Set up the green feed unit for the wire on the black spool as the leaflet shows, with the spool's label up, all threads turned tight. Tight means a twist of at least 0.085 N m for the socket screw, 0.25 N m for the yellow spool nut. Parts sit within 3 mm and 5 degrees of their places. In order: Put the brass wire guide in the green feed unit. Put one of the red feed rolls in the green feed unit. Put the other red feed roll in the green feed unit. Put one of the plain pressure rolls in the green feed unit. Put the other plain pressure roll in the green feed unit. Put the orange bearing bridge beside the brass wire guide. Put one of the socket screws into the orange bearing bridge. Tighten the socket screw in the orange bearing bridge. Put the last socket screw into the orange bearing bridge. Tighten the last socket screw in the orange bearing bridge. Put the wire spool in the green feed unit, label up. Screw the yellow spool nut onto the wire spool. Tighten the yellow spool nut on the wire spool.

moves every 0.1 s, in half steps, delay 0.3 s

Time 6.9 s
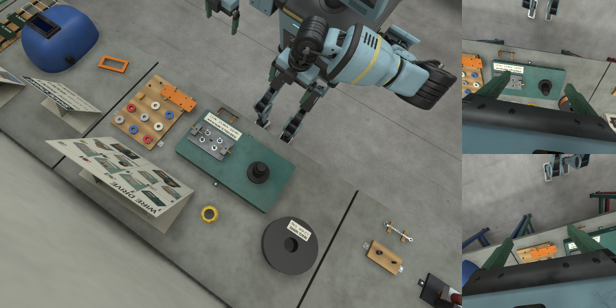C571 R499686443500600501578500438110e492625518 L551669362499600500578501437110e624627341

hold
B504498501
B515494504
B529490508
B541485512
B550482514
B554480515
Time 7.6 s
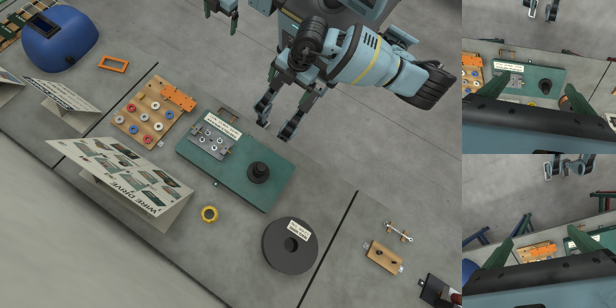C571 R497685440500600500579501438110e489625516 L549669360499600499578501438110e622627339

B552481515
B547483514
B537486511
B525491507
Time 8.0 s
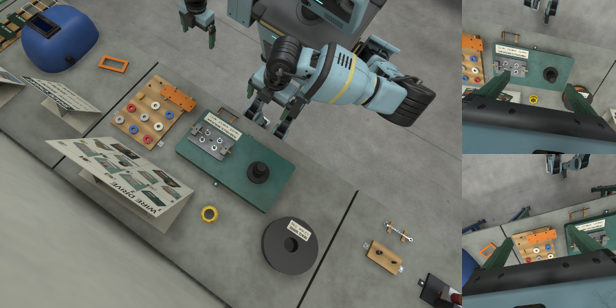C571 R476686422500600501581500442110e468625500 L532670345499600500581501441110e608627329

B512496503
hold
hold
hold
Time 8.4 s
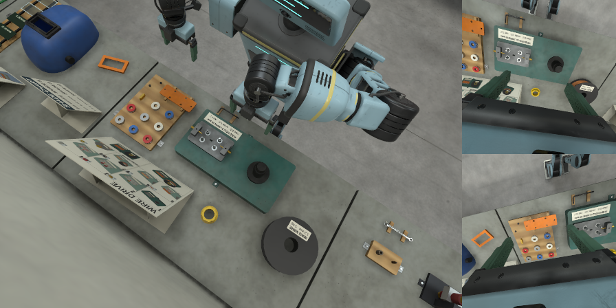C571 R463686410501600501583500444110e451625486 L521670334499600500583500444110e597627319

hold
hold
hold
hold
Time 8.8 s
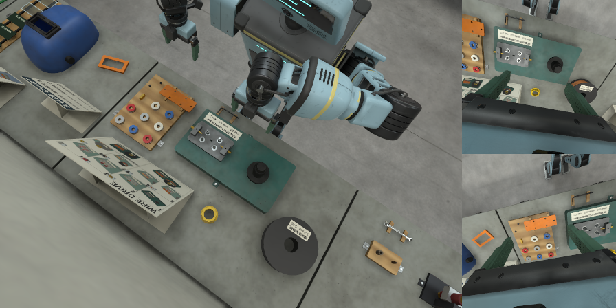C571 R464686411500600501583500444110e451625485 L522669335499600500583501444110e597627319

hold
L498500499
L495502496499500502500
L490502492496500505500
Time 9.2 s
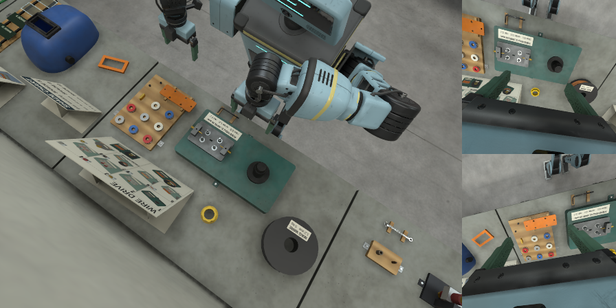C571 R464686411500600501583500444110e450625485 L522669335499600500583501444110e597627319

L485502488495498509500
L481502482493498512500
L476502478492500516500
L471500475489500519500
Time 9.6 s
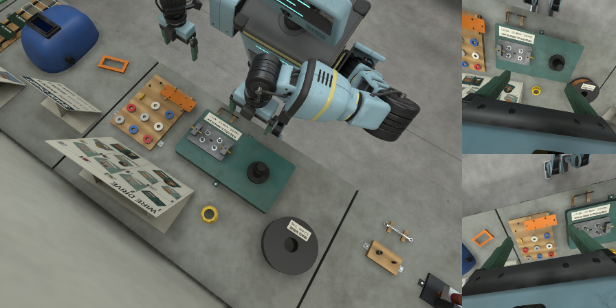C571 R464686410500600501583500444110e450625485 L520670333496600498583502444110e597627319

L466498471485498522500
L461494467485500524500
L456490463483502528500
L452486461482502532500
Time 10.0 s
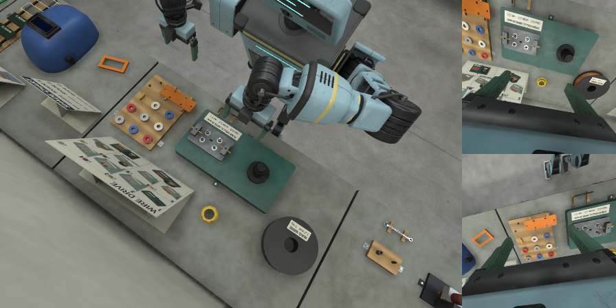C571 R464686410500600501583500444110e450625485 L515670328484598491583508444110e598628318

L450482461481504534500
L449474460479506535500e513504494
L447466459476508538500e514502497
L447458464473512539500
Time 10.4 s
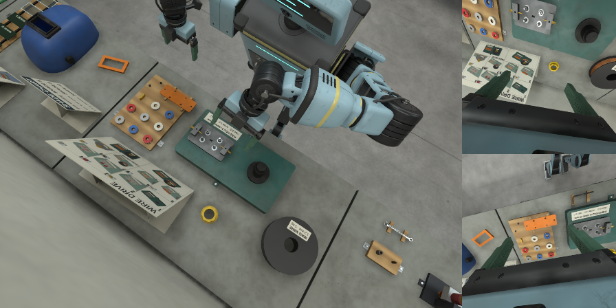C571 R464686410500600501583500444110e450625485 L505667320463590478579519442110e599629317

L450454469473514539500
L451444476470518540500
L454438481468522542500e518508492
L460434494468524542500e520506492
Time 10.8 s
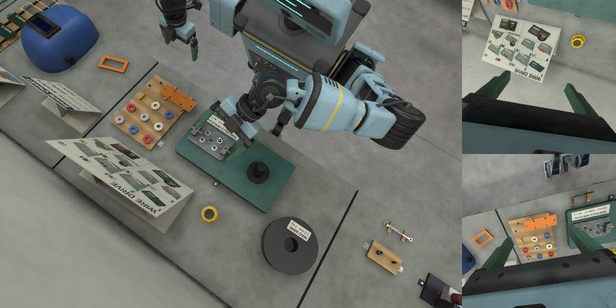C571 R464686411500600501583500444110e450625485 L493659312438571467568527431110e602630315

L466434507467528539500e518510492
L472434518463532538500e519514490
L481438529462536535500e521514490
L489440543461538532500e521514490
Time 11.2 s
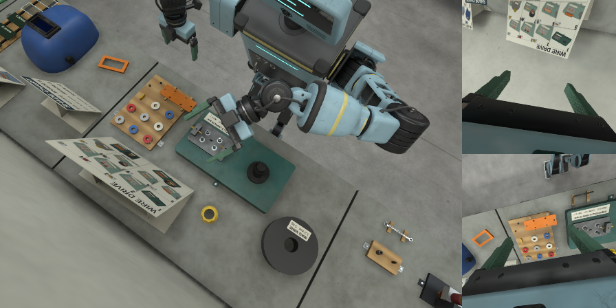C571 R464686411500600501583500444110e450625485 L484645309415540466546526415110e605632314

L499450555457540529500e519516490
L508458565454544528500e521516490
L519472571453546523500e521520489
L529488572451546518500e523520489
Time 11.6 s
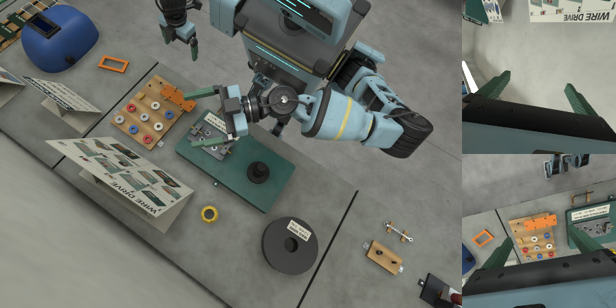C571 R464686410500600501583500444110e450625485 L480632317402509485516506401110e609635312

L539502574448548515500e527518491
L550520573447548512500
L557536565446546508500
L561550554445544504500e526520492
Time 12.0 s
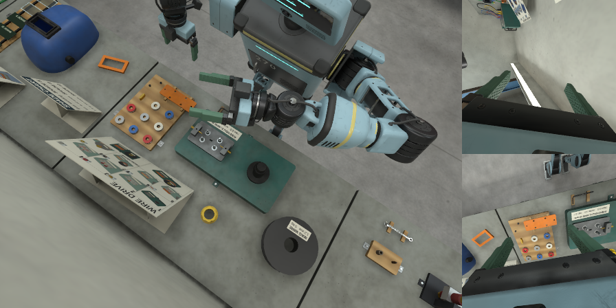C571 R464686410500600501583500444110e450625485 L485627332402494519484469406110e614638310

L565562543443542498500e528520493
L568574529442540496500e527518495
L569584515443536492500e527520495
L570588500444534490500e525518496
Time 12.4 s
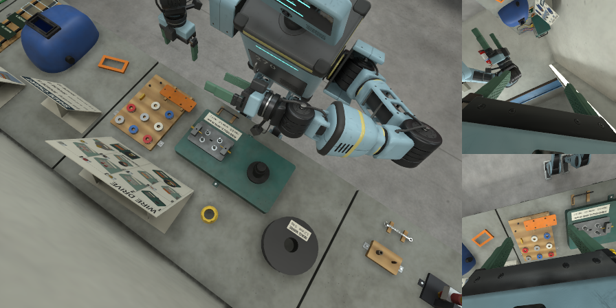C571 R464686411500600501583500444110e450625485 L498637346414506551458434438110e620643308

L571590487447532487500e522516497
L573592475449528483500e524518498
L573590463450524480500e528516499
L573584452451522478500e523514500
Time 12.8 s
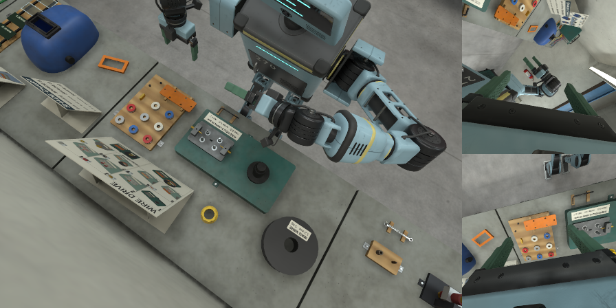C571 R464686410500600501583500444110e450625485 L513655348431536563443420484110e626647307

L571578445453518477500e523510502
L568570442456514475500e521512501
L567560439458512474500e519512501
L568552435462510476500e516512502
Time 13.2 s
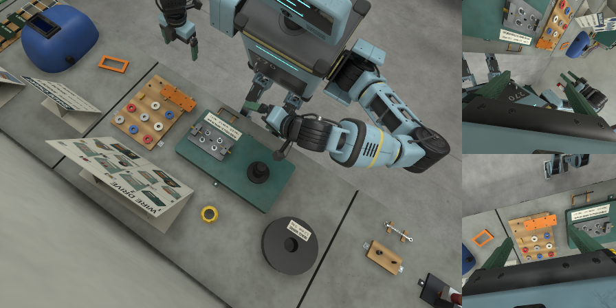C571 R464686411500600501583500444110e450625485 L530675339450568554431431523110e632651307

L565544439467508475500e516510502
L562538440468506476500e515512501
L557528444472504477500e516504504
L553524449474502478500e512506502
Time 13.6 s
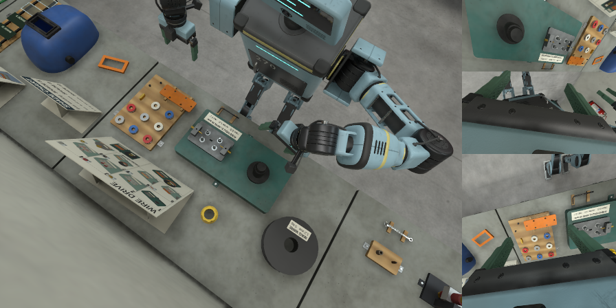C571 R464686411500600501583500444110e450625485 L545688325469589533423456546110e637654307

L549516454477502481500e510508502
L545510459481502482500e512506502
L538510465485500484500e510506502
L532506471486498486500e504502501
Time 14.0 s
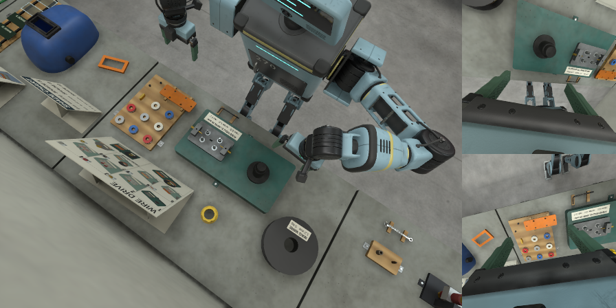C571 R464686411500600501583500444110e450625485 L557694314486598514419480555110e640656308

L525504477489498490500e504502501
L519502483492500493500e502502501
L512502490496500494500e502500501
L506500496497500497500
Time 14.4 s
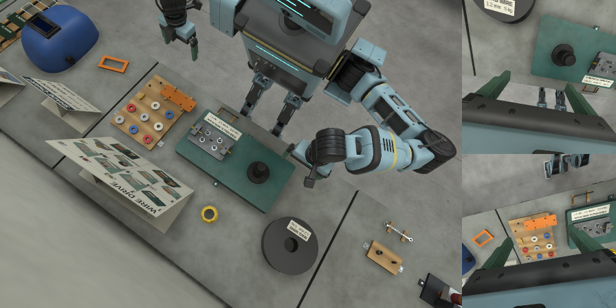C571 R464686410500600501583500444110e450625485 L566695306497600503417495556110e642657308

hold
hold
L500500500
hold
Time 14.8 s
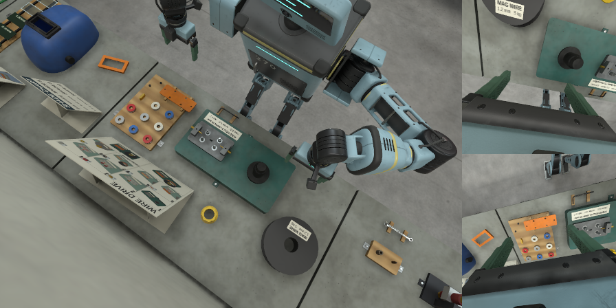C571 R464686410500600501583500444110e450625485 L568696304500600500417500556110e643657309

hold
R496500499
R491502495497500503500
R487502489492502504500
R480502484490502505500e501502504
R471502479487502506500e502500505
R467502475484502509500e502502507
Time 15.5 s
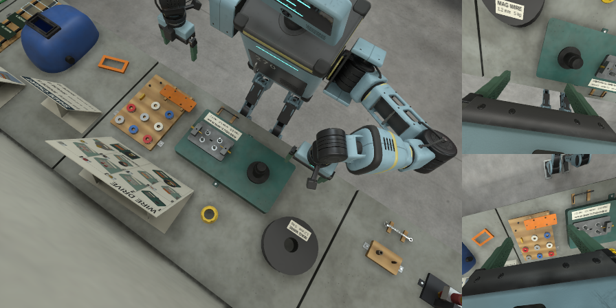C571 R463686410499600500583501444110e450625485 L568696304500600500417500556110e643657309

R461502473483502511500e499506508
R453502470481500512500e498506510
R448498468477500515500e500508513
R440496465475500516500e502508513
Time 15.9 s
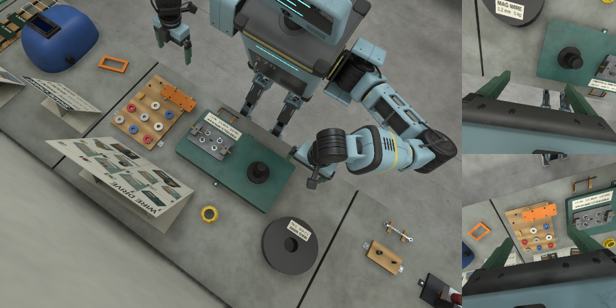C571 R458687405495599490582499443110e450626487 L568696304500600500417500556110e643657309

R436494466474500518500e500510513
R431488466473498522500e499512515
R428484465472496524500e498514516
R427482467471496526500e500514517
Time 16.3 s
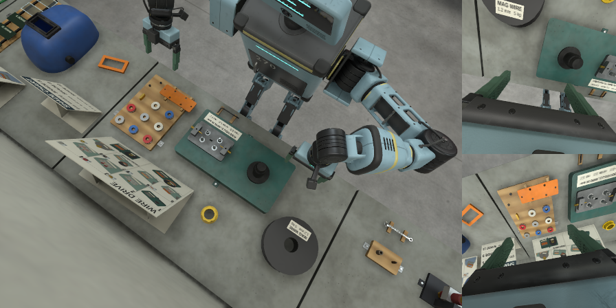C571 R446687398485595474582497443110e450627489 L568696304500600500417500556110e643657309

R424476468471494528500e501514522
R425468473469490531500e501518522
R428464476469488533500e500520523
R434458478469486533500e500522523
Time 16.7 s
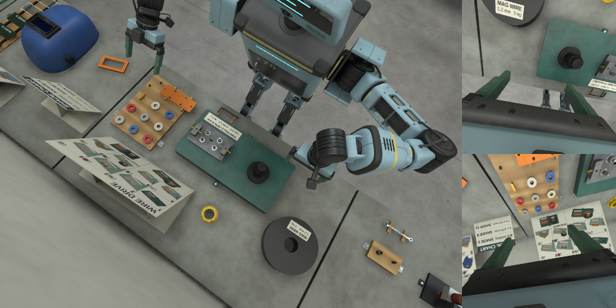C571 R431684390471584455584499445110e450630492 L568696304500600500417500556110e643657309

R441452481470484536500e498526523
R449446483470480540500e497530525
R461442486470478540500e497534525
R472442490472476541500e496538524
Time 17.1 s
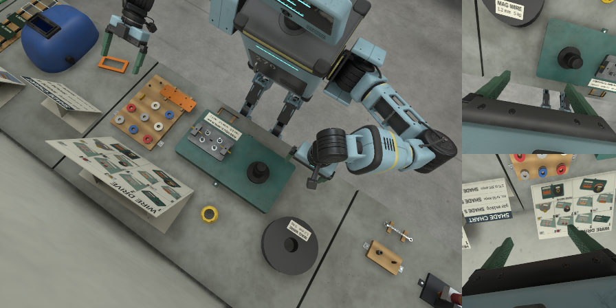C571 R415676384459562434587507452110e449634496 L568696304500600500417500556110e643657309

R484442492473472544500e494542523
R498442493475470544500e492546523
R513450494477468545500e489552517
R525456496479466546500
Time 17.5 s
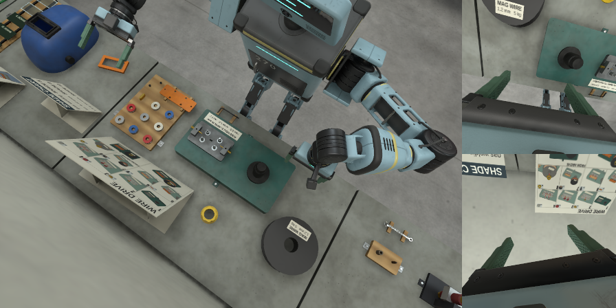C571 R406664380457532416590524463110e449641501 L568696304500600500417500556110e643657309

R536466496483462547500
R546478497487462548500e486550503
R555494496491460548500e481560499
R561510497495458549500e481556495
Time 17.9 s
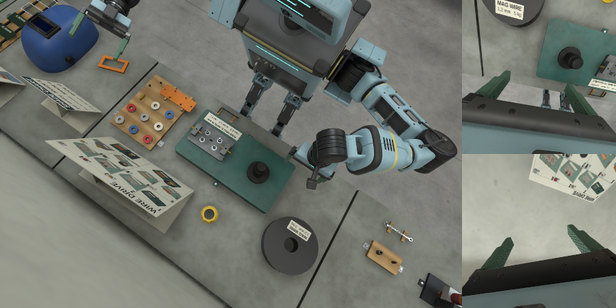C571 R408652379474504404584549479110e447651506 L568696304500600500417500556110e643657309

R563526497499458549500e483542489
R562540499504460548500e482538485
R562554499508460548500e481538482
R559562502510460548500e478536477
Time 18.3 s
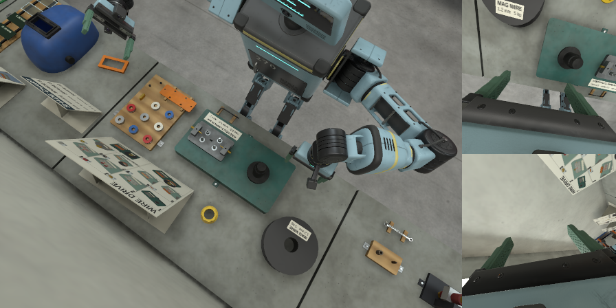C571 R420650378505491401564577497110e444662506 L568695304500600500417500556110e643657309

R552574504515460546500e479530475
R542578507520462545500e481524472
R533586510522464546500
R523588513524466545500
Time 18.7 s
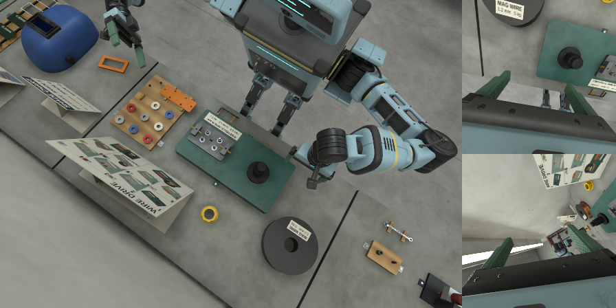C571 R434661378537503407529594515110e440670502 L568696304500600500417500556110e643657309

R511584517527468544500
R499582519531470543500
R490576522531474543500
R481570523530476541500e484500469
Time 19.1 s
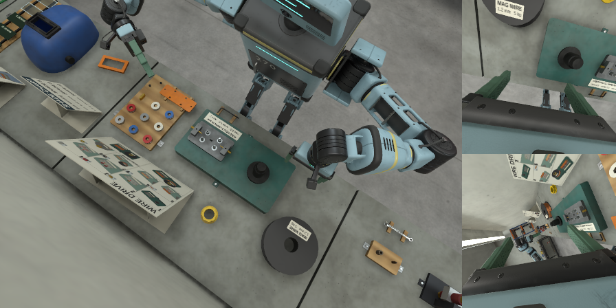C571 R441679380554533422489594532110e436675496 L568696304500600500417500556110e643657309

R474562525531480539500e487484472
R467550526531482537500e488482474 Le500506500
R463546527532484535500e488490470
R459534525530488534500e490494475
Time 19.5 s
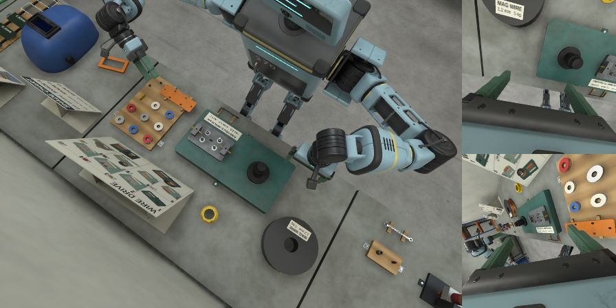C571 R440696385552565444452576545110e432678488 L568696304500600500417500556110e643657309

R459524525529490532500e491492473
R459518525528492529500e492492476
R459512524525494526500e493490478
R462506522521496525500
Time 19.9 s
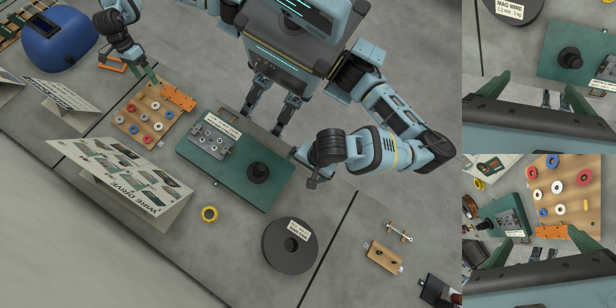C571 R431706390535588467429548552110e430675482 L568696304500600500417500556110e643657309

R467500520520498522500
R470498517518498519500
R474496514515498516500
R479496511512500513500
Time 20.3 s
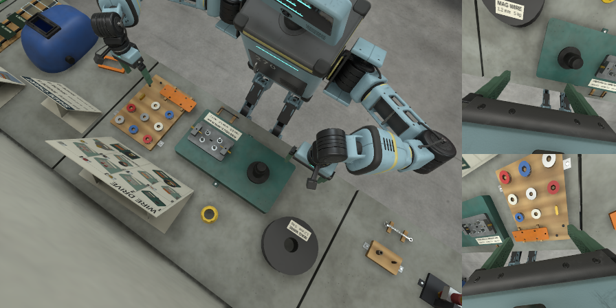C571 R422709395516598485419522555110e429673478 L568696304500600500417500556110e643658308

R484496509509500510500e498488493
R489496507506500506500
R494496504502500505500
hold
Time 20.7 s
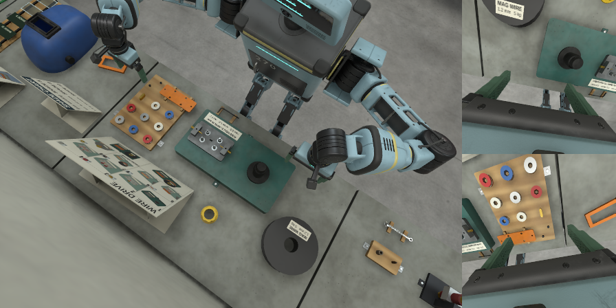C571 R416708398504600497417505556110e428672475 L568696304500600500417500556110e643657308

hold
R501510498500500500460
R499524496502500501460
R501546492503500499460
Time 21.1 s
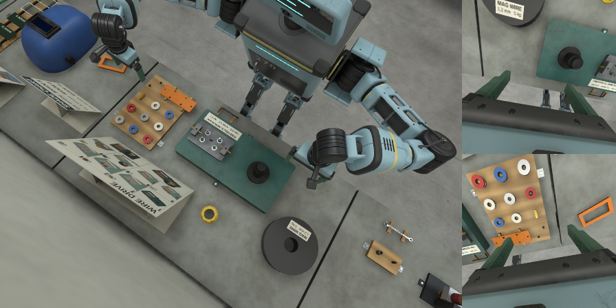C571 R415708399500600500417500556110e428671474 L568696304500600500417500556110e643657309

R502564490500500500460
R502580490500500500460
R502588490500500500474
R501592492
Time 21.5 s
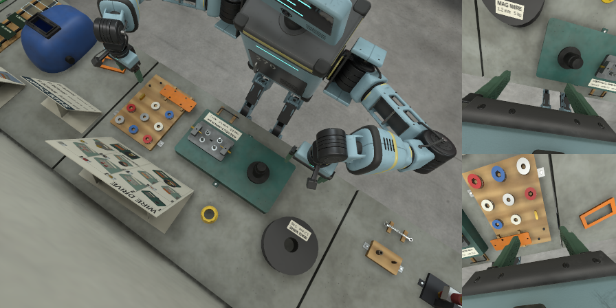C571 R415713398500600500417500556073e428672474 L568696304500600500417500556110e643657309

R501588496
R500574500
R499558502
R499540502
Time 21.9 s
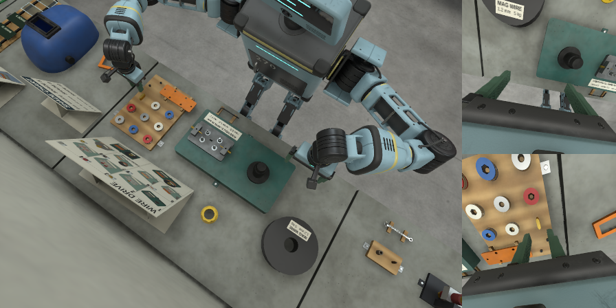C571 R415732396500600501417500556033e427677473 L568696304500600500417500556110e643657309

R500526500e500500500
R500512500
hold
R500500500
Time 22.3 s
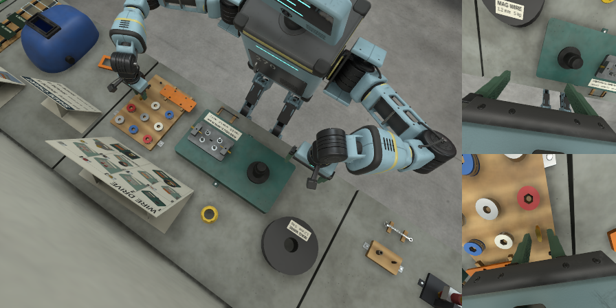C571 R415745396500600500417500556033e427681472 L568696304500600500417500556110e643657309

hold
hold
R502506501
R504510501499498502468
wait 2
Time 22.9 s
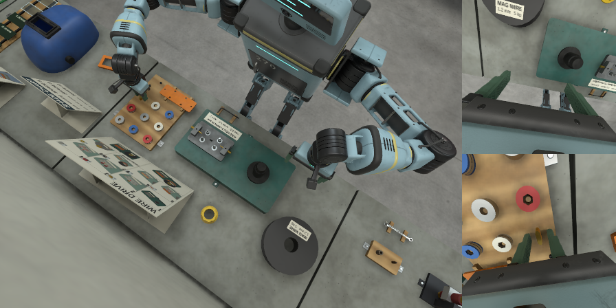C571 R415747396500600500417500556033e427680472 L568696304500600500417500556110e643657309

hold
R500498500
R500488500
R500474500
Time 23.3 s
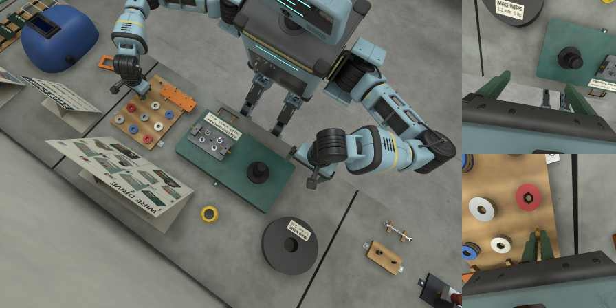C571 R416748396500600500416500555008e427681472 L568696304500600500417500556110e643657309

R503450497
R509430493
R524422481501490498500
R541426468501478498500
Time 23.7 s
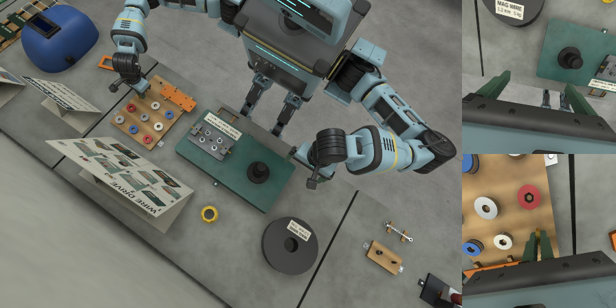C571 R416744396500600500416500555008e427680473 L568696304500600500417500556110e643657309

R561448456502462501500
R575472446500450500500e492486446
R581488442501448498500e493488438
R581496442501450498500
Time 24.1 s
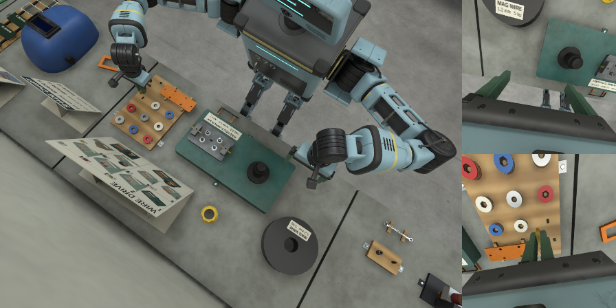C571 R423728391499600500411500545008e427677470 L568696305500600500417500556110e643657309

R583500443501452498500
R581500440498452499500
R581500440498452499500
R583500441501450498500e510496419
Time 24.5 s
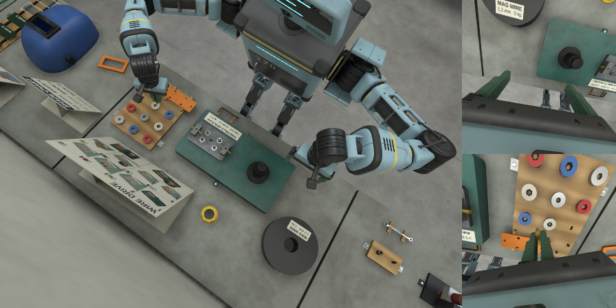C571 R441726379499600501400499507008e425675457 L568696304500600500417500556110e643657308

R583500441501450498500e516494416
R581500440498452499500e519496418
R583502443500452500500e524500417
R583500443500452500500e531500415
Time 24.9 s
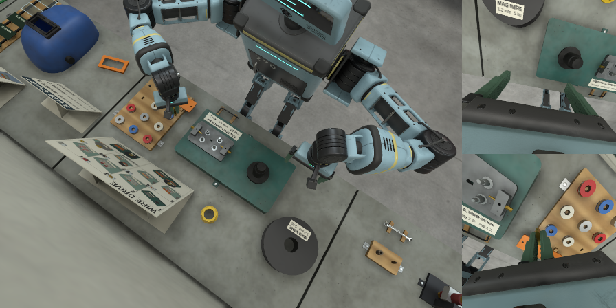C571 R460725367499600500405500470008e427675440 L568695304500600500417500556110e643657309

R581498440500452500500e540498414
R578500443501452498500e541500421
R566508454499458497500e538504437
R548520467498468499500
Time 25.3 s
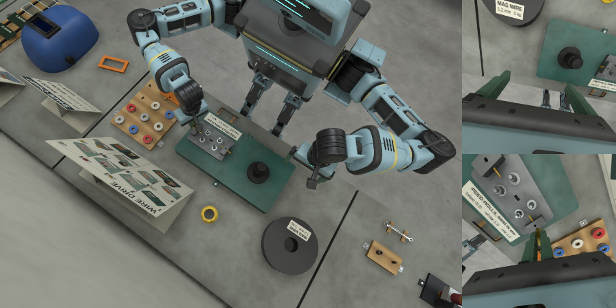C571 R478726354499600500422499437008e433674421 L568696304500600500417500556110e643658308

R528528481498482499500
R514538490500494500500
R506532496
R503526499
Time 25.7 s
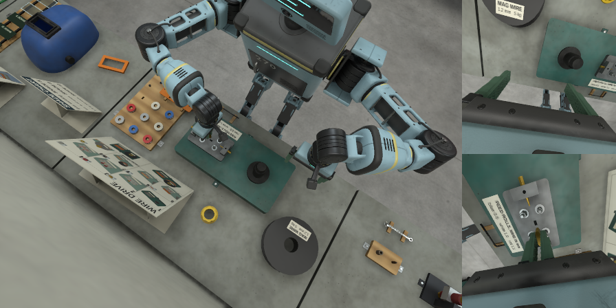C571 R492728346499600500443499418008e441675406 L568696304500600500417500556110e643657309

R500514500
R500504500
hold
hold
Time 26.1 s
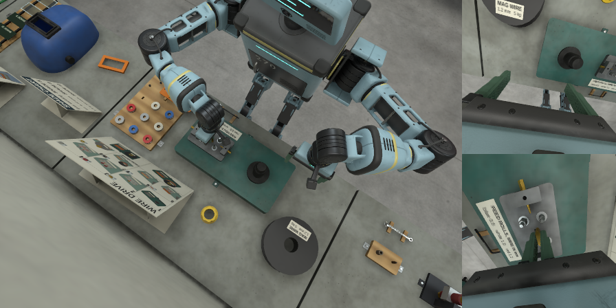C571 R493735345500600500444500417008e443679404 L568696304500600500417500556110e643657309

R501502503
R502502505500498500500
R502504507
R502506507500498500500
R501508504
R500508500
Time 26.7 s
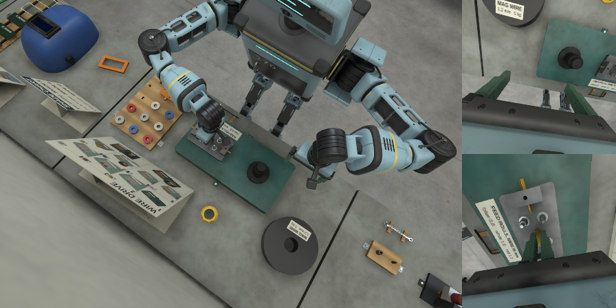C571 R493735345500600500444500417008e443679405 L568696304500600500417500556110e643657309

R500510500
R500510500
R500510500
R500508500
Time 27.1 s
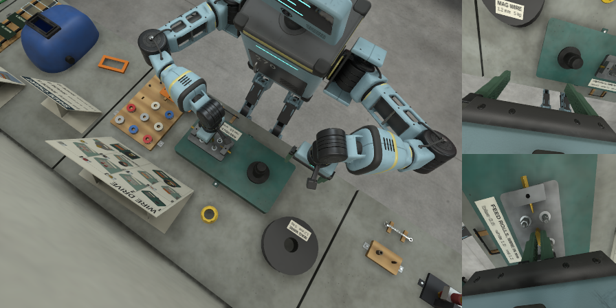C571 R493737346500600500445499416008e442680405 L568696304500600500417500556110e643657309

R500506500
hold
hold
R500500500
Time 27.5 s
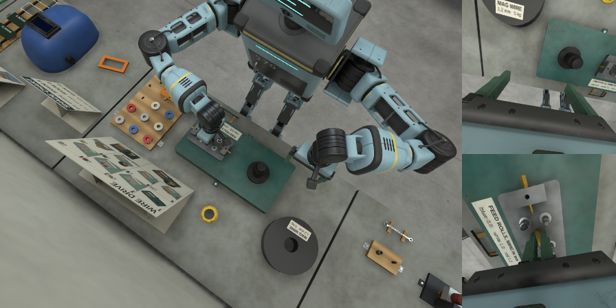C571 R493739346500600500445500416008e442681405 L568696304500600500417500556110e643657309

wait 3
R500500500500500500510
R500500500500500500509
hold
hold
R500496500
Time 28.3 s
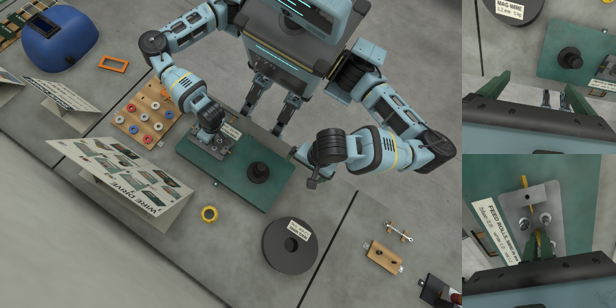C571 R494739346500600500445500416013e442681405 L568696304500600500417500556110e643657309

R500486500
R496468501
R489442500500498500500
R468434501502490501539
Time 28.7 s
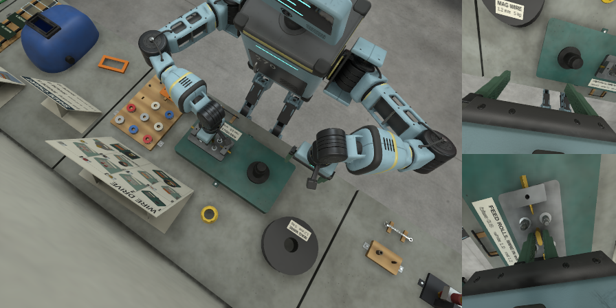C571 R494738346500600500445500416017e442681405 L568696304500600500417500556110e643657309

R433454503503476499500
R405482504501466498500
R394496504501462498500
R395500502501462498500
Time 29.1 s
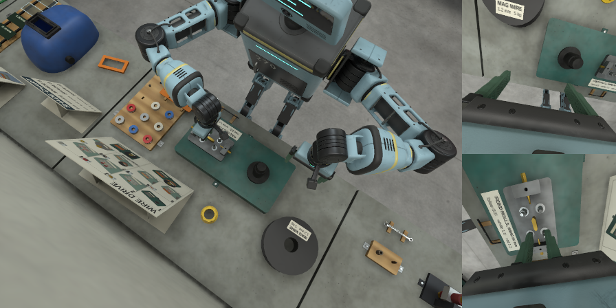C571 R488727346499600500450500413031e441676407 L568696304500600500417500556110e643657309

R395500502500462500500
R394500504500462500500
R392500503500462500500
R394502504500462500500
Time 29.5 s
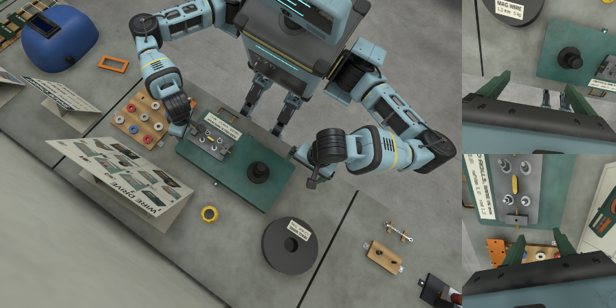C571 R465726346500600500476500403056e435675417 L568696304500600500417500556110e643657309

R396506505500460500500
R406524502500462500500
R429554502500474500500e499516502
R457578501500488500500
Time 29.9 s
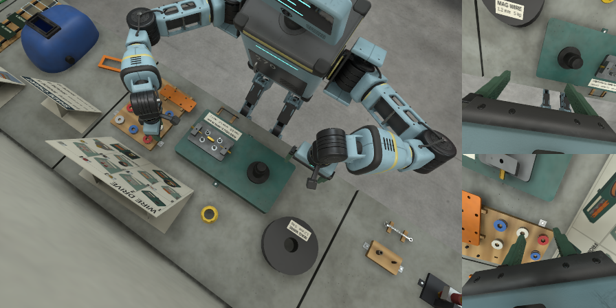C571 R441726346500600500505500400056e432676423 L568696304500600500417500556110e643657309

R480580501499494502500
R496566501
R500546500
R502528501
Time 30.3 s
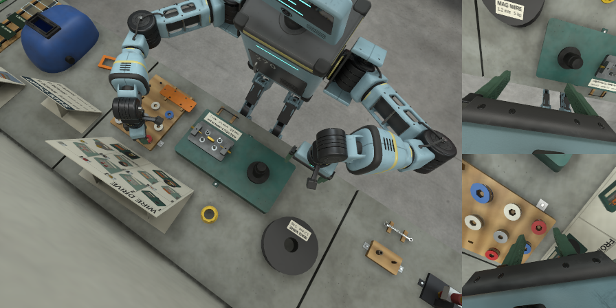C571 R428738346500600500521500402056e431679424 L568696304500600500417500556110e643657309

R502512501
R500502500
hold
hold
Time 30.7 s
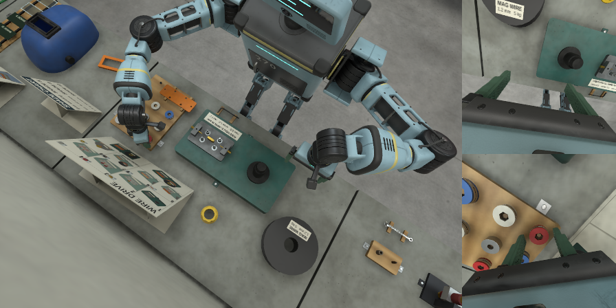C571 R428747346500600499522500403056e432684424 L568696304500600500417500556110e643657309

R501502498503502499500
R501504498503502499460
R501504498501502498460
R500502500500502500460
R502500501500500500460
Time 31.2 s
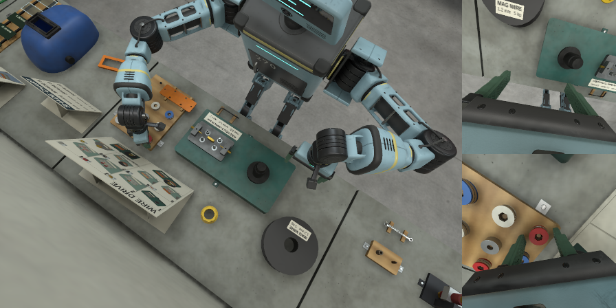C571 R428748346500600500521500402056e432685424 L568696304500600500417500556110e643657309

R502500501500498500490
R500500500500500500490
R500498500500500500490
R500488500
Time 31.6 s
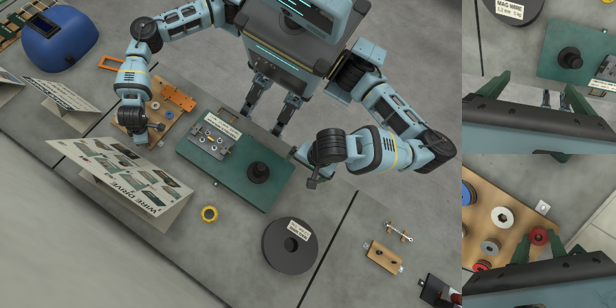C571 R428748346500600501521500402036e432685423 L568696304500600500417500556110e643657309

R500470500
R504442499
R513420498
R539416497500492500500
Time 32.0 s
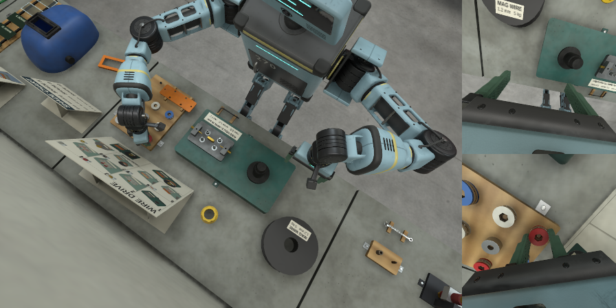C571 R428746346500600501521500402036e432685423 L568696304500600500417500556110e643657309

R565428498500480500500
R588454498500472500500
R601478496501468498500
R606494496501466498500e509492476
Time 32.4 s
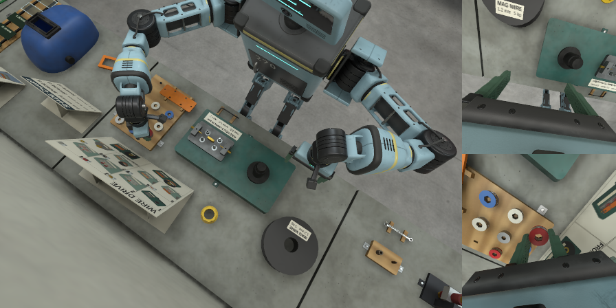C571 R434730346500600500526500403036e432678424 L568696304500600500417500556110e643657309

R606498494501466498500
R608498497500468500500
R608498497500468500500
R608500497501468498500
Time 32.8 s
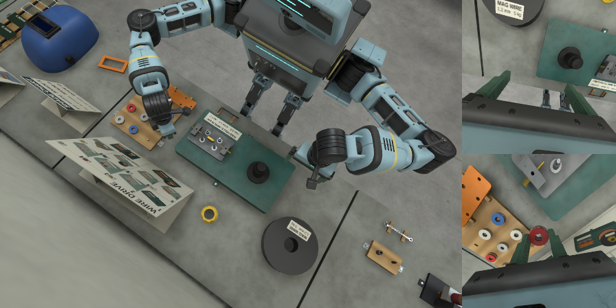C571 R456726346500600500548500413036e433675421 L568696304500600500417500556110e643657309

R606500496501468498500
R604500495500470500500
R601502496500470500500
R582510498501474498500
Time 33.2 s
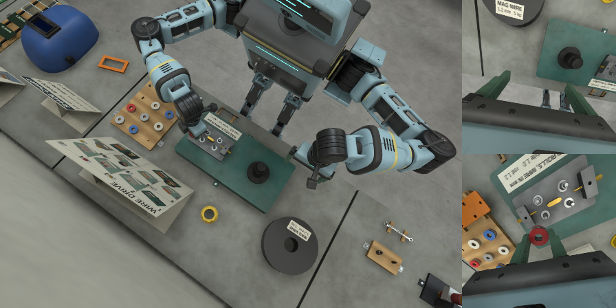C571 R480725346500600500568500427036e437675413 L568696304500600500417500556110e643658309

R556518497501482498500
R530524498500490500500e514506484
R513524500e506504494
R504514501
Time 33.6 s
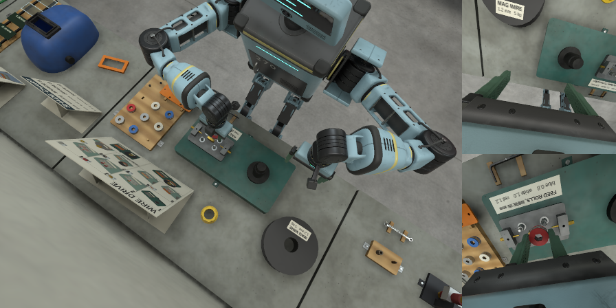C571 R499727346500600501582501443036e444676402 L568696304500600500417500556110e643658308

hold
hold
hold
R500500500
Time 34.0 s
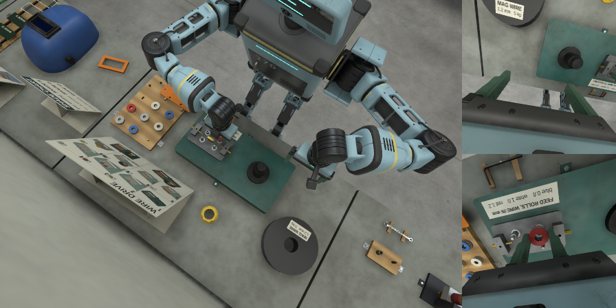C571 R502731346500600501583501445036e446677400 L568696304500600500417500556110e643657309

R501502498
R499504497
R499508497500502500500
R499510497
R501510498
R500508500
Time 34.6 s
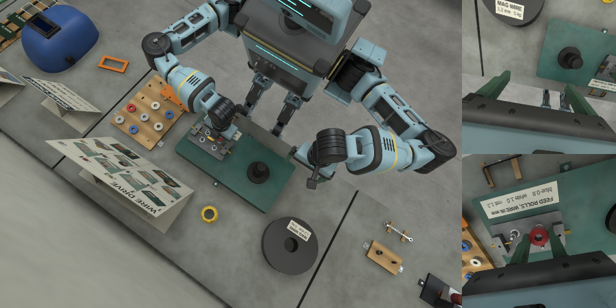C571 R502732346500600500583501445036e446678400 L568696304500600500417500556110e643657309

R499508502
R499510502
R500510500
R500510500
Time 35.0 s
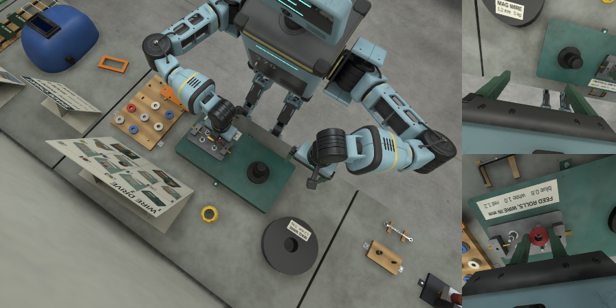C571 R502734345500600500583501444036e447679400 L568696304500600500417500556110e643657309

R500510500
R500512500
R500508500
R500508500
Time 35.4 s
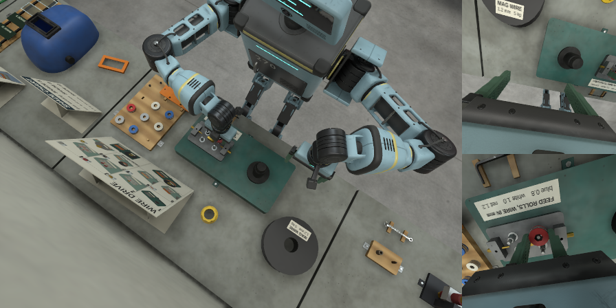C571 R502736346500600501583501444036e447680400 L568696304500600500417500556110e643657309

R500508500
R500508500
R500506500
hold
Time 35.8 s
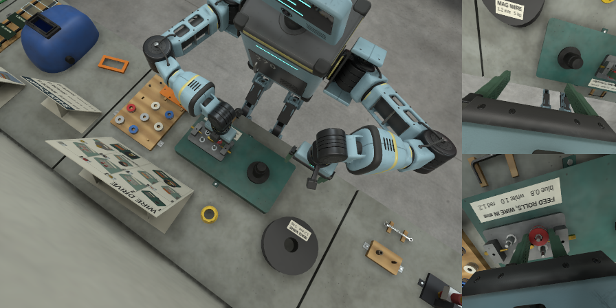C571 R502738346500600500583500444036e447681400 L568696304500600500417500556110e643657309

hold
R500500500
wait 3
R500500500500500500510
R500500500500500500504
hold
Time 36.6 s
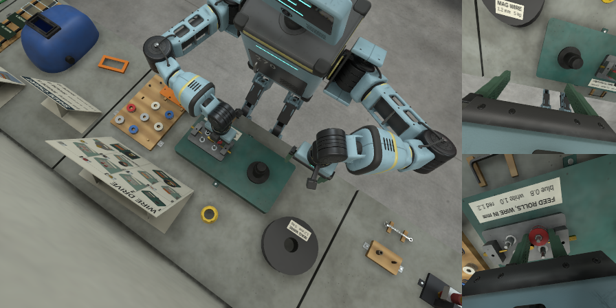C571 R502739346500600500583500444036e447682400 L568696304500600500417500556110e643657309

hold
R501496498
R500486500
R496468501
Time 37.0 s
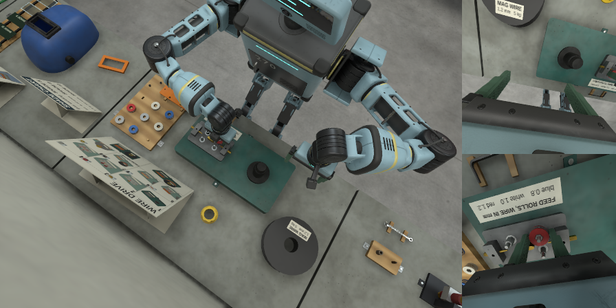C571 R502739346500600500583500444040e447682400 L568696304500600500417500556110e643657309

R486444503498502499500
R468436512498506499516
R435458527500516500500
R410484537500522500500
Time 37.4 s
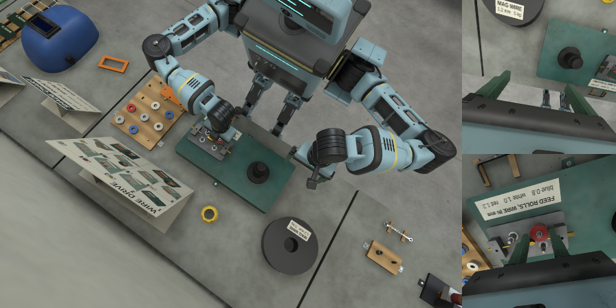C571 R501734346500600500583500444040e446680400 L568696304500600500417500556110e643657309

R400496542500524500500
R400500542500524500500
R402500541500522500500
R402500541502522501500e470494576
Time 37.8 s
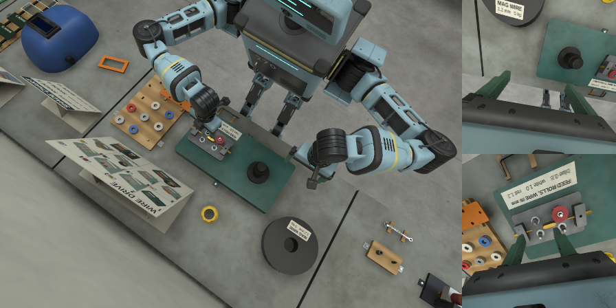C571 R486726351500600499575500434056e439676410 L568696304500600500417500556110e643657309

R402500541502522501500
R402500541500524500500
R402500541500524500500
R402500541500522500500
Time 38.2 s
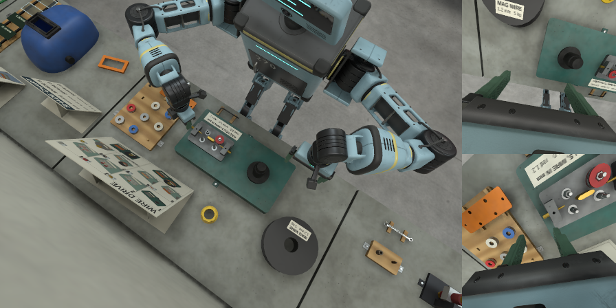C571 R464726360500600500563500422056e430676428 L568696304500600500417500556110e643657309

R403500539500522500500
R400502540502524501500
R400502540502524501500e497494548
R402502541499522502500
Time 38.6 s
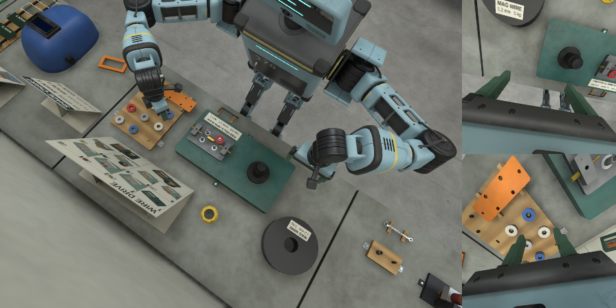C571 R442726368500600499548499412056e426676443 L568696304500600500417500556110e643657309

R403504539499524502500
R412520536500522500500
R432552529500516500500
R457576518501508503500
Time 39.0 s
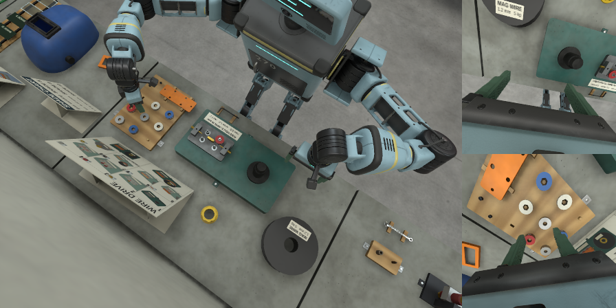C571 R419726377500600499532500405056e425676454 L568696304500600500417500556110e643657309

R479578510
R497566503
R502548501
R500528500
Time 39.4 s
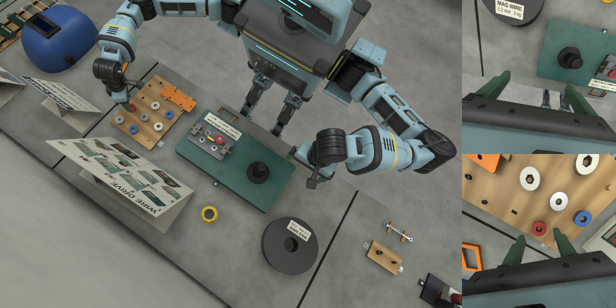C571 R406739382500600500521500402056e426679457 L568696304500600500417500556110e643657309

R500512500
hold
hold
R499500497501502498500
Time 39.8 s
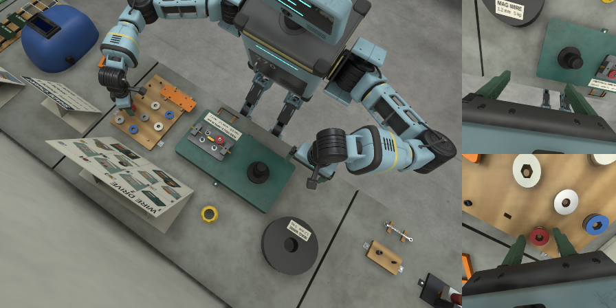C571 R406748382499600500522500402056e426683457 L568696304500600500417500556110e643657309

R499502497501502498460
R499502497500500500460
R501502498500500500460
R501500498500500500463
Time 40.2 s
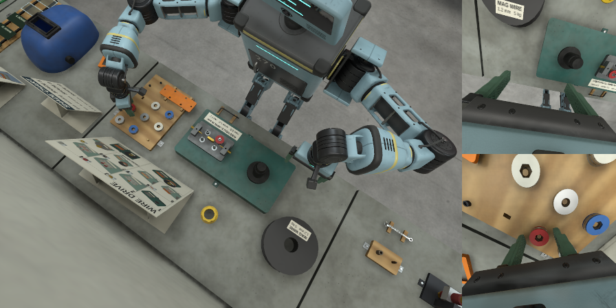C571 R406748381500600500521500402056e426683457 L568696304500600500417500556110e643657309

R500498500
R500488500
R500474500
R505450498
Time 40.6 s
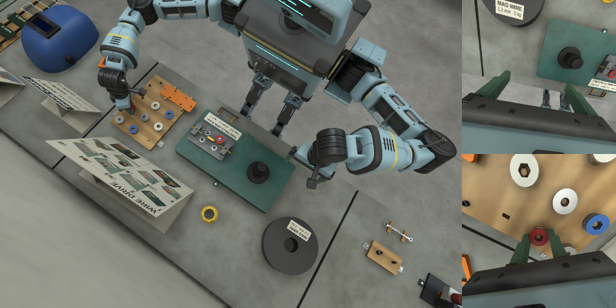C571 R406748381500600500521500402036e426683456 L568696304500600500417500556110e643657309

R510430495e499470504
R528422489501494498500
R549428482501488498500
R571448475500480500500
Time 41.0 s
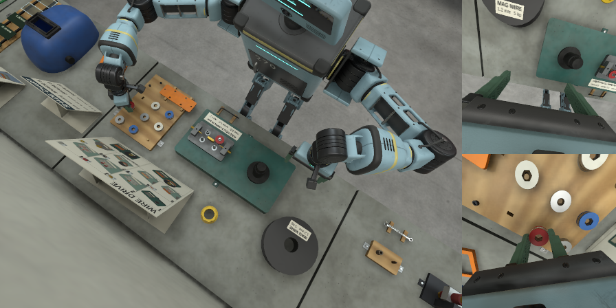C571 R407740381500600500521500402036e426682457 L568696304500600500417500556110e643657309

R586470469500474500500
R591488465501474498500
R591496465501474498500
R593500466500474500500e502496458
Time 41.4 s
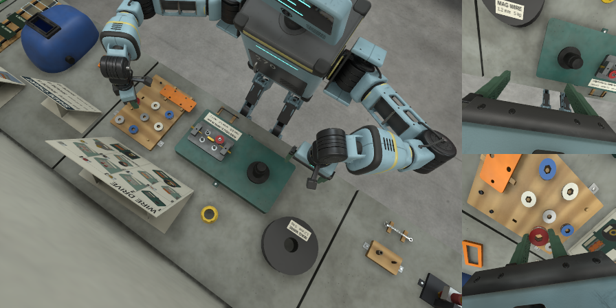C571 R419727377500600500532500405036e425676455 L568696304500600500417500556110e643657309

R593500466500476500500e504494455
R595500467500476500500e506498449
R593500466500474500500e508500448
R593500466499474497500e510500442
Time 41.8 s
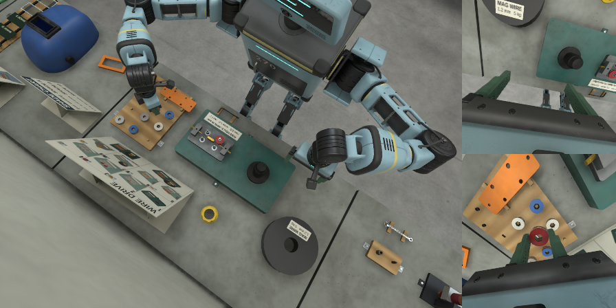C571 R440726370500600500550500414036e426676448 L568696304500600500417500556110e643657309

R593500466499476497500e514498439
R593500468500476500500
R593494466500474500500
R591502467500476500500
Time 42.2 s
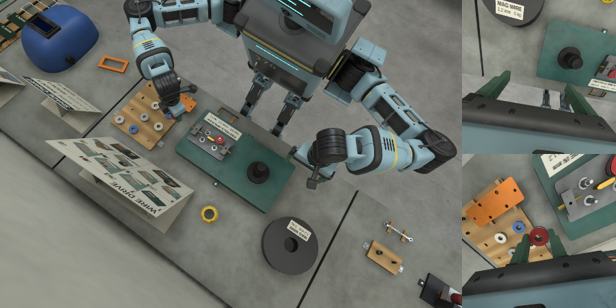C571 R461726363500600500566500425036e428675436 L568696304500600500417500556110e643657309

R584504469500478500500
R564510476500482500500
R544518484501488498500
R524524492499494497500
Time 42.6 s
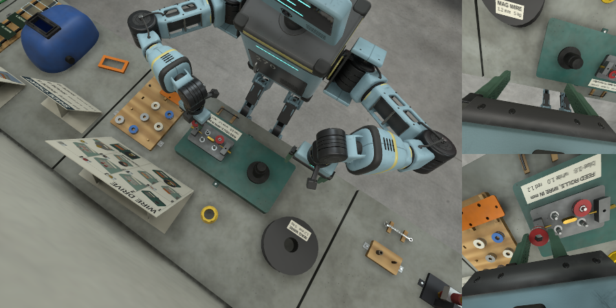C571 R481726357500600500579500438036e433675420 L568696304500600500417500556110e643657309

R510524497
R502514501
hold
hold
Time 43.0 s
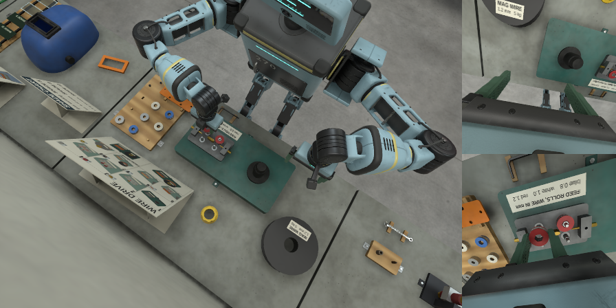C571 R490730354500600500583500445036e438678412 L568696304500600500417500556110e643657309

R500500500
R497504501
R497508501
R497510501
R500510500
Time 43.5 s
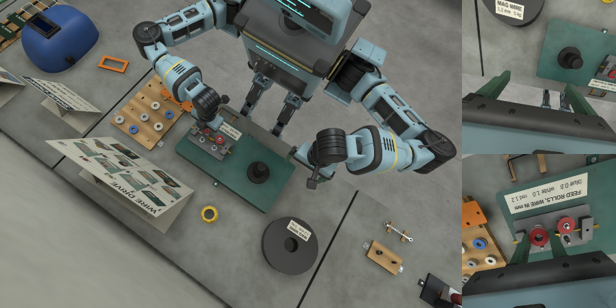C571 R490732354501600500583500444036e438679412 L568696304500600500417500556110e643657309

R500510500
R500510500
R500510500
R500508500
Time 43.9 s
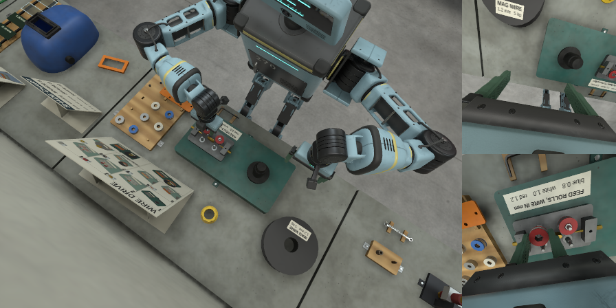C571 R490734354501600500583499444036e437680412 L568696304500600500417500556110e643657309

R500508500
R500510500
R500510500
R500510500
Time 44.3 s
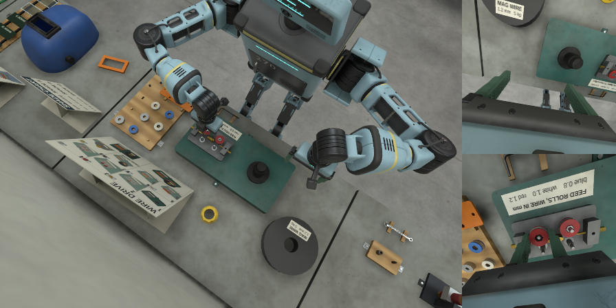C571 R490736354501600500583500444036e437681412 L568696304500600500417500556110e643657309

R500510500
R500510500
hold
hold
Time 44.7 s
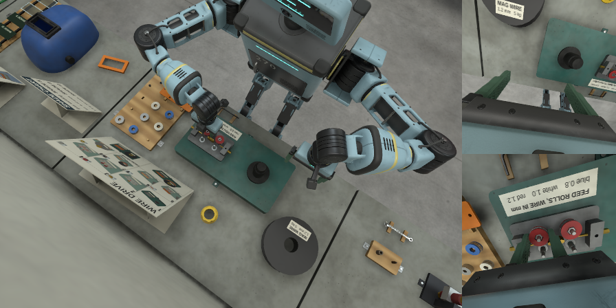C571 R490738354501600500583499444036e438682412 L568696304500600500417500556110e643657309

hold
R500500500
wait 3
R500500500500500500510
R500500500500500500504
hold
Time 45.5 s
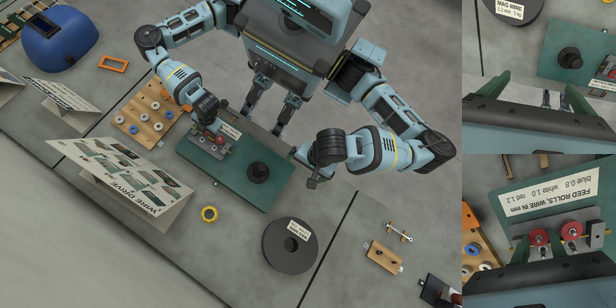C571 R490739354501600500583499444036e438683412 L568696304500600500417500556110e643657309

hold
R500496500
R500488500
R497472501
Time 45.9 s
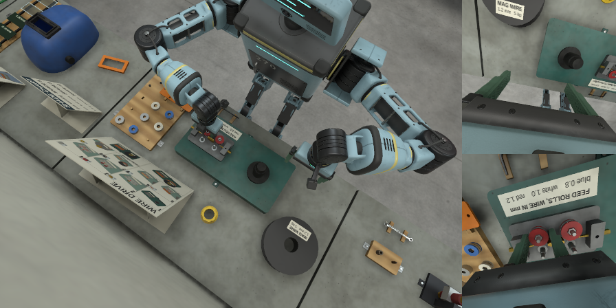C571 R490739354501600500583499444040e438683412 L568696304500600500417500556110e643657309

R493446502
R475436506499500502500
R443454516
R415478524500500500516
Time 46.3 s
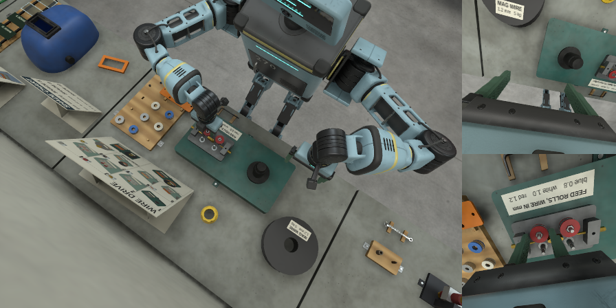C571 R490734354501600500583499445040e437681412 L568696304500600500417500556110e643657309

R405494527
R402500528
R402500528
R405500527
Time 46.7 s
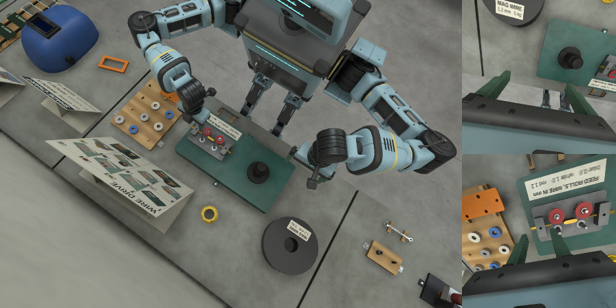C571 R475726357500600499583500444051e433676421 L568696304500600500417500556110e643657309

R405500527501500498500e487494553
R405500527e490492550
R405500527
R405504527
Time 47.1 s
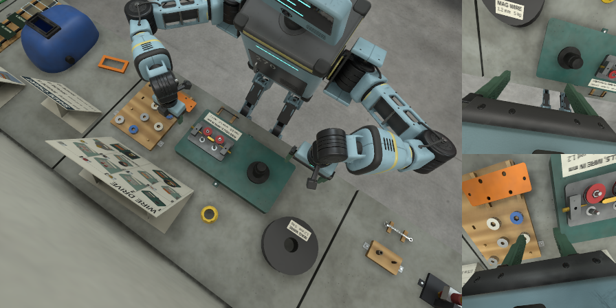C571 R454726363500600499583500445056e428677435 L568696304500600500417500556110e643657309

R408514526
R417528523
R443558516
R471578509
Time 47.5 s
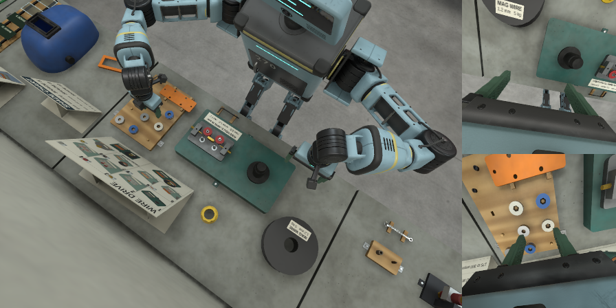C571 R432726368500600499583499445056e426676446 L568696304500600500417500556110e643657309

R488576504
R497558501
R502542501
R500526500
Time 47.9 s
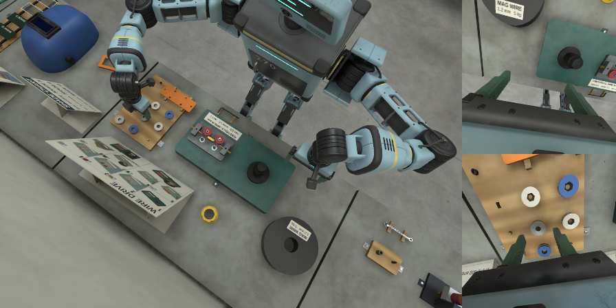C571 R422739371500600499583499445056e426681449 L568696304500600500417500556110e643657309

hold
R500502500
hold
hold
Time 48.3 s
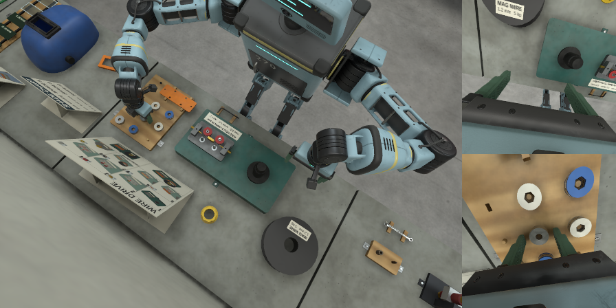C571 R421748371500600499583499445056e426685449 L568696304500600500417500556110e643657309

R502502501502498501500
R502502501504498501460
R503500499502498501460
R501500498500500500460
R500500500500500500460
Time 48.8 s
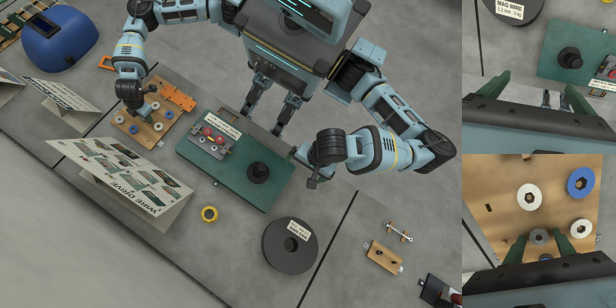C571 R422748371500600500584500445056e426685449 L568696304500600500417500556110e643657309

hold
hold
R500498500
R500488500
R501472498e498482499
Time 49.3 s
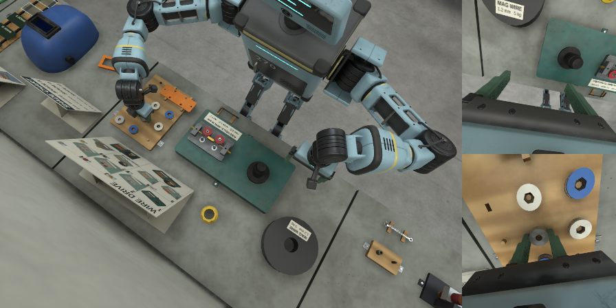C571 R422748371500600500584501446035e426685448 L568696304500600500417500556110e643657309

R505446498
R513424494
R531420484
R552428474
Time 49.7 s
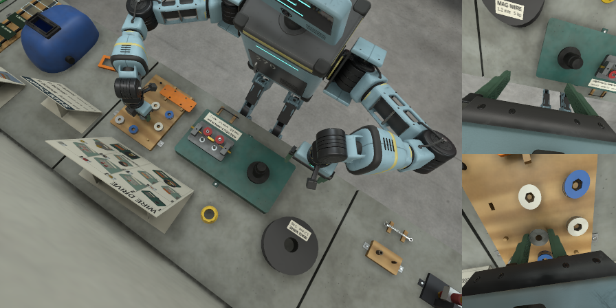C571 R422744371499600501584501446035e426683448 L568696304500600500417500556110e643657309

R574450465
R587476459
R591492454
R591498454e513494441
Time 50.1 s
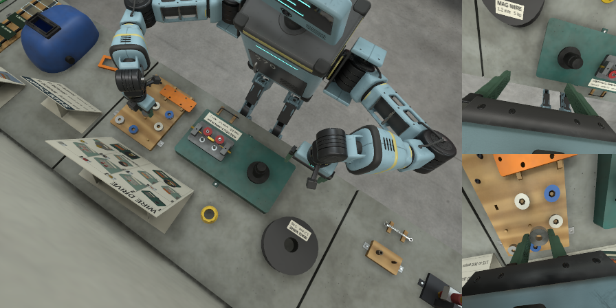C571 R431727367499600500584501445035e426677446 L568696304500600500417500556110e643657309

R593500455e516492438
R596498454
R595500456
R593500455
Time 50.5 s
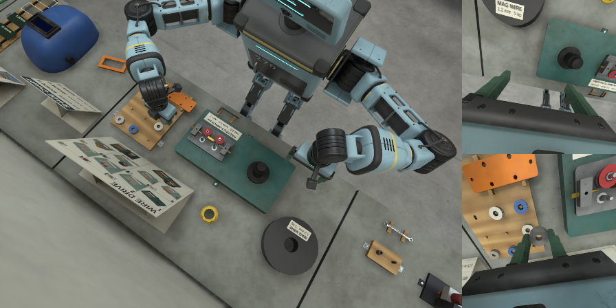C571 R451726358499600501584501446035e428676434 L568696304500600500417500556110e643657309

R593500455497500501500
R593500455
R592500457
R585500459
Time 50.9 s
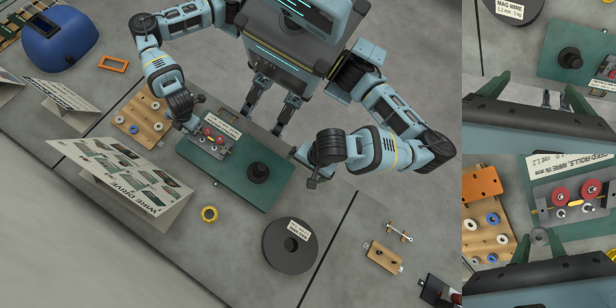C571 R472726349500600501584501446035e434676418 L568696304500600500417500556110e643657309

R569508468
R549518477
R526524488e518506479
R510524495e507504492
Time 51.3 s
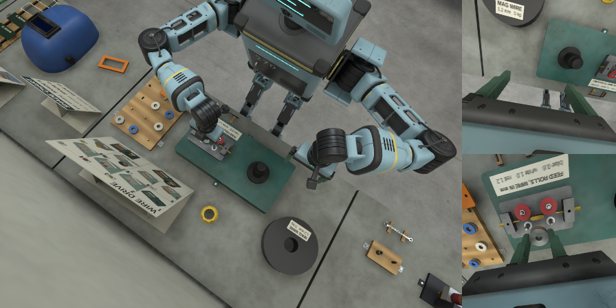C571 R492726340499600500584501446035e444677403 L568696304500600500417500556110e643657309

R503514499
hold
hold
R500500500
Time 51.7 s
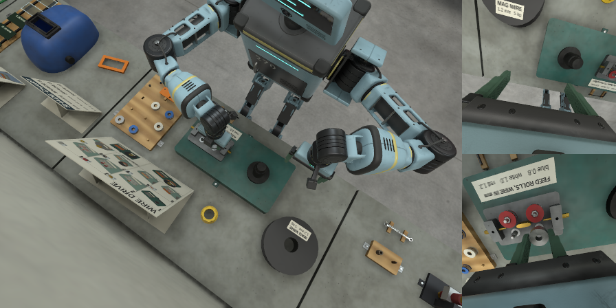C571 R497731338500600500584500445035e448678398 L568696304500600500417500556110e643657309

R500504500
R498508499
R498510499
R500510500
R500510500
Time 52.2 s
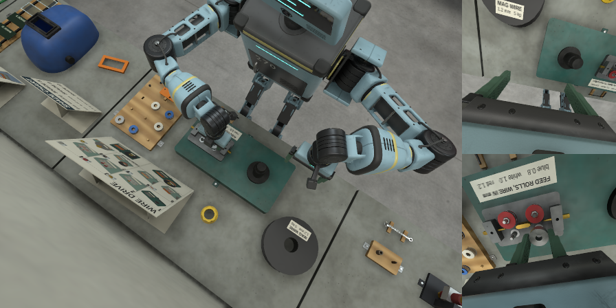C571 R497732338500600500584500446035e448679398 L568696304500600500417500556110e643657309

R500510500
R500512500
R500510500
R500510500
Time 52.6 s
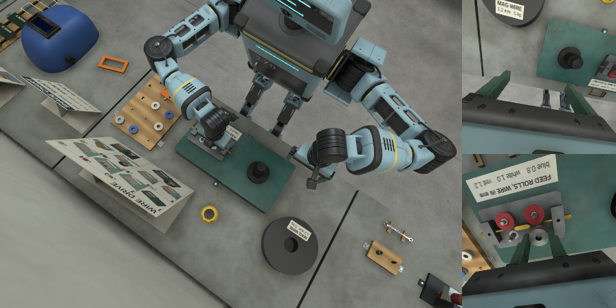C571 R497734338500600500584500446035e448680398 L568696304500600500417500556110e643657309

R498512499
R498510499
R498510499
R498510499
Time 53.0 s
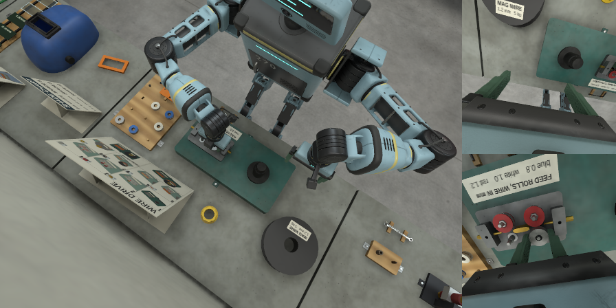C571 R497737338500600500584500446035e448681398 L568696304500600500417500556110e643657309

R498510499
hold
R498506499
hold
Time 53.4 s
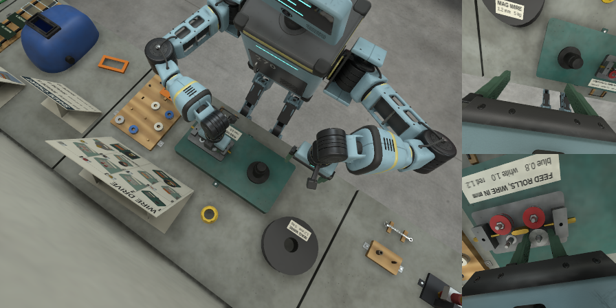C571 R497738338500600500584500446035e448682398 L568696304500600500417500556110e643657309

R500500500500500500500
hold
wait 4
R498498499
R498492499
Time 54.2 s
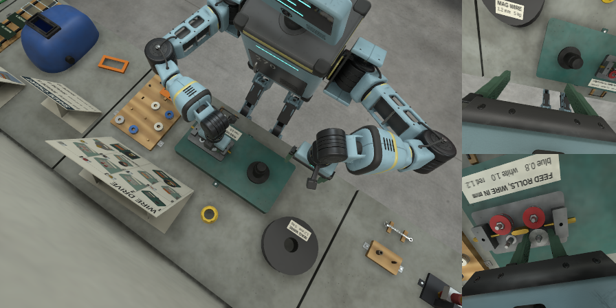C571 R497738338500600500584500446035e448682398 L568696304500600500417500556110e643657309

R498484499
R498474499
R498470499
R499474497
R500480500
R502488501
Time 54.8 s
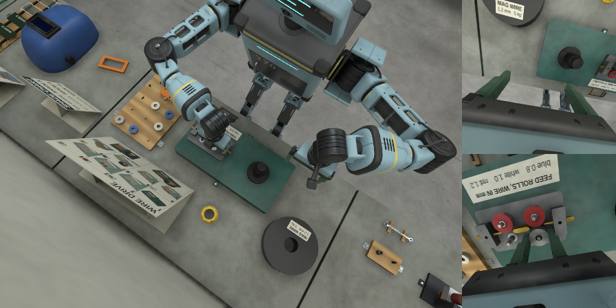C571 R497736338500600500584500446035e448681398 L568696304500600500417500556110e643657309

hold
hold
hold
R500502500
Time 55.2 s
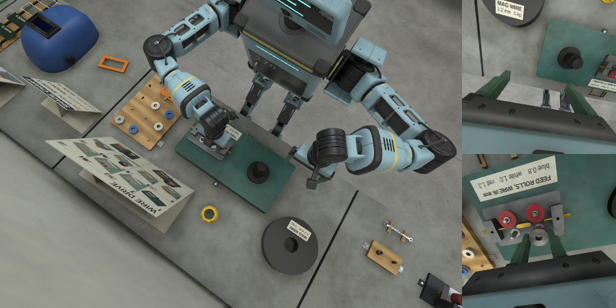C571 R497731338500600500584500446035e448679398 L568696304500600500417500556110e643657309

R502506501
R502510501
R500510500
R500510500
R500510500
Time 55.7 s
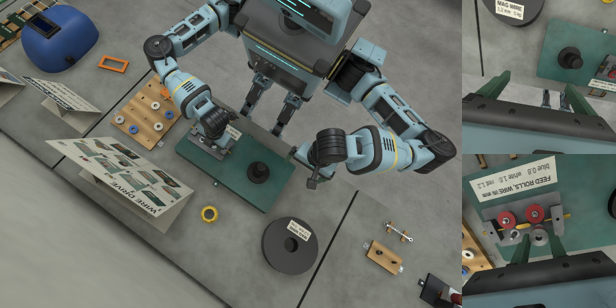C571 R497732338500600500584500446035e448679398 L568696304500600500417500556110e643657309

R500512500
R500512500
R500510500
R500510500
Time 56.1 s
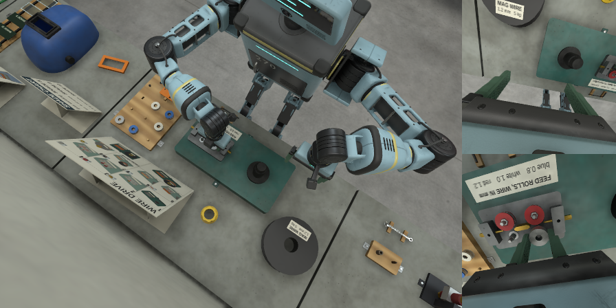C571 R497734338500600500584500446035e448680398 L568696304500600500417500556110e643657309

R500510500
R500510500
R500510500
R500510500
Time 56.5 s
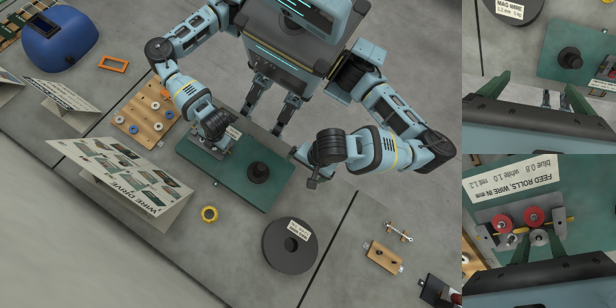C571 R497737338500600500584500446035e448682398 L568696304500600500417500556110e643657309

R500506500
R500506500
hold
hold
R500500500
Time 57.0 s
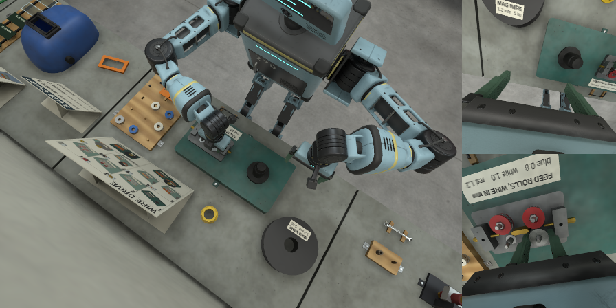C571 R497738338500600500584500446035e448683398 L568696305500600500417500556110e643657309

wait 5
R500500500500500500510
R500500500499500502505
hold
R503500499500500500500
R501494498
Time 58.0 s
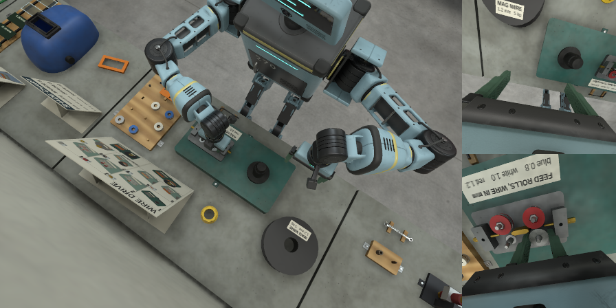C571 R497738338500600500584500446039e448683398 L568696304500600500417500556110e643657309

R498480499
R493460502
R478438507500502500500
R452442515500506500516
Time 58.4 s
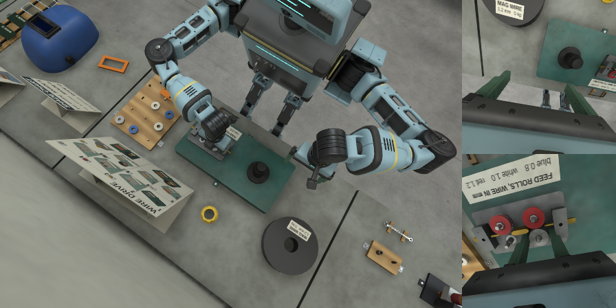C571 R497738338500600500584500445040e448682398 L568696304500600500417500556110e643657309

R423468525500508500500
R403492533500510500500
R396500534500510500500
R397500533503510499500
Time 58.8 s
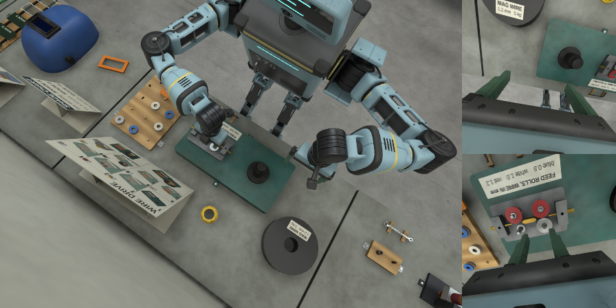C571 R492727339499600500583500444046e445677402 L568696304500600500417500556110e643657309

R398500533503512499500
R398500533500512500500
R398500533499510502500
R396500534500510500500
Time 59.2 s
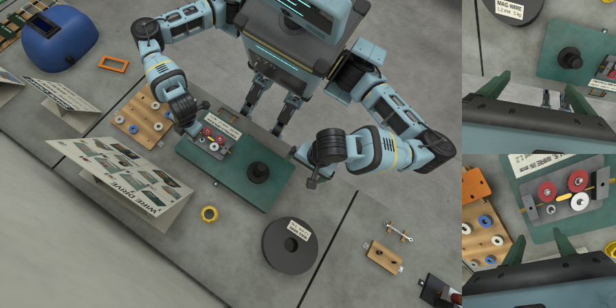C571 R469726346500600500578500438056e435677416 L568696305500600500417500556110e643657309

R397500533500510500500e484492550
R397500533502510501500
R398500533502512501500
R400502534500512500500
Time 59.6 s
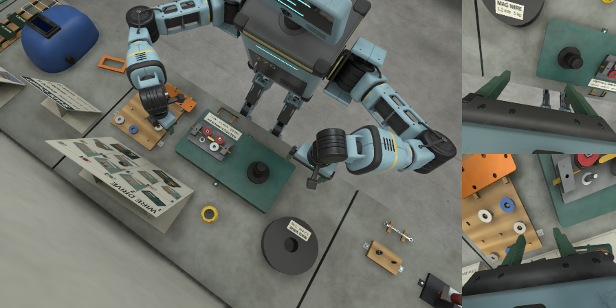C571 R447726352500600500573500431056e430677428 L568696304500600500417500556110e643657309

R398500533499510502500
R399502531499510502500
R399506531500512500500
R411526529500510500500
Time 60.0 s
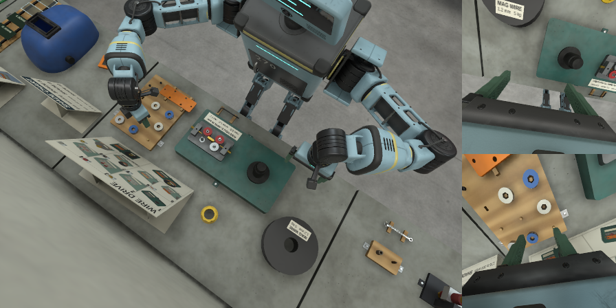C571 R424726359500600501567500425056e428676437 L568696304500600500417500556110e643657309

R432556522500506500500
R461576513
R483578505
R498564499
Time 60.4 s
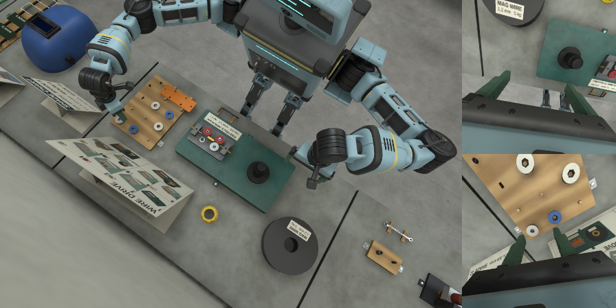C571 R402728365500600500561500421056e427677439 L568696304500600500417500556110e643657309

R503544499499500502500
R500524500
R500510500
hold
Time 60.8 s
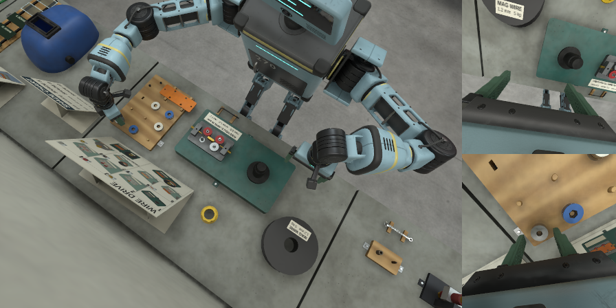C571 R396744367500600501560500420056e428684438 L568696304500600500417500556110e643657309

hold
hold
R499500497
R499502497500500500460
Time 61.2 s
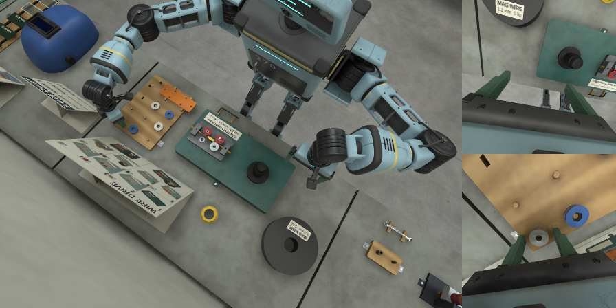C571 R397748367500600500560500420056e428685438 L568696304500600500417500556110e643657309

R499502497500500500460
R500502500500502500460
R500500500500500500462
R500498500500500500500
R500488500
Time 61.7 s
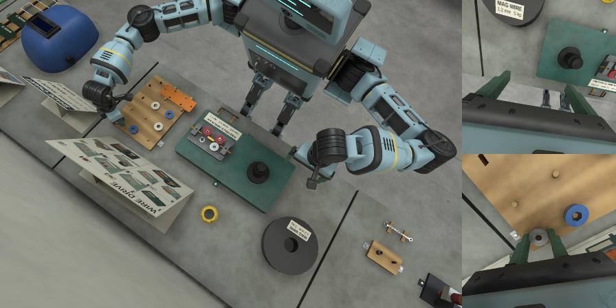C571 R396748366500600500560500420036e428685437 L568696304500600500417500556110e643657309

R500474500
R504448499
R512426496
R533420491500498500500e497462509
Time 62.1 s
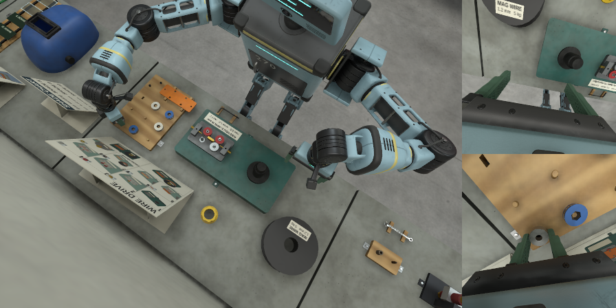C571 R396746367500600500559500419036e428685437 L568696304500600500417500556110e643657309

R554430486500494500500
R575450481501490498500
R589474477501488498500
R595490473500488500500
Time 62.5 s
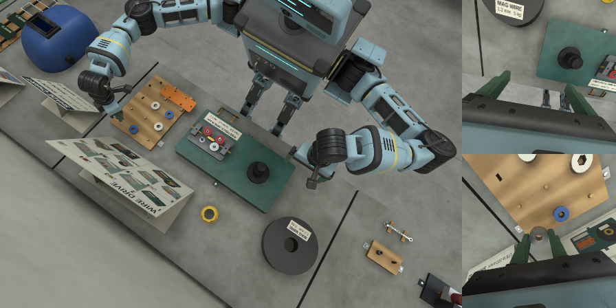C571 R402731365499600500560500420036e427679439 L568696304500600500417500556110e643657309

R597496474500488500500
R599500474501488498500
R597500474501490498500
R597500474500490500500e508496467
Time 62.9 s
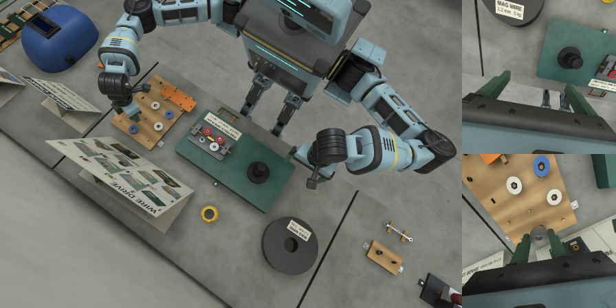C571 R421726361499600500567500426036e427676439 L568696304500600500417500556110e643657309

R597500474500488500500e510494461
R597500474500488500500e513498458
R599500474500488500500e517500453
R599498474500488500500e519500447
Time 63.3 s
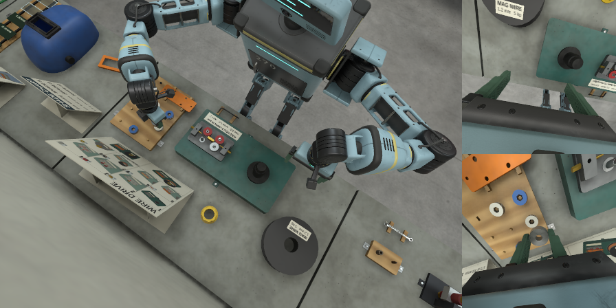C571 R443726356499600500573501432036e428676433 L568696304500600500417500556110e643657309

R599500474501490498500e522502444
R594500475501490498500e528500442
R588500475498490499500
R570512483500492500500
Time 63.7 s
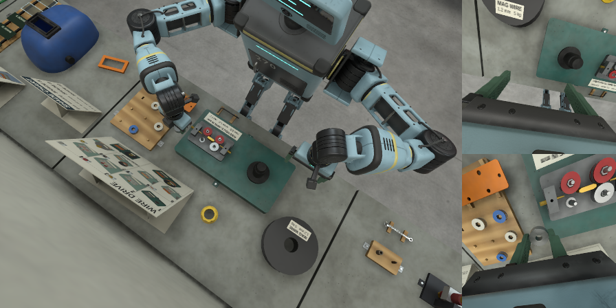C571 R465726351499600500579501439036e432676423 L568696304500600500417500556110e643657309

R547520487500494500500
R526524492
R510524497
R502514501
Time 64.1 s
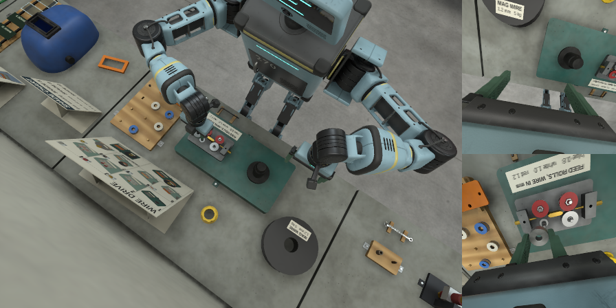C571 R482727347499600501583501444036e438677411 L568696304500600500417500556110e643657309

hold
hold
hold
R498502499
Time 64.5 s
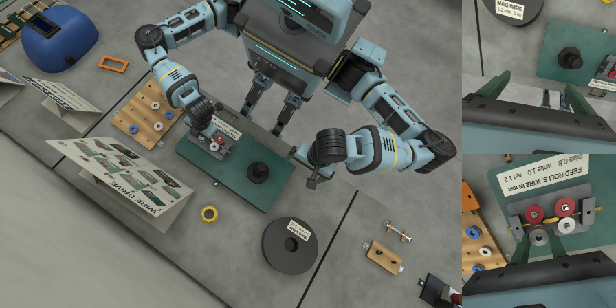C571 R485731346500600500583500444036e439679409 L568696304500600500417500556110e643657309

R498506499
R498508499
R498508499
R498510499
R500510500
R500510500
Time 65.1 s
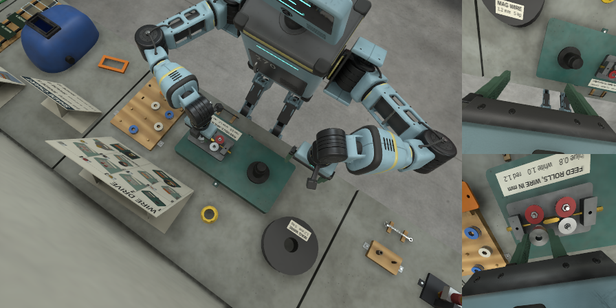C571 R485733346500600500583500444036e439680409 L568696304500600500417500556110e643657309

R500510500
R500510500
R500512500
R498512499
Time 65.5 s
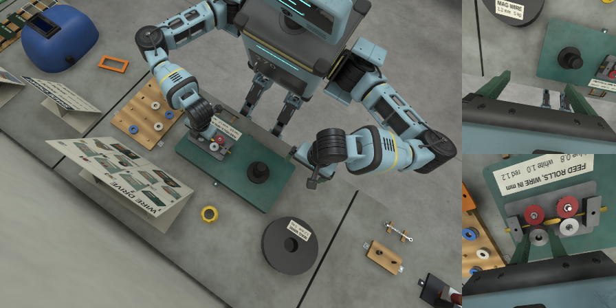C571 R484735346500600500583500444036e439681409 L568696304500600500417500556110e643657309

R498510499
R498510499
R498510499
hold
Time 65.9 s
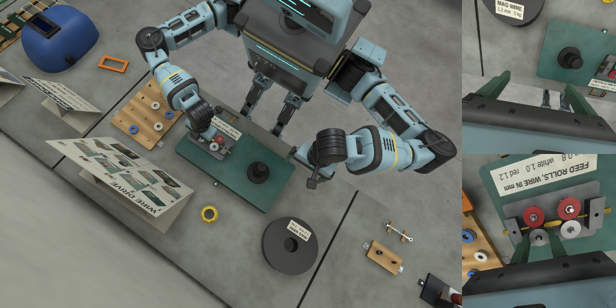C571 R485737346500600500583500444036e439682409 L568696304500600500417500556110e643657309

R500504500
hold
hold
R500500500
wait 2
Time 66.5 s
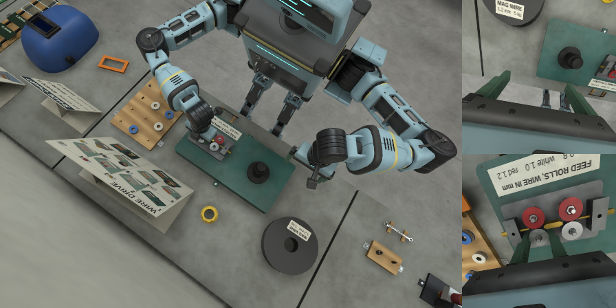C571 R485738346500600500583500444036e439683410 L568696304500600500417500556110e643657309

hold
R500500500500500500510
R500500500500500500505
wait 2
R500496500
R500486500
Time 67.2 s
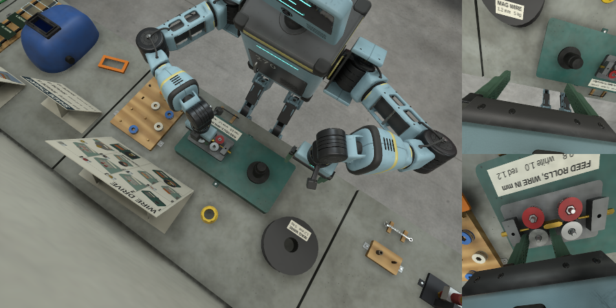C571 R485738346500600500583500445042e440683409 L568696304500600500417500556110e643657309

R497468503
R494446511500502500500
R485438522502514501540
R477456540499538502500
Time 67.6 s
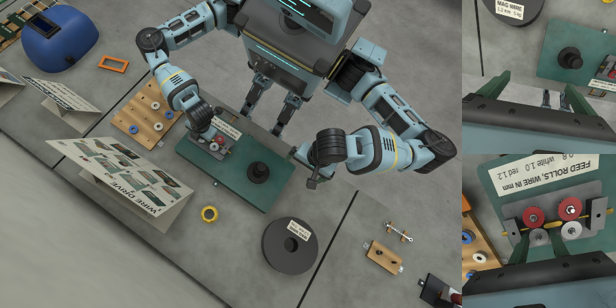C571 R485737346500600500583500444041e439682410 L568696304500600500417500556110e643657309

R468480559499558502500
R461494567500566500500
R459498572500566500500
R458500574500566500500
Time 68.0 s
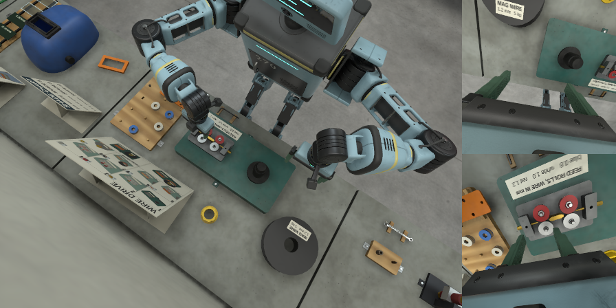C571 R481726351499600500575500433064e436677414 L568696304500600500417500556110e643657309

R459500572502566501500e477494581
R461500573502566501500
R459500572499566502500
R459502572500564500500
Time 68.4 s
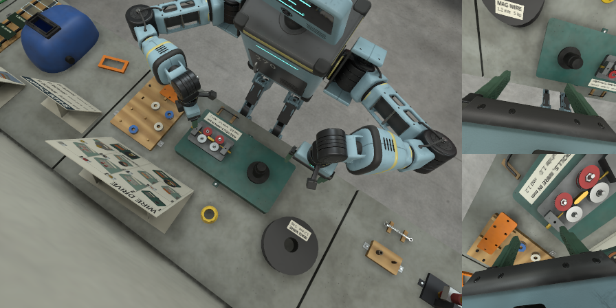C571 R472726366500600500533500406080e429677431 L568696304500600500417500556110e643657309

R462502569502564501500
R467508562502566501500
R470524553500558500500
R474552542500536500500
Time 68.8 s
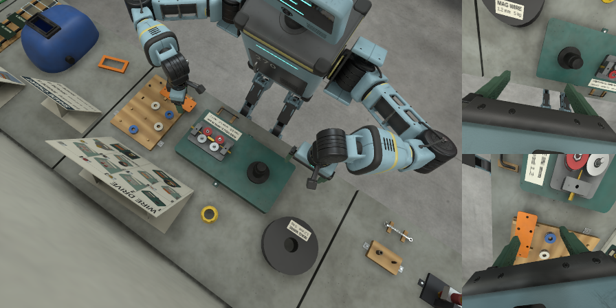C571 R463726382500600500484500401080e426677450 L568696304500600500417500556110e643657309

R483572530502516501500
R493576514
R499564504e501516504
R500546500e500510500
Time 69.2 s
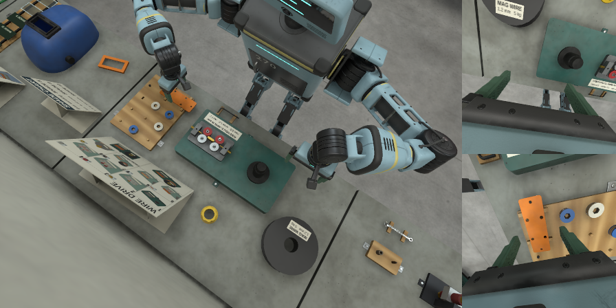C571 R456732394501600500446501416080e426679466 L568696305500600500417500556110e643657309

R500526500e500506500
R500512500
hold
hold
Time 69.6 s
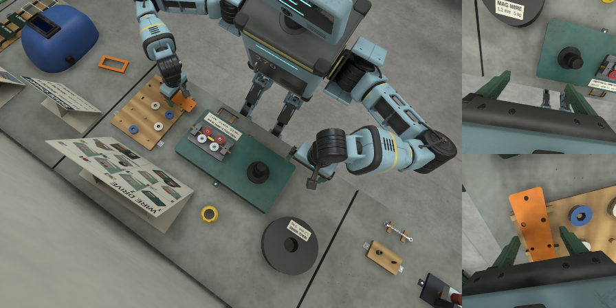C571 R455746395501600501444501417080e427683467 L568696304500600500417500556110e643657309

R501502504499498502500
R502504507497498503460
R502502505497498501460
R499500502500500500460
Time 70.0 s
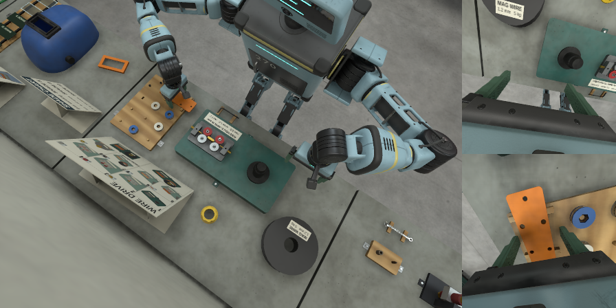C571 R455747395501600501444501417080e427683467 L568696304500600500417500556110e643657309

R500500500500500500460
R500498500500500500490
R500488500500500500490
R500474500500500500490
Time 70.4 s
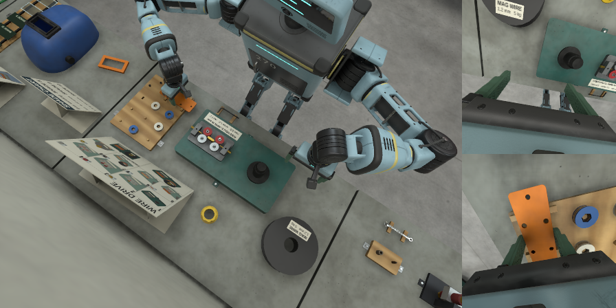C571 R455748396500600499445499416056e427683469 L568696305500600500417500556110e643657309

R503450497
R506430489
R518422473
R532428454e491474437
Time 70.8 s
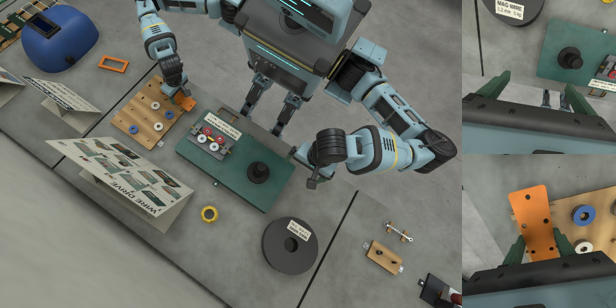C571 R455745396500600499445499416055e427682469 L568696304500600500417500556110e643657309

R545448435
R555472424
R558490421
R559498419
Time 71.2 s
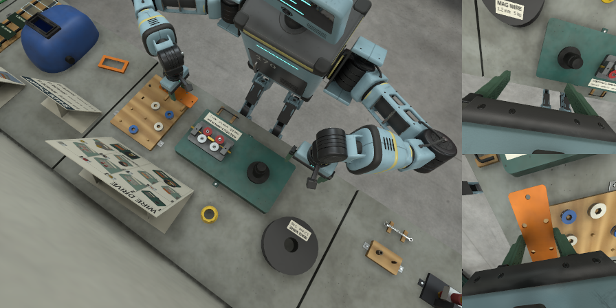C571 R459729391499600499445499416055e426678462 L568696305500600500417500556110e643657309

R557500419e520496399
R557500419e527494401
R560498417e536496402
R559500419
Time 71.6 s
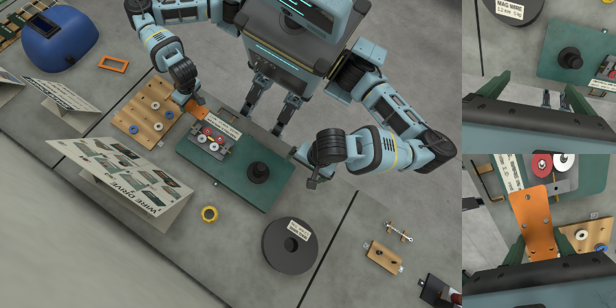C571 R472726374500600500445500416055e427677438 L568696304500600500417500556110e643657309

R555504426
R547508436
R534518455497500501500
R520528473
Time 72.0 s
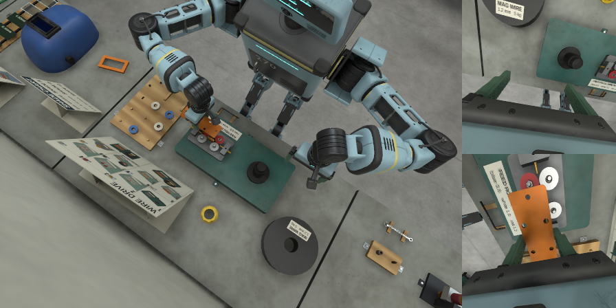C571 R485726357500600500445500416055e435676416 L568695304500600500417500556110e643657309

R509528486
R502524494
R500514500
hold
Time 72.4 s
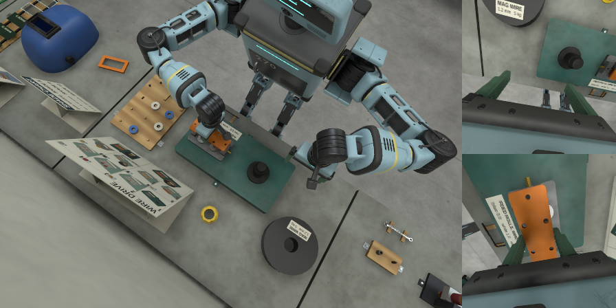C571 R493729346499600500445499416055e442678405 L568696304500600500417500556110e643657309

hold
R500500500
hold
R499504502
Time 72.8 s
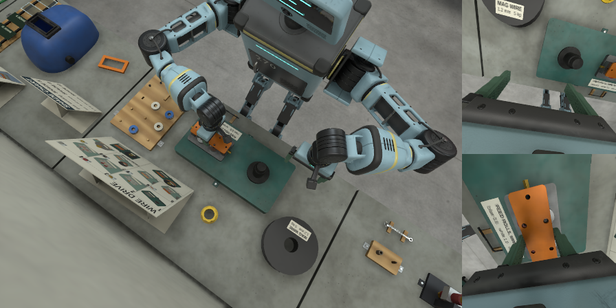C571 R494733346499600499445499416055e443680405 L568696304500600500417500556110e643657309

R499506502
R499508502
R499508502
R500508500
R500508500
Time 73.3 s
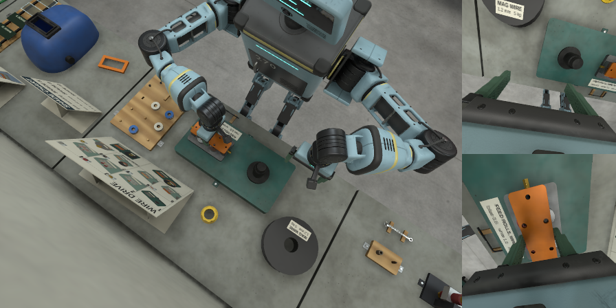C571 R494734346500600499445499416055e443681405 L568696304500600500417500556110e643657309

R500510500
R500508500
R500504500
hold
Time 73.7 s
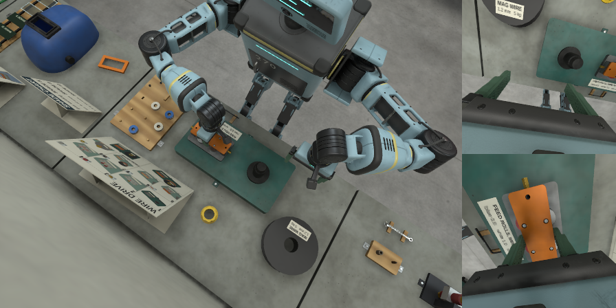C571 R494736346500600500445499416055e442682405 L568696304500600500417500556110e643657309

hold
R500500500
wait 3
R500500500500500500510
R500500500500500500509
hold
hold
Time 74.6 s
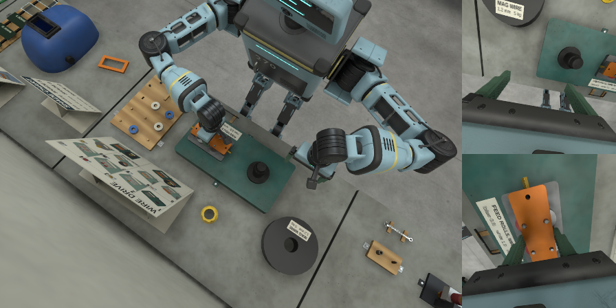C571 R494736346500600500445499416055e443682405 L568696304500600500417500556110e643657309

R500496500
R500484500
R496468505500498500500
R484450520503490499500
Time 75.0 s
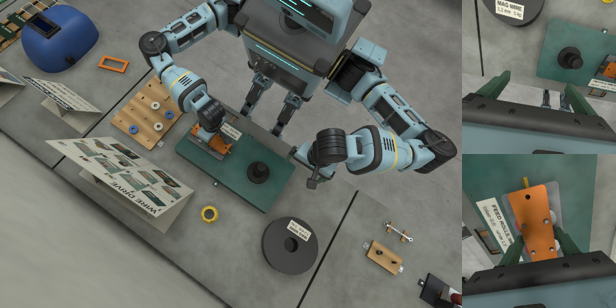C571 R494736346500600500445499416064e443682405 L568696304500600500417500556110e643657309

R469448540503476499466
R450468563501460498500
R437490579501450498500
R431498584503448499500
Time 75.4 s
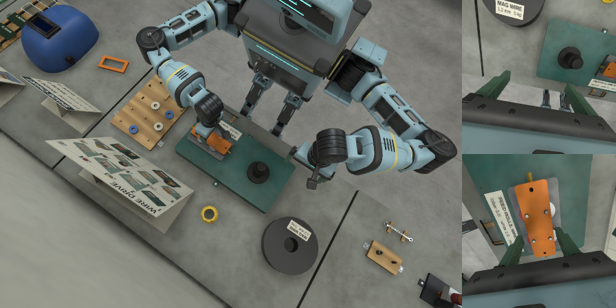C571 R491728349500600500450500413064e441679407 L568696304500600500417500556110e643657309

R433500584503448499500
R433502584503448499500
R434500582501448498500
R433500584501446498500e487492612
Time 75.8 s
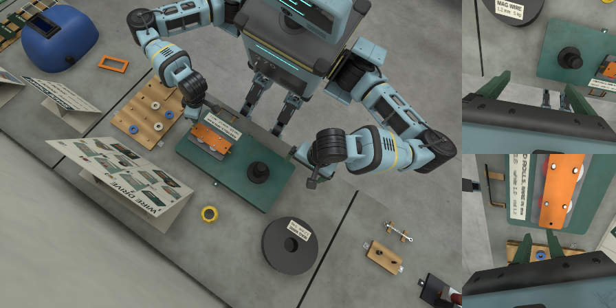C571 R477726366500600500485500401030e431677425 L568696305500600500417500556110e643657309

R433500584503446499500
R434500582503448499500
R433502584503448499500
R433500584501448498500
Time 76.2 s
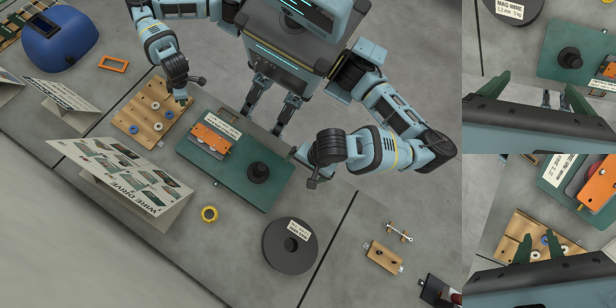C571 R462726384500600500525500403030e426677450 L568695304500600500417500556110e643657309

R433500584501446498500
R434506582501442498500
R442524572500448500500
R457554554500466500500
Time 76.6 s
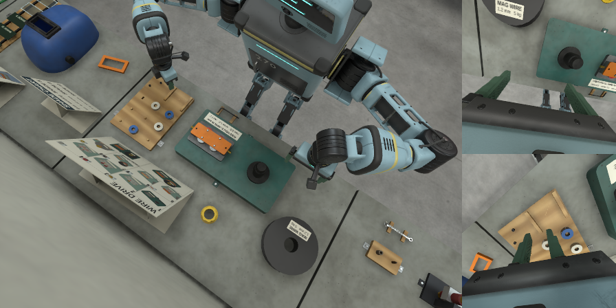C571 R446726402500600500561500421030e428677475 L568696304500600500417500556110e643657309

R472576535502482501500
R486578514
R497566503
R500548500
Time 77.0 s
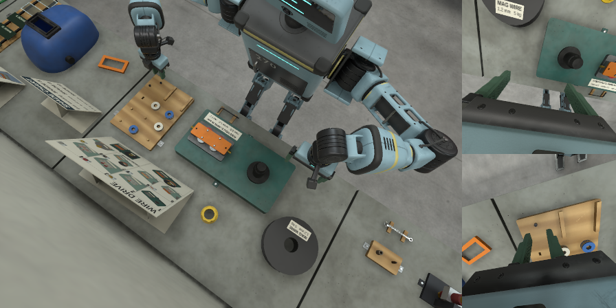C571 R435734416500600500583500444030e434676493 L568696305500600500417500556110e643657309

R500530500
hold
hold
hold
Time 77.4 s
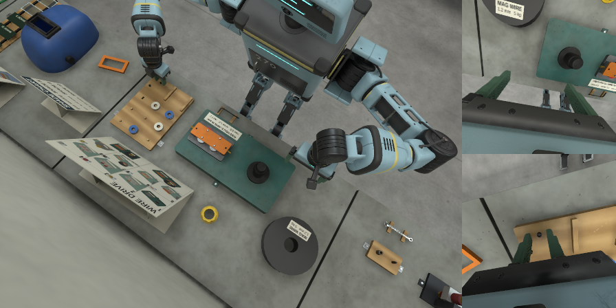C571 R434747416500600500584500445030e435678493 L568696304500600500417500556110e643657309

hold
R501502498
R499502497
R499502497
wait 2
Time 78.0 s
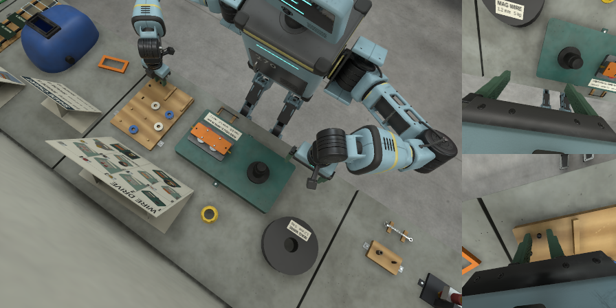C571 R434748416500600500583500445030e434678493 L568696304500600500417500556110e643657309

R500500500500500500470
hold
hold
hold
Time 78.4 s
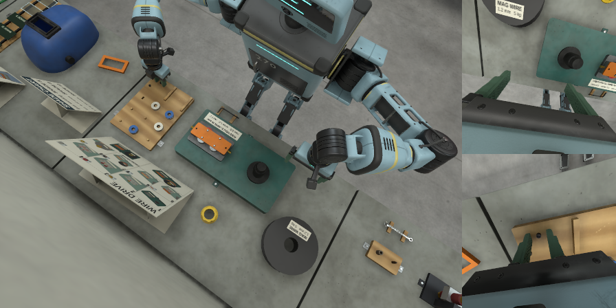C571 R434748416500600500583500445030e434678492 L568696304500600500417500556110e643657309

R500498500
R500486500
R501472498
R503448497
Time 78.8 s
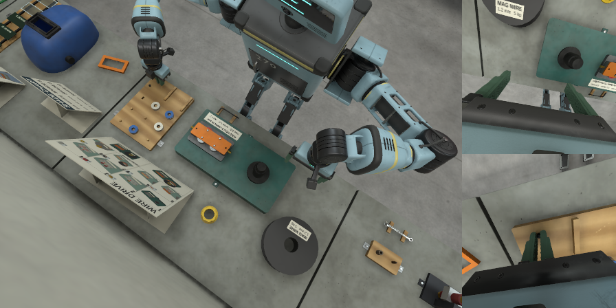C571 R434748416500600500583500445008e434678492 L568696304500600500417500556110e643657309

R510426491
R522420474498494499500
R538428454501486498500
R552452438501478498500e470496431
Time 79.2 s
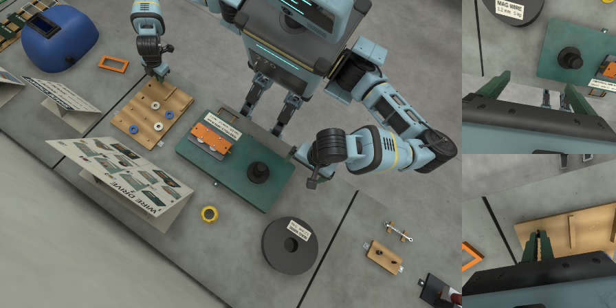C571 R434742416500600500583500445008e435677493 L568696304500600500417500556110e643657309

R563476425500474500500
R569490423500474500500
R571498422500474500500
R569502421500474500500
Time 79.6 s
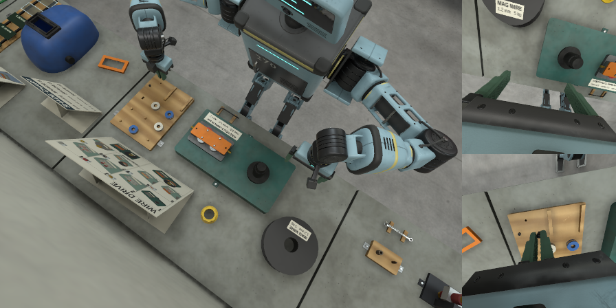C571 R442727407500600500588500453008e431676484 L568696305500600500417500556110e643657309

R569500421500474500500
R569500423498476499500e501498392
R569500423498476499500
R569500423498474499500
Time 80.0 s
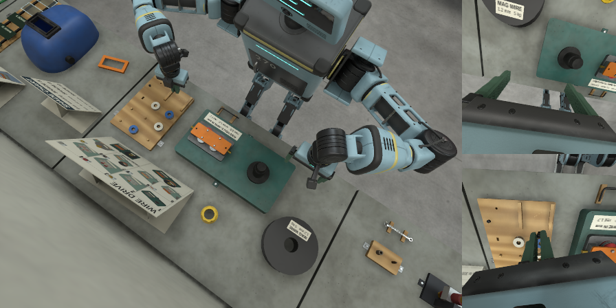C571 R458726390499600500596501472008e426677461 L568696304500600500417500556110e643657309

R569502421500474500500
R569500421500474500500
R569500423498474499500e541496400
R570500423498474499500e544494408
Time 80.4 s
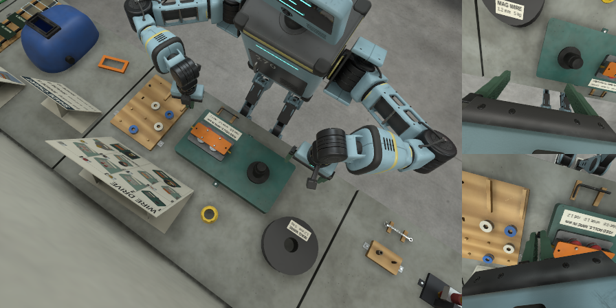C571 R473725374500600500600500491008e428677436 L568696304500600500417500556110e643657309

R570500423498476499500e552496410
R569500423500476500500
R565500426500476500500
R560504435498476499500
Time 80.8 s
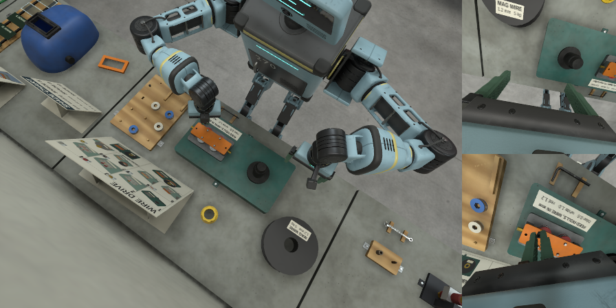C571 R489726357500600500599500511008e437677414 L568696304500600500417500556110e643657309

R547508447498480499500
R529514468498488499500
R514516484
R505512493
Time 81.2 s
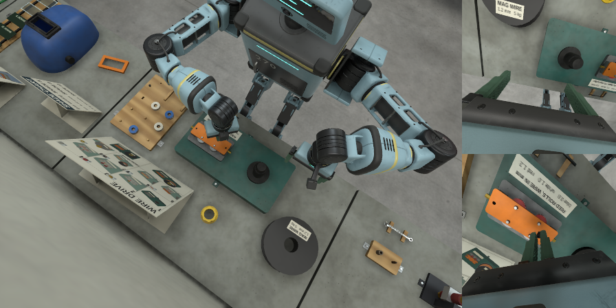C571 R504726341499600500596500529008e450677396 L568696304500600500417500556110e643657309

R501504498
hold
hold
R500502500
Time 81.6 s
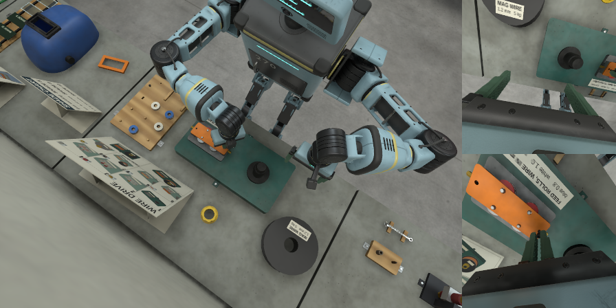C571 R509729336500600499594500534008e454678392 L568696304500600500417500556110e643657309

R500506500
R498510499
R498510499
R500510500
R500510500
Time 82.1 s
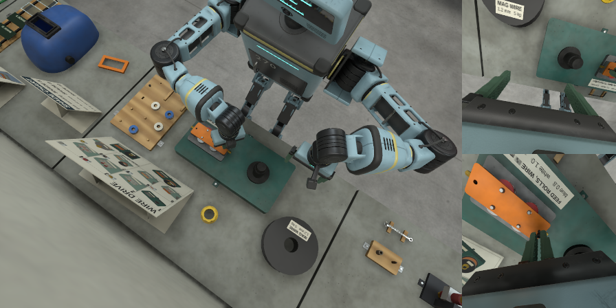C571 R509729336500600499594500534008e454679392 L568696304500600500417500556110e643657309

R500510500
R500510500
R500508500
R500500500
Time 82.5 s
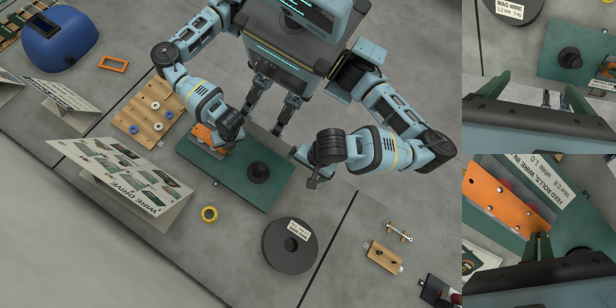C571 R509732336500600499594500534008e454680392 L568696304500600500417500556110e643657309

hold
hold
hold
hold
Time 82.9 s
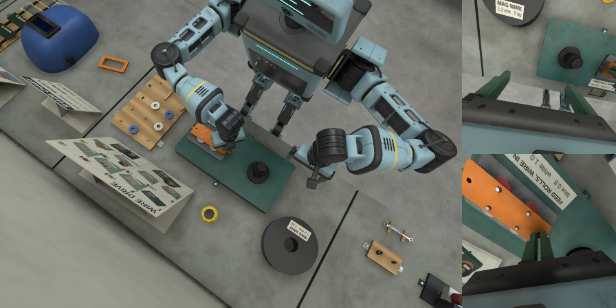C571 R509732336500600499594500534008e454680392 L568696304500600500417500556110e643657309

hold
R500500500500536500500
R500500500500574500500
R500500500499592502500
R500500500499602502500
R500500500497606501500
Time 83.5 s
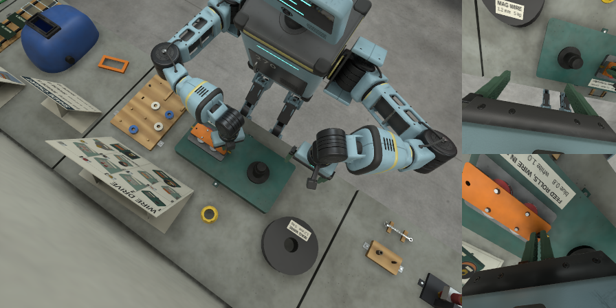C571 R509732336500600499597500524008e454681392 L568696304500600500417500556110e643657309

R500500500497606501500
R500500500497606501500
R500500500497604501500
R500500500497604501500
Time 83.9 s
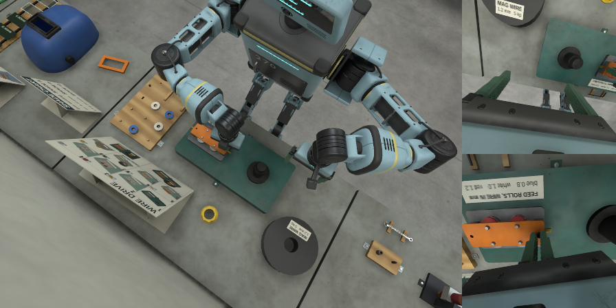C571 R509732336500600500587500451008e454682392 L568696304500600500417500556110e643657309

R500500500499606502500
R500500500499606502500
R500502500497606501500
R500502500497606501500
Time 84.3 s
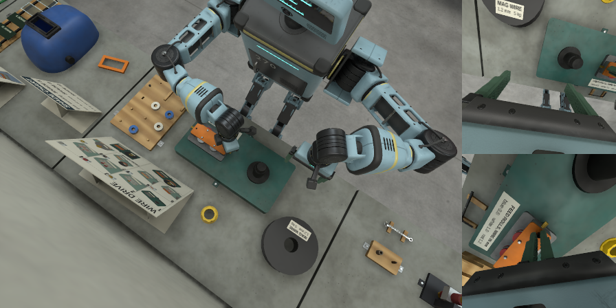C571 R509732336500600499526499403008e454683393 L568696304500600500417500556110e643657309

R500502500497606501500
R500502500497606501500
R500502500497606501500
R500502500499604502500
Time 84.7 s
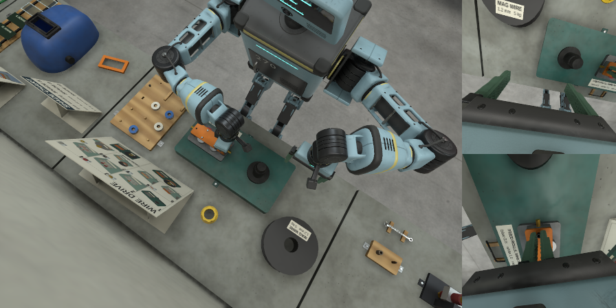C571 R509732336500600499448499415008e455685393 L568696304500600500417500556110e643657309

R500502500499604502500
R500502500497606501500
R500502500497606503500e500502500
R500502500499606502500
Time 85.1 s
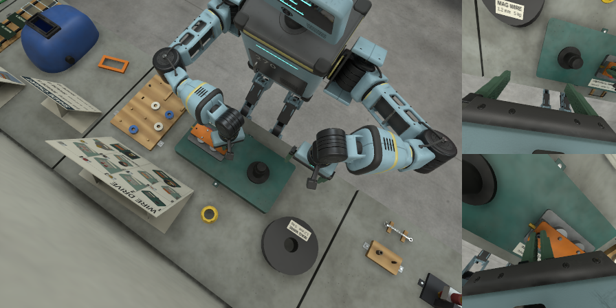C571 R509732336500600499402500478008e455687393 L568696304500600500417500556110e643657309

R500502500499606502500
R500502500499606502500
R500502500497606501500e498486499
R500502500497608501500
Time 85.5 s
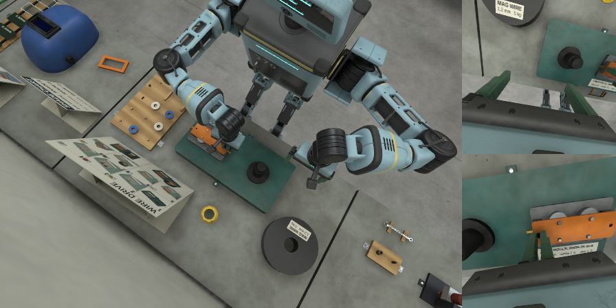C571 R509732336500600499417500555008e455688393 L568696304500600500417500556110e643657309

R500502500499604502500
R500502500499596502500
R499502502499582502500
R499502502500550500500
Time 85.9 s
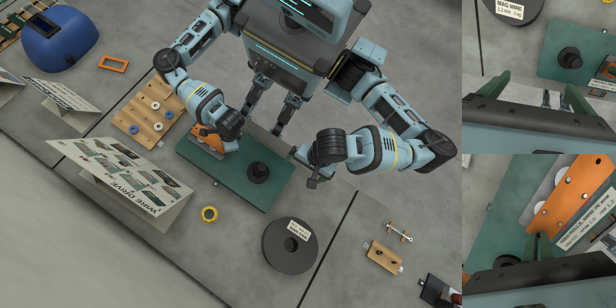C571 R509732336500600499483501599008e455687393 L568695305500600500417500556110e643657309

R500502500500518500510
R500502500500504500507
hold
hold
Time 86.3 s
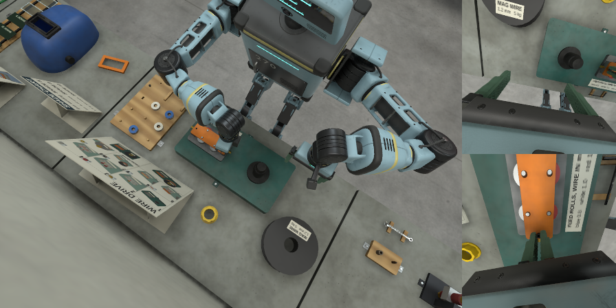C571 R509732336500600500540500592008e456689392 L568696304500600500417500556110e643657309

R500500500500492500500
R500500500500464500500
R500498500501434498500
R500498500501414498500
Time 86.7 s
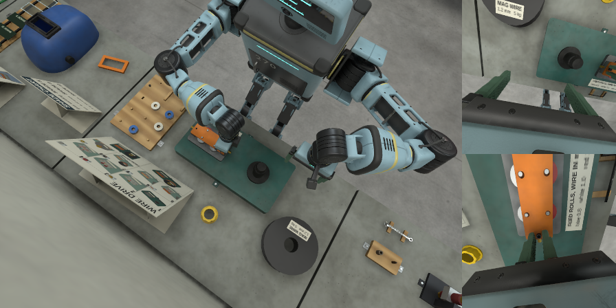C571 R509733336500600500542500591015e456689392 L568696304500600500417500556110e643657309

R498500499503404499500
R500500500503400499500
R500500500501398498500
R500500500500398500500
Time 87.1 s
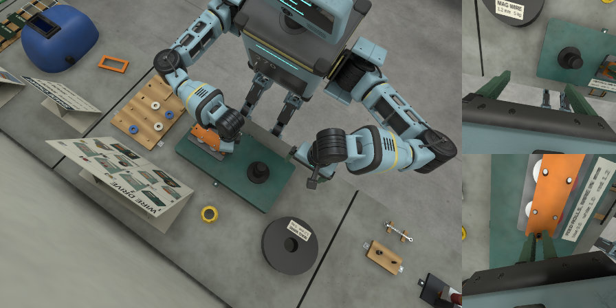C571 R509732336500600499499501600015e455688393 L568696304500600500417500556110e643657309

R500500500500400500500
R500500500501400498500
R500500500503398499500
R500500500503398499500
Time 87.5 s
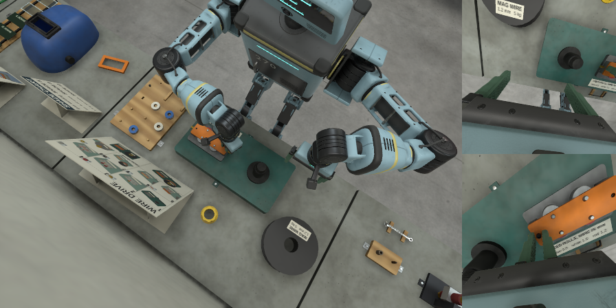C571 R508733336499600499430500571015e455686392 L568696304500600500417500556110e643657309

R500500500503400499500
R498500499501400498500
R500500500501400498500
R500500500501398498500
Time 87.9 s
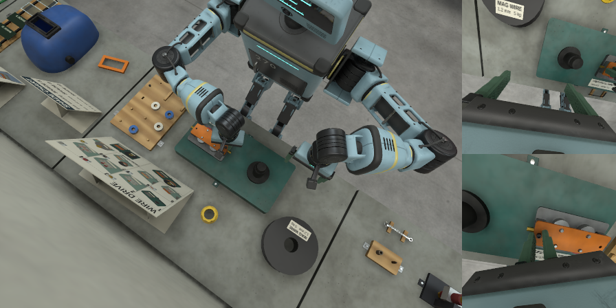C571 R509733336500600499400500502015e455685392 L568696304500600500417500556110e643657309

R500500500503398499500
R500500500503400499500
R502500501501398498500
R500500500501398498500
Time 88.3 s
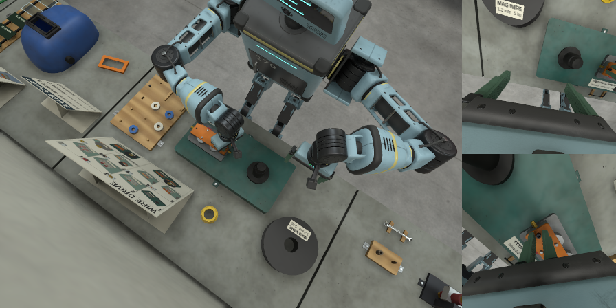C571 R509733336500600499427499432015e454683393 L568696304500600500417500556110e643657309

R500500500501400498500
R501498498501400498500
R500498500502398501500
R500500500502398501500
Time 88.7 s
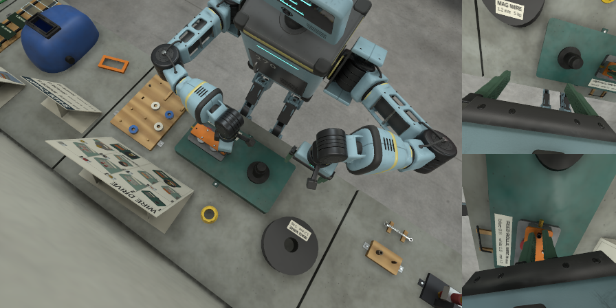C571 R509733336501600499495499400015e454682393 L568696304500600500417500556110e643657309

R500502500503398499500
R500500500501398498500e501490498
R500500500501400498500
R500500500503408499500
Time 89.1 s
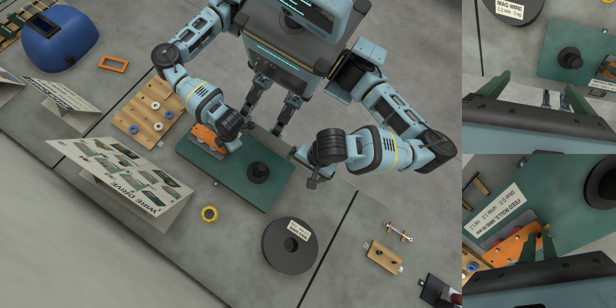C571 R509732336500600500566500425015e454681392 L568696304500600500417500556110e643657309

R500500500502422501500
R500500500500454500500
R500500500500484500500
hold
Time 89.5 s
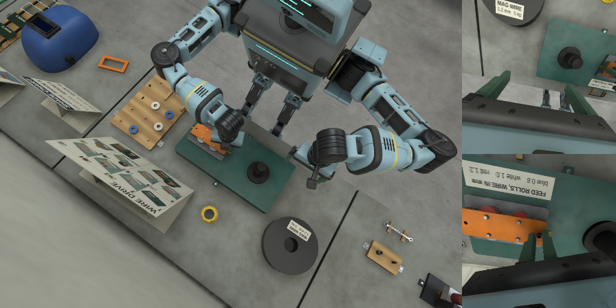C571 R509733336500600500599500489015e454680392 L568696304500600500417500556110e643657309

R500500500500500500485
hold
hold
hold
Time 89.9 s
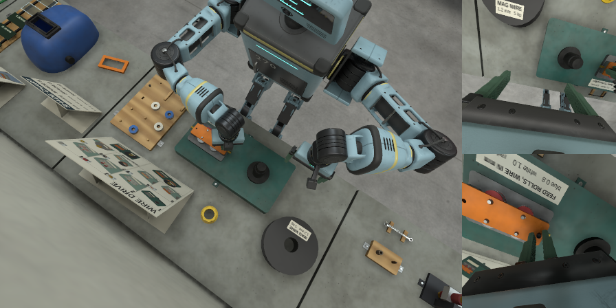C571 R509733336500600500599500510015e454680392 L568696304500600500417500556110e643657309

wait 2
R500500500500534500500
R500500500500570500500
R500500500497588501500
R500500500497596501500
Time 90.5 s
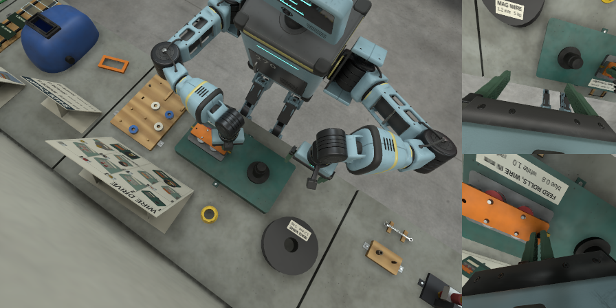C571 R509733336500600500599500510008e454680392 L568696304500600500417500556110e643657309

R500500500497600501500
R500500500499602502500
R500500500499602502500
R500500500497602501500
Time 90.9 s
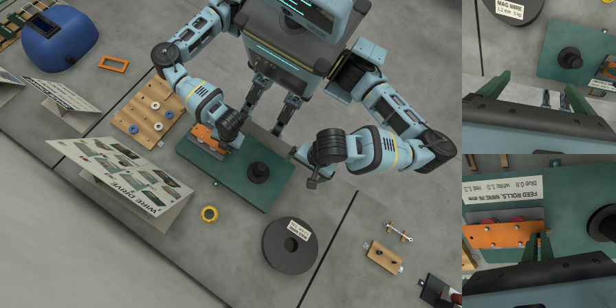C571 R509733336500600500587499450008e454681392 L568696304500600500417500556110e643657309

R500500500497600501500
R500500500497600501500
R500502500499602502500e500498500
R500502500499602502500
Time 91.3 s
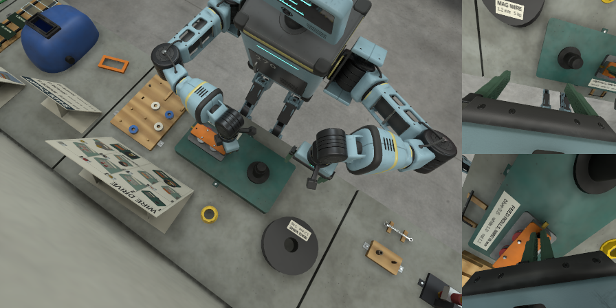C571 R509733336500600499527499404008e454682393 L568696304500600500417500556110e643657309

R500502500497602501500
R500502500497600501500
R500502500499600502500
R500502500499602502500
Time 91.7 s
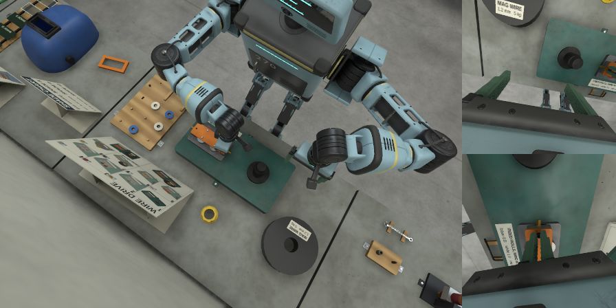C571 R509733336500600499452500412008e454682393 L568696304500600500417500556110e643657309

R500502500497600501500
R500502500497600501500
R500502500499602502500
R500502500499602502500
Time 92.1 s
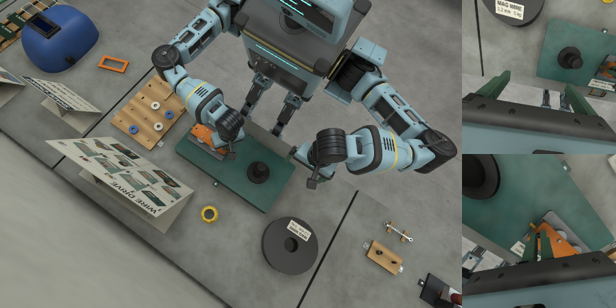C571 R509733336500600499405500470008e454683393 L568696304500600500417500556110e643657309

R500502500499600502500
R500502500499600502500
R500502500499600502500
R500502500499602502500
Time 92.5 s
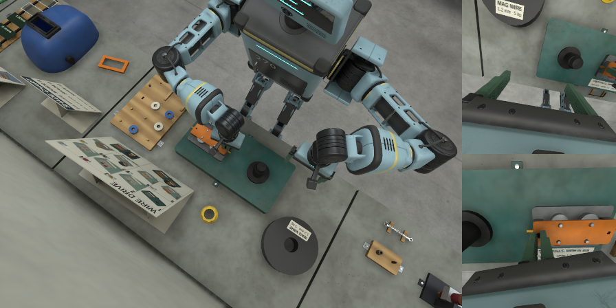C571 R509733336500600499411500545008e455685393 L568696304500600500417500556110e643657309

R500502500497602501500
R500502500499600504500
R500502500499592502500
R499502502499578502500
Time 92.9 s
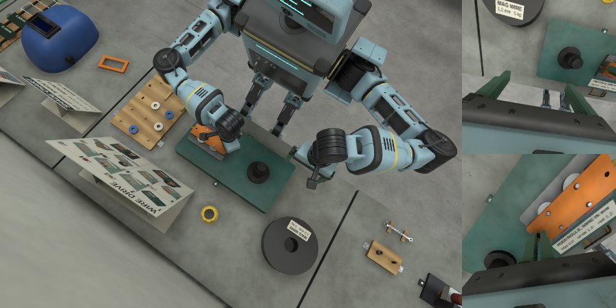C571 R509733336500600500467500594008e455687392 L568696304500600500417500556110e643657309

R499502502500548500500
R500502500500518500510
R500502500500502500507
Re497494501
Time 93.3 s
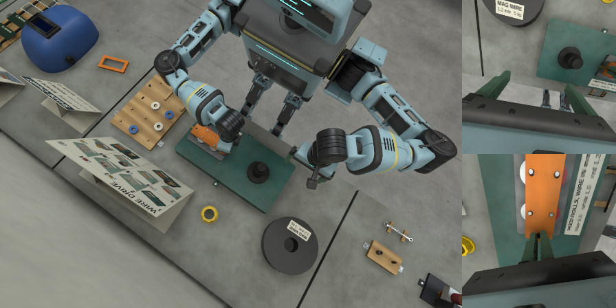C571 R509733336499600500534500594008e456689392 L568696304500600500417500556110e643657309

hold
R500498500500494500500
R500500500500466500500
R500500500501434498500
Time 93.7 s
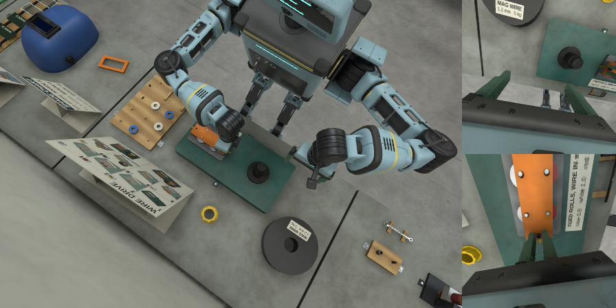C571 R509733336500600500541500591015e456689392 L568696304500600500417500556110e643657309

R500500500501412498500
R500500500501404498500
R500500500502400501500
R498500499502398501500
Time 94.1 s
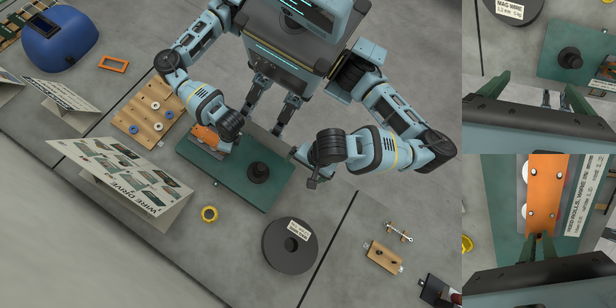C571 R509733336500600500516500599015e455688392 L568696304500600500417500556110e643657309

R500498500501398498500
R500500500501398498500
R500500500503398499500
R500500500503398499500
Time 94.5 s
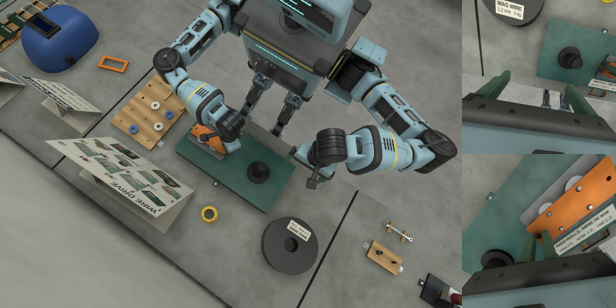C571 R509733336499600500445500583015e455686392 L568696304500600500417500556110e643657309

R500498500501400498500
R500500500501400498500
R500500500501398498500
R500500500503398499500
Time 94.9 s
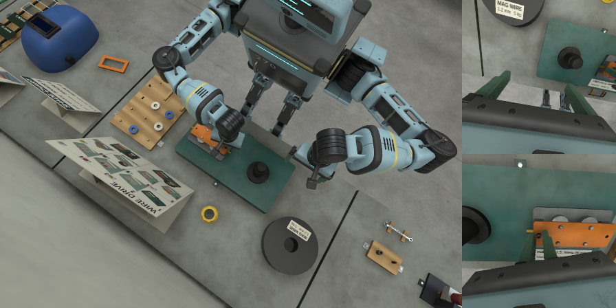C571 R509733336499600499402500521015e455685392 L568696304500600500417500556110e643657309

R500500500503398499500
R500500500501398498500
R500500500501398498500
R500500500501400498500
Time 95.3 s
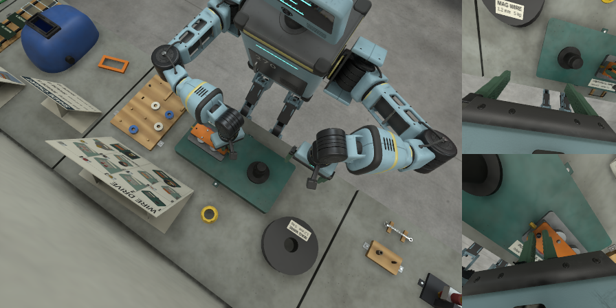C571 R508733336500600499415500447015e454683393 L568696304500600500417500556110e643657309

R501498498501400498500
R500498500502400501500
R500500500502400501500
R500500500501400498500
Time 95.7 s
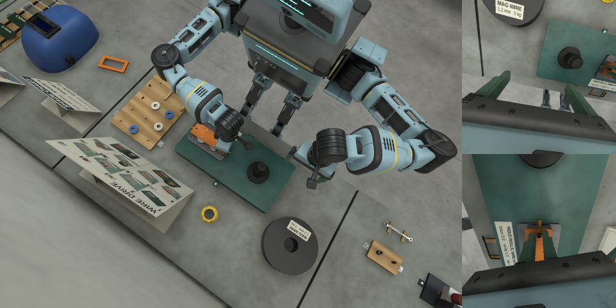C571 R509733336501600499476499403015e454682393 L568696304500600500417500556110e643657309

R500500500501398498500
R500500500503398499500
R500500500503398499500
R500500500503400499500
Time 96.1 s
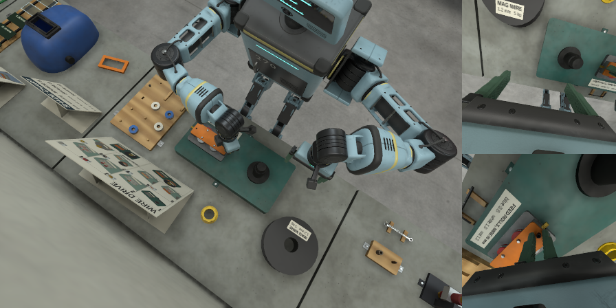C571 R509733336500600499550499413015e454681393 L568696304500600500417500556110e643657309

R500500500500408500500
R500500500500422500500
R500500500500454500500
R500500500500484500500
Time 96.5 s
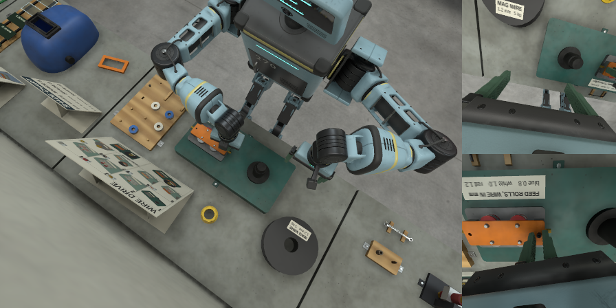C571 R509733336500600500596500473015e454681392 L568696304500600500417500556110e643657309

hold
R500500500500500500485
hold
hold
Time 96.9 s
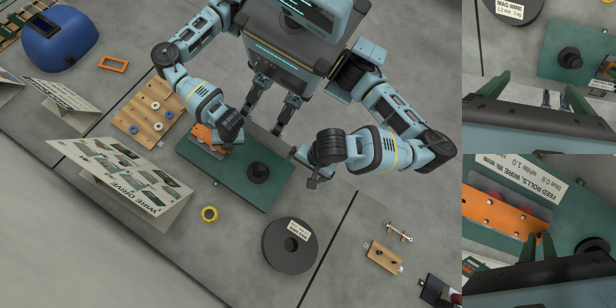C571 R509733336500600499599500510015e454680392 L568696304500600500417500556110e643657309

hold
hold
hold
R500500500500534500500
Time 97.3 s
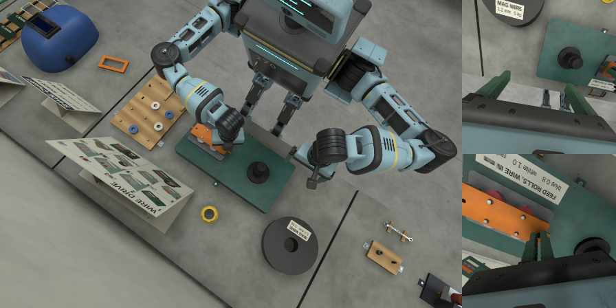C571 R509733336500600499599500510008e454680392 L568696304500600500417500556110e643657309

R500500500500570500500e500496500
R500500500500588500500
R500500500499596502500
R500500500497600501500
R500500500497602501500
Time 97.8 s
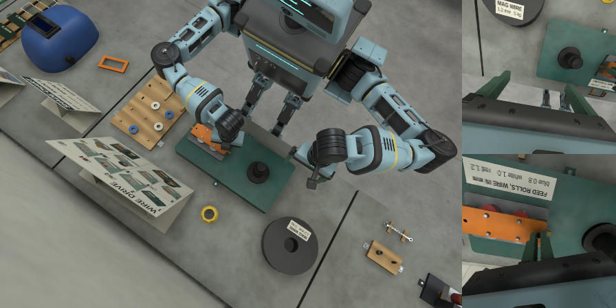C571 R509733336500600500597500476008e454680392 L568696304500600500417500556110e643657309

R500500500499602502500
R500500500499600502500
R500500500497600501500
R500500500497600501500
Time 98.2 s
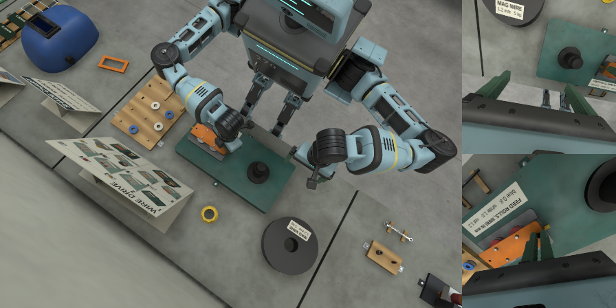C571 R509733336501600500554499416008e454681393 L568696304500600500417500556110e643657309

R500500500499602502500
R500500500499602502500
R500500500497600501500
R500500500497602501500
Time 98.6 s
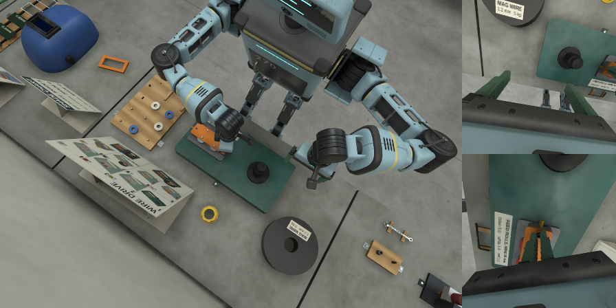C571 R509733336500600499480499402008e454682393 L568696304500600500417500556110e643657309

R500500500497602501500
R500500500499600502500e500498500
R500500500499600502500
R500500500499602502500
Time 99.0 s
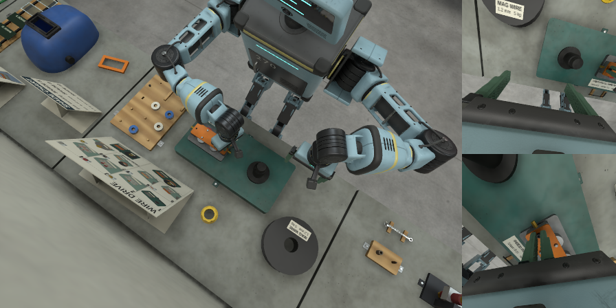C571 R509733336500600499417500444008e454683393 L568696304500600500417500556110e643657309

R500500500497602501500
R500500500497600503500
R500500500499602502500
R500500500499600502500
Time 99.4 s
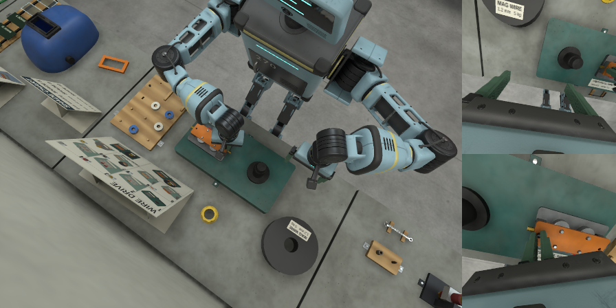C571 R509733336500600499401500517008e455684393 L568696304500600500417500556110e643657309

R500502500499600502500
R500502500499602502500
R500502500499602502500
R500502500497600501500
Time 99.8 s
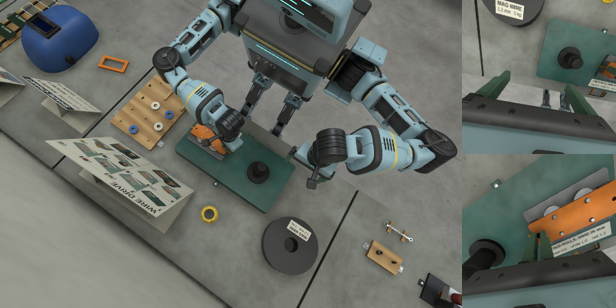C571 R509733336500600499441500581008e455686393 L568696304500600500417500556110e643657309

R500502500497592501500
R500502500499578502500
R500502500500548500500
R500502500500516500510
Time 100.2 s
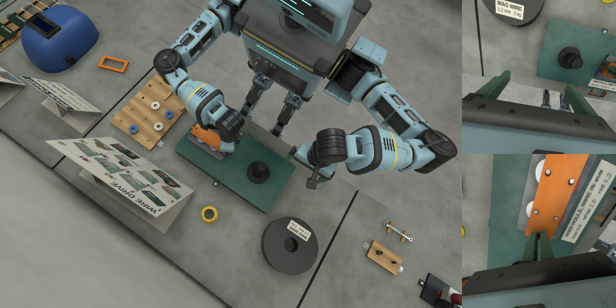C571 R509733336500600499513501599008e455688392 L568696304500600500417500556110e643657309

R500502500500502500507
R500500500
hold
R500498500500494500500
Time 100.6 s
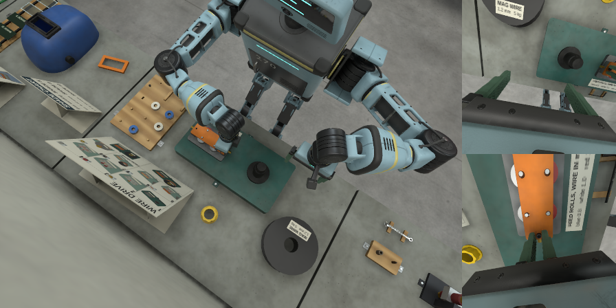C571 R509733336499600500541500591018e456689392 L568696304500600500417500556110e643657309

R500500500500466500500
R500500500501434498500
R500500500503412499500
R498500499503402499500
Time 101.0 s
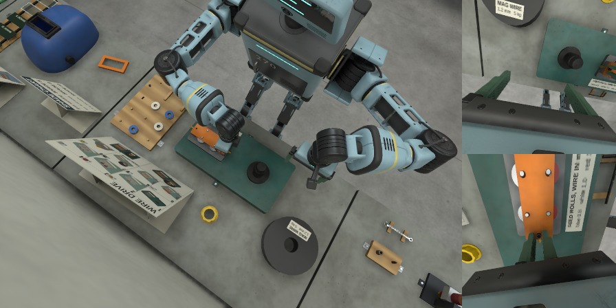C571 R509733336499600500536501593015e456689392 L568696304500600500417500556110e643657309

R500500500501398498500
R500500500501400498500
R500500500501400498500
R500500500501398498500
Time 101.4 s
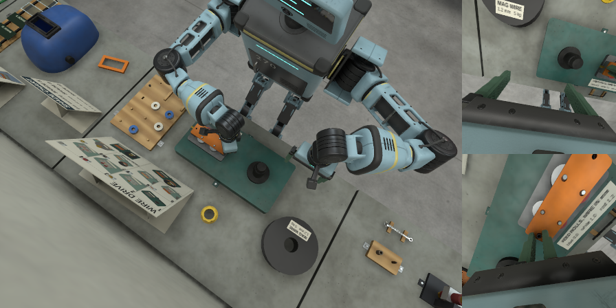C571 R508733336500600500470500595015e455687392 L568696304500600500417500556110e643657309

R500500500502400501500
R500500500502398501500
R500500500501398498500
R500500500501398498500
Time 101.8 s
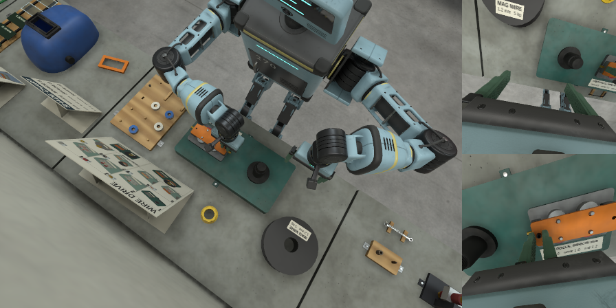C571 R509733336500600499412500548015e455686393 L568696304500600500417500556110e643657309

R500500500501398498500
R500500500503398499500
R500500500503400499500
R500500500501398498500
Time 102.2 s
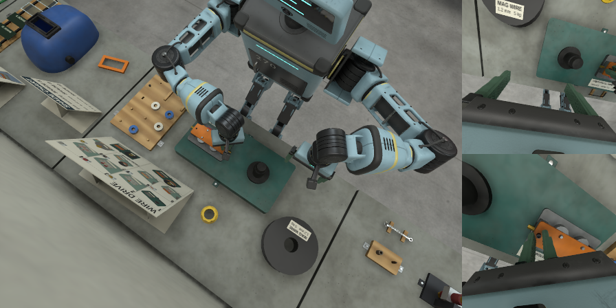C571 R509733336500600499404499473015e454684393 L568696304500600500417500556110e643657309

R500500500501400498500
R500500500503398499500
R500500500503400499500
R500498500501400498500
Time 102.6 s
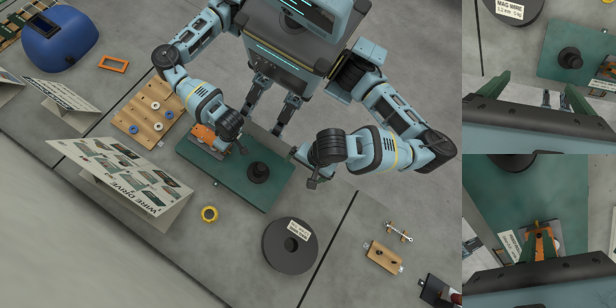C571 R508733336500600499450499414015e454683393 L568696304500600500417500556110e643657309

R500498500501398498500
R500500500500398500500
R500500500500398500500
R500500500503400499500
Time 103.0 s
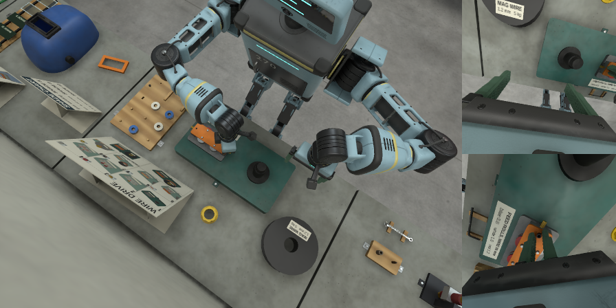C571 R509733336501600499523499403015e454682393 L568696304500600500417500556110e643657309

R500500500503398499500
R500500500503400499500
R500500500503408499500
R500500500500420500500e501490498
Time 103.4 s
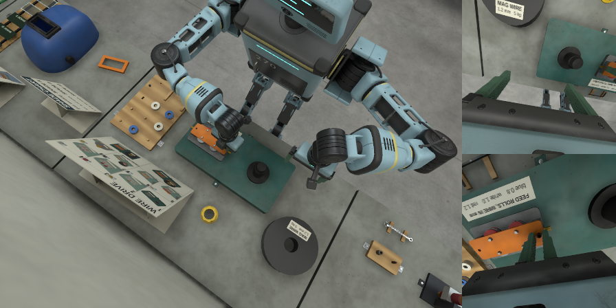C571 R509733336500600500585500447015e454681393 L568696304500600500417500556110e643657309

R500500500500452500500
hold
hold
R500500500500500500485
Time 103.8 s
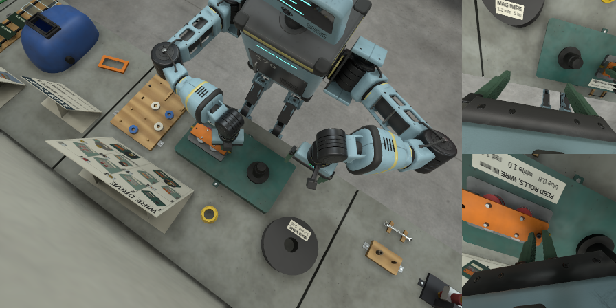C571 R509733336500600500600500508015e454680392 L568696304500600500417500556110e643657309

hold
hold
hold
hold
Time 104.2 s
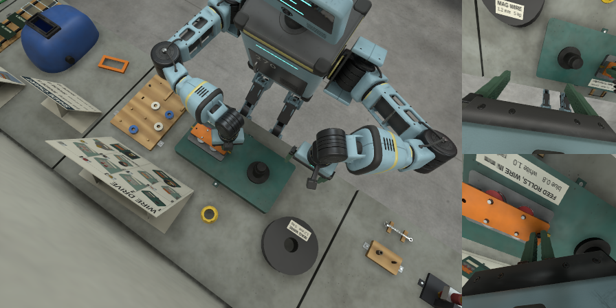C571 R509733336500600500599500511008e454679392 L568696304500600500417500556110e643657309

hold
R500500500500534500500
R500500500497570501500
R500500500497590501500
R500500500499598502500
R500500500500600500500
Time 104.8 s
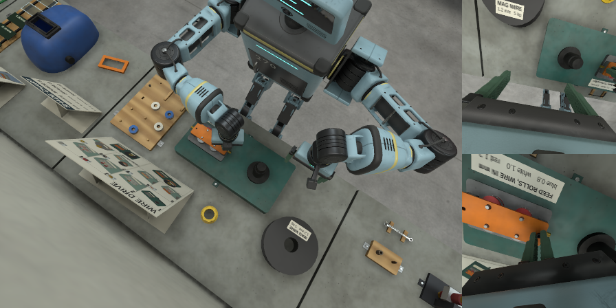C571 R509733336500600500600500493008e454680392 L568696304500600500417500556110e643657309

R500500500497600501500
R500502500497600501500
R500502500497602501500
R498502499499602502500
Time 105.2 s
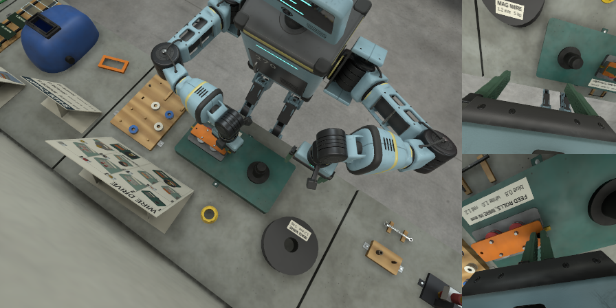C571 R509733336501600500569500428008e454681392 L568696304500600500417500556110e643657309

R498502499499600502500
R498502499497602501500
R498502499497602501500e500498500
R500502500499602502500
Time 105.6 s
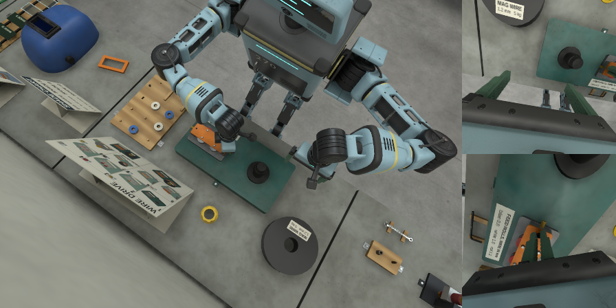C571 R509733336500600499499499400008e454682393 L568696304500600500417500556110e643657309

R500502500499602502500
R498502499497600501500
R500502500497600501500
R500502500499602502500
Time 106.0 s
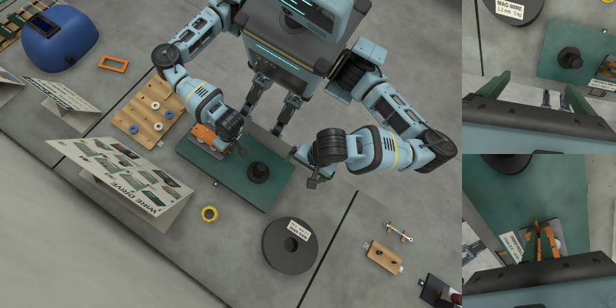C571 R509733336500600499429500429008e454682393 L568696304500600500417500556110e643657309

R500502500499600502500
R500502500499600502500
R500502500499602502500
R500502500499602504500
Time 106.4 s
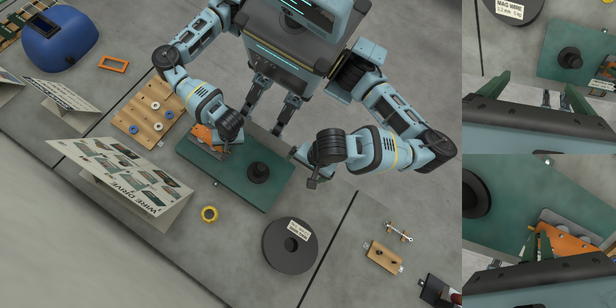C571 R509733336500600499400500498008e454684393 L568696304500600500417500556110e643657309

R500502500499600504500
R500502500497600501500
R500502500497602501500
R500502500499602502500
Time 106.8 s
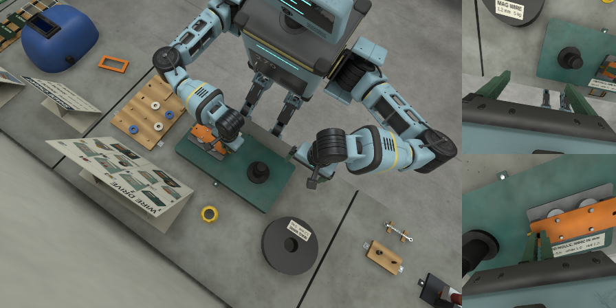C571 R509733336499600499427500568008e455685392 L568696305500600500417500556110e643657309

R500502500499600502500
R500502500497594501500
R500502500497580501500
R500502500500546500500
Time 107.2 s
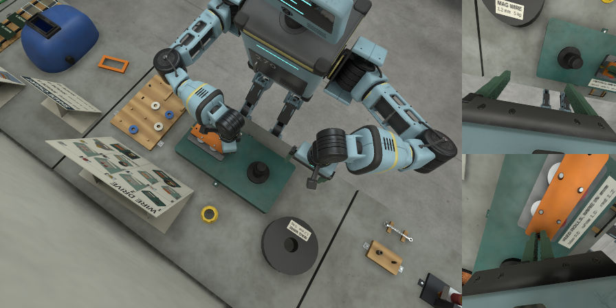C571 R509733336499600500495500600008e455687392 L568696304500600500417500556110e643657309

R500502500500516500510
R500502500500502500507
hold
R500500500
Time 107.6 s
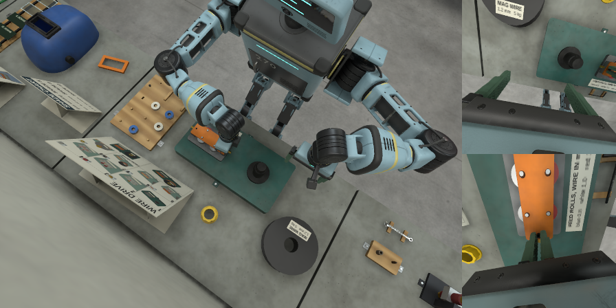C571 R509733336499600500541501591008e456689393 L568696304500600500417500556110e643657309

R500500500500494500500
R500500500501466498500
R500500500501434498500
R500500500500414500500
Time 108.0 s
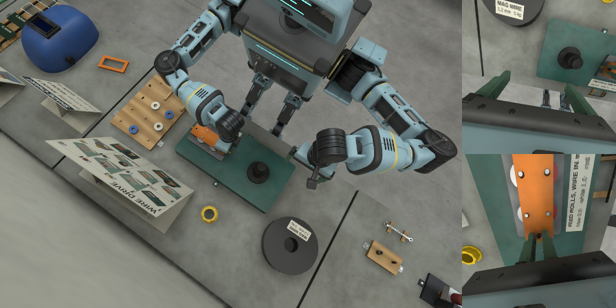C571 R509733336499600500541501591015e456689393 L568696304500600500417500556110e643657309

R500498500502402501500
R500498500503398499500
R500500500503400499500
R498500499501400498500
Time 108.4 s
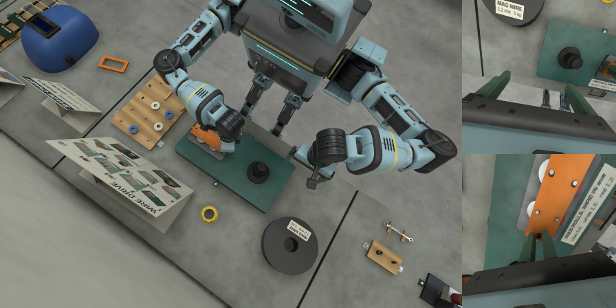C571 R509733336499600499490501599015e455688393 L568696304500600500417500556110e643657309

R500500500501398498500
R500500500501398498500
R500500500503400499500
R500500500503400499500
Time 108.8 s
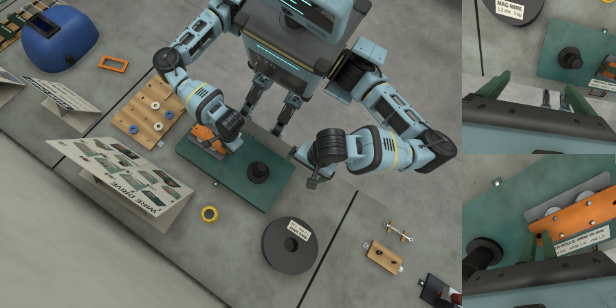C571 R508733336500600499423500564015e455686393 L568696304500600500417500556110e643657309

R501500498501400498500e498486499
R500500500501400498500
R500500500501398498500
R500500500501398498500
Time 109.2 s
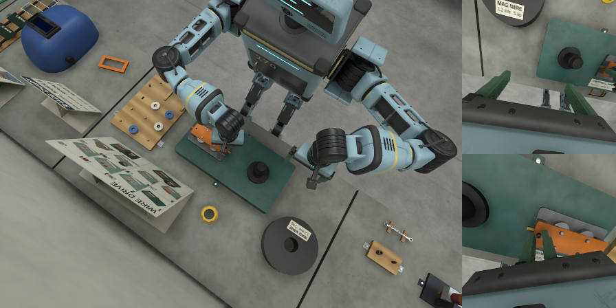C571 R509733336500600499400500493015e455685393 L568696304500600500417500556110e643657309

R500500500502398501500
R500500500502400501500
R500500500501400498500
R500500500501398498500
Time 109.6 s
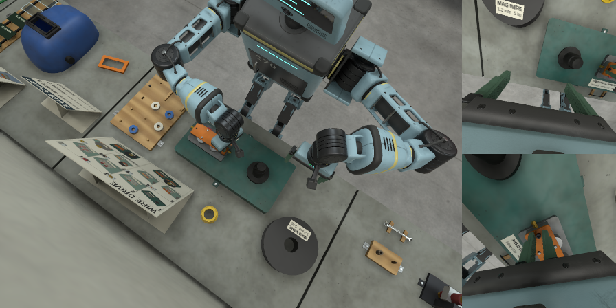C571 R508733336500600499433499425015e454683393 L568696304500600500417500556110e643657309

R500500500503398499500
R500500500503398499500
R500500500503400499500
R500500500501398498500
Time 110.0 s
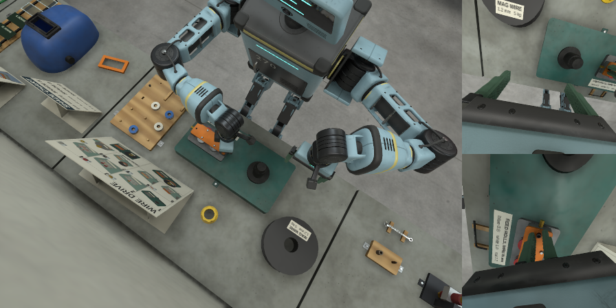C571 R509733336500600499504499400015e454682393 L568696304500600500417500556110e643657309

R500500500501398498500
R500500500503400499500
R500500500502400501500
R500500500500406500500
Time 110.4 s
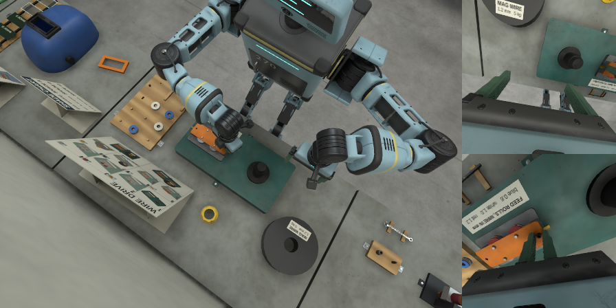C571 R509733336501600499573499431015e454681393 L568696304500600500417500556110e643657309

R500500500501420498500
R500500500501452498500
hold
hold
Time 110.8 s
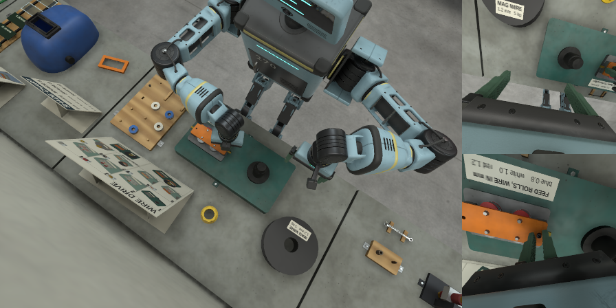C571 R509733336500600500600500496015e454680392 L568696304500600500417500556110e643657309

R500500500500500500485
hold
hold
hold
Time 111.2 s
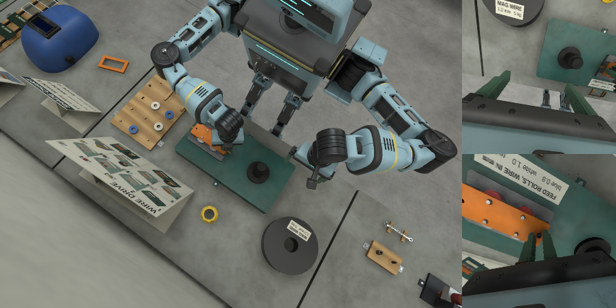C571 R509733336501600500599499510015e454680393 L568696304500600500417500556110e643657309

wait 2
R500500500499536502500
R500500500499570502500
R500500500499588502500
R500500500499596502500
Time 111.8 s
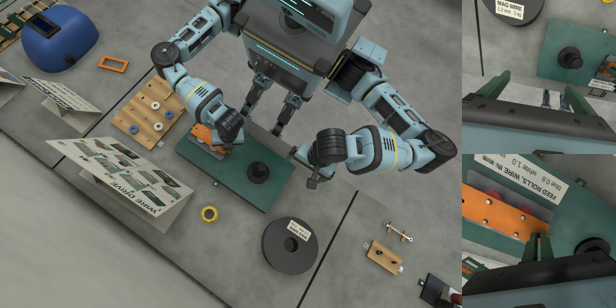C571 R509733336501600500599499510008e454680393 L568696304500600500417500556110e643657309

R500500500499600502500e500498500
R500500500497602501500
R500500500497602501500
R500500500497600501500
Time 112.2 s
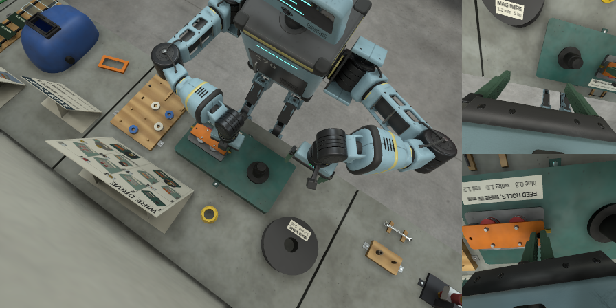C571 R509733336500600500586500450008e454681392 L568696304500600500417500556110e643657309

R500500500497600501500
R500500500497602501500
R500500500499600502500
R500502500499602502500
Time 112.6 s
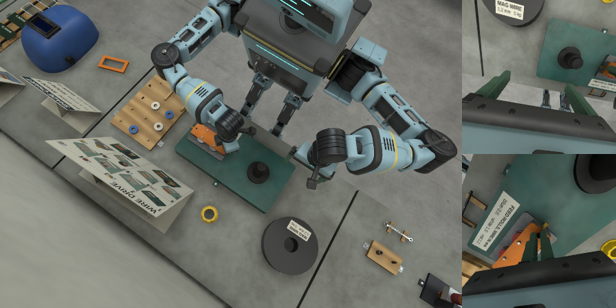C571 R509733336500600499527499404008e454681393 L568696304500600500417500556110e643657309

R500502500497602501500
R500502500497602501500
R500502500497600501500
R500502500497598501500e500500500
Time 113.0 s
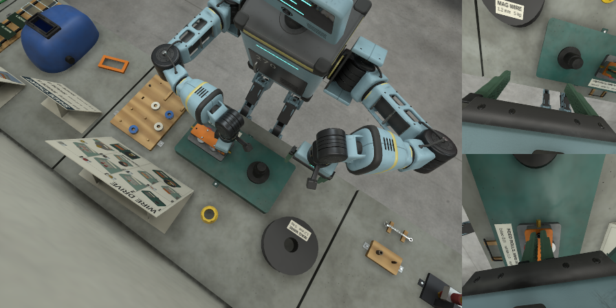C571 R509733336500600500453500412008e454682393 L568696304500600500417500556110e643657309

R500502500499590502500
R500502500499576502500
R500502500499562502500
R500502500499556502500
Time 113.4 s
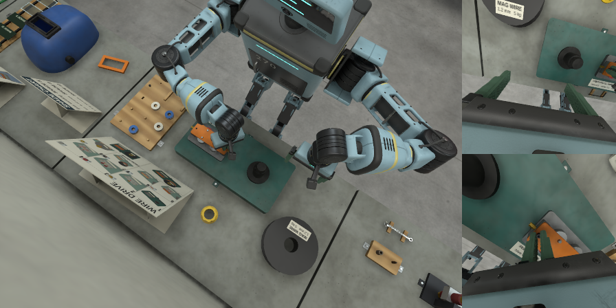C571 R509733336500600499405500469008e454683393 L568696304500600500417500556110e643657309

R498502499499552502500
R498502499499550502500
R498502499497552501500
R500502500497552501500
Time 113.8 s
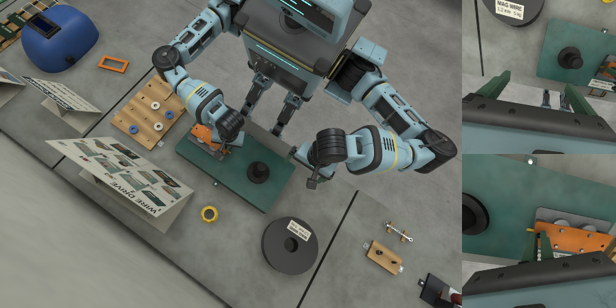C571 R509733336500600499402500520008e455684393 L568696304500600500417500556110e643657309

R500502500500552500500
R500502500500552500500
R498502499500552500500
R498502499499548502500
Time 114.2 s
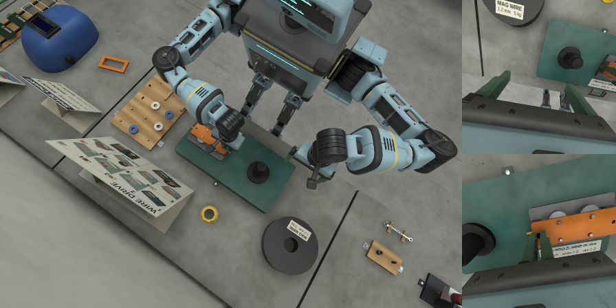C571 R509733336499600499417500556008e455685393 L568696304500600500417500556110e643657309

R498502499499538502500
R498502499500526500500
R500500500500488500500
hold
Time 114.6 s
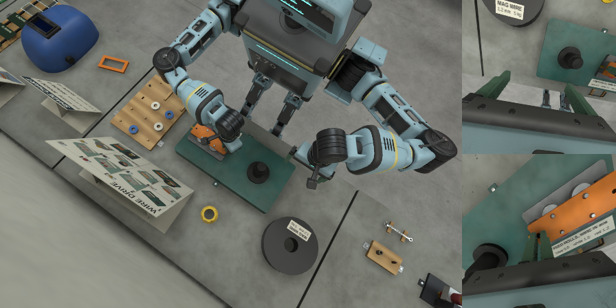C571 R509733336500600499444500583008e455686393 L568696305500600500417500556110e643657309

hold
hold
hold
R500500500500504500500
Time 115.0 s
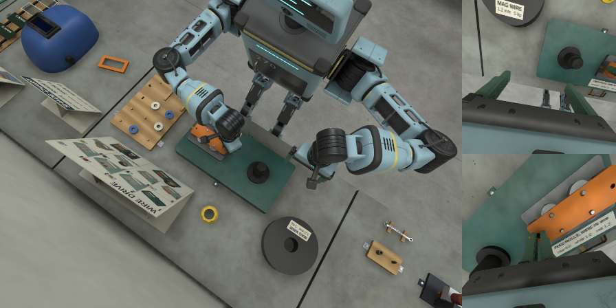C571 R509733336499600499445500583008e455686393 L568696304500600500417500556110e643657309

R500500500500510500500
R500500500500512500500
R500500500500512500500
R500500500500514500500
R500500500500514500500
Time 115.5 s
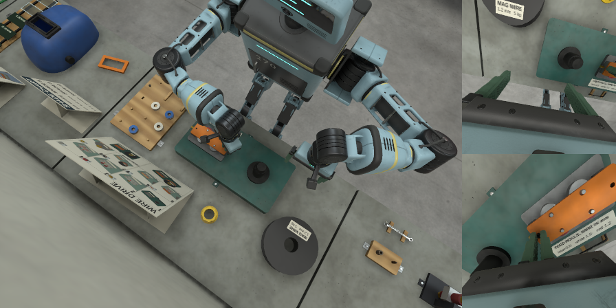C571 R509733336499600499447500585008e455686393 L568696304500600500417500556110e643657309

hold
hold
R500500500500502500510
hold
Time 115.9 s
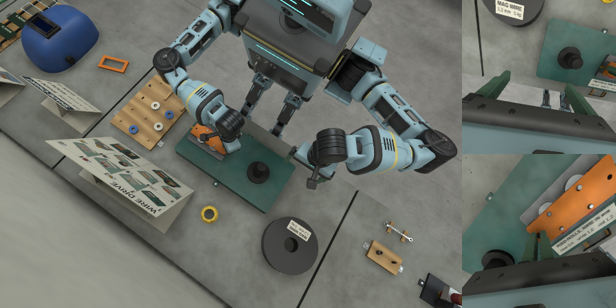C571 R509733336500600499455500589008e455687393 L568696304500600500417500556110e643657309

hold
hold
R500498500
R500488500
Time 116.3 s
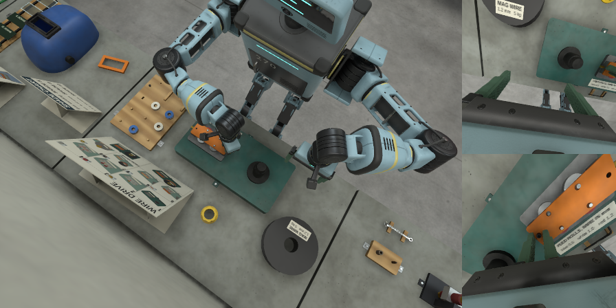C571 R509733336500600499456501590018e455687393 L568696304500600500417500556110e643657309

R497476503500496500500
R484468515503484499500
R466468530503470499512
R449480547501454498500
R435492561501442498500
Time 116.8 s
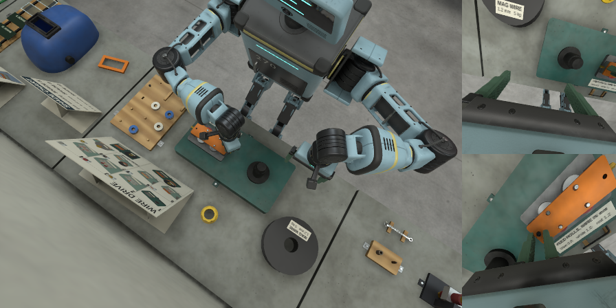C571 R508731336500600499456501590018e455685393 L568696304500600500417500556110e643657309

R429500566503436499500
R427500565503436499500
R429500566503436499500
R429500568503436499500
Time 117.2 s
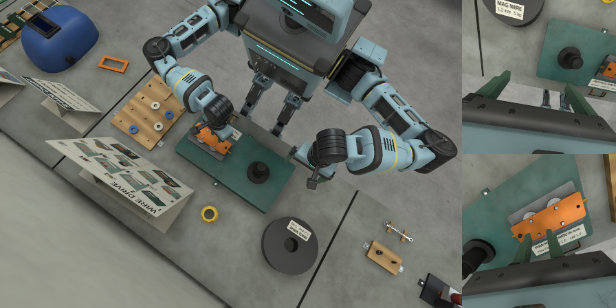C571 R498726346500600500429500570030e445683403 L568696304500600500417500556110e643657309

R427500567501434498500
R427500565501436498500
R429500568503436499500
R429500566503434499500
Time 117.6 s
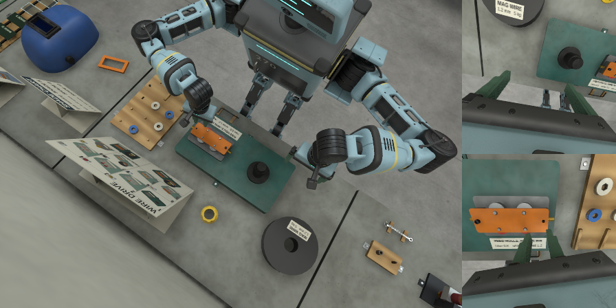C571 R481726360500600500404500528030e433683421 L568696304500600500417500556110e643657309

R429500566501434498500
R429500566501436498500e490486597
R429500568503436499500
R427498565501434498500
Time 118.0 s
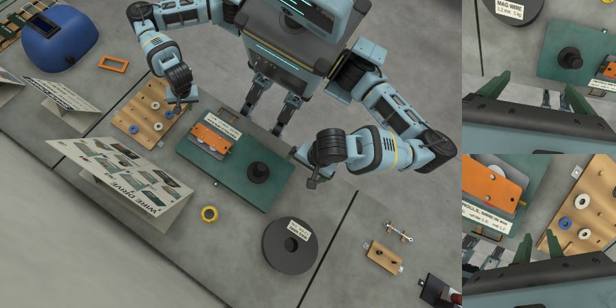C571 R465726374500600500402500479030e427683442 L568696304500600500417500556110e643657309

R427498565501434498500
R429500568501434498500
R429502568501434498500
R429502566501434498500
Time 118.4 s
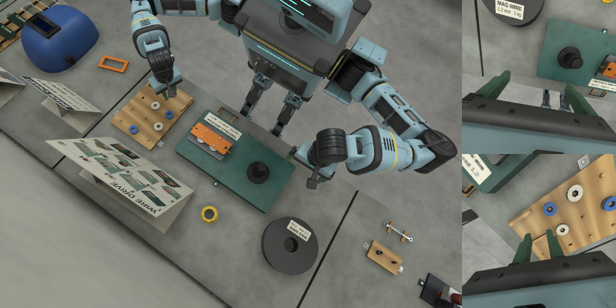C571 R449726388500600500424500435030e426680463 L568696304500600500417500556110e643657309

R436506560501434498500
R445518550500440500500
R458546540500460500500
R471572528500480500500
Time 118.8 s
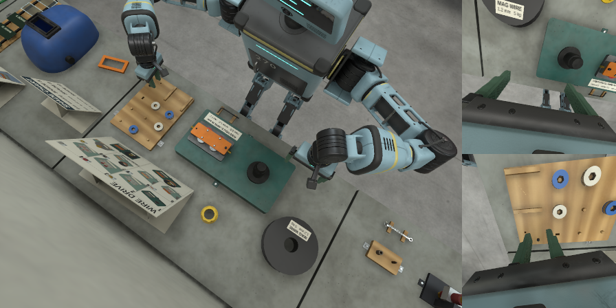C571 R432726403500600500464500407030e429678480 L568696304500600500417500556110e643657309

R484576513
R494566504
R500548500
R500532500
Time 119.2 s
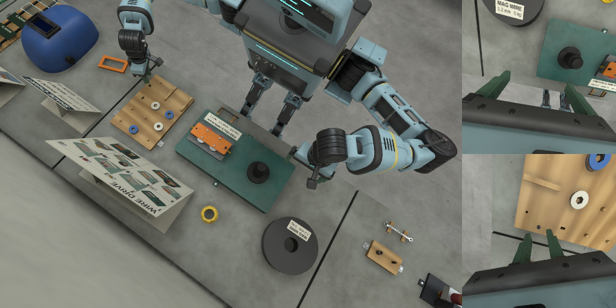C571 R423736411500600500495500400030e433678489 L568696305500600500417500556110e643657309

R500516500
R500504500502500501500
R500500500
hold
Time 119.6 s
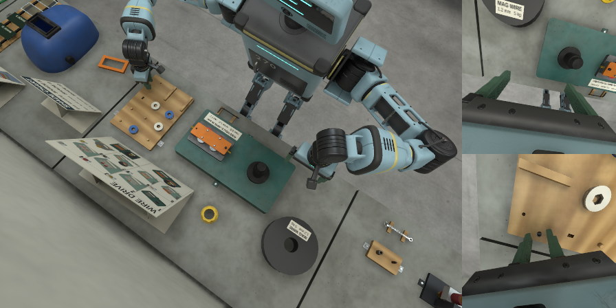C571 R422747412500600499495499400030e433680488 L568696304500600500417500556110e643657309

hold
R500502500
R499502497500502500500
R499502497
R500500500498500499470
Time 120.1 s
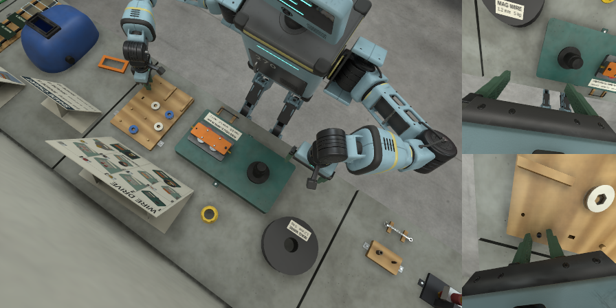C571 R422748412500600500495500400030e432680488 L568696304500600500417500556110e643657309

hold
R500500500
hold
R500498500
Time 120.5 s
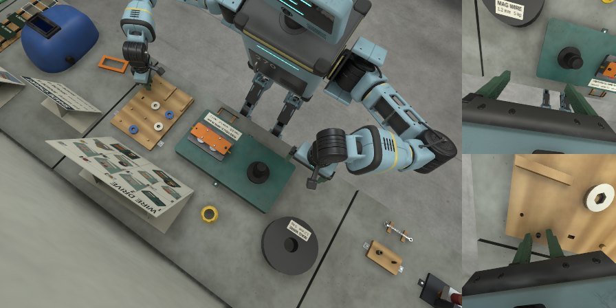C571 R422748411500600500494500400023e432681488 L568696304500600500417500556110e643657309

R500488500
R501470498
R504444495
R510424489500498500500
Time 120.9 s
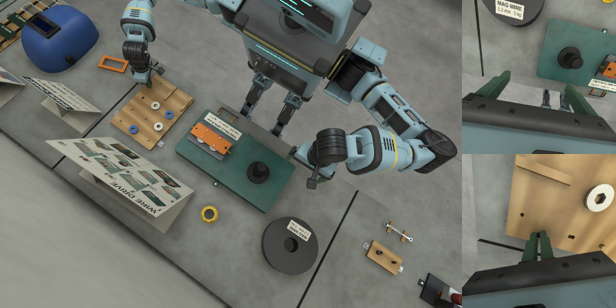C571 R422748411500600499494500400008e432680488 L568696304500600500417500556110e643657309

R524424475500486500500e491484484
R538436461501468498500e486494463
R546456449501450498500e482504451
R557480442501438498500e480506437
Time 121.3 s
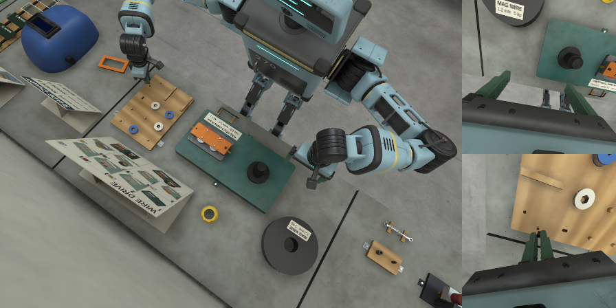C571 R423737410500600499495499400008e432679488 L568696304500600500417500556110e643657309

R565492432500434500500e480506427
R569496427500434500500
R570500425501434498500
R571502428501434498500
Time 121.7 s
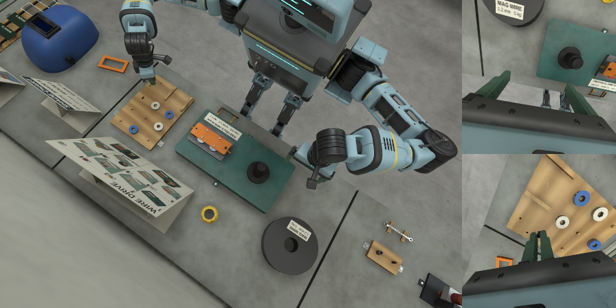C571 R433726400500600500529500404008e429678478 L568696304500600500417500556110e643657309

R572500426498432499500
R570500425498432499500e503504403
R572500426501434498500e508500401
R571500428501434498500
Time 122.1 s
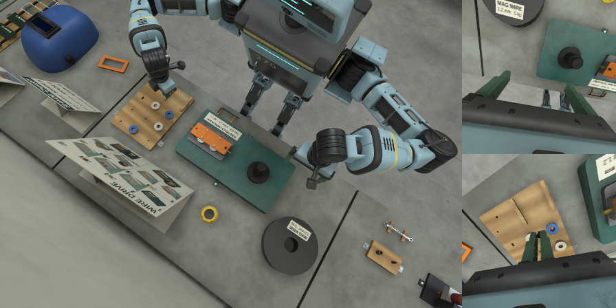C571 R449726385500600500572500431008e426681459 L568696304500600500417500556110e643657309

R568502429498434499500
R566502430498436499500
R553504447501448498500
R537508462501460498500
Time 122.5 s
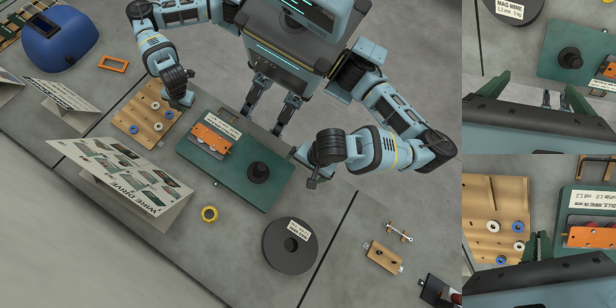C571 R465726369500600500597500476008e428682437 L568696304500600500417500556110e643657309

R521516478498478499500
R510520489
R506514496
hold
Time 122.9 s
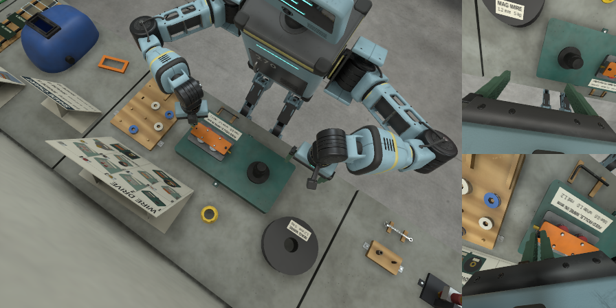C571 R477727357501600500599499516008e433683421 L568696304500600500417500556110e643657309

hold
hold
R498502499
R499506497
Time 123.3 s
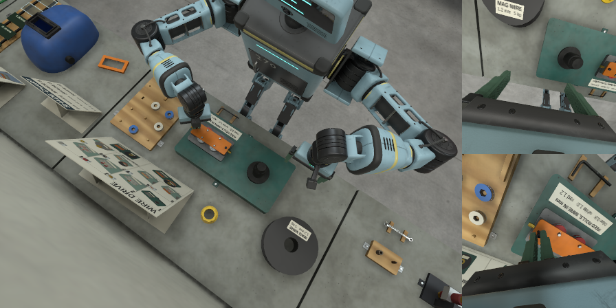C571 R479730356501600500598499519008e434685420 L568696304500600500417500556110e643657309

R499510497
R500510500
R500510500
R500500500
hold
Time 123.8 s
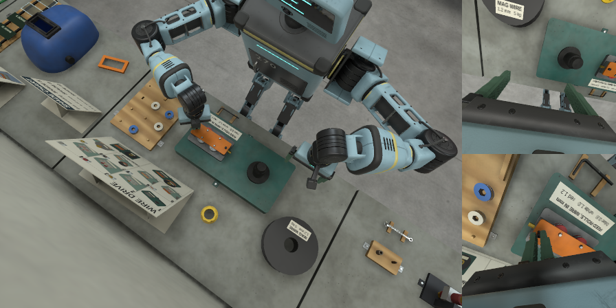C571 R479731355501600500598500519008e434685420 L568696304500600500417500556110e643657309

hold
hold
hold
hold
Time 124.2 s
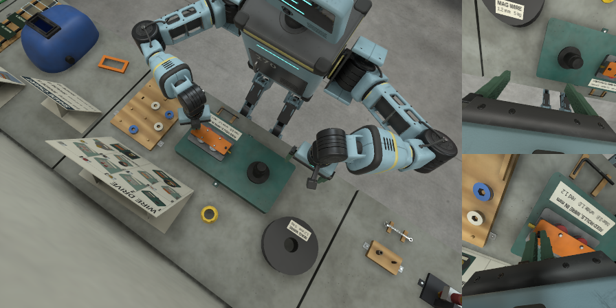C571 R479731355501600499598500519008e434685420 L568696304500600500417500556110e643657309

R500494500
R503490499
R503492499
R501496498500500500500
hold
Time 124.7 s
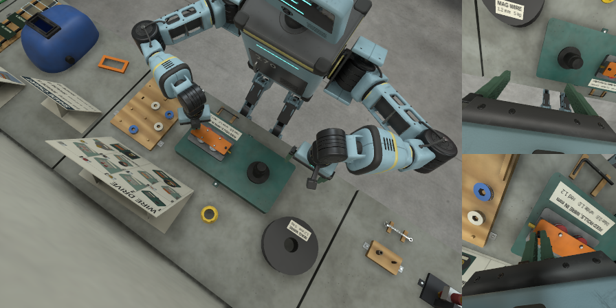C571 R479730355501600499598499519008e434685420 L568696304500600500417500556110e643657309

R500500500
hold
R497504501
R497508503
R497510501
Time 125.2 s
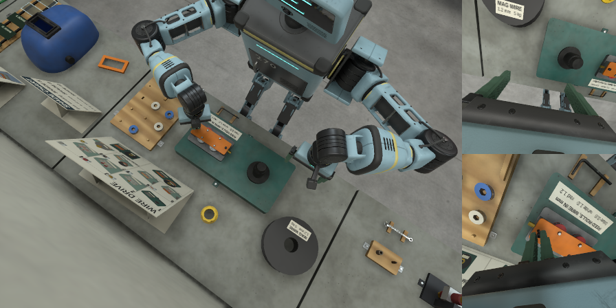C571 R479730355501600500598500519008e434685419 L568696304500600500417500556110e643657309

R500510500
R500510500
R498510499
R500500500500500500500
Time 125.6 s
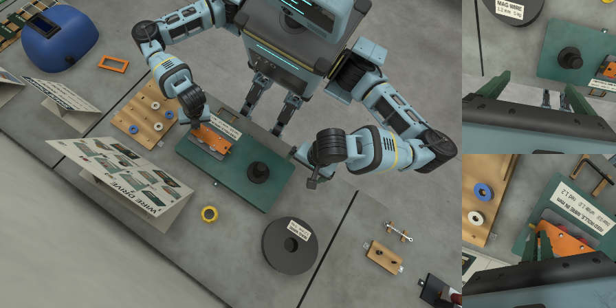C571 R478731355500600500598500519008e434685420 L568696304500600500417500556110e643657309

hold
hold
hold
hold
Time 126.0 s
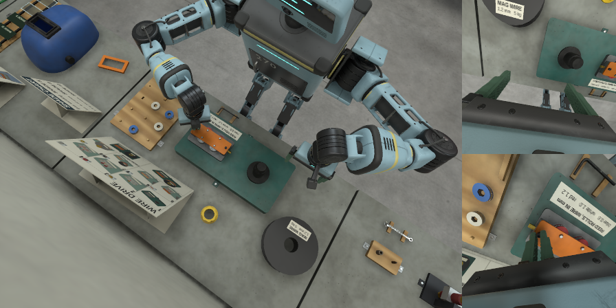C571 R478732356501600500598500519008e434686420 L568696304500600500417500556110e643657309

hold
R498500499499536502500
R498500499499574502500
R500500500499594502500
R500500500499600502500
R500500500499604502500
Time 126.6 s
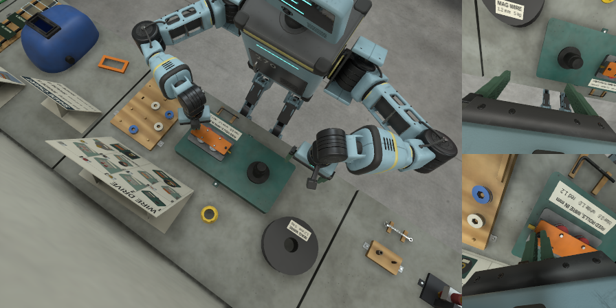C571 R478732356500600500600500509008e434686420 L568696304500600500417500556110e643657309

R500500500499606502500
R500500500501606503500
R500500500501606503500
R500500500499606502500
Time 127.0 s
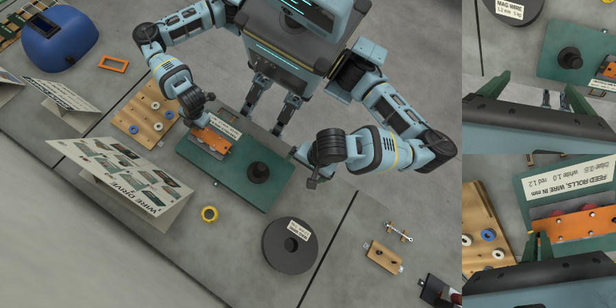C571 R478732356501600500579499438008e435688420 L568696304500600500417500556110e643657309

R500500500499604504500e500502500
R501500498499606504500
R501502498499606502500
R501502498499606502500
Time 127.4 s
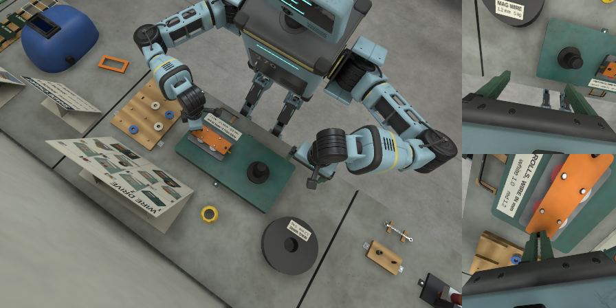C571 R478732356501600500510500400008e435689420 L568696304500600500417500556110e643657309

R501502498499606502500
R501502498499606502500e494484504
R501502498499606504500
R501502498499608504500
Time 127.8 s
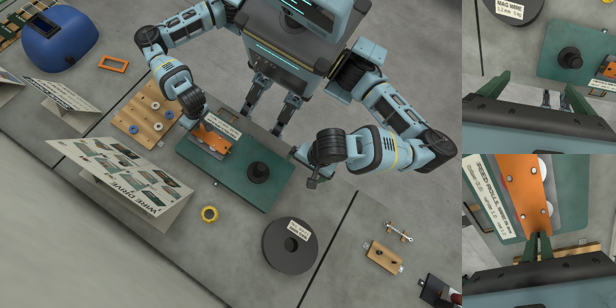C571 R478732356501600500435501424008e435691420 L568696305500600500417500556110e643657309

R499502497497606501500e499502502
R499502497497604501500
R499502497499606504500
R499502497499606504500
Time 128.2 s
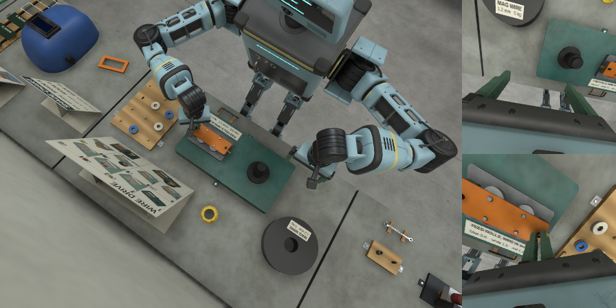C571 R478732356500600500400500495008e435689420 L568696305500600500417500556110e643657309

R499502497499608502500
R499502497499606502500e497486501
R499502497499606504500
R499502497499606504500
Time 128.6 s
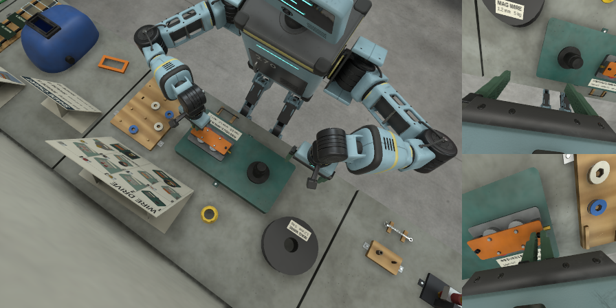C571 R479732356501600499427501568008e435690420 L568696305500600500417500556110e643657309

R498502499499606502500e500502500
R498502499499598502500
R498502499499584502500
R498502499499550502500
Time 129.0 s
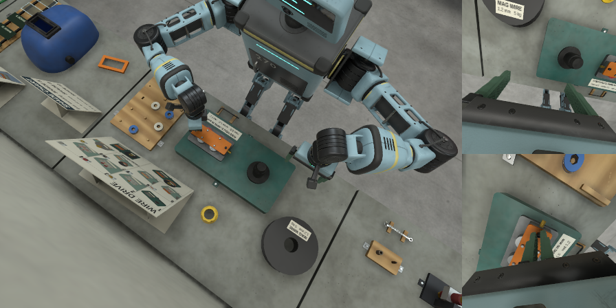C571 R479732356500600499499501600008e435690420 L568696305500600500417500556110e643657309

R498502499500518500510
R498502499500502500507
hold
hold
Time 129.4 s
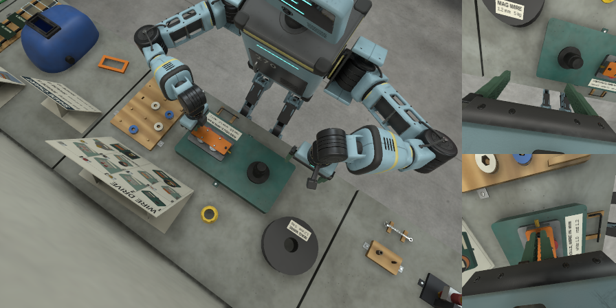C571 R479732356500600500555500584008e435690420 L568696304500600500417500556110e643657309

R502498501500494500500
R500498500500466500500
R500500500500434500500
R500502500501414498500
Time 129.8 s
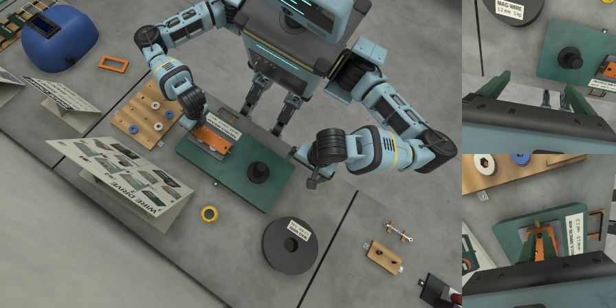C571 R478732356500600500556500583015e435690420 L568696304500600500417500556110e643657309

R500500500501404498500
R500500500501400498500
R500500500501398498500
R500500500501398498500e497486501
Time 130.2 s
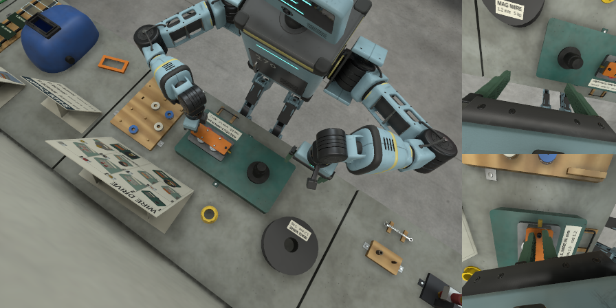C571 R478732356500600499515500599015e435690420 L568696304500600500417500556110e643657309

R500500500501400498500
R500500500501398498500
R500500500501398498500
R500498500499400497500
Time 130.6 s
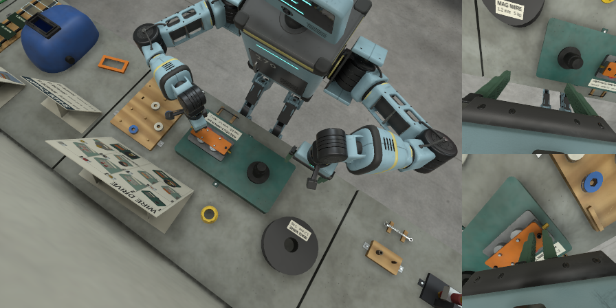C571 R478732356500600500443501582015e435688420 L568696304500600500417500556110e643657309

R500500500499400497500
R500500500501398498500
R500500500501398498500
R500500500501398498500
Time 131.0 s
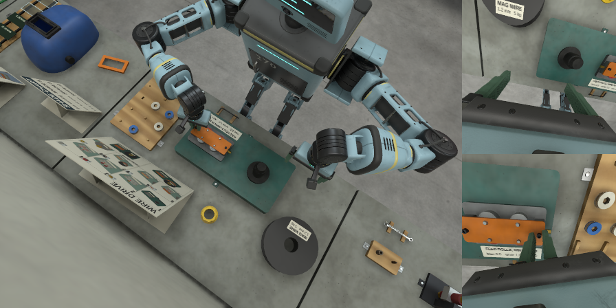C571 R478732356501600499402501519015e434687420 L568696304500600500417500556110e643657309

R500500500501400498500e498488499
R500500500501400498500
R500500500501398498500
R500500500501398498500
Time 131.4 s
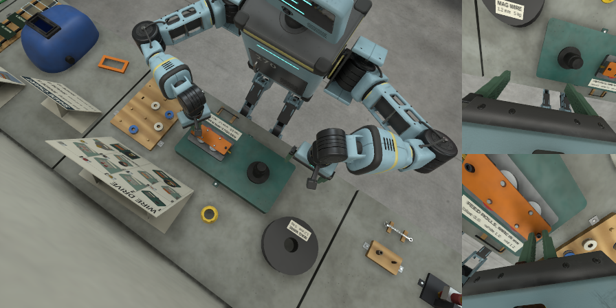C571 R478732356501600500416501445015e434686420 L568696304500600500417500556110e643657309

R500500500501400498500
R500500500501400498500
R501500498501398498500
R500500500501398498500
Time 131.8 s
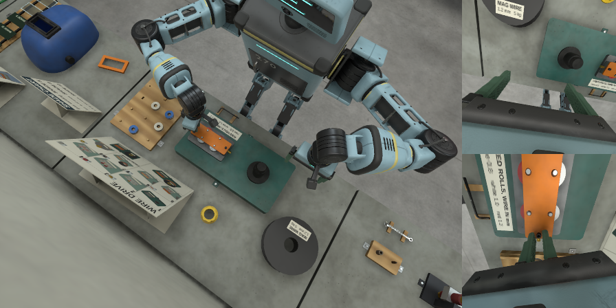C571 R478732356501600500479500402015e434684420 L568696304500600500417500556110e643657309

R498500499501400498500e497488503
R498500499501400498500
R500500500501400498500
R502500501501406498500
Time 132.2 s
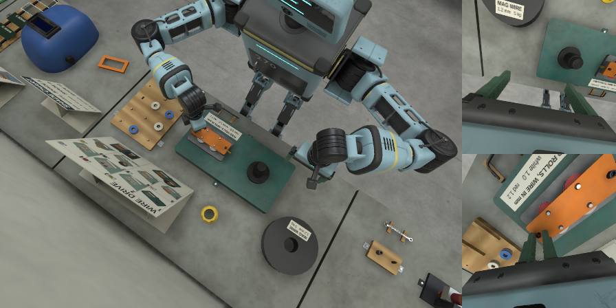C571 R479732356500600500553500415015e434684420 L568696304500600500417500556110e643657309

R500500500501420498500
R500500500500454500500
R500500500500484500500
hold
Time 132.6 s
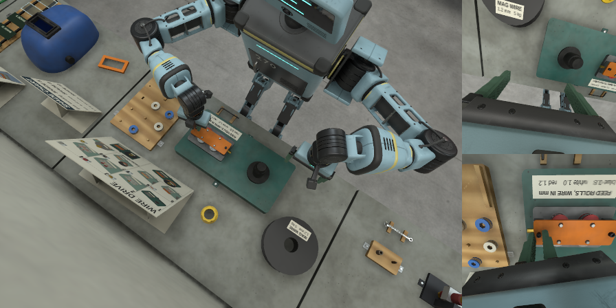C571 R478732356500600500596500473015e434682420 L568696304500600500417500556110e643657309

R500500500500500500485
hold
hold
hold
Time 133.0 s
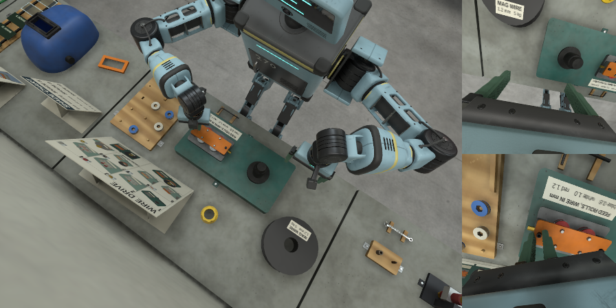C571 R478732356500600500600500494015e434682420 L568696304500600500417500556110e643657309

hold
hold
R500500500500536500500
R500500500500570500500
R500500500499588502500
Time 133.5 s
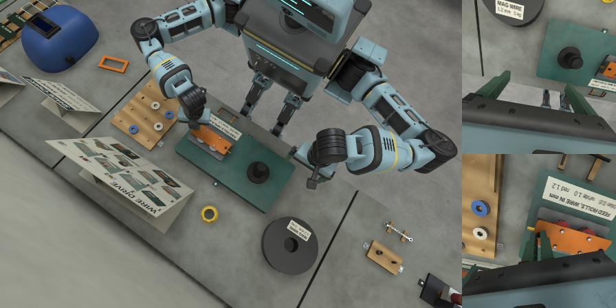C571 R478732356500600500600500494008e434682420 L568696304500600500417500556110e643657309

R500500500499598502500
R500500500499600502500e500498500
R500500500499600502500
R500500500499600502500
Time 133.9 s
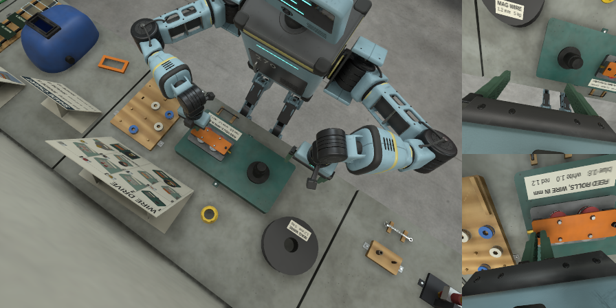C571 R478732356501600500582499443008e434683420 L568696304500600500417500556110e643657309

R500500500499600502500
R501500498499602502500
R501500498499602502500
R501500498499602502500
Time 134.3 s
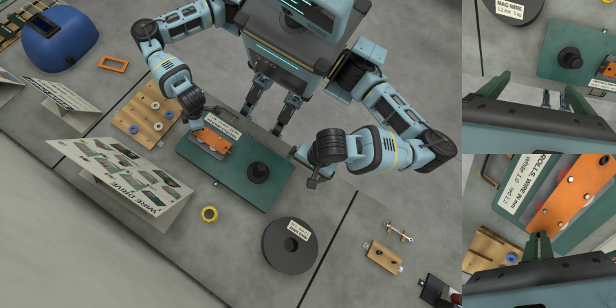C571 R478732356501600500520500402008e434684420 L568696304500600500417500556110e643657309

R501500498499600502500e501498498
R501500498499600502500
R501500498499600502500
R501500498499602502500
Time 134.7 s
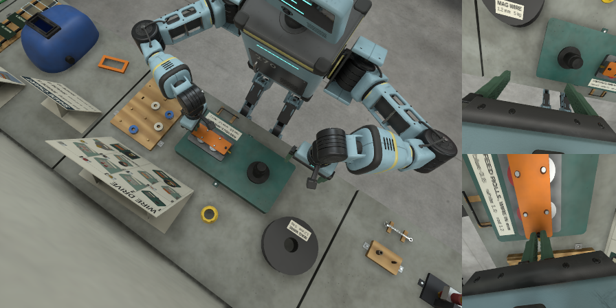C571 R478732356501600500446501416008e434685420 L568696305500600500417500556110e643657309

R501500498499602502500
R499500496499600504500
R499500496499600504500
R499500497499602502500
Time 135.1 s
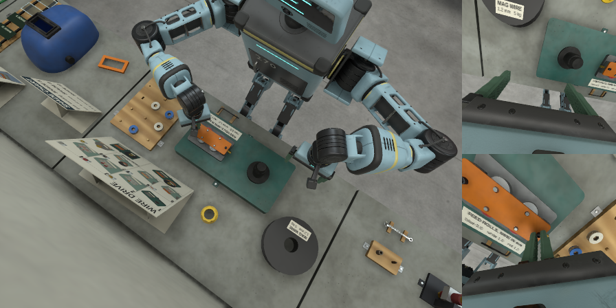C571 R478732356501600500403501477008e434686420 L568696305500600500417500556110e643657309

R499500497499602502500e500500500
R499500497499600504500
R499500497499602504500
R499500497499602504500
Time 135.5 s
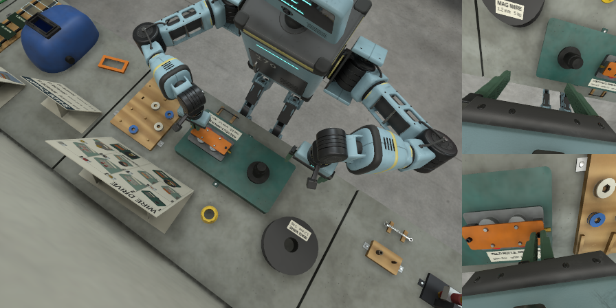C571 R479733356501600500414501551008e434688420 L568696305500600500417500556110e643657309

R499500497499602502500
R499502497499602502500
R498502499499600502500
R498502499499592502500e501500498
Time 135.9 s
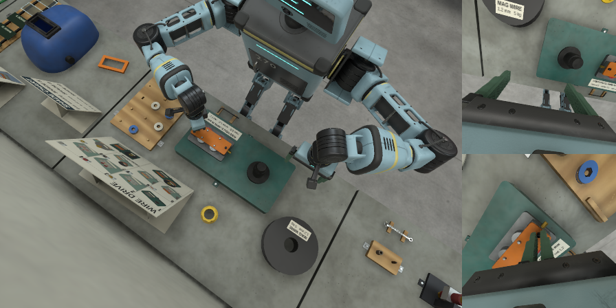C571 R479733356501600500473501596008e435689420 L568696305500600500417500556110e643657309

R498500499501578503500
R498500499501548503500
R498500499499516502510
R498500499500502500507
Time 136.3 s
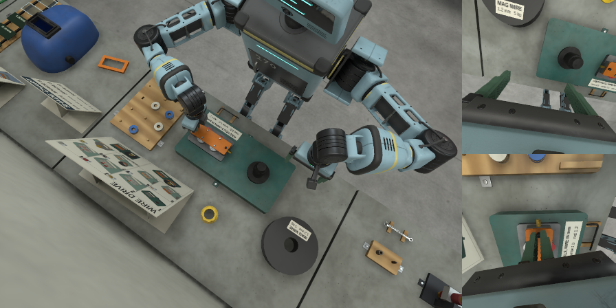C571 R479733356501600499543500590008e435690420 L568696304500600500417500556110e643657309

R498502499500500500500
R500502500
R502500501500494500500
R500500500500466500500
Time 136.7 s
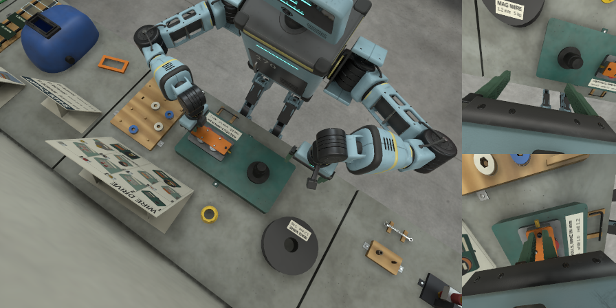C571 R478733355501600500556500583015e435690420 L568696304500600500417500556110e643657309

R500500500500434500500
R500500500501412498500
R500498500501402498500
R500500500501400498500
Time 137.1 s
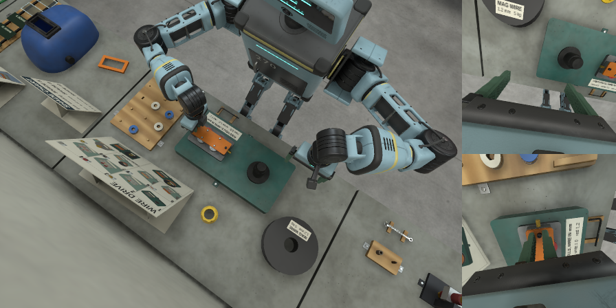C571 R478733355500600499540500592015e435690420 L568696304500600500417500556110e643657309

R500500500501400498500
R500500500501398498500
R500500500501398498500e497488501
R500500500501398498500
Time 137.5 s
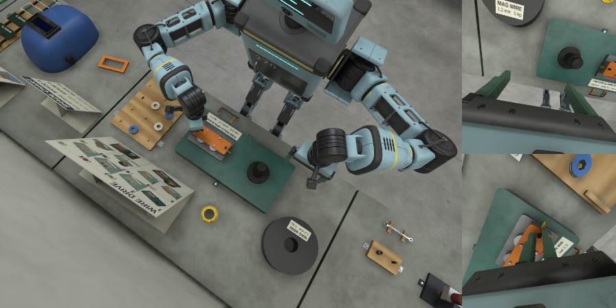C571 R478733356500600500468500595015e435689420 L568696304500600500417500556110e643657309

R500498500501400498500
R500500500501400498500
R500500500499398497500
R500500500499400497500
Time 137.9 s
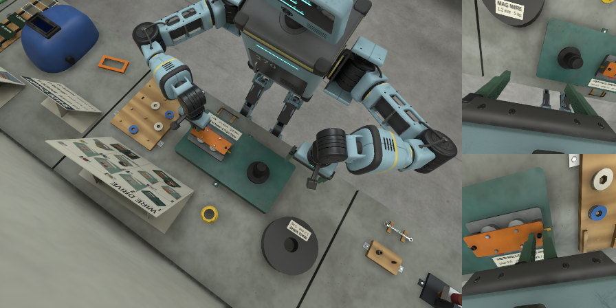C571 R478733356501600500411501546015e434687420 L568696304500600500417500556110e643657309

R500500500501400498500
R500500500501398498500e501490498
R500500500501398498500
R500500500501400498500
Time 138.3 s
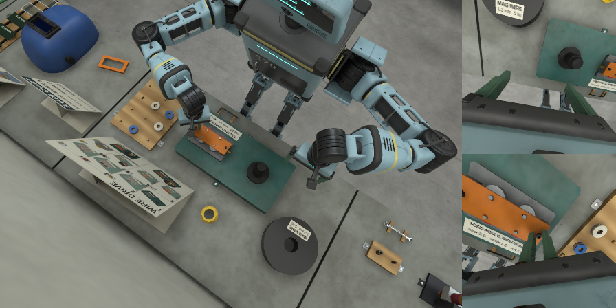C571 R478733356501600499404501471015e434687420 L568696304500600500417500556110e643657309

R500502500501398498500
R500500500501398498500
R500498500501400498500
R500498500501400498500
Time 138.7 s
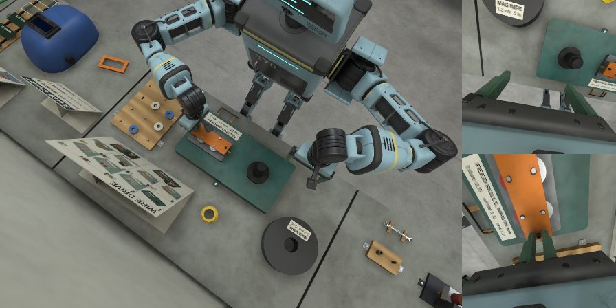C571 R479733356501600500451500413015e434685420 L568696304500600500417500556110e643657309

R500500500501398498500e497490501
R500500500501398498500
R498500499501398498500
R498500499501400498500
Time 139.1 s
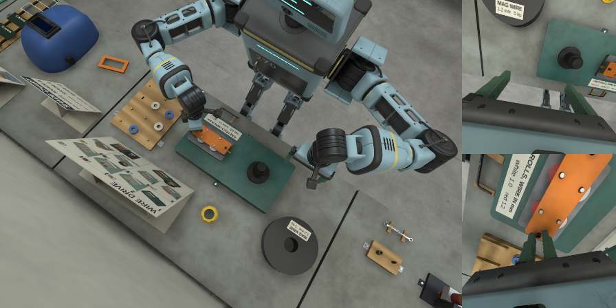C571 R479733356501600500526500403015e434684420 L568696304500600500417500556110e643657309

R500500500501400498500
R500500500501408498500
R500500500501422498500
R500500500500452500500
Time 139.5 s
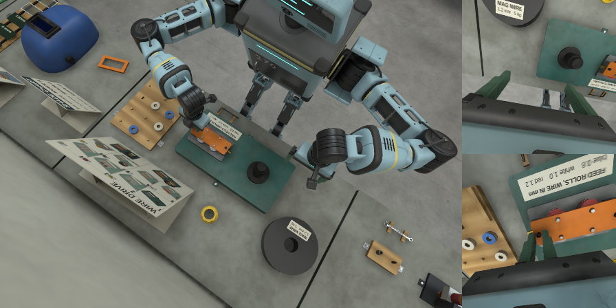C571 R478733356500600500586500449015e434683420 L568696304500600500417500556110e643657309

hold
R500500500500498500500
R500500500500500500485
hold
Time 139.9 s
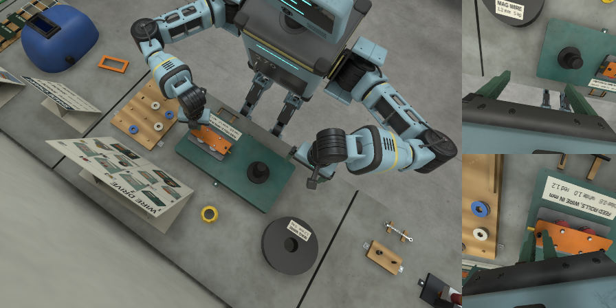C571 R478733356500600500600500494015e434683420 L568696304500600500417500556110e643657309

hold
hold
hold
hold
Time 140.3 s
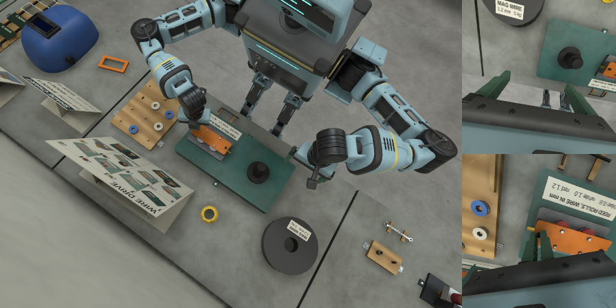C571 R478733356500600500600500494008e434683420 L568696304500600500417500556110e643657309

R500500500500534500500e499494502
R500500500499570502500
R500500500499590502500
R500500500499598502500
R500500500499598502500
R500500500499600502500
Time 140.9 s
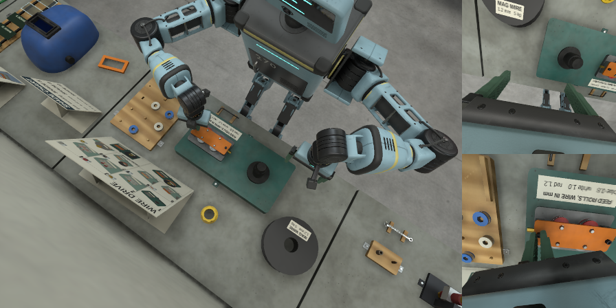C571 R478733356500600500595500468008e434682420 L568695304500600500417500556110e643656309

R500500500499602502500
R500500500499602502500e500498500
R501500498499600502500
R501500498499600502500
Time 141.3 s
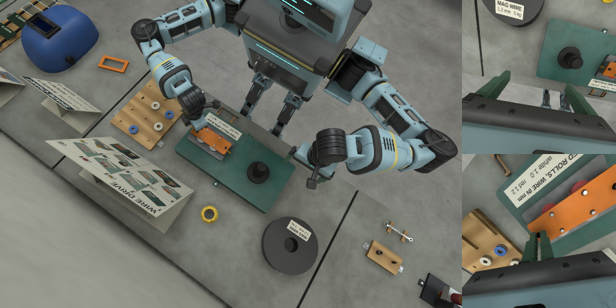C571 R478733356501600500548500412008e434684420 L568696304500600500417500556110e643657309

R501500498499602502500
R501500498499600502500
R501500498499600502500
R501500498499602502500
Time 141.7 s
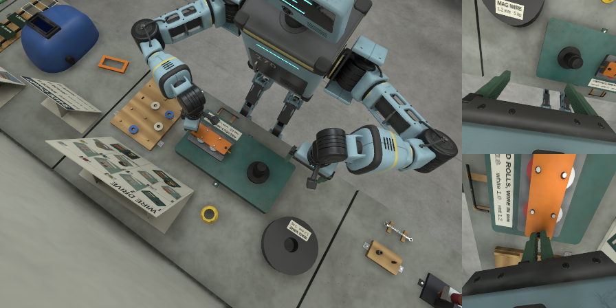C571 R478733356501600500473500404008e434684420 L568696305500600500417500556110e643657309

R501500498499602504500e501500498
R501500498499600504500
R499500497499602502500
R499500497499602502500
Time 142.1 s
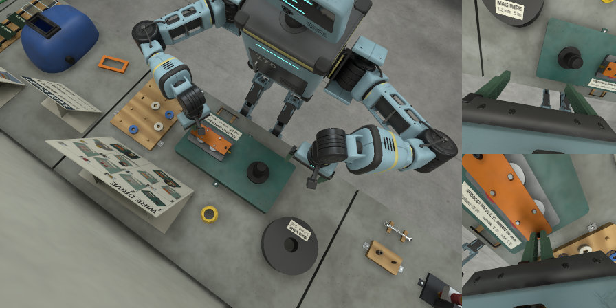C571 R478733356501600500414501450008e434686420 L568696305500600500417500556110e643657309

R499500497499600502500
R499502497499600504500
R499502497499602504500e501500498
R499502497499602502500
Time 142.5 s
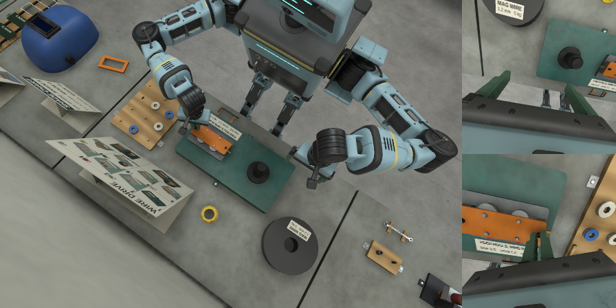C571 R479733356501600500403501524008e434687420 L568696305500600500417500556110e643657309

R499502497499600502500
R499502497499600502500
R499502497501602504500
R498502499501600504500
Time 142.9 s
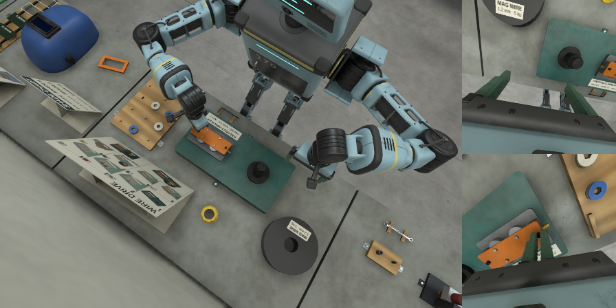C571 R479733356501600499447501585008e435688420 L568696305500600500417500556110e643657309

R498502499499592502500
R498502499499580502500
R498502499499548502500
R498502499500516500510
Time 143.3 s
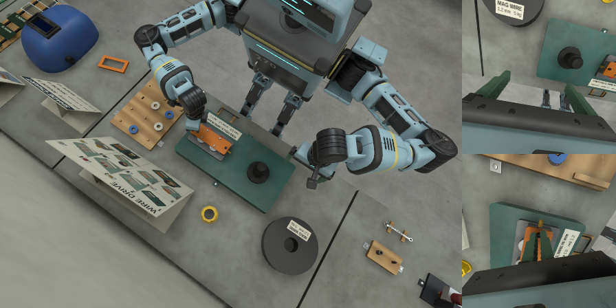C571 R479733356500600500520500598008e435690420 L568696304500600500417500556110e643657309

R498502499500502500507
hold
hold
R500498500500494500500
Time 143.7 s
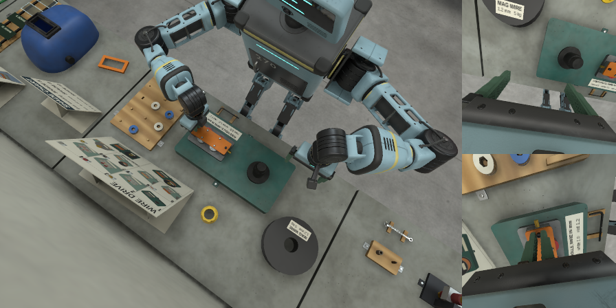C571 R478733356500600500556500583016e435691420 L568696304500600500417500556110e643657309

R500498500500464500500e497490501
R500500500501432498500
R500500500501412498500
R500500500501404498500
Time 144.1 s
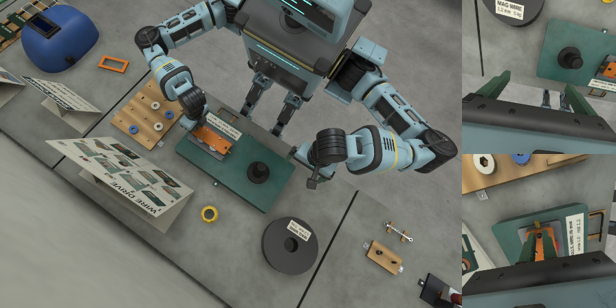C571 R478733356500600500554500584015e435691420 L568696304500600500417500556110e643657309

R500500500501400498500
R500500500501400498500
R500500500499398497500
R500500500499398497500e497488503
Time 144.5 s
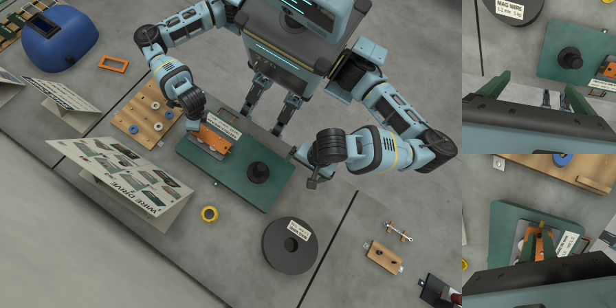C571 R478733356501600500496500600015e435689420 L568696304500600500417500556110e643657309

R500500500501400498500
R500500500501400498500
R500500500501400498500
R500500500501398498500
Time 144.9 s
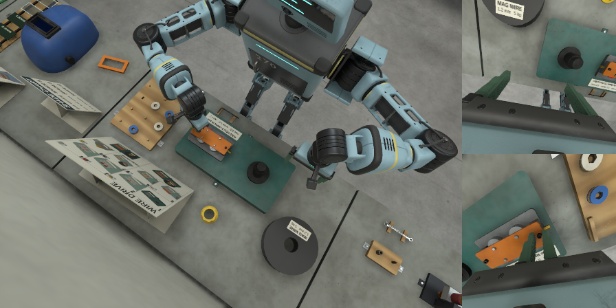C571 R478733356501600499428501569015e435688420 L568696304500600500417500556110e643657309

R500500500501398498500
R500500500499398497500
R500500500499400497500
R500500500501400498500e498488499
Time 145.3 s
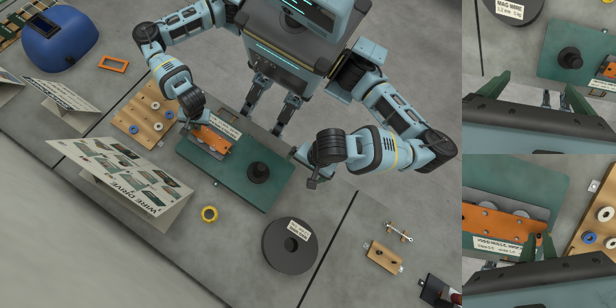C571 R478733356501600500400501499015e434687420 L568696304500600500417500556110e643657309

R500500500501400498500
R500500500501400498500
R500500500501398498500
R500498500501398498500
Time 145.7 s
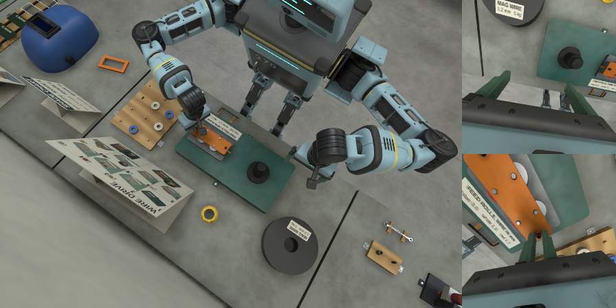C571 R478733356501600500429501430015e434685420 L568696304500600500417500556110e643657309

R500500500499398497500
R500500500499400497500
R500500500501400498500
R500500500500400500500e498486499
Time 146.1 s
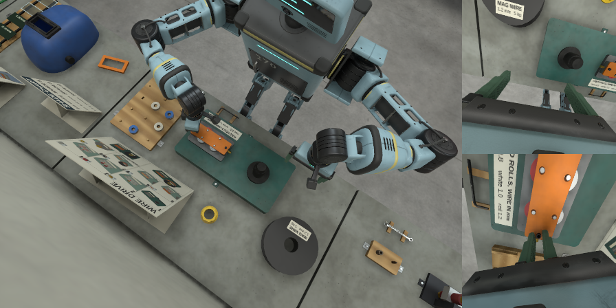C571 R478733356501600500498500400015e434684420 L568696304500600500417500556110e643657309

R500500500500398500500
R498500499501400498500
R500500500501408498500
R500500500501422498500
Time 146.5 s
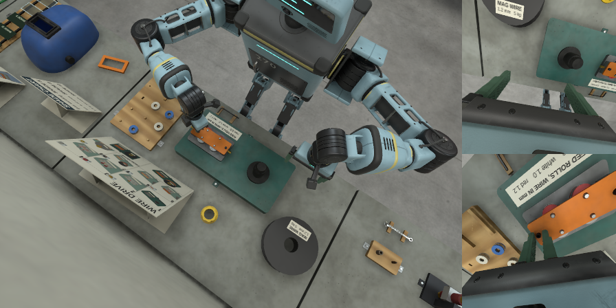C571 R478733356501600500568499427015e434683420 L568696304500600500417500556110e643657309

R500500500500452500500
hold
hold
R500500500500500500485
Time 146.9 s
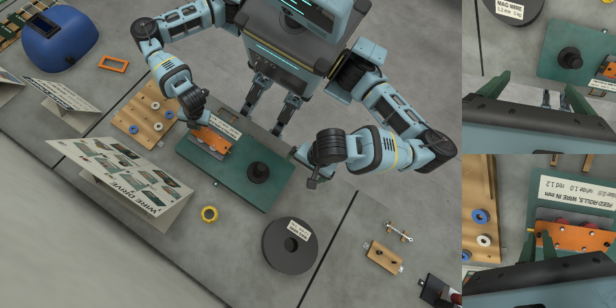C571 R478733356501600500599499487015e434682420 L568696304500600500417500556110e643657309

hold
hold
hold
hold
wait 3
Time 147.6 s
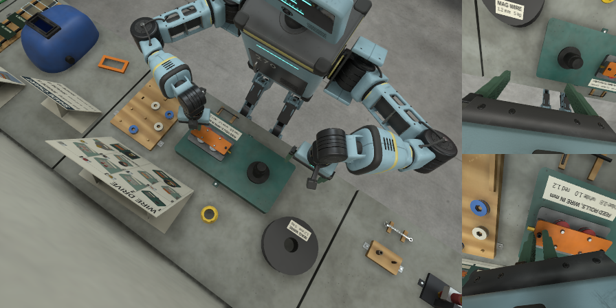C571 R478733356500600499600500494015e434682420 L568696304500600500417500556110e643657309

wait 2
R500500500502536501500
R500500500502570501500
R500500500499588502500
R500500500499598502500
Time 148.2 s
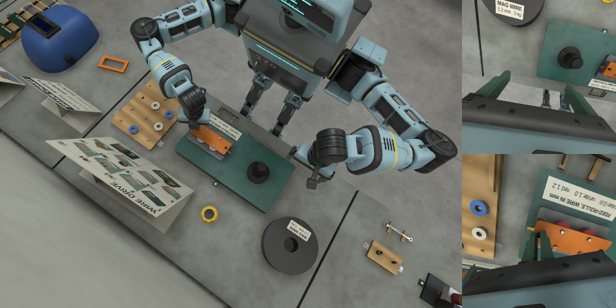C571 R478733356501600499600499494008e434682420 L568696304500600500417500556110e643657309

R500500500499600502500
R500500500499600502500e500498500
R500500500499600502500
R500500500499602502500
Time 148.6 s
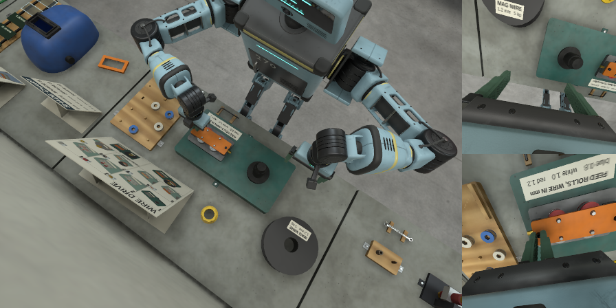C571 R478733356501600500577499437008e434683420 L568696304500600500417500556110e643657309

R501500498499602502500
R501500498499600502500
R501500498499602502500
R501502498499600502500
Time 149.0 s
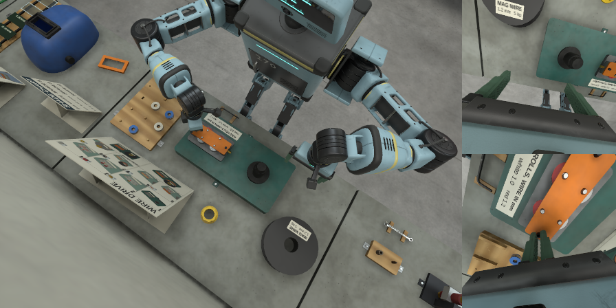C571 R478733356501600500511500401008e434684420 L568696304500600500417500556110e643657309

R501502498499600502500e501500498
R501502498499602502500
R501502498499602502500
R501502498499600502500
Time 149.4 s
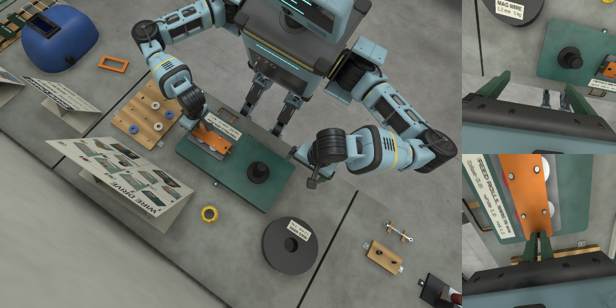C571 R478733356501600500439501421008e434686420 L568696305500600500417500556110e643657309

R499502496499600502500
R499502496499602502500
R499502497499602504500
R499502497499602504500e500498500
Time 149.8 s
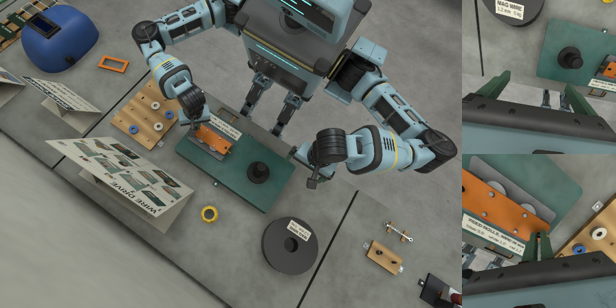C571 R478733356501600500401501486008e434686420 L568696305500600500417500556110e643657309

R499502497499600502500
R499502497499600502500
R499502497499602504500
R499502497499602504500
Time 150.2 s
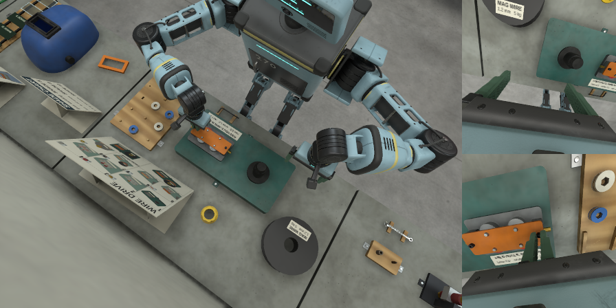C571 R479733356501600500419501559008e434687420 L568696305500600500417500556110e643657309

R497502497499602502500
R498502499499600502500
R498502499501594503500
R498502499501578503500
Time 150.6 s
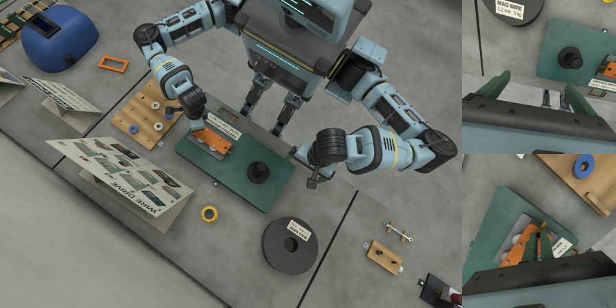C571 R479733356501600499483501598008e435689420 L568696305500600500417500556110e643657309

R498502499499548502500
R498502499500516500510
R498502499500502500507
hold
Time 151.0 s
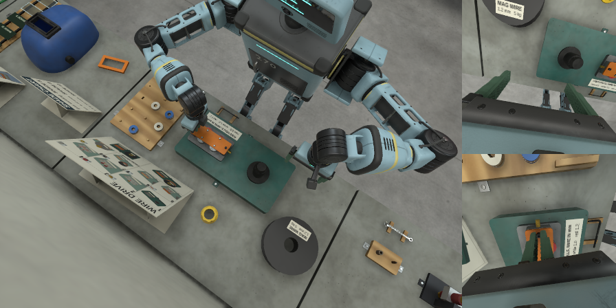C571 R479733356500600500549500587008e435691420 L568696304500600500417500556110e643657309

hold
R500500500500494500500
R500500500500466500500
R500500500501434498500e497488501
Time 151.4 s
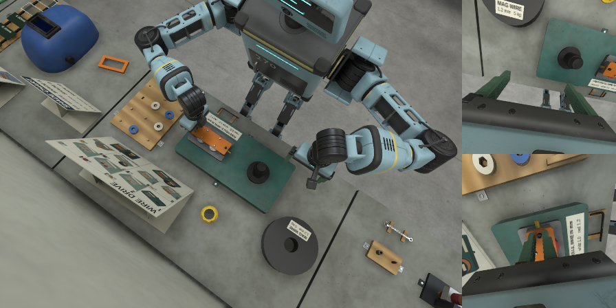C571 R478733355500600500556500583015e435691420 L568696304500600500417500556110e643657309

R500498500501412498500
R500498500501404498500
R500500500501400498500
R500500500501398498500
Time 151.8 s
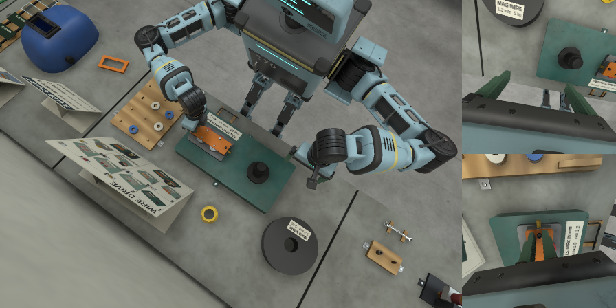C571 R478733356501600500532500595015e435690420 L568696304500600500417500556110e643657309

R500500500501398498500
R500500500499400497500
R500500500499400497500
R500500500501398498500e497488501
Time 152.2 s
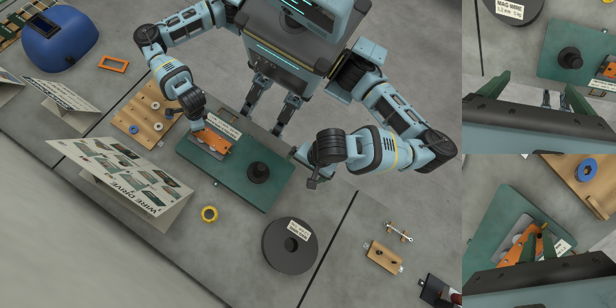C571 R478733356501600500459500591015e435689420 L568696304500600500417500556110e643657309

R500500500501398498500
R500500500501398498500
R500500500501400498500
R500500500501400498500
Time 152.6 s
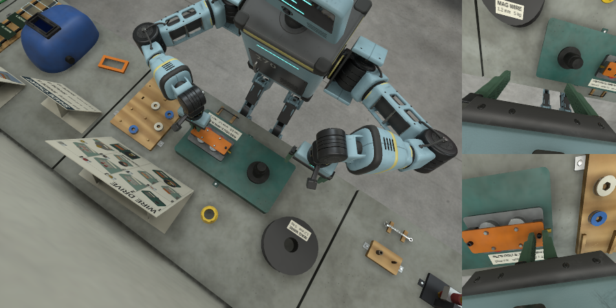C571 R478733356501600500407501537015e434687420 L568696304500600500417500556110e643657309

R500500500501398498500
R500500500499398497500
R500500500499400497500e497490501
R499500502501400498500
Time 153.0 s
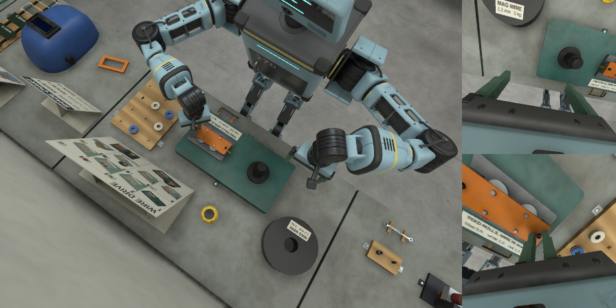C571 R478733356501600500407501462015e434686420 L568696304500600500417500556110e643657309

R500500500501398498500
R498500499501398498500
R500500500501400498500
R500500500501400498500
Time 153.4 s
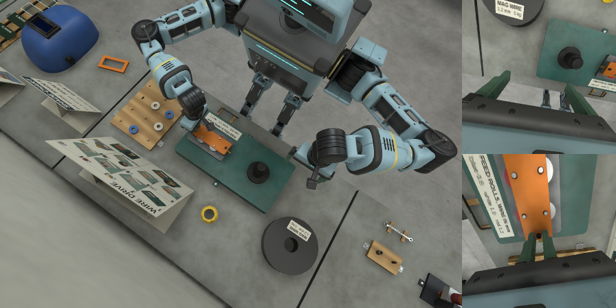C571 R478733356501600500460500408015e434685420 L568696304500600500417500556110e643657309

R500500500501400498500
R500500500501398498500e500490500
R500500500501398498500
R500500500501402498500
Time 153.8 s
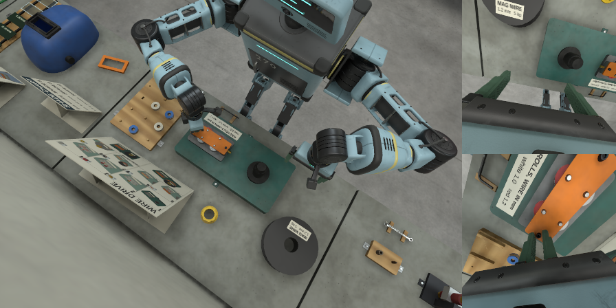C571 R478733356501600500535500406015e434684420 L568696304500600500417500556110e643657309

R500502500501408498500
R500500500498420499500
R500498500498452499500
hold
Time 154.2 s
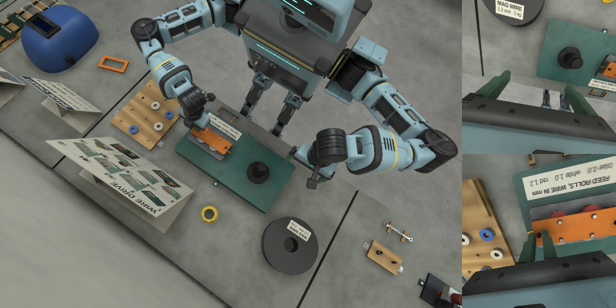C571 R478733356501600500590500457015e434683420 L568696304500600500417500556110e643657309

hold
R501500498500500500485
hold
hold
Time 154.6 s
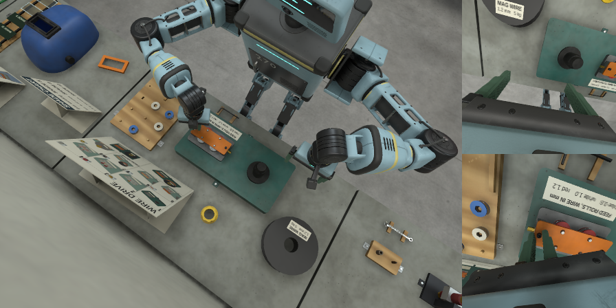C571 R478733356500600499600499494015e434683420 L568696304500600500417500556110e643657309

hold
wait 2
R500500500500536500500
R500502500499570502500
R500502500501588503500e501500496
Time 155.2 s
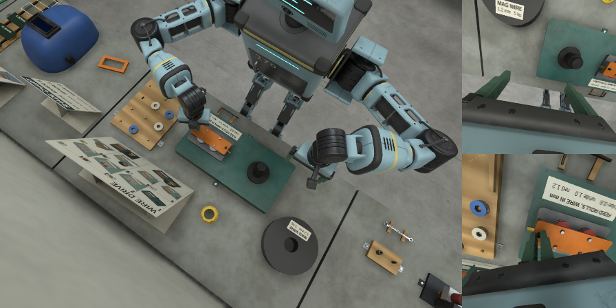C571 R478733356501600500600499494008e434683420 L568696304500600500417500556110e643657309

R500502500501596503500
R500502500499600502500
R500502500499600502500
R500502500499602502500
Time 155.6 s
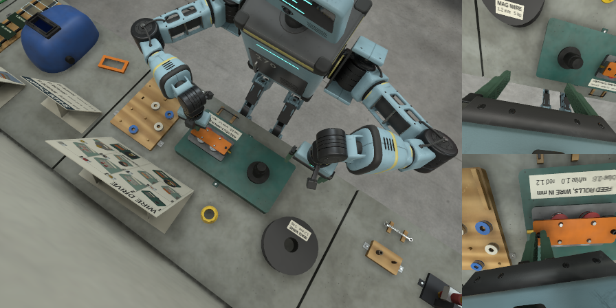C571 R478733356500600500588500452008e434683420 L568696305500600500417500556110e643657309

R500502500499602502500e500500500
R501502498499600502500
R501502498499600502500
R501502498499602502500
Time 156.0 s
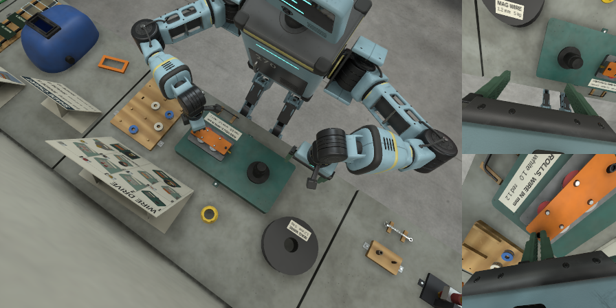C571 R478733356501600500530500405008e434684420 L568696305500600500417500556110e643657309

R501502498499602502500
R501502498499600502500
R501502498499600504500
R501502498499600504500e500500500
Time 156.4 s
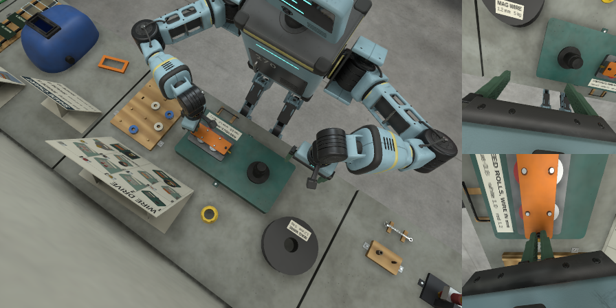C571 R478733356501600500455501411008e434685420 L568696305500600500417500556110e643657309

R501502498499598502500
R499502497499588502500
R499502497499576502500
R499502497499564502500
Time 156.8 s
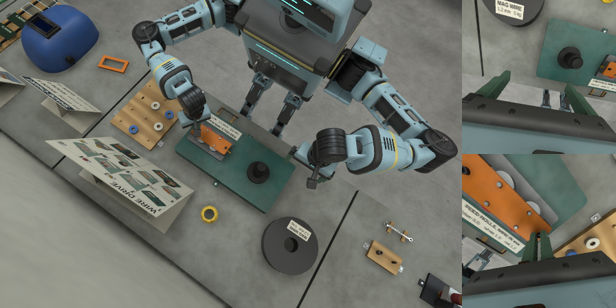C571 R478733356501600500406501466008e434686420 L568696305500600500417500556110e643657309

R499502497499556502500
R499502497499552502500
R499502497499552502500
R499502497499552502500
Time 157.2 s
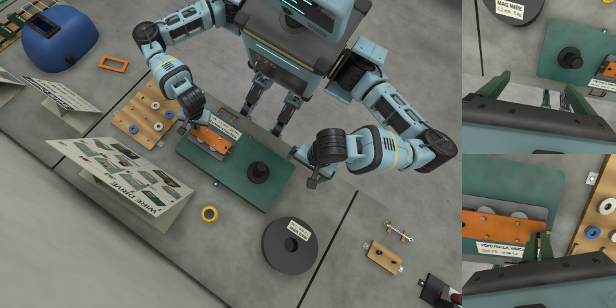C571 R479733356501600500403501525008e434687420 L568696305500600500417500556110e643657309

R499502497499552502500
R499502497499550504500
R499502497499550504500e500498500
R499502497499552502500
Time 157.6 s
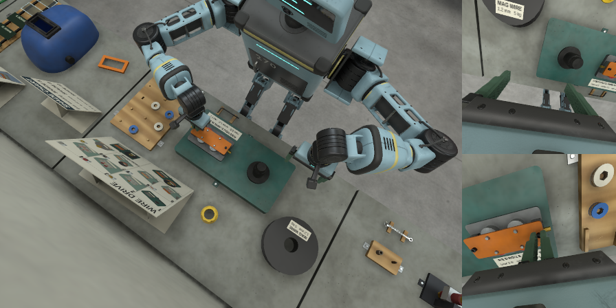C571 R479733356501600500420501561008e435688420 L568696305500600500417500556110e643657309

R499502497500550500500
R499502497500538500500
R499502497499524502500
R500500500500490500500
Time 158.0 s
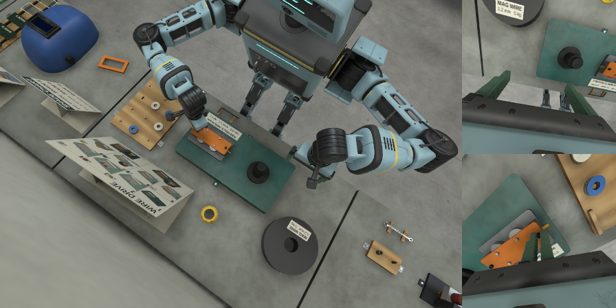C571 R479733356501600500450501586008e435688420 L568695305500600500417500556110e643656309

hold
hold
hold
hold
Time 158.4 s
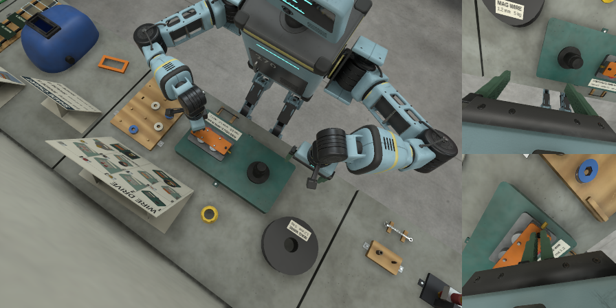C571 R479733356501600500462500593008e435689420 L568696305500600500417500556110e643657309

R500500500500504500500
R500500500500510500500
R500500500500512500500
R500500500500514500500
R500500500500514500500
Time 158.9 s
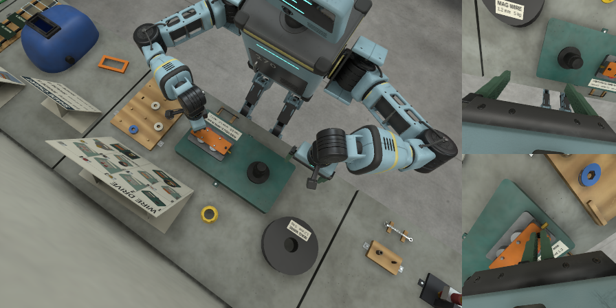C571 R479733356501600500460500592008e435689420 L568696304500600500417500556110e643657309

R500500500500512500500
R500500500500508500500
hold
hold
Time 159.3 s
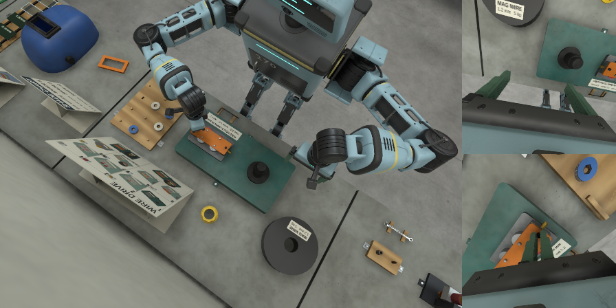C571 R479733356501600500469501595008e435689420 L568696304500600500417500556110e643657309

R500500500500500500510
hold
hold
hold
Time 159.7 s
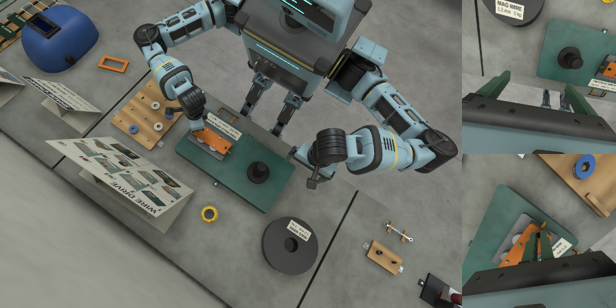C571 R479733356501600500472501596008e435689420 L568696304500600500417500556110e643657309

R500494500 L499500497500502500500
R500484500 L498502495497506501500
R501462498 L498504489497514503500
R504438495e498452489 L496506482494524506500
R511432487499490504500e503438480 L492508474490534509500
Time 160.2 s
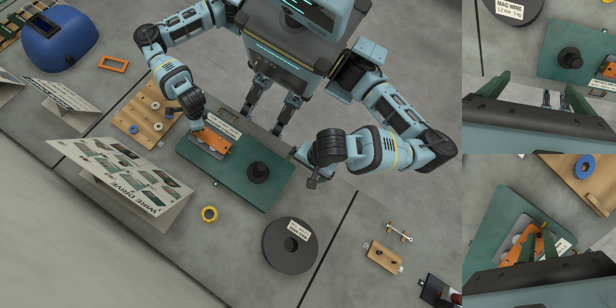C571 R479733356501600500472501596018e435689420 L568696304500600500418500557110e643657309

R521446478497470509500e514446467 L493510468490544511500
R529466466495454513540e521456459 L490510464491548514500
R535480457493446514540 L488512462490548516500
R538486454490442516540 L488512464492548516500
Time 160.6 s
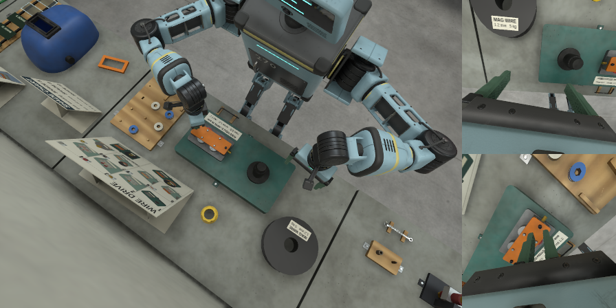C571 R480722355500600499469501595018e435680418 L567697300496600495429500570110e644658309

R541488453488440515540 L487512465494550517500
R543488452487440512540 L487510465494550517500
R545488453483440511540 L488510468496550518500
R545488453482442508526 L488510468498550518500
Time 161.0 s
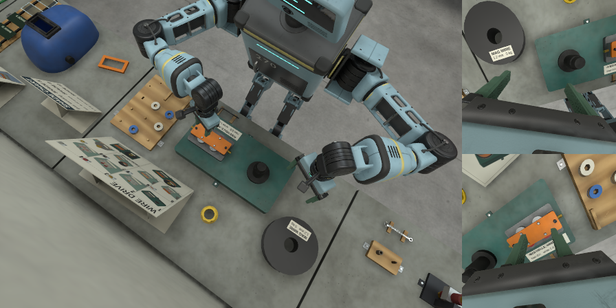C571 R487716346490599491435500576055e440673408 L564699292483598493459500591110e648662310

R546488451483442506500 L488510468499550519500
R546488451482440504500 L488510468501550520500
R548490451480440501500 L489510471502550518500
R549490452480440501500 L489510472504550518500e480506491
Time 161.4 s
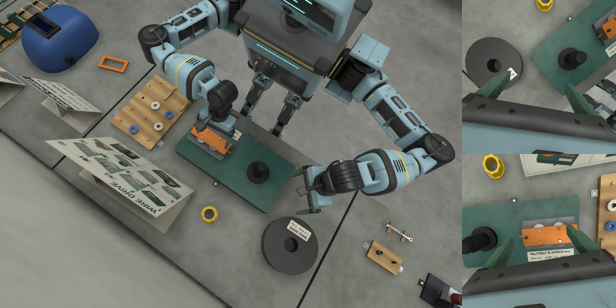C571 R497713336489596475408500539110e445672402 L562702285468595499496500600110e650666310

R551488455481442499500 L491510473506550517500e471504487
R552488455481442495500 L491508471507550515500e457512482
R552490455481440493500e507516492 L493510472510550514500
R549488458484444492500 L494508475508544514500
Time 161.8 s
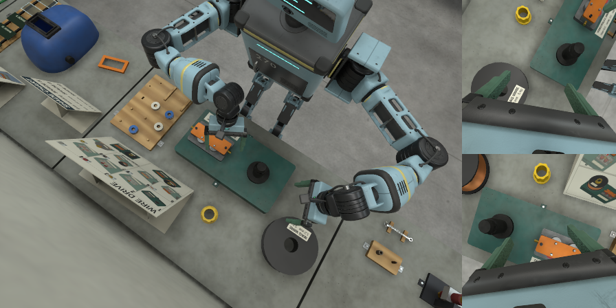C571 R508711326502591459400500494110e448673398 L560704278458589516534500594110e647669309

R545488465486450491500 L495508479507538511500
R537494475488460491500 L497508484506528506500
R523494483491474495500 L497502490505518504500
R512496491495486496500 L499500496501510503500
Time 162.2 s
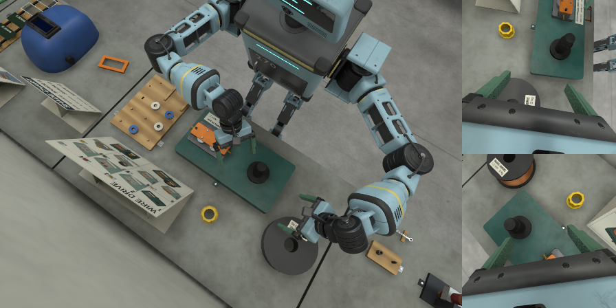C571 R520708316525584453412500453110e451676396 L558705272458583537566500575110e637671304

R505498498 L500500500500504500500
R500500500500500500500
hold
hold
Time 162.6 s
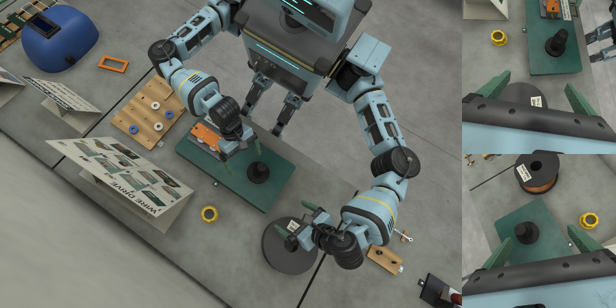C571 R525706312539580454424500435110e453679394 L558706270461580546577500564110e629673303

B501501500
B503505500
B505511501
B508517502
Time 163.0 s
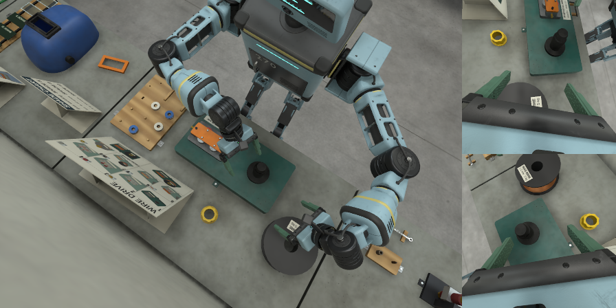C571 R525706312539580454424500435110e453679394 L558706270462580546577500564110e628673303

B512523502
B514527502
B515530502
B517533503
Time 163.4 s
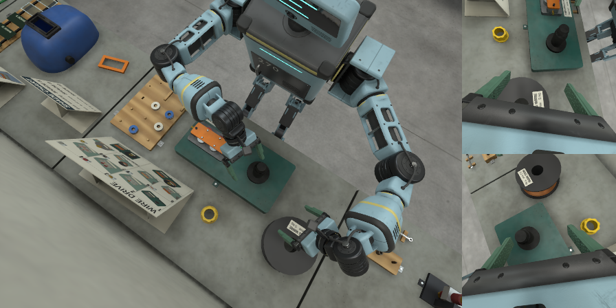C571 R529706307539580454425500434110e455679390 L561706265462580546577500564110e631673299

B518534503
B518535503
B517535503
B516533503
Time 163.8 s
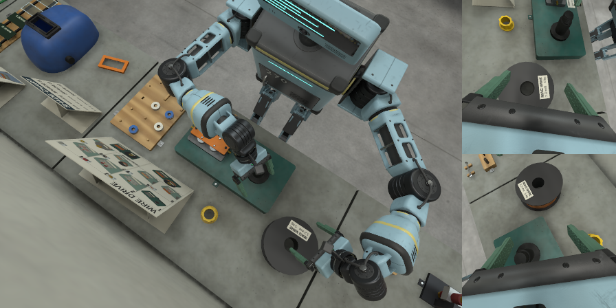C571 R537706293540580455425500434110e463679376 L570706251461580546576500565110e639673286

B515531502
L499500502 B514528502
B512524502
B510518502
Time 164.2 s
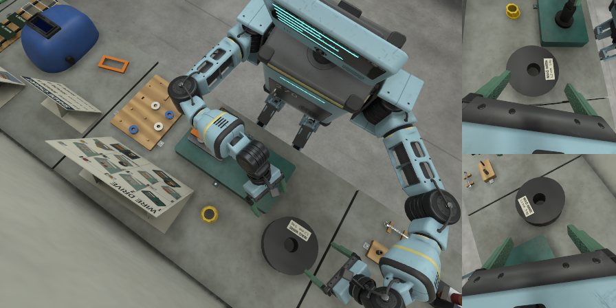C571 R547706278540580455426500433110e471679360 L580706236461580545576500566110e649673272

B507513501
B504507500
hold
hold
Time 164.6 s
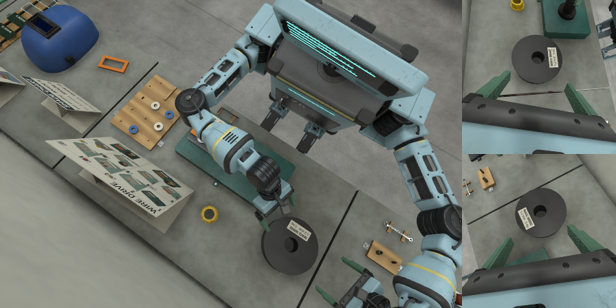C571 R553706268540580456426500433110e478679349 L586707226460580545575500566110e656673262

R499510502 L497512503
R500524500 L497528501
R501544498 L497550501
R498560499 L494566504
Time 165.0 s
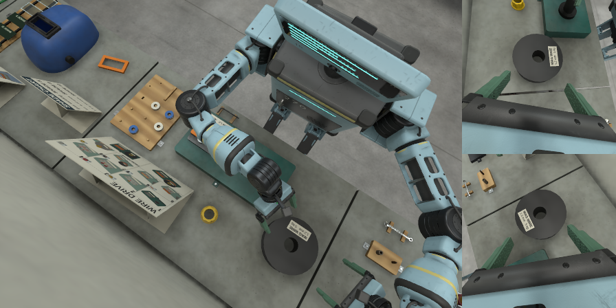C571 R553706267540580455426500433110e479679347 L586707226460580545575500566110e657673260

R497570501 L492574505
R498570499 L492576505
R500570500 L492576505
R500570500 L491576507
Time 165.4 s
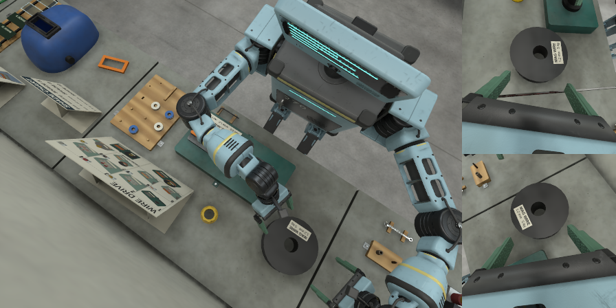C571 R553717267540580455426500433110e478684348 L585719226461580545575500566110e657677260

R501568498 L490566509
R504558495500502500500 L490554511500502500500
R507546492 L486544514
R511538487 L485536518e497508501
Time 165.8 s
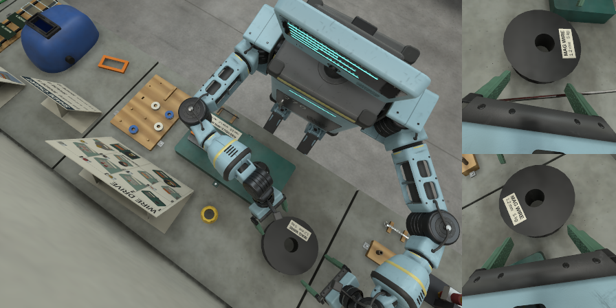C571 R553732267541580455426500433110e479693349 L583735228461580545575500566110e656684260

R512532483 L485526518
R514526484 L486516516
R514516486 L487510519
R514506486 L487504519
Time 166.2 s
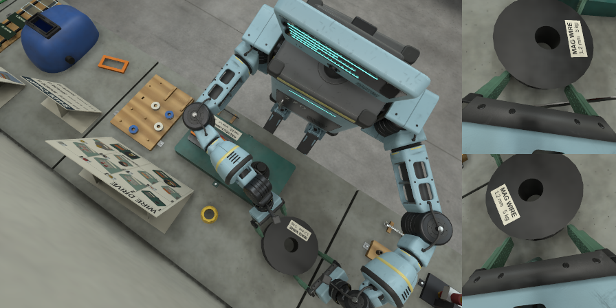C571 R555742264540580455425500434110e482699349 L580744231461580546576500565110e655688261

R513500488 L481502523
R517498489 L477500528
R517498487
hold
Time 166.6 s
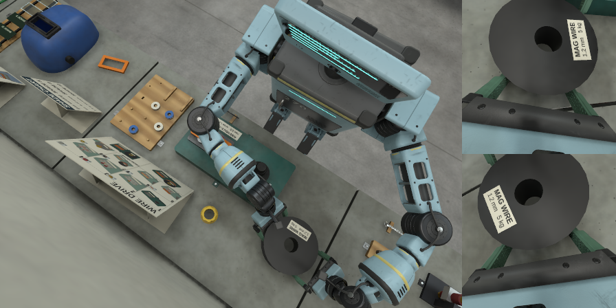C571 R557745261539580455425500434110e485700346 L579746233461580545575500566110e655689261

hold
R518482485 L473484526
R519462482 L473468526
R522430480 L471436526
R523396478e508448477 L470402523
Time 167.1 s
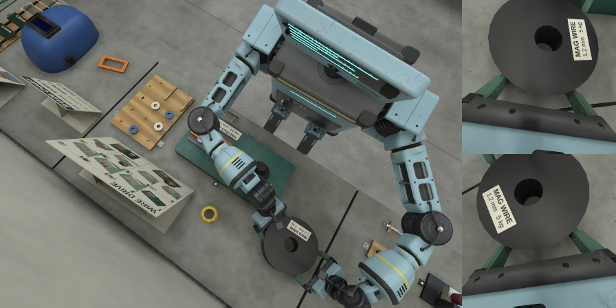C571 R557745261538581456425499434110e486700346 L579746233462581544575500566110e655689261

R524372481 L471380528
R525374490 L472382535
R520380499 L467386543
R510384512491500495500 L462392557504502508500
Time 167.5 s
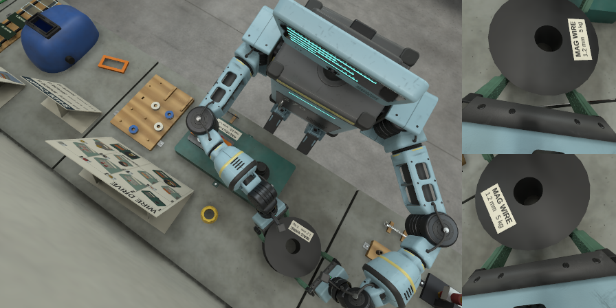C571 R556736260538582458426500433110e485695344 L579736232462582544575499566110e656686260

R500402534491496495500 L455408582504498508500e518466504
R492420550491492495500 L452426602502494507500
R488444562494490494500 L450448614502494507500
R486460567494490494500 L449462618504494508500
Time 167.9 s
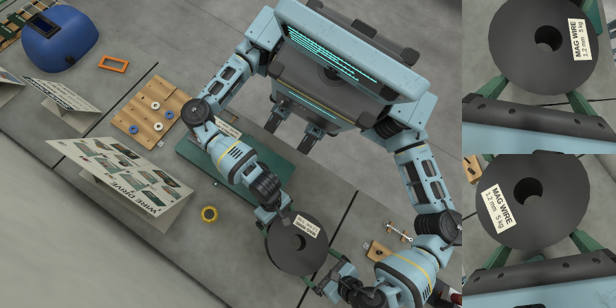C571 R554718265539582458426500433110e482686345 L577718236462582544574499567110e658679260

R488470568494492494500 L449472618504494508500
R488472568494492494500 L449472616502494507500
R488472568494492494500 L449474616502494507500
R485472569494492494500 L449474616502494507500e485488495
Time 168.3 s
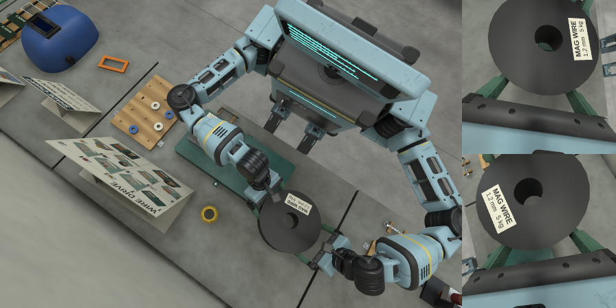C571 R546713281542582461432500427110e471684356 L571713255459582541569498573110e664675262

R485474569494490494500 L450474614503494510500e477484494
R485474569494490494500 L453474613501494509500
R487474570496492494500 L453474611502494507500
R488476568496492494500 L454476609502496507500
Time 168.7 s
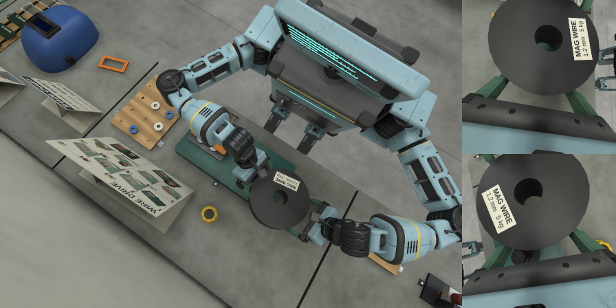C571 R537713298545582464437500422110e461686371 L564713274457582537563498577110e665675262

R491476560496492494500e481488563 L456476599501496509500
R494476551496492494500 L460476587501496509500
R503476533 L467476567
R512476515496498494500 L474476548501502509500
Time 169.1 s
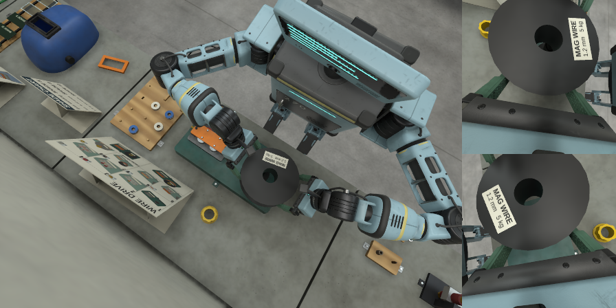C571 R529713315547582467442500418110e454686389 L558713293454582534558498582110e660673261

R519476501
L482476521
hold
hold
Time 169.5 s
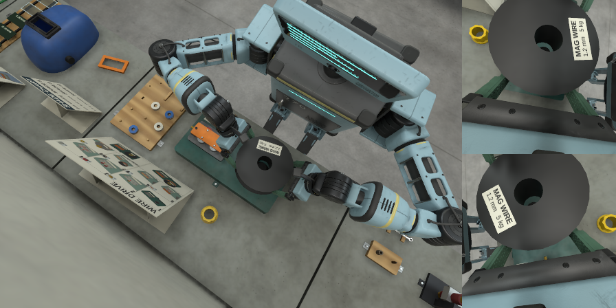C571 R525713324548582469445500416110e451685400 L555713303453582533555498584110e654671260

R521478490
R521482490 L481480518
R521486490 L482484519
R522488491493500495500 L482486519498504510500
R522488491 L482486519
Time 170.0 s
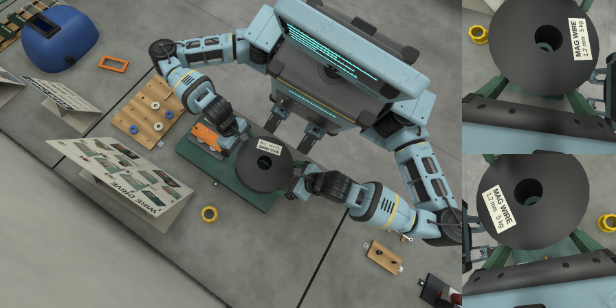C571 R525713324548582469445501416110e451685401 L555713303453582533555498584110e654671259

R522486491 L482486521
R522488491 L482488521
R522488491495500496500 L482488521
R522488491 L482488519498504510500
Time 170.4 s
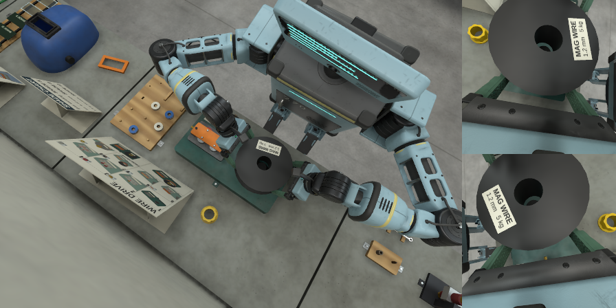C571 R525715324548582468445500416110e451686402 L555715303453582533555499584110e653672259

R523488489 L482486519
R523488489 L482488519e486492497
R523488489 L481486518
R523488489 L481486518
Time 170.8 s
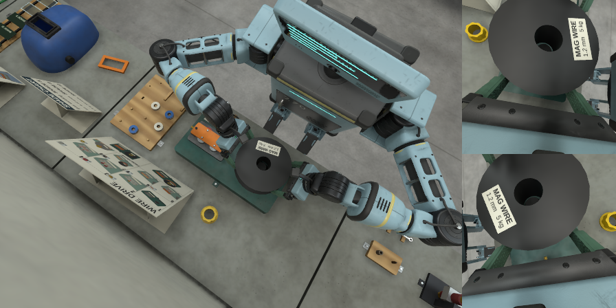C571 R525717324548582468445499416110e451687402 L555718304452582532555499584110e653673259

R521488489 L481486518
R523488489 L481488518
R523486489 L481486518
R523486489 L481484518
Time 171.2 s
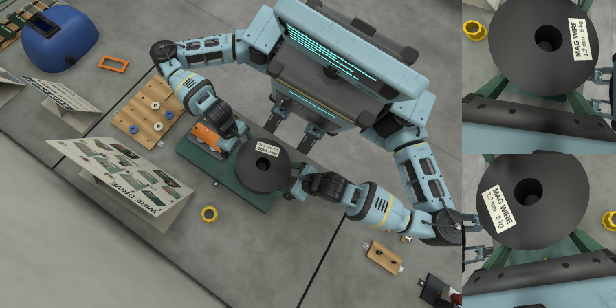C571 R525720324548582468445499416110e451688403 L555720304452582532555499584110e653673259

hold
hold
hold
R521484489 L481482517
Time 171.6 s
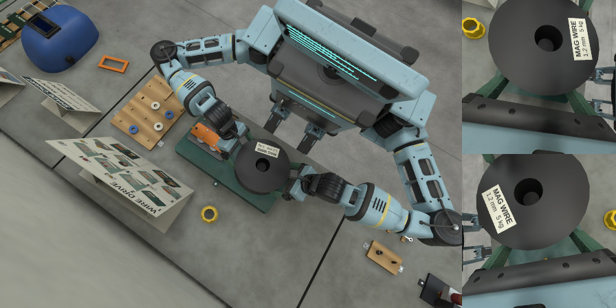C571 R525722324548582468445499416110e451689403 L555723304452582532555499584110e653675259

R521494489 L481492517
R521504489 L483504517
R521508489 L483508517
R521508489 L483506517
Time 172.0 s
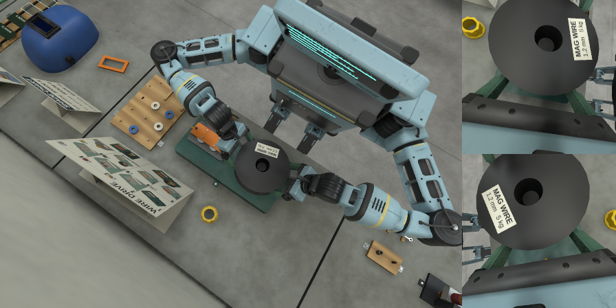C571 R525723324548582468445499416110e452689403 L555724304452582532555499584110e653675259

R521502490 L481502517
R520500492 L483498517
R522500493 L485500518
R519500494 L487500519
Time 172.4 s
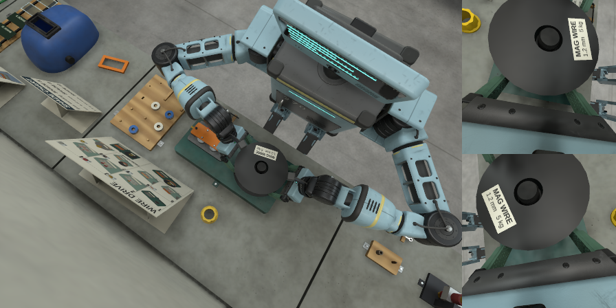C571 R525730324548582468445499416110e452692404 L555730304452582532555499584110e653679259

R519498494e500500494 L488498517
R519500494 L488500517
hold
hold
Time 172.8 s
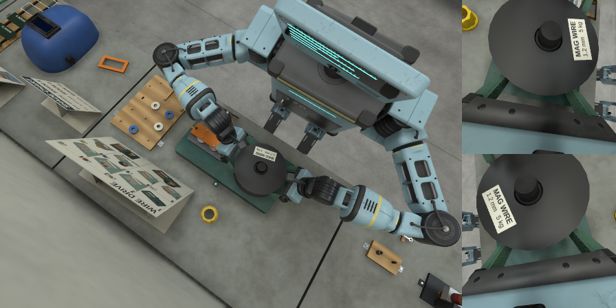C571 R525733324548581467445498417110e452694405 L555734304451581532555500584110e653681260

R509500499499500497500 L497498509499502502500
R498498506 L504496501
R487490512500500500500 L515486493500500500500
R476476519 L525474484
R469460516 L527460478498500499500e538472505
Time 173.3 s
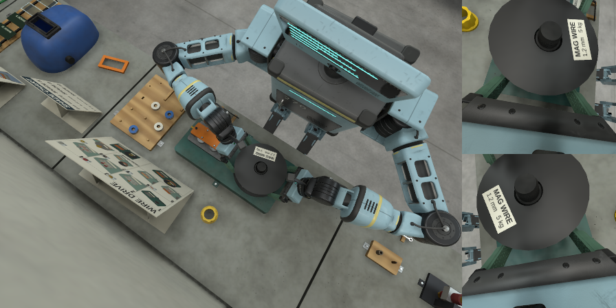C571 R525733324548581466445498417110e452693405 L555734304450580532555500584110e654681260

R466452507502496501500 L530450475e542468509
R464460476507482509500 L538444471e550470514
R467474445512466519475 L546438468
R467480422513456524500 L552432462
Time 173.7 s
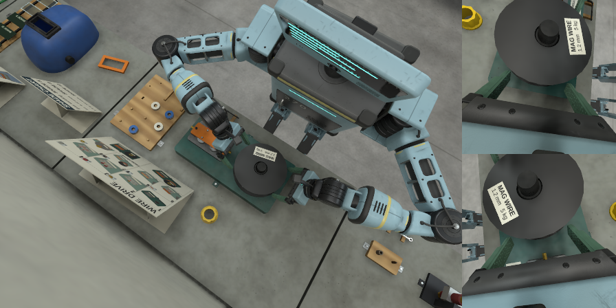C571 R521729328548581467445498417110e451690411 L559729301450581532555500584110e660678261

R464482412511454528500 L556430458
R463484410509454529500e532468371 L554432462
R461484407506454530500e540460378 L548440468
R460484407504454531500 L533456478
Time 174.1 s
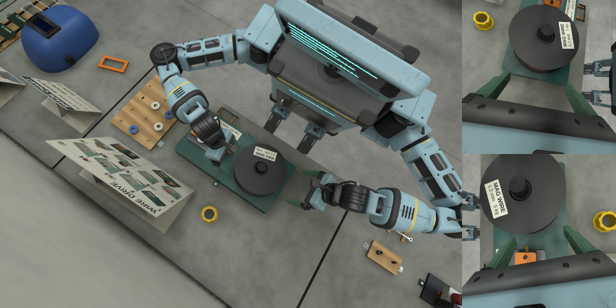C571 R513722317543588482465499406088e452687395 L569715294451581532555501583110e672673265

R458486404502452530500 L520474486
R458490404498450533500 L509488493
R459502408494452534500 L503496499
R467526426493464525500
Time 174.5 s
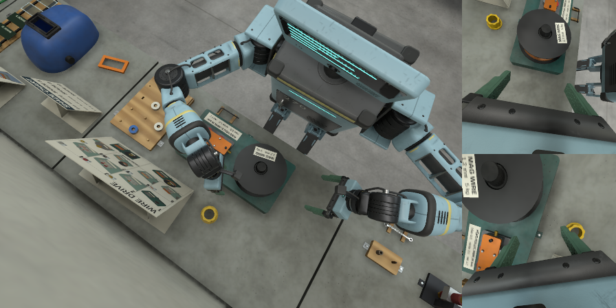C571 R505719297526597499500499400085e461680368 L580703288451581532555501583110e683670270

R475550446496476518500
R486570469
R493576485
R498560495497500501500
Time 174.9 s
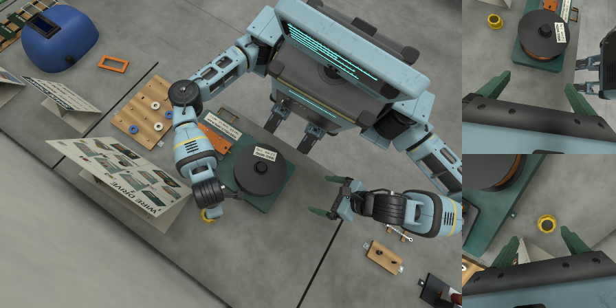C571 R497720278504600501533500406085e474675352 L581701287451581532555500583110e684670271

R498538499
R500518500
hold
hold
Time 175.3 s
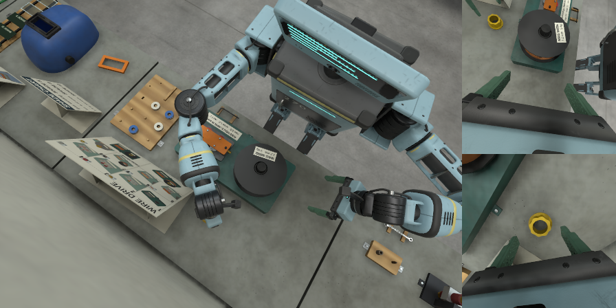C571 R495735273500600501537500407085e477681349 L581701287451581532555500583110e684670271

hold
hold
hold
L501500498
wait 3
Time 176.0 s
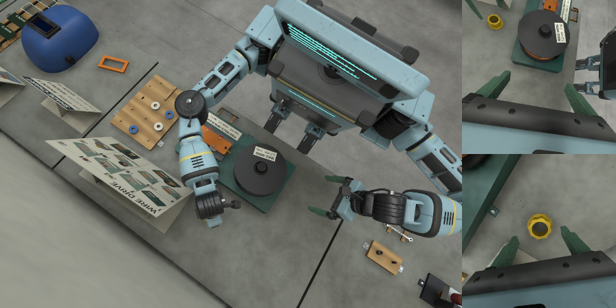C571 R495737273500600500537500407085e477682349 L581701287451581532555501583110e684670271

R498508499
R496518499
R494532498
R495542496
R497542497
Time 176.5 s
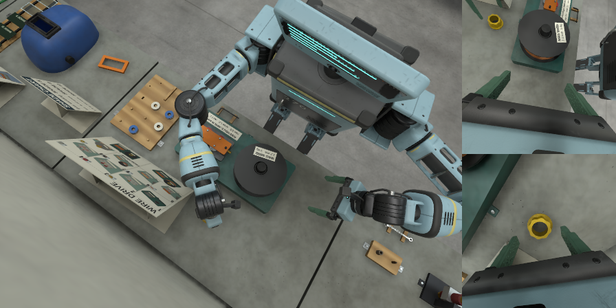C571 R495737273500600500537500407085e477683349 L581701287451581532555501583110e684670271

R498536499
R500528500
R500520500
R500510500
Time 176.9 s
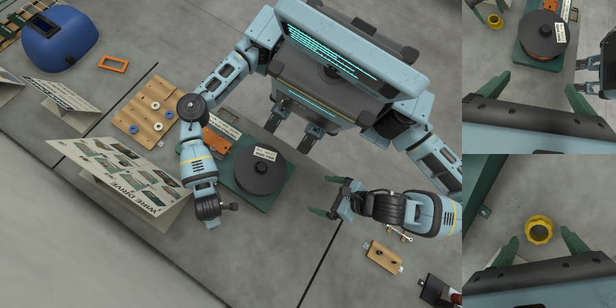C571 R494746272500600500537500407085e478686348 L581701287451581532555501583110e684670271

hold
hold
R500500500499502502500
R500500500499502502460
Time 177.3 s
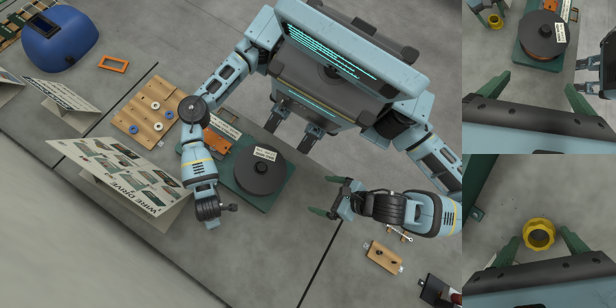C571 R494750272500600500537500407085e478689348 L581701287451581532555501583110e684670271

R501500498500502500460
R500500500500500500460
R500500500500500500460
R500500500500500500490
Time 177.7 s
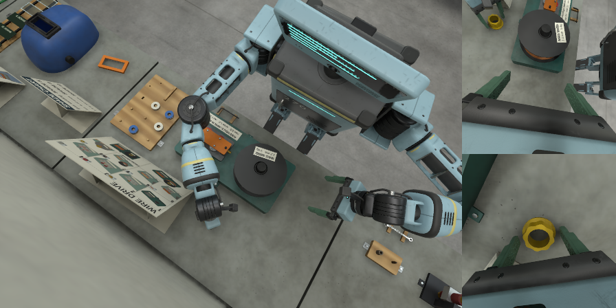C571 R494750272500600500536500407073e478689349 L581701287451581532555501583110e684670271

R500500500500500500490
R500498500500500500490
R500488500
R500472500
R500448500
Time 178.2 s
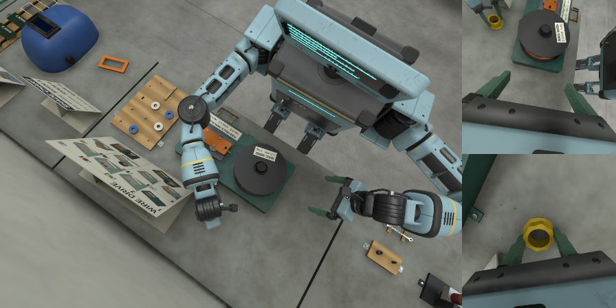C571 R494750272500600500536500407056e478689348 L581701287451581532555501583110e684670271

R501424498
R501406498
R503402503
R515404512500498500500
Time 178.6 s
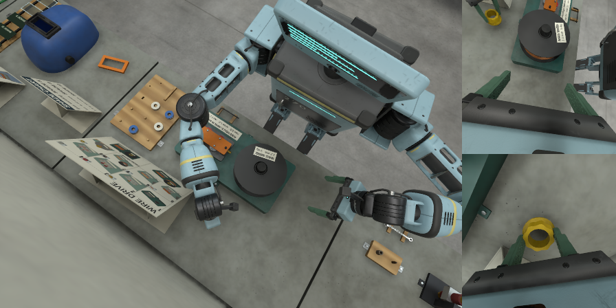C571 R494742272500600499536500407056e477686349 L581701287451581532555501583110e684670271

R527414520500490500500
R535438528503468499500
R538464531503448499500
R543482535501438498500
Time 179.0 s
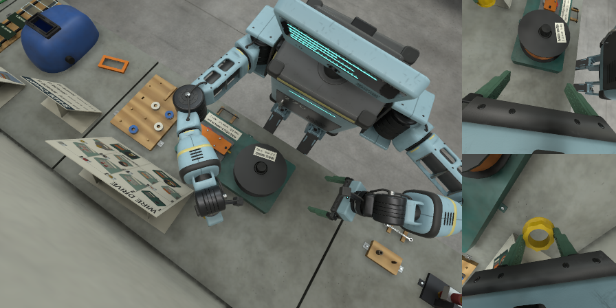C571 R496721274499600499538499407056e476675349 L581701287451581532555501583110e684670271

R548488539501436498500
R554494545501436498500
R557498548501436498500
R559502549503436499500
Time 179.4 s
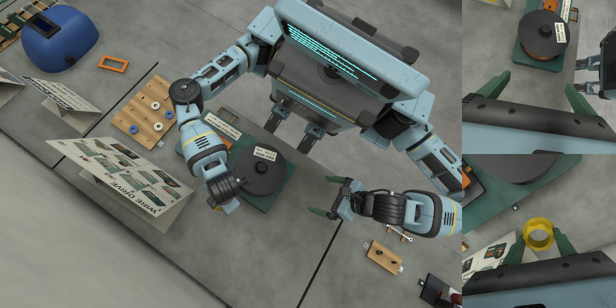C571 R505713282499600499571500429056e474671352 L581701287451581532555500583110e684670271

R559500547502436501500
R558500546501436498500e499496502
R559500547501436498500
R558500546501438498500
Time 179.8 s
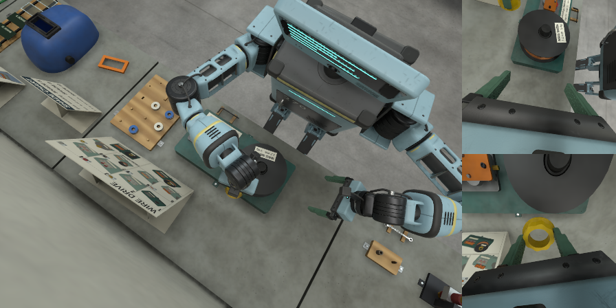C571 R518713293499600499596500471056e471672354 L581701287451581532555501583110e684670271

R558500546503438499500
R556500546503438499500
R553502543500440500500
R542506532500452500500
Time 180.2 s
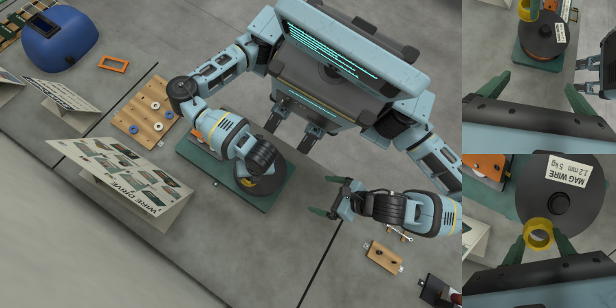C571 R530713304500600499598500520056e471672354 L581701287451581532555501583110e684669271

R527510520503468499500
R514516514503484499500
R510520508
R505514504
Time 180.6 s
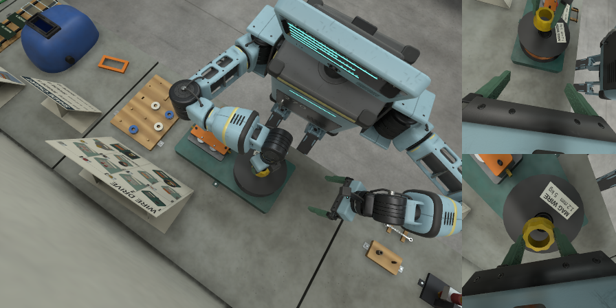C571 R540714312500600499582501557056e474673352 L581701287451581532555501583110e684669271

hold
hold
hold
R497502501
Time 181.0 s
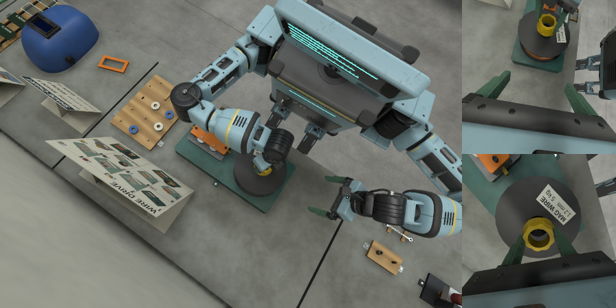C571 R542717314500600500580500560056e474675351 L581701287451581532555501583110e684669271

R495506502
R497508503
R499510502
R500510500
R500510500
R500510500
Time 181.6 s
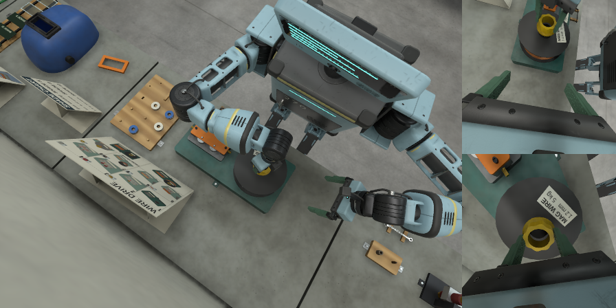C571 R541718314500600500580500560056e474676351 L581701287451581532555501583110e684669271

R500510500
R500510500
R500508500
R500506500
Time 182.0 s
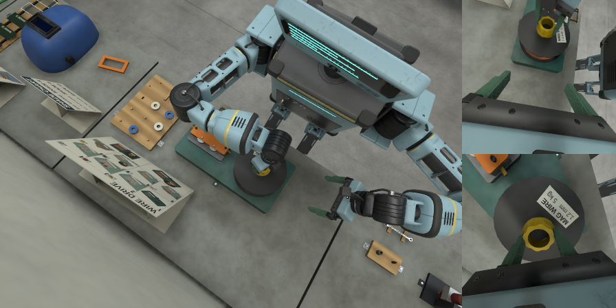C571 R541720314500600500580500560056e474677352 L581701287451581532555501583110e684669271

hold
R500500500
R501500498
hold
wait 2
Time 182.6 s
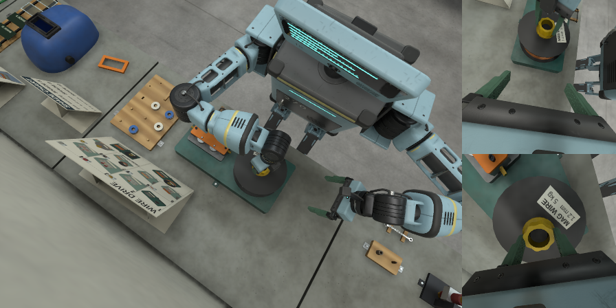C571 R541721314500600500580500560056e473678352 L581701287451581532555501583110e684669271

hold
R501500498498534499500
R501500498497572501500
R503500499497594501500
R503500499497602501500
R503500499497604503500
R503500499499606504500
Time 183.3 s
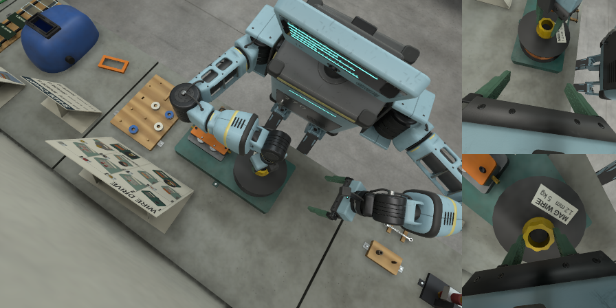C571 R541721314500600500593500537056e473678352 L581701287451581532555501583110e684669271

R503500499499608504500
R503500499499606504500e503490497
R503500499499604504500
R503500499501606503500
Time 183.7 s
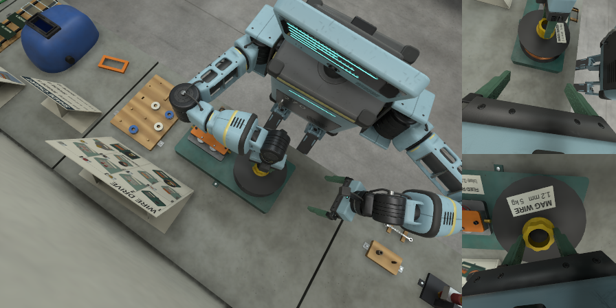C571 R541721314501600500592499461056e473678352 L581701287451581532555501583110e684669271

R505500498499608502500
R505500498499606502500
R505500498500606500500
R505500498498608499500
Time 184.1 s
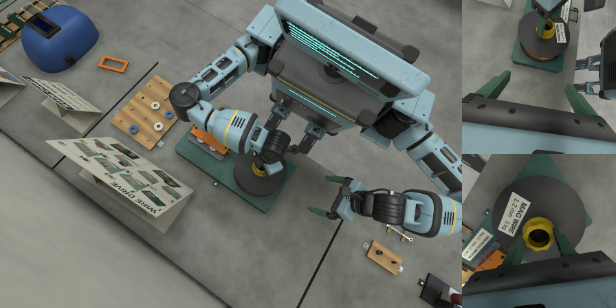C571 R541722314500600499536499407056e473677352 L581701287451581532555501583110e684669271

R503500497497606501500e501492498
R504500495497606501500
R504500495497606503500
R504500495497606503500
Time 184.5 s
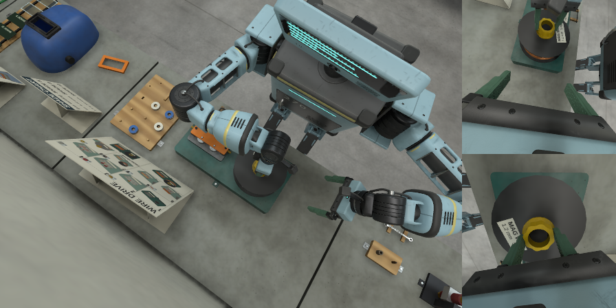C571 R541722315500600501457501410056e473677352 L581701287451581532555501583110e684669271

R504500495497608503500
R504500495496608505500
R502500494496606505500
R502500494498606506500e503488497
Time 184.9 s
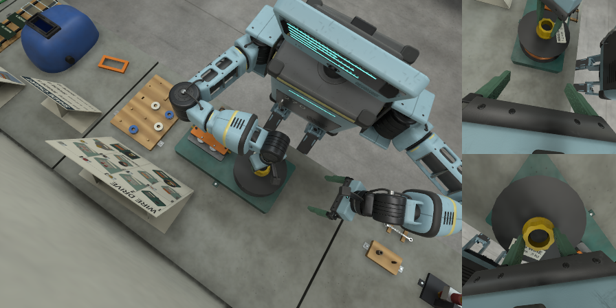C571 R541722315501600501405502468056e473677352 L581701287451581532555501583110e684670271

R502500494499606504500
R502500494501608504500
R501500496501608504500
R501500496501604504500
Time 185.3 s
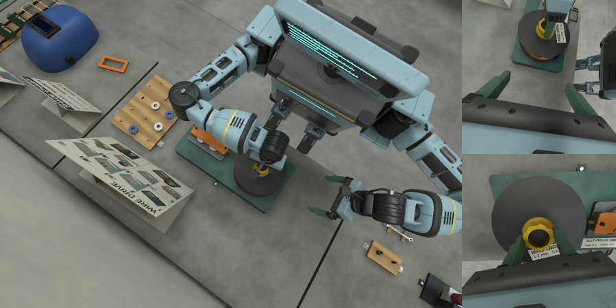C571 R541722315502600500411502546056e473676353 L581701287451581532555501583110e684669271

R501500496501596503500
R501500496499584502500
R501500496499550502500
R501500496500518500510
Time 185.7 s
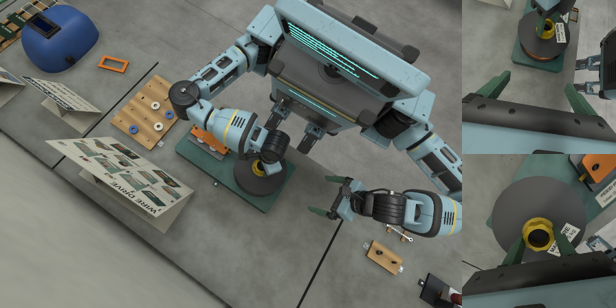C571 R541722315501600499472501596056e473676352 L581701287451581532555501583110e684669271

hold
R501500496500500500500
hold
R499500502500494500500
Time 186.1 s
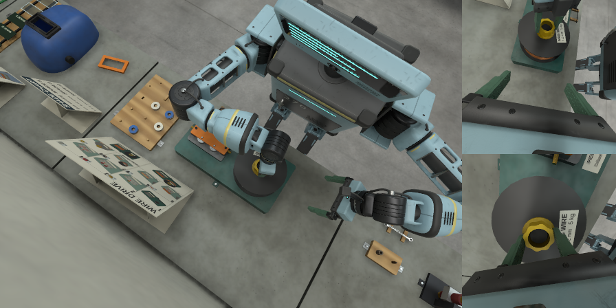C571 R541722314501600500512500599056e473675352 L581701287451581532555501583110e684669271

R499500502500464500500
R500500500500430500500
R500500500502408501500e501496498
R500500500503398499500
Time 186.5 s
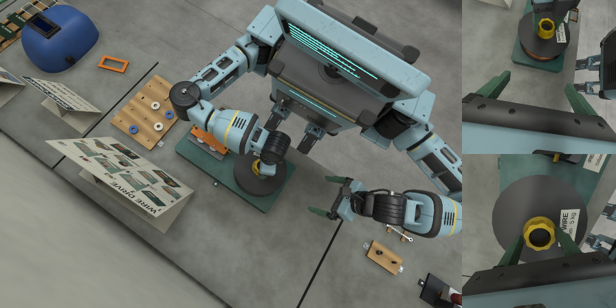C571 R541722314501600500510500599066e473675352 L581701287451581532555501583110e684669271

R500500500501396498500
R500500500501394498500
R500500500503394499500
R500500500503394499500
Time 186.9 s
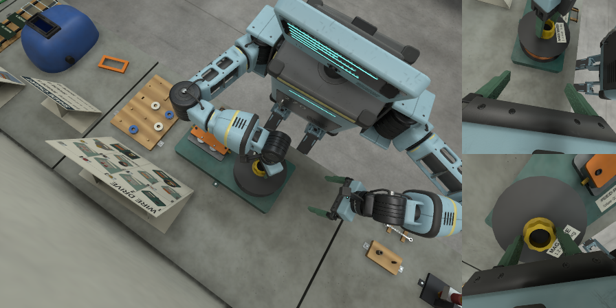C571 R541722314500600500449500586066e473675352 L581701287451581532555501583110e684669271

R500500500501394498500
R500500500501396498500e500496500
R500500500501394498500
R500500500501394498500
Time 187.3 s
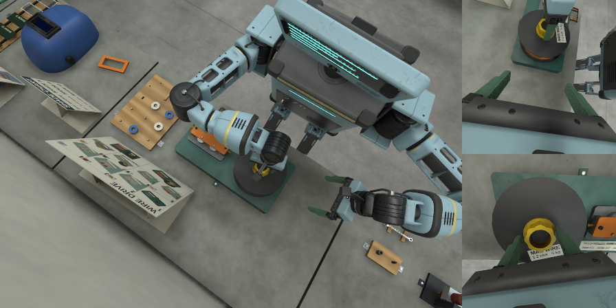C571 R541722314500600501402500522066e474677352 L581701287451581532555501583110e684669271

R500500500501394498500
R500500500500394500500
R500500500500394500500
R500500500503392499500
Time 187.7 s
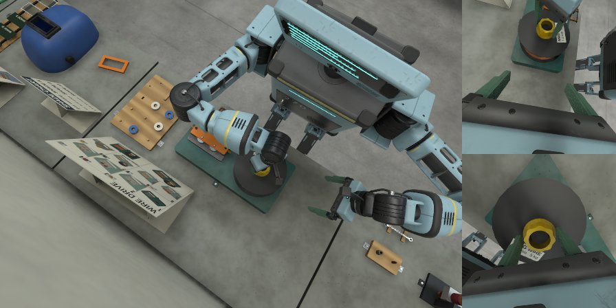C571 R541722314500600500416500445066e473677352 L581701287451581532555501583110e684669271

R500500500503394499500
R500500500503394499500e500496500
R500500500501394498500
R500500500501394498500
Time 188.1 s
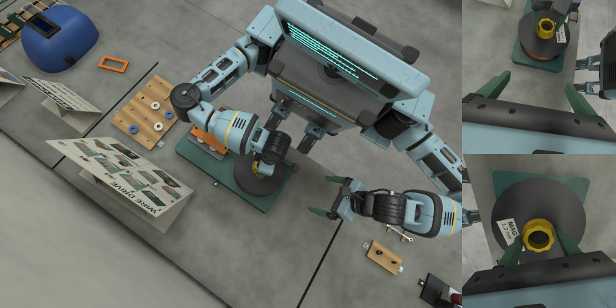C571 R541722314500600500482500402066e474677352 L581701287451581532555501583110e684669271

R500502500503394499500
R500500500503394499500
R500500500501396498500
R500500500501394498500
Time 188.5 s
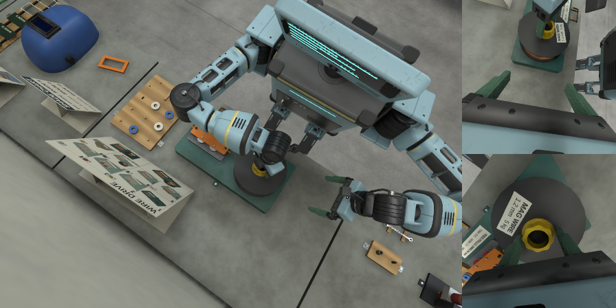C571 R541722314500600500559500419066e474677352 L581701287451581532555501583110e684669271

R500500500500394500500
R500500500500396500500
R500500500503402499500e500494500
R500500500503416499500
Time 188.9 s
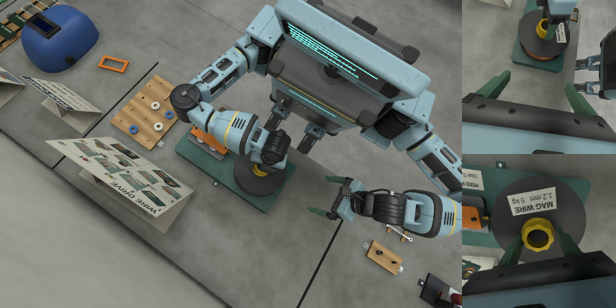C571 R541722314500600500599500487066e474678352 L581701287451581532555501583110e684669271

R500500500500450500500
hold
R500500500500498500500
R500500500500500500460
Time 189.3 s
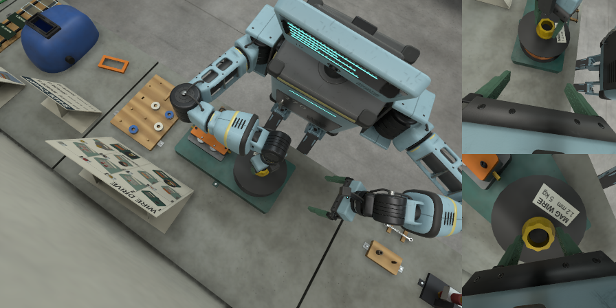C571 R541722314500600500583500556066e474678352 L581701287451581532555501583110e684669271

R500500500500500500460
R500500500500500500460
R500500500500500500490
R500500500500500500490
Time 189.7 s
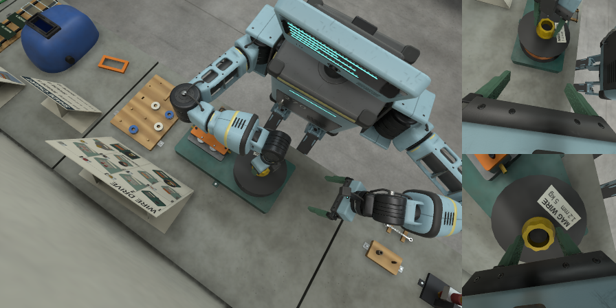C571 R541722314500600499578500562058e474678352 L581701287451581532555501583110e684669271

R500500500500502500490
hold
R500500500500500500500
hold
hold
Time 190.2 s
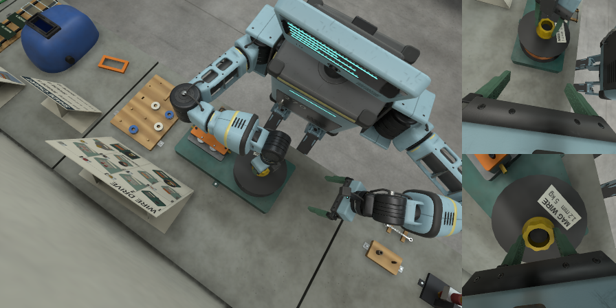C571 R541722314500600499579500562057e474678352 L581701287451581532555501583110e684669271

hold
R500500500500536500500
R500500500500574500500
R500500500499592502500
R502500501499602502500
R502500501499606502500
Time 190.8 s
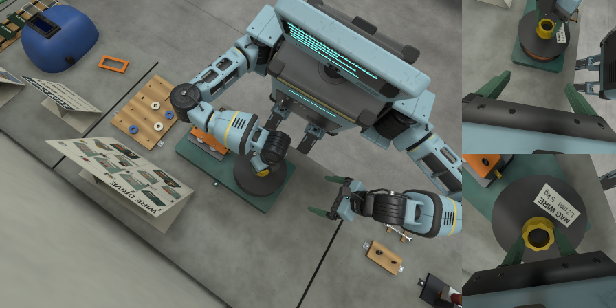C571 R541722314500600500589500546057e474678352 L581701287451581532555501583110e684669271

R502500501499606504500
R504500501499606504500e501492498
R504500501499606504500
R504500499499606504500
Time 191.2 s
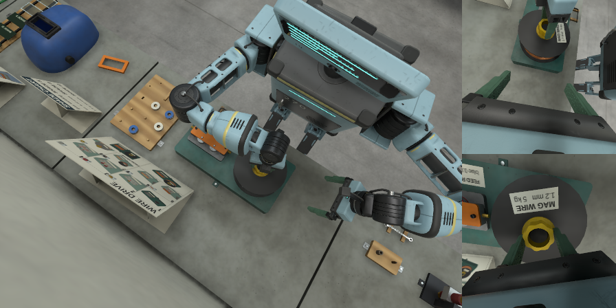C571 R541722314501600500596499471057e473679352 L581701287451581532555500583110e684669271

R504500499501606504500
R506500500501606504500
R507500498501606503500
R507500498499606502500
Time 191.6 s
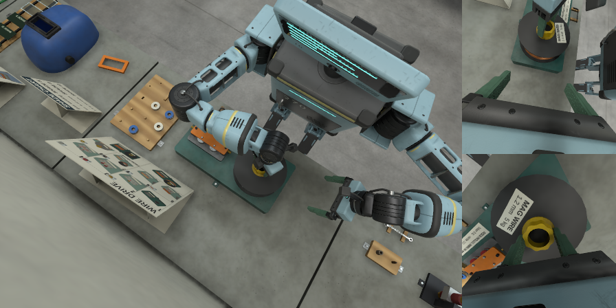C571 R541722314501600499545499411057e473678352 L581701287451581532555501583110e684669271

R508500496499606502500e504492495
R506500496499606502500
R506500496497608501500
R506500494496606501500
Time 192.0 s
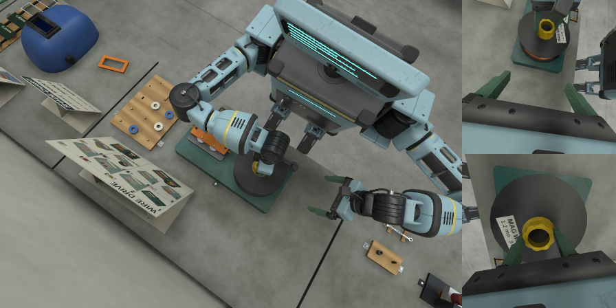C571 R541722315500600500467500406057e473678352 L581701287451581532555501583110e684669271

R505500493496606501500
R505500493495606502500
R505500493494606504500
R503500492496606505500e501490498
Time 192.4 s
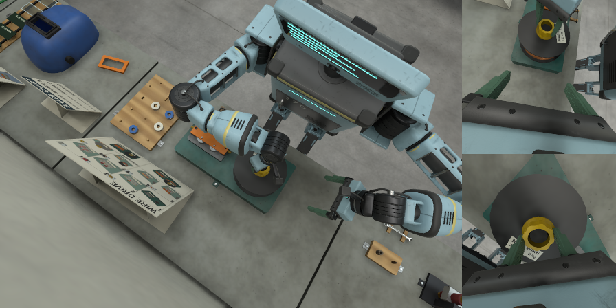C571 R541723315501600502409501459057e473677352 L581701287451581532555501583110e684669271

R503500492496608505500
R502500494498608506500
R500500494498608506500
R500500494498606506500
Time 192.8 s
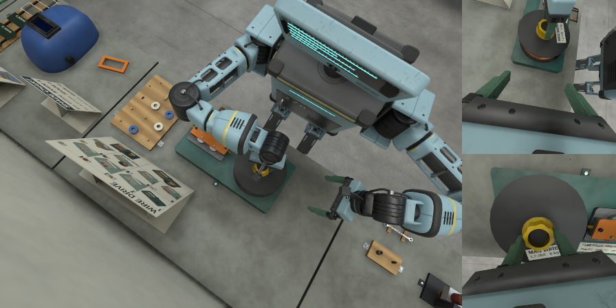C571 R541723315502600501407502537056e473677352 L581701287451581532555501583110e684669271

R500500494500606506500
R499500496501598504500
R499500496501584503500
R499500496501550503500e503490497
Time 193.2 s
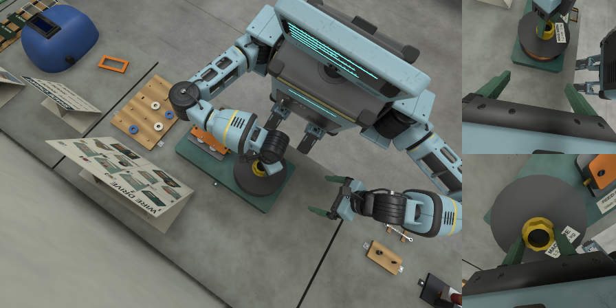C571 R541723315502600499463501593056e473677353 L581701287451581532555501583110e684669271

R499500497501518503510
hold
hold
hold
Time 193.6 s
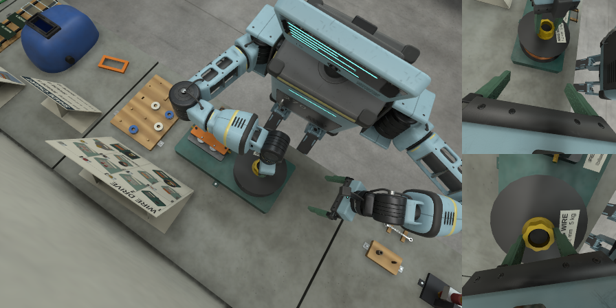C571 R541723314501600499512501599059e473676352 L581701287451581532555501583110e684669271

R500498500500492500500
R500500500500462500500
R500500500501430498500
R500500500503410499500
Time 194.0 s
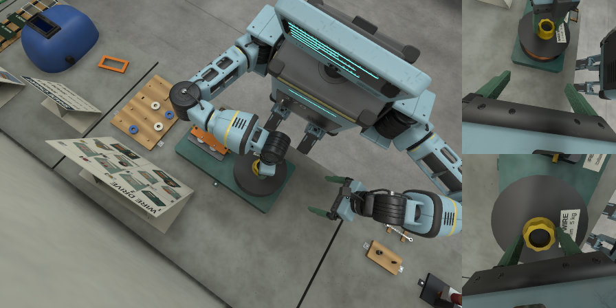C571 R541723314500600500512500599066e473676352 L581701287451581532555501583110e684669271

R500500500503400499500
R502500501501394498500
R500500500501394498500
R498500499500394500500
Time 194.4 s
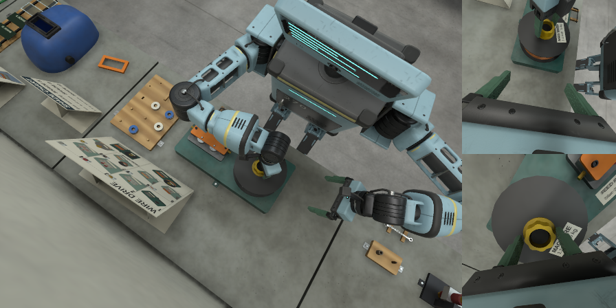C571 R541723314500600500458500591066e473676352 L581701287451581532555501583110e684669271

R500500500500394500500
R500500500503394499500
R500500500503394499500e501496498
R500500500501394498500
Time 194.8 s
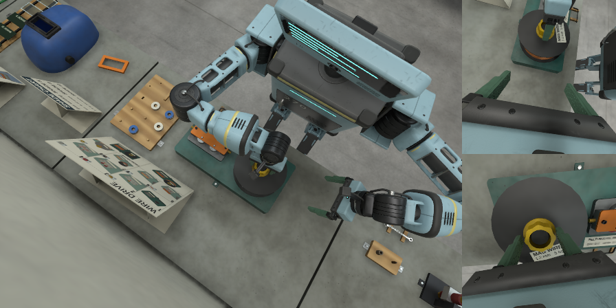C571 R541723314500600500405500533066e473677352 L581701287451581532555501583110e684669271

R500500500501394498500
R500500500501394498500
R500500500503394499500
R500500500503394499500
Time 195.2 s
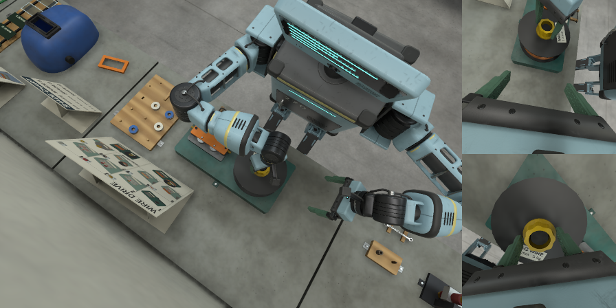C571 R541723314500600500411500454066e474677352 L581701287451581532555501583110e684669271

R500500500501394498500
R500500500501394498500
R500500500501394498500e500494500
R500500500503394499500
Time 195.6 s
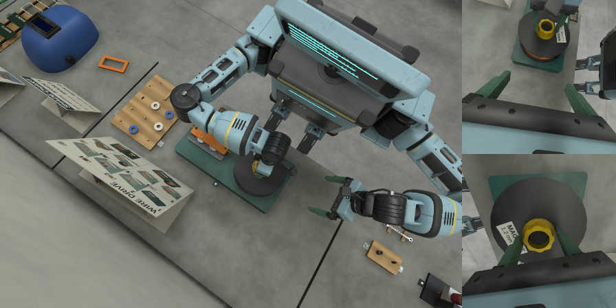C571 R541723314500600500472500404066e474678352 L581701287451581532555501583110e684669271

R500500500502394501500
R500500500501394498500
R500500500501394498500
R500500500503394499500
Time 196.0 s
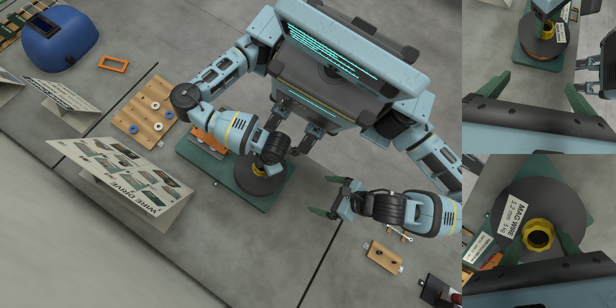C571 R541723314500600500550500413066e474677352 L581701287451581532555501583110e684670271

R500500500503392499500
R500500500501394498500
R500500500501396498500
R500500500502404501500e500494500
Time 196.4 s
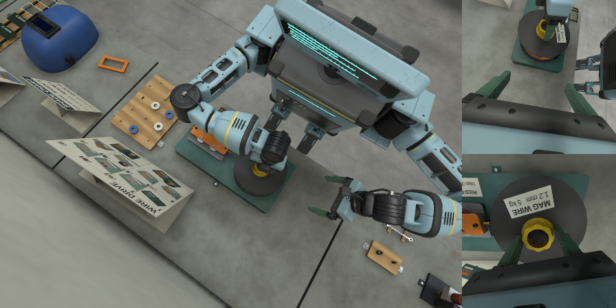C571 R541723314500600500597500477066e474678352 L581701287451581532555501583110e684669271

R500500500502418501500
R500500500500450500500
hold
R500500500
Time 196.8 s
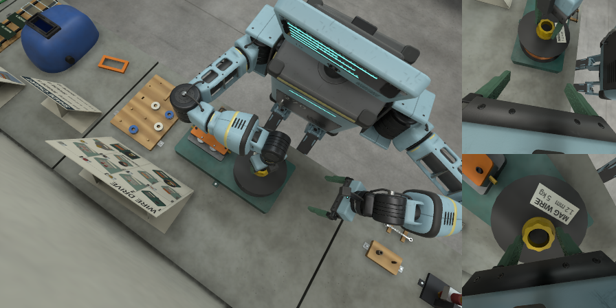C571 R541723314500600500587500549066e474678352 L581701287451581532555501583110e684669271

R500500500500500500460
R500500500500500500460
R500500500500500500460
R500500500500502500490
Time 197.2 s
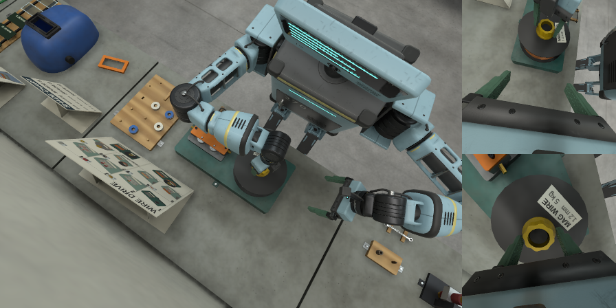C571 R541723314500600499579501562066e474678352 L581701287451581532555501583110e684669271

R500500500500502500490
R500500500500500500490
hold
hold
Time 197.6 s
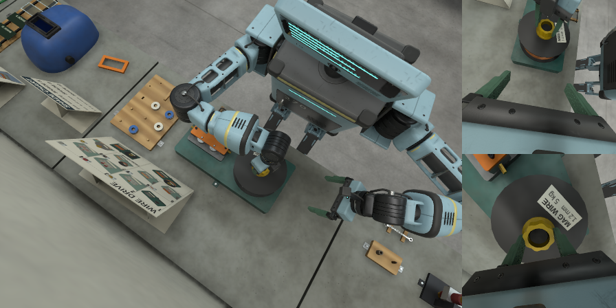C571 R541723314500600499579501561056e474678352 L581701287451581532555501583110e684669271

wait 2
R500500500500536500500
R500500500500572500500
R500500500500592500500
R502500501497602501500
R502500501497606501500
R502500501499604502500e501492498
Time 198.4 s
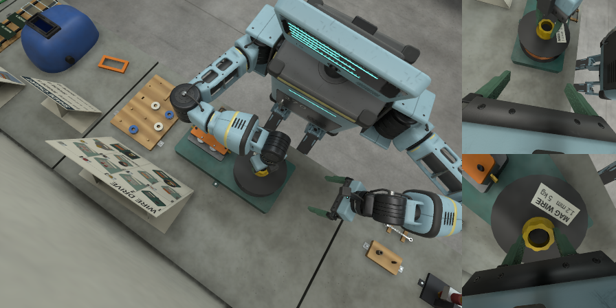C571 R541723314500600500592500538056e474678352 L581701287451581532555501583110e684669271

R502500501499606502500
R504500499499606504500
R504500499499606504500
R504500499499606502500
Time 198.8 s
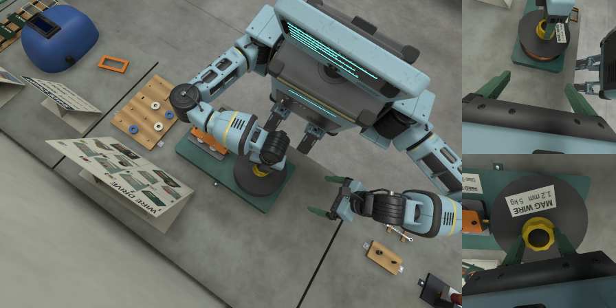C571 R541723314501600500592499462056e473678352 L581701287451581532555500583110e684669271

R504500499499606502500
R505500498499606502500
R505500498497606501500
R506500496497606501500e501494498
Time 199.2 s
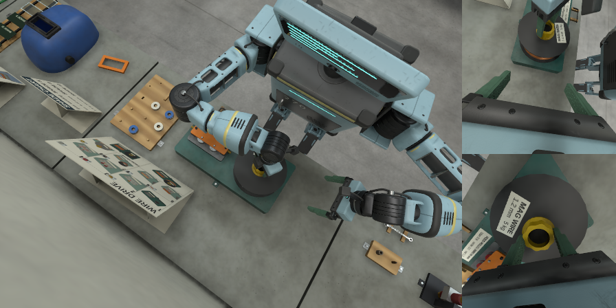C571 R541723314500600500536500407056e473678352 L581701287451581532555501583110e684669271

R506500496497606501500
R506500496496606501500
R506500496495608502500
R505500493495606502500
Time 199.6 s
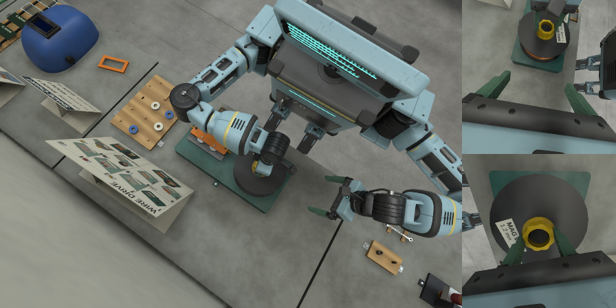C571 R541723315500600501457501410056e473678352 L581701287451581532555501583110e684669271

R505500493496606505500
R505500493496606505500
R502500494496608505500
R502500494498606506500e503490497
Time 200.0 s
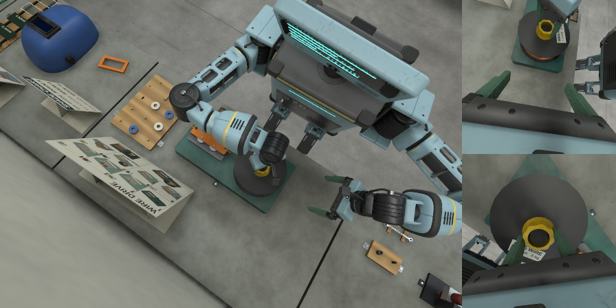C571 R541723315501600502405502469056e473678352 L581701287451581532555501583110e684669271

R502500494498606506500
R502500494499606504500
R500500494501608504500
R499500496501606504500
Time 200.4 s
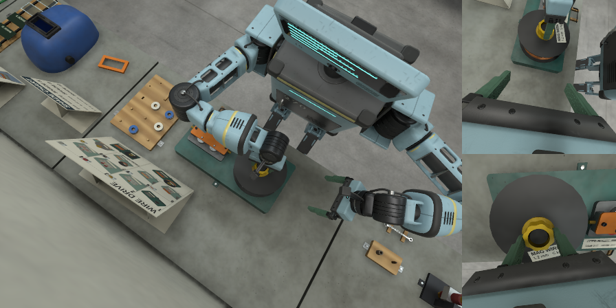C571 R541723315502600500412502547056e473678353 L581701287451581532555501583110e684669271

R499500496499596502500
R499500496499584502500
R499500496499550502500
R499500496499516502510
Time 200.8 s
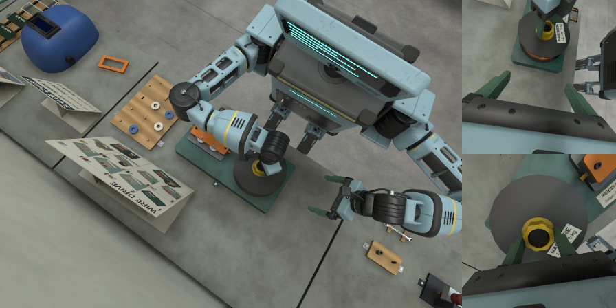C571 R541723315501600499472501596056e473678352 L581701287451581532555501583110e684669271

hold
R501500498500500500500
Re497492501
R499500502500494500500
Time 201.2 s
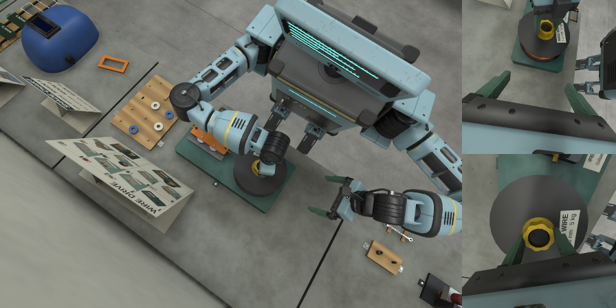C571 R541723314501600500512500599063e473678352 L581701287451581532555501583110e684669271

R499500502500464500500
R500500500500430500500
R500500500503406499500
R500500500503396499500
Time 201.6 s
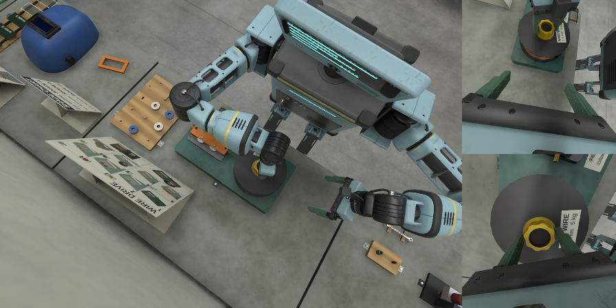C571 R541723314501600500510500599066e473677352 L581701287451581532555501583110e684669271

R500500500501394498500
R500500500501394498500
R500500500500392500500
R500500500500392500500
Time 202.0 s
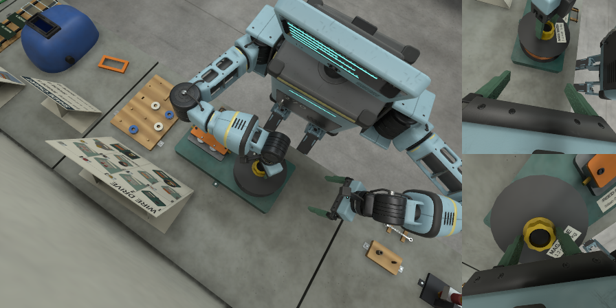C571 R541723314501600500448500585066e473677352 L581701287451581532555501583110e684669271

R500500500503392499500
R500500500503392499500e500494500
R500500500501394498500
R500500500501392498500
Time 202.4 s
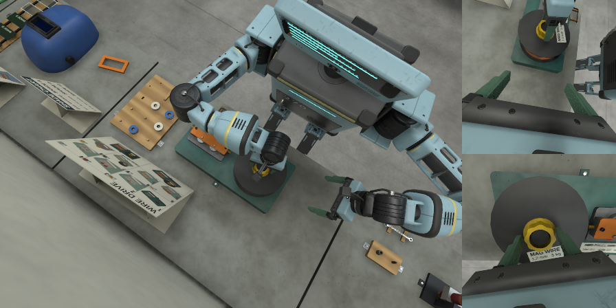C571 R541723314500600500402500521066e473678352 L581701287451581532555501583110e684669271

R500502500503392499500
R500500500503392499500
R500500500501394498500
R500500500501392498500
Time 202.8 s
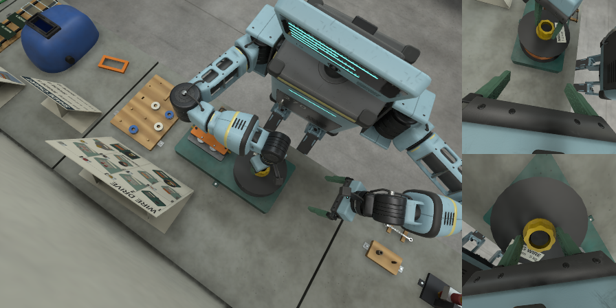C571 R541723314500600500418500443066e473678352 L581701287451581532555501583110e684669271

R500500500501392498500
R500500500501396498500
R500500500503402499500
R500500500502414501500e501494498
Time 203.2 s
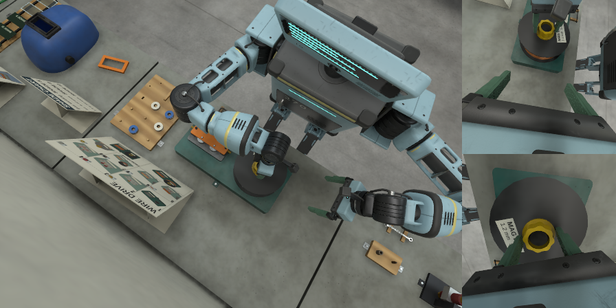C571 R541723314500600500486500401066e474678352 L581701287451581532555501583110e684669271

R500500500500450500500
R500500500500484500500
R500500500500498500500
R500500500500500500460
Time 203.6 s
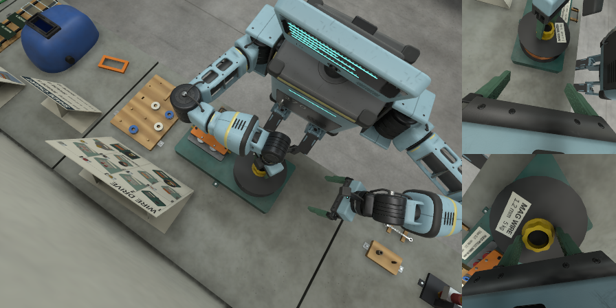C571 R541724314500600500556500417066e474678352 L581701287451581532555501583110e684669271

R500500500500500500460
R501500498500500500460
R501500496500500500490
R501500496500500500490
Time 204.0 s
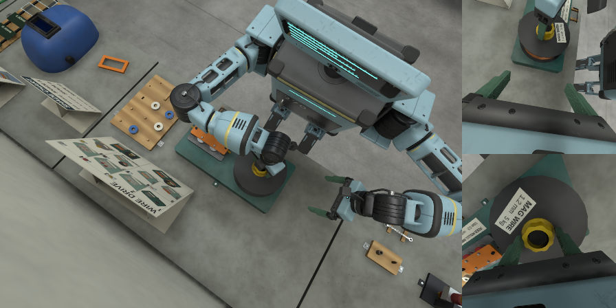C571 R541724314499600500562500421060e474678352 L581701287451581532555501583110e684669271

R501500496500500500490
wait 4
R501500496498532499500
R501500496498564499500
R501500496497582501500
R501500496497588501500
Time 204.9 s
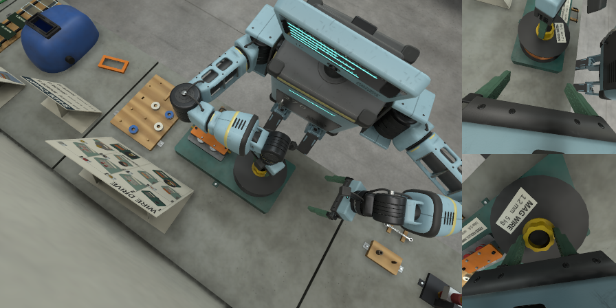C571 R541724315499600500560500420057e474678352 L581701287451581532555501583110e684669271

R501500496497592501500
R501500496497594501500
R501500496497592501500e500494500
R501500496497592503500
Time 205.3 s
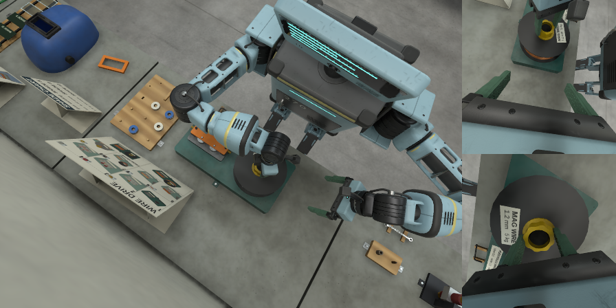C571 R541724314500600501503501400057e474678352 L581701287451581532555501583110e684669271

R501500496497594503500
R501500496495594502500
R503500497495592502500
R503500497496588505500
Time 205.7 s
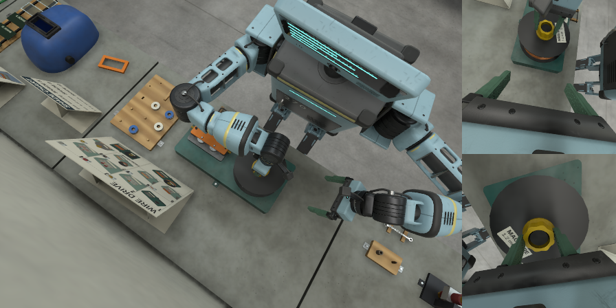C571 R541724314500600502438502422057e474678352 L581701287451581532555501583110e684669271

R503500497496570505500
R503500497497548503500
R503500499497532503500
R503500499497520503500
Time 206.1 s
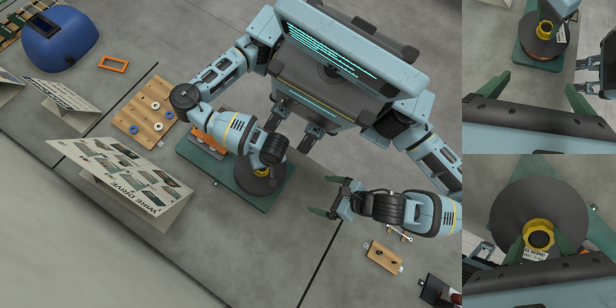C571 R541724314501600501403502476057e473678352 L581701287451581532555501583110e684669271

R503500499499516504500
R503500497499516504500
R503500497499514504500
R503500499499514504500
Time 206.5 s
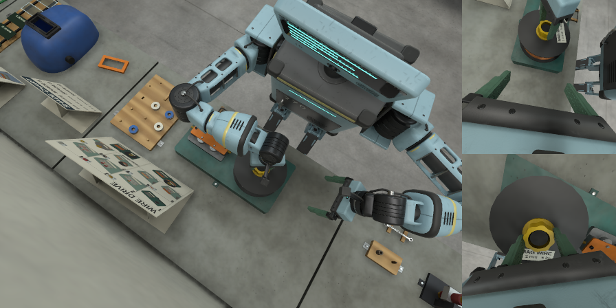C571 R541724314502600501400502497057e473679352 L581701287451581532555501583110e684669271

R503500499499516504500
R503500499499516504500
R503500497499514504500
R503500497499514504500e504488495
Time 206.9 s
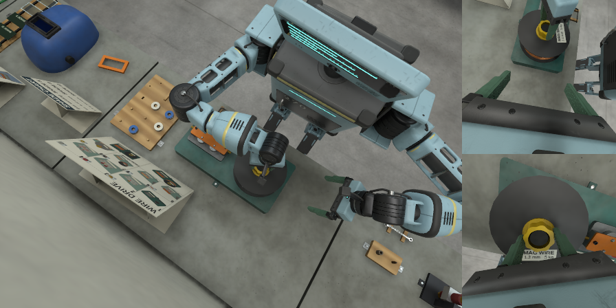C571 R541724314502600501400502508057e473679352 L581701287451581532555501583110e684669271

R503498497499516504500
R503498499499516504500
R503498499499512504500
R503500499500496500500
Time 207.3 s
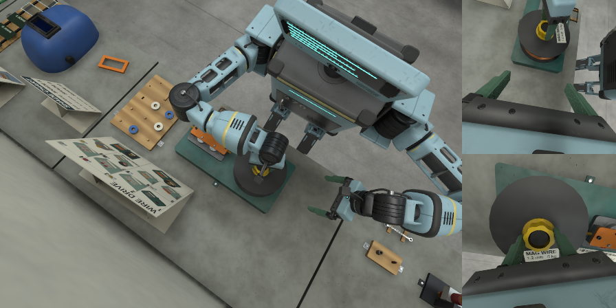C571 R541724314502600501402502518057e473678352 L581701287451581532555501583110e684669271

hold
hold
hold
hold
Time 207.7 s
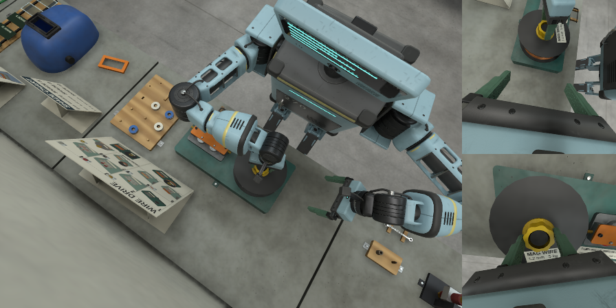C571 R541724314502600500402502521057e473678353 L581701287451581532555501583110e684669271

R503500499500502500500
R503500499500506500500
R503500499500510500500
R503500499500512500500
R503500499500510500500
hold
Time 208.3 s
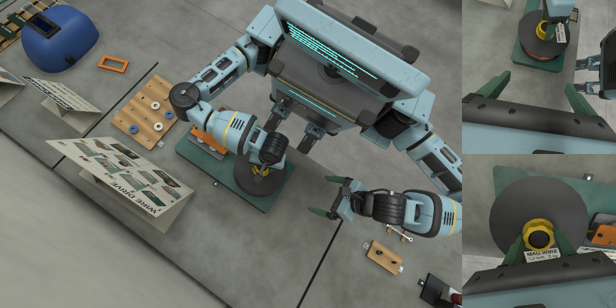C571 R541724314502600500402502522057e473678353 L581701287451581532555501583110e684669271

hold
R500500500500500500500
hold
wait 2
R502500501500500500518
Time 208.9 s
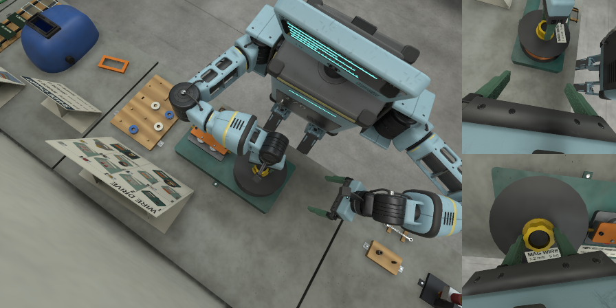C571 R541724314502600500403502525057e473678353 L581701287451581532555501583110e684669271

hold
R500500500
hold
R500496500500502500500
R500484500500506500500
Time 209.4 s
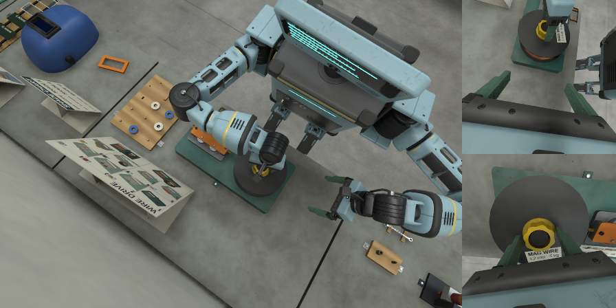C571 R541724314502600500403502525074e473678353 L581701287451581532555501583110e684669271

R501464498
R501440498
R501422498e503446499
R500414500e506424502
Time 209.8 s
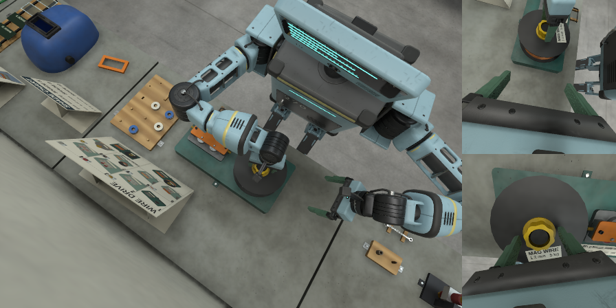C571 R541722314502600500404502527075e473677353 L581701287451581532555501583110e684669271

R502422501e505436504
R502446501e506460502
R500470500
hold
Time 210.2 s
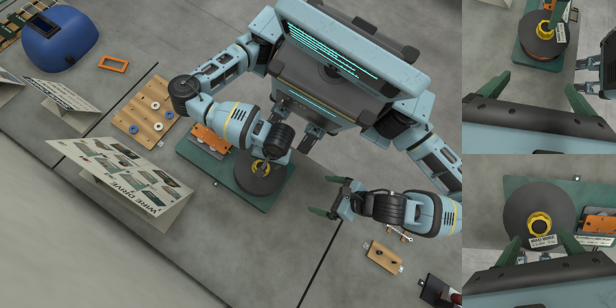C571 R541707314501600500404501527075e474665352 L581701287451581532555501583110e684669271

hold
R500500500
hold
hold
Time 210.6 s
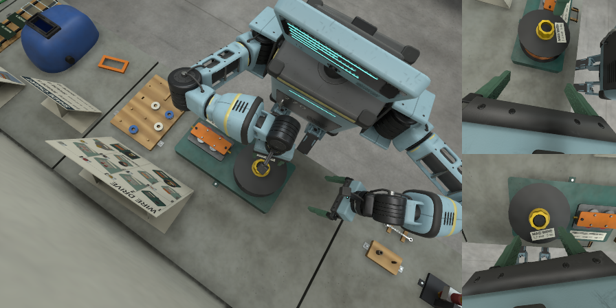C571 R541699314501600500404501527075e474660353 L581701287451581532555501583110e684669271

hold
hold
hold
hold
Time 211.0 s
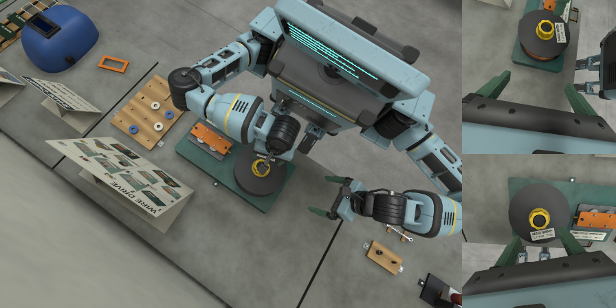C571 R541699314501600501404501527075e474660353 L581701287451581532555501583110e684669271

hold
hold
hold
hold
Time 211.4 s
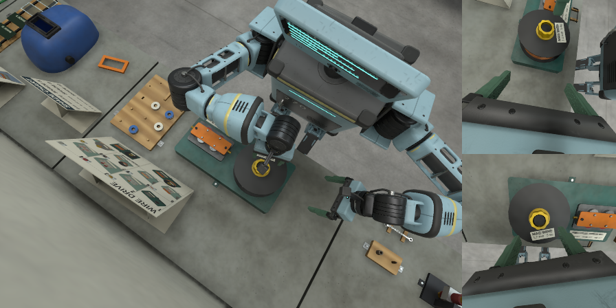C571 R541699314501600501404501527075e474660353 L581701287451581532555501583110e684669271

done
